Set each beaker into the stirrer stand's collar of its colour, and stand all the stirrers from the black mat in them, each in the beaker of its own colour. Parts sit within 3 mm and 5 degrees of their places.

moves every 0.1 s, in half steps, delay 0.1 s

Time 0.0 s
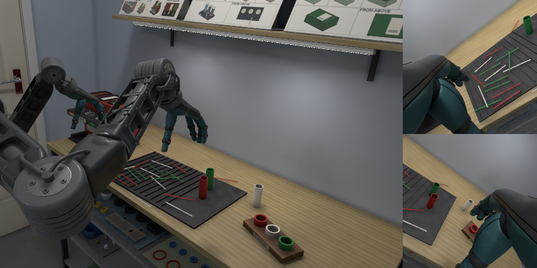C521 R495588458500600500568500574096t515488623i521606624m504606625r487607622e453573359 L409604531501600500432500427096t515512623i521394624m504394625r487393622e333624510

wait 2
Ri501500500r500489501
Ri502500500m501500500r500458494
Rm502500500r502436467
Rm502500500r503447447
Ri501500500r502475456
Rr501495477
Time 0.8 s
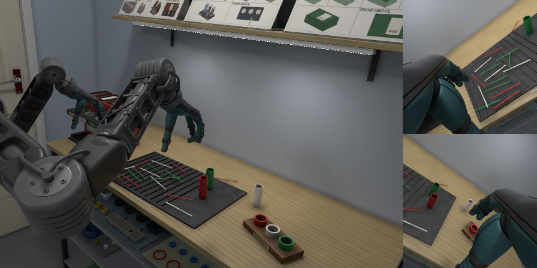C521 R495588458500600500568500574096t515488623i523606624m506606625r489544593e453573359 L409604531501600500432500427096t515512623i521394624m504394625r487393622e333624510

Rr500499493
Rt500501500i500499500m500499500r500500495
R488500502500496500500t500512501i500485501m500488500r500501496 L491502505500502500500e489502512
R467502504500492500500 L478506511500504500500e473504530
R435506509500486500500t500514501i500487500m500488500 L452512524500508500500e444506554
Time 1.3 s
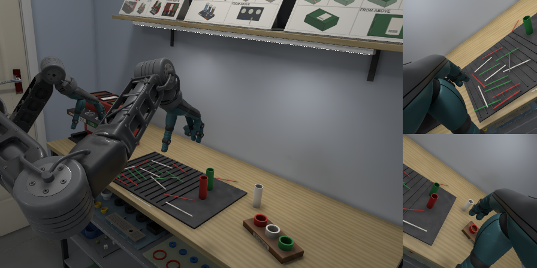C521 R494588458500600500567500574096t515490624i524602625m506604625r490540567e453573359 L409604532501600500431500427096t515512623i521394624m504394625r487393622e332624510

R405508513500478500500t500512500i500496500m500488500 L426518535498512501500e406506575
R387508517500472500500t500506500i500495500m500490500 L405524545498516501500e372500584
R382510517500472500500t500506500i500495500m500495500 L394528548498518501500e359500562
R398512514498476501500t500504500i500498500 L394532548498520501500e359504523
R425510510498482501500t500513499i500495500m500496499r500500498 L396534547498520501500
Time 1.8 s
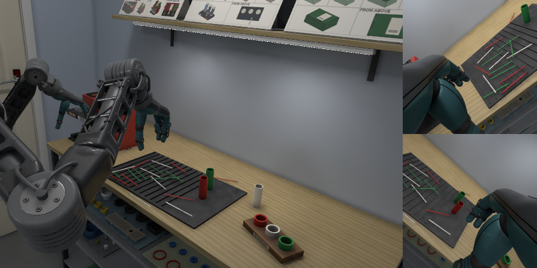C521 R471590462501600500552499586064t515507624i523586625m506586625r490540566e450580359 L390608541501600500424501435096t515512623i521394624m504394625r487393622e307625527

R460506505498488501500t500504500i500497500m500497500r500500499 L402538544498518501500
R483504501t500498500i500499500m500499500r500500501 L409542544500518500500
Rr500500501 L430542534500514500500
L455536521500510500500
R503500500 L482524510
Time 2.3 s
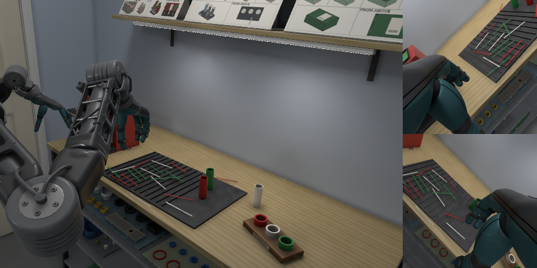C521 R460592463500600500544500590058t515511624i524584625m506584625r490540566e449581358 L366618552500600500414500448096t515512623i521394624m504394625r487393622e275624522

L495512504500502500500
hold
hold
L499500498
B503500504
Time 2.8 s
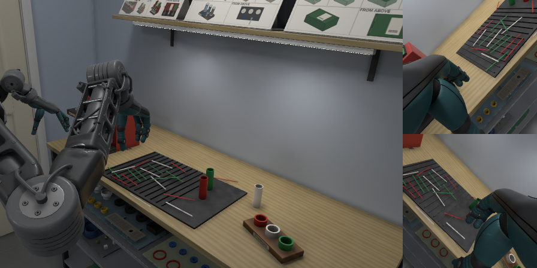C521 R460592463500600500544500590060t515509624i524584625m506584625r490540566e449581359 L364622553500600500413500450096t515512623i521394624m504394625r487393622e271623519

B511500515
B523500531
B536500547
B546498560
B553496569
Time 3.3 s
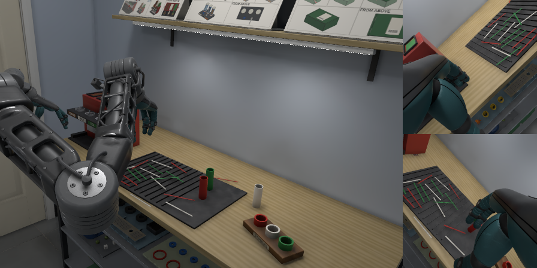C521 R465592482500600499535501594060t515509624i524584625m506584625r490540566e461581373 L359622563500600500419500442096t515512623i521394624m504394625r487393622e270623520

B557493574
B558490576
B556488575
L500500500 B551486570
B543485561
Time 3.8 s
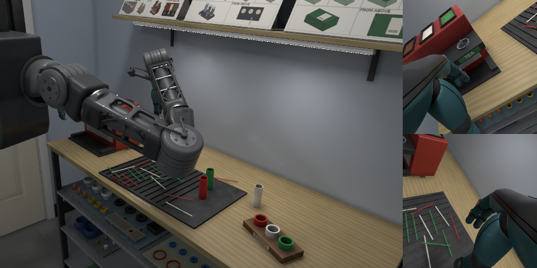C521 R472591534500600499509501600060t515509624i524584625m506584625r490540566e495581427 L349621584500600500436501423096t515512623i521394624m504394625r487393622e274623520

B534486549
B523490534
B512494518
hold
hold
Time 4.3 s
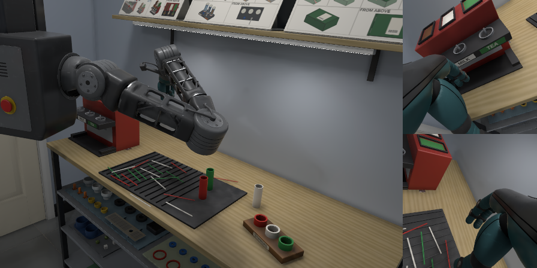C521 R472591558500600499496501600060t515509624i524584625m506584625r490540566e512581461 L344621592500600501447501415096t515512623i521394624m504394625r487393622e278623518

hold
hold
hold
hold
hold
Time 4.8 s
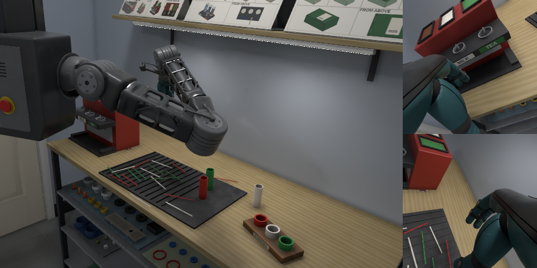C521 R472592557500600500496500600060t515509624i524584625m506584625r490540566e511581460 L344622592500600500447500415096t515512623i521394624m504394625r487393622e278623518

hold
R500496500 L500496500
R500484500e500484500 L500484500e500484500
R500470500e500468500 L500470500e499468498
R500456500e500456500 L501454502e500456500
R500446500e503450503 L500446500e501454507
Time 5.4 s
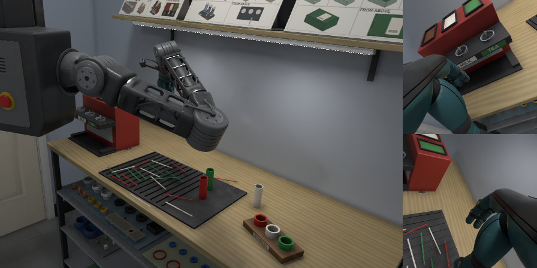C521 R472587558500600500496500600060t515509624i524584625m506584625r490540566e511578460 L344617592500600500447500415096t515512623i521394624m504394625r487393622e278620518

R500444500e503448503 L500446500e501454507
R500452500e501452502 L500452500e500456503
R500460500e500458500 L500458500e502458499
R500458500e500456500 L500456500e500456500
R500456500e500456500 L500456500e500456500
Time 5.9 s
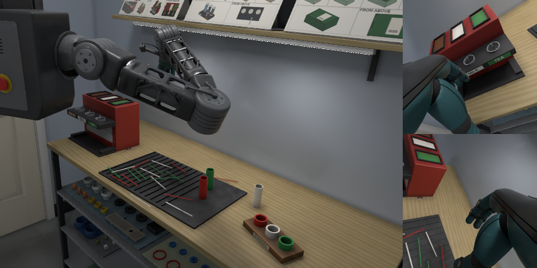C521 R472575558500600500496500600060t515509624i524584625m506584625r490540566e512565461 L344604592500600500447500415096t515512623i521394624m504394625r487393622e279609519

R500456500e500456500 L500456500e500456500
R500458500e500458500 L500458500e500456497
R500460500e499458498 L500460500e499456496
R500466500e497464497 L500466500e498456491
R500480500e496476495 L500480500e498468491
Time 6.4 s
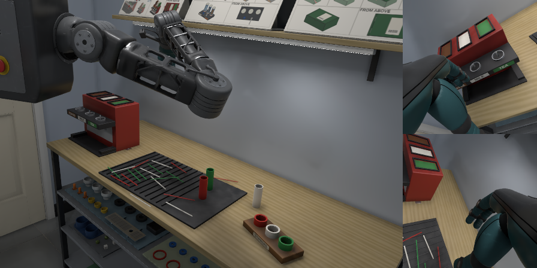C521 R472564558500600500496500600060t515509624i524584625m506584625r490540566e512554461 L344593592500600500447500415096t515512623i521394624m504394625r487393622e279597519

hold
hold
R500498500
hold
hold
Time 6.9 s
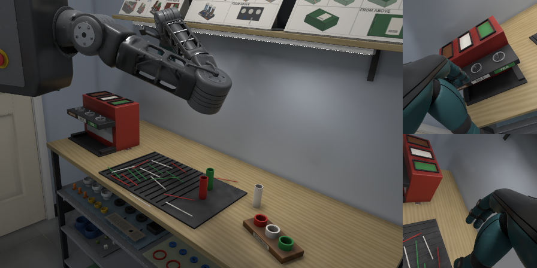C521 R472562558500600500496500600060t515509624i524584625m506584625r490540566e511551460 L344592592500600500447500415096t515512623i521394624m504394625r487393622e278593518

R510508497
R524520491500498500500
R544546484500496500500
R560568479500496500500
R571586476500496500500
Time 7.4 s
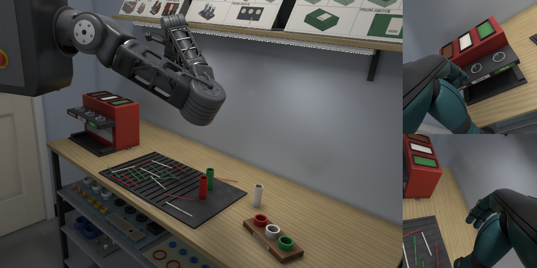C521 R478568556500600500494500600060t515509624i524584625m506584625r490540566e508558456 L344592592500600500447500415096t515512623i521394624m504394625r487393622e278593518

R574590473499494498500
R576592473499494498500
R575592475500494500500
R573594476500496500500
R572594474500496497500
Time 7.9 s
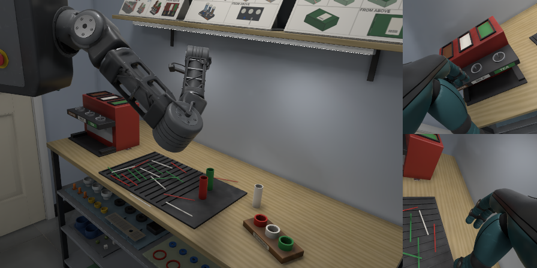C521 R497591549499600500489500599060t515509624i524584625m506584625r490540566e493571442 L344592592500600500447500415096t515512623i521394624m504394625r487393622e278593518

R572594474500494497500
R571594476500494500500
R569594477500494500500
R569594477
R565594478500496500500
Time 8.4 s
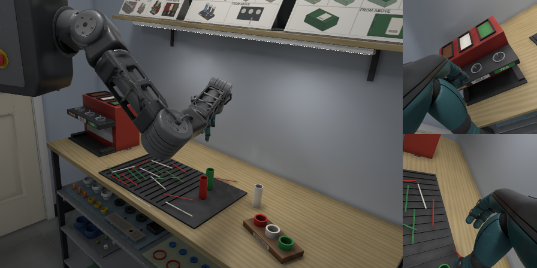C521 R515616543500600500485500599060t515509624i524584625m506584625r490540566e487575438 L344592592500600500447500415096t515512623i521394624m504394625r487393622e278593518

R559588480500494500500
R541566487
R524544491500498497500
R509522495
hold
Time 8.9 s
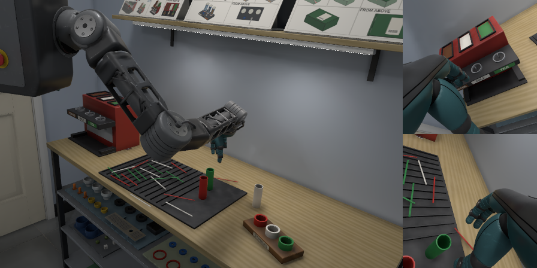C521 R526633539500600500481500598060t515509624i524584625m506584625r490540566e486577440 L344592592500600500447500415096t515512623i521394624m504394625r487393622e278593518

hold
hold
R481526502t500504500i500496500m500496500
R467552504t500507500i500497500m500497500
R466564502t500504500i500497500m500496500
R478556502501500502500t500507500i500497500m500497500r500500499
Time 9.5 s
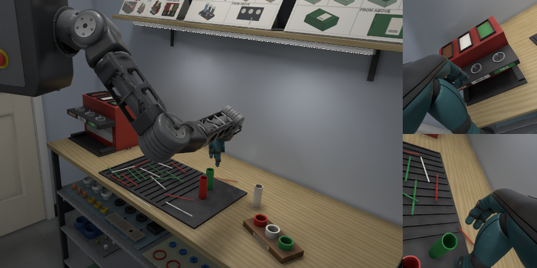C521 R523639539500600500481500598054t515512624i523582625m506582625r490540566e484579440 L344592592500600500447500415096t515512623i521394624m504394625r487393622e278593518

R490550500t500499500i500499500m500499500r501500500
R496544501t500502500i500496500m500497500r500500501
R499536498t500504500m500497500r500501500
R502526499t500501500r499500500
R500514500t500507499i500497499m500497499r500500499
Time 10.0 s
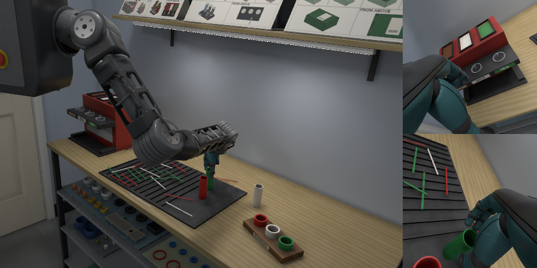C521 R520651540499600500482499598046t515516624i523578625m506578625r490540566e481583443 L344592592500600500447500415096t515512623i521394624m504394625r487393622e278593518

Rt500498500i501500500m501500500r500499500
Rt500498500i500501500
Rt500503501i500496501m500496501
Rt500504500i500495500
Rt500505500m500495500
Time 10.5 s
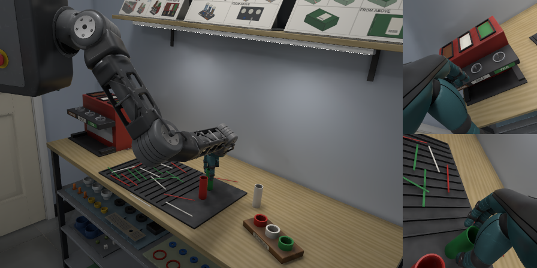C521 R520653540500600501481499598040t515519625i524575626m506575626r490540566e481583443 L344592592500600500447500415096t515512623i521394624m504394625r487393622e278593518

Rt500505500i500494500m500494500
Rm500494500
Rt500504500i500495500m500495500
Rt500505500i500494500m500494500
Rt500500499i500494500m500499500
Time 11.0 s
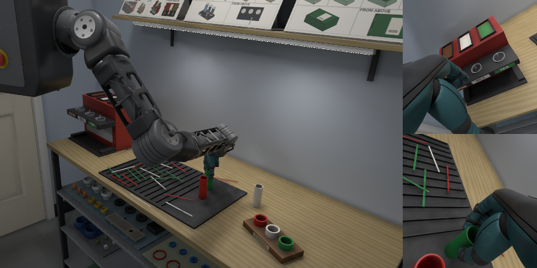C521 R520653540500600501481499598027t515525625i524567626m506567626r490540566e481583443 L344592592500600500447500415096t515512623i521394624m504394625r487393622e278593518

Ri500497500
Rt500510498i499497499m500496498r500501499
Rt501519496i499495498m500492497r500500497
Rt501515497i499496498m500494497
R500498500t501515496i499493498m500492497r500500497
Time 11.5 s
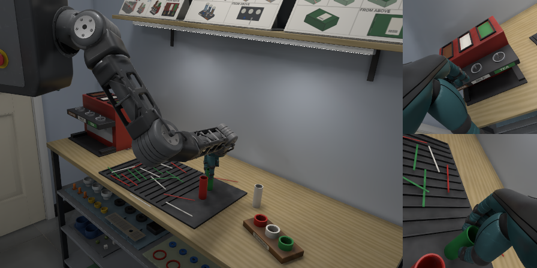C521 R520653540500600501481499598024t515527624i524565626m506566626r490540564e481583443 L344592592500600500447500415096t515512623i521394624m504394625r487393622e278593518

R500492500t501515496r500500497
R500480500i499492498m499491497
R502466499t501516496r500500497
R500458500r500501497
R500470500
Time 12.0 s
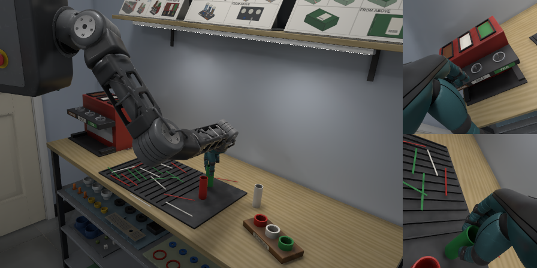C521 R520648540500600501482499598023t515527624i524565625m506566625r490540560e481582442 L344592592500600500447500415096t515512623i521394624m504394625r487393622e278593518

Rt502517495i498492497m500491497r500501498
Rt502518495i498491497r500501498
hold
R502498499r500501499
R508492491500502500500r500501499
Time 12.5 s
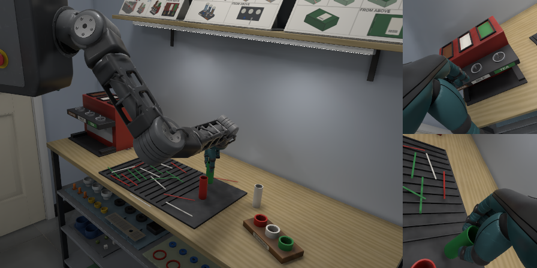C521 R520645540500600501482499598023t516527624i523565625m506566625r490542557e482581441 L344592592500600500447500415096t515512623i521394624m504394625r487393622e278593518

R515484477500504500500
R533480449500508500500
R549478424498510501500
R560480406498514501500
R565482403500514500500
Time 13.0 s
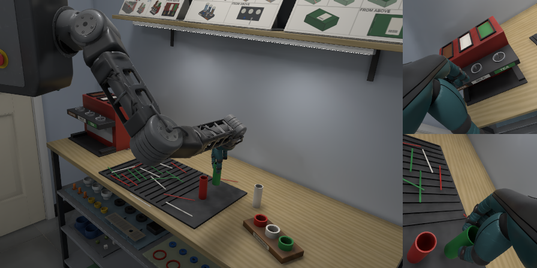C521 R527641528499600500487500599023t516527624i523565625m506566625r490543556e481578435 L344592592500600500447500415096t515512623i521394624m504394625r487393622e278593518

R565488400500514500500
R565488400500514500500
R568490400499514498500
R567490398499514498500t500518495
R565492400500516500500
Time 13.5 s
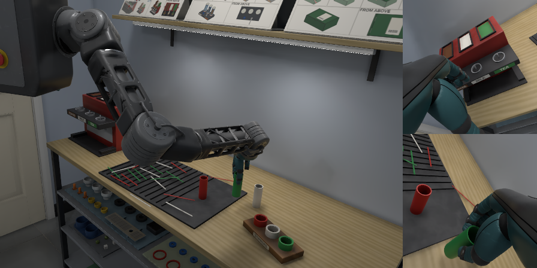C521 R544638502500600500500500600023t516527624i523565625m506566625r490543556e478574426 L344592592500600500447500415096t515512623i521394624m504394625r487393622e278593518

R565494400500516500500
R568496400498514501500
R568498400497514500500
R568500400499514498500
R564502401499514498500
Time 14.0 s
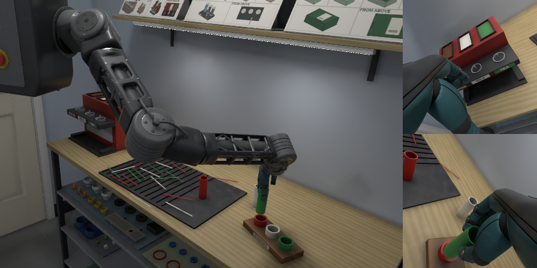C521 R561637476499600500513500599023t515527624i523565625m506566625r490543556e479571424 L344592592500600500447500415096t515512623i521394624m504394625r487393622e278593518

R562508405500514500500
R558512413500514500500t502520494i499490497m500490496
R542516437499510498500t502521493m500489496
R524518463497506500500
R510514484
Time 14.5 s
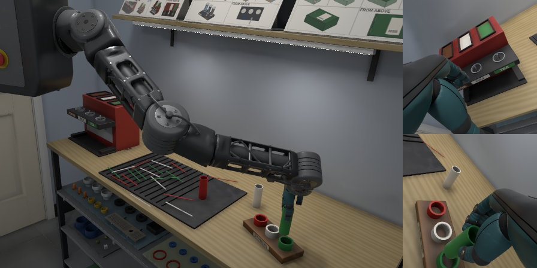C521 R575639456500600501524499597023t515527624i524565625m506566625r490543556e487568429 L344592592500600500447500415096t515512623i521394624m504394625r487393622e278593518

hold
hold
hold
R500508500502500496500
R503518500504500492500
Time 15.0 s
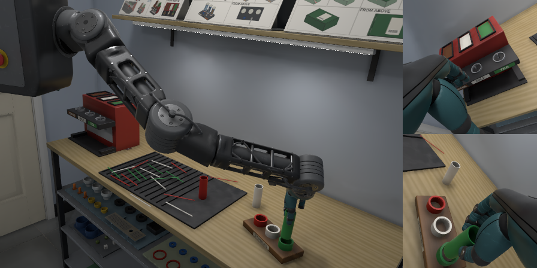C521 R575641454500600500524500597023t515527624i524565625m506566625r490543556e489567430 L344592592500600500447500415096t515512623i521394624m504394625r487393622e278593518

R502534499
R502542499
R502538499
R501526502
R500512500
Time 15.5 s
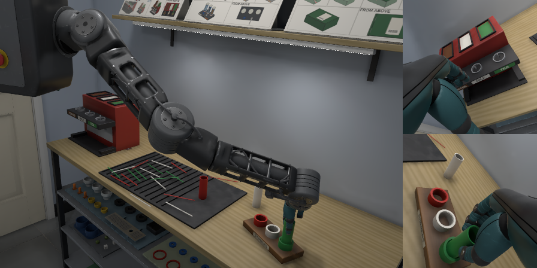C521 R576649454503600502524498597023t515527624i524565625m506566625r490543556e490570435 L344592592500600500447500415096t515512623i521394624m504394625r487393622e278593518

R500504500
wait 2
Rt501516496i499492498m500491497
Rt500505499i500497499m500497499
Rt500499500i500501500m500501500
Rt500497500i500503500m500503500
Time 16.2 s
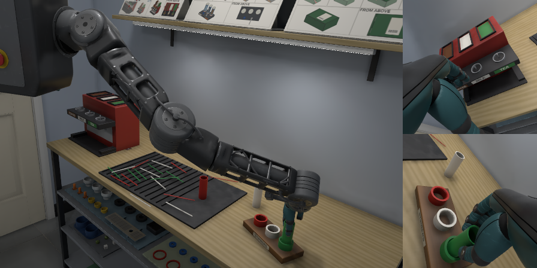C521 R576650454503600501524498597023t515527624i524565625m506566626r490543556e490570436 L344592592500600500447500415096t515512623i521394624m504394625r487393622e278593518

Rt500496500i500505500m500505500
Rt500489500i500512500m500512500r500498504
Rt500492500i499510500m500509500r500497506
Rr500498508
hold
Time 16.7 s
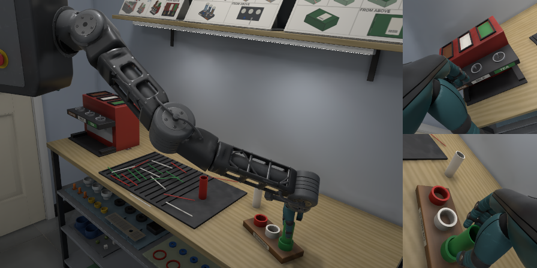C521 R576650454503600501524498597043t515517624i524576625m506577626r490541559e490570436 L344592592500600500447500415096t515512623i521394624m504394625r487393622e278593518

Rr500500504
R500498500t500497500i500503500m500503500
R500488500
R500476500r500500501
R500460500e487488469
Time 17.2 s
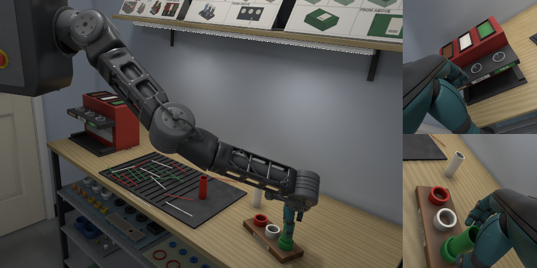C521 R576649454503600501524498597050t515514624i523579625m506580626r490540565e490570435 L344592592500600500447500415096t515512623i521394624m504394625r487393622e278593518

R500450500t500495500i500505500m500504499
R499450506
R498456517m500504500
R491458546501498502500i500501500
R487456575501496502500
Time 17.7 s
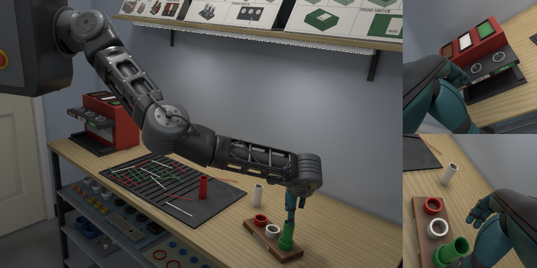C521 R576638456503600501524498597060t515510624i523585625m506584625r490540566e487567428 L344592592500600500447500415096t515512623i521394624m504394625r487393622e278594518

R483462602
R480474615498496501500
R480488620498496501500e511502514
R481496619501494502500e519500523
R481506619501494502500
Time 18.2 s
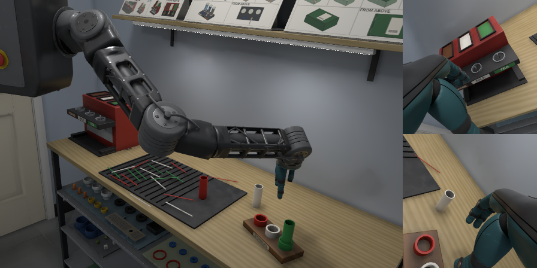C521 R572630480502600500521499598061t515509624i523585625m506585625r490540566e486568428 L344592592500600500447500415096t515512623i521394624m504394625r487393622e278594518

R482518616
R481532609498496501500
R484544594
R491544562500498500500
R494538531501498502500
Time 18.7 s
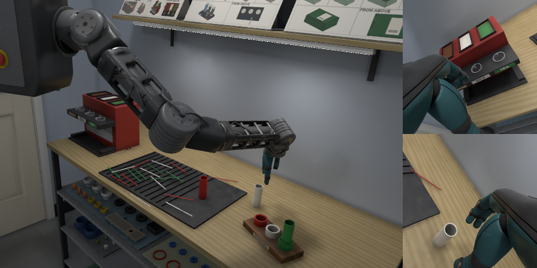C521 R567636509501600500517500599061t515509624i523585625m506585625r490540566e492570438 L344592592500600500447500415096t515512623i521394624m504394625r487393622e278593518

R496522508
hold
R502502499
hold
hold
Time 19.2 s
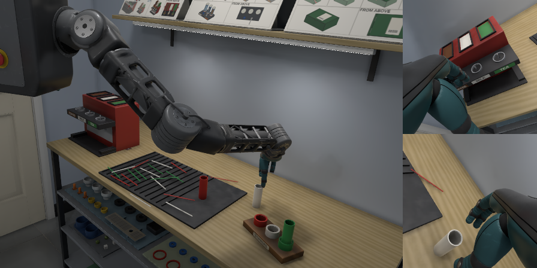C521 R566641513500600500516500599061t515509624i523585625m506585625r490540566e492572442 L344592592500600500447500415096t515512623i521394624m504394625r487393622e278593518

R494514508t500504500i500496500m500495500
R487530516t501507500i500497500m500497499
R487538519t500504500i500496500m500496500
R490534513t501507500i500497500m500497500r500500499
R497536505t500499500i500499500m500500501r500501500
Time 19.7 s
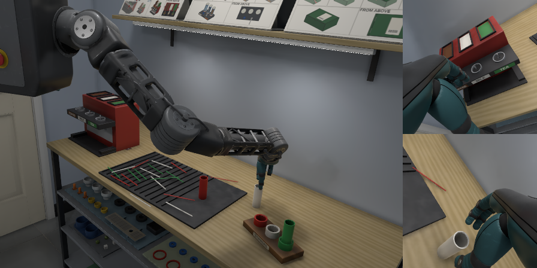C521 R564646515500600500516500599052t515514624i523582625m506582625r490540566e492574444 L344592592500600500447500415096t515512623i521394624m504394625r487393622e278593518

R498540501t500502500i500496500m500496500r500501500
R500536500t500504500
R500526500t500501500r500499500
R502512499t500508499i500497500m500496499r500499499
Rt500499500i501500500m500499500r500499500
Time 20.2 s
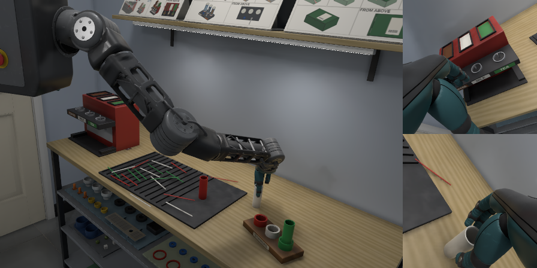C521 R564655516500600500516500599044t515518624i523577625m506577625r490541566e491577449 L344592592500600500447500415096t515512623i521394624m504394625r487393622e278593518

R500500500i500501500m500501500
Rt500503500i500495500m500496500
Rt500504500i500495500
hold
Rt500503500i500495500m500496500
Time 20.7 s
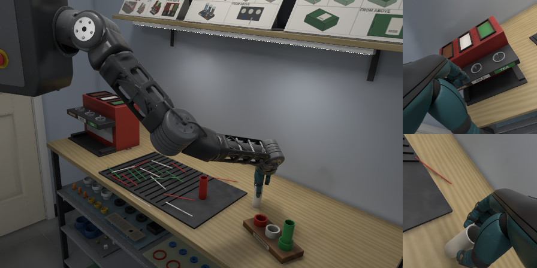C521 R564655516500600500516500599035t515522624i524572625m506572625r490540566e491578449 L344592592500600500447500415096t515512623i521394624m504394625r487393622e278593518

Rt500503500i500495500m500496500
Ri500495500m500496500
Rt500503500i500495500m500496500
Rt500503500i500495500m500496500
Rt500499500i499500500m500496500
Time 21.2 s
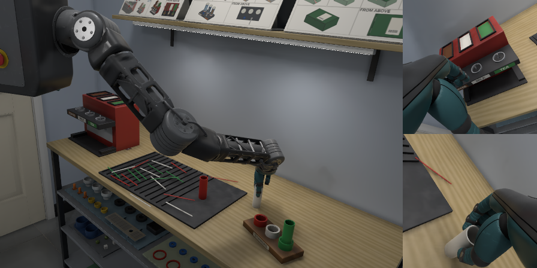C521 R564655516500600500516500599027t515524624i524566626m506567625r490540566e491578449 L344592592500600500447500415096t515512623i521394624m504394625r487393622e278593518

Rt500503499i499498499m500499499
Rt501512497i499495498m500497498r500501498
Rt501520495i499491498m500494498r500500497
Rt501515496i499493498m500495498
R500492500t501514497i499492498m500494498r500500497
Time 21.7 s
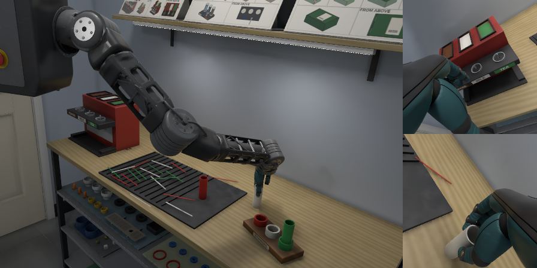C521 R564655516500600500516500599024t515527624i524566625m506566625r490540564e491578449 L344592592500600500447500415096t515512623i521394624m504394625r487393622e278593518

R500480500t501513497r500500497
R500466500
R500458500r500501497
R501468502
hold
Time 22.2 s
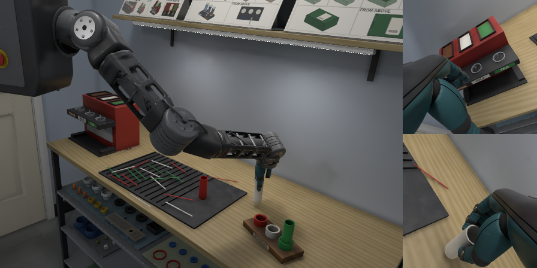C521 R564648516500600500516500599024t515526624i524565625m507566625r490541559e491576446 L344592592500600500447500415096t515512623i521394624m504394625r487393622e278593518

Rr500501497
hold
hold
Rr500501499
R501496494
R501486486
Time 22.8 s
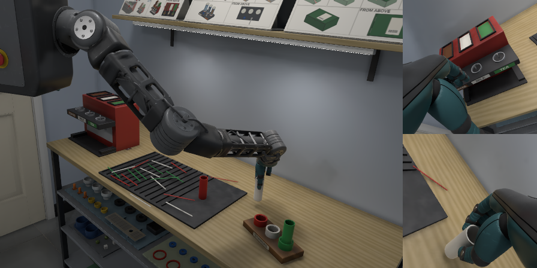C521 R564648516500600500516500599024t515526624i524565625m507566625r490542556e491575445 L344592592500600500447500415096t515512623i521394624m504394625r487393622e278593518

R503474466
R506468438e493480454
R509468410
R511470390t501514497i499491498
R511476385
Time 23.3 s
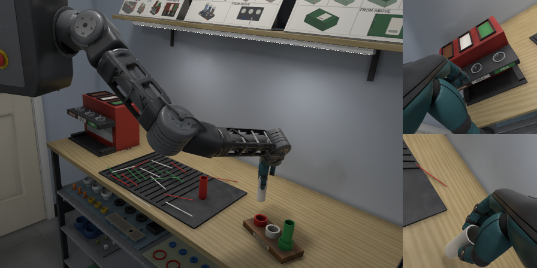C521 R565642504500600500516500599024t515526624i524565625m507566625r490543556e490572437 L344592592500600500447500415096t515512623i521394624m504394625r487393622e278594518

R511482382t502516495i499490497m499492497
R512492386t502519495i498490497
R512502395t502516496i498491498m500493498
R509512417t501514496m500494498
R505518449t501513496i499492497m500495498
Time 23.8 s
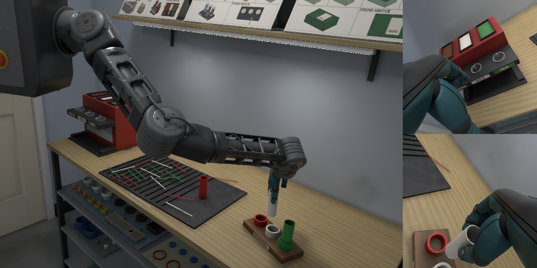C521 R568638475500600501516499599023t516527624i524565626m506565625r490543556e484569428 L344592592500600500447500415096t515512623i521394624m504394625r487393622e278594518

R501518476
Ri499492497
R500502497497500500500
hold
R501500502
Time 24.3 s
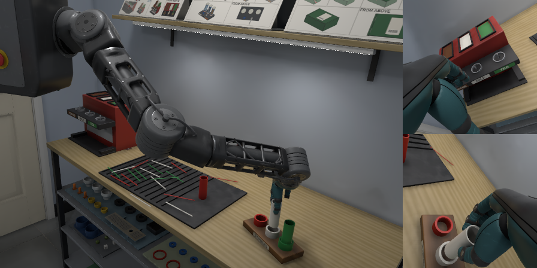C521 R569641468500600500516500599024t516526624i524565625m506565624r490543556e484569428 L344592592500600500447500415096t515512623i521394624m504394625r487393622e278594518

R501506502
R503512500501500502500
R503524500
R503536500
R501540502
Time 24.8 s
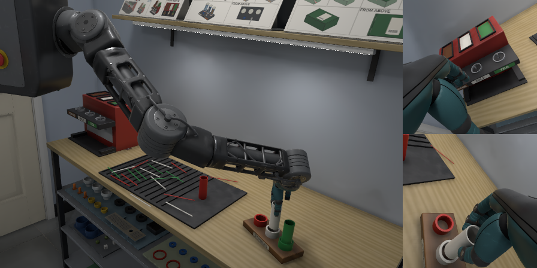C521 R569644468499600500516500599024t516526624i524565625m506565624r490543556e485570429 L344592592500600500447500415096t515512623i521394624m504394625r487393622e278594518

R501532502
R500518500
R500508500
hold
Rt501516496i499491498m500494498
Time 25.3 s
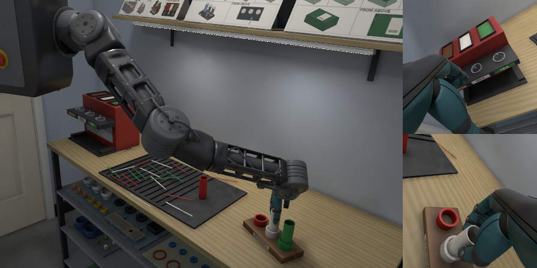C521 R569650468499600500516500599024t516526624i524565625m506565624r490543556e487572433 L344592592500600500447500415096t515512623i521394624m504394625r487393622e278594518

Rt501518495i498490497m500493498
Rt500509498i499495499m500497499
Rt500499500i499500500m499500500
Rt500498500i500502500m500502500
Rt500496500i500504500m500504500
Rt500492500i500511500m501511500r500499502
Rt500491500i500511500r500499505
Rt500495501i500508500m500507501r500499505
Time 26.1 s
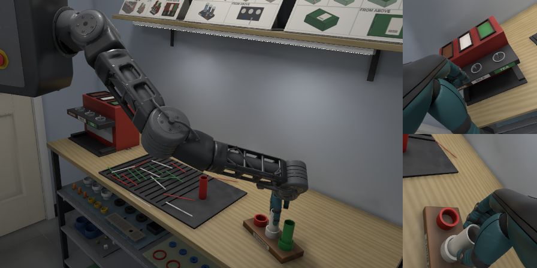C521 R569650468499600500516500599037t516520624i524572625m506572625r490542557e487572433 L344592592500600500447500415096t515512623i521394624m504394625r487393622e278594518

Ri500502500r500499505
Rr500499505
Rr500499505
R500494500t500497500i500503500m500503500
R500482500e501488489
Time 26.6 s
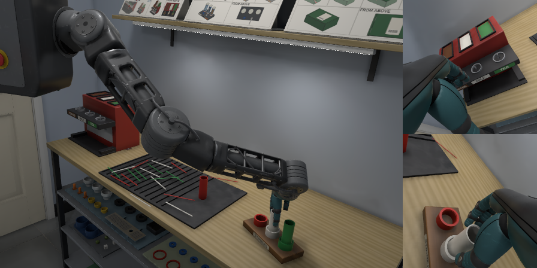C521 R569650468499600500516500599045t515517625i524577625m506577625r490540565e487572433 L344592592500600500447500415096t515512623i521394624m504394625r487393622e278594518

R500466500e501482479
R502452499e497480474
R491454508t500495500i500505500m500505500
R472466526500502500500
R448478548
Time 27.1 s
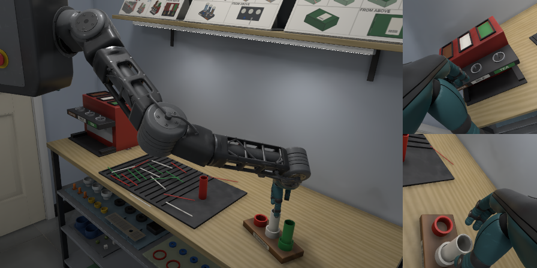C521 R568641469500600500516500599055t515512625i524582625m506582626r490540566e485569428 L344592592500600500447500415096t515512623i521394624m504394625r487393622e278593518

R428486567500504500500
R417488579500504500500
R412490582501506502500
R412492582
R412496582501504502500
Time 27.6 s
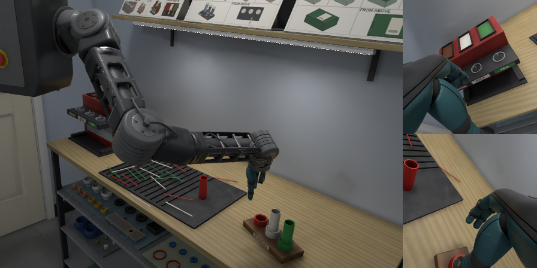C521 R549637487499600500521500598060t515509625i524584625m506584625r490540566e473570420 L344592592500600500447500415096t515512623i521394624m504394625r487393622e278593518

R411498584500504500500
R412498585500504500500
R414502584502504499500
R414504584502504499500
R420510573501504502500
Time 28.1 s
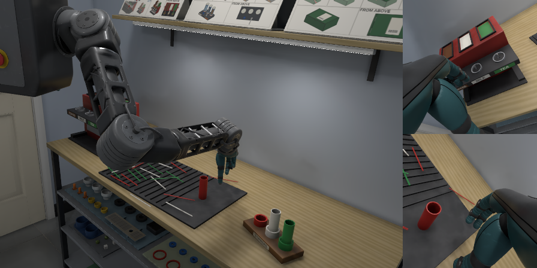C521 R527637509500600500524500597060t515509625i524584625m506584625r490540566e466574418 L344592592500600500447500415096t515512623i521394624m504394625r487393622e278593518

R439516558501504502500
R462518536
R483510517
R495504504500500500500
R502500499
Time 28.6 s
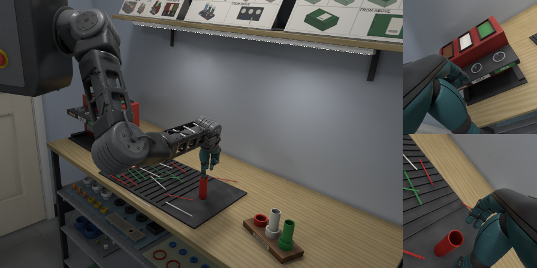C521 R516640520500600500526500596060t515509625i524584625m506584625r490540566e463579422 L344592592500600500447500415096t515512623i521394624m504394625r487393622e278593518

hold
R497508503t500502500i500499500m500499500
R493520511t500509499i500495500m500495499r500500499
R489530515t500503500i500498500m500498500r500499500
R490530513t500511499i500494500m500494499r500500498
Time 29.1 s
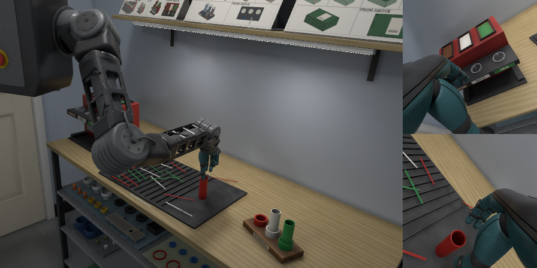C521 R515642521500600500526500596053t515514624i524582625m506582625r490540565e462580422 L344592592500600500447500415096t515512623i521394624m504394625r487393622e278593518

R495534507t500499500i500499500m500499500r500500501
R498538501t500498500
R500538500t499500500i500499500m500500501r500500501
R500530500t500508499i500496500m500497500r500500499
R500520500t500504500i500498500m500499500r500500499
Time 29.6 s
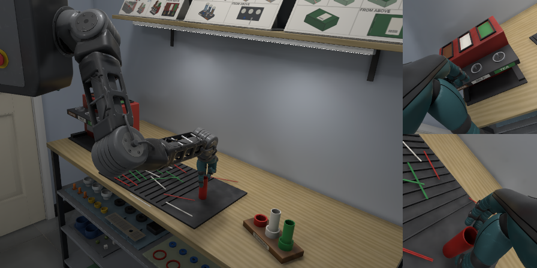C521 R514651522500600500526500596049t515516624i524579625m506580625r490540566e462583425 L344592592500600500447500415096t515512623i521394624m504394625r487393622e278593518

Rt501510499i500494500m500494499r500500498
Rt500496500i501500500m500499500r500500501
Ri500501500
Rt499501501i500495500m500496501
Rt500503500i500495500
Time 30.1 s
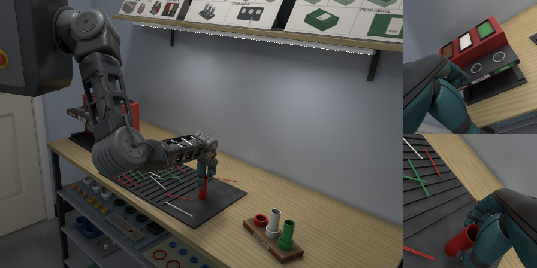C521 R514653522500600500526500596043t515519624i524577625m506576625r490540566e461583426 L344592592500600500447500415096t515512623i521394624m504394625r487393622e278593518

Rt500504500i500495500
Rt500504500i500495500m500494500
Ri500495500m500494499
Rt500503500i500495500m500494499
Rt500504500i500494500m500495500
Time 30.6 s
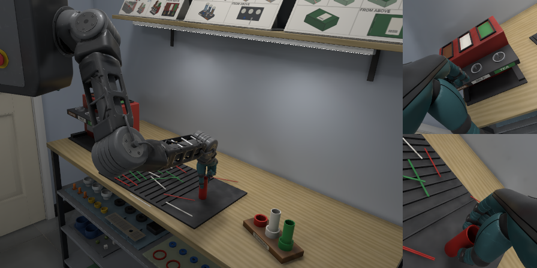C521 R514653522500600500526500596028t515525624i524568626m506567625r490540566e461583426 L344592592500600500447500415096t515512623i521394624m504394625r487393622e278593518

Rt500499500i500497500m501500500
Rt501508498i499497499m500498499r500500499
Rt501516496i499494498m500494497r500500497
Rt502520495i499492498m500492497
Rt501514497i499493498m500494498r500500497
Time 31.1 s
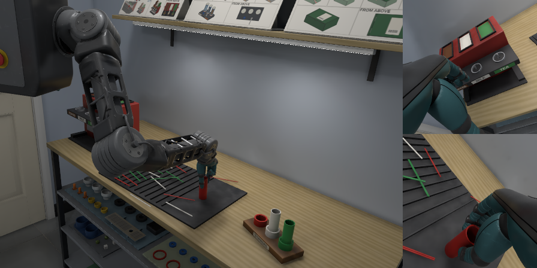C521 R514653522500600500526500596024t515526624i524566626m506566625r490540564e461583426 L344592592500600500447500415096t515512623i521394624m504394625r487393622e278593518

R500496500t501514497i498491498m500493498r500500497
R500486500t501514496i498491497m500492497
R500474500t501515496r500500497
R501460502r500501497
R501462502t501517495
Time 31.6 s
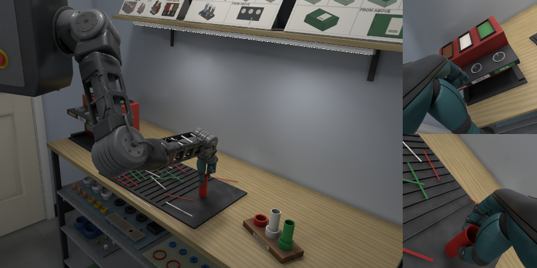C521 R514649522500600500526500596024t515526624i524565625m507565625r490540560e462582425 L344592592500600500447500415096t515512623i521394624m504394625r487393622e278593518

R500478500r500501497
Ri499491497m499492497
Rt502518495r500501498
Ri498490497
R506494498m500491497r500501499
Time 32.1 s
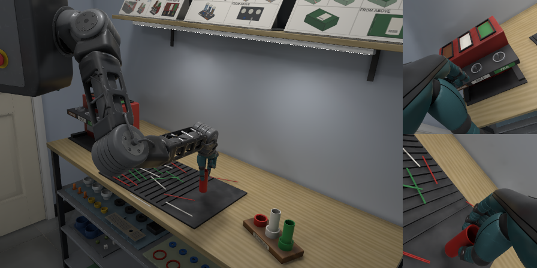C521 R514645522500600500526500596023t515527624i524565625m506565625r490542556e462581424 L344592592500600500447500415096t515512623i521394624m504394625r487393622e278593518

R512486490t502519495
R531478475t502519494
R553474454t502520494i499489497r500501500
R576472438
R586476429
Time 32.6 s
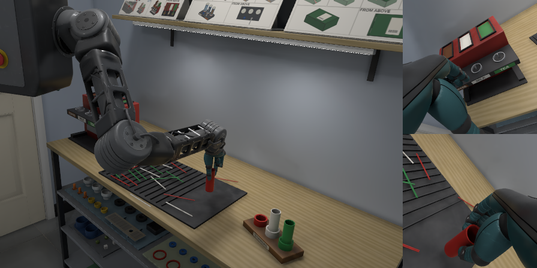C521 R521641515500600500526500596023t515527624i524566625m506565625r490543556e464578421 L344592592500600500447500415096t515512623i521394624m504394625r487393622e278593518

R591480425
R591484422
R593490421
R591494422
R588500425
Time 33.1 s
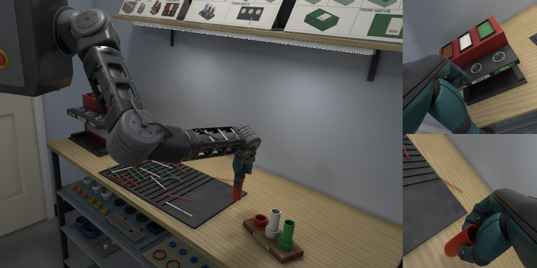C521 R545637496500600500526500597023t515527624i525565625m506565625r490544556e471571419 L344592592500600500447500415096t515512623i521394624m504394625r487393622e278593518

R584506429
R567514443
R543520464
R520520483
R508510494
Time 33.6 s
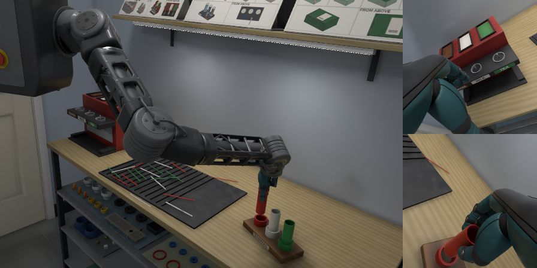C521 R561640482500600500526500597023t515527624i525565625m506565625r490544556e478570423 L344592592500600500447500415096t515512623i521394624m504394625r487393622e278593518

R502502499
hold
hold
hold
R501508502498500501500
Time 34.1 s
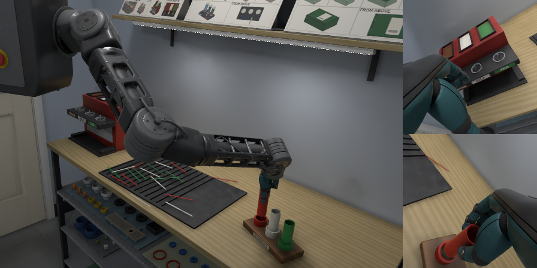C521 R562641481500600500526500596023t515527624i525565625m506565625r490544556e479571424 L344592592500600500447500415096t515512623i521394624m504394625r487393622e278593518

R501520502
R501534502498500501500
R500542500
R500538500
R500526500
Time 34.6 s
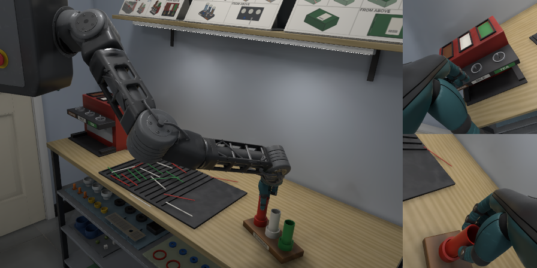C521 R562648481499600499526501596023t515527624i525565625m506565625r490544556e480572427 L344592592500600500447500415096t515512623i521394624m504394625r487393622e278593518

R500514500
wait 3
Rt501510498i499494499m500495499
Rt500501500i500499500m500499500
Rt500498500i500502500m500502500
Rt500496500i500504500m500504500
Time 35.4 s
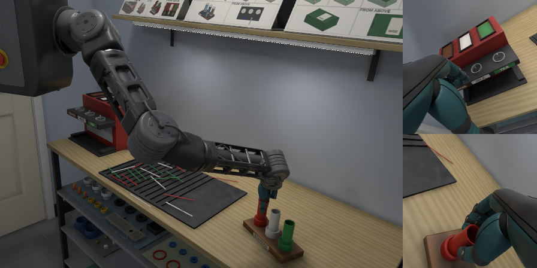C521 R562650482499600499526501596025t516526624i525566626m506565625r490544556e480574428 L344592592500600500447500415096t515512623i521394624m504394625r487393622e278593518

Rt500490500i500511500m500512500r500499502
Rt500490500i499511500m500512500r500499505
Rt500494500i499507500m500508500r500499505
Rm500502500r500499505
Rr500499505
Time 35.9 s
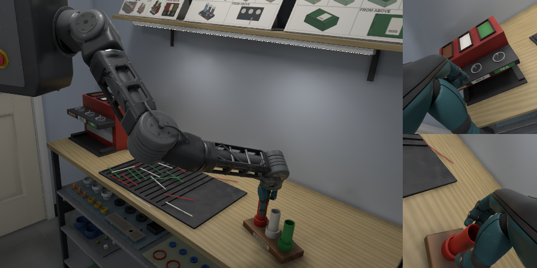C521 R562651482499600499526501596047t515516624i524577625m506578625r490542560e480574428 L344592592500600500447500415096t515512623i521394624m504394625r487393622e278593518

Rr500499504
R500492500t500497500i500503500m500503500r500499503
R500480500r500499502
R500462500
R500448500
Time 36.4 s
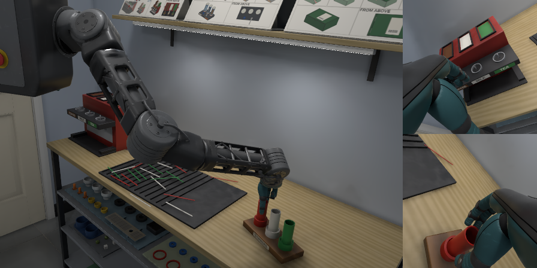C521 R562648482499600499526501596051t515514624i524580625m506580625r490540566e480573428 L344592592500600500447500415096t515512623i521394624m504394625r487393622e278593518

R500446500
R500458500
R500474500
hold
R500496500
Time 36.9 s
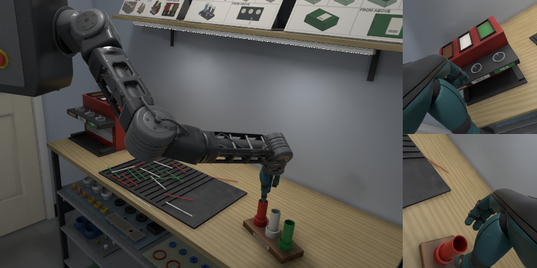C521 R562638481499600499526501596052t515513624i524580625m506580625r490540566e479570423 L344592592500600500447500415096t515512623i521394624m504394625r487393622e278593518

R500500500
hold
Rt500499500i500502500m500499500
Rt500494501i498508501m499489495
Rt500485501i495517501m499471479
Rt500480500i494518500m500466460
Rt500481498i494515498m501476457
Ri496509497m501490473
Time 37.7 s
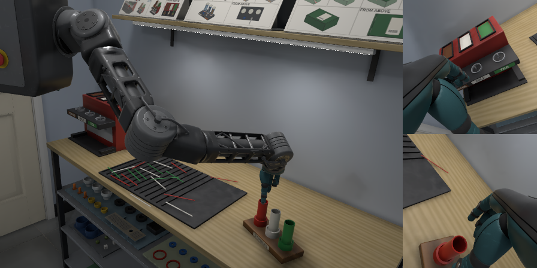C521 R562637481499600499526501596060t515500626i520596627m505553605r490540566e479570423 L344592592500600500447500415096t515512623i521394624m504394625r487393622e278593518

Rt500494498i497505498
Rm500500495
hold
hold
hold
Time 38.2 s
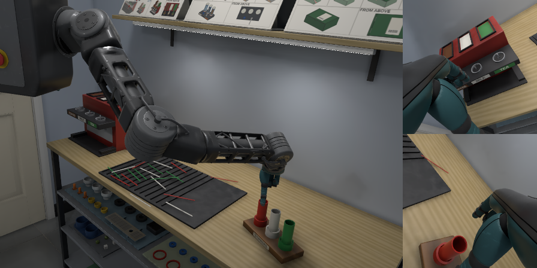C521 R562637481499600499526501596071t515488623i515604624m506544575r490540566e479570423 L344592592500600500447500415096t515512623i521394624m504394625r487393622e278593518

hold
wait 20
R479494507500504500500t500511502i500495501e486494483
R453490513500508500500t500516500i500488501e466494468
R420504519500512500500t500516498i500488501e443502459
R399520526500514500500t500512493
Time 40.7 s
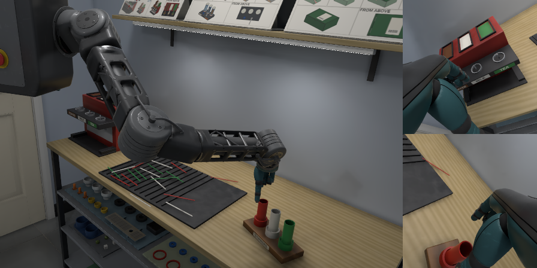C521 R556636483499600499530501595055t515500624i515595626m506544574r490540566e476569420 L344592592500600500447500415096t515512623i521394624m504394625r487393622e278593518

R389534529502516499500t500512485i500492490
R389538529502516499500t500511486i500490486
R391546528501516502500t501512489i501489483
R394550528501516502500t501512495i501490489
R397556525500516500500t502515498i502490495
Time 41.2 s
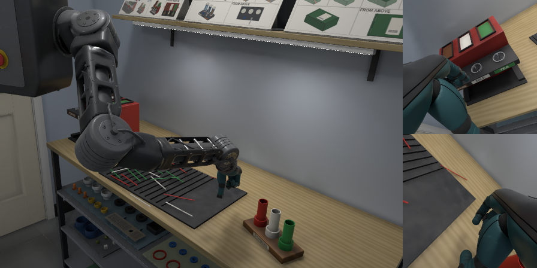C521 R528646490499600499543501590028t516518608i516579610m506544574r490540566e456572413 L344592592500600500447500415096t515512623i521394624m504394625r487393622e278594518

R404560525502516499500t501512499i501490499
R427558519502514499500t501506500i502488500
R453550513501510502500i500495500
R480530504t500501500i500495500
R494512502500502500500t499495499i500498499
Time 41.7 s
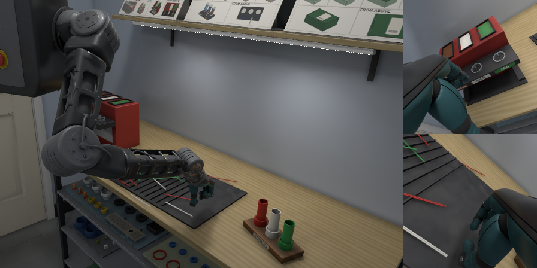C521 R509659496499600500553500585008t518531607i518565608m506544574r490540566e437580416 L344592592500600500447500415096t515512623i521394624m504394625r487393622e278594518

Rt500501498i502491497m500500498r500500498
Rt500501500i500499500m500499500r500499500
Rt501507498i501494498m500500499r500500499
Rt500500501i499500501m500500501r500500501
Rt501505498i501494498m500500498r500501499
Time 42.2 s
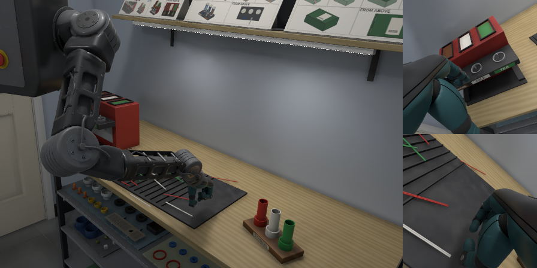C521 R509660496499600500554500584003t518533605i519559606m506543573r490540565e436581417 L344592592500600500447500415096t515512623i521394624m504394625r487393622e278594518

Rt500499502i499503502m500500501r500500501
Rt500499501
hold
hold
hold
R482522494500502500500
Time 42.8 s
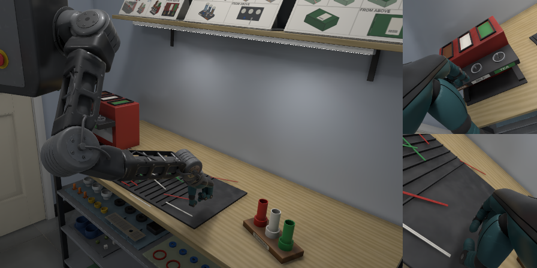C521 R509660496499600500554500584005t518532606i518561608m506543574r490540566e436581417 L344592592500600500447500415096t515512623i521394624m504394625r487393622e278594518

R466544487500504500500
R461556488500504500500
R476550493500504500500e488506507
R493534498e506500501
R499518498e515496496
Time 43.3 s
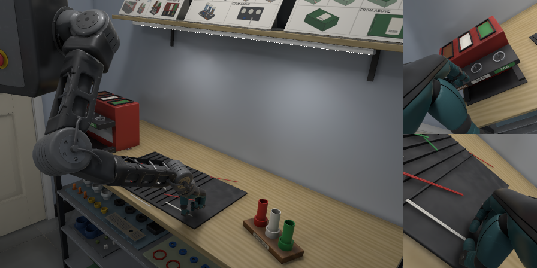C521 R503669494499600500556500583005t518532606i518561608m506543574r490540566e432582418 L344592592500600500447500415096t515512623i521394624m504394625r487393622e278594518

Re511496494
hold
hold
Rt500505500i500496501
hold
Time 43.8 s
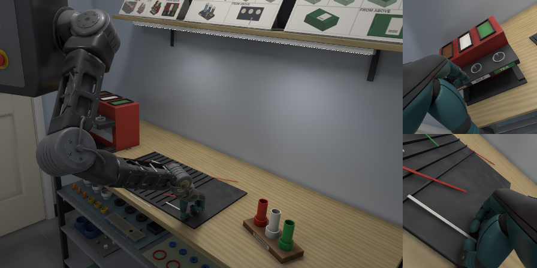C521 R503671494499600501556500583005t518532606i518561607m506543574r490540566e434581417 L344592592500600500447500415096t515512623i521394624m504394625r487393622e278594518

hold
Ri501495500
Rt500501500i501495500
Rt500501500i501495500
Rt500502500i500495500
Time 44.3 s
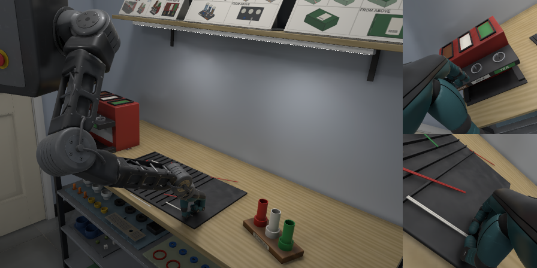C521 R503671494500600501556500583000t518537606i519556608m506543574r490540566e434581417 L344592592500600500447500415096t515512623i521394624m504394625r487393622e278594518

Rt500502500i500495500
Rt500504500
Rt500500499i500499499
R496504495t500501498i500498498m500500498r500500498
R496496495m500500497r500500497
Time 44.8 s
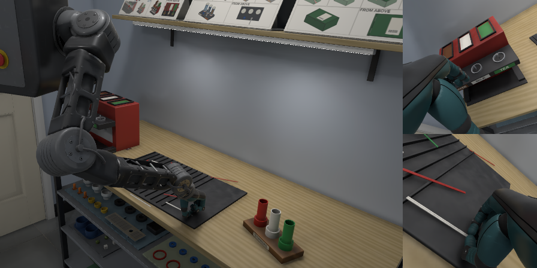C521 R503671494500600501556500583000t517538607i519554608m506543574r490540566e434581417 L344592592500600500447500415096t515512623i521394624m504394625r487393622e278594518

R497484497499500498500t500502499i500497499m500500497
R498464501492502491500m500500497r500500497
R497454503486506483500r500501498
R495466504489506486500t501503499m500500498r500501498
R497486500
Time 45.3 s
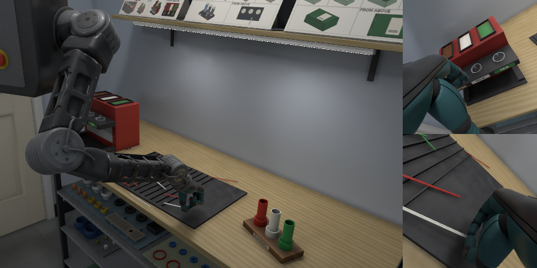C521 R503664494507600494559501581000t517538606i519553608m506543570r490541562e427582419 L344592592500600500447500415096t515512623i521394624m504394625r487393622e278594518

R504496499
hold
R498498501
R502478499495502494500e498492494
R510452497486504486500e497486487
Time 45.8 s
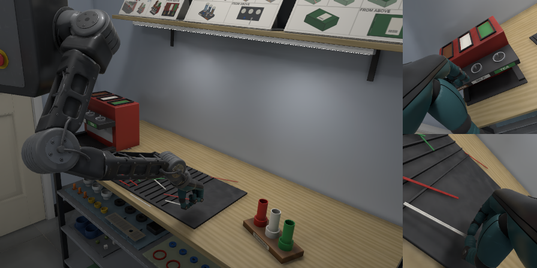C521 R503662494508599493559501581000t518538607i519553608m506543569r490541561e424582420 L344592592500600500447500415096t515512623i521394624m504394625r487393622e278594518

R523432494479506478500e506484482
R540424488476508473500e507492489
R554424481475510469500e501506504
R562428478473510468500e501514514
R565436475473510470500e530508501
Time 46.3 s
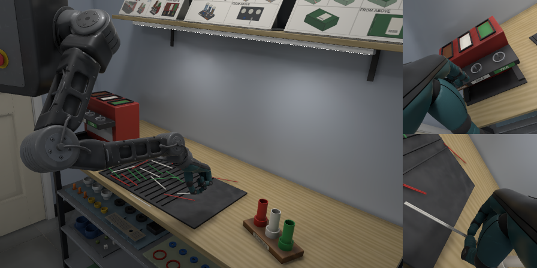C521 R513645489528592473565503576000t518538607i519553608m506543569r490541561e425580418 L344592592500600500447500415096t515512623i521394624m504394625r487393622e278593518

R572440474473510470500e561494486
R578444472472510469500e576488482
R578448472472510469500e577486486
R576454473473510468500e569492495
R580456471473510468500e555502507
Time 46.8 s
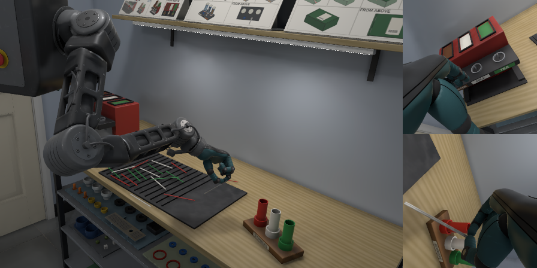C521 R532630481546573450572502570000t518538607i519553608m506543569r490541561e439579416 L344592592500600500447500415096t515512623i521394624m504394625r487393622e278593518

R581458470473510470500
R581460470473510470500
R583464468472510469500
R584468467472510469500e546508522
R586472466473510470500e551504521
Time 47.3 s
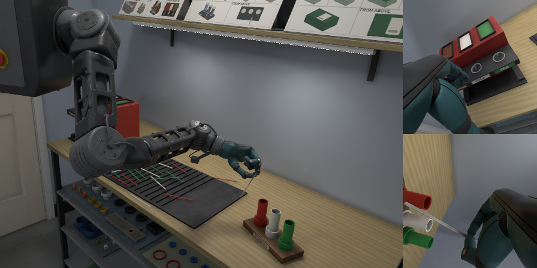C521 R553619472557544431578498563000t518538607i519553608m506543569r490541561e451581420 L344592592500600500447500415096t515512623i521394624m504394625r487393622e278594518

R587474467475508469500
R574486470478508474500
R555498478482506481500
R530504489490502490500
R510504497496500495500
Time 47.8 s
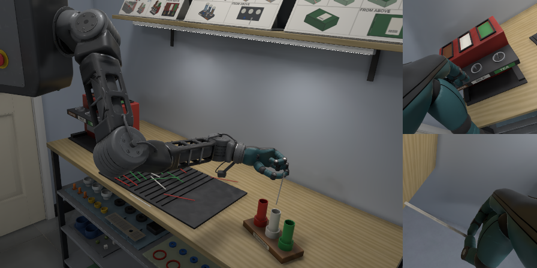C521 R572614465558517421581492558000t518538607i519553608m506543569r490541561e462583426 L344592592500600500447500415096t515512623i521394624m504394625r487393622e278594518

hold
hold
hold
hold
R499500498
R499502498
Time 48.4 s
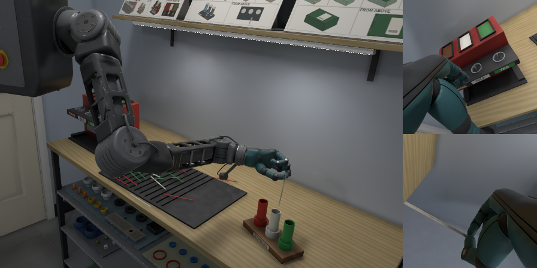C521 R572614465559516421581492558000t518538607i519553608m506543569r490541561e463583426 L344592592500600500447500415096t515512623i521394624m504394625r487393622e278594518

hold
hold
hold
R498514501
R497532503
R497556503
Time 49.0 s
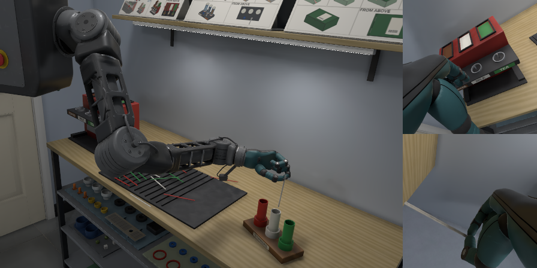C521 R572616465559516421581492558000t518538607i519553608m506543569r490541561e463583426 L344592592500600500447500415096t515512623i521394624m504394625r487393622e278594518

R498574501e505514522
R500584500
R502582499t500502499i500498499
R500566500t500501500i500499500
R500546500t500499500i500501500
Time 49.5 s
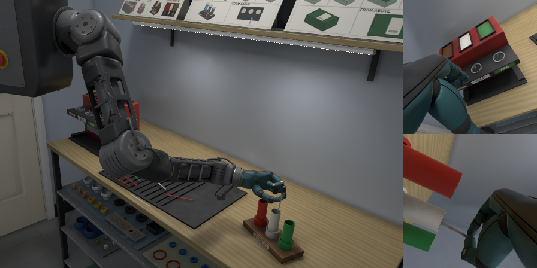C521 R572635465559516421581492558000t518538607i519553608m506543569r490541561e463587433 L344592592500600500447500415096t515512623i521394624m504394625r487393622e278594518

R500522500t500497500i499504500
R500508500t500495501i499505500
Rt500497500i499506500m500500502r500500502
Rr500499503
R498498501501500502500t500498499i500504499m500500502r500499504
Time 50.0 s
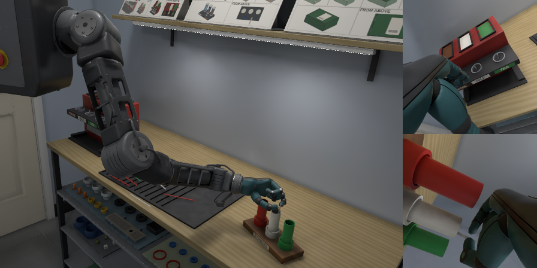C521 R572639465559516421581492558002t517534607i518559608m506543570r490541562e464589435 L344592592500600500447500415096t515512623i521394624m504394625r487393622e278594518

R492494509502498506500i500502500m500500502
R480490519506494511500m500500502r500500502
R458488534511488520500m500500502
R440490544516484529500m500500502
R431496549517482533500e472480456
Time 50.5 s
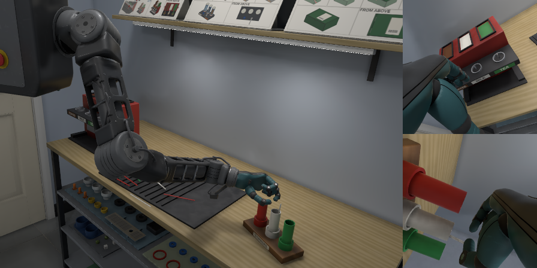C521 R566638470561527426578496563005t517532606i518561608m506543573r490540566e461588432 L344592592500600500447500415096t515512623i521394624m504394625r487393622e278594518

R430502550517480533500e480476460
R431504549517480533500
R429508548517482533500
R429512546517482533500
R429514546517482533500
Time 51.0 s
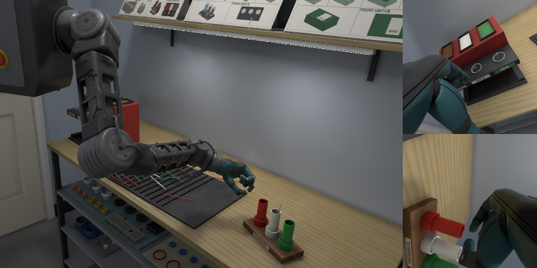C521 R548639483560555442566507575005t517532606i518561608m506543574r490540566e455583422 L344592592500600500447500415096t515512623i521394624m504394625r487393622e278593518

R432514546518480534500e506472472
R432516546518482534500e514472476
R433518545517482533500e516472479
R432520543517482533500e519474482
R432522543520480533500
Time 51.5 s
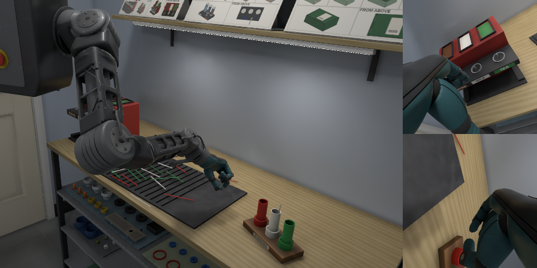C521 R529644496549578461549512586005t517532606i518561608m506543574r490540566e456577416 L344592592500600500447500415096t515512623i521394624m504394625r487393622e278593518

R435524543520480533500
R436528542518482534500
R436530542517482533500
R439536540517482533500
R444540536517482533500
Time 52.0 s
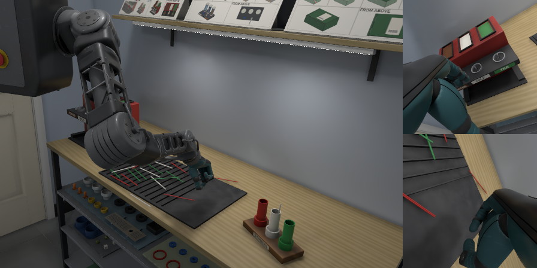C521 R512652508529594482531509595005t517532606i518561608m506543574r490540566e462571414 L344592592500600500447500415096t515512623i521394624m504394625r487393622e278593518

R462536526514486527500
R479528515510490518500
R491518505505494509500
hold
R500502500
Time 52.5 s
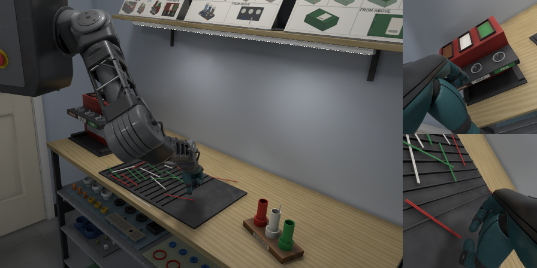C521 R504659513514599492521505598005t517532606i518561608m506543574r490540566e472568416 L344592592500600500447500415096t515512623i521394624m504394625r487393622e278593518

hold
R498504504501500502500
R486524514505494509500
R473546524510490518500
R475556523511488522500
R487550516508490519500
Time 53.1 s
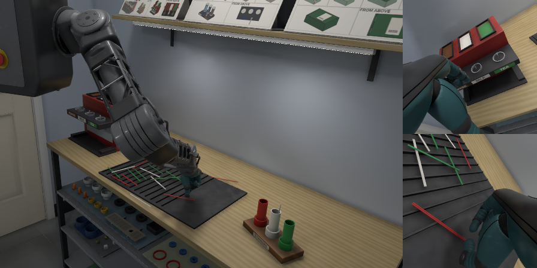C521 R501664515508600496517503599005t517532606i518561608m506543574r490540566e476567419 L344592592500600500447500415096t515512623i521394624m504394625r487393622e278593518

R497534505506494511500
R498518501
R497508500
R497506497498500501500
hold
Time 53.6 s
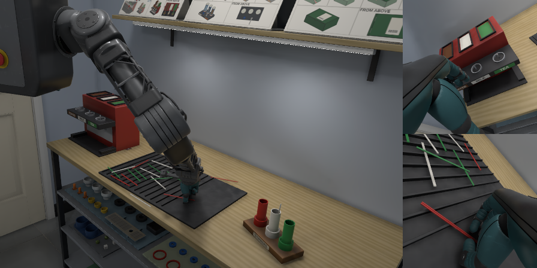C521 R499671518500600501512499599005t517532606i518561607m506543574r490540566e486565425 L344592592500600500447500415096t515512623i521394624m504394625r487393622e278593518

Rt500505500i500496501
hold
hold
Ri501495500
R496506493t500501500i501495500
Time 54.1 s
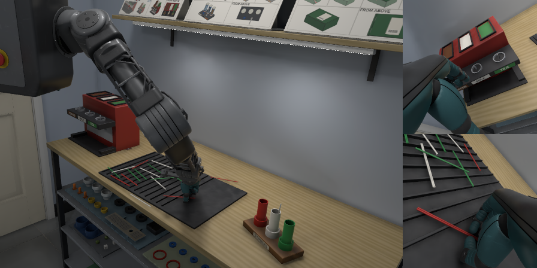C521 R499671518499600501512499599000t517536606i518558608m506543574r490540566e486565426 L344592592500600500447500415096t515512623i521394624m504394625r487393622e278593518

Rt500501500
Rt500496500i500495500
Rt500499499i500499499
Rt500501499i500498499m500500498r500500498
Rm500500497r500500497
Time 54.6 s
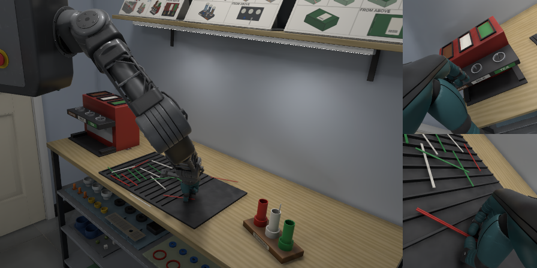C521 R499671518499600501512499599000t517535606i519554608m507543574r490540566e486565426 L344592592500600500447500415096t515512623i521394624m504394625r487393622e278593518

R498502494
R498494494m500500497r500500497
R496484495499500498500r500501498
R494464502497502490500
R495454504493506479500t500501500i500499500m500500499
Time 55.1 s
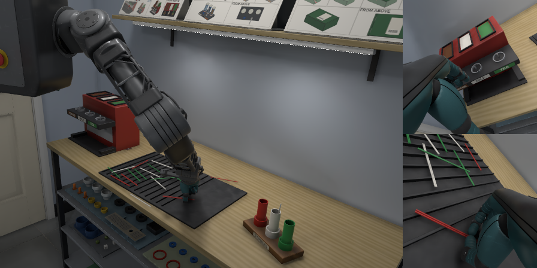C521 R499670517499600500512500599000t517537605i519553607m507543570r490540562e486565425 L344592592500600500447500415096t515512623i521394624m504394625r487393622e278594518

R496466498496506483500
R500486497498504491500
Rt500502500i500499500
hold
hold
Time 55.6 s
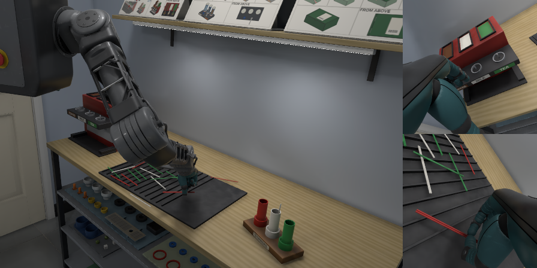C521 R499663517510600497516501599000t517538606i519552607m507543569r490541561e474569419 L344592592500600500447500415096t515512623i521394624m504394625r487393622e278593518

Ri500498499
R502490499497502497500
R502472499495504491500t500502499
R509450495492508481500
R524436485488514473500
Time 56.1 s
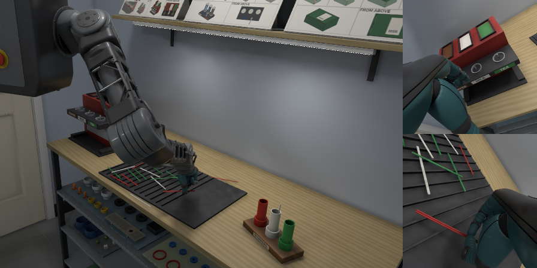C521 R499661517512599496517502599000t517538606i519552607m507543569r490541561e472570418 L344592592500600500447500415096t515512623i521394624m504394625r487393622e278593518

R538430477485518469500
R548434471484520464500
R554440468484518464500
R559446467484518464500
R562450465484518464500
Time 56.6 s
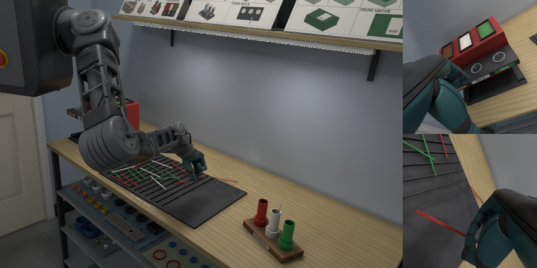C521 R509644511536591480532508594000t517538606i519552607m507543569r490541561e458574415 L344592592500600500447500415096t515512623i521394624m504394625r487393622e278593518

R563454464484518464500
R565458462482518466500
R569462461482518466500
R569464461485518466500e500514513
R569466461485518466500e503512513
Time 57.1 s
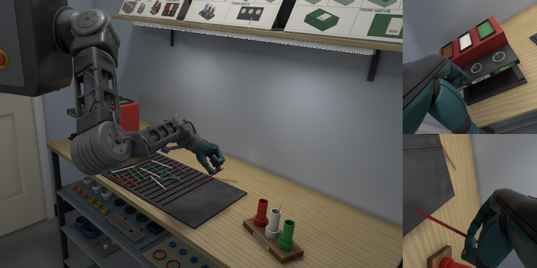C521 R527632501556573461549509587000t517538606i519552607m507543569r490541561e454578417 L344592592500600500447500415096t515512623i521394624m504394625r487393622e278593518

R571468460484518464500e506514516
R572472459484518464500
R572476459484518464500
R574476457484518464500
R575478459482518466500e522514523
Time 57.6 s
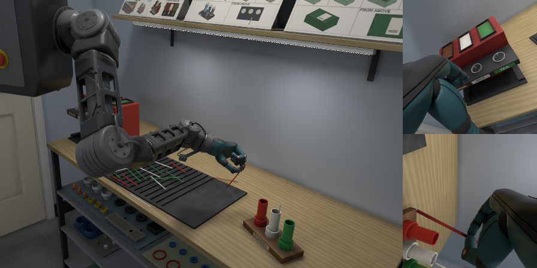C521 R545624489567547442564503577000t517538606i519552607m507543569r490541561e455581421 L344592592500600500447500415096t515512623i521394624m504394625r487393622e278593518

R577482458483516467500e529510526
R568490463486514470500e529510526
R551502471490512475500
R532508482492508484500
hold
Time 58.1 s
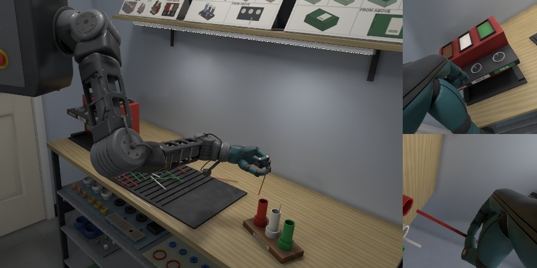C521 R563619479567520428574493567000t517538606i519552607m507543569r490541561e461585427 L344592592500600500447500415096t515512623i521394624m504394625r487393622e278594518

hold
R500500500
Rt501503498i500499500
R501506502
R502520506
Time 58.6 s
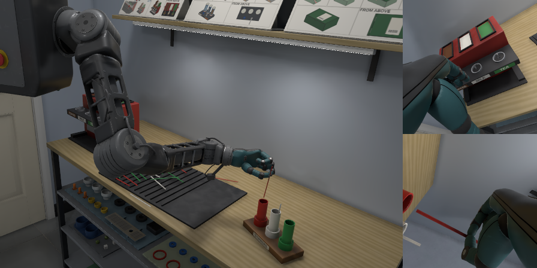C521 R565620478566516427575492566000t517538606i519552607m507543569r490541561e462585428 L344592592500600500447500415096t515512623i521394624m504394625r487393622e278594518

R502540509
R501560504
R498572501
R499578498
R500570500t500501499i500499500
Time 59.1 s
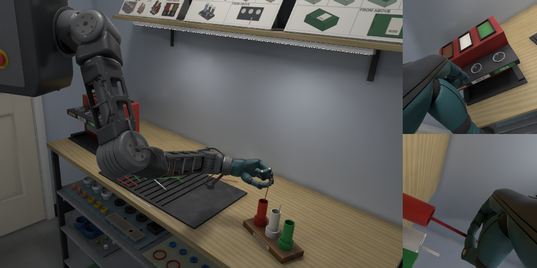C521 R565631479566516427575492566000t517538606i519552607m507543569r490541561e462588433 L344592592500600500447500415096t515512623i521394624m504394625r487393622e278594518

R501552502t500500501i500499500
R500530500t500498500i500502500
R500514500t500496500i499505500
Ri499507500m500500501r500500501
Rt500498500i499506500m500500502r500499503
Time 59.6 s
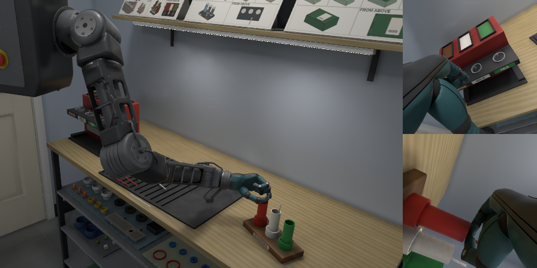C521 R565643479566516427575492566000t517536606i519554607m507543569r490541561e462591438 L344592592500600500447500415096t515512623i521394624m504394625r487393622e278594518

Rr500499504
R500498500m500500502
Rm500500502r500500502
R498498501501500502500t500498500i500502500m500500502
R495492507504498505500m499500502
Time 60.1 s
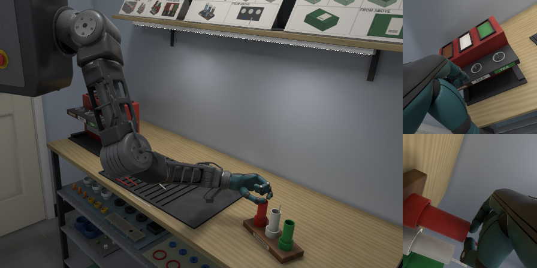C521 R565642479566516427575492566002t517534606i518560608m507543571r490540565e462591438 L344592592500600500447500415096t515512623i521394624m504394625r487393622e278594518

R488482517506496511500m499500502
R479470538508490519500e497488477
R474464560512486527500e499486477
R477468576515484531500e508490488
R481480583517484533500
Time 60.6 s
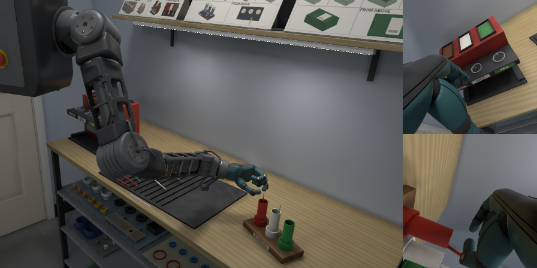C521 R561638486568529433571497570005t517533606i518561608m506543574r490540566e461589434 L344592592500600500447500415096t515512623i521394624m504394625r487393622e278593518

R483490589515482534500
R486498590515482534500
R490504589516482536500
R492510587518482534500
R493514586518482534500e547492532
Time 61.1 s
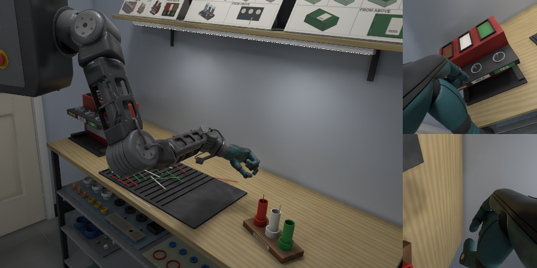C521 R557636509564557449559507581005t517533606i518561608m506543574r490540566e467588438 L344592592500600500447500415096t515512623i521394624m504394625r487393622e278594518

R493518586516482536500
R496522583516484536500
R497526585516484536500
R498532582518482534500
R499534581518482534500
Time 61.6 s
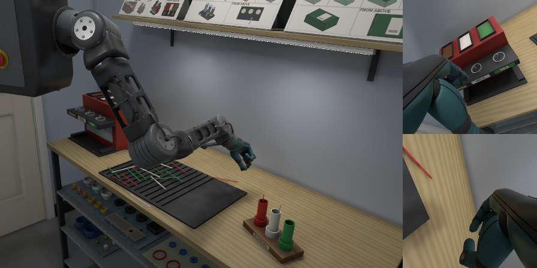C521 R555642532549581467543510590005t517533606i518561608m506543574r490540566e479587447 L344592592500600500447500415096t515512623i521394624m504394625r487393622e278594518

R500542575516482536500
R500548572516482536500
R502556563518484534500
R504558549515486531500
R503548529512488524500
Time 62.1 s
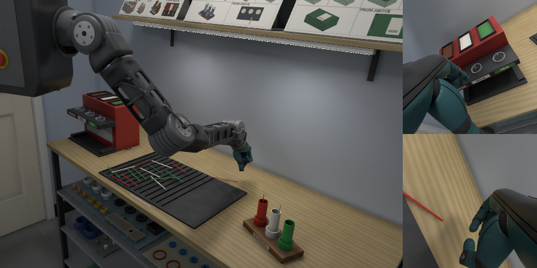C521 R554654552526596486526507596005t517532606i518561608m506543574r490540566e489584462 L344592592500600500447500415096t515512623i521394624m504394625r487393622e278594518

R500532513509492514500
R498518504
hold
hold
hold
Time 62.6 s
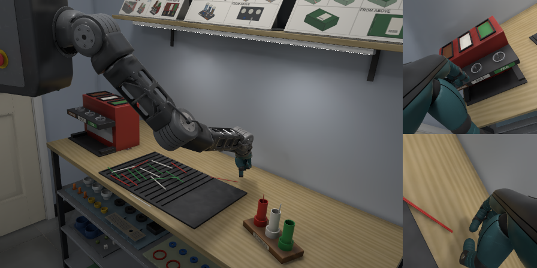C521 R554662556515599493520504598005t517532606i518561608m506543574r490540566e490583470 L344592592500600500447500415096t515512623i521394624m504394625r487393622e278594518

R486522511505494512500
R474546522508490522500
R473556524509488524500
R480550517508490519500
R491534508505494512500
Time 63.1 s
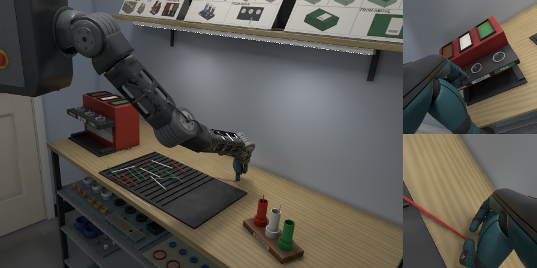C521 R550669560504600498514502599005t517532606i518561608m506543574r490540566e490584479 L344592592500600500447500415096t515512623i521394624m504394625r487393622e278594518

R497520503
R500508500
R499504498500500500500
Rt500505500i500496501
hold
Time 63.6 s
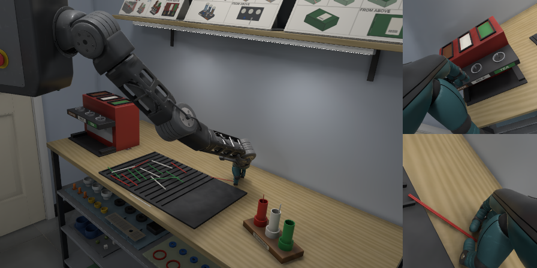C521 R549673561499600500511500599004t517533606i518561607m506543574r490540566e489583486 L344592592500600500447500415096t515512623i521394624m504394625r487393622e278594518

hold
Ri500495500
hold
Rt500501500i500496500
Rt500502500i500496500
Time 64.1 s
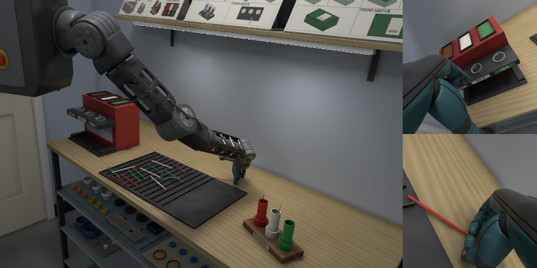C521 R549673561499600501511499599000t517538606i519556607m506543574r490540566e489583486 L344592592500600500447500415096t515512623i521394624m504394625r487393622e278594518

Ri500496500
Rt500499500i500500501
Rt500501499i500499499m500501499r500500499
Rm500500498r500500497
Rt500502499i500498499m500500497
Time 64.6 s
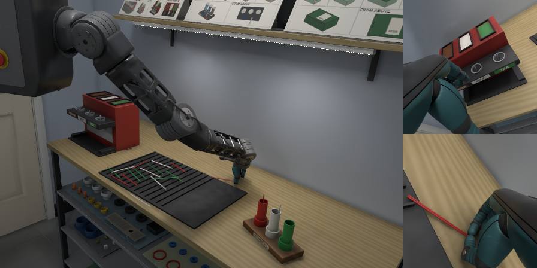C521 R549673561499600501511499599000t517538606i519554608m506543574r490540566e489583486 L344592592500600500447500415096t515512623i521394624m504394625r487393622e278594518

R499502496m500500497r500500497
R499494496r500501498
R499484496499500498500m500500498
R500464500495502488500
R498452501493506479500
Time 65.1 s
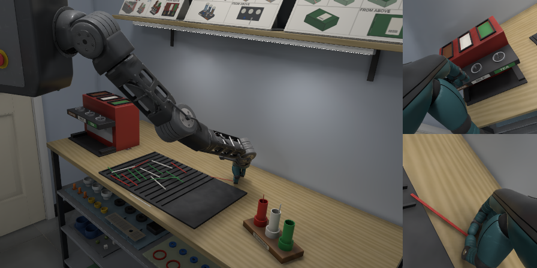C521 R549672561499600500511500599000t517538606i519554607m506543570r490541562e489584484 L344592592500600500447500415096t515512623i521394624m504394625r487393622e278594518

R497464503496504483500
R496486501499502493500
hold
hold
hold
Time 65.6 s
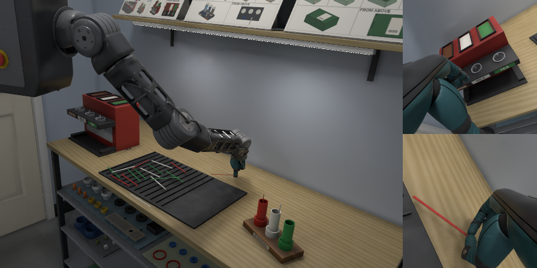C521 R548665561509600497514502599000t517539606i519554608m506543569r490541561e490584474 L344592592500600500447500415096t515512623i521394624m504394625r487393622e278594518

hold
R502478499499502496500
R501452494497504490500
R503430479493508479500
R504422463490510472500
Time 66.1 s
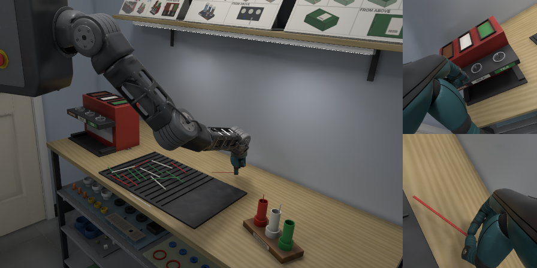C521 R549661560512599496515502599000t517539606i519554608m506543569r490541561e490584470 L344592592500600500447500415096t515512623i521394624m504394625r487393622e278594518

R505420447489512465500
R508422434488512463500e484492420
R511430426487514462500
R515434420487514462500
R515440418487514462500
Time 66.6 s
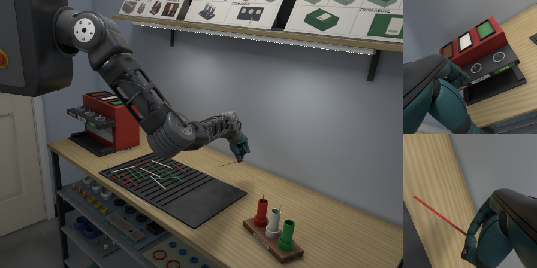C521 R552641546540591484526505596000t517539606i519554608m506543569r490541561e488581450 L344592592500600500447500415096t515512623i521394624m504394625r487393622e278593518

R515442415488514463500
R516448412486514465500
R517450411485514463500
R519452409487516462500
R516454409487514462500
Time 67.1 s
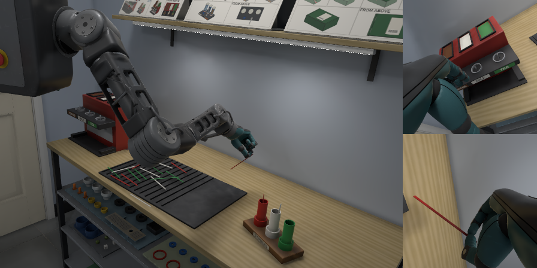C521 R557625523563571469540505592000t517539606i519554608m506543569r490541561e479580435 L344592592500600500447500415096t515512623i521394624m504394625r487393622e278593518

R517458408487514462500
R519460407487514462500
R521462405487516462500e452496464
R519464404487514462500
R521468405485514463500
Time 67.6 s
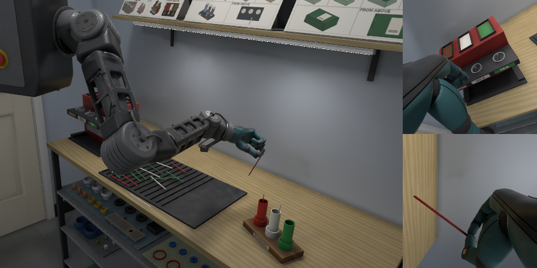C521 R562613499577543454552499586000t517539606i519554608m506543569r490541561e466580424 L344592592500600500447500415096t515512623i521394624m504394625r487393622e278593518

R518478412488512466500
R513490435491510474500
R510500458493506482500
R505504481
R502502493
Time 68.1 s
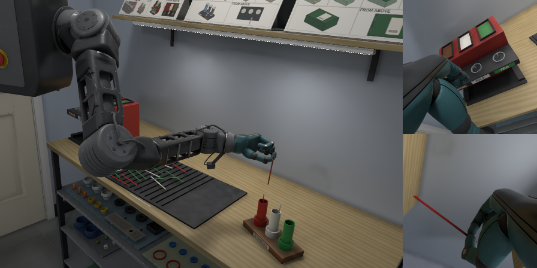C521 R566607480581518444558492581000t517539606i519554608m506543569r490541561e456580420 L344592592500600500447500415096t515512623i521394624m504394625r487393622e278593518

hold
R500500500500502500500
hold
hold
R498508501494498505500e512490493
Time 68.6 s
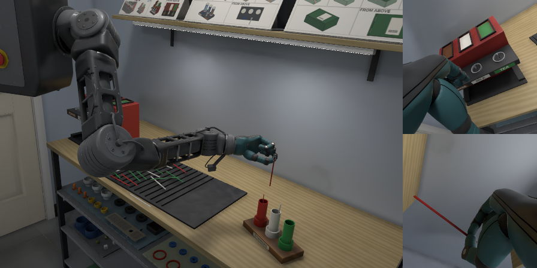C521 R566607479580517443559492580000t517539606i519554608m506543569r490541561e455580420 L344592592500600500447500415096t515512623i521394624m504394625r487393622e278593518

R496516501488498510500
R494518499484496516500
R494520499484496516500
R496542501490498510500
R499568498
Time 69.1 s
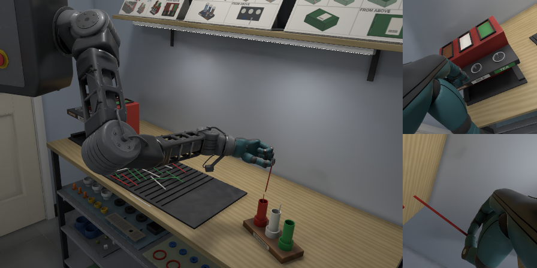C521 R565612479580518443557507582000t517539606i519554608m506543569r490541561e459577418 L344592592500600500447500415096t515512623i521394624m504394625r487393622e278594518

R497586500
R500584500e496526527
R500566500t500501500i500499500e501518520
R502544499t500499500i500501500
R500522500t500496500i500503500
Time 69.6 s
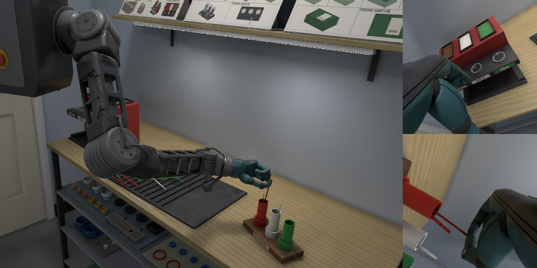C521 R565630479580519443557507582000t517539606i519554608m506543569r490541561e458583423 L344592592500600500447500415096t515512623i521394624m504394625r487393622e278594518

R500508500i500504500
Ri499505500m500500501r500500501
Rm500500502r500499503
Rm500499503r500499504
R498498501t500497501i500503500m500500502
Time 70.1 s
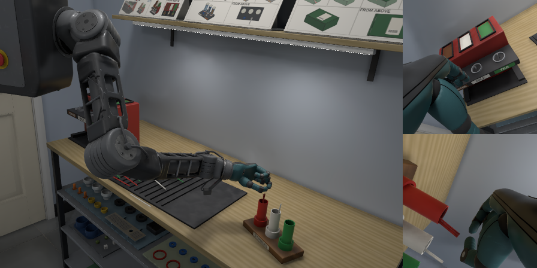C521 R565632479580519443557507582001t517535606i518559608m506543570r490541563e458584424 L344592592500600500447500415096t515512623i521394624m504394625r487393622e278594518

R489494509501498504500m500500502
R475490520502494512500m500501502r500500501
R452490539504490520500
R433496557506486529500
R421502570508484535500m500500501e508478481
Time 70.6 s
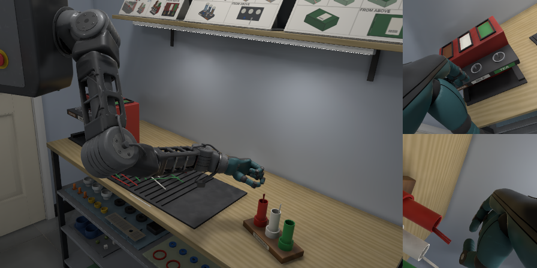C521 R558631485580528447552511585005t517532607i518562608m506543573r490540566e457582422 L344592592500600500447500415096t515512623i521394624m504394625r487393622e278594518

R419508575508482535500e520478486
R420512576508482535500
R420516576508480538500
R420516579508480538500
R423518576508482538500
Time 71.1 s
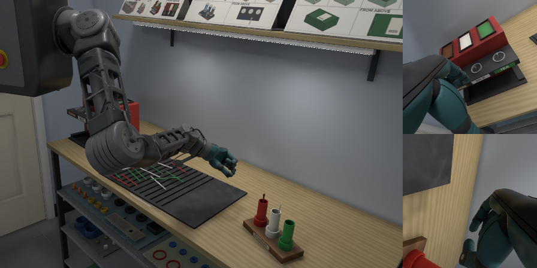C521 R537635504574556463533519593005t517532607i518562608m506543574r490540566e461578419 L344592592500600500447500415096t515512623i521394624m504394625r487393622e278594518

R423522576508482538500
R423524576508482538500
R425526575508482538500
R426526577508482538500e542504533
R427530575508482538500e542506538
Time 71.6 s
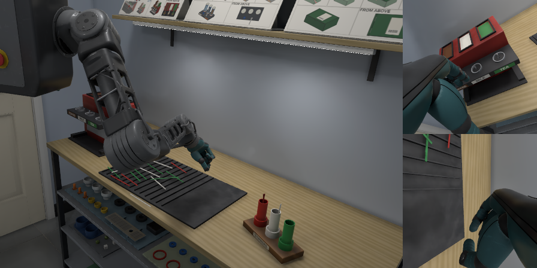C521 R517641524557579478511520597005t517532607i518562608m506543574r490540566e469579425 L344592592500600500447500415096t515512623i521394624m504394625r487393622e278594518

R427532575509482536500
R429536574509482539500
R429538571508482538500
R437542568509484536500
R443544560508484532500
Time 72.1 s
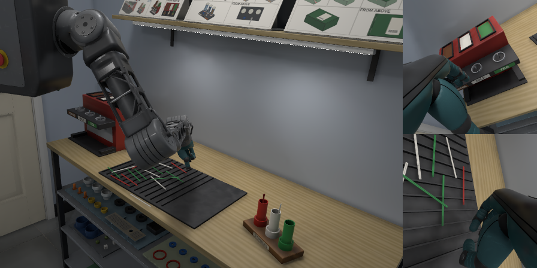C521 R497651544531595491490513599005t517532607i518562608m506543574r490540566e478581436 L344592592500600500447500415096t515512623i521394624m504394625r487393622e278594518

R461540540505488525500
R479530522503492516500
R494516508
hold
hold
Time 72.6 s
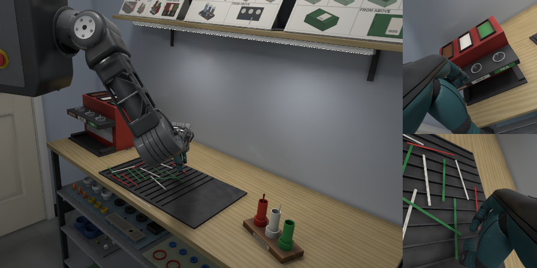C521 R490658552516599496481507598005t517532607i518562608m506543574r490540566e481584444 L344592592500600500447500415096t515512623i521394624m504394625r487393622e278594518

R481522505505496512500
R463542512506490523500
R465554514506488526500
R479548509505490522500
R493534504503494513500
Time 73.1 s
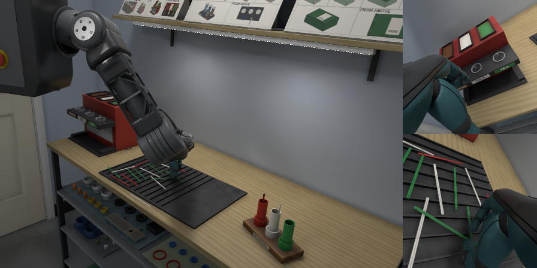C521 R483666554503600500474501597005t517532607i518562608m506543574r490540566e483584448 L344592592500600500447500415096t515512623i521394624m504394625r487393622e278594518

R497518500
hold
R499504498
Ri499501501
Rt500505500i500496501
hold
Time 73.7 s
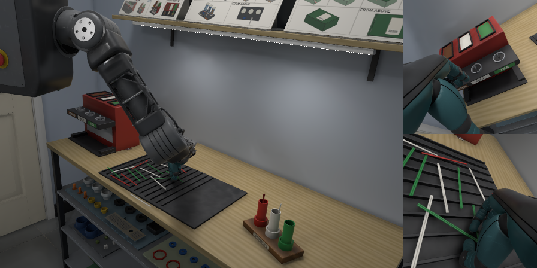C521 R482669554499600501472498596005t517532607i518561607m506543574r490540566e484584450 L344592592500600500447500415096t515512623i521394624m504394625r487393622e278594518

hold
Ri500495500
hold
Rt500496499i501495500
Rt500496500i501495500
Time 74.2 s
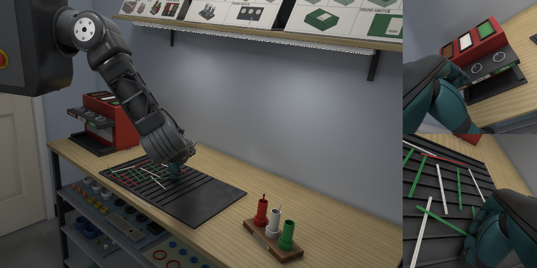C521 R482669555498600502472498596000t517537607i518557608m506543574r490540566e484584450 L344592592500600500447500415096t515512623i521394624m504394625r487393622e278594518

hold
Rt500499500i499500500
Rt501503499i500499500m500500499r500500499
Rt500503499m500500497r500500497
Ri500499500
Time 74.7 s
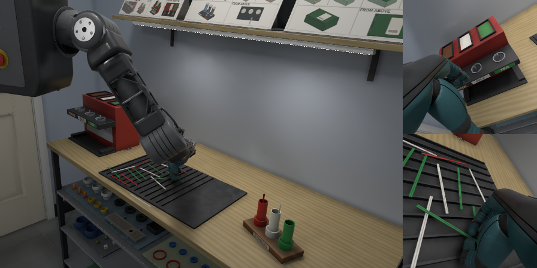C521 R482669555498600501472498596000t517534606i519554607m506543574r490540566e484584450 L344592592500600500447500415096t515512623i521394624m504394625r487393622e278594518

Ri500499500m500500497r500500497
Rt500501500i500499500m500500497r500501498
Rr500501498
hold
R499498496i500498500
R499490496
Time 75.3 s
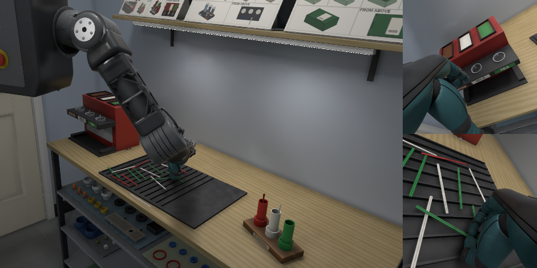C521 R482669555499600501472498596000t517536606i519553607m506543569r490541561e484584450 L344592592500600500447500415096t515512623i521394624m504394625r487393622e278594518

R499474498498504494500t500502499
R497456503496510485500
R496456501494512484500i500499500
hold
R502494499
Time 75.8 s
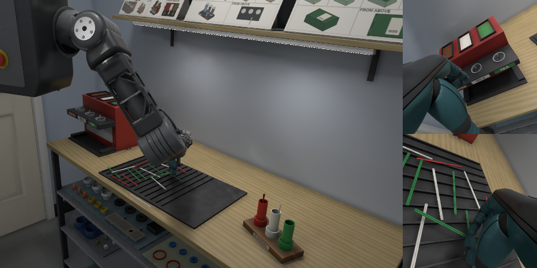C521 R482662554506600498477503597000t517537606i519552607m506543569r490541561e482584447 L344592592500600500447500415096t515512623i521394624m504394625r487393622e278594518

Rt500502500
hold
hold
R500478500498506494500i500498499
R503450497495510488500
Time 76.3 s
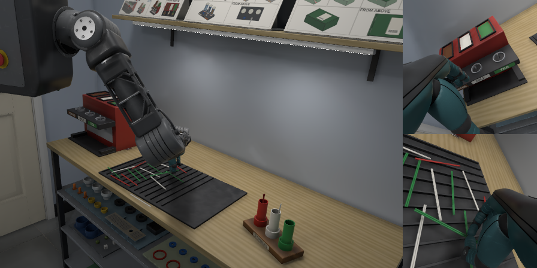C521 R482661554507600498478504598000t517537606i519552607m506543569r490541561e482584447 L344592592500600500447500415096t515512623i521394624m504394625r487393622e278594518

R510420487490518482500
R521402475488522476500e488496473
R534396462488526473500
R543404452488526473500
R553414441486526473500
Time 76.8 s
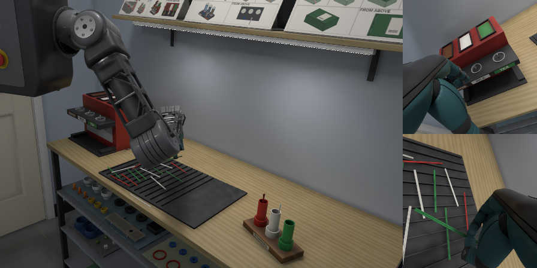C521 R487642549522597489495513599000t517537606i519551607m506543569r490541561e479583441 L344592592500600500447500415096t515512623i521394624m504394625r487393622e278594518

R559422436486526473500
R562432431486526473500
R566440425486526473500
R569448423486524473500
R573452422486524473500
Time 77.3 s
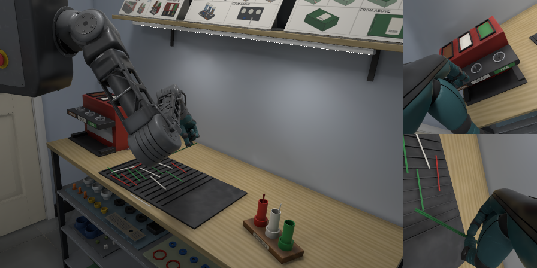C521 R502622532539588471521522595000t517537606i519551607m506543569r490541561e480577433 L344592592500600500447500415096t515512623i521394624m504394625r487393622e278594518

R574458421486526473500
R576464419486526473500
R576468416486526473500
R578472415487526472500
R579476417487526472500e490478472
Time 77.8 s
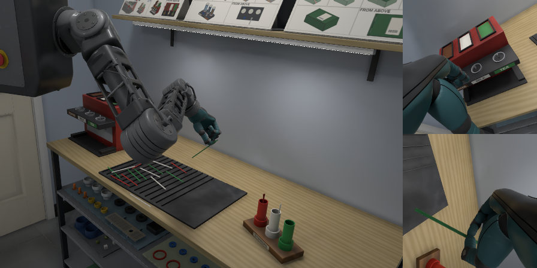C521 R522611511549573452547525585000t517537606i519551607m506543569r490541561e478571424 L344592592500600500447500415096t515512623i521394624m504394625r487393622e278594518

R579482417486526473500e494478477
R581484415486524473500e493482479
R582488414486524473500e487492485
R582494414487526472500e474514493
R582498414487526472500e474520500
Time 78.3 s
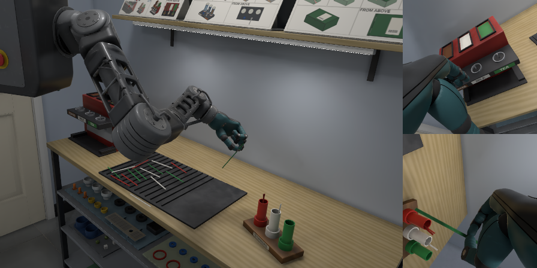C521 R542606488551554433570520569000t517537606i519551607m506543569r490541561e475567418 L344592592500600500447500415096t515512623i521394624m504394625r487393622e278594518

R579504414487524472500e488512502
R582508414486524473500e504502505
R583514416486524473500e512502511
R582522417488524473500e518508519
R579540420488524473500t500503499i500498500e523514528
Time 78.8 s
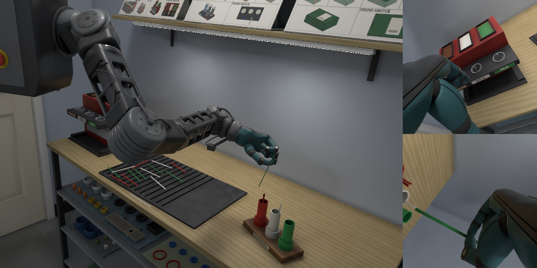C521 R563606465544534417587508549000t517537606i519551607m506543569r490541561e473570419 L344592592500600500447500415096t515512623i521394624m504394625r487393622e278593518

R571552426488524473500e527522540
R550556451489520478500
R528554474493514485500
R511536494496506493500
hold
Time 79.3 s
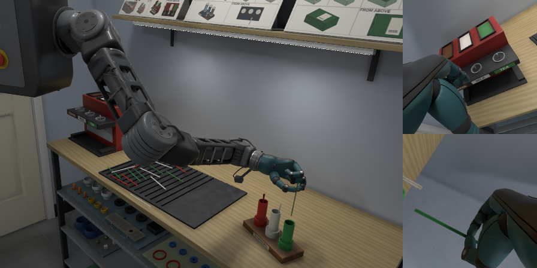C521 R577617449532518407595494532000t517538607i519551608m506543569r490541561e479575428 L344592592500600500447500415096t515512623i521394624m504394625r487393622e278594518

R500502500
hold
R500502500
R502512506
R503526510
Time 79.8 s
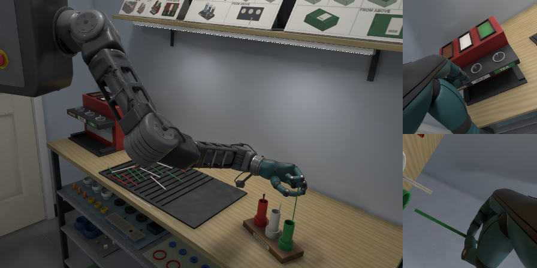C521 R578619449532517407595493531000t517538607i519551608m506543569r490541561e479576429 L344592592500600500447500415096t515512623i521394624m504394625r487393622e278594518

R504546507
R501558504t500502498i500499499
R500554500t500501500i500499500
R500538500t500499500i500501500
R500520500t500496500i500503500
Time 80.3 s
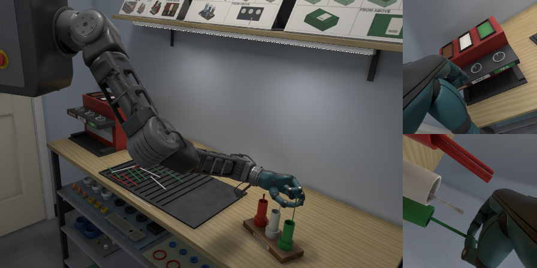C521 R578630451532517407595493531000t517538607i519551608m506543569r490541561e480580435 L344592592500600500447500415096t515512623i521394624m504394625r487393622e278594518

Rt500494501i499506500
Rt500497500i499508500m500500502r500499502
Ri499506500r500499504
Rt500501499m500501503
R498500501t500499499i499503500m500500502r500500503
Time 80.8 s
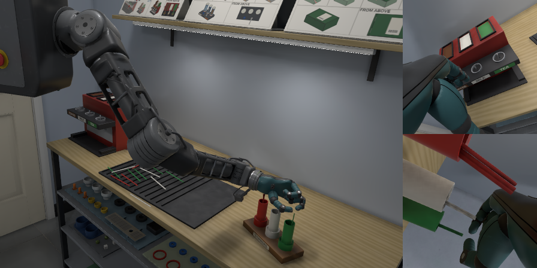C521 R578633451532517407595493531003t517533607i518559608m506543570r490540563e480581436 L344592592500600500447500415096t515512623i521394624m504394625r487393622e278594518

R492496512504500502500i500502500m500500502
R482490528509498505500m500500502
R461490553516494510500m500500502
R440494572521492513500e476504483
R424500584527492517500e471508487
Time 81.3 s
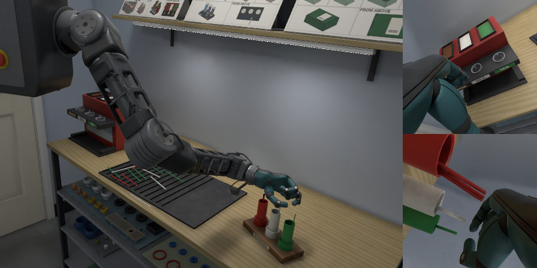C521 R575631456533524409594494533005t517533606i518562608m506543573r490540566e477581434 L344592592500600500447500415096t515512623i521394624m504394625r487393622e278594518

R421504586527492517500e469514494
R418510586527492517500e466520500
R418514586527492520500e467522504
R419514585528490518500e469522507
R421516583528490518500e469522510
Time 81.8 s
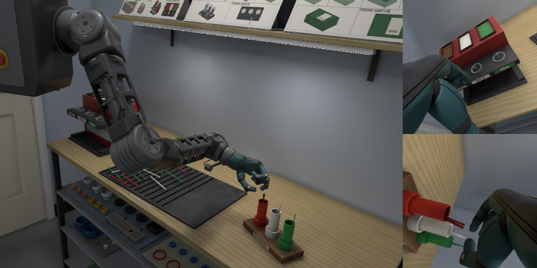C521 R554634478534549420592500539005t517533606i518562608m506543574r490540566e469584433 L344592592500600500447500415096t515512623i521394624m504394625r487393622e278593518

R418518583528492518500e467524514
R418518583528492518500e467524517
R420520582527492517500e468522518
R420522579527490517500e468520518
R420524579528490518500e468520518
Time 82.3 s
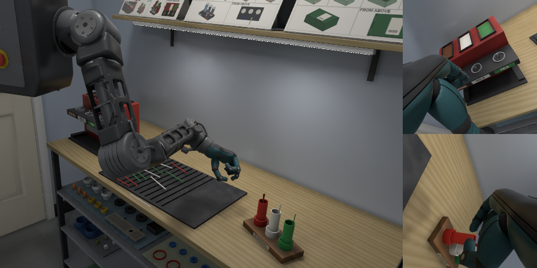C521 R534639501531572438588503547005t517533606i518562608m506543574r490540566e461590436 L344592592500600500447500415096t515512623i521394624m504394625r487393622e278593518

R418526580528490518500e467520520
R420526579528492518500e468520521
R420528579528492518500
R421530578528490518500
R421534578528490518500
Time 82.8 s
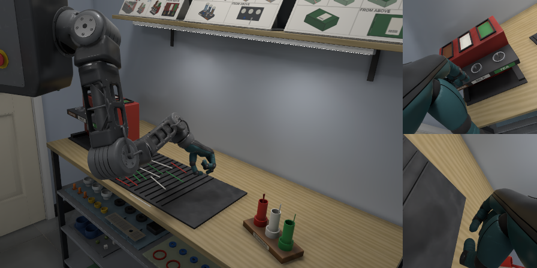C521 R513646522522589459584504555005t517533606i518562608m506543574r490540566e453595441 L344592592500600500447500415096t515512623i521394624m504394625r487393622e278594518

R425538575528492518500e474512519
R428542570527492517500e490506513
R447540552521492513500e509500505
R469534531515494509500e511498501
R487520513e507498499
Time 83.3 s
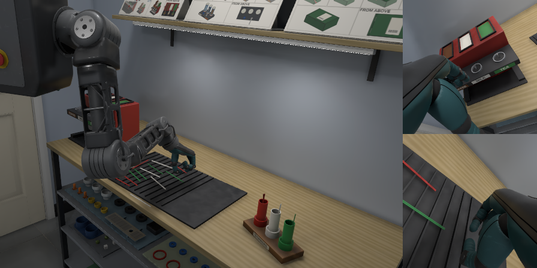C521 R494656541511598482579503562005t517533606i518562608m506543574r490540566e449598445 L344592592500600500447500415096t515512623i521394624m504394625r487393622e278594518

R495508504503500503500e502500499
hold
hold
hold
hold
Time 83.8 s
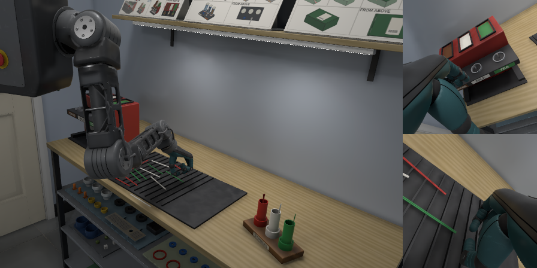C521 R492658543508599485578503562005t517533606i518562608m506543574r490540566e449598445 L344592592500600500447500415096t515512623i521394624m504394625r487393622e278594518

R500522518509496505500
R499544537520492512500
R499554537523490515500
R501548523520492512500
R500534510
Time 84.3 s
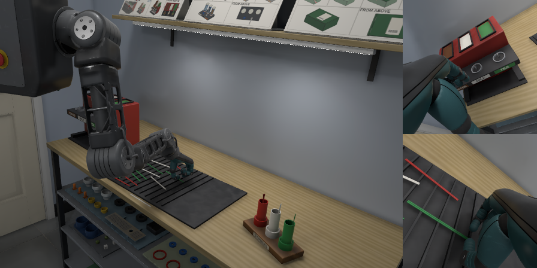C521 R492667549501600497575501567005t517533606i518562608m506543574r490540566e451598447 L344592592500600500447500415096t515512623i521394624m504394625r487393622e278594518

R500520503
R500508503501500502500
R500502500
hold
Rt500505500i500495500
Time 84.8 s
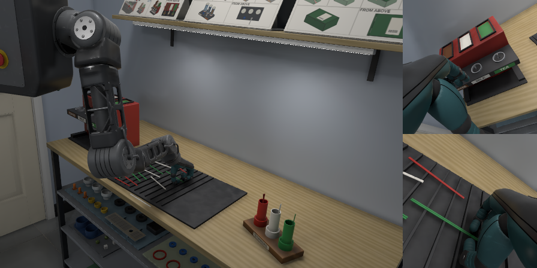C521 R492670550499600501574500567005t517533606i518562608m506543574r490540566e451598448 L344592592500600500447500415096t515512623i521394624m504394625r487393622e278594518

hold
Ri500495500
Ri501495500
Ri500495500
Ri500495500
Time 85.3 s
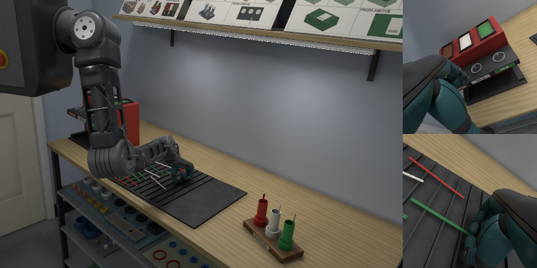C521 R492670550499600501574500567000t517537606i519556608m506543574r490540566e451598448 L344592592500600500447500415096t515512623i521394624m504394625r487393622e278594518

Rt500498500i500499499
Rt501500499i501499498m500500498r500500499
Ri500499498m500500497r500500497
R500490500t501503499i501497499
R500478500499500498500i500498500m500500497r500500497
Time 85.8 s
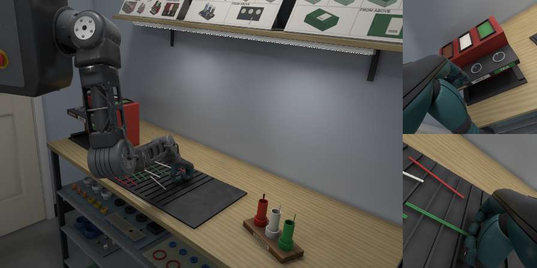C521 R492670550499600501574500567000t518536606i519554607m507543572r490541564e451598448 L344592592500600500447500415096t515512623i521394624m504394625r487393622e278594518

R498462501491502492500
R498454504483502486500r500501498
R497464505487502487500t500502499m500500499
Ri500498499
hold
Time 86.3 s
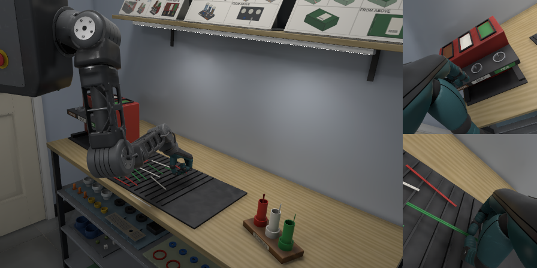C521 R492662550507600493575500566000t518537606i519553608m507544569r490541561e450599449 L344592592500600500447500415096t515512623i521394624m504394625r487393622e278594518

hold
hold
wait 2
R501498502
hold
hold
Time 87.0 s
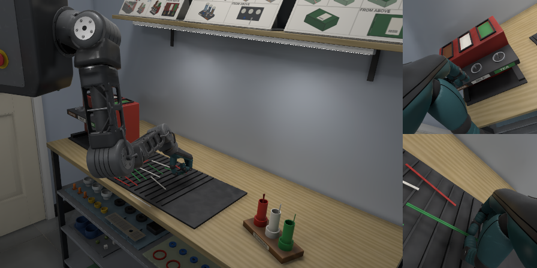C521 R492662550507599492575500566000t518537606i519553608m507544569r490541561e450599449 L344592592500600500447500415096t515512623i521394624m504394625r487393622e278594518

hold
R505478493495500497500
R514452486490500490500
R532432466484500484500e523488481
R548426448482502481500e531482472
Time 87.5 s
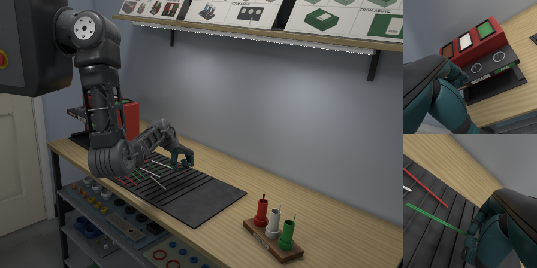C521 R494655548511599488575500566000t518537606i519553608m507544569r490541561e451599448 L344592592500600500447500415096t515512623i521394624m504394625r487393622e278594518

R559430433478502479500
R564436429478502479500
R566442425478500479500
R569446423478500477500
R572452420478500477500
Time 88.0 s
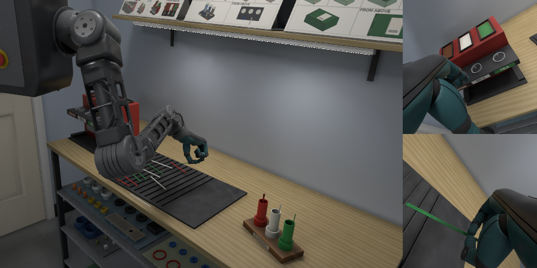C521 R510638530528591471575498566000t518537606i519553608m507544569r490541561e458593439 L344592592500600500447500415096t515512623i521394624m504394625r487393622e278594518

R570454422477502478500e531462456
R572456420478502479500e530460457
R574458421479502478500e525458458
R573462419479502478500
R573462419477500478500
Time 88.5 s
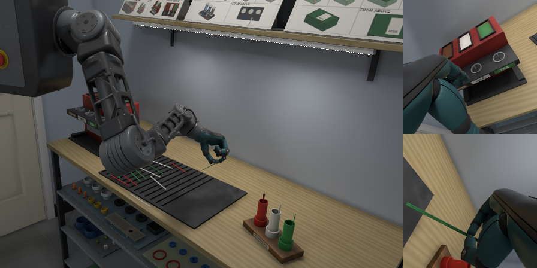C521 R529627508544577454575496565000t518537606i519553608m507544569r490541561e465583428 L344592592500600500447500415096t515512623i521394624m504394625r487393622e278594518

R573464419477500478500
R575466418478500477500e511456463
R575468418479502478500e510456465
R576470416479502478500e507458468
R576470416479500478500e491478476
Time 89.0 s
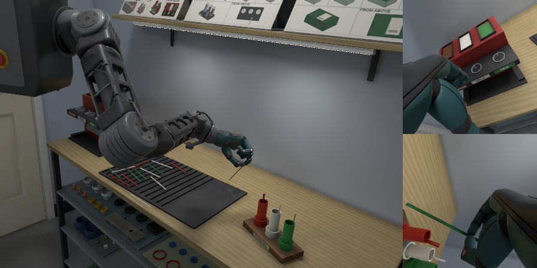C521 R549617487557557441575494566000t518537606i519553608m507544569r490541561e468572418 L344592592500600500447500415096t515512623i521394624m504394625r487393622e278593518

R575472415478500477500e466508487
R574474413477502478500e461518493
R575476415477502478500e469516500
R579478414479500478500e481510502
R575484415479500478500
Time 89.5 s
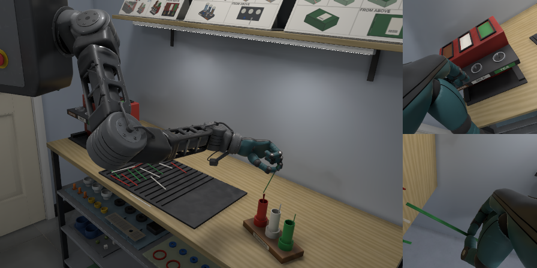C521 R569609465565533431574493567000t518537606i519553608m507544569r490541561e463572414 L344592592500600500447500415096t515512623i521394624m504394625r487393622e278593518

R561494429482500481500
R546500449486500486500
R527502473
hold
hold
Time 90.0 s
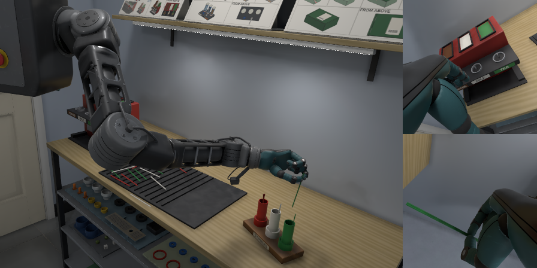C521 R581608451568517428573492567000t518537606i519553608m507544569r490541561e463572415 L344592592500600500447500415096t515512623i521394624m504394625r487393622e278593518

hold
hold
R497516500
R496534498
R496560498
R497576500e503526523
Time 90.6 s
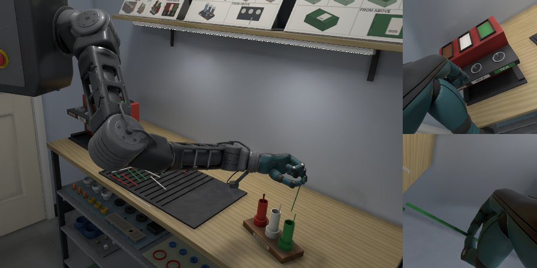C521 R580612450568517428574492567000t518537606i519553608m507544569r490541561e463573416 L344592592500600500447500415096t515512623i521394624m504394625r487393622e278593518

R500586500e509528529
R500584500t499501499e508526532
R500568500t500501500i500499500
R500548500t500499500i500501500
R500524500t501497501i500504500
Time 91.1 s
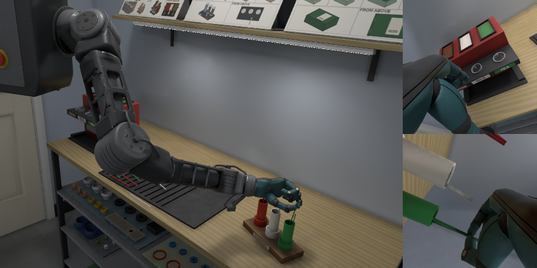C521 R580632451568517428573492567000t517537606i519553608m507544569r490541561e464580423 L344592592500600500447500415096t515512623i521394624m504394625r487393622e278593518

Rt500496501
Rt500497500
R500500500t500500499i499504500m500500502r500499502
Rt500501500i499503500m500500504r500499504
R498500501t500499500i499504500r500499504
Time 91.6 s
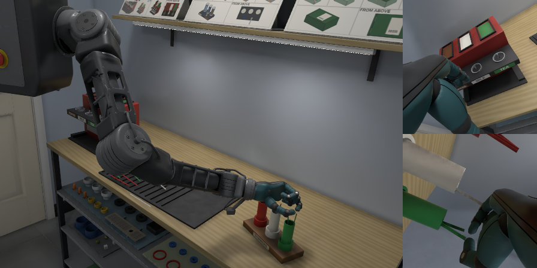C521 R580633451568517428573492567002t518534606i519558608m507543570r490541562e464581424 L344592592500600500447500415096t515512623i521394624m504394625r487393622e278593518

R489494512503500503500r500500503
R473490527507500505500m500500502
R449490552512500511500r500500501
R429496571516500516500e467508491
R420500582518498519500
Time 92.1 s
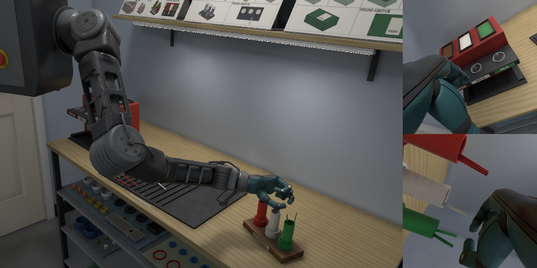C521 R573632458567525430574492567005t517533606i518561608m507543574r490540566e461581423 L344592592500600500447500415096t515512623i521394624m504394625r487393622e278593518

R418504583518498519500
R418506583518500519500
R416510587519500520500e471520516
R418512586519500520500e474520519
R418512583518498519500e474522522
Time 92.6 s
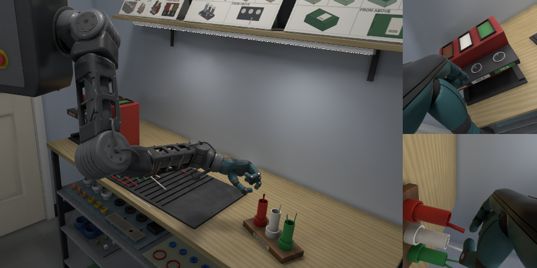C521 R551634480561547436574493567005t518532606i518561608m507543574r490540566e452585425 L344592592500600500447500415096t515512623i521394624m504394625r487393622e278594518

R418514583518500519500e472524526
R418514583521500519500e473526530
R419514585521500519500e489518525
R419516585519498520500e505514522
R420516582518498519500e499516527
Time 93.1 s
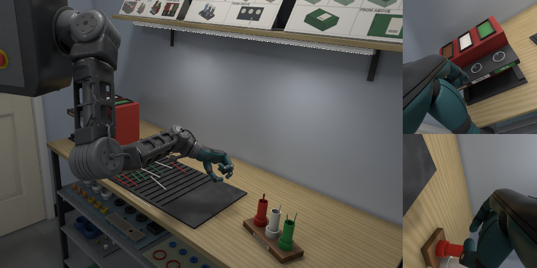C521 R530638502552567447575494566005t518532606i518561608m507543574r490540566e446591431 L344592592500600500447500415096t515512623i521394624m504394625r487393622e278594518

R420518582518500519500e501518530
R418520583519500520500e505516532
R421520583519500520500e502516534
R422522582519498520500e502516537
R420524582519498520500e502516537
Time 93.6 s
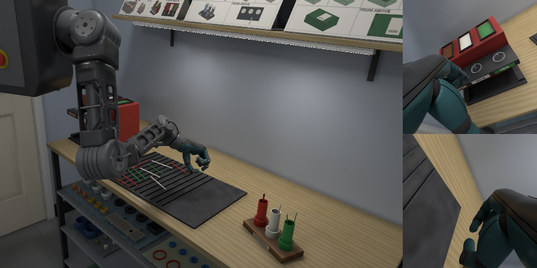C521 R509643524540582459575496566005t518532606i518561608m507543574r490540566e447595438 L344592592500600500447500415096t515512623i521394624m504394625r487393622e278593518

R421524580519500520500e511516538
R421524580519500520500e510514541
R421528580518498519500e502516543
R421530580520498518500e504512543
R421536578521500519500e499514543
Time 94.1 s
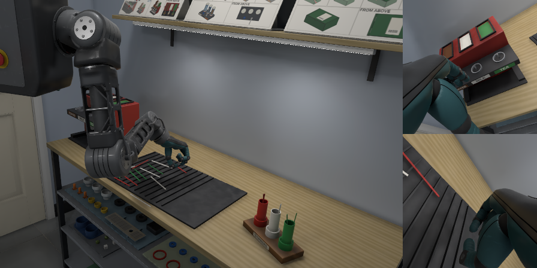C521 R488650545525593474575498566005t518532606i518561608m507543574r490540566e448599449 L344592592500600500447500415096t515512623i521394624m504394625r487393622e278593518

R430536573518500519500e503510542
R446536554514500517500e511506532
R468528534510498510500e512502518
R487518513507498505500
hold
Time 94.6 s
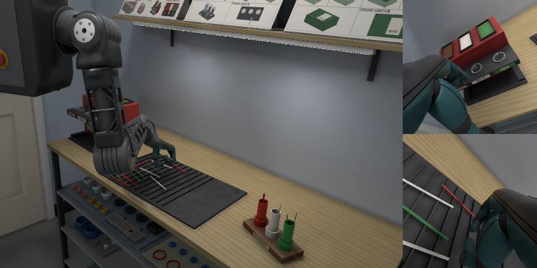C521 R474659560514598487575499566005t518532606i518561608m507543574r490540566e450601458 L344592592500600500447500415096t515512623i521394624m504394625r487393622e278594518

hold
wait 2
R500500500
R495510507504500505500
R484528518511500514500
R481542521518500519500
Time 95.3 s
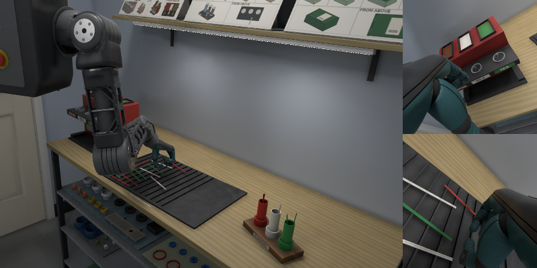C521 R473660560512599488575499567005t518532606i518561608m507543574r490540566e450601458 L344592592500600500447500415096t515512623i521394624m504394625r487393622e278594518

R484544518518500519500
R492536509514500514500
R498522504
R500512500
hold
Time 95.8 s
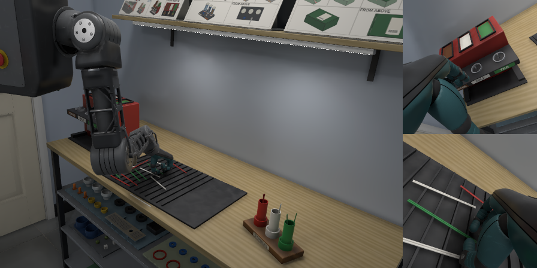C521 R470669564499600500575500566005t518532606i518561608m507543574r490540566e448602458 L344592592500600500447500415096t515512623i521394624m504394625r487393622e278594518

hold
Rt500505500i500496501
hold
hold
Ri501495500
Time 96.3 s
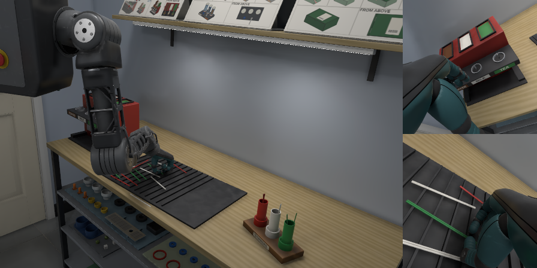C521 R470669565500600501575500566000t518536606i518558608m507543574r490540566e448602458 L344592592500600500447500415096t515512623i521394624m504394625r487393622e278594518

Rt500501500i501495500
Rt500501500i501495500
Rt500502500i500495500
Rt500503500
Rt500499500i500499500
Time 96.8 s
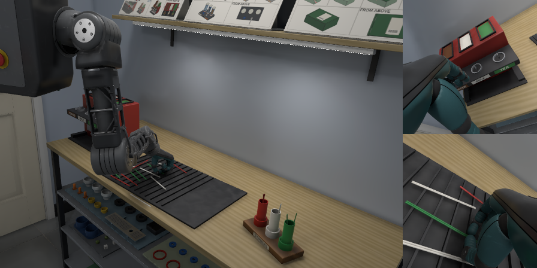C521 R470669565500600501575500566000t517538607i519554608m507543574r490540566e448602458 L344592592500600500447500415096t515512623i521394624m504394625r487393622e278594518

Rt500501498i500498498m500500499r500500499
R496504495m500500497r500500497
R496494495t500503499i500497499
R497482497497500500500m500500497r500500497
R500464503491502492500m500500497r500501498e505500512
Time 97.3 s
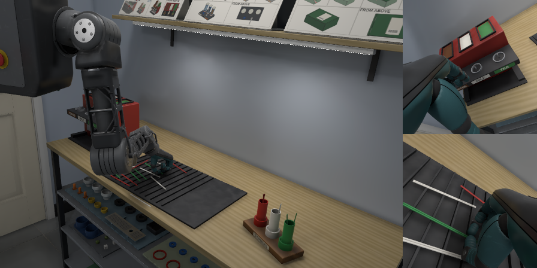C521 R470668564499600500575500566000t517537606i519553608m507543571r490540563e448602458 L344592592500600500447500415096t515512623i521394624m504394625r487393622e278594518

R499452506484504487500e513502523
R497464505487502490500e512502521
R498486501493502495500e506500511
hold
hold
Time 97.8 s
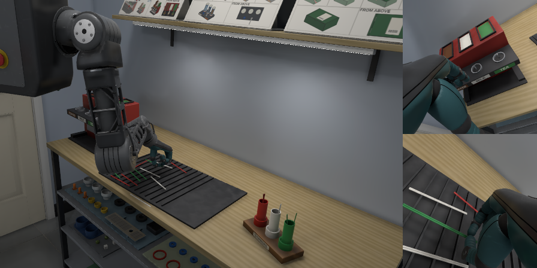C521 R470661564506600492576501565000t517538607i519553608m507543569r490541561e450602461 L344592592500600500447500415096t515512623i521394624m504394625r487393622e278594518

R505480496496500498500
R513458487491502495500
R533440468484504490500
R551432448481506487500
R565432434479508487500
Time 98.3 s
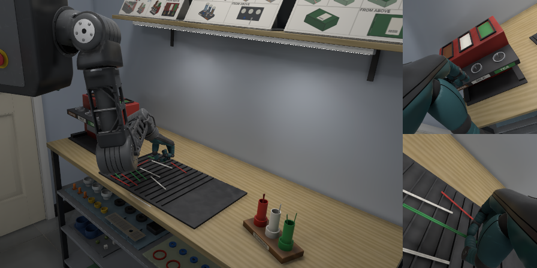C521 R474652560510598484577502563000t517538607i519553608m507543569r490541561e451601460 L344592592500600500447500415096t515512623i521394624m504394625r487393622e278593518

R568438428477508485500
R571446426476508486500
R574452423476508486500e541482471
R576456422477508485500e544478469
R576456422476508483500
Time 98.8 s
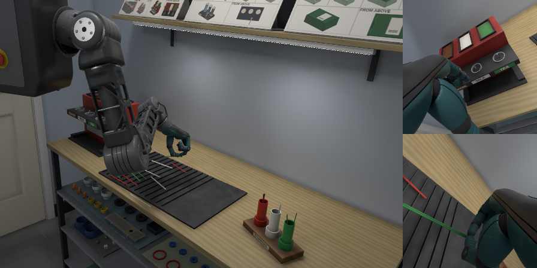C521 R492637540520591465582504557000t517538607i519553608m507543569r490541561e460598452 L344592592500600500447500415096t515512623i521394624m504394625r487393622e278594518

R576460422476508483500
R576462422477508485500
R577464421477508485500
R577464421476508486500
R577466421476508486500e535462464
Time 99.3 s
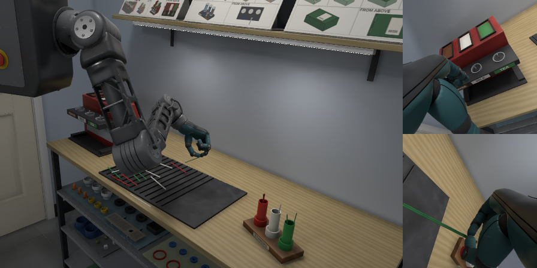C521 R512627519529579446586504551000t517538607i519553608m507543569r490541561e468591443 L344592592500600500447500415096t515512623i521394624m504394625r487393622e278594518

R579468420477508485500e532460461
R579470417477508485500e528460462
R578472418477508485500e522462464
R579470420477508485500e519462466
R580472418477508485500e517462468
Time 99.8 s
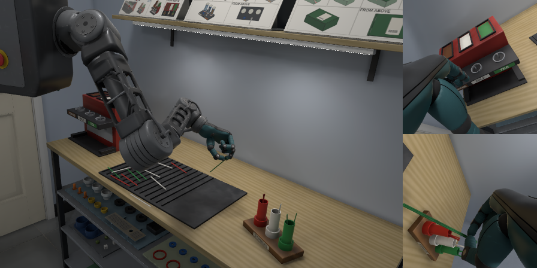C521 R533619498533563429590502544000t517538607i519553608m507543569r490541561e476581433 L344592592500600500447500415096t515512623i521394624m504394625r487393622e278594518

R579474417477508485500e517462470
R580474418476508483500
R580476418477508485500
R580478418477506485500
R581478415477506485500e515466480
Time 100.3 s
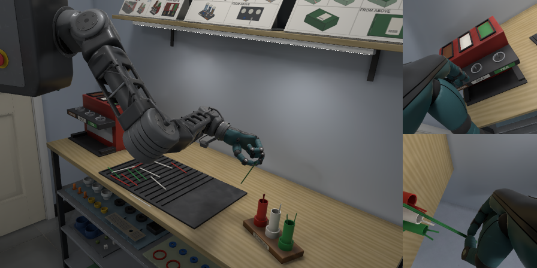C521 R553612476534543416593499537000t517538607i519553608m507543569r490541561e479572426 L344592592500600500447500415096t515512623i521394624m504394625r487393622e278593518

R581480415477506485500e517468486
R582482417477508485500e519472492
R578488418479508487500e519478498
R563496435483506488500e517484502
R543502454488502492500
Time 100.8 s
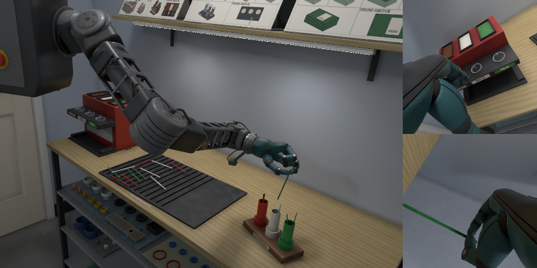C521 R574607454532521408595494531000t517538607i519553608m507543569r490541561e484565423 L344592592500600500447500415096t515512623i521394624m504394625r487393622e278594518

R521504478493500495500
hold
hold
hold
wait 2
R500502500
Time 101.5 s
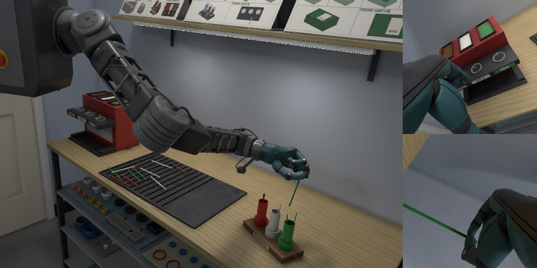C521 R578607450532516407595492531000t517538607i519553608m507543569r490541561e485564423 L344592592500600500447500415096t515512623i521394624m504394625r487393622e278594518

hold
hold
hold
R506514501
R510532500
R508558501
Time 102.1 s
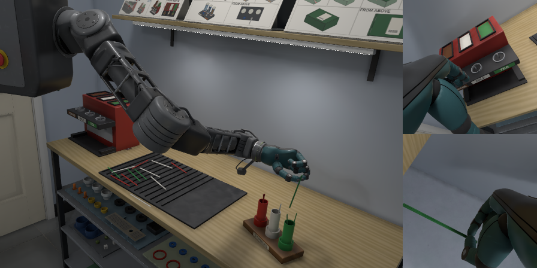C521 R578609449532516407595492531000t517538607i519553608m507543569r490541561e485564424 L344592592500600500447500415096t515512623i521394624m504394625r487393622e278594518

R503576500
R500588500
R500586500t501502499i500498499
R500568500t500501500i500499500
R500546500t500499500i500501500e502514522
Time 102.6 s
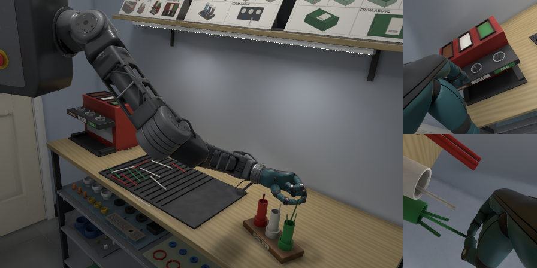C521 R579628450532516407595492531000t517538607i519553608m507543569r490541561e486572432 L344592592500600500447500415096t515512623i521394624m504394625r487393622e278594518

R500524500t500497500i500504500
Rt500495500i499505500
R500500500t500497500i499506500m500500502r500499502
Rr500499503
Rr500499503
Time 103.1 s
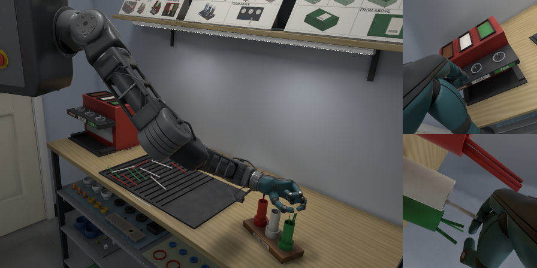C521 R579633450532516407595492531002t517534607i518558608m507543570r490541562e486574435 L344592592500600500447500415096t515512623i521394624m504394625r487393622e278594518

Rm499500502r500500503
R497500503t501498500i500502500m499500502
R489494515505500503500
R476490530509498505500m500500502
R451490551518496509500m500500502
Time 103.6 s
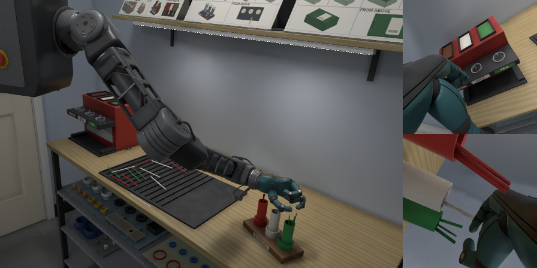C521 R577632452532519407595493531005t518532607i518561608m506543572r490540566e486574434 L344592592500600500447500415096t515512623i521394624m504394625r487393622e278594518

R427496565524494514500
R413502574527494517500
R409506575527494517500e469512484
R409510575527494517500e470514489
R408512573528492516500e467516491
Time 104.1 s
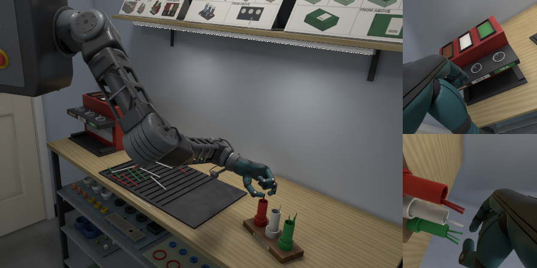C521 R558632469533542416593497536005t518532607i518562608m506543574r490540566e479576429 L344592592500600500447500415096t515512623i521394624m504394625r487393622e278594518

R406516572528492516500e465522495
R406518572527494517500e465522498
R408520571527494517500e466524502
R409518569528494516500e464522504
R407522566530492517500e461522503
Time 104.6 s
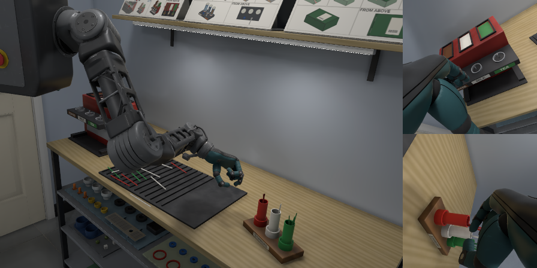C521 R534637488531566431591501541005t518532607i518562608m506543574r490540566e470581428 L344592592500600500447500415096t515512623i521394624m504394625r487393622e278593518

R407522566528492518500e463522505
R408524568527492517500e462522508
R408524568528494516500e464522509
R408526568530494517500
R408530565528492518500
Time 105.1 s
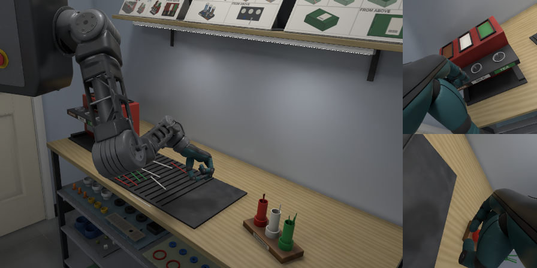C521 R510644507524584452588502547005t518532607i518562608m506543574r490540566e460586429 L344592592500600500447500415096t515512623i521394624m504394625r487393622e278593518

R408532565527492517500
R410534564528492516500
R413538561528494516500e466514510
R419542556527494517500
R439540542521494513500
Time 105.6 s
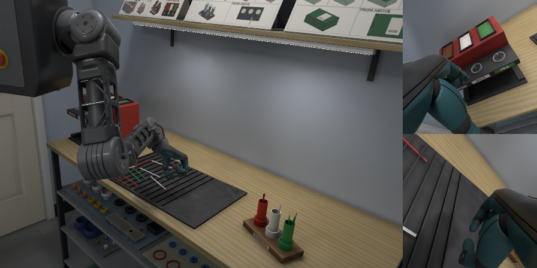C521 R487653524513596475584502554005t518532607i518562608m506543574r490540566e450591432 L344592592500600500447500415096t515512623i521394624m504394625r487393622e278594518

R462532526515496509500
R485520510508498504500
hold
hold
hold
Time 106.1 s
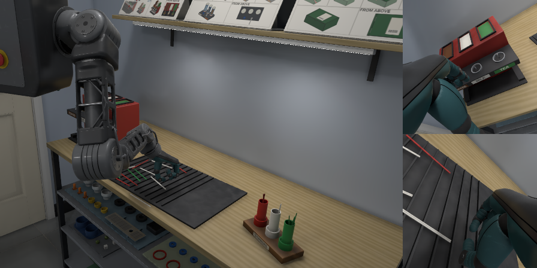C521 R480658529508598485583502556005t518532607i518562608m506543574r490540566e446592433 L344592592500600500447500415096t515512623i521394624m504394625r487393622e278594518

hold
hold
hold
R502500499
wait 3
R489520512511496507500
R479542522520494512500
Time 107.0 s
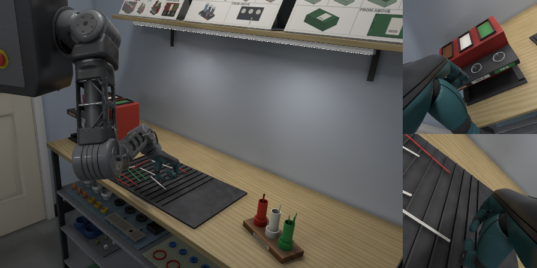C521 R480659529508599485583502556005t518532607i518562608m506543574r490540566e447592433 L344592592500600500447500415096t515512623i521394624m504394625r487393622e278594518

R480554519523494515500
R486548511519496513500
R495532504512496508500
R498518501
hold
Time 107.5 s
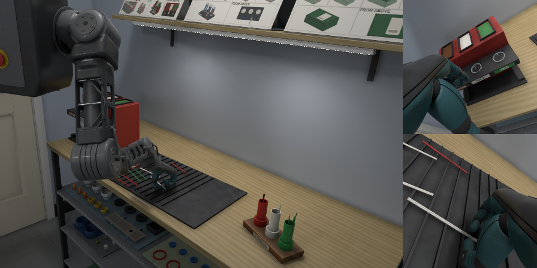C521 R476669534499600500580501560005t518532607i518562608m506543574r490540566e446592432 L344592592500600500447500415096t515512623i521394624m504394625r487393622e278594518

hold
Rt500505500i501494499
hold
hold
Ri500495500
hold
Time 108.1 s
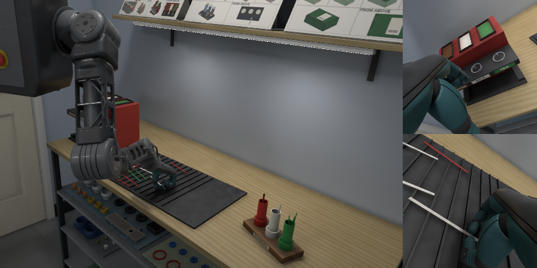C521 R476669534498600501580501560000t518536606i519556607m506543574r490540566e446592432 L344592592500600500447500415096t515512623i521394624m504394625r487393622e278594518

Ri500496500
Rt500499500i500499499
Rt500501500i500498499m500500498r500500498
Rm500500497r500500497
Rm500500497
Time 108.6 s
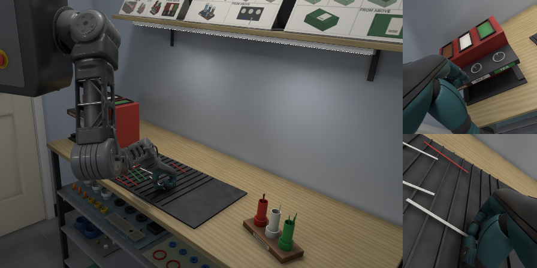C521 R476670534498600501580501560000t518536605i519553607m506543574r490541566e446592432 L344592592500600500447500415096t515512623i521394624m504394625r487393622e278594518

R501500502m500500497r500500497
R501492502i500498499
R501482502499502498500m500500498
R501464502489504493500r500501499e502502506
R500452503483504488500t500502499
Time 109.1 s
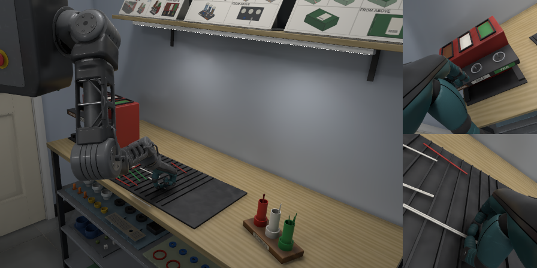C521 R476668534499600500580501560000t518536606i519552607m506543570r490541562e446592432 L344592592500600500447500415096t515512623i521394624m504394625r487393622e278594518

R498464504485502491500
R498486501493502495500i500499500
hold
hold
R505478496495500497500t500502499
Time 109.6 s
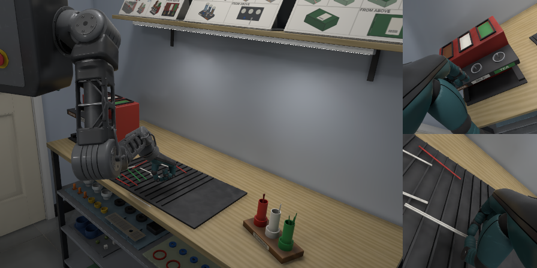C521 R476661534505600492582501558000t518537606i519551607m506543569r490541561e446593434 L344592592500600500447500415096t515512623i521394624m504394625r487393622e278593518

R514454491486502493500
R533432478480504488500
R555424466476506483500
R569424451472506482500e537490495
R576430448472506482500e545488494
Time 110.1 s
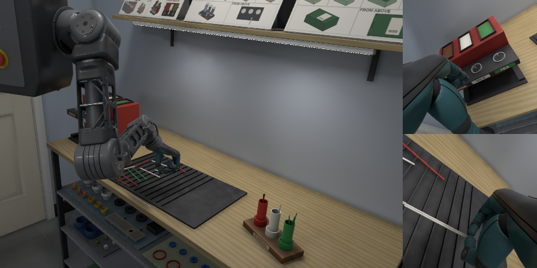C521 R483649529512597480583502556000t518537606i519551607m506543569r490541561e448592434 L344592592500600500447500415096t515512623i521394624m504394625r487393622e278593518

R581436444470506483500
R582442443469506481500
R584448441471506480500
R585450440471506480500
R587452439472506482500e547472485
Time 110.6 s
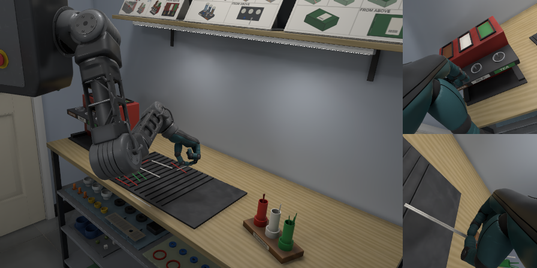C521 R504633514525586455586501551000t518537606i519551607m506543569r490541561e458589432 L344592592500600500447500415096t515512623i521394624m504394625r487393622e278594518

R587456439472506482500
R588458438471504480500
R588460438469506481500
R590462436472506482500e540466485
R590462436472506482500e539464484
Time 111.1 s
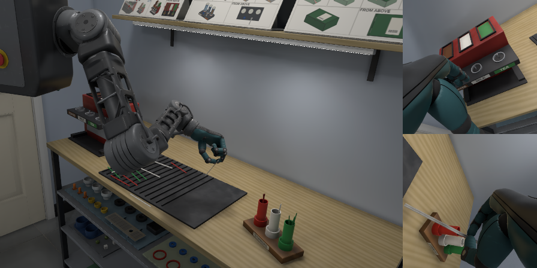C521 R526621497535567434588500547000t518537606i519551607m506543569r490541561e469581428 L344592592500600500447500415096t515512623i521394624m504394625r487393622e278594518

R592464435472504482500e537462485
R592466435471506480500e532466489
R592468435471506480500e531466490
R592472435472506482500e531468493
R593476434472504482500e529468494
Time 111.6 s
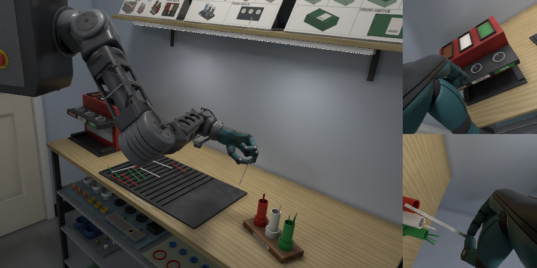C521 R550612479540542418591496542000t518537606i519551607m506543569r490541561e478573425 L344592592500600500447500415096t515512623i521394624m504394625r487393622e278593518

R592480435472504482500e528472500
R575488446477504485500e524478504
R552498462484502490500
R526504481
R509504492497500497500
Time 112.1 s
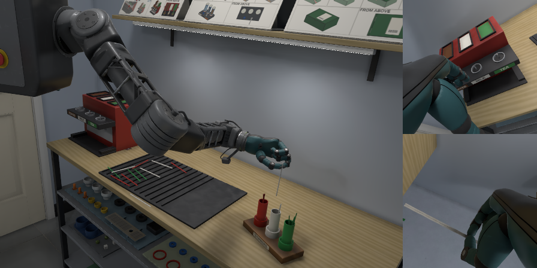C521 R570607464540518410591493540000t518537606i519551607m506543569r490541561e484566425 L344592592500600500447500415096t515512623i521394624m504394625r487393622e278593518

hold
hold
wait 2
R498500501
R498502501
hold
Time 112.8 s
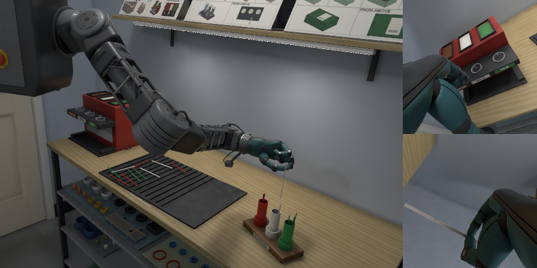C521 R571607463541516410591492540000t518537606i519551607m506543569r490541561e485566425 L344592592500600500447500415096t515512623i521394624m504394625r487393622e278593518

hold
hold
R501514502
R503532503
R500556503
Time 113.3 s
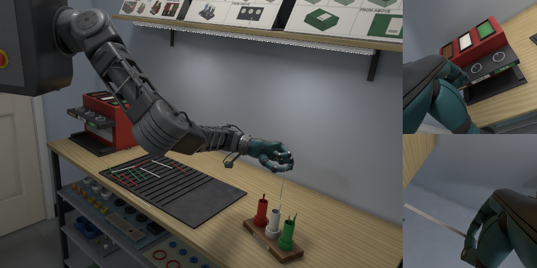C521 R571609464541516410591492540000t518537606i519551607m506543569r490541561e485567426 L344592592500600500447500415096t515512623i521394624m504394625r487393622e278593518

R498576501
R500586500
R500586500t500502500e498530533
R500568500t500501500
R500546500t500499500i500501500
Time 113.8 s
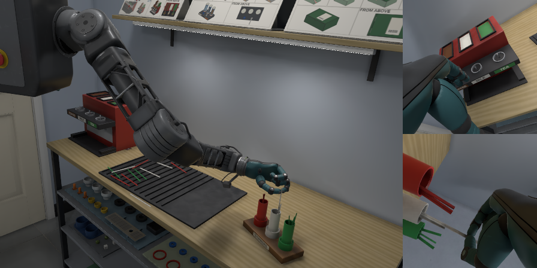C521 R571628464540516410591492540000t518537606i519551607m506543569r490541561e484574433 L344592592500600500447500415096t515512623i521394624m504394625r487393622e278593518

R500522500t500496500i500503500
R500508500t500495500i499505500
Rt500498500i499507500m500500502r500500502
Rr500499503
Rm500500502r500499504
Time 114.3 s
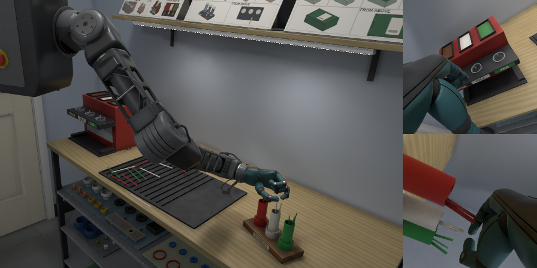C521 R571633464541516410591492540002t518533606i519557607m506543570r490541562e484577436 L344592592500600500447500415096t515512623i521394624m504394625r487393622e278593518

R498500501501500502500t500499500i500504501m500500502r500499503
R492496509503498503500t500498500m500500502
R479492522507496505500m500500502r500500501
R457490543512494511500m500500502
R437492559517494514500i499500500
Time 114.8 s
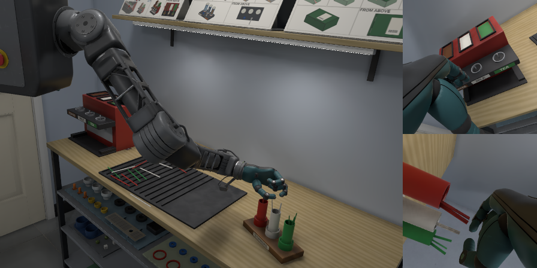C521 R569632467542521412591493541005t518532606i518562608m506543573r490540566e483576435 L344592592500600500447500415096t515512623i521394624m504394625r487393622e278593518

R421498570521492519500e480508488
R413504577522490521500e478512492
R410508577522490521500e476516496
R409510575524490519500e473520502
R408512573525490521500e473522504
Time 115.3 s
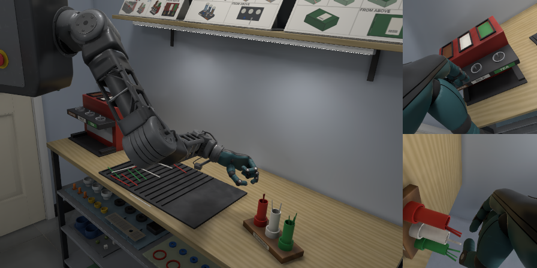C521 R548633486543544421588500548005t518532606i518562608m506543574r490540566e478579432 L344592592500600500447500415096t515512623i521394624m504394625r487393622e278594518

R409514572525490521500e471524509
R409516572522490521500e470526511
R409518572522490521500e470526514
R409520572523490522500e471526516
R411520571525490521500e470526517
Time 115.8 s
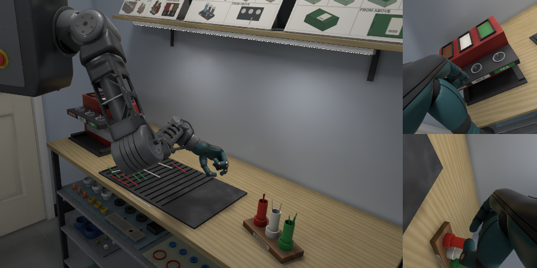C521 R524637505540566437582505556005t518532606i518562608m506543574r490540566e470585434 L344592592500600500447500415096t515512623i521394624m504394625r487393622e278593518

R411520571525490521500e468526518
R409522569525490521500e468524518
R409524569523490522500e467524520
R409524569522490521500e468522521
R409528569523490522500
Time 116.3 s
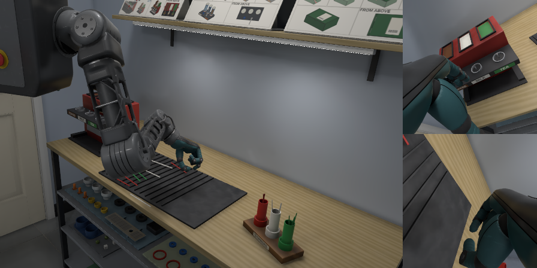C521 R501643524530584456576506565005t518532606i518562608m506543574r490540566e462591438 L344592592500600500447500415096t515512623i521394624m504394625r487393622e278594518

R411530568525490521500
R413534567525490521500
R414534566524490519500
R420536560522490521500
R433538550520492518500
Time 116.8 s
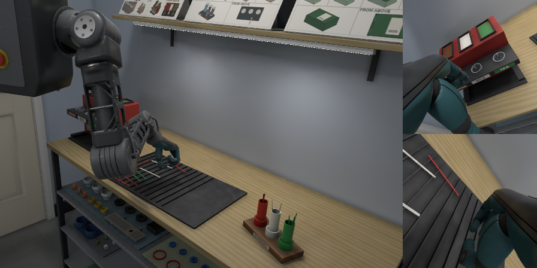C521 R478652543517596477569505572005t518532606i518562608m506543574r490540566e453596444 L344592592500600500447500415096t515512623i521394624m504394625r487393622e278593518

R455534534515494511500e491506508
R476526518509496508500
R492514506
hold
R500500500
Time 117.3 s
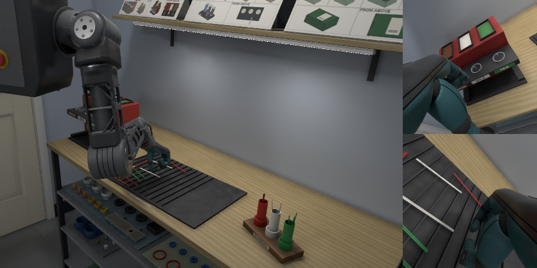C521 R469658549510598486566504575005t518532606i518562608m506543574r490540566e450598446 L344592592500600500447500415096t515512623i521394624m504394625r487393622e278594518

hold
hold
hold
hold
hold
R498522520509496508500
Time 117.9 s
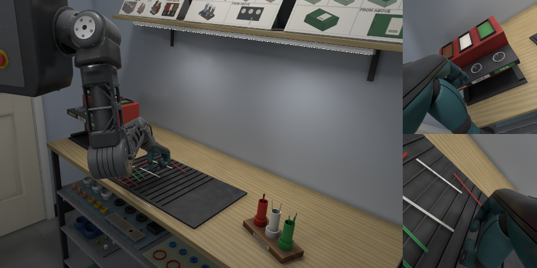C521 R469658549510599486566504575005t518532606i518562608m506543574r490540566e450598446 L344592592500600500447500415096t515512623i521394624m504394625r487393622e278594518

R492544538520492515500
R494556536521490516500
R495552522519492513500
R499536508512496508500
R500520503
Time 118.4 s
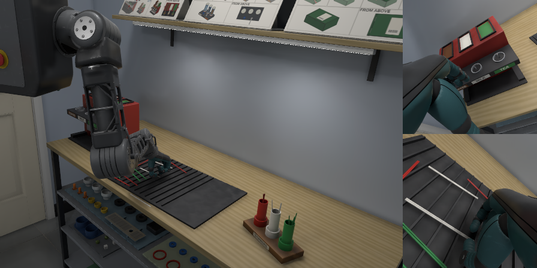C521 R468669557500600500561500579005t518532606i518562608m506543574r490540566e452598448 L344592592500600500447500415096t515512623i521394624m504394625r487393622e278594518

hold
R498502501
hold
Rt500505500i501495500
hold
Ri501495500
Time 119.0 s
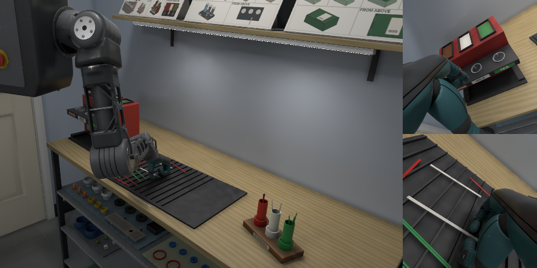C521 R467670557499600501561499579002t518534606i518560608m506543574r490540566e451598448 L344592592500600500447500415096t515512623i521394624m504394625r487393622e278594518

Ri500495500
Ri500495500
Rt500496500i501495499
Rt500499499i500498498m500500499r500500499
Rm500500498r500500498
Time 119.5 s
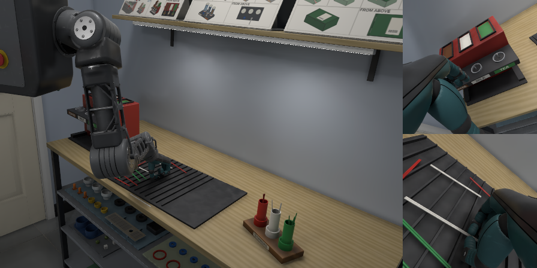C521 R467670557499600501561499579000t518535606i519553608m506543574r490540566e451598448 L344592592500600500447500415096t515512623i521394624m504394625r487393622e278594518

R500496500t500503499i500499499m500500497r500500497
R500486500i500499500m500500497r500500497
R500472500495502497500m500500497
R500456503485506489500r500501498
R497456505484506487500
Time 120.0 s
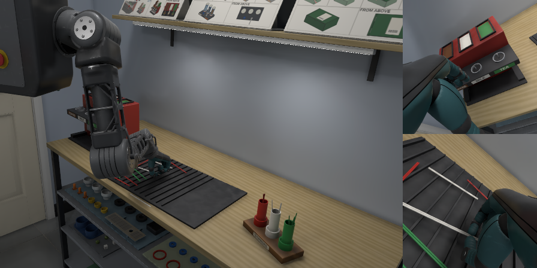C521 R468666556501600499562500579000t517536606i519553608m507543570r490540562e451598448 L344592592500600500447500415096t515512623i521394624m504394625r487393622e278594518

R498474504t500502499
hold
hold
hold
R502484499496502498500
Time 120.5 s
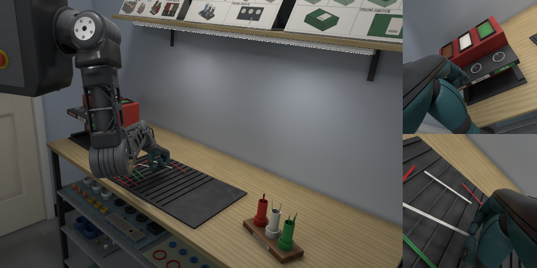C521 R468662557506600493563502577000t517537605i519553608m507543569r490541561e450599450 L344592592500600500447500415096t515512623i521394624m504394625r487393622e278594518

R508466491492504494500
R527442476487506487500e513496494
R547430459482508484500e524492488
R564428445479510481500e529488484
R570434440478510482500
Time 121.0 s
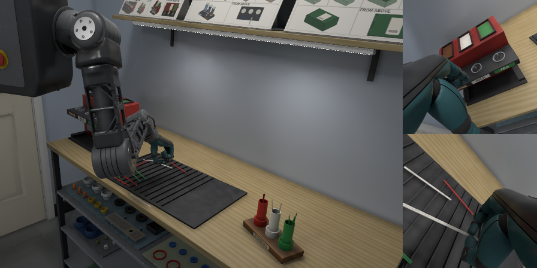C521 R475650550514597483567504574000t517537605i519553608m507543569r490541561e452599449 L344592592500600500447500415096t515512623i521394624m504394625r487393622e278594518

R575440433476510481500
R578446431476510481500
R581450431476510481500
R581454431476510481500
R581456431478510479500e539474475
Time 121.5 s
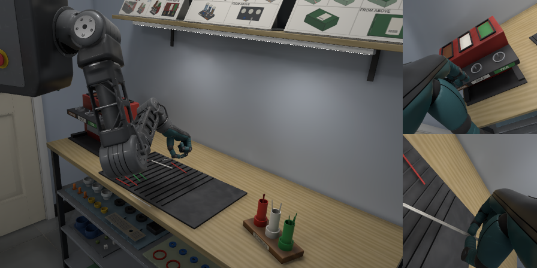C521 R494635532527589462574506567000t517537605i519553608m507543569r490541561e460594443 L344592592500600500447500415096t515512623i521394624m504394625r487393622e278594518

R581458428477510478500e540470473
R582458427475510479500e537470472
R582462427476510481500e532470473
R584464429476510481500e531468472
R584466429478510479500e528466471
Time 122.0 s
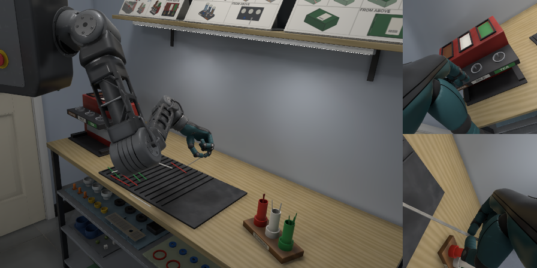C521 R516624513537573443581505559000t517537605i519553608m507543569r490541561e469587436 L344592592500600500447500415096t515512623i521394624m504394625r487393622e278594518

R585466427478510479500e527464473
R584468426478510479500e526464471
R585468424476510481500
R585470424476510481500
R585472424478510479500t501502500
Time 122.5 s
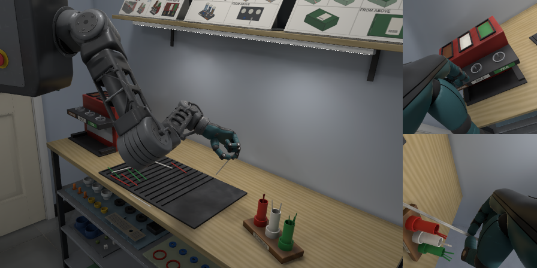C521 R538615493542553427586502551000t517537605i519553608m507543569r490541561e475578429 L344592592500600500447500415096t515512623i521394624m504394625r487393622e278594518

R585474424478510479500e520466481
R587476426478510479500e523466484
R588476425478508479500e522470489
R587482426479508481500e519474492
R581486428479508484500e519478498
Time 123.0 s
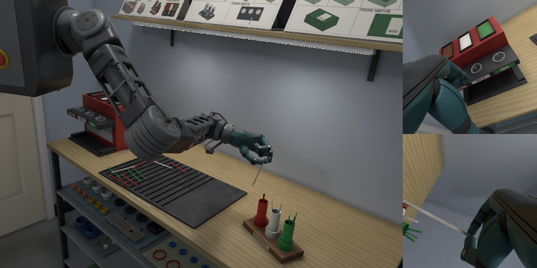C521 R560608473543530415590495544000t518537606i519553608m507543569r490541561e480570425 L344592592500600500447500415096t515512623i521394624m504394625r487393622e278594518

R562494446484506487500e515486503
R540502464490504490500e511494504
R517506483
R506502495
R500500500500500500500
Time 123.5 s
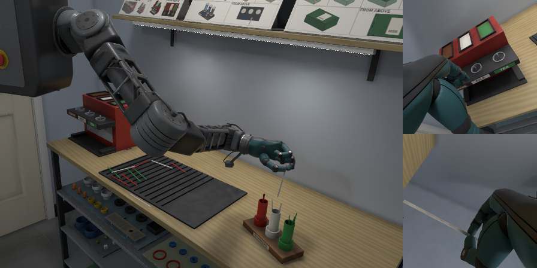C521 R572607463541517410591492540000t518537606i519553608m507543569r490541561e484567425 L344592592500600500447500415096t515512623i521394624m504394625r487393622e278594518

hold
R500504500
R503516500
R504532502
R504556502
R503574500
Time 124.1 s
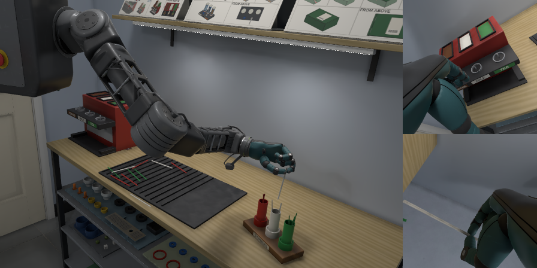C521 R572610463541517410591492540000t518537606i519553608m507543569r490541561e484568426 L344592592500600500447500415096t515512623i521394624m504394625r487393622e278594518

R499586498
R499584498e498528533
R500568500t500501500i500499500
R503544500t500499500i500501500
R500524500t500496501i500503500
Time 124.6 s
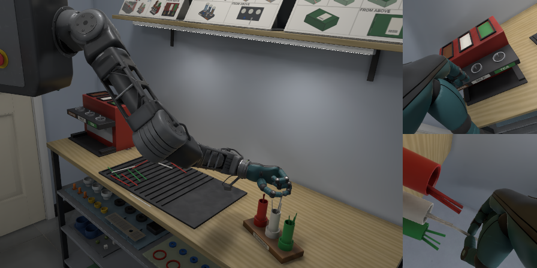C521 R572629463541517410591492540000t518537606i519553608m507543569r490541561e483575434 L344592592500600500447500415096t515512623i521394624m504394625r487393622e278593518

Rt500496501i500504500
Rt500497500
Rt500501500i499504500m500500502r500499502
Rm500500504r500499503
R498498504t500499500i499504500r500499504
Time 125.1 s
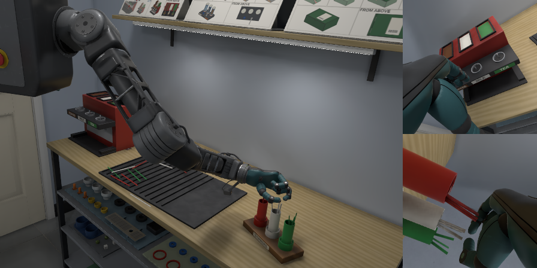C521 R572633463541517410591492540002t518533607i519558608m507543569r490541561e483577435 L344592592500600500447500415096t515512623i521394624m504394625r487393622e278593518

R490494516504500502500
R477490535509498505500m500500502r500500502
R457492561517496512500
R440496581523494515500
R431502593525494518500e484520508
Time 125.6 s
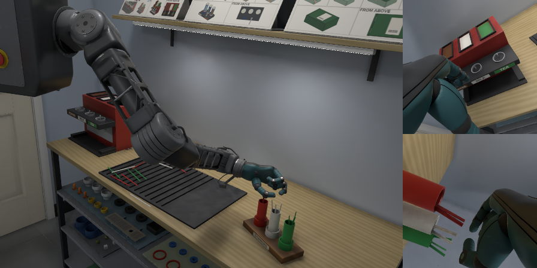C521 R568631469541525412591493541005t518532607i518562608m507543574r490540566e482577434 L344592592500600500447500415096t515512623i521394624m504394625r487393622e278593518

R427508594525494518500e484522516
R428510593527494520500e482526520
R427514591527494520500e478530523
R427516591525494518500e479532528
R427516591527494517500e477532532
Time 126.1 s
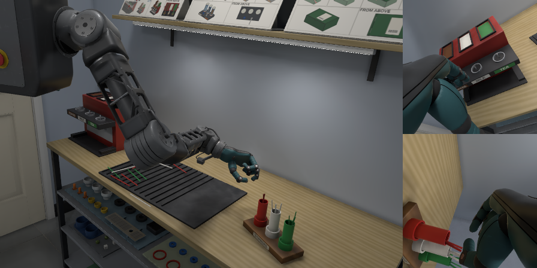C521 R550634494540550423589498545005t518532607i518562608m507543574r490540566e477583438 L344592592500600500447500415096t515512623i521394624m504394625r487393622e278594518

R427518591528494518500e475530533
R427520588528494518500
R427524588527494520500
R429524590525494518500
R430524588525494518500
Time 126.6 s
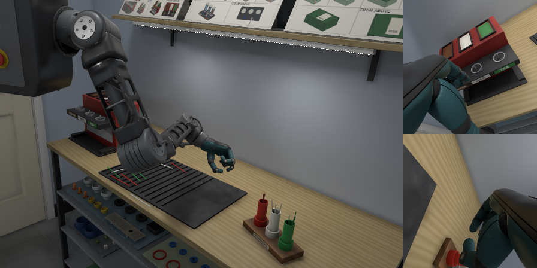C521 R531640517534573440587500550005t518532607i518562608m507543574r490540566e470591447 L344592592500600500447500415096t515512623i521394624m504394625r487393622e278593518

R429526587528494518500
R429528584528494518500
R429530587528494518500e474520537
R429532587527494520500
R432534584525494518500
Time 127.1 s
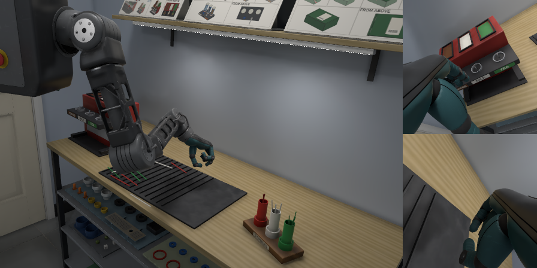C521 R512647541524589461584502554005t518532607i518562608m507543574r490540566e462598457 L344592592500600500447500415096t515512623i521394624m504394625r487393622e278594518

R432540582527494517500
R437542575527494517500
R455540552520496515500
R474532532513496510500
R490520513
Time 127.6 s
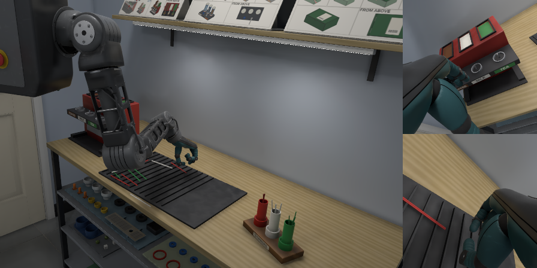C521 R496657561511598482581502559005t518532607i518562608m507543574r490540566e455601465 L344592592500600500447500415096t515512623i521394624m504394625r487393622e278594518

hold
hold
hold
R500516518511498507500
R499534537521496513500
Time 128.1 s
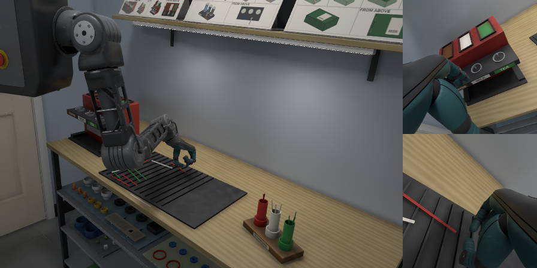C521 R495659563509598485580502560005t518532607i518562608m507543574r490540566e454602466 L344592592500600500447500415096t515512623i521394624m504394625r487393622e278594518

R499544537524496514500
R502542524520496512500
R500532510512496508500
R503518503
hold
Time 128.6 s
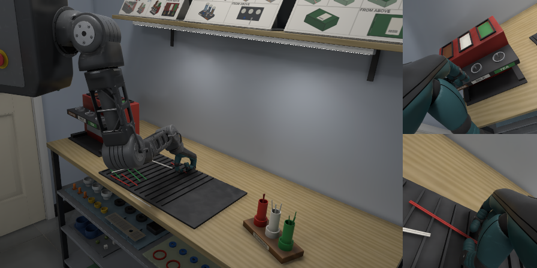C521 R494669571499600501578500563005t518532607i518562608m507543574r490540566e454602467 L344592592500600500447500415096t515512623i521394624m504394625r487393622e278594518

hold
R499502498t500505500i501495500
hold
hold
R497502500500500500500i500495500
Ri500495500
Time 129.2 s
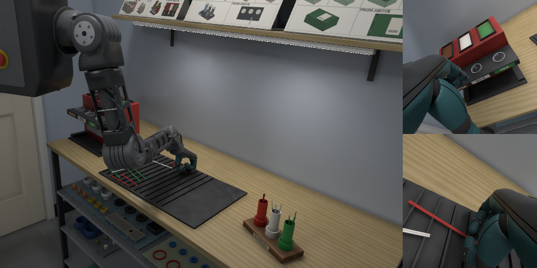C521 R494669571499600501578500563000t518537607i519557608m507543574r490540566e455602467 L344592592500600500447500415096t515512623i521394624m504394625r487393622e278594518

Rt500501500
Rt500502500i501496500
Rt500504500
Rt500500499i500499499
R499504498t500502498i500498498m500501498r500500498
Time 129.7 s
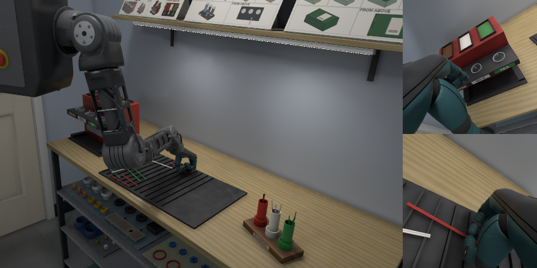C521 R494669571500600501578500563000t518538607i519553608m507543574r490540566e454602467 L344592592500600500447500415096t515512623i521394624m504394625r487393622e278594518

R499504498m500500497r500500497
Ri500497499m500500497
R499500498t500503499m500500497r500500497
R499492498
R499482498499500498500
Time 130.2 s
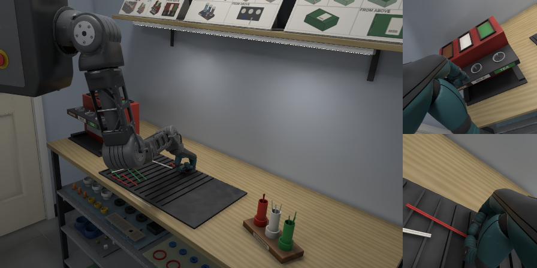C521 R494669571499600501578500563000t517538606i519553608m507543571r490540563e454602467 L344592592500600500447500415096t515512623i521394624m504394625r487393622e278594518

R501462502491502492500
R501452504483504488500e505500519
R498462507487504490500e504500517
R500484503493502495500
hold
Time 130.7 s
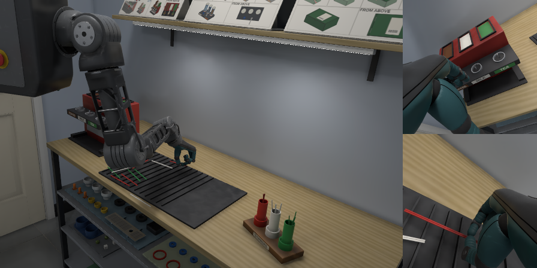C521 R494661571505600493579500561000t517537607i519553608m507544570r490540561e455602469 L344592592500600500447500415096t515512623i521394624m504394625r487393622e278594518

hold
R503482497495500497500
R507462489491502492500
R521436472484504487500
R536424452476504483500
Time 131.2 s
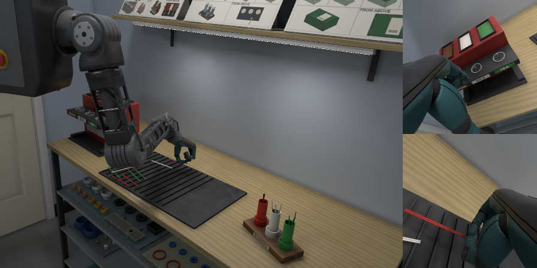C521 R495657570508599489580500561000t517537607i519553608m507544570r490540561e455602470 L344592592500600500447500415096t515512623i521394624m504394625r487393622e278594518

R550422435473504480500
R557430427472504479500
R557438422471504480500
R560442419471506480500e543480467
R562446418472506479500
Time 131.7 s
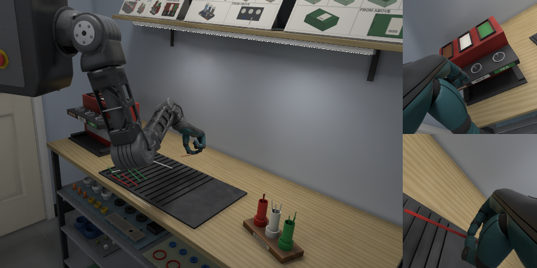C521 R507639553523592468582500558000t517537607i519553608m507544570r490540561e462599464 L344592592500600500447500415096t515512623i521394624m504394625r487393622e278594518

R564450417472506479500
R564454417471504480500
R564456417471504480500
R567458414472504479500
R567460414472506479500
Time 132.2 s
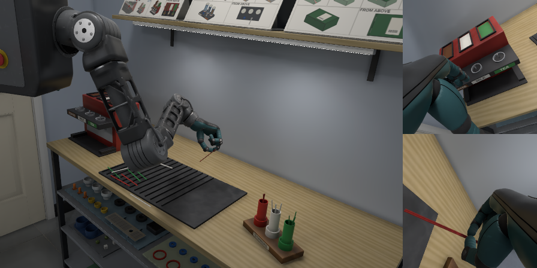C521 R524626531537576446584499555000t517537607i519553608m507544570r490540561e472593453 L344592592500600500447500415096t515512623i521394624m504394625r487393622e278594518

R567462414472506479500e536460452
R567464414472504479500
R567466411472504479500
R568468410472504479500
R568470410472506479500
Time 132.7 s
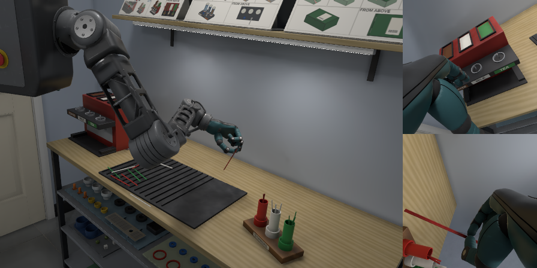C521 R541615507546553428585496552000t517537607i519553608m507544570r490540561e480583441 L344592592500600500447500415096t515512623i521394624m504394625r487393622e278594518

R568472410472506479500t501504498i500498499m500500499r500501500e520454458
R568476410472504479500e518454459
R567482414473504480500e515458464
R552494431480504485500
R536500455485502489500
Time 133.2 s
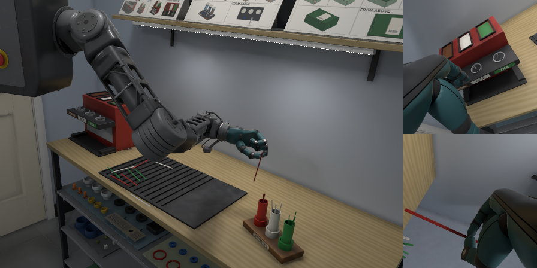C521 R559608484550525417587493549000t517537607i519553608m507544569r490541561e484572430 L344592592500600500447500415096t515512623i521394624m504394625r487393622e278594518

R518504478
hold
hold
hold
hold
hold
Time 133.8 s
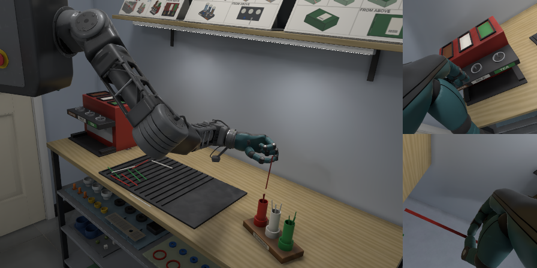C521 R564608478550517415587491549000t517538607i519553608m507544569r490541561e484570428 L344592592500600500447500415096t515512623i521394624m504394625r487393622e278594518

R497502500
hold
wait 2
R501514507501500502500
R502532512
R500556510
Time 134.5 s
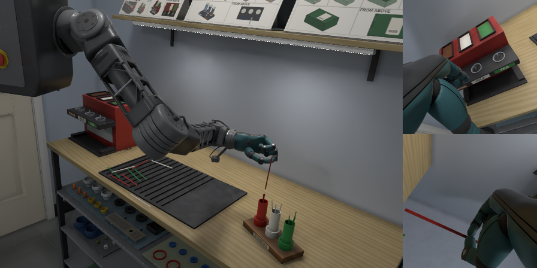C521 R564609478550517415587492549000t517538607i519553608m507544569r490541561e484570429 L344592592500600500447500415096t515512623i521394624m504394625r487393622e278594518

R501572504
R500582500501500502500
R500582500t501503499
R500566500t500501500i500499500e496520524
R500546500t500499500i500501500
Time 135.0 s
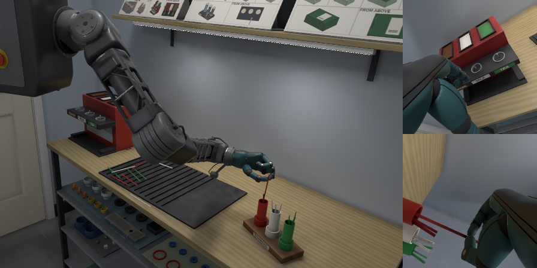C521 R564627479549518415587492549000t517538607i519553608m507544569r490541561e482578436 L344592592500600500447500415096t515512623i521394624m504394625r487393622e278594518

R502522499t500496500i500504500
Rt500494501i499505500
Rt500497500i499506500m500500502r500500502
Rr500499503
Rt500501499m500499503r500499504
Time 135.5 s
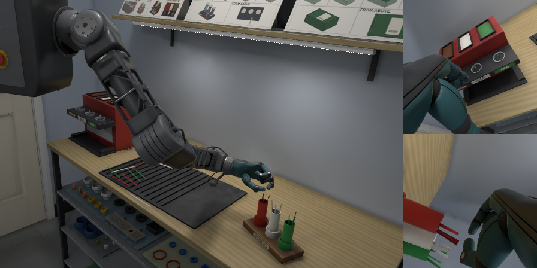C521 R564633479550519415587492549002t517533608i518557608m507544569r490541561e482579438 L344592592500600500447500415096t515512623i521394624m504394625r487393622e278594518

Rm499500502
R495496507501500502500t500499499i500502500m499500502
R485492520505498503500m500500502r500500501
R468490539510496510500m500500502
R447494562516492516500
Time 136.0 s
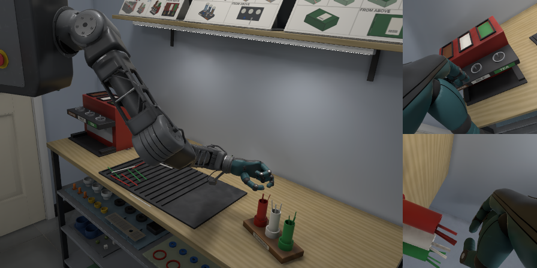C521 R563632481550521416587492549004t517533606i518561608m506543573r490540565e482579438 L344592592500600500447500415096t515512623i521394624m504394625r487393622e278594518

R430498578519490520500
R422504588522490523500
R420508589522490523500e483522517
R421512586522490523500e484522521
R421512583522490523500
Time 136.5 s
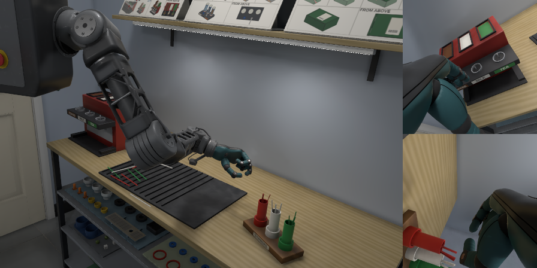C521 R546633501551543425583498556004t517533606i518561608m506543574r490540566e477584439 L344592592500600500447500415096t515512623i521394624m504394625r487393622e278594518

R421516583523490525500
R419518585523490525500
R422520585522490523500
R422520585522490523500
R422522582523488525500e475524533
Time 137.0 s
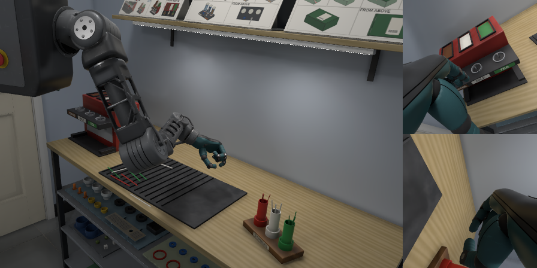C521 R525638523545566441578503563004t517533606i518561608m506543574r490540566e471591447 L344592592500600500447500415096t515512623i521394624m504394625r487393622e278593518

R422522582523488525500e477522532
R422524582522490523500e474522534
R422526582525490524500e471520537
R422530582525490524500
R426532579523490525500
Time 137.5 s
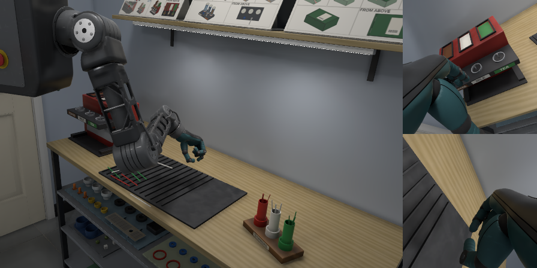C521 R505644545534585460570505571004t517533606i518561608m506543574r490540566e464597456 L344592592500600500447500415096t515512623i521394624m504394625r487393622e278594518

R426534579522490523500
R427536578522488523500
R429542574522488523500
R443540560519492520500
R462536539514494514500
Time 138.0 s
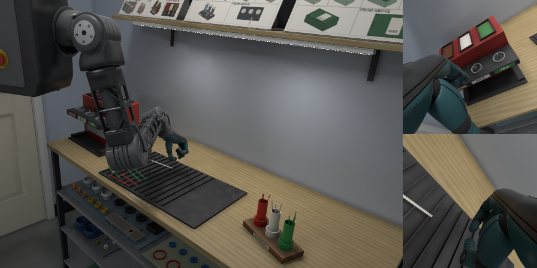C521 R485653566518596480562505578004t517533606i518561608m506543574r490540566e456601465 L344592592500600500447500415096t515512623i521394624m504394625r487393622e278593518

R481526518509496508500
R494514505
hold
hold
hold
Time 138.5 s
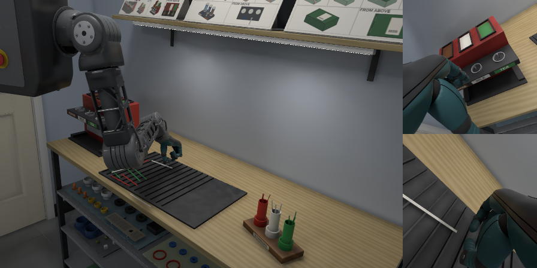C521 R480659572512598487559503580004t517533606i518561608m506543574r490540566e454602467 L344592592500600500447500415096t515512623i521394624m504394625r487393622e278593518

hold
hold
R502498499
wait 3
R494522521509496508500
R488542536517492517500
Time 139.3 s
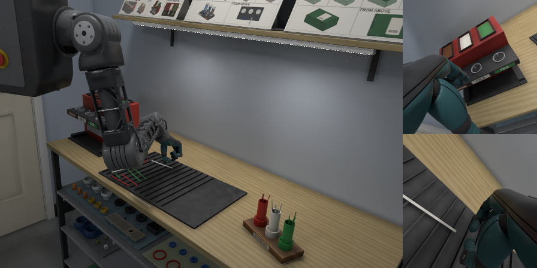C521 R480659572512599488559503580004t517533606i518561608m506543574r490540566e454602467 L344592592500600500447500415096t515512623i521394624m504394625r487393622e278593518

R488552536519492520500
R493548524517494517500
R497534513510496510500
R498520504
hold
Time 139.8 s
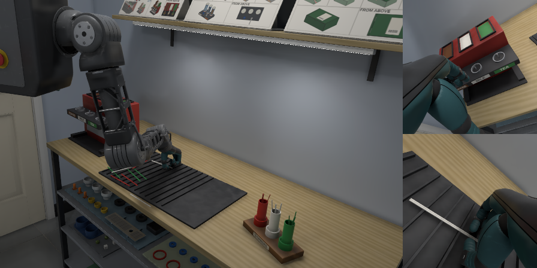C521 R477670579499600500555500584004t517533606i518561608m506543574r490540566e455602469 L344592592500600500447500415096t515512623i521394624m504394625r487393622e278593518

hold
hold
Rt500505500i500495500
hold
Ri500495500
Ri501495500
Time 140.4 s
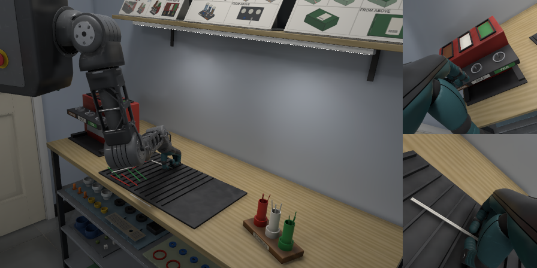C521 R477670579499600501554500584000t517536606i518558608m506543574r490540566e455602469 L344592592500600500447500415096t515512623i521394624m504394625r487393622e278593518

Ri501495499
Rt500496500i501495499
Rt500499499i500499498m500500499r500500499
Rt501500499i500500499m500500497r500500497
R500496500t501503499i500499500
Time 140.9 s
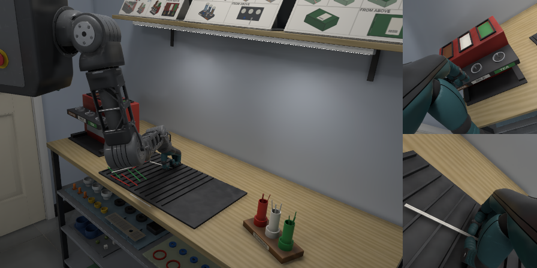C521 R477670579499600500555500584000t517535606i519553608m506543574r490540566e455602469 L344592592500600500447500415096t515512623i521394624m504394625r487393622e278593518

R500486500m500500497r500500497
R501470502496502495500m500500497r500501498
R500456503488506489500i500498499e500502513
R497456505485508489500t500502500
Rr500500499
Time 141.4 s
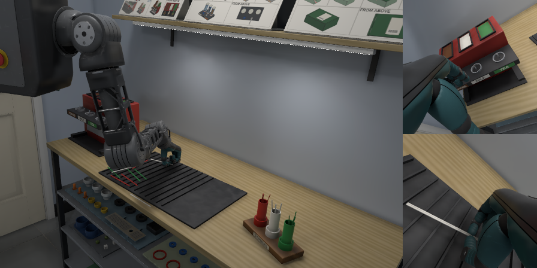C521 R477665579503600497556501583000t518537606i519553608m506543569r490541562e455602470 L344592592500600500447500415096t515512623i521394624m504394625r487393622e278594518

R500494500
R500500497499500498500
hold
hold
R503488497497500497500
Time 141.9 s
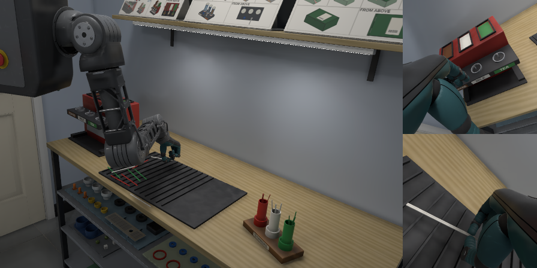C521 R477662579506600493558502581000t518537606i519553608m506543569r490541561e454602472 L344592592500600500447500415096t515512623i521394624m504394625r487393622e278594518

R506472492495502494500
R519450476490506490500
R534436459484508487500
R550432441482510484500
R558436429479510481500
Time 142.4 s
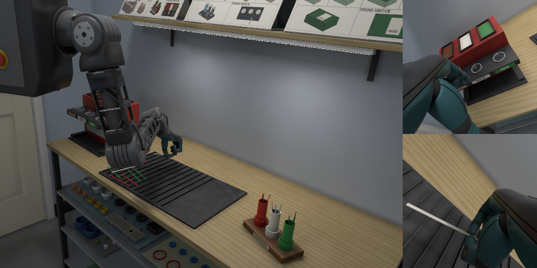C521 R481653574512598486561504579000t518537606i519553608m506543569r490541561e456602470 L344592592500600500447500415096t515512623i521394624m504394625r487393622e278594518

R565442421479510481500
R566446420478510479500
R568452418478512479500
R566456417478512479500
R568458416479510481500e537476460
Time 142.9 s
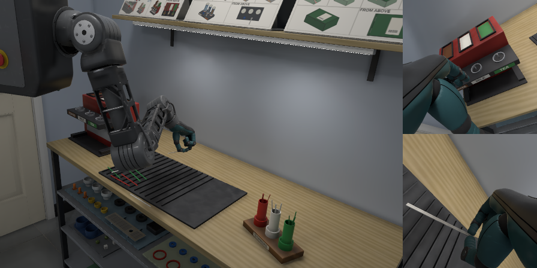C521 R497638554526591468569507572000t518537606i519553608m506543569r490541561e462599461 L344592592500600500447500415096t515512623i521394624m504394625r487393622e278594518

R571458416479510481500e538472458
R572460415478510479500e535472458
R569464414478512479500e531472459
R569466414479512481500
R572466415479510481500
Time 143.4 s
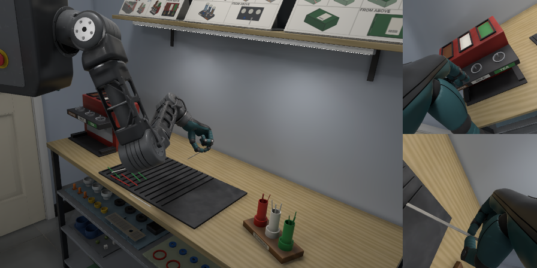C521 R516628531536578449576507564000t518537606i519553608m506543569r490541561e471592450 L344592592500600500447500415096t515512623i521394624m504394625r487393622e278594518

R572468415479510481500
R571470413478510479500
R571472413478512479500
R574472413479512481500
R574472413479510481500e519462461
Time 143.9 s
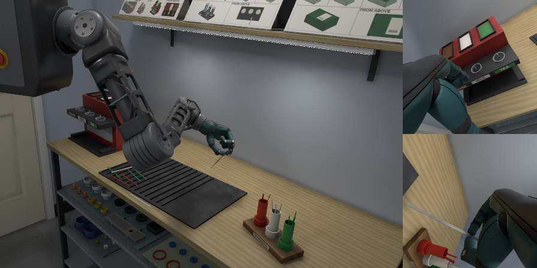C521 R534619508543560432583504556000t518537606i519553608m506543569r490541561e476584438 L344592592500600500447500415096t515512623i521394624m504394625r487393622e278593518

R574474411479510481500e519460461
R574476411478510479500e515462464
R573478412479510481500e511466470
R573478412479510481500e510468474
R575480412479510481500e511472478
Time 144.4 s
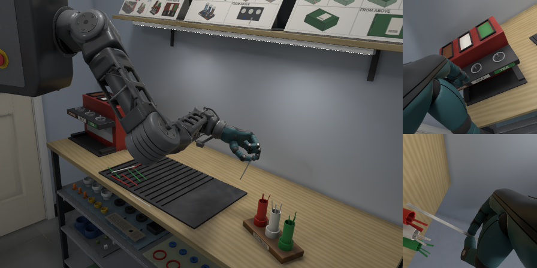C521 R553612485544539419588499547000t518537606i519553608m506543569r490541561e480574429 L344592592500600500447500415096t515512623i521394624m504394625r487393622e278594518

R571484416481510480500e510474484
R564490424483508483500
R547498443487506487500t500503499
R529506466491504492500
R511506485
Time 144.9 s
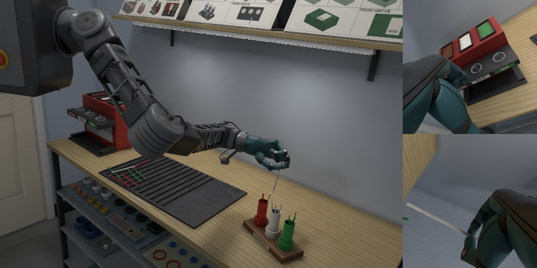C521 R570608465541519411591493541000t518537606i519553608m506543569r490541561e482569425 L344592592500600500447500415096t515512623i521394624m504394625r487393622e278593518

R505502496
hold
hold
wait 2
R498500501
hold
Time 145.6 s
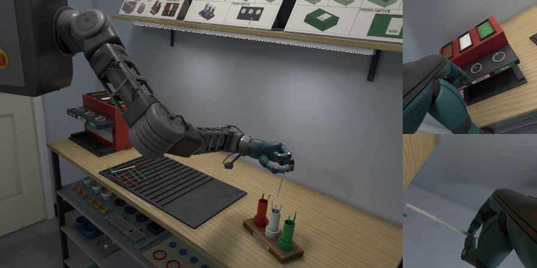C521 R571608463541517410591492540000t517537606i519553608m506543569r490541561e483569425 L344592592500600500447500415096t515512623i521394624m504394625r487393622e278593518

hold
hold
R501514502
R504532505
R503554503
R503572500
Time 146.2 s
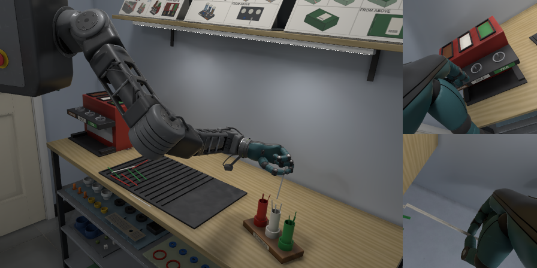C521 R572611463541517410591492540000t517537606i519553608m506543569r490541561e483570427 L344592592500600500447500415096t515512623i521394624m504394625r487393622e278593518

R502582499e501526530
R500580500t500501499i500499500
R500562500
R499544498t500499500i500501500
R500524500t500497500i500503499
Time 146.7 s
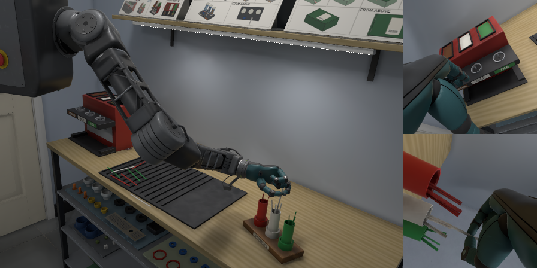C521 R572630463541517410591492540000t517537606i519554609m506543569r490541561e482577434 L344592592500600500447500415096t515512623i521394624m504394625r487393622e278594518

R500508500t500496501i499504499
Rt500497500
Rt500499500i499504500m500500502r500500502
Rt500501500r500499504
Ri500502500m500500502r500499504
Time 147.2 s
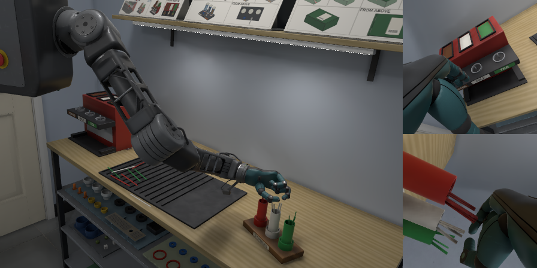C521 R572633463541517410591492540002t517534606i518558608m506543569r490541561e482578435 L344592592500600500447500415096t515512623i521394624m504394625r487393622e278594518

Rm500500502
R498498501t500498500i500502500m500500502r500500502
R486494514504500502500m500500502
R469490531509498505500m500500502
R442492553516496510500
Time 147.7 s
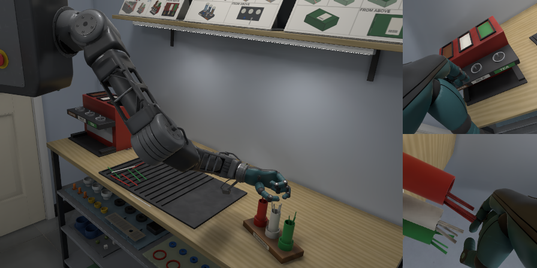C521 R571632464541518411591492540004t517533606i518561608m506543572r490540566e482578435 L344592592500600500447500415096t515512623i521394624m504394625r487393622e278594518

R420496566521496513500e475510489
R406502572524496517500e471516493
R404506572524496517500e469520497
R404510569524496517500
R404510569523496515500
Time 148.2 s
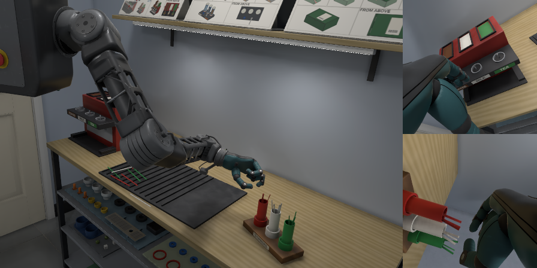C521 R551632481541539417590495543005t517532606i518562608m506543574r490540566e475581432 L344592592500600500447500415096t515512623i521394624m504394625r487393622e278594518

R404514569524496517500
R403514567524496517500e465526511
R404516566524496517500e466524512
R406516565523496515500e463524515
R406518565526496515500e460526517
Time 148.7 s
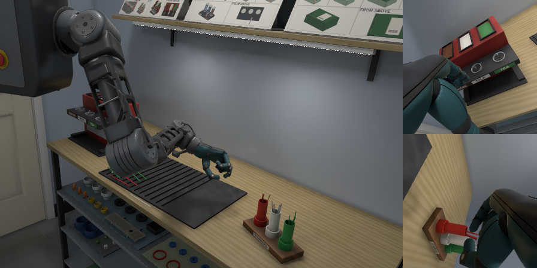C521 R526636499537561430589498546005t517532606i518562608m506543574r490540566e466587435 L344592592500600500447500415096t515512623i521394624m504394625r487393622e278594518

R403520564526496515500e460524517
R404522563524494517500
R404520563524494517500
R404522563524496517500
R404524563524496517500
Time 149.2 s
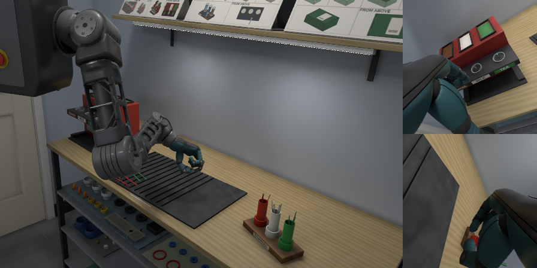C521 R502641516530579446587500549005t517532606i518562608m506543574r490540566e455594439 L344592592500600500447500415096t515512623i521394624m504394625r487393622e278593518

R404526563524496517500e460518520
R406528562526494515500e463514518
R406528562526494515500e481510518
R406532559524496517500e495508519
R409536559524496517500e495508522
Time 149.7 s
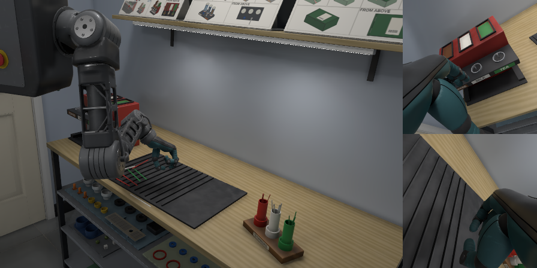C521 R477648533520592466585501553005t517532606i518562608m506543574r490540566e446598444 L344592592500600500447500415096t515512623i521394624m504394625r487393622e278594518

R413538558524496517500e503508523
R430538544519496513500e506506516
R458534527515496509500
R480522511
R491508502503500503500
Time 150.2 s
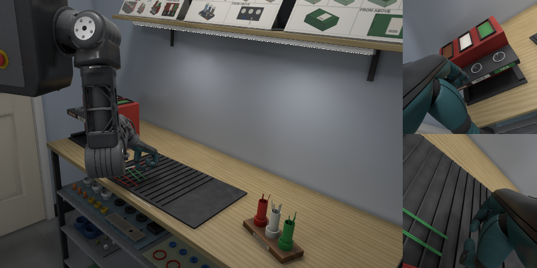C521 R458658546510598483583501556005t517532606i518562608m506543574r490540566e446600450 L344592592500600500447500415096t515512623i521394624m504394625r487393622e278594518

hold
hold
hold
hold
R483520498511498507500
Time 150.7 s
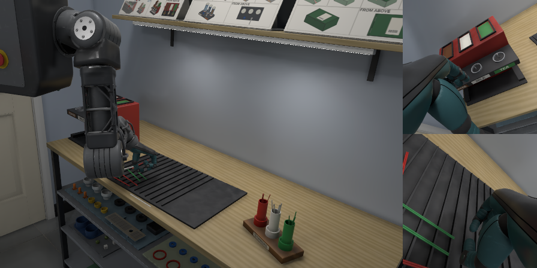C521 R456659546509598484583501556005t517532606i518562608m506543574r490540566e445600449 L344592592500600500447500415096t515512623i521394624m504394625r487393622e278594518

R466538497520496512500
R464550494523494515500
R476544496520494512500
R492532499514496507500
R497518500
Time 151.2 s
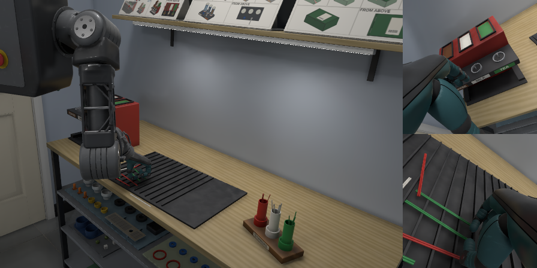C521 R450668547500600500580500559005t517532606i518562608m506543574r490540566e445598444 L344592592500600500447500415096t515512623i521394624m504394625r487393622e278594518

hold
hold
hold
Rt500505500i500496501
hold
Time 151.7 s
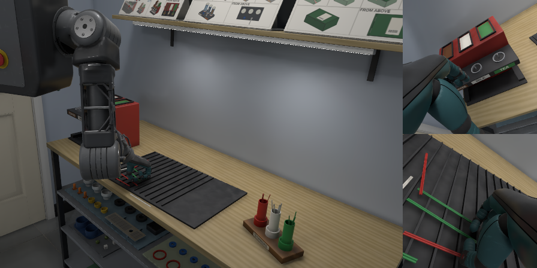C521 R450669547500600501580499559005t517532606i518561607m506543574r490540566e445598443 L344592592500600500447500415096t515512623i521394624m504394625r487393622e278594518

Ri500496500
Ri500495500
Ri500495500
Rt500496500
Ri501495499
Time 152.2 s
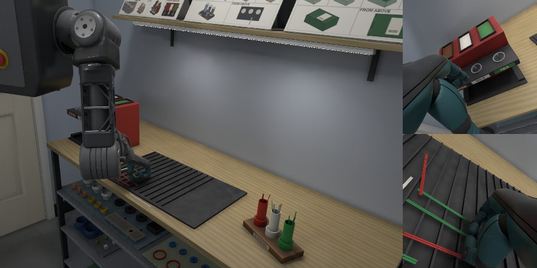C521 R450669547500600501580499559000t517537606i519555608m506543574r490540566e445598443 L344592592500600500447500415096t515512623i521394624m504394625r487393622e278594518

Rt501501499i501498498m500500499r500500499
Rm500500498r500500497
Rm500500497
Rm500500497r500500497
Rr500501498
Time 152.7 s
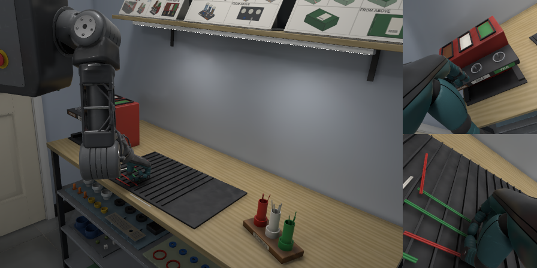C521 R450669547500600501580499559000t518537606i520553606m506543571r490540563e445598443 L344592592500600500447500415096t515512623i521394624m504394625r487393622e278594518

Rm500501498r500501498
Ri500499501
R500496500
R500488500
R500474500495502497500t500502499
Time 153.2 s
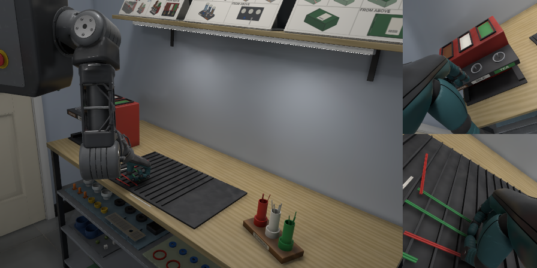C521 R450669547500600501580500560000t518537606i520553607m506544569r490541561e445598443 L344592592500600500447500415096t515512623i521394624m504394625r487393622e278594518

R498456501485502489500i500498499e497506518
R497456505483502488500
R498474504t500502500
hold
hold
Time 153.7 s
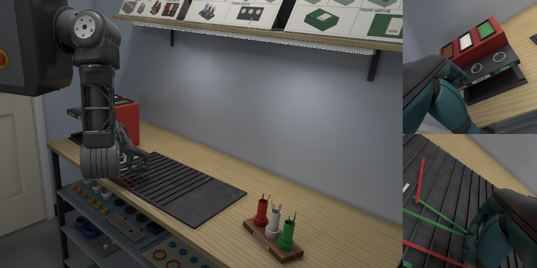C521 R450661547506600492581500559000t518537606i519553608m507544569r490541561e444599446 L344592592500600500447500415096t515512623i521394624m504394625r487393622e278593518

hold
R509476495495502497500
R520452486489504493500
R543434470484504490500
R563432454480506488500
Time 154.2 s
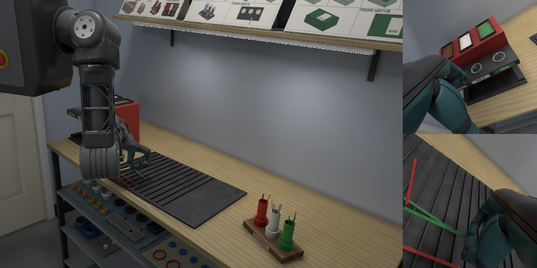C521 R452655545508599488582500557000t518537607i519552607m507544569r490541561e444599446 L344592592500600500447500415096t515512623i521394624m504394625r487393622e278593518

R578436444476506486500
R584442441476506486500e539486481
R585448440476506486500e545484479
R587452439476506486500e543480477
R587456436476508486500e541478477
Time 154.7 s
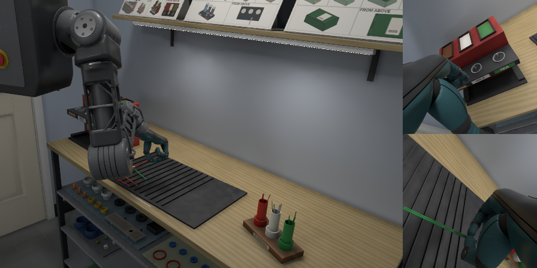C521 R473639529518593468585502553000t518537607i519552607m507544569r490541561e452595441 L344592592500600500447500415096t515512623i521394624m504394625r487393622e278594518

R587458436479508487500e541476474
R590460436477506485500e541474474
R590462436476506486500e540470473
R592464435476506486500e538468474
R592466435477506488500e537466472
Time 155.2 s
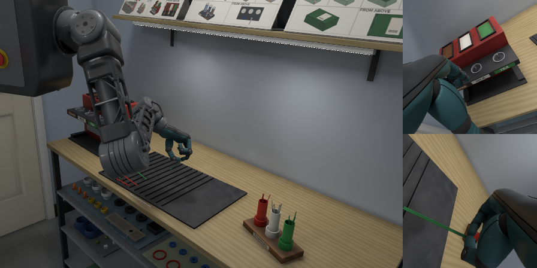C521 R496629512526582449588502547000t518537607i519552607m507544569r490541561e462589434 L344592592500600500447500415096t515512623i521394624m504394625r487393622e278593518

R592466435477506485500e535466474
R592468435477506485500e532464473
R590470433477506485500e531462475
R592470432477508488500e528462477
R593472434477506488500e526462478
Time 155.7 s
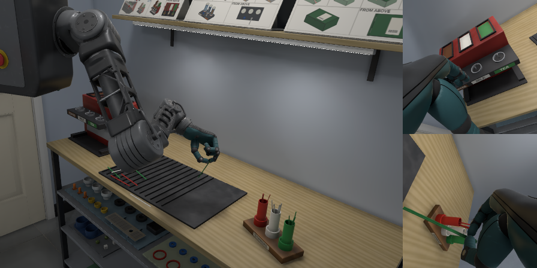C521 R520620494532566432591500542000t518537607i519552607m507544569r490541561e471579427 L344592592500600500447500415096t515512623i521394624m504394625r487393622e278594518

R593472434477506485500e525464480
R592474432477506485500e523466481
R595474432477506485500e521466485
R595476432477506488500e522468489
R595478432479506487500e524468491
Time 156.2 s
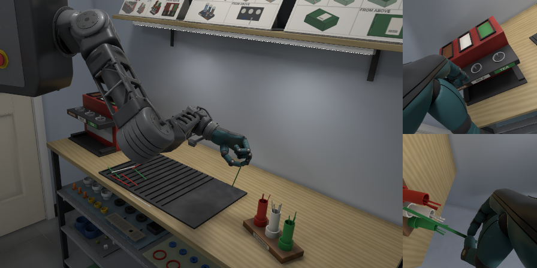C521 R544613476534547419593498537000t518537607i519552607m507544569r490541561e477570422 L344592592500600500447500415096t515512623i521394624m504394625r487393622e278594518

R593480431479506487500e525472495
R595480432477506485500e524474498
R595482432476506486500e527476504
R593486434477504488500e526478507
R577494442481504490500e522486511
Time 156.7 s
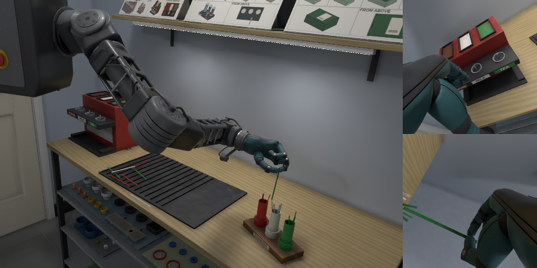C521 R568607458533526409594494532000t518537607i519552607m507544569r490541561e483563421 L344592592500600500447500415096t515512623i521394624m504394625r487393622e278594518

R558502457487502490500e517492512
R531504477
R512502493499500498500
hold
hold
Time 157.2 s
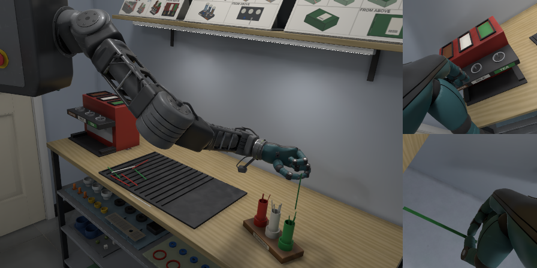C521 R578607450532517407595492531000t518537607i519552607m507544569r490541561e487561424 L344592592500600500447500415096t515512623i521394624m504394625r487393622e278593518

R500516503
R499534506
R499560506
R500578503
R502590499
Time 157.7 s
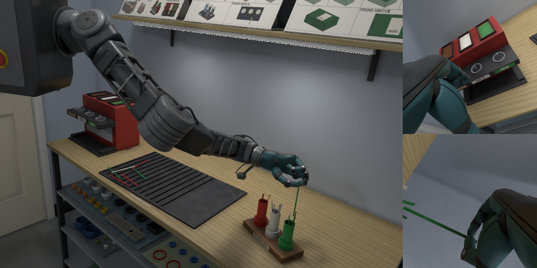C521 R578615451532517407595492531000t518537607i519552607m507544569r490541561e488564426 L344592592500600500447500415096t515512623i521394624m504394625r487393622e278593518

R500588500
R500570500t500501500i500499500e501528533
R500548500t500499500i500501500
R502522499t500496500i500504500
Rt500495500i499505500
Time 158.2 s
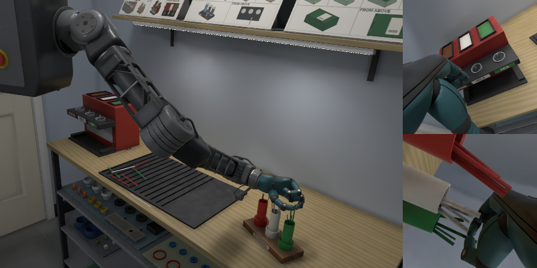C521 R578633451532517407595492531000t518537607i519553607m507544569r490541561e488572435 L344592592500600500447500415096t515512623i521394624m504394625r487393622e278593518

Rt500498500i499506500m500500502r500499502
Rm500499503r500499503
Rm500499504r500499504
R498500501t500498500i500503501
R486494514503498503500m500500502
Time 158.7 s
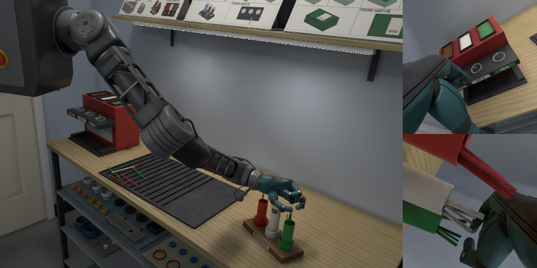C521 R578633451532517407595492531002t518534607i518559607m507543572r490540565e487573435 L344592592500600500447500415096t515512623i521394624m504394625r487393622e278593518

R466490531508496506500r500500501
R437490549515494511500
R415496560517492514500
R401502566521490516500m500500501e469500469
R398506565521490516500e470504473
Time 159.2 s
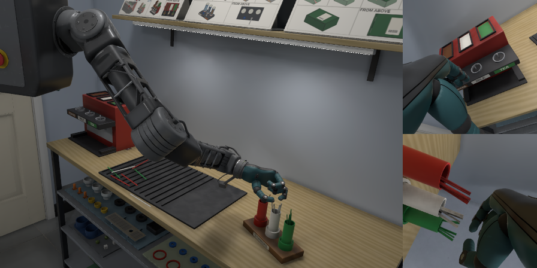C521 R565632462535530411593496536005t518532607i518561608m507543574r490540566e483572430 L344592592500600500447500415096t515512623i521394624m504394625r487393622e278593518

R399508563521492516500e469508479
R397510561521492516500e466514484
R396512560521490516500e466514487
R396512560521490516500e467516491
R398514558520490518500e468516495
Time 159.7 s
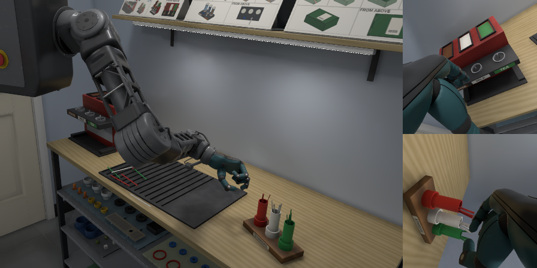C521 R538635478537551422590502544005t518532607i518561608m507543574r490540566e475574424 L344592592500600500447500415096t515512623i521394624m504394625r487393622e278594518

R398514558520492518500e467518498
R398516558521492516500e469520500
R398516555522490518500
R398518555522490518500
R398518555521490516500
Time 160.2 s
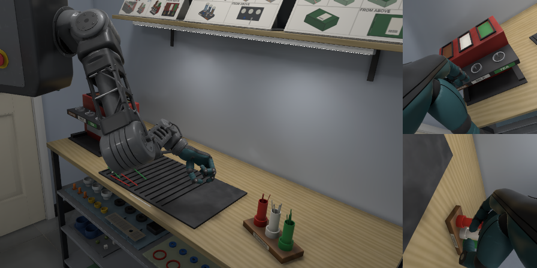C521 R512639494534570437585506552005t518532607i518561608m507543574r490540566e467579424 L344592592500600500447500415096t515512623i521394624m504394625r487393622e278594518

R399520557521490516500e469522510
R398520555521490516500e471520509
R398522553521490516500e469520510
R397522554522490518500e465520511
R398524555521490519500e465520514
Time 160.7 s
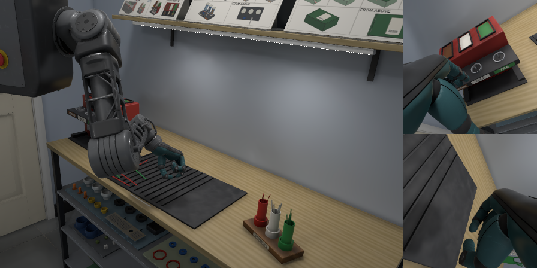C521 R486644509528584454579507561005t518532607i518561608m507543574r490540566e458584425 L344592592500600500447500415096t515512623i521394624m504394625r487393622e278594518

R400524554521490519500e465520514
R401528553522490518500e466518515
R400530551521490516500e466518515
R400532551521490516500e467516517
R404536550521490516500e467516517
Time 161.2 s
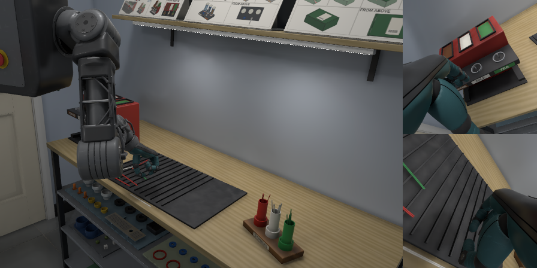C521 R460651523518595473573506569005t518532607i518561608m507543574r490540566e449589429 L344592592500600500447500415096t515512623i521394624m504394625r487393622e278594518

R424538539518492516500e475512513
R448534528515494511500e485508510
R473522514
hold
R499502498501500502500
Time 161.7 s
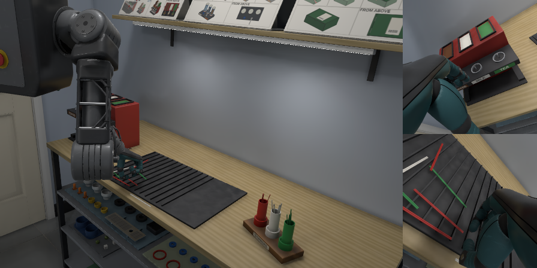C521 R444659532510598485568504573005t518532607i518561608m507543574r490540566e443592433 L344592592500600500447500415096t515512623i521394624m504394625r487393622e278594518

R502500499
hold
hold
hold
R489518509509496508500
R478536521519492513500
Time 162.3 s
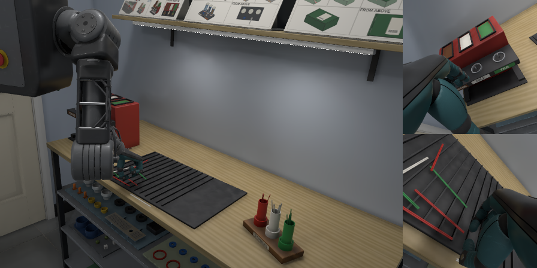C521 R444659532510598486568504573005t518532607i518561608m507543574r490540566e444592432 L344592592500600500447500415096t515512623i521394624m504394625r487393622e278594518

R478546518521492516500
R486542511519492513500
R495530504512494508500
R498516501505498503500
R500506503
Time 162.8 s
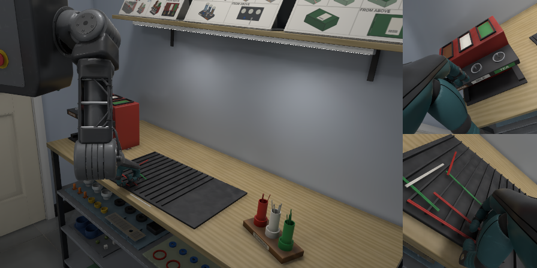C521 R440668536500600500563500577005t518532607i518561608m507543574r490540566e446591431 L344592592500600500447500415096t515512623i521394624m504394625r487393622e278594518

Ri499500500
Ri499501500
Rt500505499i500495500
hold
hold
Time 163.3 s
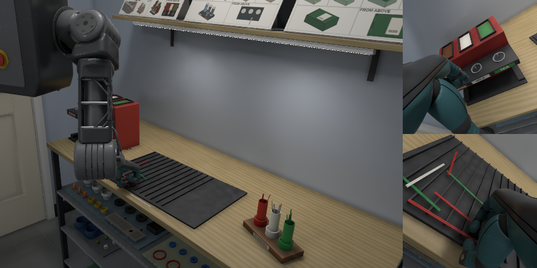C521 R440669536499600501564500577004t518532607i518560607m507543574r490540566e446591432 L344592592500600500447500415096t515512623i521394624m504394625r487393622e278594518

R499502498t500502500i501495500
Rt500501500i501495500
Rt500501500
Rt500502500i500496500
Rt500503500
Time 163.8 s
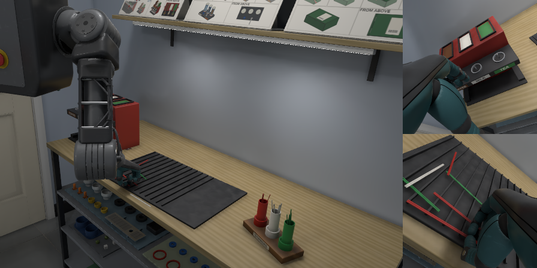C521 R440669536499600501564500577000t518537606i519553608m507543574r490540566e446591432 L344592592500600500447500415096t515512623i521394624m504394625r487393622e278594518

Rt500501499i500498499m500500499r500500499
Rm500500497r500500498
Rr500500497
Rt501503499i501498499m500500497r500500497
R500498500i500498499m500500497
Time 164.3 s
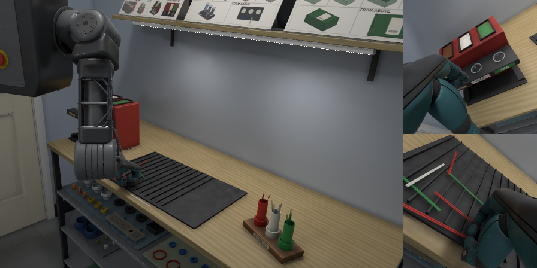C521 R440669536499600501564500577000t517536607i519552608m507543572r490540564e446591432 L344592592500600500447500415096t515512623i521394624m504394625r487393622e278594518

R500490500
R500480500499500498500t500504498r500501499
R498464501491504492500
R497454503484506487500e486512517
R497464505487504490500
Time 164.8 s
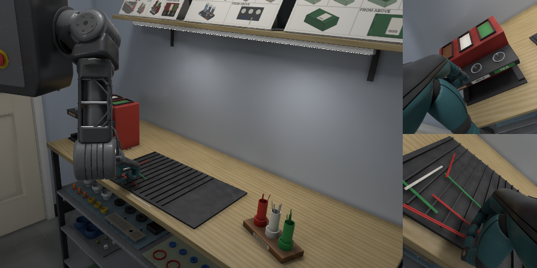C521 R440665536501600498564500577000t517537607i519552608m507543569r490541562e445591431 L344592592500600500447500415096t515512623i521394624m504394625r487393622e278594518

R500486503493502495500
hold
hold
R502486499497500497500
R509470495495502494500
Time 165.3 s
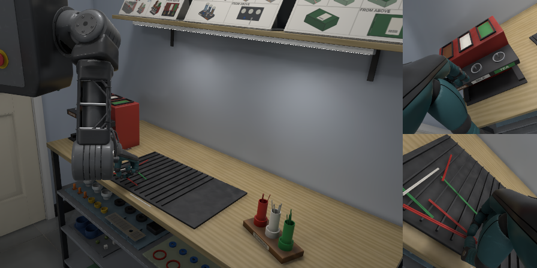C521 R440661536506600492566502575000t517537607i519552608m507543569r490541561e443593434 L344592592500600500447500415096t515512623i521394624m504394625r487393622e278594518

R527448488490504490500
R550434479483506486500
R571428470479506481500
R584432464478508479500
R589440460478508479500e535492495
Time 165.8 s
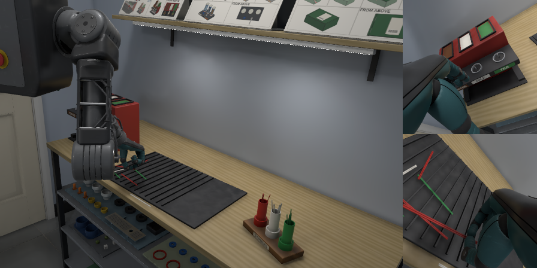C521 R450648532515597482569503573000t517537607i519552608m507543569r490541561e444592433 L344592592500600500447500415096t515512623i521394624m504394625r487393622e278594518

R593446459478508479500e540490495
R597450457477508478500e540488495
R598452456477508478500e537488495
R597454457478508479500e540486495
R599458457478508479500
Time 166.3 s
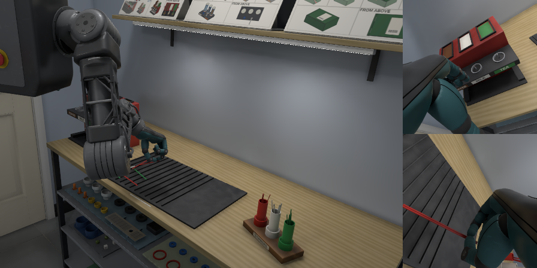C521 R474633520530587462574504567000t517537607i519552608m507543569r490541561e454589431 L344592592500600500447500415096t515512623i521394624m504394625r487393622e278593518

R601460456477508478500
R601462456477508478500
R601462456478508479500e545474492
R602464455478506479500e546470490
R604466453477506478500e544470490
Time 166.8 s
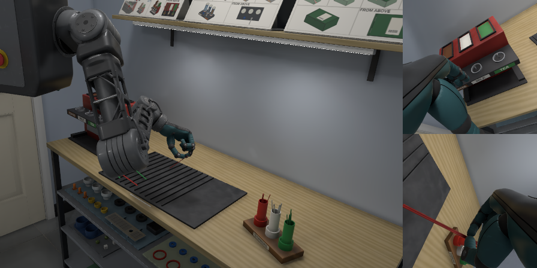C521 R500623508541572444579503561000t517537607i519552608m507543569r490541561e464584429 L344592592500600500447500415096t515512623i521394624m504394625r487393622e278593518

R602470455478508479500e539472491
R602470455478508479500e538472492
R604470453478508479500e536470494
R604472453478506479500e536470494
R605472455479506478500e533470496
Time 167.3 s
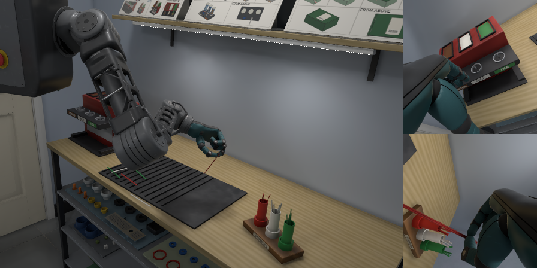C521 R527614495548551428583500555000t517537607i519552608m507543569r490541561e474577426 L344592592500600500447500415096t515512623i521394624m504394625r487393622e278594518

R606476452478506479500e533472499
R606478452478508479500e533472502
R601484456479506481500e532478507
R591486459482506481500e528480508
R567496468486504486500
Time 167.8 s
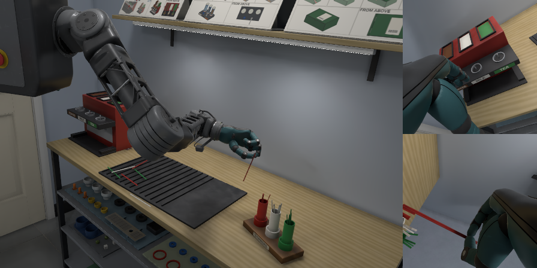C521 R554607482550527418586495550000t517537607i519552608m507543569r490541561e483570427 L344592592500600500447500415096t515512623i521394624m504394625r487393622e278593518

R543502480492502491500
R519506492496500495500
hold
hold
hold
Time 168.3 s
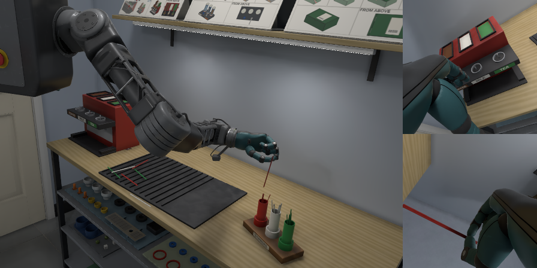C521 R564607477550517415587492549000t517537607i519552608m507543569r490541561e486568428 L344592592500600500447500415096t515512623i521394624m504394625r487393622e278593518

R504516502
R507534502
R507558502
R503576500
R499588498e496530529
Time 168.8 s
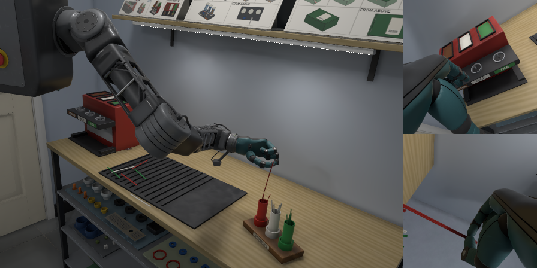C521 R565613478550517415587492549000t517537607i519552608m507543569r490541561e485571431 L344592592500600500447500415096t515512623i521394624m504394625r487393622e278593518

R498586501t500503498i500499500
R500568500500500500500t500501499
R500546500t500499500i500501500
R500524500t500496500i500503499
Rt500494502i499505500
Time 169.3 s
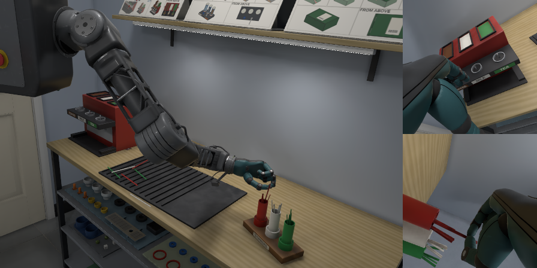C521 R565632478549516415587492549000t517537607i519552608m507543569r490541561e484578438 L344592592500600500447500415096t515512623i521394624m504394625r487393622e278594518

Rt500498500i499507500m500500502r500500502
Rr500499503
Rr500499504
R498498501t500499499i499503500m499500502
R485494513504498505500i500502500m499500502
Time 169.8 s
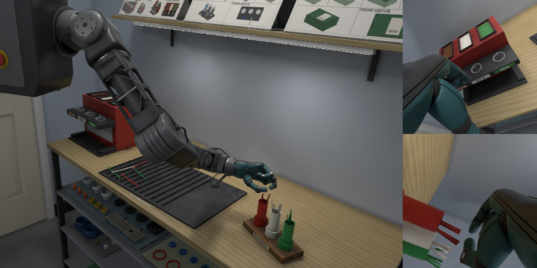C521 R565633478550517415587492549002t517534607i518559608m507543571r490540564e483578438 L344592592500600500447500415096t515512623i521394624m504394625r487393622e278594518

R466490528509498508500m500500502
R436490545516496513500m500500502
R412496557522496518500e476510486
R397502561524494519500e471514490
R396508560524494519500e466520494
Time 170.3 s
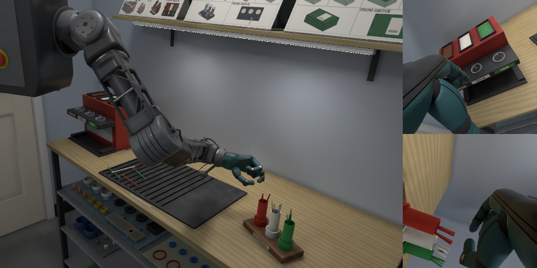C521 R553631486550530419586494551005t517532606i518561608m506543574r490540566e480579435 L344592592500600500447500415096t515512623i521394624m504394625r487393622e278594518

R396512557524494519500e465524498
R396514557525496521500e463526502
R398514555525496521500e461526503
R398516555525494521500e459524507
R397518554522494521500e459524507
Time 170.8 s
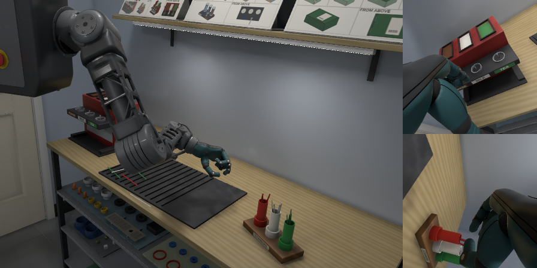C521 R527635502546555430584498554005t517532606i518561608m506543574r490540566e471585435 L344592592500600500447500415096t515512623i521394624m504394625r487393622e278594518

R397520554524494519500e458524509
R398520553525494521500e458524509
R400522551525494521500e456522510
R400522551525494521500e456520510
R397524551524496519500e455518511
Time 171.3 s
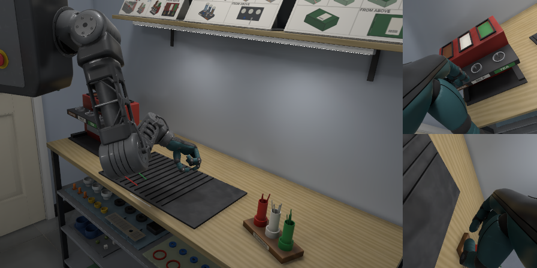C521 R500640516538576447581501558005t517532606i518561608m506543574r490540566e460591437 L344592592500600500447500415096t515512623i521394624m504394625r487393622e278594518

R397526551525496521500e456516510
R399530550525494521500
R400532549525494521500
R402534547524494519500
R402536547525494521500
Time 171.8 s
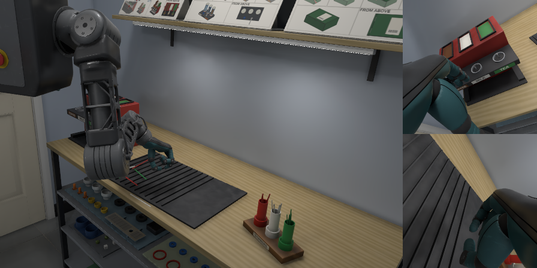C521 R474648530525591467578502562005t517532606i518561608m506543574r490540566e449595440 L344592592500600500447500415096t515512623i521394624m504394625r487393622e278593518

R408540545524494519500e471508509
R428540536520496518500e495506509
R454536523513496513500e505502506
R479522509508498506500e506500501
Re500498497
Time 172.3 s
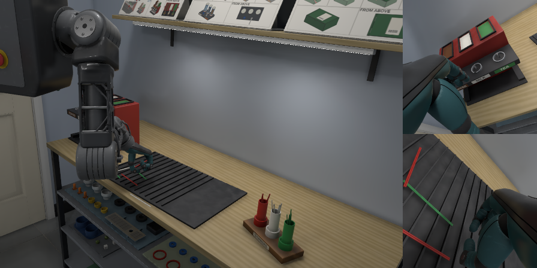C521 R453657541512598484575502566005t517532606i518561608m506543574r490540566e444597442 L344592592500600500447500415096t515512623i521394624m504394625r487393622e278594518

hold
hold
hold
R500500500
R490512498504498505500
R472532494513496513500
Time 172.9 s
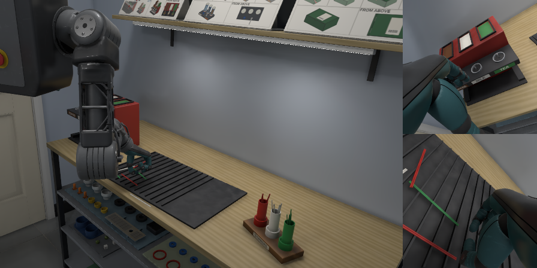C521 R452659541511598486575501566005t517532606i518561608m506543574r490540566e444597442 L344592592500600500447500415096t515512623i521394624m504394625r487393622e278593518

R465548492520494518500
R472552492521494516500
R485542494516496513500
R495526497
R498512501
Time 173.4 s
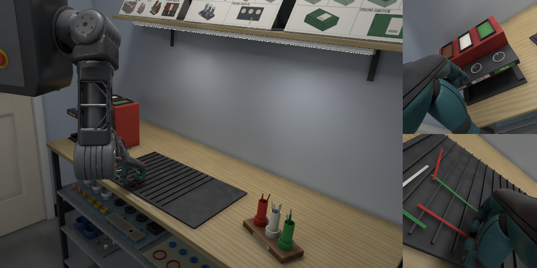C521 R445669540499600500572501569005t517532606i518561608m506543574r490540566e444594437 L344592592500600500447500415096t515512623i521394624m504394625r487393622e278593518

hold
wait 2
Rt500505500i500495500
hold
Ri500495500
Ri501495500
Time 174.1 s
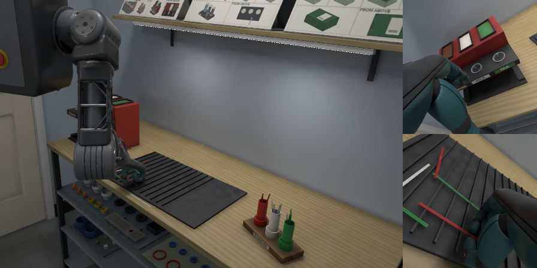C521 R445670541499600500572501569000t517536606i518558608m506543574r490540566e444594437 L344592592500600500447500415096t515512623i521394624m504394625r487393622e278593518

Ri501495500
Rt501496500i501495500
Rt501499499i500499498m500500499
Rm500500497r500501498
R500496500t500504499i500499499r500500497
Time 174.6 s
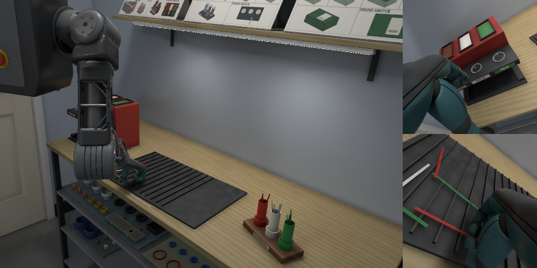C521 R445670541499600500572501569000t518535606i519553608m506543574r490540566e444594437 L344592592500600500447500415096t515512623i521394624m504394625r487393622e278593518

R500486500m500500497
R500472500496502495500m500500497r500500497
R498456501485504489500
R497458505484504487500i500498499e488512520
R498476504
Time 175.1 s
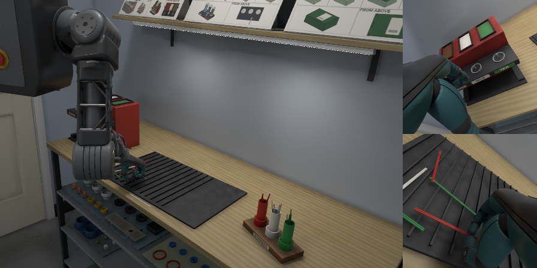C521 R445665540502600496573501568000t518537606i519553608m506543569r490541561e442595437 L344592592500600500447500415096t515512623i521394624m504394625r487393622e278593518

hold
hold
R498500501
R504486499496502498500
R512462495492502494500
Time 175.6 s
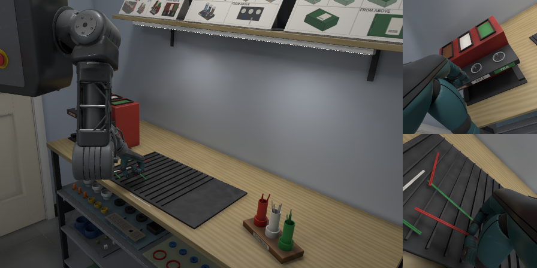C521 R445662541505600492574501568000t518537606i519553608m506543569r490541561e442596439 L344592592500600500447500415096t515512623i521394624m504394625r487393622e278594518

R530442486485504489500
R555430473482504484500
R578428462478506482500
R587434457476506481500e537494495
R591442456475506479500
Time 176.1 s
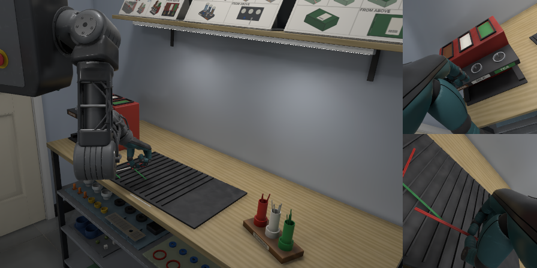C521 R456648535515597480576502565000t518537606i519553608m506543569r490541561e444595438 L344592592500600500447500415096t515512623i521394624m504394625r487393622e278593518

R594448454475504479500
R596452452475506479500
R597456451475506479500
R597458451476506481500e546480490
R597462451476506481500e549476488
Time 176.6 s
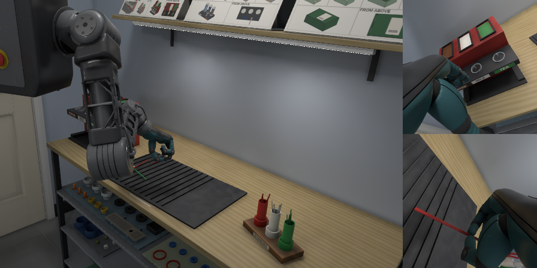C521 R480634522530586459579502561000t518537606i519553608m506543569r490541561e454592436 L344592592500600500447500415096t515512623i521394624m504394625r487393622e278594518

R600462451476506481500e549476488
R600464451475506479500
R600466449475504479500
R600468449476504481500
R600470449476506481500e543466486
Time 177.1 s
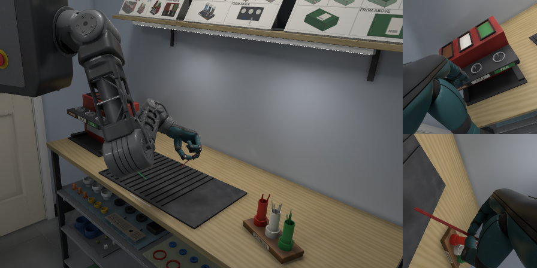C521 R506624509541569441582501557000t518537606i519553608m506543569r490541561e466586432 L344592592500600500447500415096t515512623i521394624m504394625r487393622e278594518

R601470450478506479500e544466487
R601472450478504479500e541464487
R602474447476504481500e537466488
R602476447475506479500e535466492
R603478449476506481500e533468496
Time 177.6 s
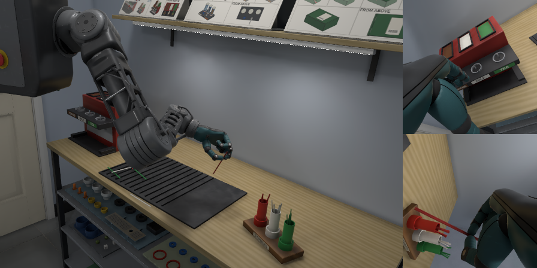C521 R532617494547548426585498553000t518537606i519553608m506543569r490541561e476577428 L344592592500600500447500415096t515512623i521394624m504394625r487393622e278594518

R605480448476504481500e532470497
R605482448476504481500e531472500
R594488451479504481500e529478504
R576498461483504486500e522484508
R548506473490502490500e514492507
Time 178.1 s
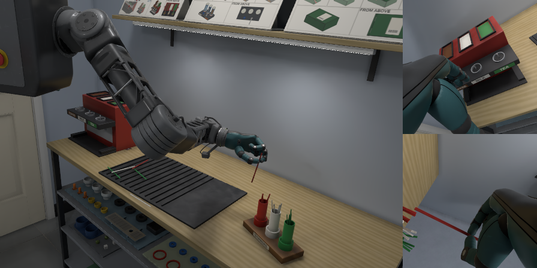C521 R559611481550523416587494550000t518537606i519553608m506543569r490541561e484570428 L344592592500600500447500415096t515512623i521394624m504394625r487393622e278594518

R522504489
R504502499
hold
hold
R499514498
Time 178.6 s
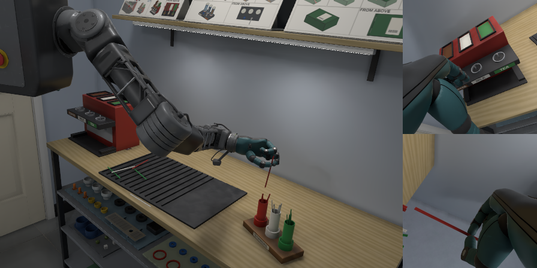C521 R565611477550517415587492549000t518537606i519553608m506543569r490541561e486569429 L344592592500600500447500415096t515512623i521394624m504394625r487393622e278593518

R499528496
R499548496
R499562498
R500572500
R500570500
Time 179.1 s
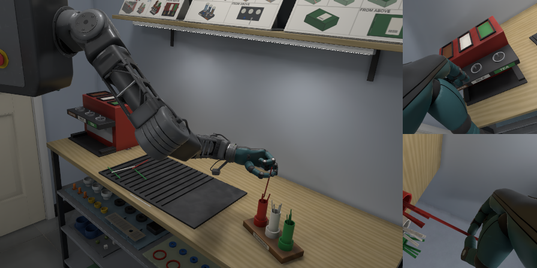C521 R565622477550517415587492549000t518537606i519553608m506543569r490541561e485572432 L344592592500600500447500415096t515512623i521394624m504394625r487393622e278593518

R500558500t500501500i500499500
R500540500t500499500i500501500
R500520500t500496501i500503500
Rt500496501i500504499
Rt500497500
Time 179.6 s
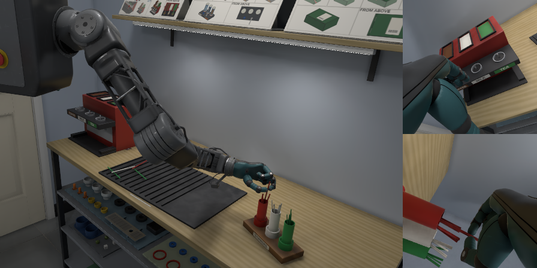C521 R565633477550517415587492549000t517535606i519555608m506543569r490541561e483578437 L344592592500600500447500415096t515512623i521394624m504394625r487393622e278593518

Rt500501499i499504500m500500502r500500502
Rt500501499r500500503
Rt500501500m500500502r500500504
R498500501t500494500i499506500m500500502
R492496509498494504500t499484501i498517500m500500502r500500502
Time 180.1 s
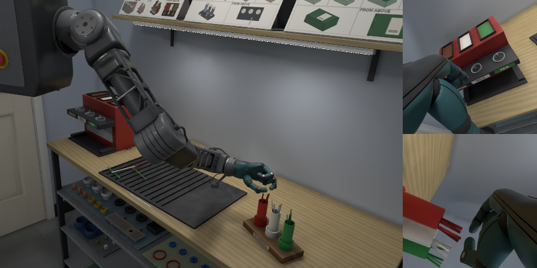C521 R565633477550517415587492549002t517534606i518560608m506543571r490541564e483578437 L344592592500600500447500415096t515512623i521394624m504394625r487393622e278593518

R481492521495488509500t498482508i497526513m500500502
R464492535493480516500t499478516i497533518m500500502e509478480
R450494546491474520500t498470516i499529514
R442496553489470525500t502473509
R439500555489470525500t500482501i501507498
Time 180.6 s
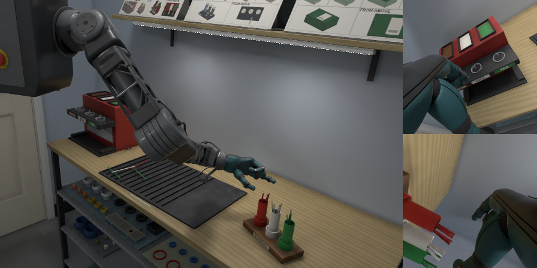C521 R557631485560520423578505562056t516500624i515601625m506543574r490541566e484574433 L344592592500600500447500415096t515512623i521394624m504394625r487393622e278594518

R439502555490468526500t499492498
R439504552490468526500t498497499
R440504550489468525500e516476494
R439504552489470525500
R439506552489470525500
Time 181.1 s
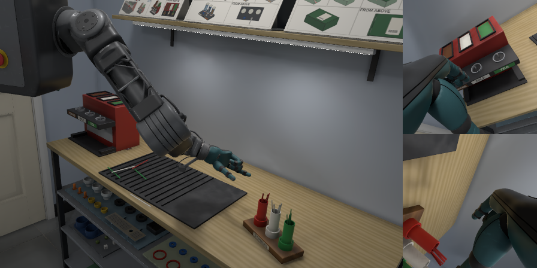C521 R542632499575528440554527580069t515488623i515601625m506543574r490541566e486569429 L344592592500600500447500415096t515512623i521394624m504394625r487393622e278593518

R439506552490470526500
R440508550489468527500
R441506551489468527500
R441508551489470525500e525486518
R441508551490470526500
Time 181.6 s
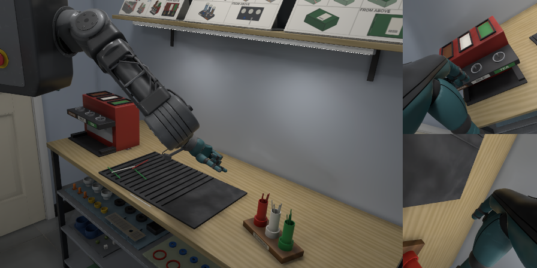C521 R527634513581541458522544587069t515488623i515601625m506543574r490541566e491565431 L344592592500600500447500415096t515512623i521394624m504394625r487393622e278593518

R441508551490470526500
R441508551490470526500
R442508553490468526500
R444508551490468526500
R445508550490468526500
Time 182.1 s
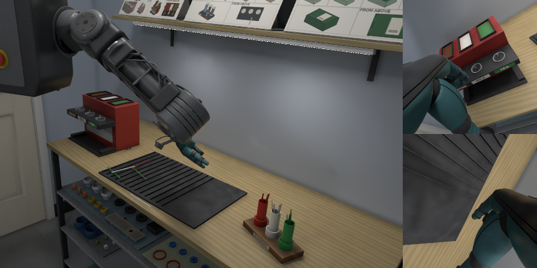C521 R512637527579556476487553584069t515488623i515601625m506543574r490541566e497563437 L344592592500600500447500415096t515512623i521394624m504394625r487393622e278593518

R443512550490470526500
R443512550488470526500
R443512550488470526500
R444510551490470526500
R444512551490470526500
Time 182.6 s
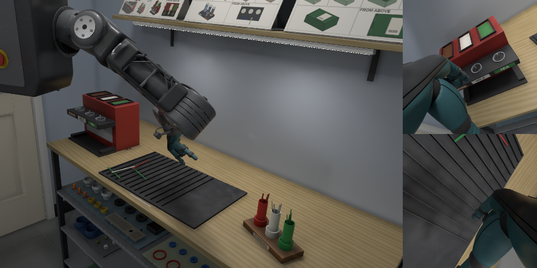C521 R497640541570571490454554570069t515488623i515601625m506543574r490541566e501565447 L344592592500600500447500415096t515512623i521394624m504394625r487393622e278593518

R444512551490468526500
R444512551489468527500
R445514550489470527500
R444516551489470527500
R445516553490470526500
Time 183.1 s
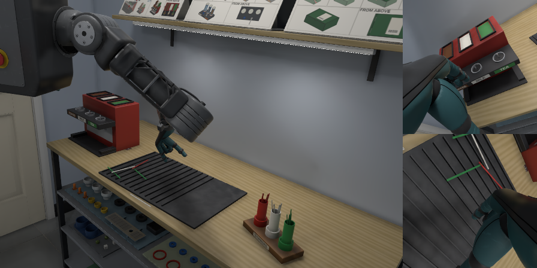C521 R482644554553585500426546549069t515488623i515601625m506543574r490541566e500571459 L344592592500600500447500415096t515512623i521394624m504394625r487393622e278593518

R445516553490470526500
R447516552490468526500
R445518550490468526500
R447520552490470526500
R445522553488470526500
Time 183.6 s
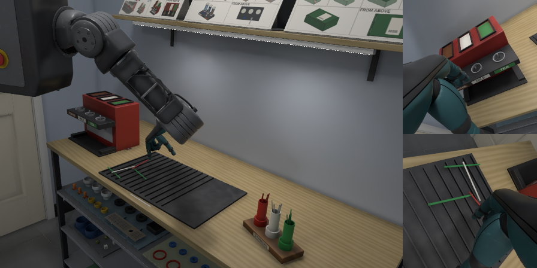C521 R467649568532595504407530522069t515488623i515601625m506543574r490541566e494580476 L344592592500600500447500415096t515512623i521394624m504394625r487393622e278593518

R447524552489470525500
R448526548492470525500
R463526533492476519500
R477524522493484514500
R490514510498492507500
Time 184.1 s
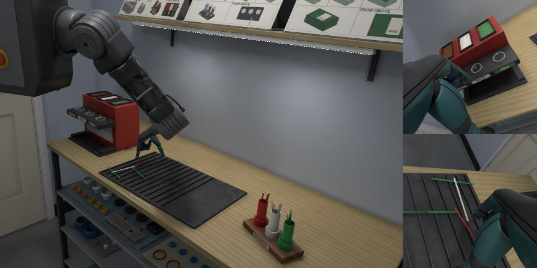C521 R454655579512599501401512496069t515488623i515601625m506543574r490541566e484585496 L344592592500600500447500415096t515512623i521394624m504394625r487393622e278593518

R497506503
R502500499500500500500
hold
hold
hold
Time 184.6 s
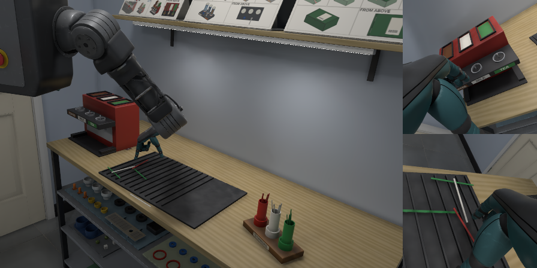C521 R453656580509600501401509494069t515488623i515601625m506543574r490541566e482585499 L344592592500600500447500415096t515512623i521394624m504394625r487393622e278593518

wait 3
R500502497
R501514492
R500526484
R497532484
R498530488502498499500
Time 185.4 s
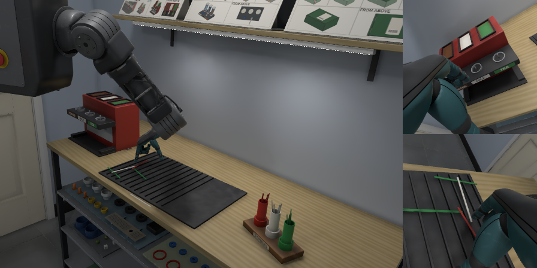C521 R453659578509600501401509494069t515488623i515601625m506543574r490541566e482586498 L344592592500600500447500415096t515512623i521394624m504394625r487393622e278593518

R499520496
R502512499
R507506496
R516502492
R527500486i500505498
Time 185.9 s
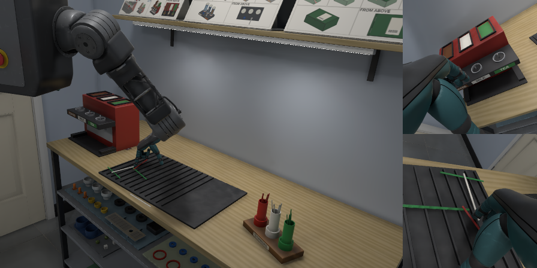C521 R454663576510600501401510493069t515488623i515602625m506543574r490541566e481587497 L344592592500600500447500415096t515512623i521394624m504394625r487393622e278593518

R531500485i500504498
R528500487
R521498491i500504499
R511488494
R503480497
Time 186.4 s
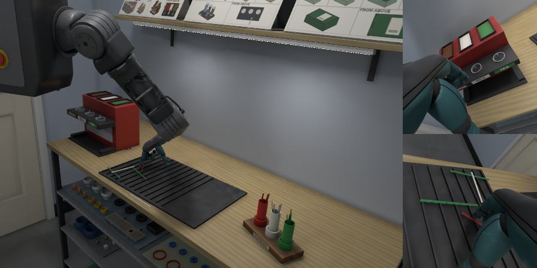C521 R460663573510600501401510493070t515488623i515604624m506543574r490541566e484586494 L344592592500600500447500415096t515512623i521394624m504394625r487393622e278593518

R500482500
hold
hold
hold
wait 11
R495486509498500501500t500506501i500497501
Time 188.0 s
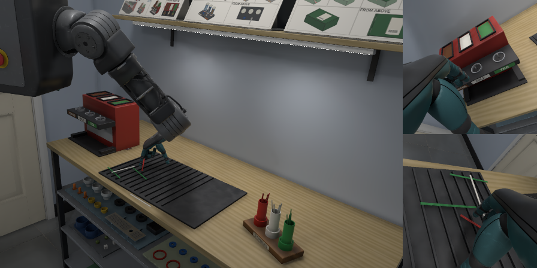C521 R461660573510600501401510493071t515488623i515606624m506543574r490541566e485585493 L344592592500600500447500415096t515512623i521394624m504394625r487393622e278593518

R489470525498500504500t501516501i500489502
R477460557498500507500t500517498i500488502
R469464585499498508500t500514494i500486497
R463480603499498511500t500512486i500489492
R465502602499498511500t501510485i500488485
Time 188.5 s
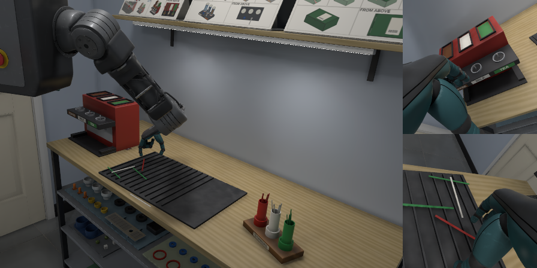C521 R456653586505600500400505492044t515507620i515590624m506543574r490541566e481584502 L344592592500600500447500415096t515512623i521394624m504394625r487393622e278593518

R474522573t501512488i501489485
R486530540500498503500t501512494i501490490
R496524511i501490496
R500510503501500502500t501511499i501490499
Rt501507500i502488500
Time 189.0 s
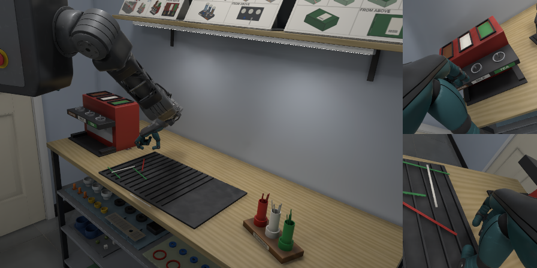C521 R451658599500600499400500491019t517524606i517572608m506543574r490541566e469579523 L344592592500600500447500415096t515512623i521394624m504394625r487393622e278593518

Ri501495500
Ri501495500
Rt500495500i500498499
Rt500498500i500497500
Rt500502500
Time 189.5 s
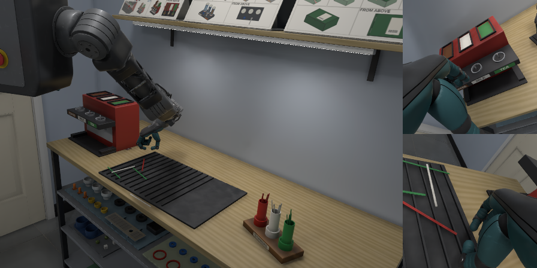C521 R451658599499600500400499491010t517528606i518563608m506543574r490541566e469579522 L344592592500600500447500415096t515512623i521394624m504394625r487393622e278593518

Rt500504500
Ri500499499
Rt500506497i501493497m500500498r500500499
Rt500501500i500499500m500500501r500499500
Rt500503499i500497499m500501500r500500499
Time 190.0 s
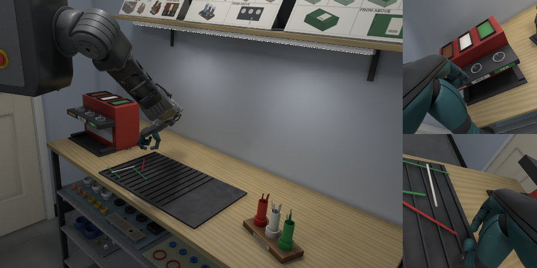C521 R451658599499600500400499491002t517533605i518559606m506543573r490541565e469579522 L344592592500600500447500415096t515512623i521394624m504394625r487393622e278593518

R497504497t500498501i499504501m500500502r500500501
R488520482t500499501
R479540468
R479552465499498498500i500501501
R485550476
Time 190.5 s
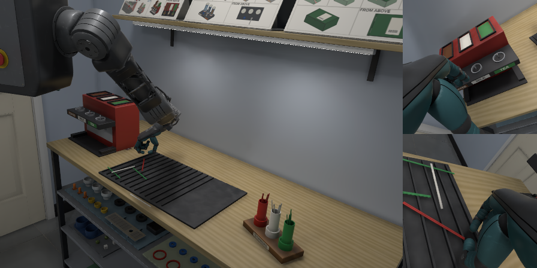C521 R448663595500600500400499491005t517533607i518562607m506543575r490540566e469582519 L344592592500600500447500415096t515512623i521394624m504394625r487393622e278593518

R492534491
R497518497
hold
hold
Rt500505500i500496501
hold
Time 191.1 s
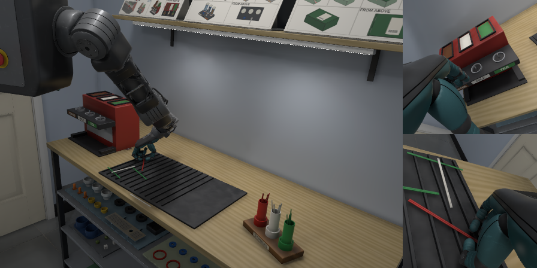C521 R447669593500600499400500490004t517532607i518561607m506543575r490540566e466583519 L344592592500600500447500415096t515512623i521394624m504394625r487393622e278593518

Ri500495501
Ri500495500
Ri501495500
Rt500501500i501495500
Rt500502500i501495500
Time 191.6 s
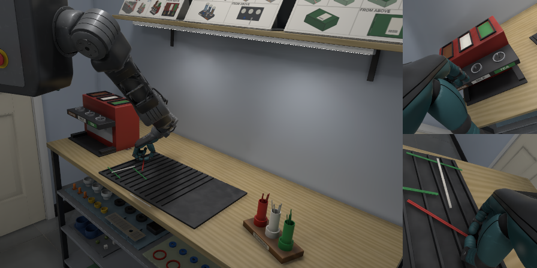C521 R446669593500600499400500490000t517538607i519555608m506543575r490540566e466583519 L344592592500600500447500415096t515512623i521394624m504394625r487393622e278593518

Rt500504500
Rt500500499i500499499m500500499
Rt500501498i500498498m500500497r500500498
Rr500500497
Ri500498499m500500497
Rm500500497r500500497
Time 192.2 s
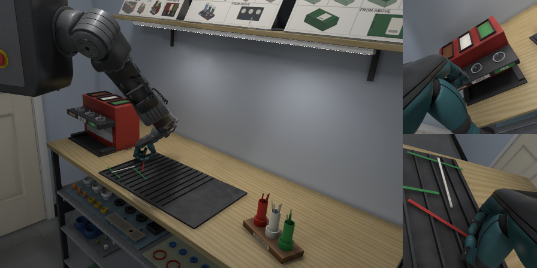C521 R447669593500600499400500490000t517538606i519553608m507543572r490541565e466583519 L344592592500600500447500415096t515512623i521394624m504394625r487393622e278593518

R501492502
R501480502502502499500
R500462500505510493500
R499452498507516486500
R497466497505512491500
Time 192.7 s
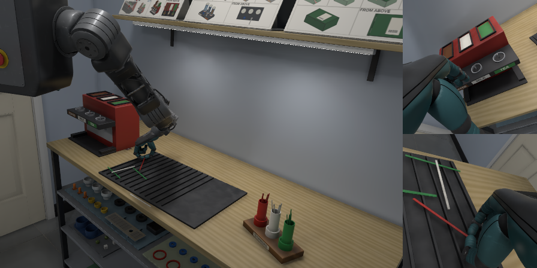C521 R447665593502600501400502493000t517538606i519553608m507543570r490541562e469584516 L344592592500600500447500415096t515512623i521394624m504394625r487393622e278593518

R497486500502506496500
hold
hold
hold
hold
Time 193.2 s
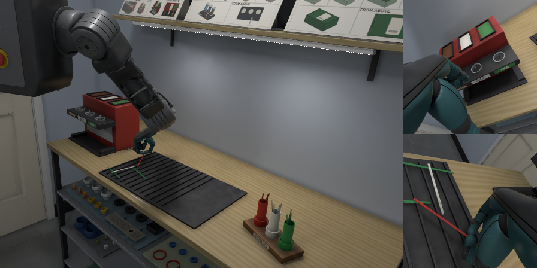C521 R447661593507600503400507499000t517538606i519553608m507543570r490540562e472586510 L344592592500600500447500415096t515512623i521394624m504394625r487393622e278593518

R509490508503504497500
R523480515505508493500
R549462519509516485500
R571448517512524480500
R587442501515530477500
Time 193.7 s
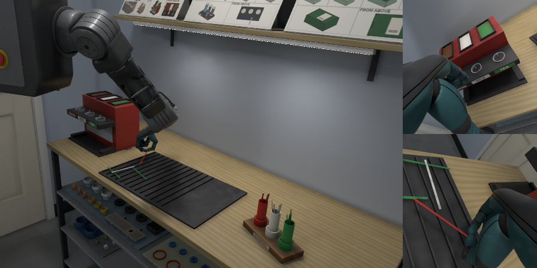C521 R452657595512599505401512505000t517538606i519553608m507543570r490540562e475585509 L344592592500600500447500415096t515512623i521394624m504394625r487393622e278593518

R592444486515530477500
R594448469515530477500
R594450464517530476500
R592456455515530474500
R589458450514530476500
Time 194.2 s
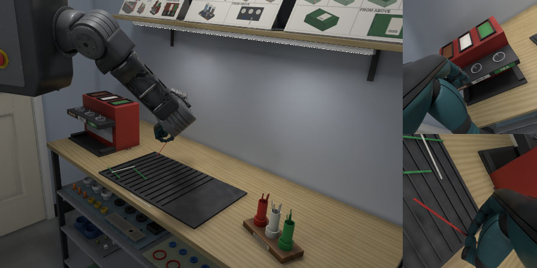C521 R475643591534593512410529533000t517538605i519553608m507543570r490540562e490581492 L344592592500600500447500415096t515512623i521394624m504394625r487393622e278593518

R588460446514530476500
R588460443517530476500
R587464439517530476500
R584466436515530474500t500501500i500498498m500501499r500501499
R583466434514530476500
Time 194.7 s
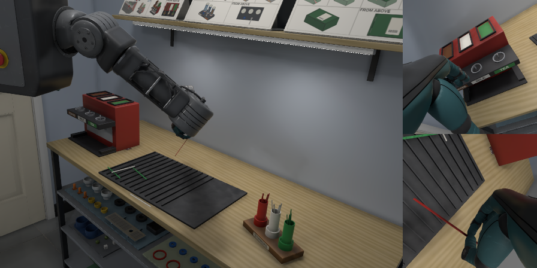C521 R499632577556582512430539560000t517538605i519553608m507543570r490540562e501571471 L344592592500600500447500415096t515512623i521394624m504394625r487393622e278593518

R582468433514530476500
R581468431515530474500e517448432
R576470429515530474500e509452433
R575472428517530476500e501460435
R577472426515530477500e488476435
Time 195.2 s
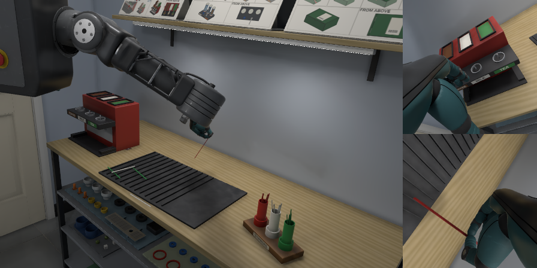C521 R520624559574567504458542581000t517538606i519553607m507544569r490541561e507558453 L344592592500600500447500415096t515512623i521394624m504394625r487393622e278594518

R575474425514530476500
R574476421514532476500
R573476419515532474500
R573476416515532474500
R571478413514530473500
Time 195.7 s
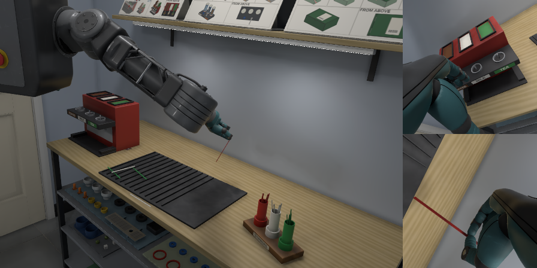C521 R540616539586551490490535593000t517538606i519553607m507544569r490541561e499557436 L344592592500600500447500415096t515512623i521394624m504394625r487393622e278593518

R568478413512530474500
R565480413514530476500e444528458
R564480411515530474500e445526465
R560482406515532474500
R553482404515532474500
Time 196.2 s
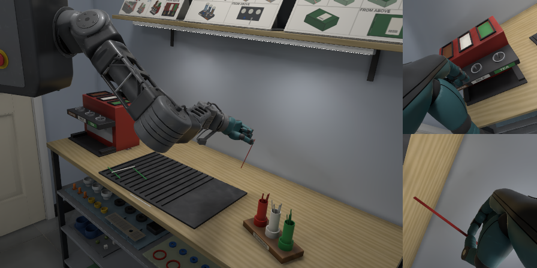C521 R558610516590534472522522595000t517538606i519553607m507544569r490541561e485565423 L344592592500600500447500415096t515512623i521394624m504394625r487393622e278594518

R545486401515530474500
R537488397514530476500e438530481
R521494397514530476500e436526482
R504496404512528477500e435526487
R489502426510522481500e441522491
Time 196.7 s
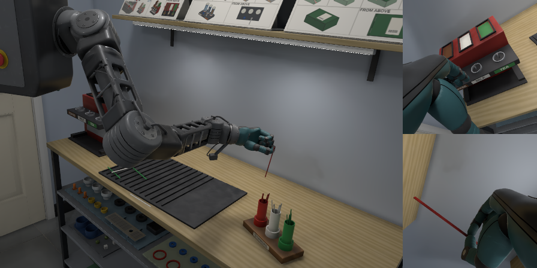C521 R568606490585521451550502587000t517538606i519553607m507544569r490541561e469572418 L344592592500600500447500415096t515512623i521394624m504394625r487393622e278594518

R482504453508514488500
R488504479
R495502494500502497500
hold
hold
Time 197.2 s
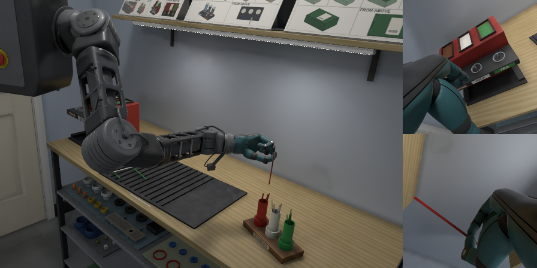C521 R566606478581516443558492581000t517538606i519553607m507544569r490541561e459575417 L344592592500600500447500415096t515512623i521394624m504394625r487393622e278593518

R498510501492500506500
R498518501487498513500
R498518501486498517500
R498520501487498516500
R498544501490498510500
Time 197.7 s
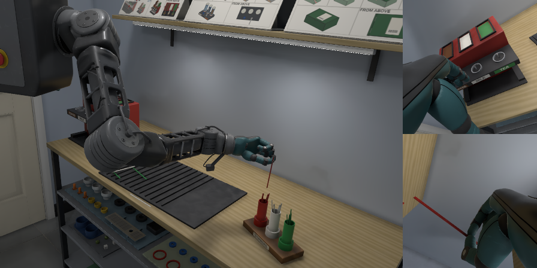C521 R565609479580517443558501581000t517538606i519553607m507544569r490541561e461574416 L344592592500600500447500415096t515512623i521394624m504394625r487393622e278593518

R498574501e503518516
R498590501
R500588500t500501500i500498499
R500570500i500499500
R499548498t500499500i500501500
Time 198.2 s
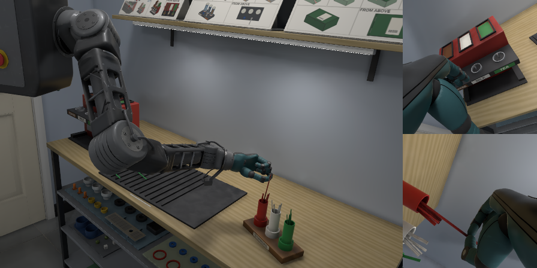C521 R565626479580518443557507582000t517538606i519553607m507544569r490541561e462579421 L344592592500600500447500415096t515512623i521394624m504394625r487393622e278594518

R499524498t500496500i500504500
hold
Rt500498500i499505500m500500501r500500501
Ri499504500m500500503r500499503
R498500501t500498500i499505500m500499504r500499504
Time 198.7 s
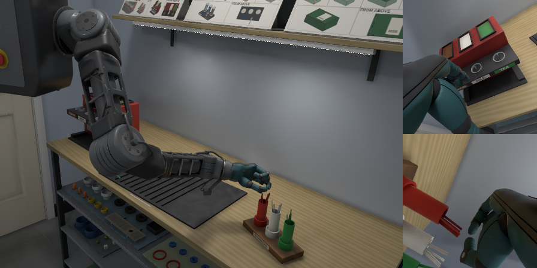C521 R565632479580519443557507582001t517534606i519557607m507544569r490541561e461581423 L344592592500600500447500415096t515512623i521394624m504394625r487393622e278594518

R488494510503500503500r500499504
R469490523508502506500m499500502
R442490543514504514500m499500502e480506498
R419496559519506520500e473514504
R407502566522508521500m500500501e465522514
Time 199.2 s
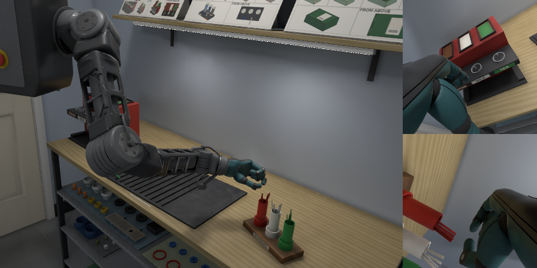C521 R559631483578525443558506581005t517532606i518562607m506544573r490540566e459582423 L344592592500600500447500415096t515512623i521394624m504394625r487393622e278594518

R404506569522508521500e461528522
R404510569523508522500e459530526
R405512568522508523500e459532529
R405516568522508523500e459532531
R405516568523506522500e476522528
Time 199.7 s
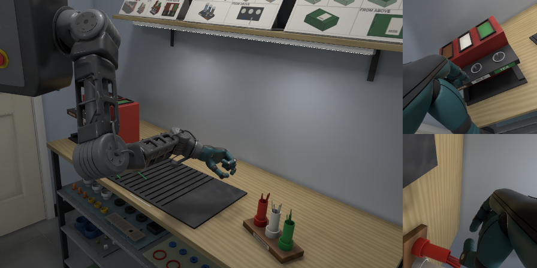C521 R534634501567551446562502578005t517532606i518562608m506543574r490540566e449588428 L344592592500600500447500415096t515512623i521394624m504394625r487393622e278593518

R405518568523508522500e489516525
R407518566523508522500e502514524
R408520568523508522500e499516527
R407522566523506522500e502516527
R408524565522506523500e499516530
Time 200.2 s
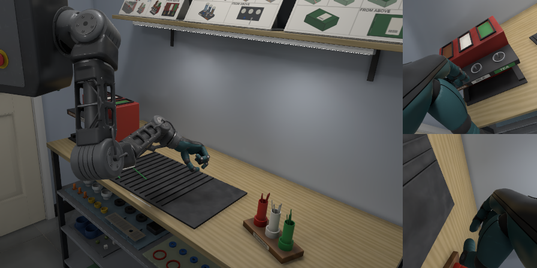C521 R509639519551573455567498574005t517532606i518562608m506543574r490540566e446593434 L344592592500600500447500415096t515512623i521394624m504394625r487393622e278594518

R408526565522508523500e503516532
R408528565523508522500e497516534
R408528565523508522500e500514534
R407532563522506523500e502514534
R410534564523506522500e511512535
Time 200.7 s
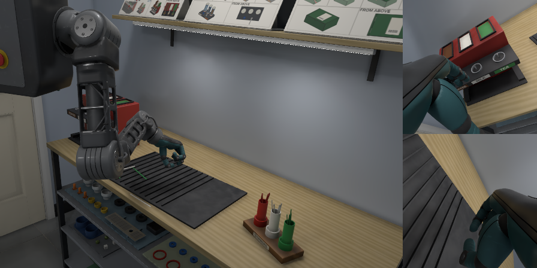C521 R485646536533589469572497569005t517532606i518562608m506543574r490540566e445597443 L344592592500600500447500415096t515512623i521394624m504394625r487393622e278594518

R413538561523506522500e501512533
R419540556523506522500e505510532
R441540541518506519500e502506524
R466534525512504511500e499504514
R485520510505502506500
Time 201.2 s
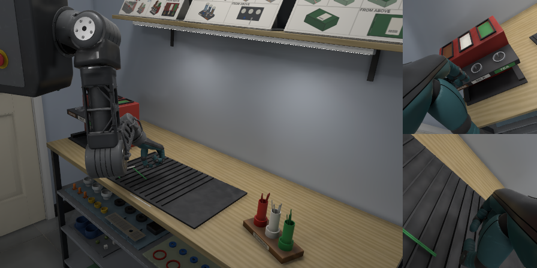C521 R464656551515598485576498565005t517532606i518562608m506543574r490540566e447600451 L344592592500600500447500415096t515512623i521394624m504394625r487393622e278594518

hold
R500500500
hold
hold
hold
R482520497509502508500e503496487
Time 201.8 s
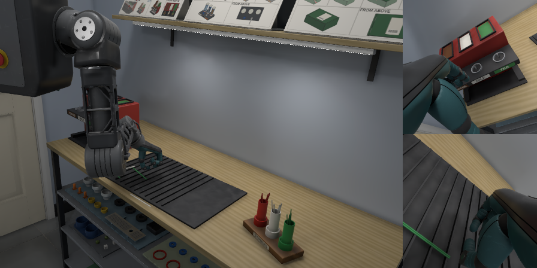C521 R462658553512598487577499564005t517532606i518562608m506543574r490540566e446600452 L344592592500600500447500415096t515512623i521394624m504394625r487393622e278594518

R464542494518504516500e502494477
R464556491521504519500
R476552493517504517500
R489534499510502510500
R494518499
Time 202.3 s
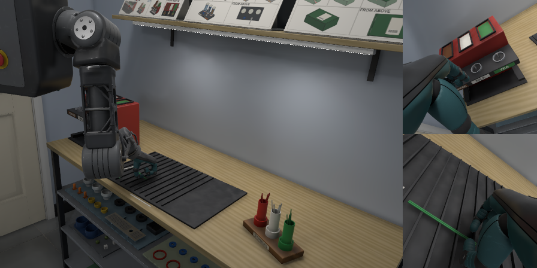C521 R455669552500600500579501561005t517532606i518562608m506543574r490540566e445599448 L344592592500600500447500415096t515512623i521394624m504394625r487393622e278594518

R500506500
hold
R502502499t500505500i500496500
hold
Ri500496500
Ri500495500
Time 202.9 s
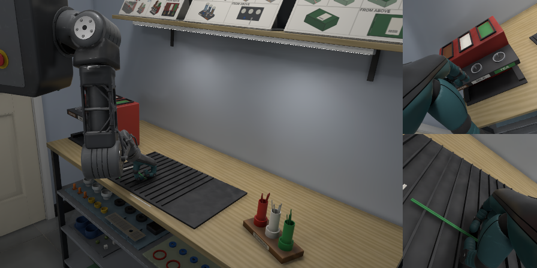C521 R454670552500600501579500562001t517535606i518560608m506543574r490540566e445599447 L344592592500600500447500415096t515512623i521394624m504394625r487393622e278594518

hold
Rt500501500i500495500
Rt500496500i500495500
hold
Rt500500499i500499498m500500499r500500499
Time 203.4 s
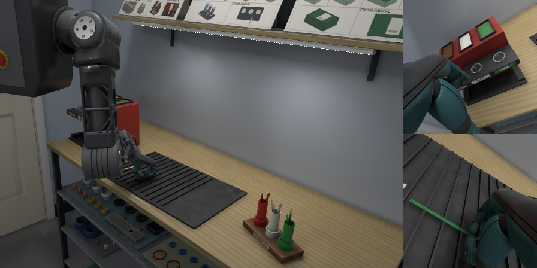C521 R454670552500600501579500562000t517537606i519555608m506543574r490540566e445599447 L344592592500600500447500415096t515512623i521394624m504394625r487393622e278594518

Rt500503499i500499498m500500497r500500498
R500498500r500500497
R500490500m500500497r500500497
R500478500i500499500m500500497
R500462503491502495500r500501498
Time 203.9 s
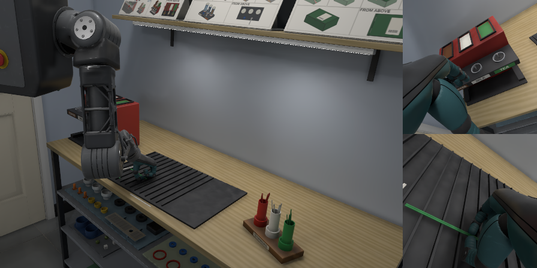C521 R454670552499600501579500562000t517537606i519554607m506543571r490540563e445599447 L344592592500600500447500415096t515512623i521394624m504394625r487393622e278594518

R498452504481504487500e506506526
R497464505485502489500i500498499e510506525
Re509502511
hold
hold
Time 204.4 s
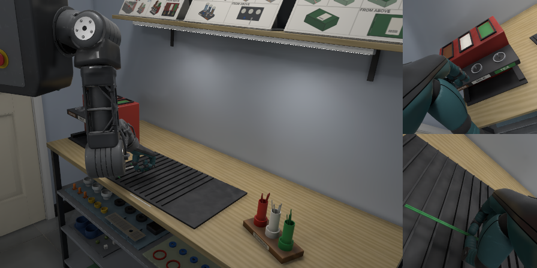C521 R455662552506600492580500561000t517537606i519553607m506543569r490541561e446600450 L344592592500600500447500415096t515512623i521394624m504394625r487393622e278594518

R502488499499500498500
R508472494495502497500
R523452481488502492500
R541440469485502489500
R563434454483502486500
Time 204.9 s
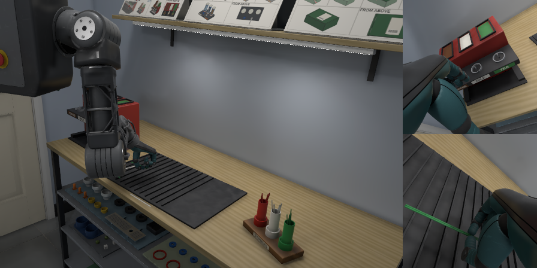C521 R456657550508599488580501560000t517537606i519553607m506543569r490541561e446600450 L344592592500600500447500415096t515512623i521394624m504394625r487393622e278594518

R575438441480504485500e541484474
R580444437477504485500e546480470
R582448435477502485500e546476470
R583454434479502484500e543474467
R585458433479504484500e542470466
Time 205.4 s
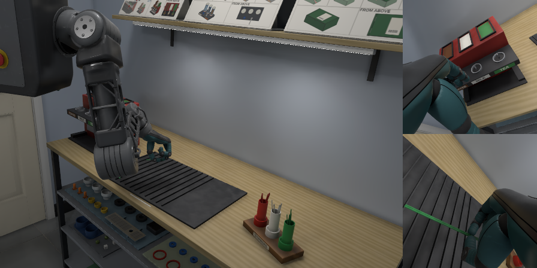C521 R475641535520594472581500558000t517537606i519553607m506543569r490541561e456595443 L344592592500600500447500415096t515512623i521394624m504394625r487393622e278593518

R586460432479504484500e542468466
R586460432479504484500e540464464
R586462432479502484500e539462463
R588464430479504484500e538458464
R588468430479504484500
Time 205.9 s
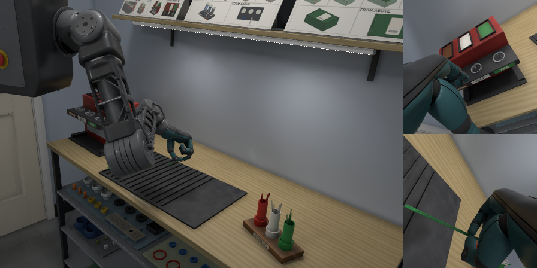C521 R498631517531584455583499556000t517537606i519553607m506543569r490541561e466586433 L344592592500600500447500415096t515512623i521394624m504394625r487393622e278594518

R588468430479504484500
R588468430479502484500
R589470429479502484500e526450466
R589472429479502484500e524452470
R589472429479504484500e520454471
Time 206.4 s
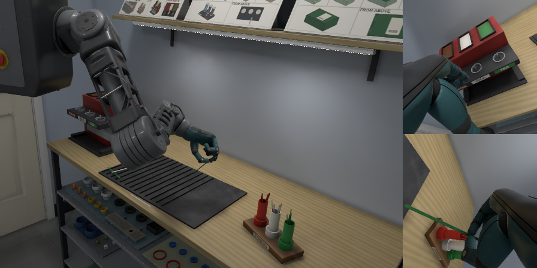C521 R520622498540569440584498554000t517537606i519553607m506543569r490541561e474575424 L344592592500600500447500415096t515512623i521394624m504394625r487393622e278594518

R589474429479504484500e515458474
R589474429479502484500e512460477
R589476429479502484500e496476480
R591476428479502484500e473506486
R591478428479504484500e465520492
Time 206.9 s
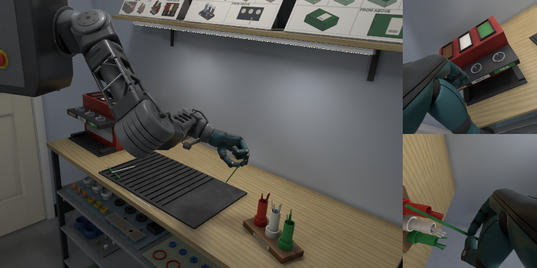C521 R544615479547550427585496552000t517537606i519553607m506543569r490541561e477565417 L344592592500600500447500415096t515512623i521394624m504394625r487393622e278594518

R590480426479504484500e469524497
R591480428479502484500e489506499
R590484426479502484500e497506503
R586488432482502484500e501508507
R576494438484502487500
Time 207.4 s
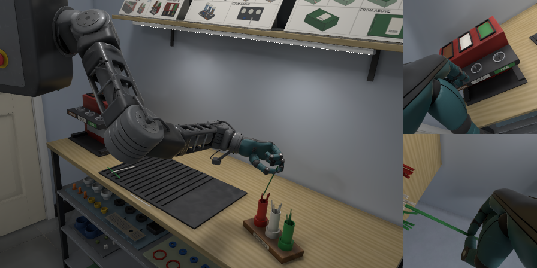C521 R567609460550529418586494551000t517537606i519553607m506543569r490541561e472568417 L344592592500600500447500415096t515512623i521394624m504394625r487393622e278593518

R554500456487500490500
R535504474491500492500
R515506490
hold
hold
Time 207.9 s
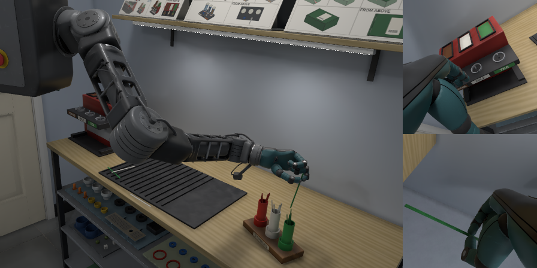C521 R580608449551517415586492550000t517537606i519553607m506543569r490541561e474569418 L344592592500600500447500415096t515512623i521394624m504394625r487393622e278593518

R500500500
R500502500
R500514503
R499530506
R499554506
R501572502
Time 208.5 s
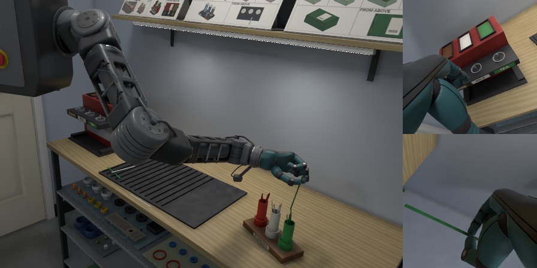C521 R580611450551517416586492550000t517537606i519553607m506543569r490541561e474570420 L344592592500600500447500415096t515512623i521394624m504394625r487393622e278593518

R500582500
R500580500e507524531
R500566500t500501500i500499500
R500544500t500499500i500501500
R500522500t500496501i500503500
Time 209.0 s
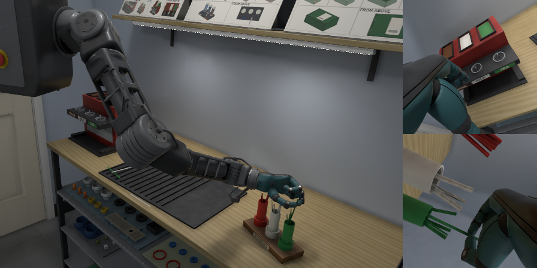C521 R580630450551517415586492550000t517537606i519553607m506543569r490541561e475576427 L344592592500600500447500415096t515512623i521394624m504394625r487393622e278594518

Ri500503500
Rt500498500
Rt500501500i499504500m500500502r500499502
R500500500r500499503
R498500501t500499500i499505500m500501503r500499504
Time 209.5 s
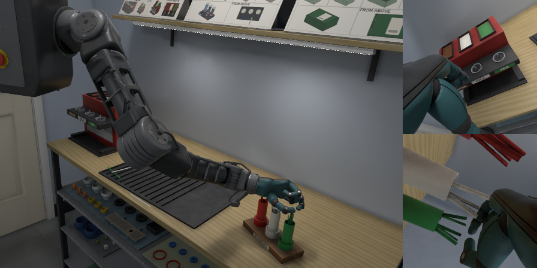C521 R580633450551517416586492550001t517534606i519557608m506543569r490541561e475578428 L344592592500600500447500415096t515512623i521394624m504394625r487393622e278594518

R486496511503500503500m500500502
R470490527507498505500m500500502r500500502
R442490545512498508500m500500502
R419494559515498511500m500500502
R404500566517498514500e460508483
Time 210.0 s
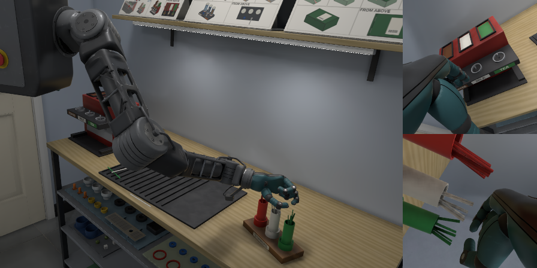C521 R574631456551522417586493551005t517533606i518562608m506544573r490540565e472578426 L344592592500600500447500415096t515512623i521394624m504394625r487393622e278594518

R401504569517496514500e461510488
R401506566519496513500e460514492
R400508564519498513500e459518497
R400508564517498514500e460518502
R401508566517498514500e461520506
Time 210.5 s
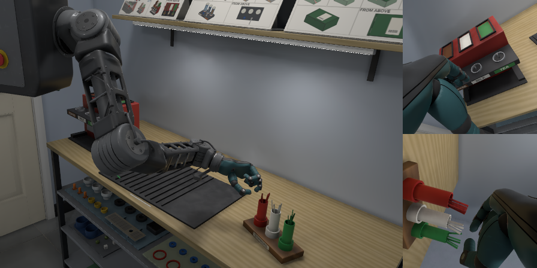C521 R549633473549541424585495552005t517533606i518562608m506543574r490540566e461581423 L344592592500600500447500415096t515512623i521394624m504394625r487393622e278594518

R400510564518498516500e461520509
R400512564520498515500e460522512
R400512561519498513500e459522513
R402514563517498514500e460522515
R402514563517498514500e460520517
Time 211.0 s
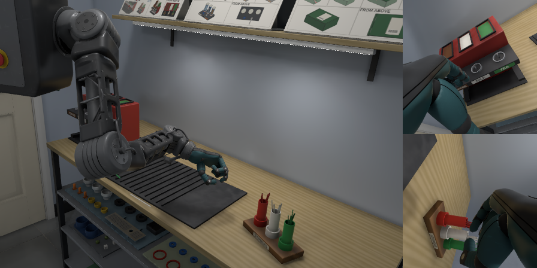C521 R523636490545559433584497554005t517533606i518562608m506543574r490540566e451586425 L344592592500600500447500415096t515512623i521394624m504394625r487393622e278594518

R400514561517496514500e460520520
R400516561519496513500e476516518
R400516561520498515500e496512517
R403516562518498516500e494514521
R403516562518498516500e502514524
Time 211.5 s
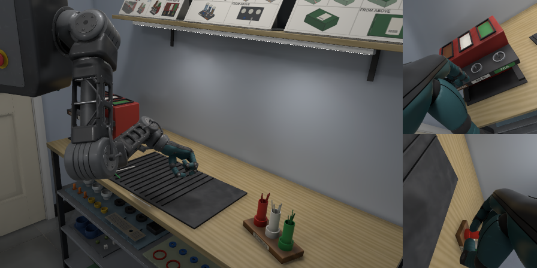C521 R497640506538574445583498556005t517533606i518562608m506543574r490540566e444590430 L344592592500600500447500415096t515512623i521394624m504394625r487393622e278594518

R400520561517496514500e495516525
R402518560519496513500e497516528
R401520559518498516500e497518531
R402520560518498516500e504518536
R402522560518498516500e502518540
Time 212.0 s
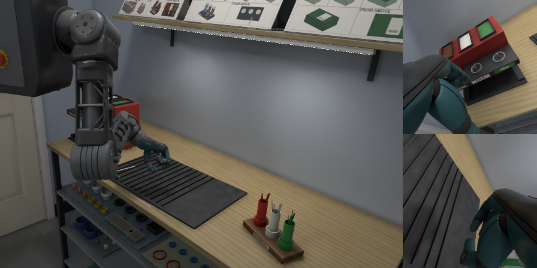C521 R472644522529586459582500558005t517533606i518562608m506543574r490540566e443595437 L344592592500600500447500415096t515512623i521394624m504394625r487393622e278594518

R402522560518496516500e500518541
R402524560520496515500e497518544
R402526560520498515500e497518547
R403530559518498516500e499516550
R409534557517496514500e508516553
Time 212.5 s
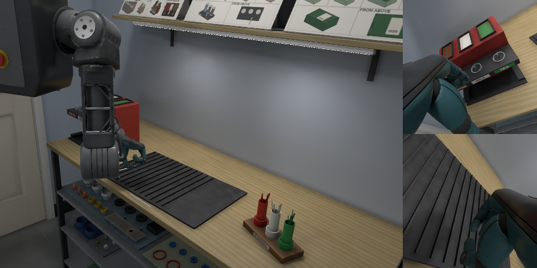C521 R446651539519595475580500560005t517533606i518562608m506543574r490540566e443599448 L344592592500600500447500415096t515512623i521394624m504394625r487393622e278594518

R429534543515498511500e507512543
R453530528510498510500e509506529
R475520513e507502515
hold
R500500500501500502500
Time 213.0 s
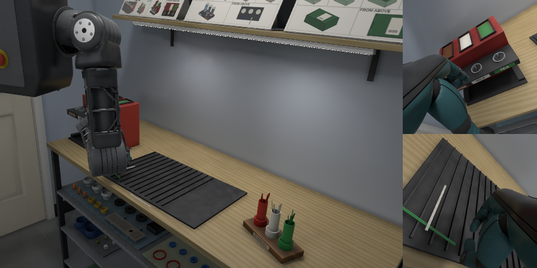C521 R430658549511598485579501561005t517533606i518562608m506543574r490540566e445602458 L344592592500600500447500415096t515512623i521394624m504394625r487393622e278594518

hold
R500502500
R492520512508500506500
R484540521519498513500
R485552520521496516500
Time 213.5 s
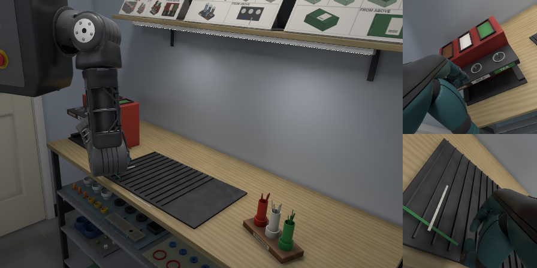C521 R429660550509599487579501561005t517533606i518562608m506543574r490540566e445602457 L344592592500600500447500415096t515512623i521394624m504394625r487393622e278594518

R489550512520496515500
R495536507513498510500
R497520503
hold
hold
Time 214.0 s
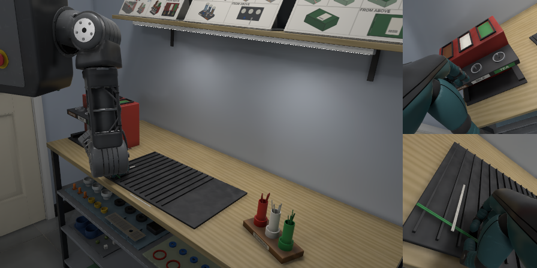C521 R426670553499600501578500563005t517533606i518562608m506543574r490540566e446601456 L344592592500600500447500415096t515512623i521394624m504394625r487393622e278594518

Rt501504500i501496500
hold
Rt500504500i500495500
Rt500502500i500495500
Ri500495500
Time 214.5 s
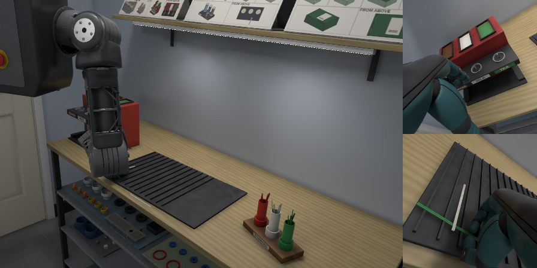C521 R426670553499600501578500563000t518537606i518558608m506543574r490540566e446601456 L344592592500600500447500415096t515512623i521394624m504394625r487393622e278594518

Rt500501500i501495500
Rt500502500i500498500
Rt500500499i500499499
Rm500500498r500500498
R500494500t500502499i500497499m500500497r500500497
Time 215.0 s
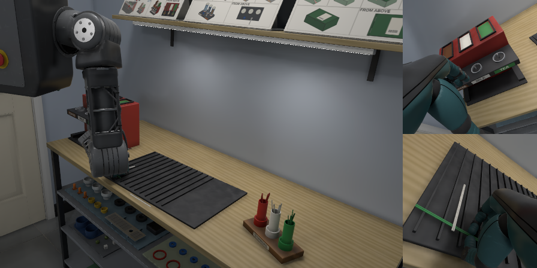C521 R426670553499600501578500563000t517537606i519554608m506543574r490540566e446601456 L344592592500600500447500415096t515512623i521394624m504394625r487393622e278594518

R502488499
R507482496m500500497r500501498
R514480491r500501498
R529484484m500500498
R546490477e538486477
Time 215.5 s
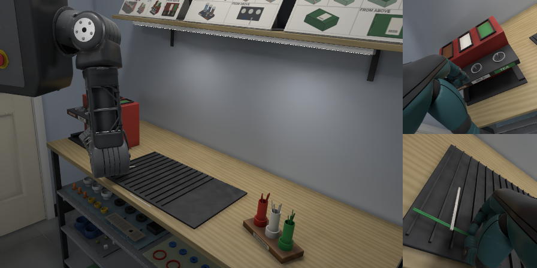C521 R428666552499600501578500563000t517537606i519553608m507544570r490541562e447601454 L344592592500600500447500415096t515512623i521394624m504394625r487393622e278594518

R565494478t501502499e549482475
R573494479e549480475
R566484474492502494500e536484481
R553474470484504487500e524490491
R529480479485502489500
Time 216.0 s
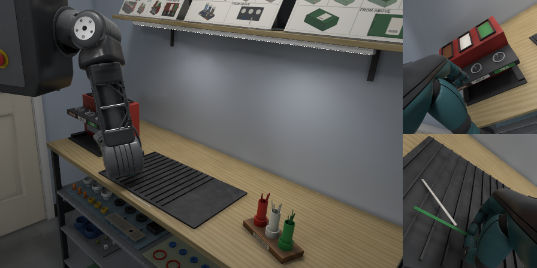C521 R444663546502600497578500562000t518537606i519553608m507544569r490541561e457597448 L344592592500600500447500415096t515512623i521394624m504394625r487393622e278593518

R511492491
hold
R500500500499500498500
hold
hold
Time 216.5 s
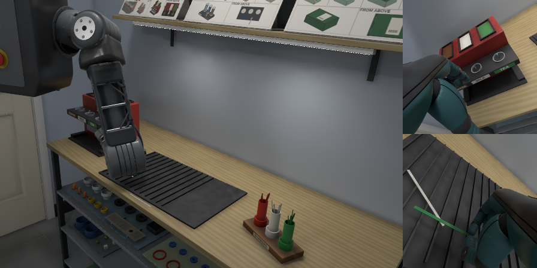C521 R447662543506600492578500562000t518537606i519553608m507544569r490541561e459596447 L344592592500600500447500415096t515512623i521394624m504394625r487393622e278593518

R502486499499500498500
R508472494496500495500
R527452483491500492500
R547440469485502489500
R567436455482500484500
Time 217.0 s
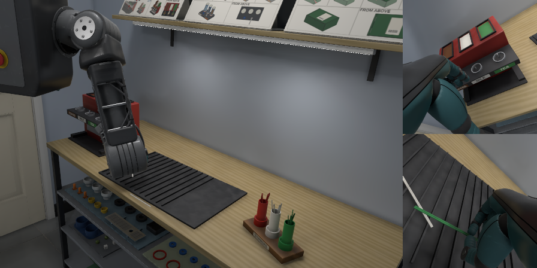C521 R450655541510599488578500562000t518537606i519553608m507544569r490541561e460595447 L344592592500600500447500415096t515512623i521394624m504394625r487393622e278593518

R578440446482500481500
R584446441482500481500e558462470
R588450440480500482500e561456470
R590456439480500482500e558450470
R590458439479500481500e554444468
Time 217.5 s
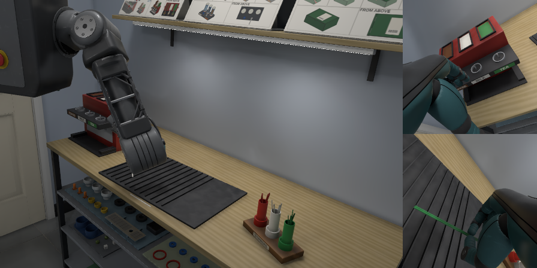C521 R472640526524593473578498562000t518537606i519553608m507544569r490541561e472587439 L344592592500600500447500415096t515512623i521394624m504394625r487393622e278594518

R588462438479500481500e551440468
R590462439482500481500e551434468
R593466437482500481500
R593466437480500482500
R593468437480500482500
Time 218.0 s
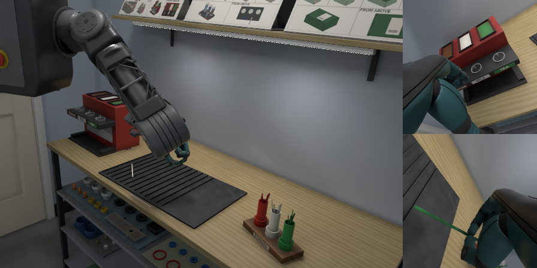C521 R495631509538582458578496563000t518537606i519553608m507544569r490541561e486571431 L344592592500600500447500415096t515512623i521394624m504394625r487393622e278594518

R593470439482500481500e532426473
R593472437481500480500e521432472
R594472438481500480500e487458459
R593474437480500482500e451486444
R593476434480500482500e430506441
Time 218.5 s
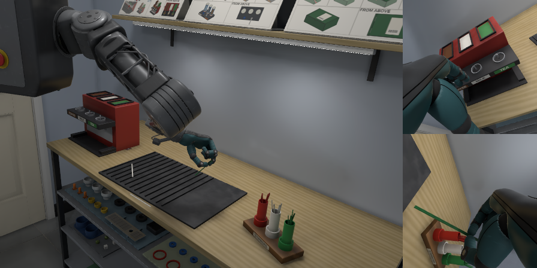C521 R520622493550567446577494564000t518537606i519553608m507544569r490541561e491554422 L344592592500600500447501415096t515512623i521394624m504394625r487393622e278594518

R595476432482500481500e427516449
R596476431481500480500e429522460
R595478432481500480500e430530472
R595478432482500481500e434536482
R596480434482500481500e440542493
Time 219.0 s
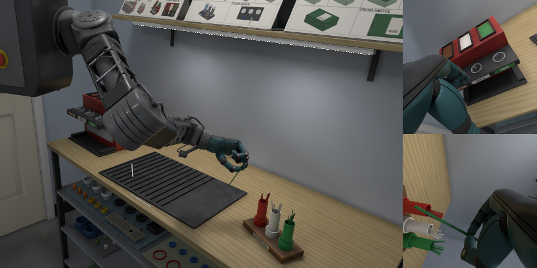C521 R544616475559548435576493564000t518537606i519553608m507544569r490541561e473557410 L344592592500600500447500415096t515512623i521394624m504394625r487393622e278594518

R596482434482500481500e449546504
R596486434480498482500e455550514
R595488432480498482500e462554523
R590492436483498483500e473554530
R579496445484500484500e496536527
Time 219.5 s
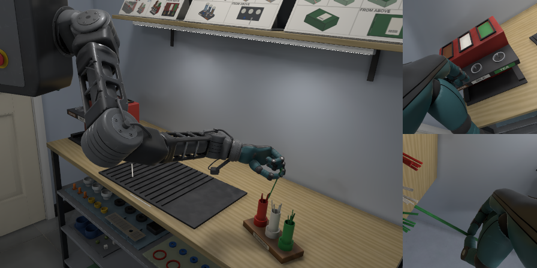C521 R569611457565527429575493566000t518537606i519553608m507544569r490541561e461569412 L344592592500600500447500415096t515512623i521394624m504394625r487393622e278593518

R558502463488500489500
R538506479494498492500
R518506490i501497498
hold
hold
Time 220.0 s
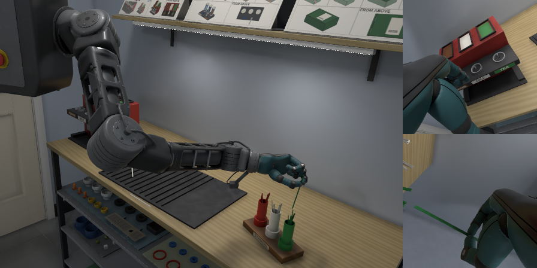C521 R580611449567517428574492567000t518537606i519553608m507544569r490541561e462573416 L344592592500600500447500415096t515512623i521394624m504394625r487393622e278594518

hold
R501514504
R502530506
R502552506
R503568503
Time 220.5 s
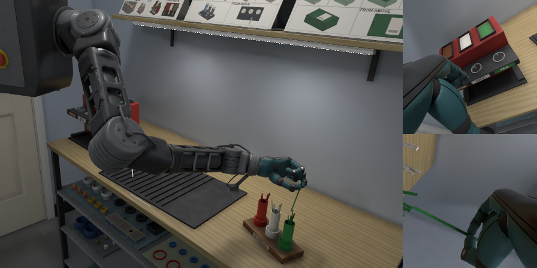C521 R581615450567517428574492567000t518537606i519553608m507544569r490541561e462575417 L344592592500600500447500415096t515512623i521394624m504394625r487393622e278594518

R500578500
R499574498t500501500i500498499e509522526
R499560498i500499500
R500540500t500499500i500501500
R501520502t500497500i500503500
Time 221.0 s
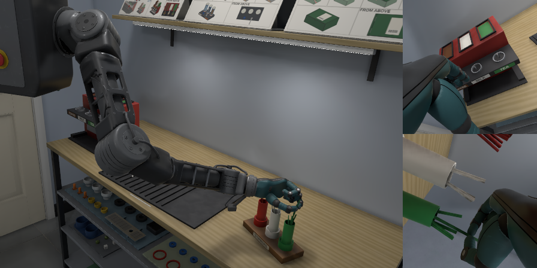C521 R581632450567517428574492567000t518537607i519553608m507544569r490541561e464581424 L344592592500600500447500415096t515512623i521394624m504394625r487393622e278594518

Rt500496500i500504500
R502500499i500503500
Rt500500499i499504500m500500502r500500502
Rt500501500m500500504r500499503
Rr500499504
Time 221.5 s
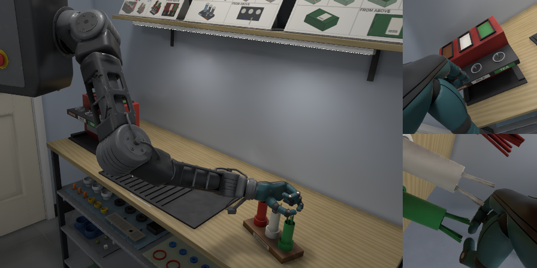C521 R581633450567517428574492567002t518534606i519558608m507543570r490541562e464582425 L344592592500600500447500415096t515512623i521394624m504394625r487393622e278594518

hold
Rm500500502
Rr500500501
hold
hold
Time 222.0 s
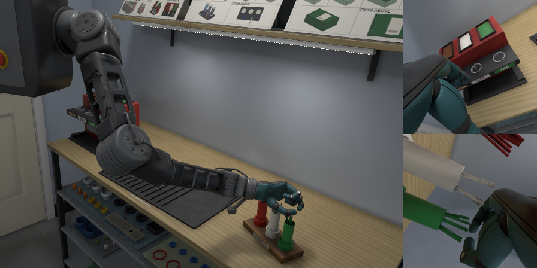C521 R581633450567518428574492567002t518534607i518560608m507543574r490540566e464582425 L344592592500600500447500415096t515512623i521394624m504394625r487393622e278594518

hold
R497500503t500499500i500501500
R483494514504502502500t500498500i500502500
R464490529507502505500
R438492551514504507500
R418496567519506510500
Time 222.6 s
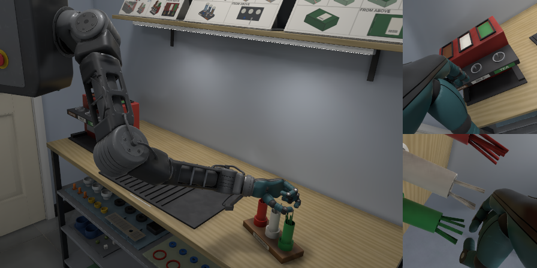C521 R578632453566520428575491566004t518533606i518561608m507543574r490540566e462582424 L344592592500600500447500415096t515512623i521394624m504394625r487393622e278594518

R407502576521508513500e451520507
R406504575521506513500e454518510
R409506572520506512500e453522515
R406508572520508512500e456524518
R408510573520508512500e478512511
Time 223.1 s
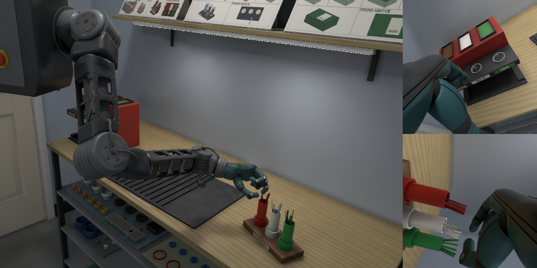C521 R555633471559540430579488560005t518532607i518562608m507543574r490540566e449587426 L344592592500600500447500415096t515512623i521394624m504394625r487393622e278593518

R408510573521506513500e486508509
R411510571521506513500e496506508
R406514572521508513500e494512515
R406514572520508512500e503510516
R408516571521506513500e495514522
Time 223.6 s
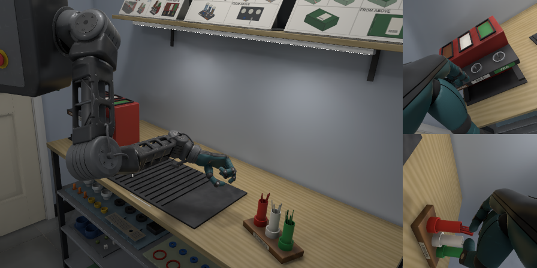C521 R531636490550559436584486553005t518532607i518562608m507543574r490540566e445590429 L344592592500600500447500415096t515512623i521394624m504394625r487393622e278594518

R408514571521506513500e503514523
R408516571521506513500e497518528
R409516572521506513500e505516532
R408518571521508513500e496518537
R408518571521508513500e502518537
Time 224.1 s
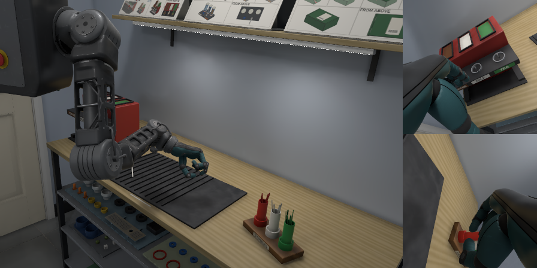C521 R507641509539575446588487546005t518532607i518562608m507543574r490540566e445594435 L344592592500600500447500415096t515512623i521394624m504394625r487393622e278594518

R407520569521506513500e495520541
R409520569521506513500e500520541
R409522569521506513500e506518545
R409522569521506513500e501516548
R408524568521508513500e483516548
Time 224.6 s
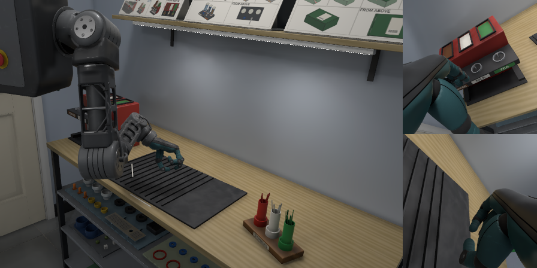C521 R482646527527587460592489538005t518532607i518562608m507543574r490540566e445599446 L344592592500600500447500415096t515512623i521394624m504394625r487393622e278594518

R407526569521508513500e485516551
R408528568521506513500e478516549
R413532567521506513500e466514546
R414536563521506513500e467510545
R433534550519504510500e492506538
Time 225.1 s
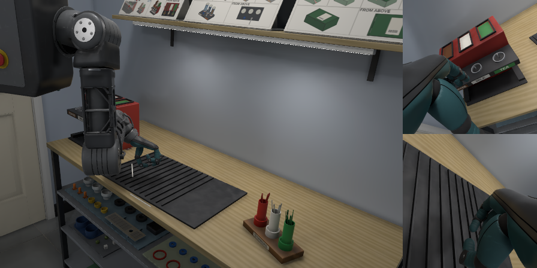C521 R459653546515596476595493530005t518532607i518562608m507543574r490540566e440602458 L344592592500600500447500415096t515512623i521394624m504394625r487393622e278594518

R457530533514504507500e512504527
R481520515e513502515
hold
hold
hold
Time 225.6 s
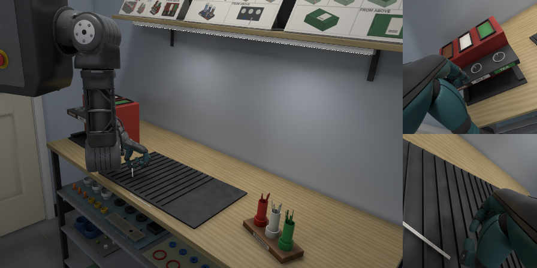C521 R448659554510598485596495527005t518532607i518562608m507543574r490540566e440603465 L344592592500600500447500415096t515512623i521394624m504394625r487393622e278594518

hold
hold
R483518504511502507500e514498499
R465536508520506512500e527498498
R467544507524508514500e532498497
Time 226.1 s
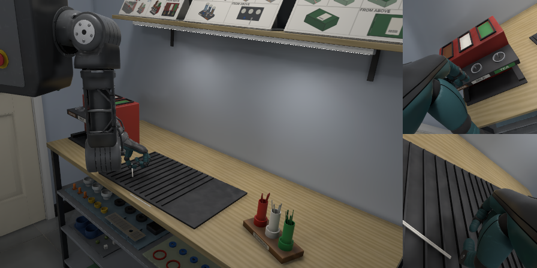C521 R447660554508599487596496527005t518532607i518562608m507543574r490540566e441603465 L344592592500600500447500415096t515512623i521394624m504394625r487393622e278594518

R478540505520506512500e530496496
R490530503512502508500e526496500
R496518501e519498505
Re512500505
hold
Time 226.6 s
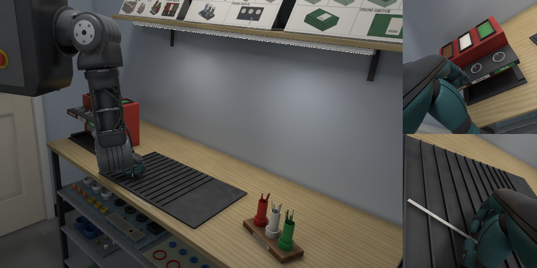C521 R441669556499600501597500523005t518532607i518561607m507543574r490540566e448603465 L344592592500600500447500415096t515512623i521394624m504394625r487393622e278593518

Ri499501501
Rt500505500i500496501
hold
hold
Ri501495500
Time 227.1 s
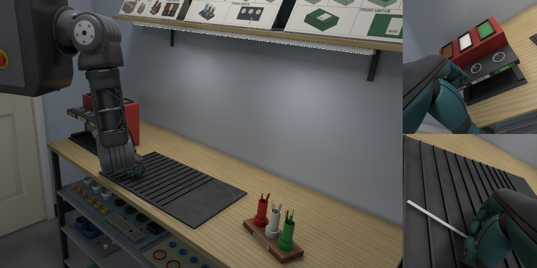C521 R442669556499600501597500522000t518536607i518559608m507543574r490540566e449603465 L344592592500600500447500415096t515512623i521394624m504394625r487393622e278594518

Ri501495500
Rt500501500
Rt500502500i500495500
Rt500503500i500495500
Rt500504500i500496500
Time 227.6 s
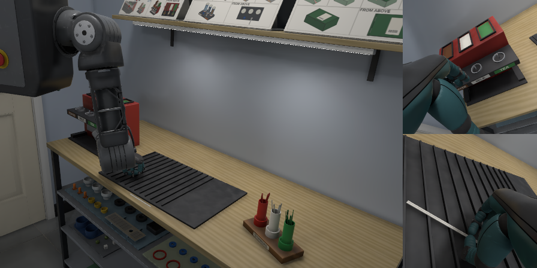C521 R442669556499600501597500522000t518538607i519554608m507543574r490540566e449603465 L344592592500600500447500415096t515512623i521394624m504394625r487393622e278594518

Rt500501498i500499499
R497502497t500502498i500498498m500500498r500500498
R497494497m500500497r500500497
R499482498497500500500
R500464503489500496500t500503499m500500497r500500497
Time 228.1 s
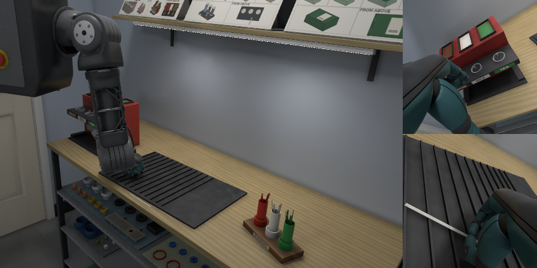C521 R441668556499600501597501523000t517538606i519554608m507544572r490540564e449603465 L344592592500600500447500415096t515512623i521394624m504394625r487393622e278594518

R499454506481500492500
R498464504482500494500
hold
hold
hold
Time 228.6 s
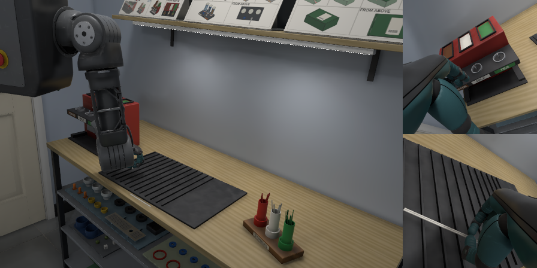C521 R441661556503599490597500523000t517539607i519554608m507544570r490540561e447603469 L344592592500600500447500415096t515512623i521394624m504394625r487393622e278594518

R506478498496500498500
R518456490491500495500
R541438474484498493500
R562432459478498492500
R577434449475498492500e515494467
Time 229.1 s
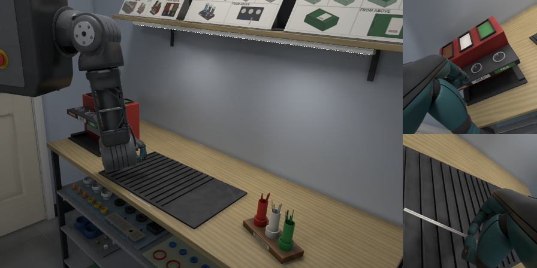C521 R447651552506598482597498524000t517538607i519554608m507544570r490540561e450603468 L344592592500600500447500415096t515512623i521394624m504394625r487393622e278594518

R584440444474498490500e487496456
R584450439474498490500e472498453
R588452438475498489500e472498456
R591456438475498489500e484496461
R590458439475498489500e493494467
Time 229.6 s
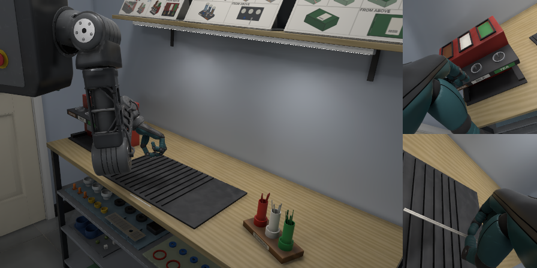C521 R469637536514591462596496526000t517538607i519554608m507544570r490540561e448602458 L344592592500600500447500415096t515512623i521394624m504394625r487393622e278594518

R591460438475498489500e496492470
R591462438474498488500e503492472
R593466437474498488500e506490472
R594466438475498489500e505490475
R593468437474498490500e497492477
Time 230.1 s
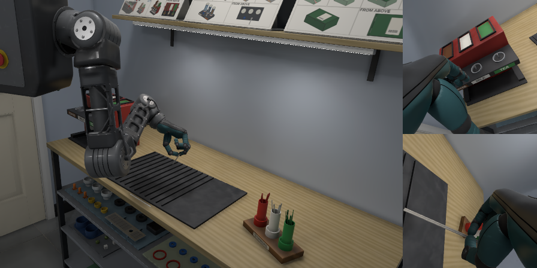C521 R493627519523579444595493529000t517538607i519554608m507544570r490540561e448600450 L344592592500600500447500415096t515512623i521394624m504394625r487393622e278594518

R593468437474498490500e504492476
R592470435475498489500e503492479
R594470435475498489500e515488474
R593472434475498489500e530482470
R594472435475496489500e545476466
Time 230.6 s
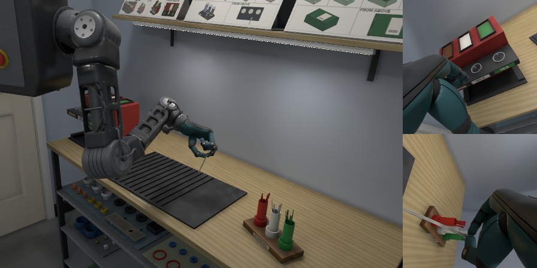C521 R517619502529563428594492532000t517538607i519554608m507544570r490540561e449597444 L344592592500600500447500415096t515512623i521394624m504394625r487393622e278593518

R596474437475496489500e546474465
R594474435477498491500e546472468
R594476435477498491500
R596478434475498489500
R596480434475498489500
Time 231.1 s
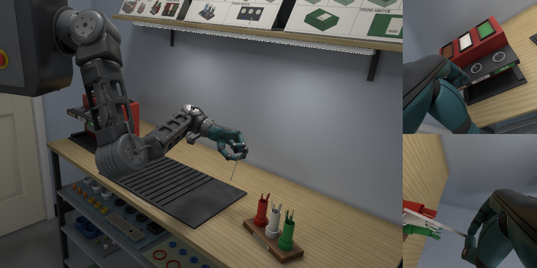C521 R542612485536543417593492536000t517538607i519554608m507544570r490540561e460591436 L344592592500600500447500415096t515512623i521394624m504394625r487393622e278594518

R596480434477496491500e540464473
R596482434477496491500e541462474
R593486434477496491500e539466481
R575496446481498492500e530476489
R554502461485498494500e522484495
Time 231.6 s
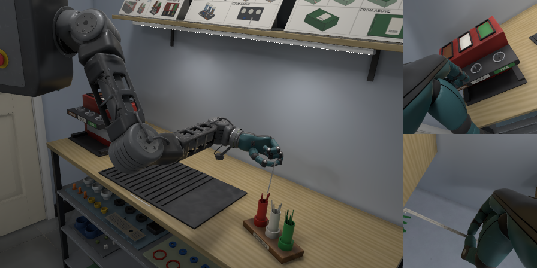C521 R566607468540522411592492539000t517538607i519554608m507544570r490540561e470582430 L344592592500600500447500415096t515512623i521394624m504394625r487393622e278593518

R528504480e512492498
hold
R500502500
Rt501503498i500498500m500500499r500501499
hold
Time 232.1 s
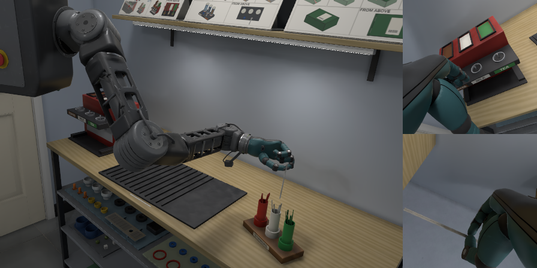C521 R571607464541517410591492540000t517538607i519554608m507544570r490540561e473580429 L344592592500600500447500415096t515512623i521394624m504394625r487393622e278594518

hold
R503514503500500497500
R505532503
R504558502
R501576502
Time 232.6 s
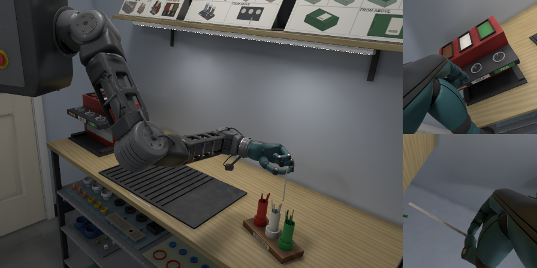C521 R572611464541516410591491540000t518539607i519554609m507544569r490541560e473581431 L344592592500600500447500415096t515512623i521394624m504394625r487393622e278594518

R500588500
R500584500t500502499
R500568500t500501500i500499500
R500546500t500499500i500501500e504508517
R500524500t500497500i500504500e505502509
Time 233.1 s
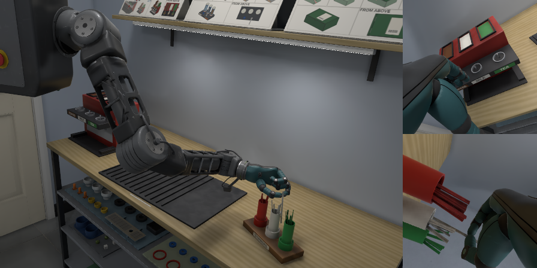C521 R572631464541516410591491540000t518539607i519554609m507544569r490541560e472586438 L344592592500600500447500415096t515512623i521394624m504394625r487393622e278594518

Rt500495500i499505500e504498502
Rt500497500i499505500m500500502r500499502
Rt500498500m500500504r500499504
Ri500501499m500499503r500499504
R500492500m499500502r500500503e500494500 L500492500e500494500
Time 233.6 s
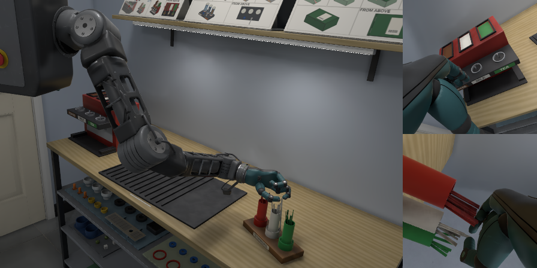C521 R572633464541516410591491540002t518535607i518560609m507543571r490540563e473586439 L344592592500600500447500415096t515512623i521394624m504394625r487393622e278593518

R500480500m499500502r500500502e500480500 L500478500e500480500
R500464500e500464500 L500462500e500464500
R500452500e499456498 L500452500e500456503
R500444500e499452496 L500444500e502454509
R500446500e500454497 L500446500e501454507
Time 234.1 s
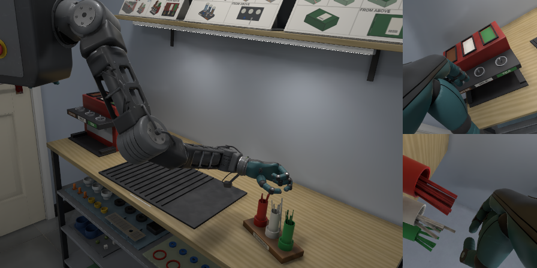C521 R572624464541516410591491540002t518534607i518560608m506543573r490540566e473580439 L344584592500600500447500415096t515512623i521394624m504394625r487393622e278587518

R500452500e502454499 L500452500e500456503
R500458500e501458502 L500458500e500456500
R500460500e500458503 L500460500e500458497
R500458500e500456503 L500458500e500456497
R500456500e501454502 L500456500e499454498
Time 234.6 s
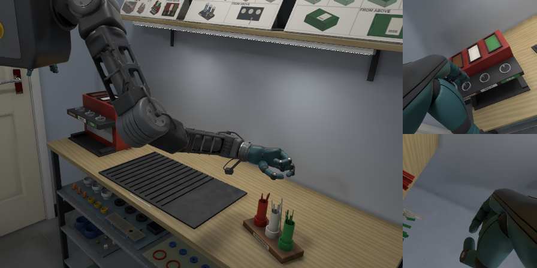C521 R572612464541516410591491540002t518534607i518560608m506543573r490540566e473569438 L344572592500600500447500415096t515512623i521394624m504394625r487393622e279576519

R500454500e500454500 L500454500e500454500
R500458500e501456502 L500458500e500456497
R500470500e501460507 L500470500e500458490
R500486500e501476507 L500486500e498474491
hold
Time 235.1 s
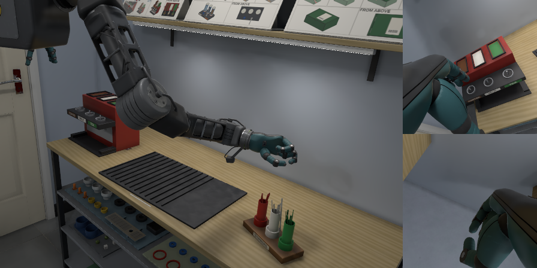C521 R572603464541516410591491540002t518534607i518560608m506543573r490540566e473557439 L344562592500600500447500415096t515512623i521394624m504394625r487393622e278565518

hold
hold
hold
R488496510503500503500t500495500i500505500
R471494521506498508500t499485500i498516499
R443502534511494514500t497482508i497525512
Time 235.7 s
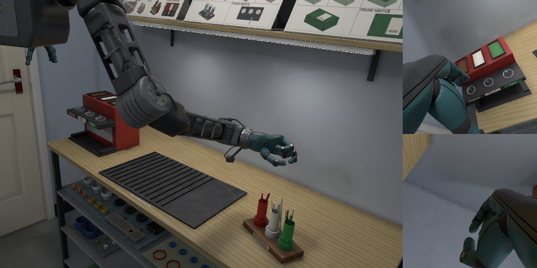C521 R571603465541517410591491540003t518534607i518561608m506543574r490540566e473556439 L344562592500600500447500415096t515512623i521394624m504394625r487393622e278563518

R417510540517492520500t498477516i497532518
R399520544519492523500t498468515i499532513
R395526542520492525500t502472509e449506472
R394532541520492525500t501482502e450502474
R394534538520490525500t500494500
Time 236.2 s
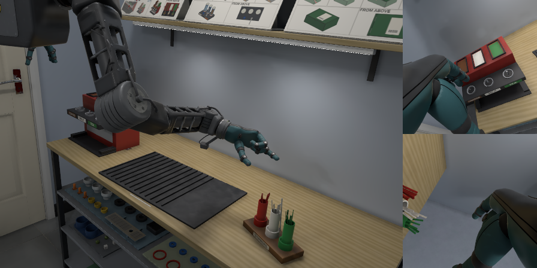C521 R551606475542537417589500546064t515495624i515604624m506543574r490540566e461558433 L344562592500600500447500415096t515512623i521394624m504394625r487393622e278564518

R393536536520490525500t498498499
R394536535519490526500
R394538535519492526500
R394540535522492526500t500499500e455496483
R396540534522492526500e478488477
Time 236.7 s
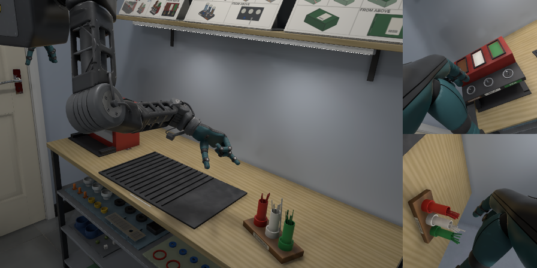C521 R523616486538560429583511554071t515488623i515606624m506543574r490540566e447558428 L344562592500600500447500415096t515512623i521394624m504394625r487393622e278563518

R397540533520490525500e494482474
R397542533520490525500e486486480
R395544532520490528500e486486483
R397544533520492528500e497486484
R399544531520490525500e497488487
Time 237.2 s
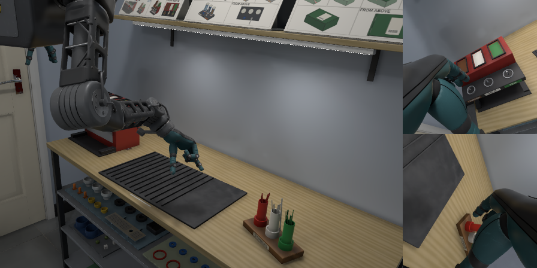C521 R496627495528579445575518563072t515487623i515606624m506543574r490540566e442555422 L344562592500600500447500415096t515512623i521394624m504394625r487393622e278564518

R398546530520490525500e484494490
R396548528522490526500e481496492
R400548530522492526500e506496495
R402550532522492526500e513498500
R400552530520490528500
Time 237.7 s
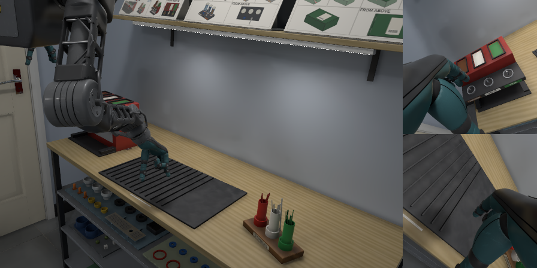C521 R469639504513592462565521573072t515487623i515606624m506543574r490540566e440553420 L344562592500600500447500415096t515512623i521394624m504394625r487393622e278564518

R401554527520490528500
R407556525520490525500
R417556525519492523500e499512514
R440548518515494519500e511512514
R468536511510496512500e512508511
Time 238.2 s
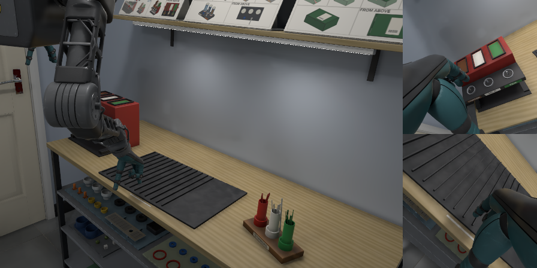C521 R444654511494598479554521581072t515488623i515606624m506543574r490540566e439555422 L344562592500600500447500415096t515512623i521394624m504394625r487393622e278564518

R487520503505498506500
hold
R500500500
hold
hold
hold
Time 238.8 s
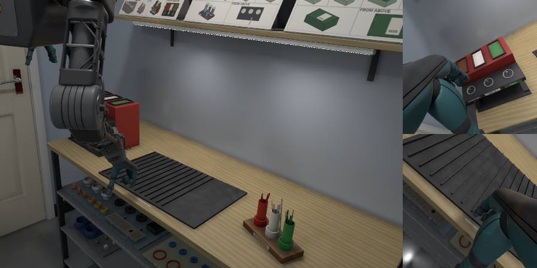C521 R440658513489598483551520583072t515488623i515606624m506543574r490540566e440557424 L344562592500600500447500415096t515512623i521394624m504394625r487393622e278563518

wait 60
R487512506
R475524510501500502500e497514518
R473532512e511516522
R487530506e511514520
R496522501
R496514498
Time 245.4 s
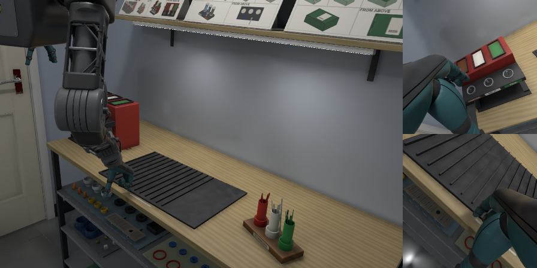C521 R436664515489598484551520584072t515488623i515606624m506543574r490540566e440559428 L344562592500600500447500415096t515512623i521394624m504394625r487393622e278564518

R506506492
R515502487
R527500476
R533500468
R541500461
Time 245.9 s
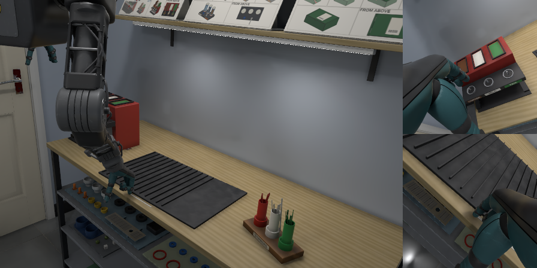C521 R438666512489598484551520584072t515488623i515606624m506543574r490540566e441559427 L344562592500600500447500415096t515512623i521394624m504394625r487393622e278564518

R542500460
R541500461
R535500464
R527500473
R517500483
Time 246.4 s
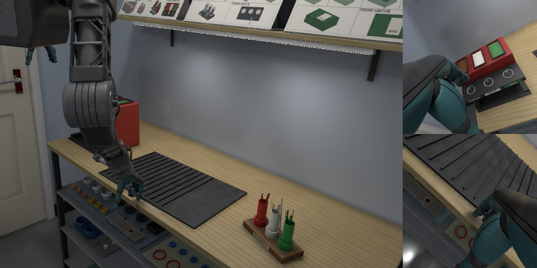C521 R448666503489598484551520584072t515488623i515606624m506543574r490540566e448554421 L344562592500600500447500415096t515512623i521394624m504394625r487393622e278564518

R509500492
hold
hold
hold
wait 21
R502500506
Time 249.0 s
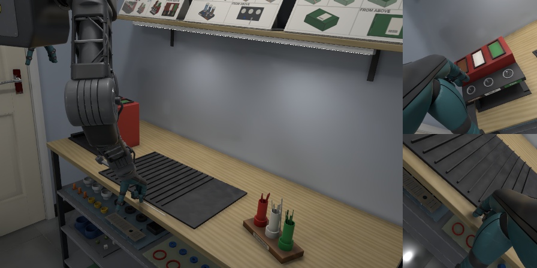C521 R450666500489598484551520584072t515487623i515606624m506543574r490540566e449552420 L344562592500600500447500415096t515512623i521394624m504394625r487393622e278564518

R503500510498500501500
R507500505
R515500493
R526500478
R536500468
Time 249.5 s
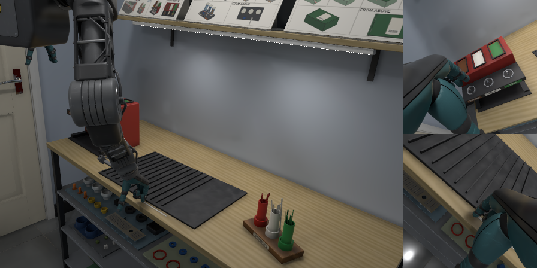C521 R452666500488598483551521583072t515488623i515606624m506543574r490540566e451552421 L344562592500600500447500415096t515512623i521394624m504394625r487393622e278564518

R542500463e530478486
R544500462e531476487
R544498462e528476487
R539500463e524478488
R531500472e518484490
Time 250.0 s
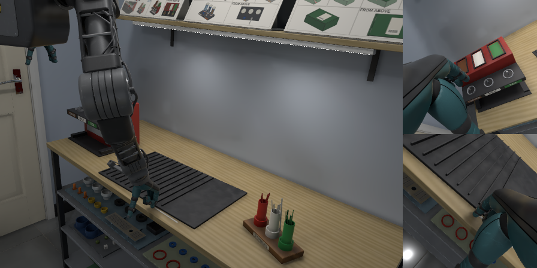C521 R462666491488598483551521583072t515487623i515606624m506543574r490540566e458547417 L344562592500600500447500415096t515512623i521394624m504394625r487393622e278563518

R522500482e512490495
R509500492e506496498
Re502498499
Ri500499500
hold
hold
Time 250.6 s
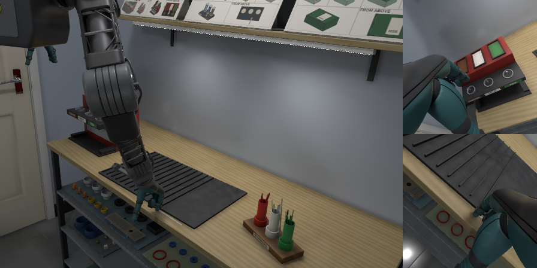C521 R466666487488598483551521583072t515487623i515606624m506543574r490540566e460544416 L344562592500600500447500415096t515512623i521394624m504394625r487393622e278564518

hold
hold
R494502505499500498500
R489502512
R492504512
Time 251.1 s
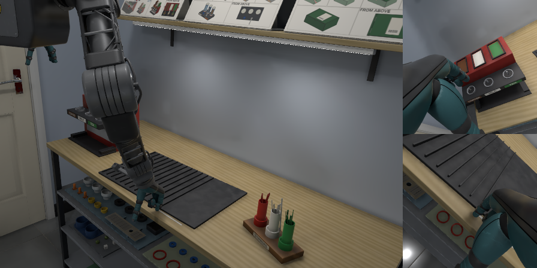C521 R466666488489598483551520583072t515487623i515606623m506543574r490540566e460545416 L344562592500600500447500415096t515512623i521394624m504394625r487393622e278564518

R504504507
R511502501
R513502494
R523502484
R531500475
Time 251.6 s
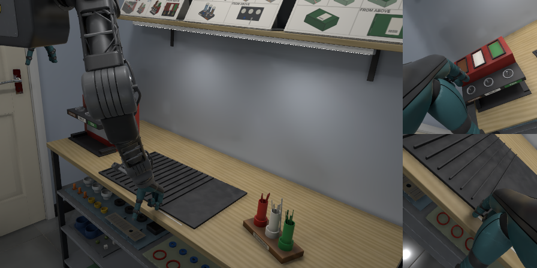C521 R466666489489598483551520583072t515487623i516605624m506543574r490540566e460546417 L344562592500600500447500415096t515512623i521394624m504394625r487393622e278564518

R539500468i499500500
R542500466i499499500
R543500464
R542500466
R539500468
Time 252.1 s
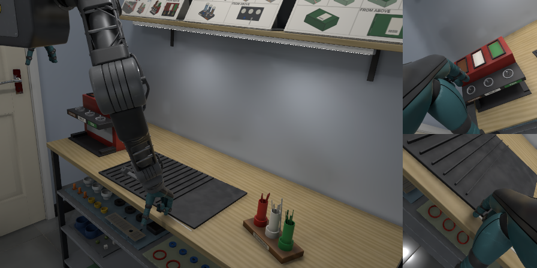C521 R475666482489598483551520583071t515487623i515605623m506543574r490540566e465541415 L344562592500600500447500415096t515512623i521394624m504394625r487393622e278564518

R534500472
R523500481
R514500486i500501500
hold
hold
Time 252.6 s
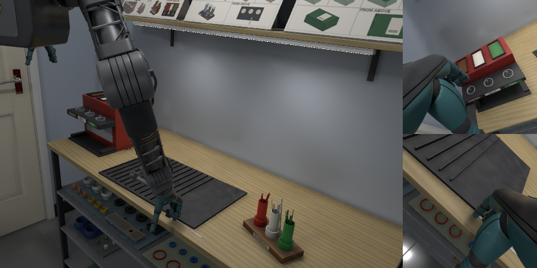C521 R483666475489598483551521583071t515487623i515605623m506543574r490540566e468538414 L344562592500600500447500415096t515512623i521394624m504394625r487393622e278564518

hold
hold
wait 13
R500488500t500505501i500492502
R502474499500502500500t500512501i500481497
R515462493503504497500t500512501
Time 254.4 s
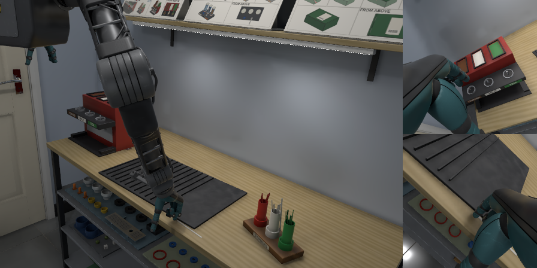C521 R483665475489598483552521583067t515490624i515602624m506543574r490540566e469537414 L344562592500600500447500415096t515512623i521394624m504394625r487393622e278564518

R533460486506508495500t500512499i500486490
R562464472512514493500t500511493i502488485
R591472459514520491500t500513486i502489488
R603488446514522489500t500511484i501490493
R602504447514520489500t501511488i501491498
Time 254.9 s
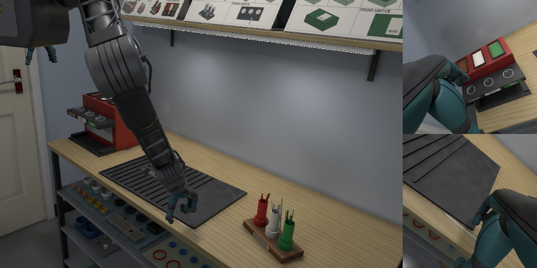C521 R498656469493599491562511578033t516511615i517576608m506543574r490540566e466531408 L344562592500600500447500415096t515512623i521394624m504394625r487393622e278564518

R575524456512516490500t501512494i501488500
R548534473509512492500t501510498i501490500
R518528488505508496500t501510499i500495500
Rt501507500i501497500
R503500500i500498500
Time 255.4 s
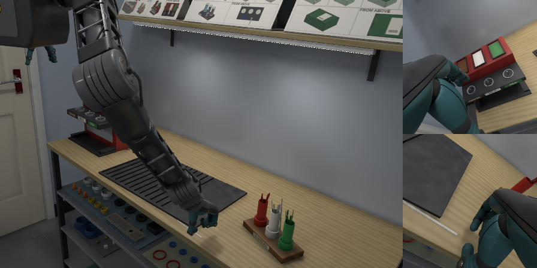C521 R512662461498600500570501571011t517527606i518564608m506543574r490540566e460538411 L344562592500600500447500415096t515512623i521394624m504394625r487393622e278564518

Rt500498500i501497499
Rt500502497i501492496m500500498r500500498
R500500500t500503500i500499500m500500501r500500501
Rr500500501
Rt500502500i500500501m500501501r500500501
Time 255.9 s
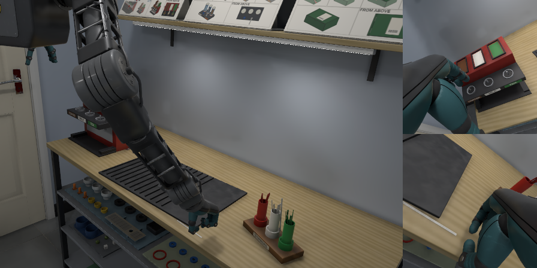C521 R512662461498600500571501571004t517531606i518559607m506543573r490540565e459538411 L344562592500600500447500415096t515512623i521394624m504394625r487393622e278564518

Rt500501500i500502500m500501501
hold
hold
R498522520
R498546538502500499500
R496556542
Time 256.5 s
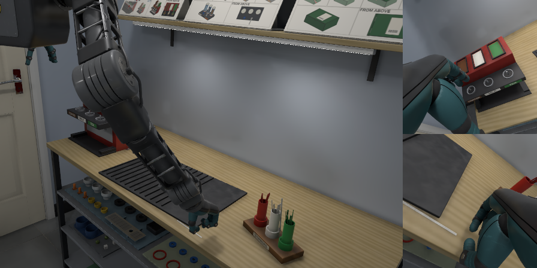C521 R512663462498600500571501571005t517533606i518562607m506544575r490540566e459540412 L344562591500600500447500415096t515512623i521394624m504394625r487393622e278564518

R495552525
R499534508499500498500
R500518503
R500506500
hold
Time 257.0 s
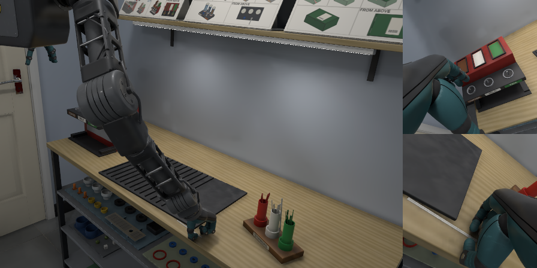C521 R511673469499600501571500571005t517533606i518561607m506544575r490540566e458550420 L344562592500600500447500415096t515512623i521394624m504394625r487393622e278564518

Ri499501501
Rt500504500i500497501
hold
Ri500496501
R497504497t500502501i500496501
Ri500496501
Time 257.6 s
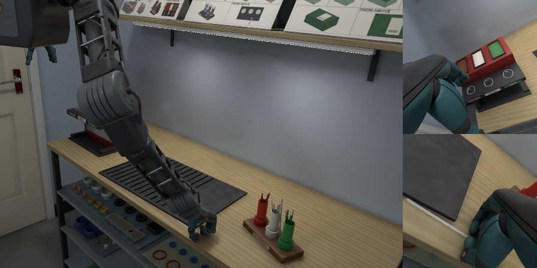C521 R512673469500600501571500571000t517536606i518559607m506544575r490540566e457550420 L344562592500600500447500415096t515512623i521394624m504394625r487393622e278564518

Rt500502500i500496500
Rt500502500i501495500
Rt500503500
Rt500503500i500496500
Rt500500499i499500500
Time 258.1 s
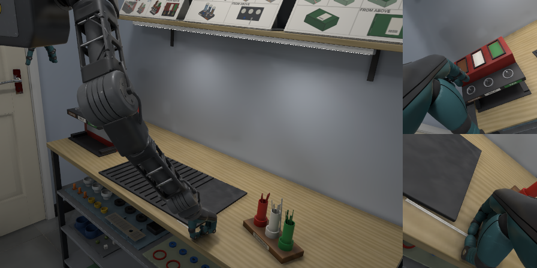C521 R512673469500600501571500571000t518538607i519554607m506544574r490540566e458550420 L344562592500600500447500415096t515512623i521394624m504394625r487393622e278564518

Rt500501498i500499499m500500498r500500498
Rm500500497r500500497
R497502497t500502499i500498500
R497494497m500500497r500500498
R497482497497502500500m500500497r500501498
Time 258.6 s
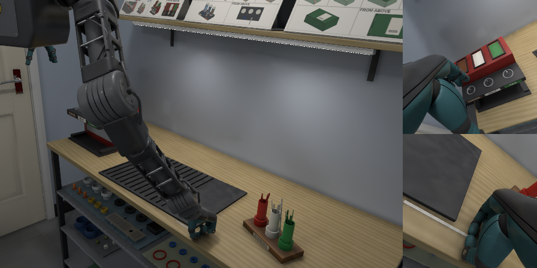C521 R512673469500600501571500571000t517538606i519554607m506544572r490540563e458550420 L344562592500600500447500415096t515512623i521394624m504394625r487393622e278564518

R497464500489504493500
R498452504484506487500
R497466503487504490500e481484480
Re496492493
hold
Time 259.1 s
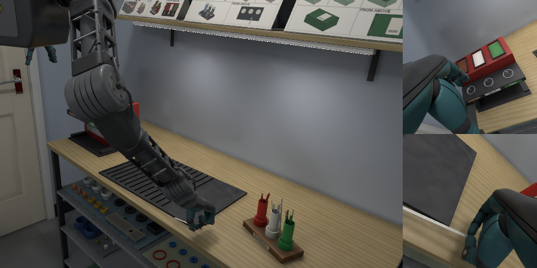C521 R511666469505600492573502568000t517538606i519554608m506544569r490541561e454546415 L344562592500600500447500415096t515512623i521394624m504394625r487393622e278564518

R500500500
R500496500499500498500
R503472500495502494500
R504448502488502489500
R513428503480504482500e490468472
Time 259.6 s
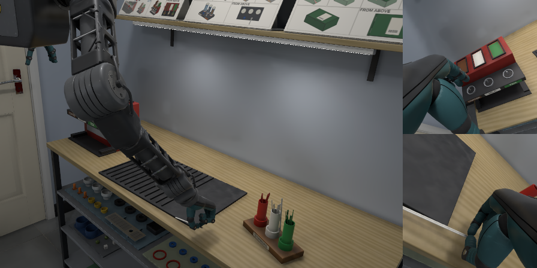C521 R512663469507599490573502568000t517538606i519554608m506544569r490541561e453545414 L344562592500600500447500415096t515512623i521394624m504394625r487393622e278564518

R528420503474504475500e492474478
R542418504471504472500
R548424502470506473500i501498498m500500499
R555428501469506471500
R560432500469504471500
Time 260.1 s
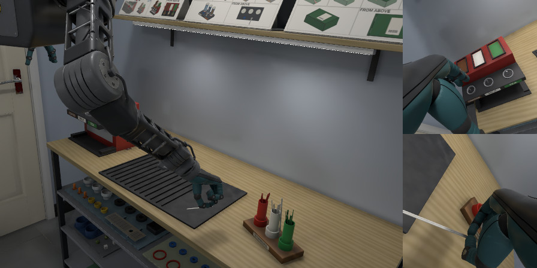C521 R520644468525592469576501565000t517538606i519554608m506544569r490541561e452539409 L344562592500600500447500415096t515512623i521394624m504394625r487393622e278564518

R562436500470504470500
R568440501470506470500e525514518
R570444500469506471500e533516522
R572444500469506471500e536516525
R573446497469506471500e536516528
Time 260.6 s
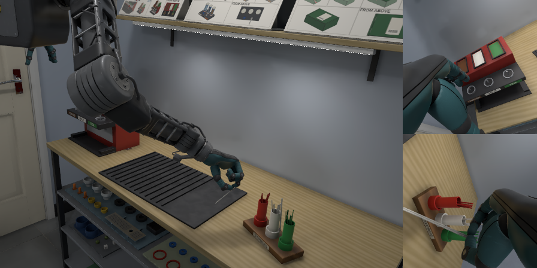C521 R537627467544571445579499562000t517538606i520553607m506544568r490541561e457542413 L344562592500600500447500415096t515512623i521394624m504394625r487393622e278564518

R574448499469504471500
R576452497469504471500
R578456498470504470500
R580460496471506472500
R578464498470506473500
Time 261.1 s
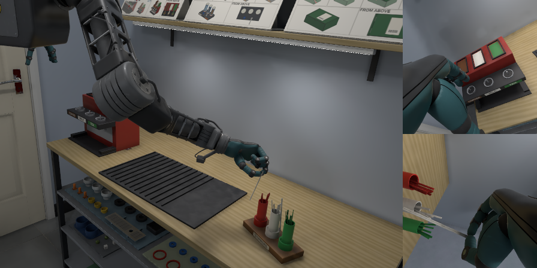C521 R557613465556541428581495559000t517538606i520553607m506544568r490541561e467546421 L344562592500600500447500415096t515512623i521394624m504394625r487393622e278564518

R566478498477504478500
R547492497483502483500e532506533
R523500497491500492500
hold
R500502500
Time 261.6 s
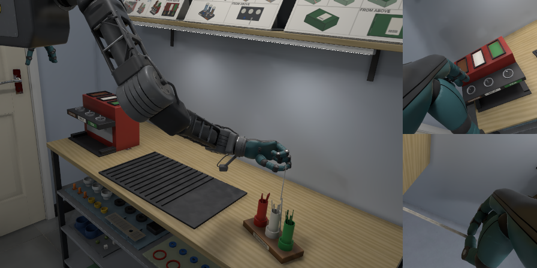C521 R572607464558517420581491558000t517538606i520553607m506544568r490541561e476549430 L344562592500600500447500415096t515512623i521394624m504394625r487393622e278564518

hold
hold
Rt502503499i500499500
hold
hold
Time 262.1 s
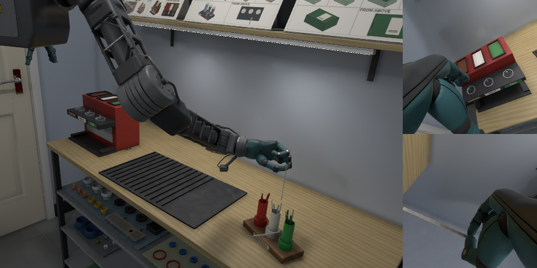C521 R572607464558517421581492558000t517538606i520553607m506544568r490541561e476549430 L344562592500600500447500415096t515512623i521394624m504394625r487393622e278564518

hold
hold
hold
hold
hold
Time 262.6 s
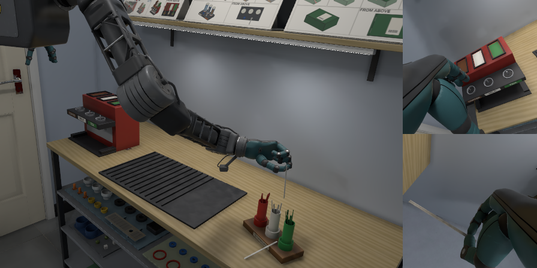C521 R572607464558517421581492558000t519538607i519554608m506544568r490541561e476549430 L344562592500600500447500415096t515512623i521394624m504394625r487393622e278564518

hold
R504516499493500495500
R507534499489500493500
R506556501491500495500
R502572499
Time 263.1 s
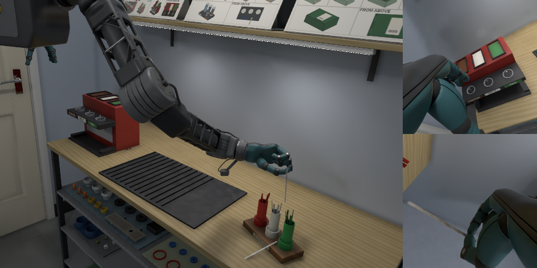C521 R572610464559512420581492558000t519538607i519554608m506544568r490541561e476551433 L344562592500600500447500415096t515512623i521394624m504394625r487393622e278564518

R499584498
R500582500t500501499
R500564500i500499500
R500544500t500499500i500501500
R500522500t500497500i500504500
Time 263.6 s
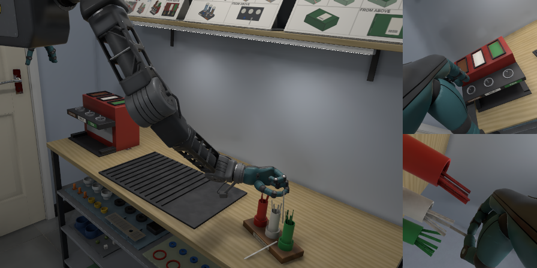C521 R573629464559510420581492558000t519538607i519554608m506544568r490541561e476559448 L344562592500600500447500415096t515512623i521394624m504394625r487393622e278564518

R500508500t500495501i500505500
Rt499497500i499505500m500500502r500500502
Rm500500504r500499503
Rm500500505r500499503
Rr500499503
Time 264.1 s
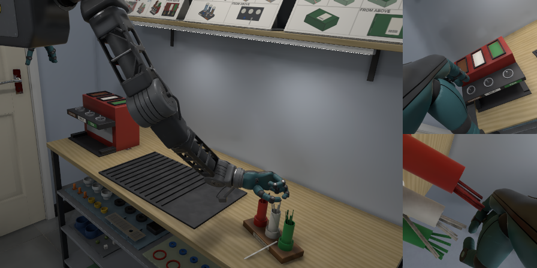C521 R573632464559510420581492558002t518534607i519559608m506544570r490541563e476560450 L344562592500600500447500415096t515512623i521394624m504394625r487393622e278564518

hold
Rm500500501
hold
Rm500500501
hold
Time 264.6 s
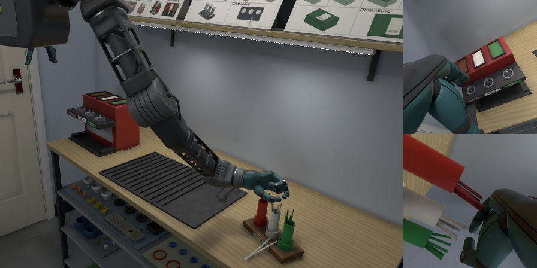C521 R573632464559510420581492558002t518534606i519560608m506544574r490540566e476560450 L344562592500600500447500415096t515512623i521394624m504394625r487393622e278564518

hold
hold
R498496504506506498500t499488500i498512500
R494494508512512498500t497480505i496523507
R486492511520520496500t498479513i497530517
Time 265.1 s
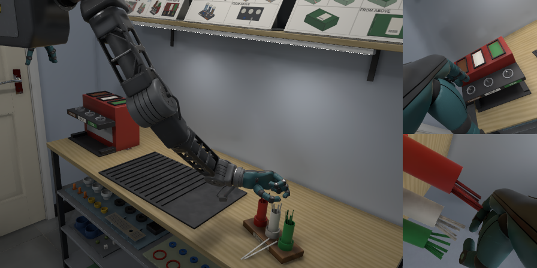C521 R572631464557512419582490556010t517529607i518565608m506544574r490540566e476560450 L344562592500600500447500415096t515512623i521394624m504394625r487393622e278564518

R479492512526524494500t498472517i498536514
R475496510529528494500t500473512
R473500504530528496500t502478504
R473506499530528496500t500489499
R473506496529528494500t499495498
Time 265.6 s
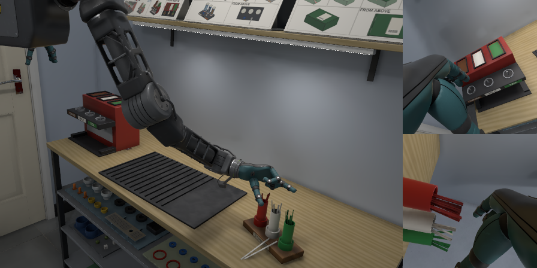C521 R566631466539530413591476533068t516491624i515606623m506544574r490540566e473562453 L344562592500600500447500415096t515512623i521394624m504394625r487393622e278564518

R476510496529528494500t499497499
R476510496529528494500
R476512493529530494500t500499500
R477512491529530494500
R478512489529528494500
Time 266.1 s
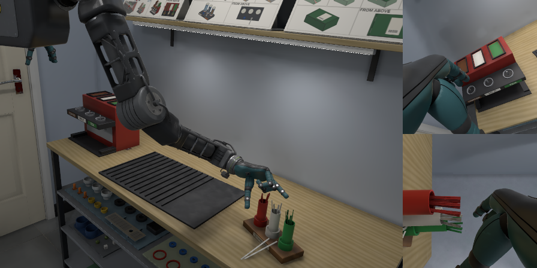C521 R559634465519551416594467501072t515487623i515606623m506544574r490540566e469565456 L344562592500600500447500415096t515512623i521394624m504394625r487393622e278564518

R478512489529528494500
R478516489532528495500
R478516489531528493500
R479516487529528494500
R479516487529528494500
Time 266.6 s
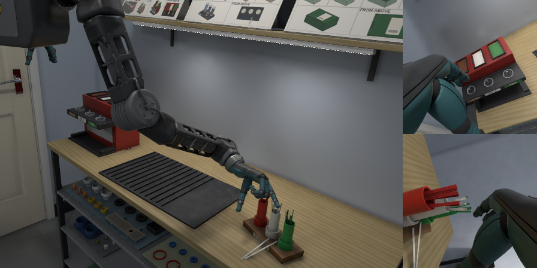C521 R553639463503572430589466469072t515487623i515606623m506544574r490540566e465567457 L344562592500600500447500415096t515512623i521394624m504394625r487393622e278564518

R480516488530528496500
R480516485530528496500
R480518485529528494500
R480518485529528494500
R479520487529528494500
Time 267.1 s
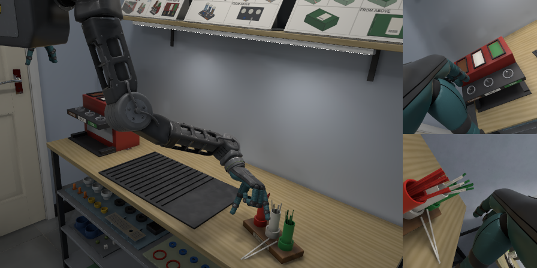C521 R547644460492588452576475440072t515487623i515606623m506544574r490540566e460569457 L344562592500600500447500415096t515512623i521394624m504394625r487393622e278564518

R480520485529528494500
R480520485530528496500
R483520486530528496500
R483522486529528494500
R481524487529528494500
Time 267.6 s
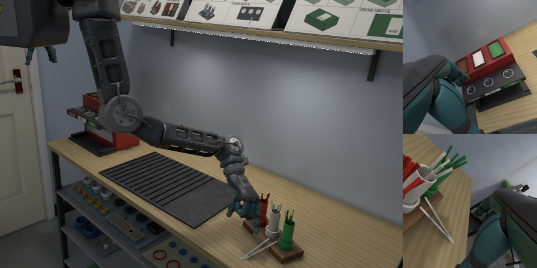C521 R542649458487597480557491418072t515487623i515606623m506544574r490540566e455570457 L344562592500600500447500415096t515512623i521394624m504394625r487393622e278564518

R481524487531528493500e483502496
R483526486531528493500e485500494
R486526486529528494500e487502497
R487528490530528496500
R492522494523522497500
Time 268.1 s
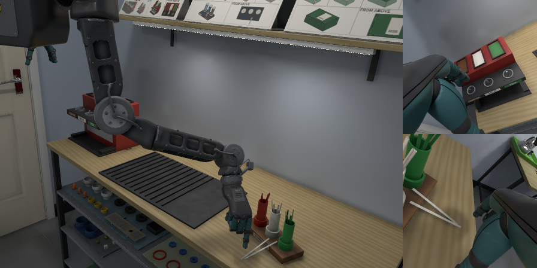C521 R538656456491599509535512407072t515487623i515606623m506544574r490540566e451571456 L344562592500600500447500415096t515512623i521394624m504394625r487393622e278563518

R496516495516516497500
R497508497509508498500
hold
hold
hold
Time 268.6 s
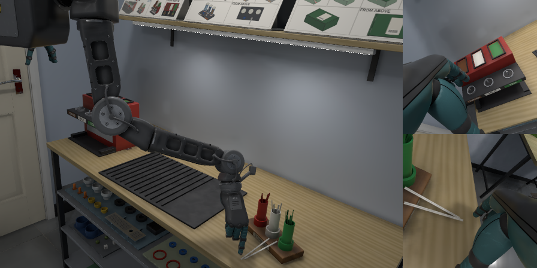C521 R537659455494598520526521406072t515487623i515606623m506544574r490540566e449571457 L344562592500600500447500415096t515512623i521394624m504394625r487393622e278564518

R513514503
R524530507
R525534508
R515530506
R504524502
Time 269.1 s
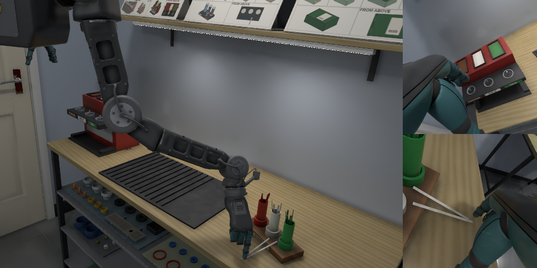C521 R541664456494598520526521406072t515487623i515606623m506544574r490540566e455570459 L344562592500600500447500415096t515512623i521394624m504394625r487393622e278564518

R501516502
R495506509
R490502519
R481502534i501499500
R478502539
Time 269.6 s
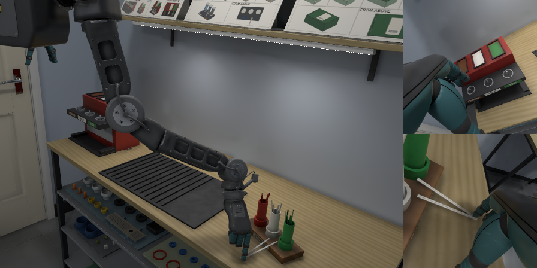C521 R540667459494598520526521406073t515487623i515607623m506544574r490540566e457570461 L344562592500600500447500415096t515512623i521394624m504394625r487393622e278564518

R480502535500500500500
R486500524
R495490512i500498501
R498480504
R499482498
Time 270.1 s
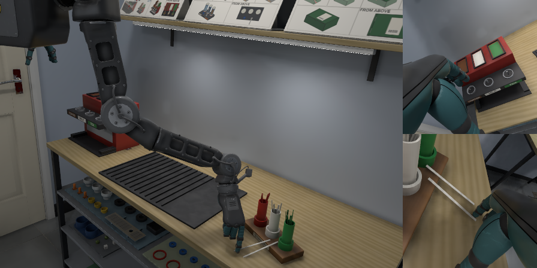C521 R537665465494598519526520406072t515487623i515605623m506544574r490540566e453572464 L344562592500600500447500415096t515512623i521394624m504394625r487393622e278564518

hold
R500500500i500501500
hold
hold
hold
R499486496495500497500t500512502i500488502
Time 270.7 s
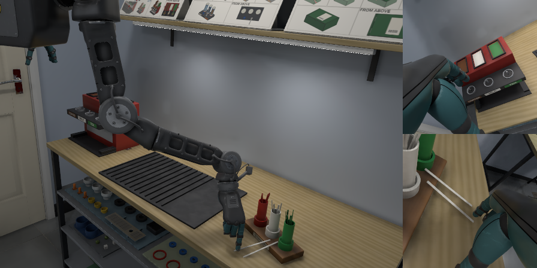C521 R536664465494598520526520406072t515487623i515606624m506544574r490540566e452572463 L344562592500600500447500415096t515512623i521394624m504394625r487393622e278564518

R497472487490502490500
R488470466483504483500t500512501i500488501
R481480451479504478500t500509497i500489492
R481504461482504481500t500509492i500489488
R490522482487502485500t500511486i501488483
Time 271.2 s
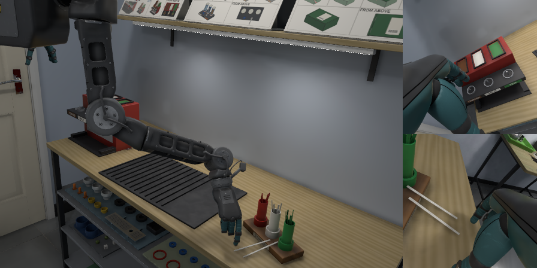C521 R534659457507600507526506403047t515504624i515587622m506544574r490540566e444572460 L344562592500600500447500415096t515512623i521394624m504394625r487393622e278564518

R499520498t501510484i501490488
R500510500497500497500t501512489i501489494
Rt501513494i501490498
Ri501488500
Rt501510499i501493500
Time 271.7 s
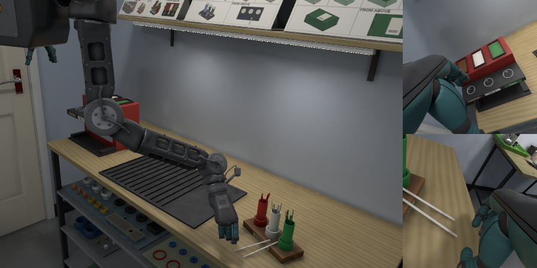C521 R534662456512599503525500403020t516522607i517570608m506544574r490540566e443573460 L344562592500600500447500415096t515512623i521394624m504394625r487393622e278564518

Ri501495500
Rt501505500i501496500
Rt500501500i500499500
Rt500499499i501494498m500500499r500500499
Rt499500500i500499500m500499500r499500500
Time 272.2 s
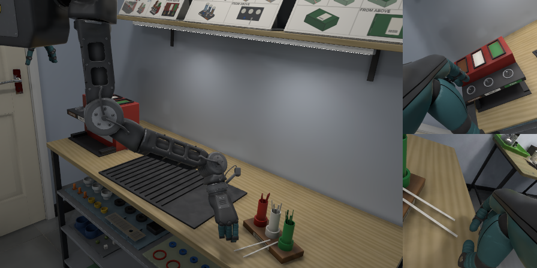C521 R534662456512599503525500403008t517530606i518563608m506544574r490540566e443573460 L344562592500600500447500415096t515512623i521394624m504394625r487393622e278564518

Rt500503499i500496499m500500499
Rt501510497i501492497m500500497r500501498
Rt501502499i500499499m500501500r500501500
Rt500500501i499503501m500500501r500500501
hold
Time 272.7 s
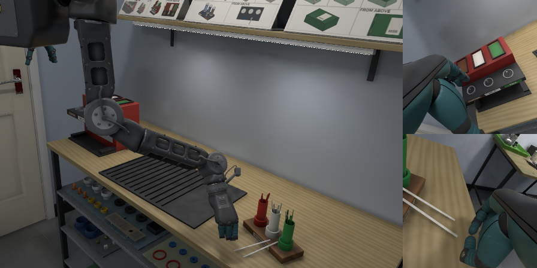C521 R534662456512599503525500403000t518535604i519556606m506544572r490541565e443573460 L344562592500600500447500415096t515512623i521394624m504394625r487393622e278564518

Rm500500501
hold
hold
R519522492
R537542485
R541550487500502500500
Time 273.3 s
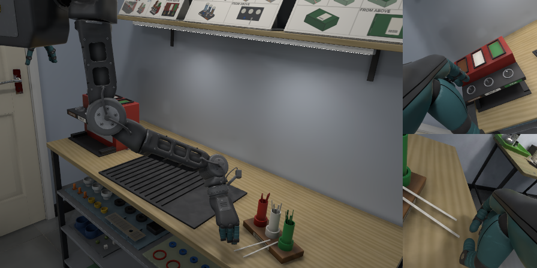C521 R536665455512599503525500403005t517533606i518561607m506544574r490540566e445573461 L344562592500600500447500415096t515512623i521394624m504394625r487393622e278564518

R528548493
R510536497
R503518497
hold
hold
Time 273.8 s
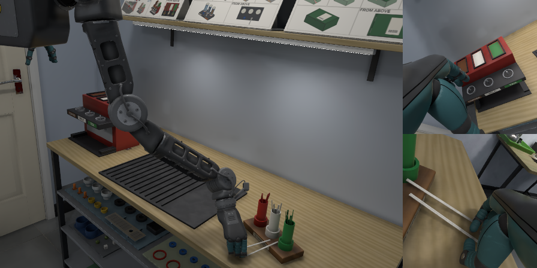C521 R541673454512599503524500403004t517533606i518561607m506544574r490540566e458571464 L344562592500600500447500415096t515512623i521394624m504394625r487393622e278564518

Rt500505501i500496501
hold
Ri500495500
Rt500502500i500495500
Ri500495500
Ri500495500
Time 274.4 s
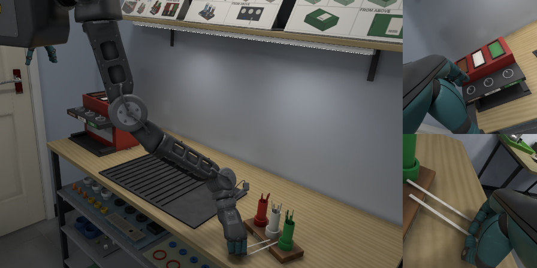C521 R541673454512599503524500403000t517538606i519556608m506544574r490540566e458571464 L344562592500600500447500415096t515512623i521394624m504394625r487393622e278564518

Rt500498499i500499499
Rt500499499m500500498r500500498
Rt501502499i501498499m500500497r500500497
Ri500498500
R498500501m500500497r500500497
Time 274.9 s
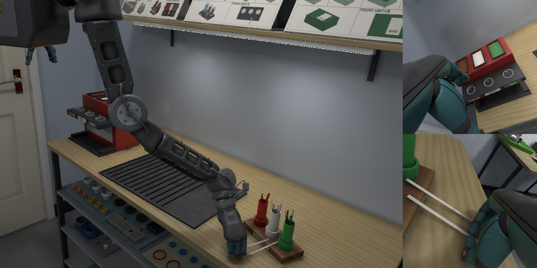C521 R541673454512599503524500403000t518537605i519554607m507544572r490540564e458571464 L344562592500600500447500415096t515512623i521394624m504394625r487393622e278564518

R498492501r500501498
R498480501498498501500m500500498r500501498
R500464500491492505500
R501454502484488508500i500498499
R501466502
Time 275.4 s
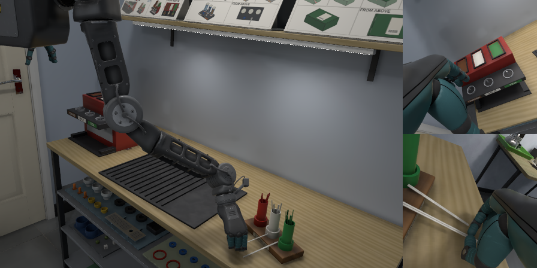C521 R541668454509600500528497404000t518538606i519553608m507544569r490541561e455571463 L344562592500600500447500415096t515512623i521394624m504394625r487393622e278564518

R501486502494496502500
Rt500502499
hold
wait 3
R502500499
hold
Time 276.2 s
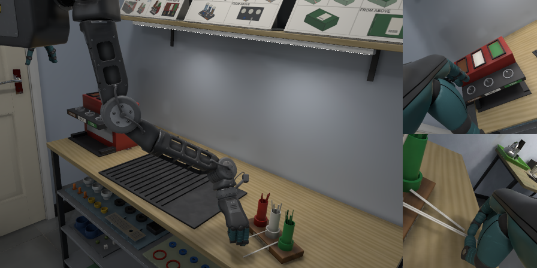C521 R541665454508600496531494405000t518538606i519552607m507544569r490541561e453571462 L344562592500600500447500415096t515512623i521394624m504394625r487393622e278564518

hold
hold
R493492498493494501500
R482484494486486501500
R471474490478480502500
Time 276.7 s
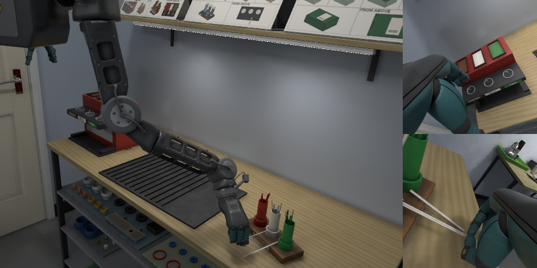C521 R541665453508600494532492405000t518538606i519552607m507544569r490541561e453571462 L344562592500600500447500415096t515512623i521394624m504394625r487393622e278564518

R469468487471476503500
R474460490468472503500
R478456492468472503500e466494458
R482452494468472503500e483486444
R489450496468472503500e501480435
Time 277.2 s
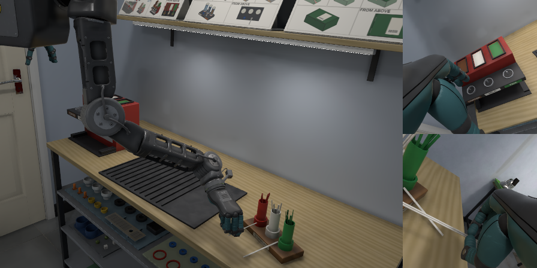C521 R534656450509596473551472419000t518538606i519552607m507544569r490541561e443571454 L344562592500600500447500415096t515512623i521394624m504394625r487393622e278564518

R498448501468472503500e518474434
R503450503468472503500e521476444
R509452505470472504500
R511454507471474503500
R516454510470474501500
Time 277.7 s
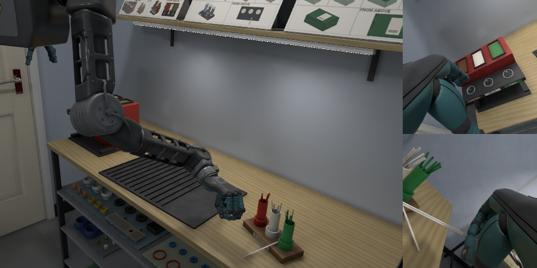C521 R533643449516585450570454445000t518538606i519552607m507544569r490541561e445566440 L344562592500600500447500415096t515512623i521394624m504394625r487393622e278564518

R519454510468472503500
R523456512468472503500
R525458511468472503500
R526460512468472503500
R529460513470472504500
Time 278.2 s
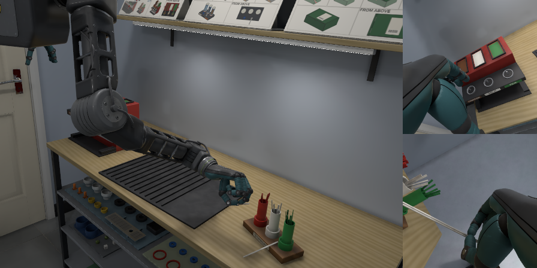C521 R539631451529570435580445477000t518538606i519552607m507544569r490541561e449562434 L344562592500600500447500415096t515512623i521394624m504394625r487393622e278564518

R530462514470474504500
R531464516470472501500
R533466515470472501500e536474478
R533468515468472503500
R536466515468472503500
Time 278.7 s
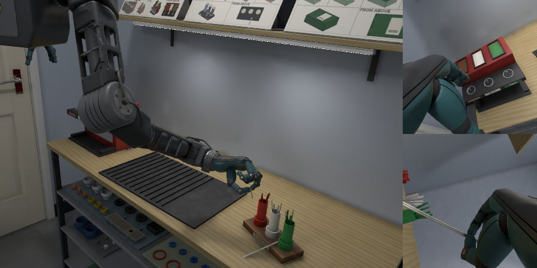C521 R547620455545552427583446512000t518538606i519552607m507544569r490541561e456557428 L344562592500600500447500415096t515512623i521394624m504394625r487393622e278563518

R534470516471472503500
R536472515471472503500
R538472515468472503500
R540474517468472503500
R540476517468472503500
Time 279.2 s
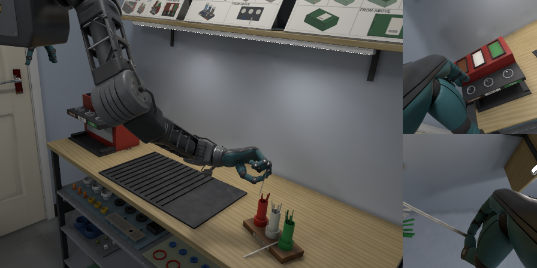C521 R557612458562533429577456546000t518538606i519552607m507544569r490541561e465550423 L344562592500600500447500415096t515512623i521394624m504394625r487393622e278563518

R541480518470472501500
R542484517471472503500
R545488517470474504500
R545494517470474504500
R537502516476476502500
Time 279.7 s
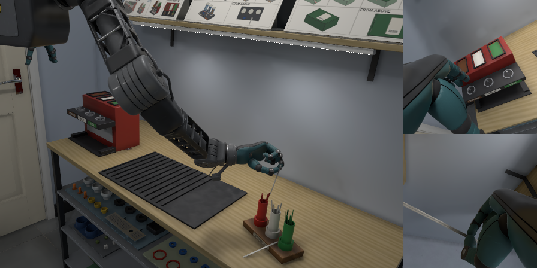C521 R568606463577517439563474573000t518538606i519552607m507544569r490541561e475541421 L344562592500600500447500415096t515512623i521394624m504394625r487393622e278563518

R526510510481482502500
R512508505488490502500
R505504503
hold
R500500500
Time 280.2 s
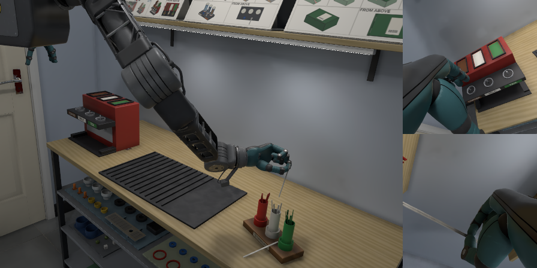C521 R574607466585509448553487584000t518538606i519552607m507544569r490541561e480538423 L344562592500600500447500415096t515512623i521394624m504394625r487393622e278563518

hold
hold
R496514501e504504507
R493530501
R494554499
R499572498
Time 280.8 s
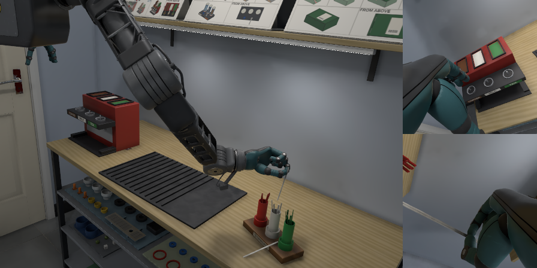C521 R574611466585509448553486584000t518538606i519552607m507544569r490541561e480540424 L344562592500600500447500415096t515512623i521394624m504394625r487393622e278563518

R499582498
R500580500
R500564500
R500544500
R500522500
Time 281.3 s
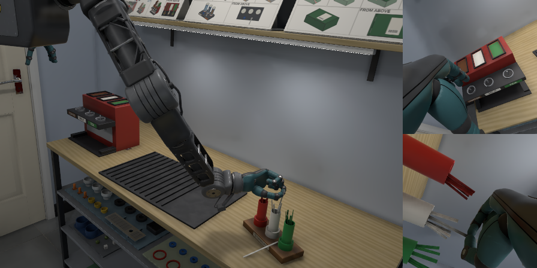C521 R574629466585509448553486584000t518538606i519552607m507544569r490541561e478552437 L344562592500600500447500415096t515512623i521394624m504394625r487393622e278563518

hold
hold
hold
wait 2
Rt500501500i500499500
Rt499500500i500499500
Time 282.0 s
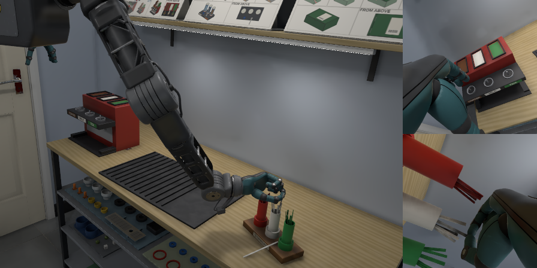C521 R574631466585509448553486584000t518538606i519552607m507544569r490541561e478554440 L344562592500600500447500415096t515512623i521394624m504394625r487393622e278563518

Rt500498500i500502500
Rt500495500i499505500
hold
Rt500498500i499505500m500500502r500500502
Ri500503500r500499503
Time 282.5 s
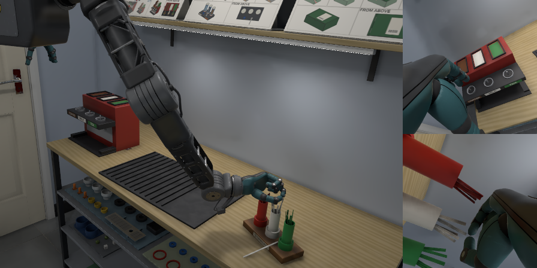C521 R574631466585509448553486584001t518534606i519556608m507544569r490541561e478554440 L344562592500600500447500415096t515512623i521394624m504394625r487393622e278563518

Rr500499504
Ri500501500m500500502
Rm500500502
hold
Rm500500502
hold
R497500500503502500500t500498500i500502500
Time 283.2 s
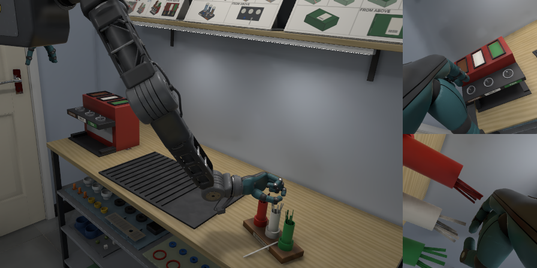C521 R574631466585509448553486584002t518534606i518559608m507544573r490540565e478554440 L344562592500600500447500415096t515512623i521394624m504394625r487393622e278563518

R496498501506504501500r500500501
R491494502512508498500
R484492503519516498500
R477494501526520500500
R473500496531524500500
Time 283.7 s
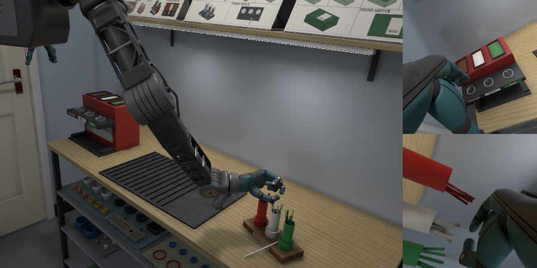C521 R571630466580515442559478577005t518532606i518561608m507544574r490540566e476554439 L344562592500600500447500415096t515512623i521394624m504394625r487393622e278563518

R475504489533524499500
R477508488533526499500
R480512485533526499500
R480514482533526499500
R482514481532526497500
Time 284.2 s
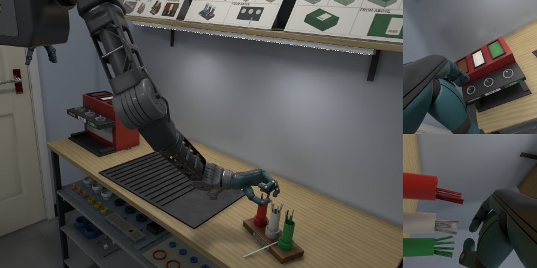C521 R565633463566533433574458553005t518532606i518561608m507544574r490540566e471558440 L344562592500600500447500415096t515512623i521394624m504394625r487393622e278563518

R483514480532526497500
R485516481531526500500
R485518479531524500500
R485518479533524499500
R486518480533526499500
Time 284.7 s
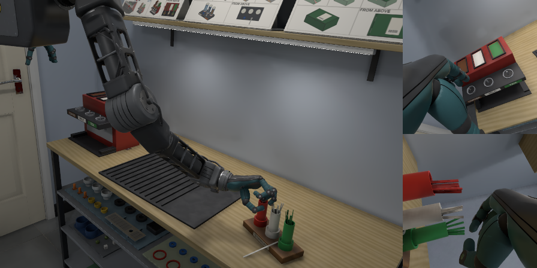C521 R560638458552552432582447522005t518532606i518561608m507544574r490540566e466561442 L344562592500600500447500415096t515512623i521394624m504394625r487393622e278563518

R486518480533526499500
R488518479533526499500
R487518477533526499500
R489518478533526499500
R489520478533526499500
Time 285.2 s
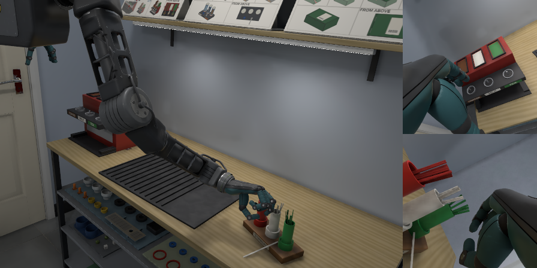C521 R556643453537570439582445486005t518532606i518561608m507544574r490540566e462563443 L344562592500600500447500415096t515512623i521394624m504394625r487393622e278563518

R489522478533524499500
R489520478533524499500
R489522478533526499500
R489522478533526499500
R491522479533526499500
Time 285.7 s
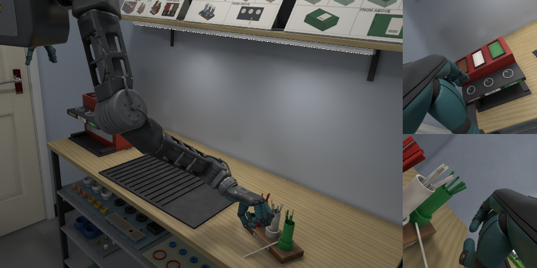C521 R553649448526586455575453453005t518532606i518561608m507544574r490540566e458565444 L344562592500600500447500415096t515512623i521394624m504394625r487393622e278563518

R489524478531524500500
R491524479531524500500
R492526481533526499500
R492526481533526499500
R492526484531524500500
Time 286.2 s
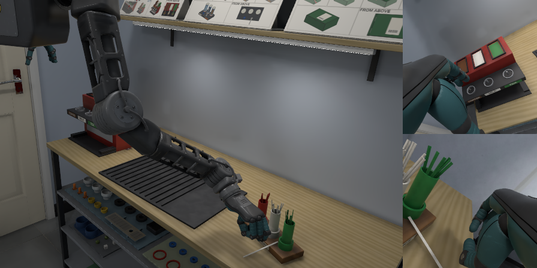C521 R550656443519595477561470426005t518532606i518561608m507544574r490540566e456566444 L344562592500600500447500415096t515512623i521394624m504394625r487393622e278563518

R494526487530522499500
R497522490524518498500
R498516494516512500500
R500508497508506501500
R500502500
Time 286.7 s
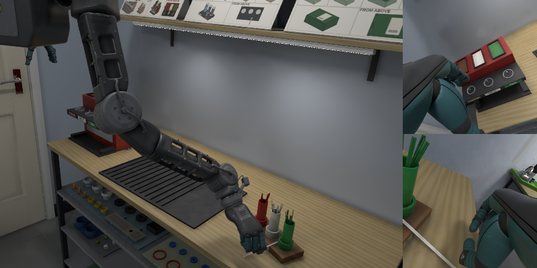C521 R549661441517598494548487413005t518532606i518561608m507544574r490540566e456566446 L344562592500600500447500415096t515512623i521394624m504394625r487393622e278563518

hold
hold
hold
R494524518510508500500
R488548533520516499500
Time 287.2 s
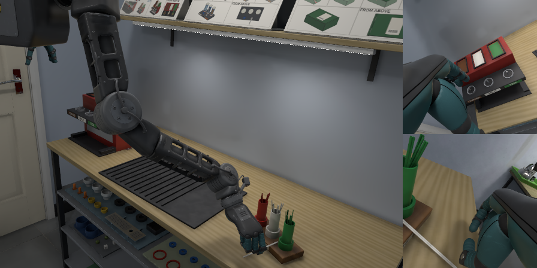C521 R549662441517598495548488413005t518532606i518561608m507544574r490540566e456566446 L344562592500600500447500415096t515512623i521394624m504394625r487393622e278563518

R490560535522518498500
R497552521517516499500
R502536509510510500500
R501518504
hold
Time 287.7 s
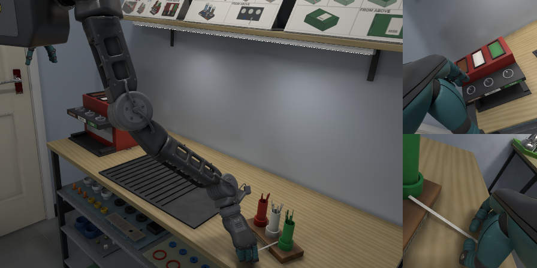C521 R548674448518598507536500407005t517533606i518561607m507544574r490540566e461568455 L344562592500600500447500415096t515512623i521394624m504394625r487393622e278563518

Ri499501501
Rt500504501i500496501
hold
hold
Rt500502500i501495500
Rt500502500i501495500
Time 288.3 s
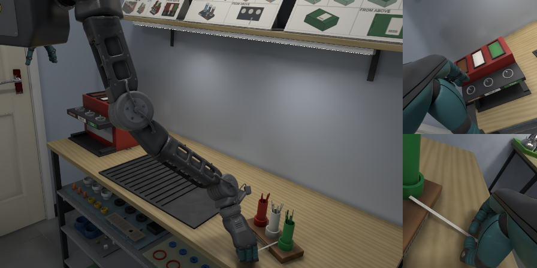C521 R548673448518598507536500407000t518536606i518558608m507544574r490540566e462568456 L344562592500600500447500415096t515512623i521394624m504394625r487393622e278563518

hold
Rt500498500i499500500
Rt500499499i500499499m500500499r500500498
Rm500500497r500500497
Rt500501500i500498500
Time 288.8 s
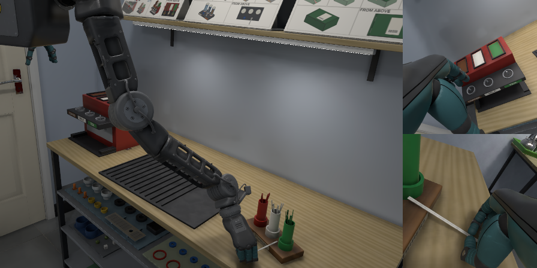C521 R548674448518598507536500407000t518536605i519554607m507544574r490540566e462568456 L344562592500600500447500415096t515512623i521394624m504394625r487393622e278563518

R497500500i500499500m500500497r500500497
R497492500m500500497r500501498
R493482498t500502500i500499500r500501498e482500476
R480460491
R463448484i500498500
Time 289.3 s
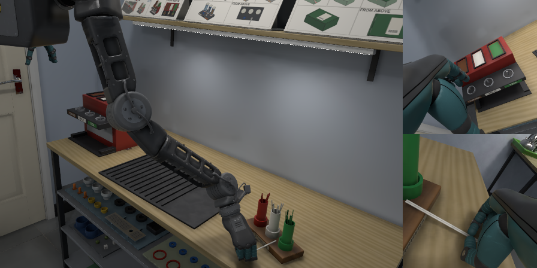C521 R547672448518598507536500407000t518537606i519553607m507544569r490541562e460568454 L344562592500600500447500415096t515512623i521394624m504394625r487393622e278563518

R466462487
R485484494
Rt500502499
Ri500498499
hold
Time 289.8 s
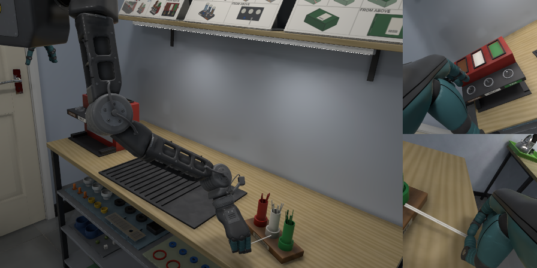C521 R542665446518598507536500407000t518537606i519552607m507544569r490541561e450568446 L344562592500600500447500415096t515512623i521394624m504394625r487393622e278563518

hold
R497494500496496501500
R490488498490490500500
R483476496483484501500e481494474
R481468495476478502500e481488464
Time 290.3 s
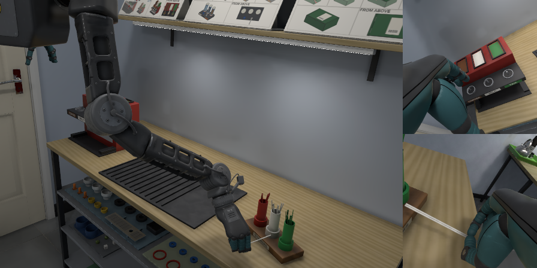C521 R541663445517598505539498408000t518537606i519552607m507544569r490541561e449567445 L344562592500600500447500415096t515512623i521394624m504394625r487393622e278563518

R483458496470474501500e482486463
R486456499468472503500
R490456503468472503500
R495454507468472503500
R502454509468472503500
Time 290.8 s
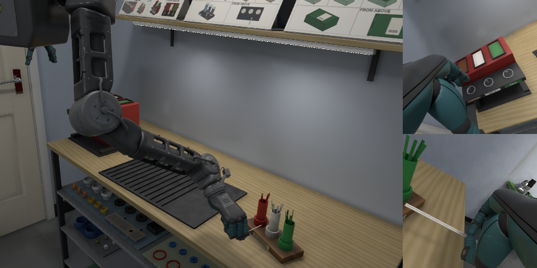C521 R537653444517597484558477422000t518537606i519552607m507544569r490541561e445564436 L344562592500600500447500415096t515512623i521394624m504394625r487393622e278563518

R505454509470472501500
R509454511470472501500
R510456512468472503500
R516458516468472503500
R518458516469474500500e525484480
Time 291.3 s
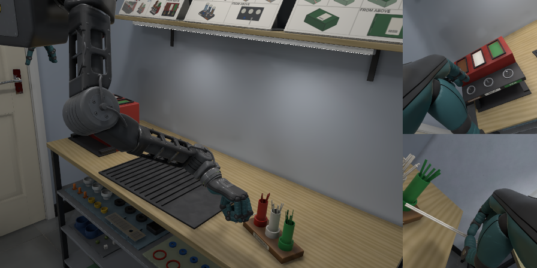C521 R538641446522590463575460448000t518537606i519552607m507544569r490541561e445561431 L344562592500600500447500415096t515512623i521394624m504394625r487393622e278563518

R518460516469474500500
R520462515468472503500
R520464518468472503500
R522462518470472501500
R524464519470474501500
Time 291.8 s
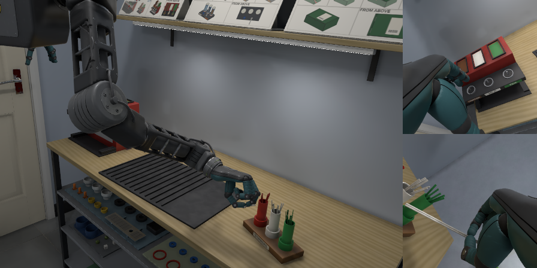C521 R543631449532578446585451480000t518537606i519552607m507544569r490541561e451557426 L344562592500600500447500415096t515512623i521394624m504394625r487393622e278564518

R525466518468472503500
R527468520468472503500
R527468517468472503500
R528468518470474501500
R528470518470472501500
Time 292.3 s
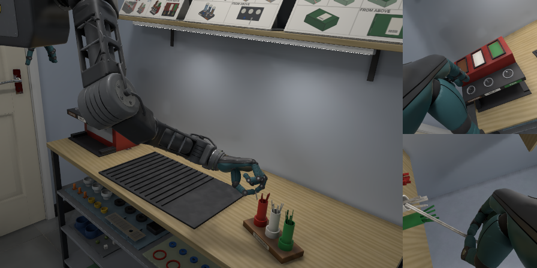C521 R550621453545562436586452515000t518537606i519552607m507544569r490541561e458551422 L344562592500600500447500415096t515512623i521394624m504394625r487393622e278564518

R529472520470472501500e540468488
R529472520468472503500e542466488
R532472520468472503500
R531476519470472501500
R531476519470474501500
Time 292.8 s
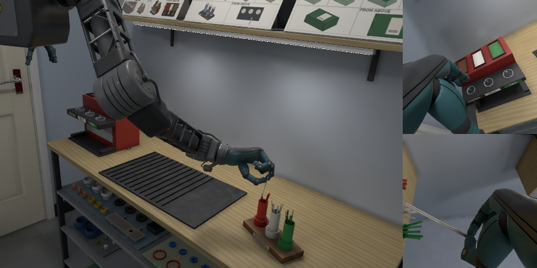C521 R559613458561545434579462548000t518537606i519552607m507544569r490541561e467544419 L344562592500600500447500415096t515512623i521394624m504394625r487393622e278564518

R534478519470474501500
R536480522468472503500
R537484519468472503500
R537490519470472501500
R535498518473474502500
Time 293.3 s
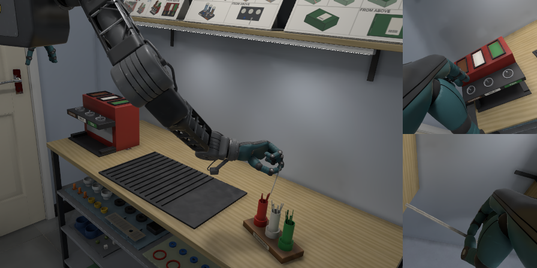C521 R568607463575528441565480573000t518537606i519552607m507544569r490541561e477536418 L344562592500600500447500415096t515512623i521394624m504394625r487393622e278563518

R527506514478480502500
R518508509486488501500
R508508504493494501500t500503499i500499500
Re508494504
R500500500
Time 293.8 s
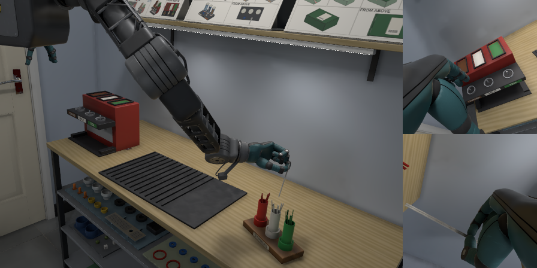C521 R574608466584519449553494585000t518537606i519552607m507544569r490541561e483532420 L344562592500600500447500415096t515512623i521394624m504394625r487393622e278564518

hold
hold
hold
R496514501
R493532501
R494558499
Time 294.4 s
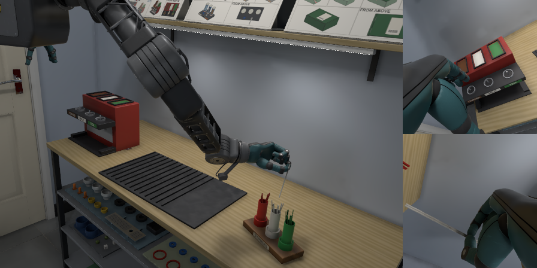C521 R574609466584520449553494585000t518538606i519552608m507544569r490541561e483532421 L344562592500600500447500415096t515512623i521394624m504394625r487393622e278563518

R499576498
R500586497
R500584500
R500568500
R498546501
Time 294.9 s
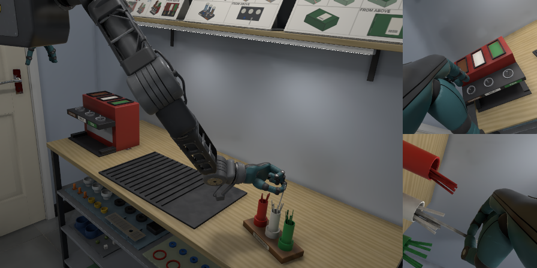C521 R573627466584519449553494585000t518538606i519552608m507544569r490541561e481545431 L344562592500600500447500415096t515512623i521394624m504394625r487393622e278563518

R499522498
hold
hold
hold
hold
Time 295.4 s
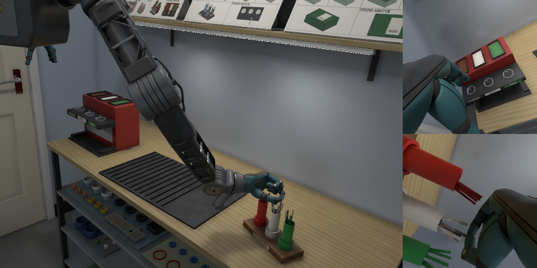C521 R573633466584520449553494585000t518538606i519552608m507544569r490541561e480549435 L344562592500600500447500415096t515512623i521394624m504394625r487393622e278563518

hold
Rt500501499i500499500
Rt500501500i500499500
Rt500498500i500502500
Rt500496501i499504500
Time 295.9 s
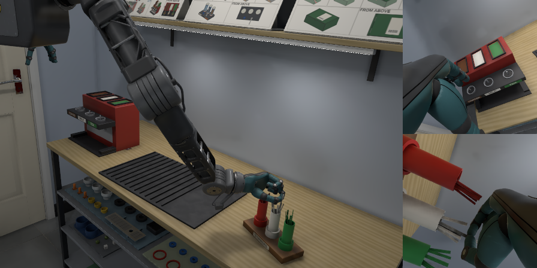C521 R573633466584520449553494585000t518538607i519552608m507544569r490541561e480549435 L344562592500600500447500415096t515512623i521394624m504394625r487393622e278563518

Rt500494501i499505500
Rt500498500i499506500m500500502r500500502
Rm500499503r500499503
Rm500499503r500499504
Rm499500502
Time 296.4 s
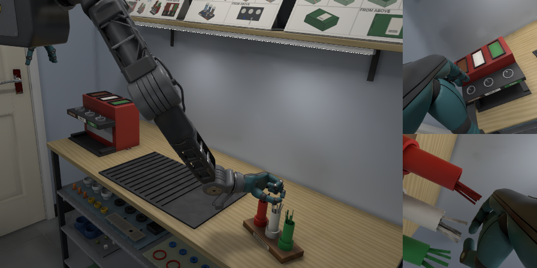C521 R573633466584520449553494585002t518534607i518558608m507543570r490541563e480549435 L344562592500600500447500415096t515512623i521394624m504394625r487393622e278563518

Rm499500502
hold
Rm500500502
hold
R493494504m500501501
R476480509
R455458511t499489500i499511500
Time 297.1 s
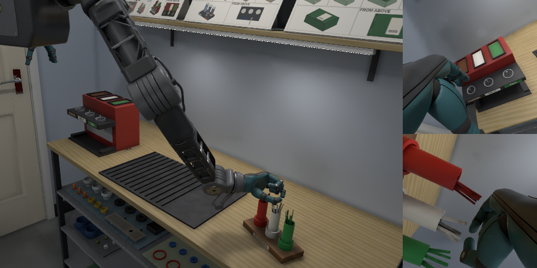C521 R573633466584520449553494585002t518534607i518560608m506543574r490540565e480549435 L344562592500600500447500415096t515512623i521394624m504394625r487393622e278563518

R434436508t498479505i497522505
R427428503t498480512i496529516e487446431
R438438497t498474517i498533516e491450445
R461456496t499471511i500523509
R482478497t502476504
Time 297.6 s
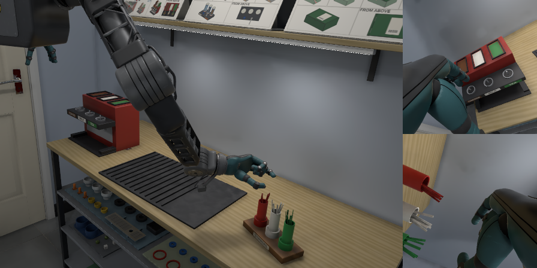C521 R558618468584520449553495585041t516512619i514592623m506544574r490540565e477538420 L344562592500600500447500415096t515512623i521394624m504394625r487393622e278564518

Rt500487499i501505499
hold
hold
hold
hold
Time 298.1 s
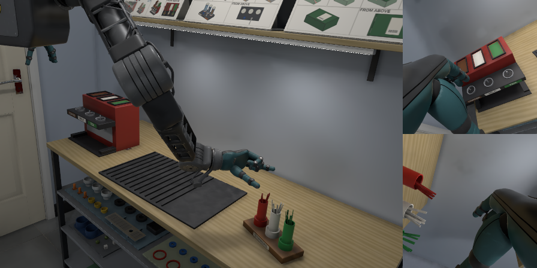C521 R556616467584520449553494585071t515488623i515606624m506544574r490540565e476537418 L344562592500600500447500415096t515512623i521394624m504394625r487393622e278563518

hold
hold
hold
hold
hold
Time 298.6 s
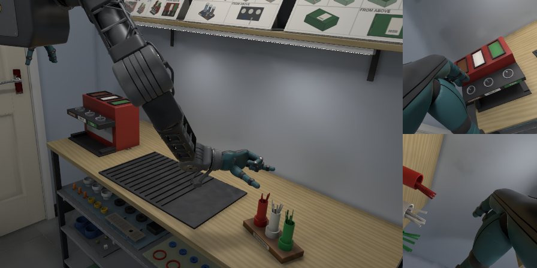C521 R556616467584520449553494585071t515488623i515606624m506544574r490540565e476537418 L344562592500600500447500415096t515512623i521394624m504394625r487393622e278563518

done
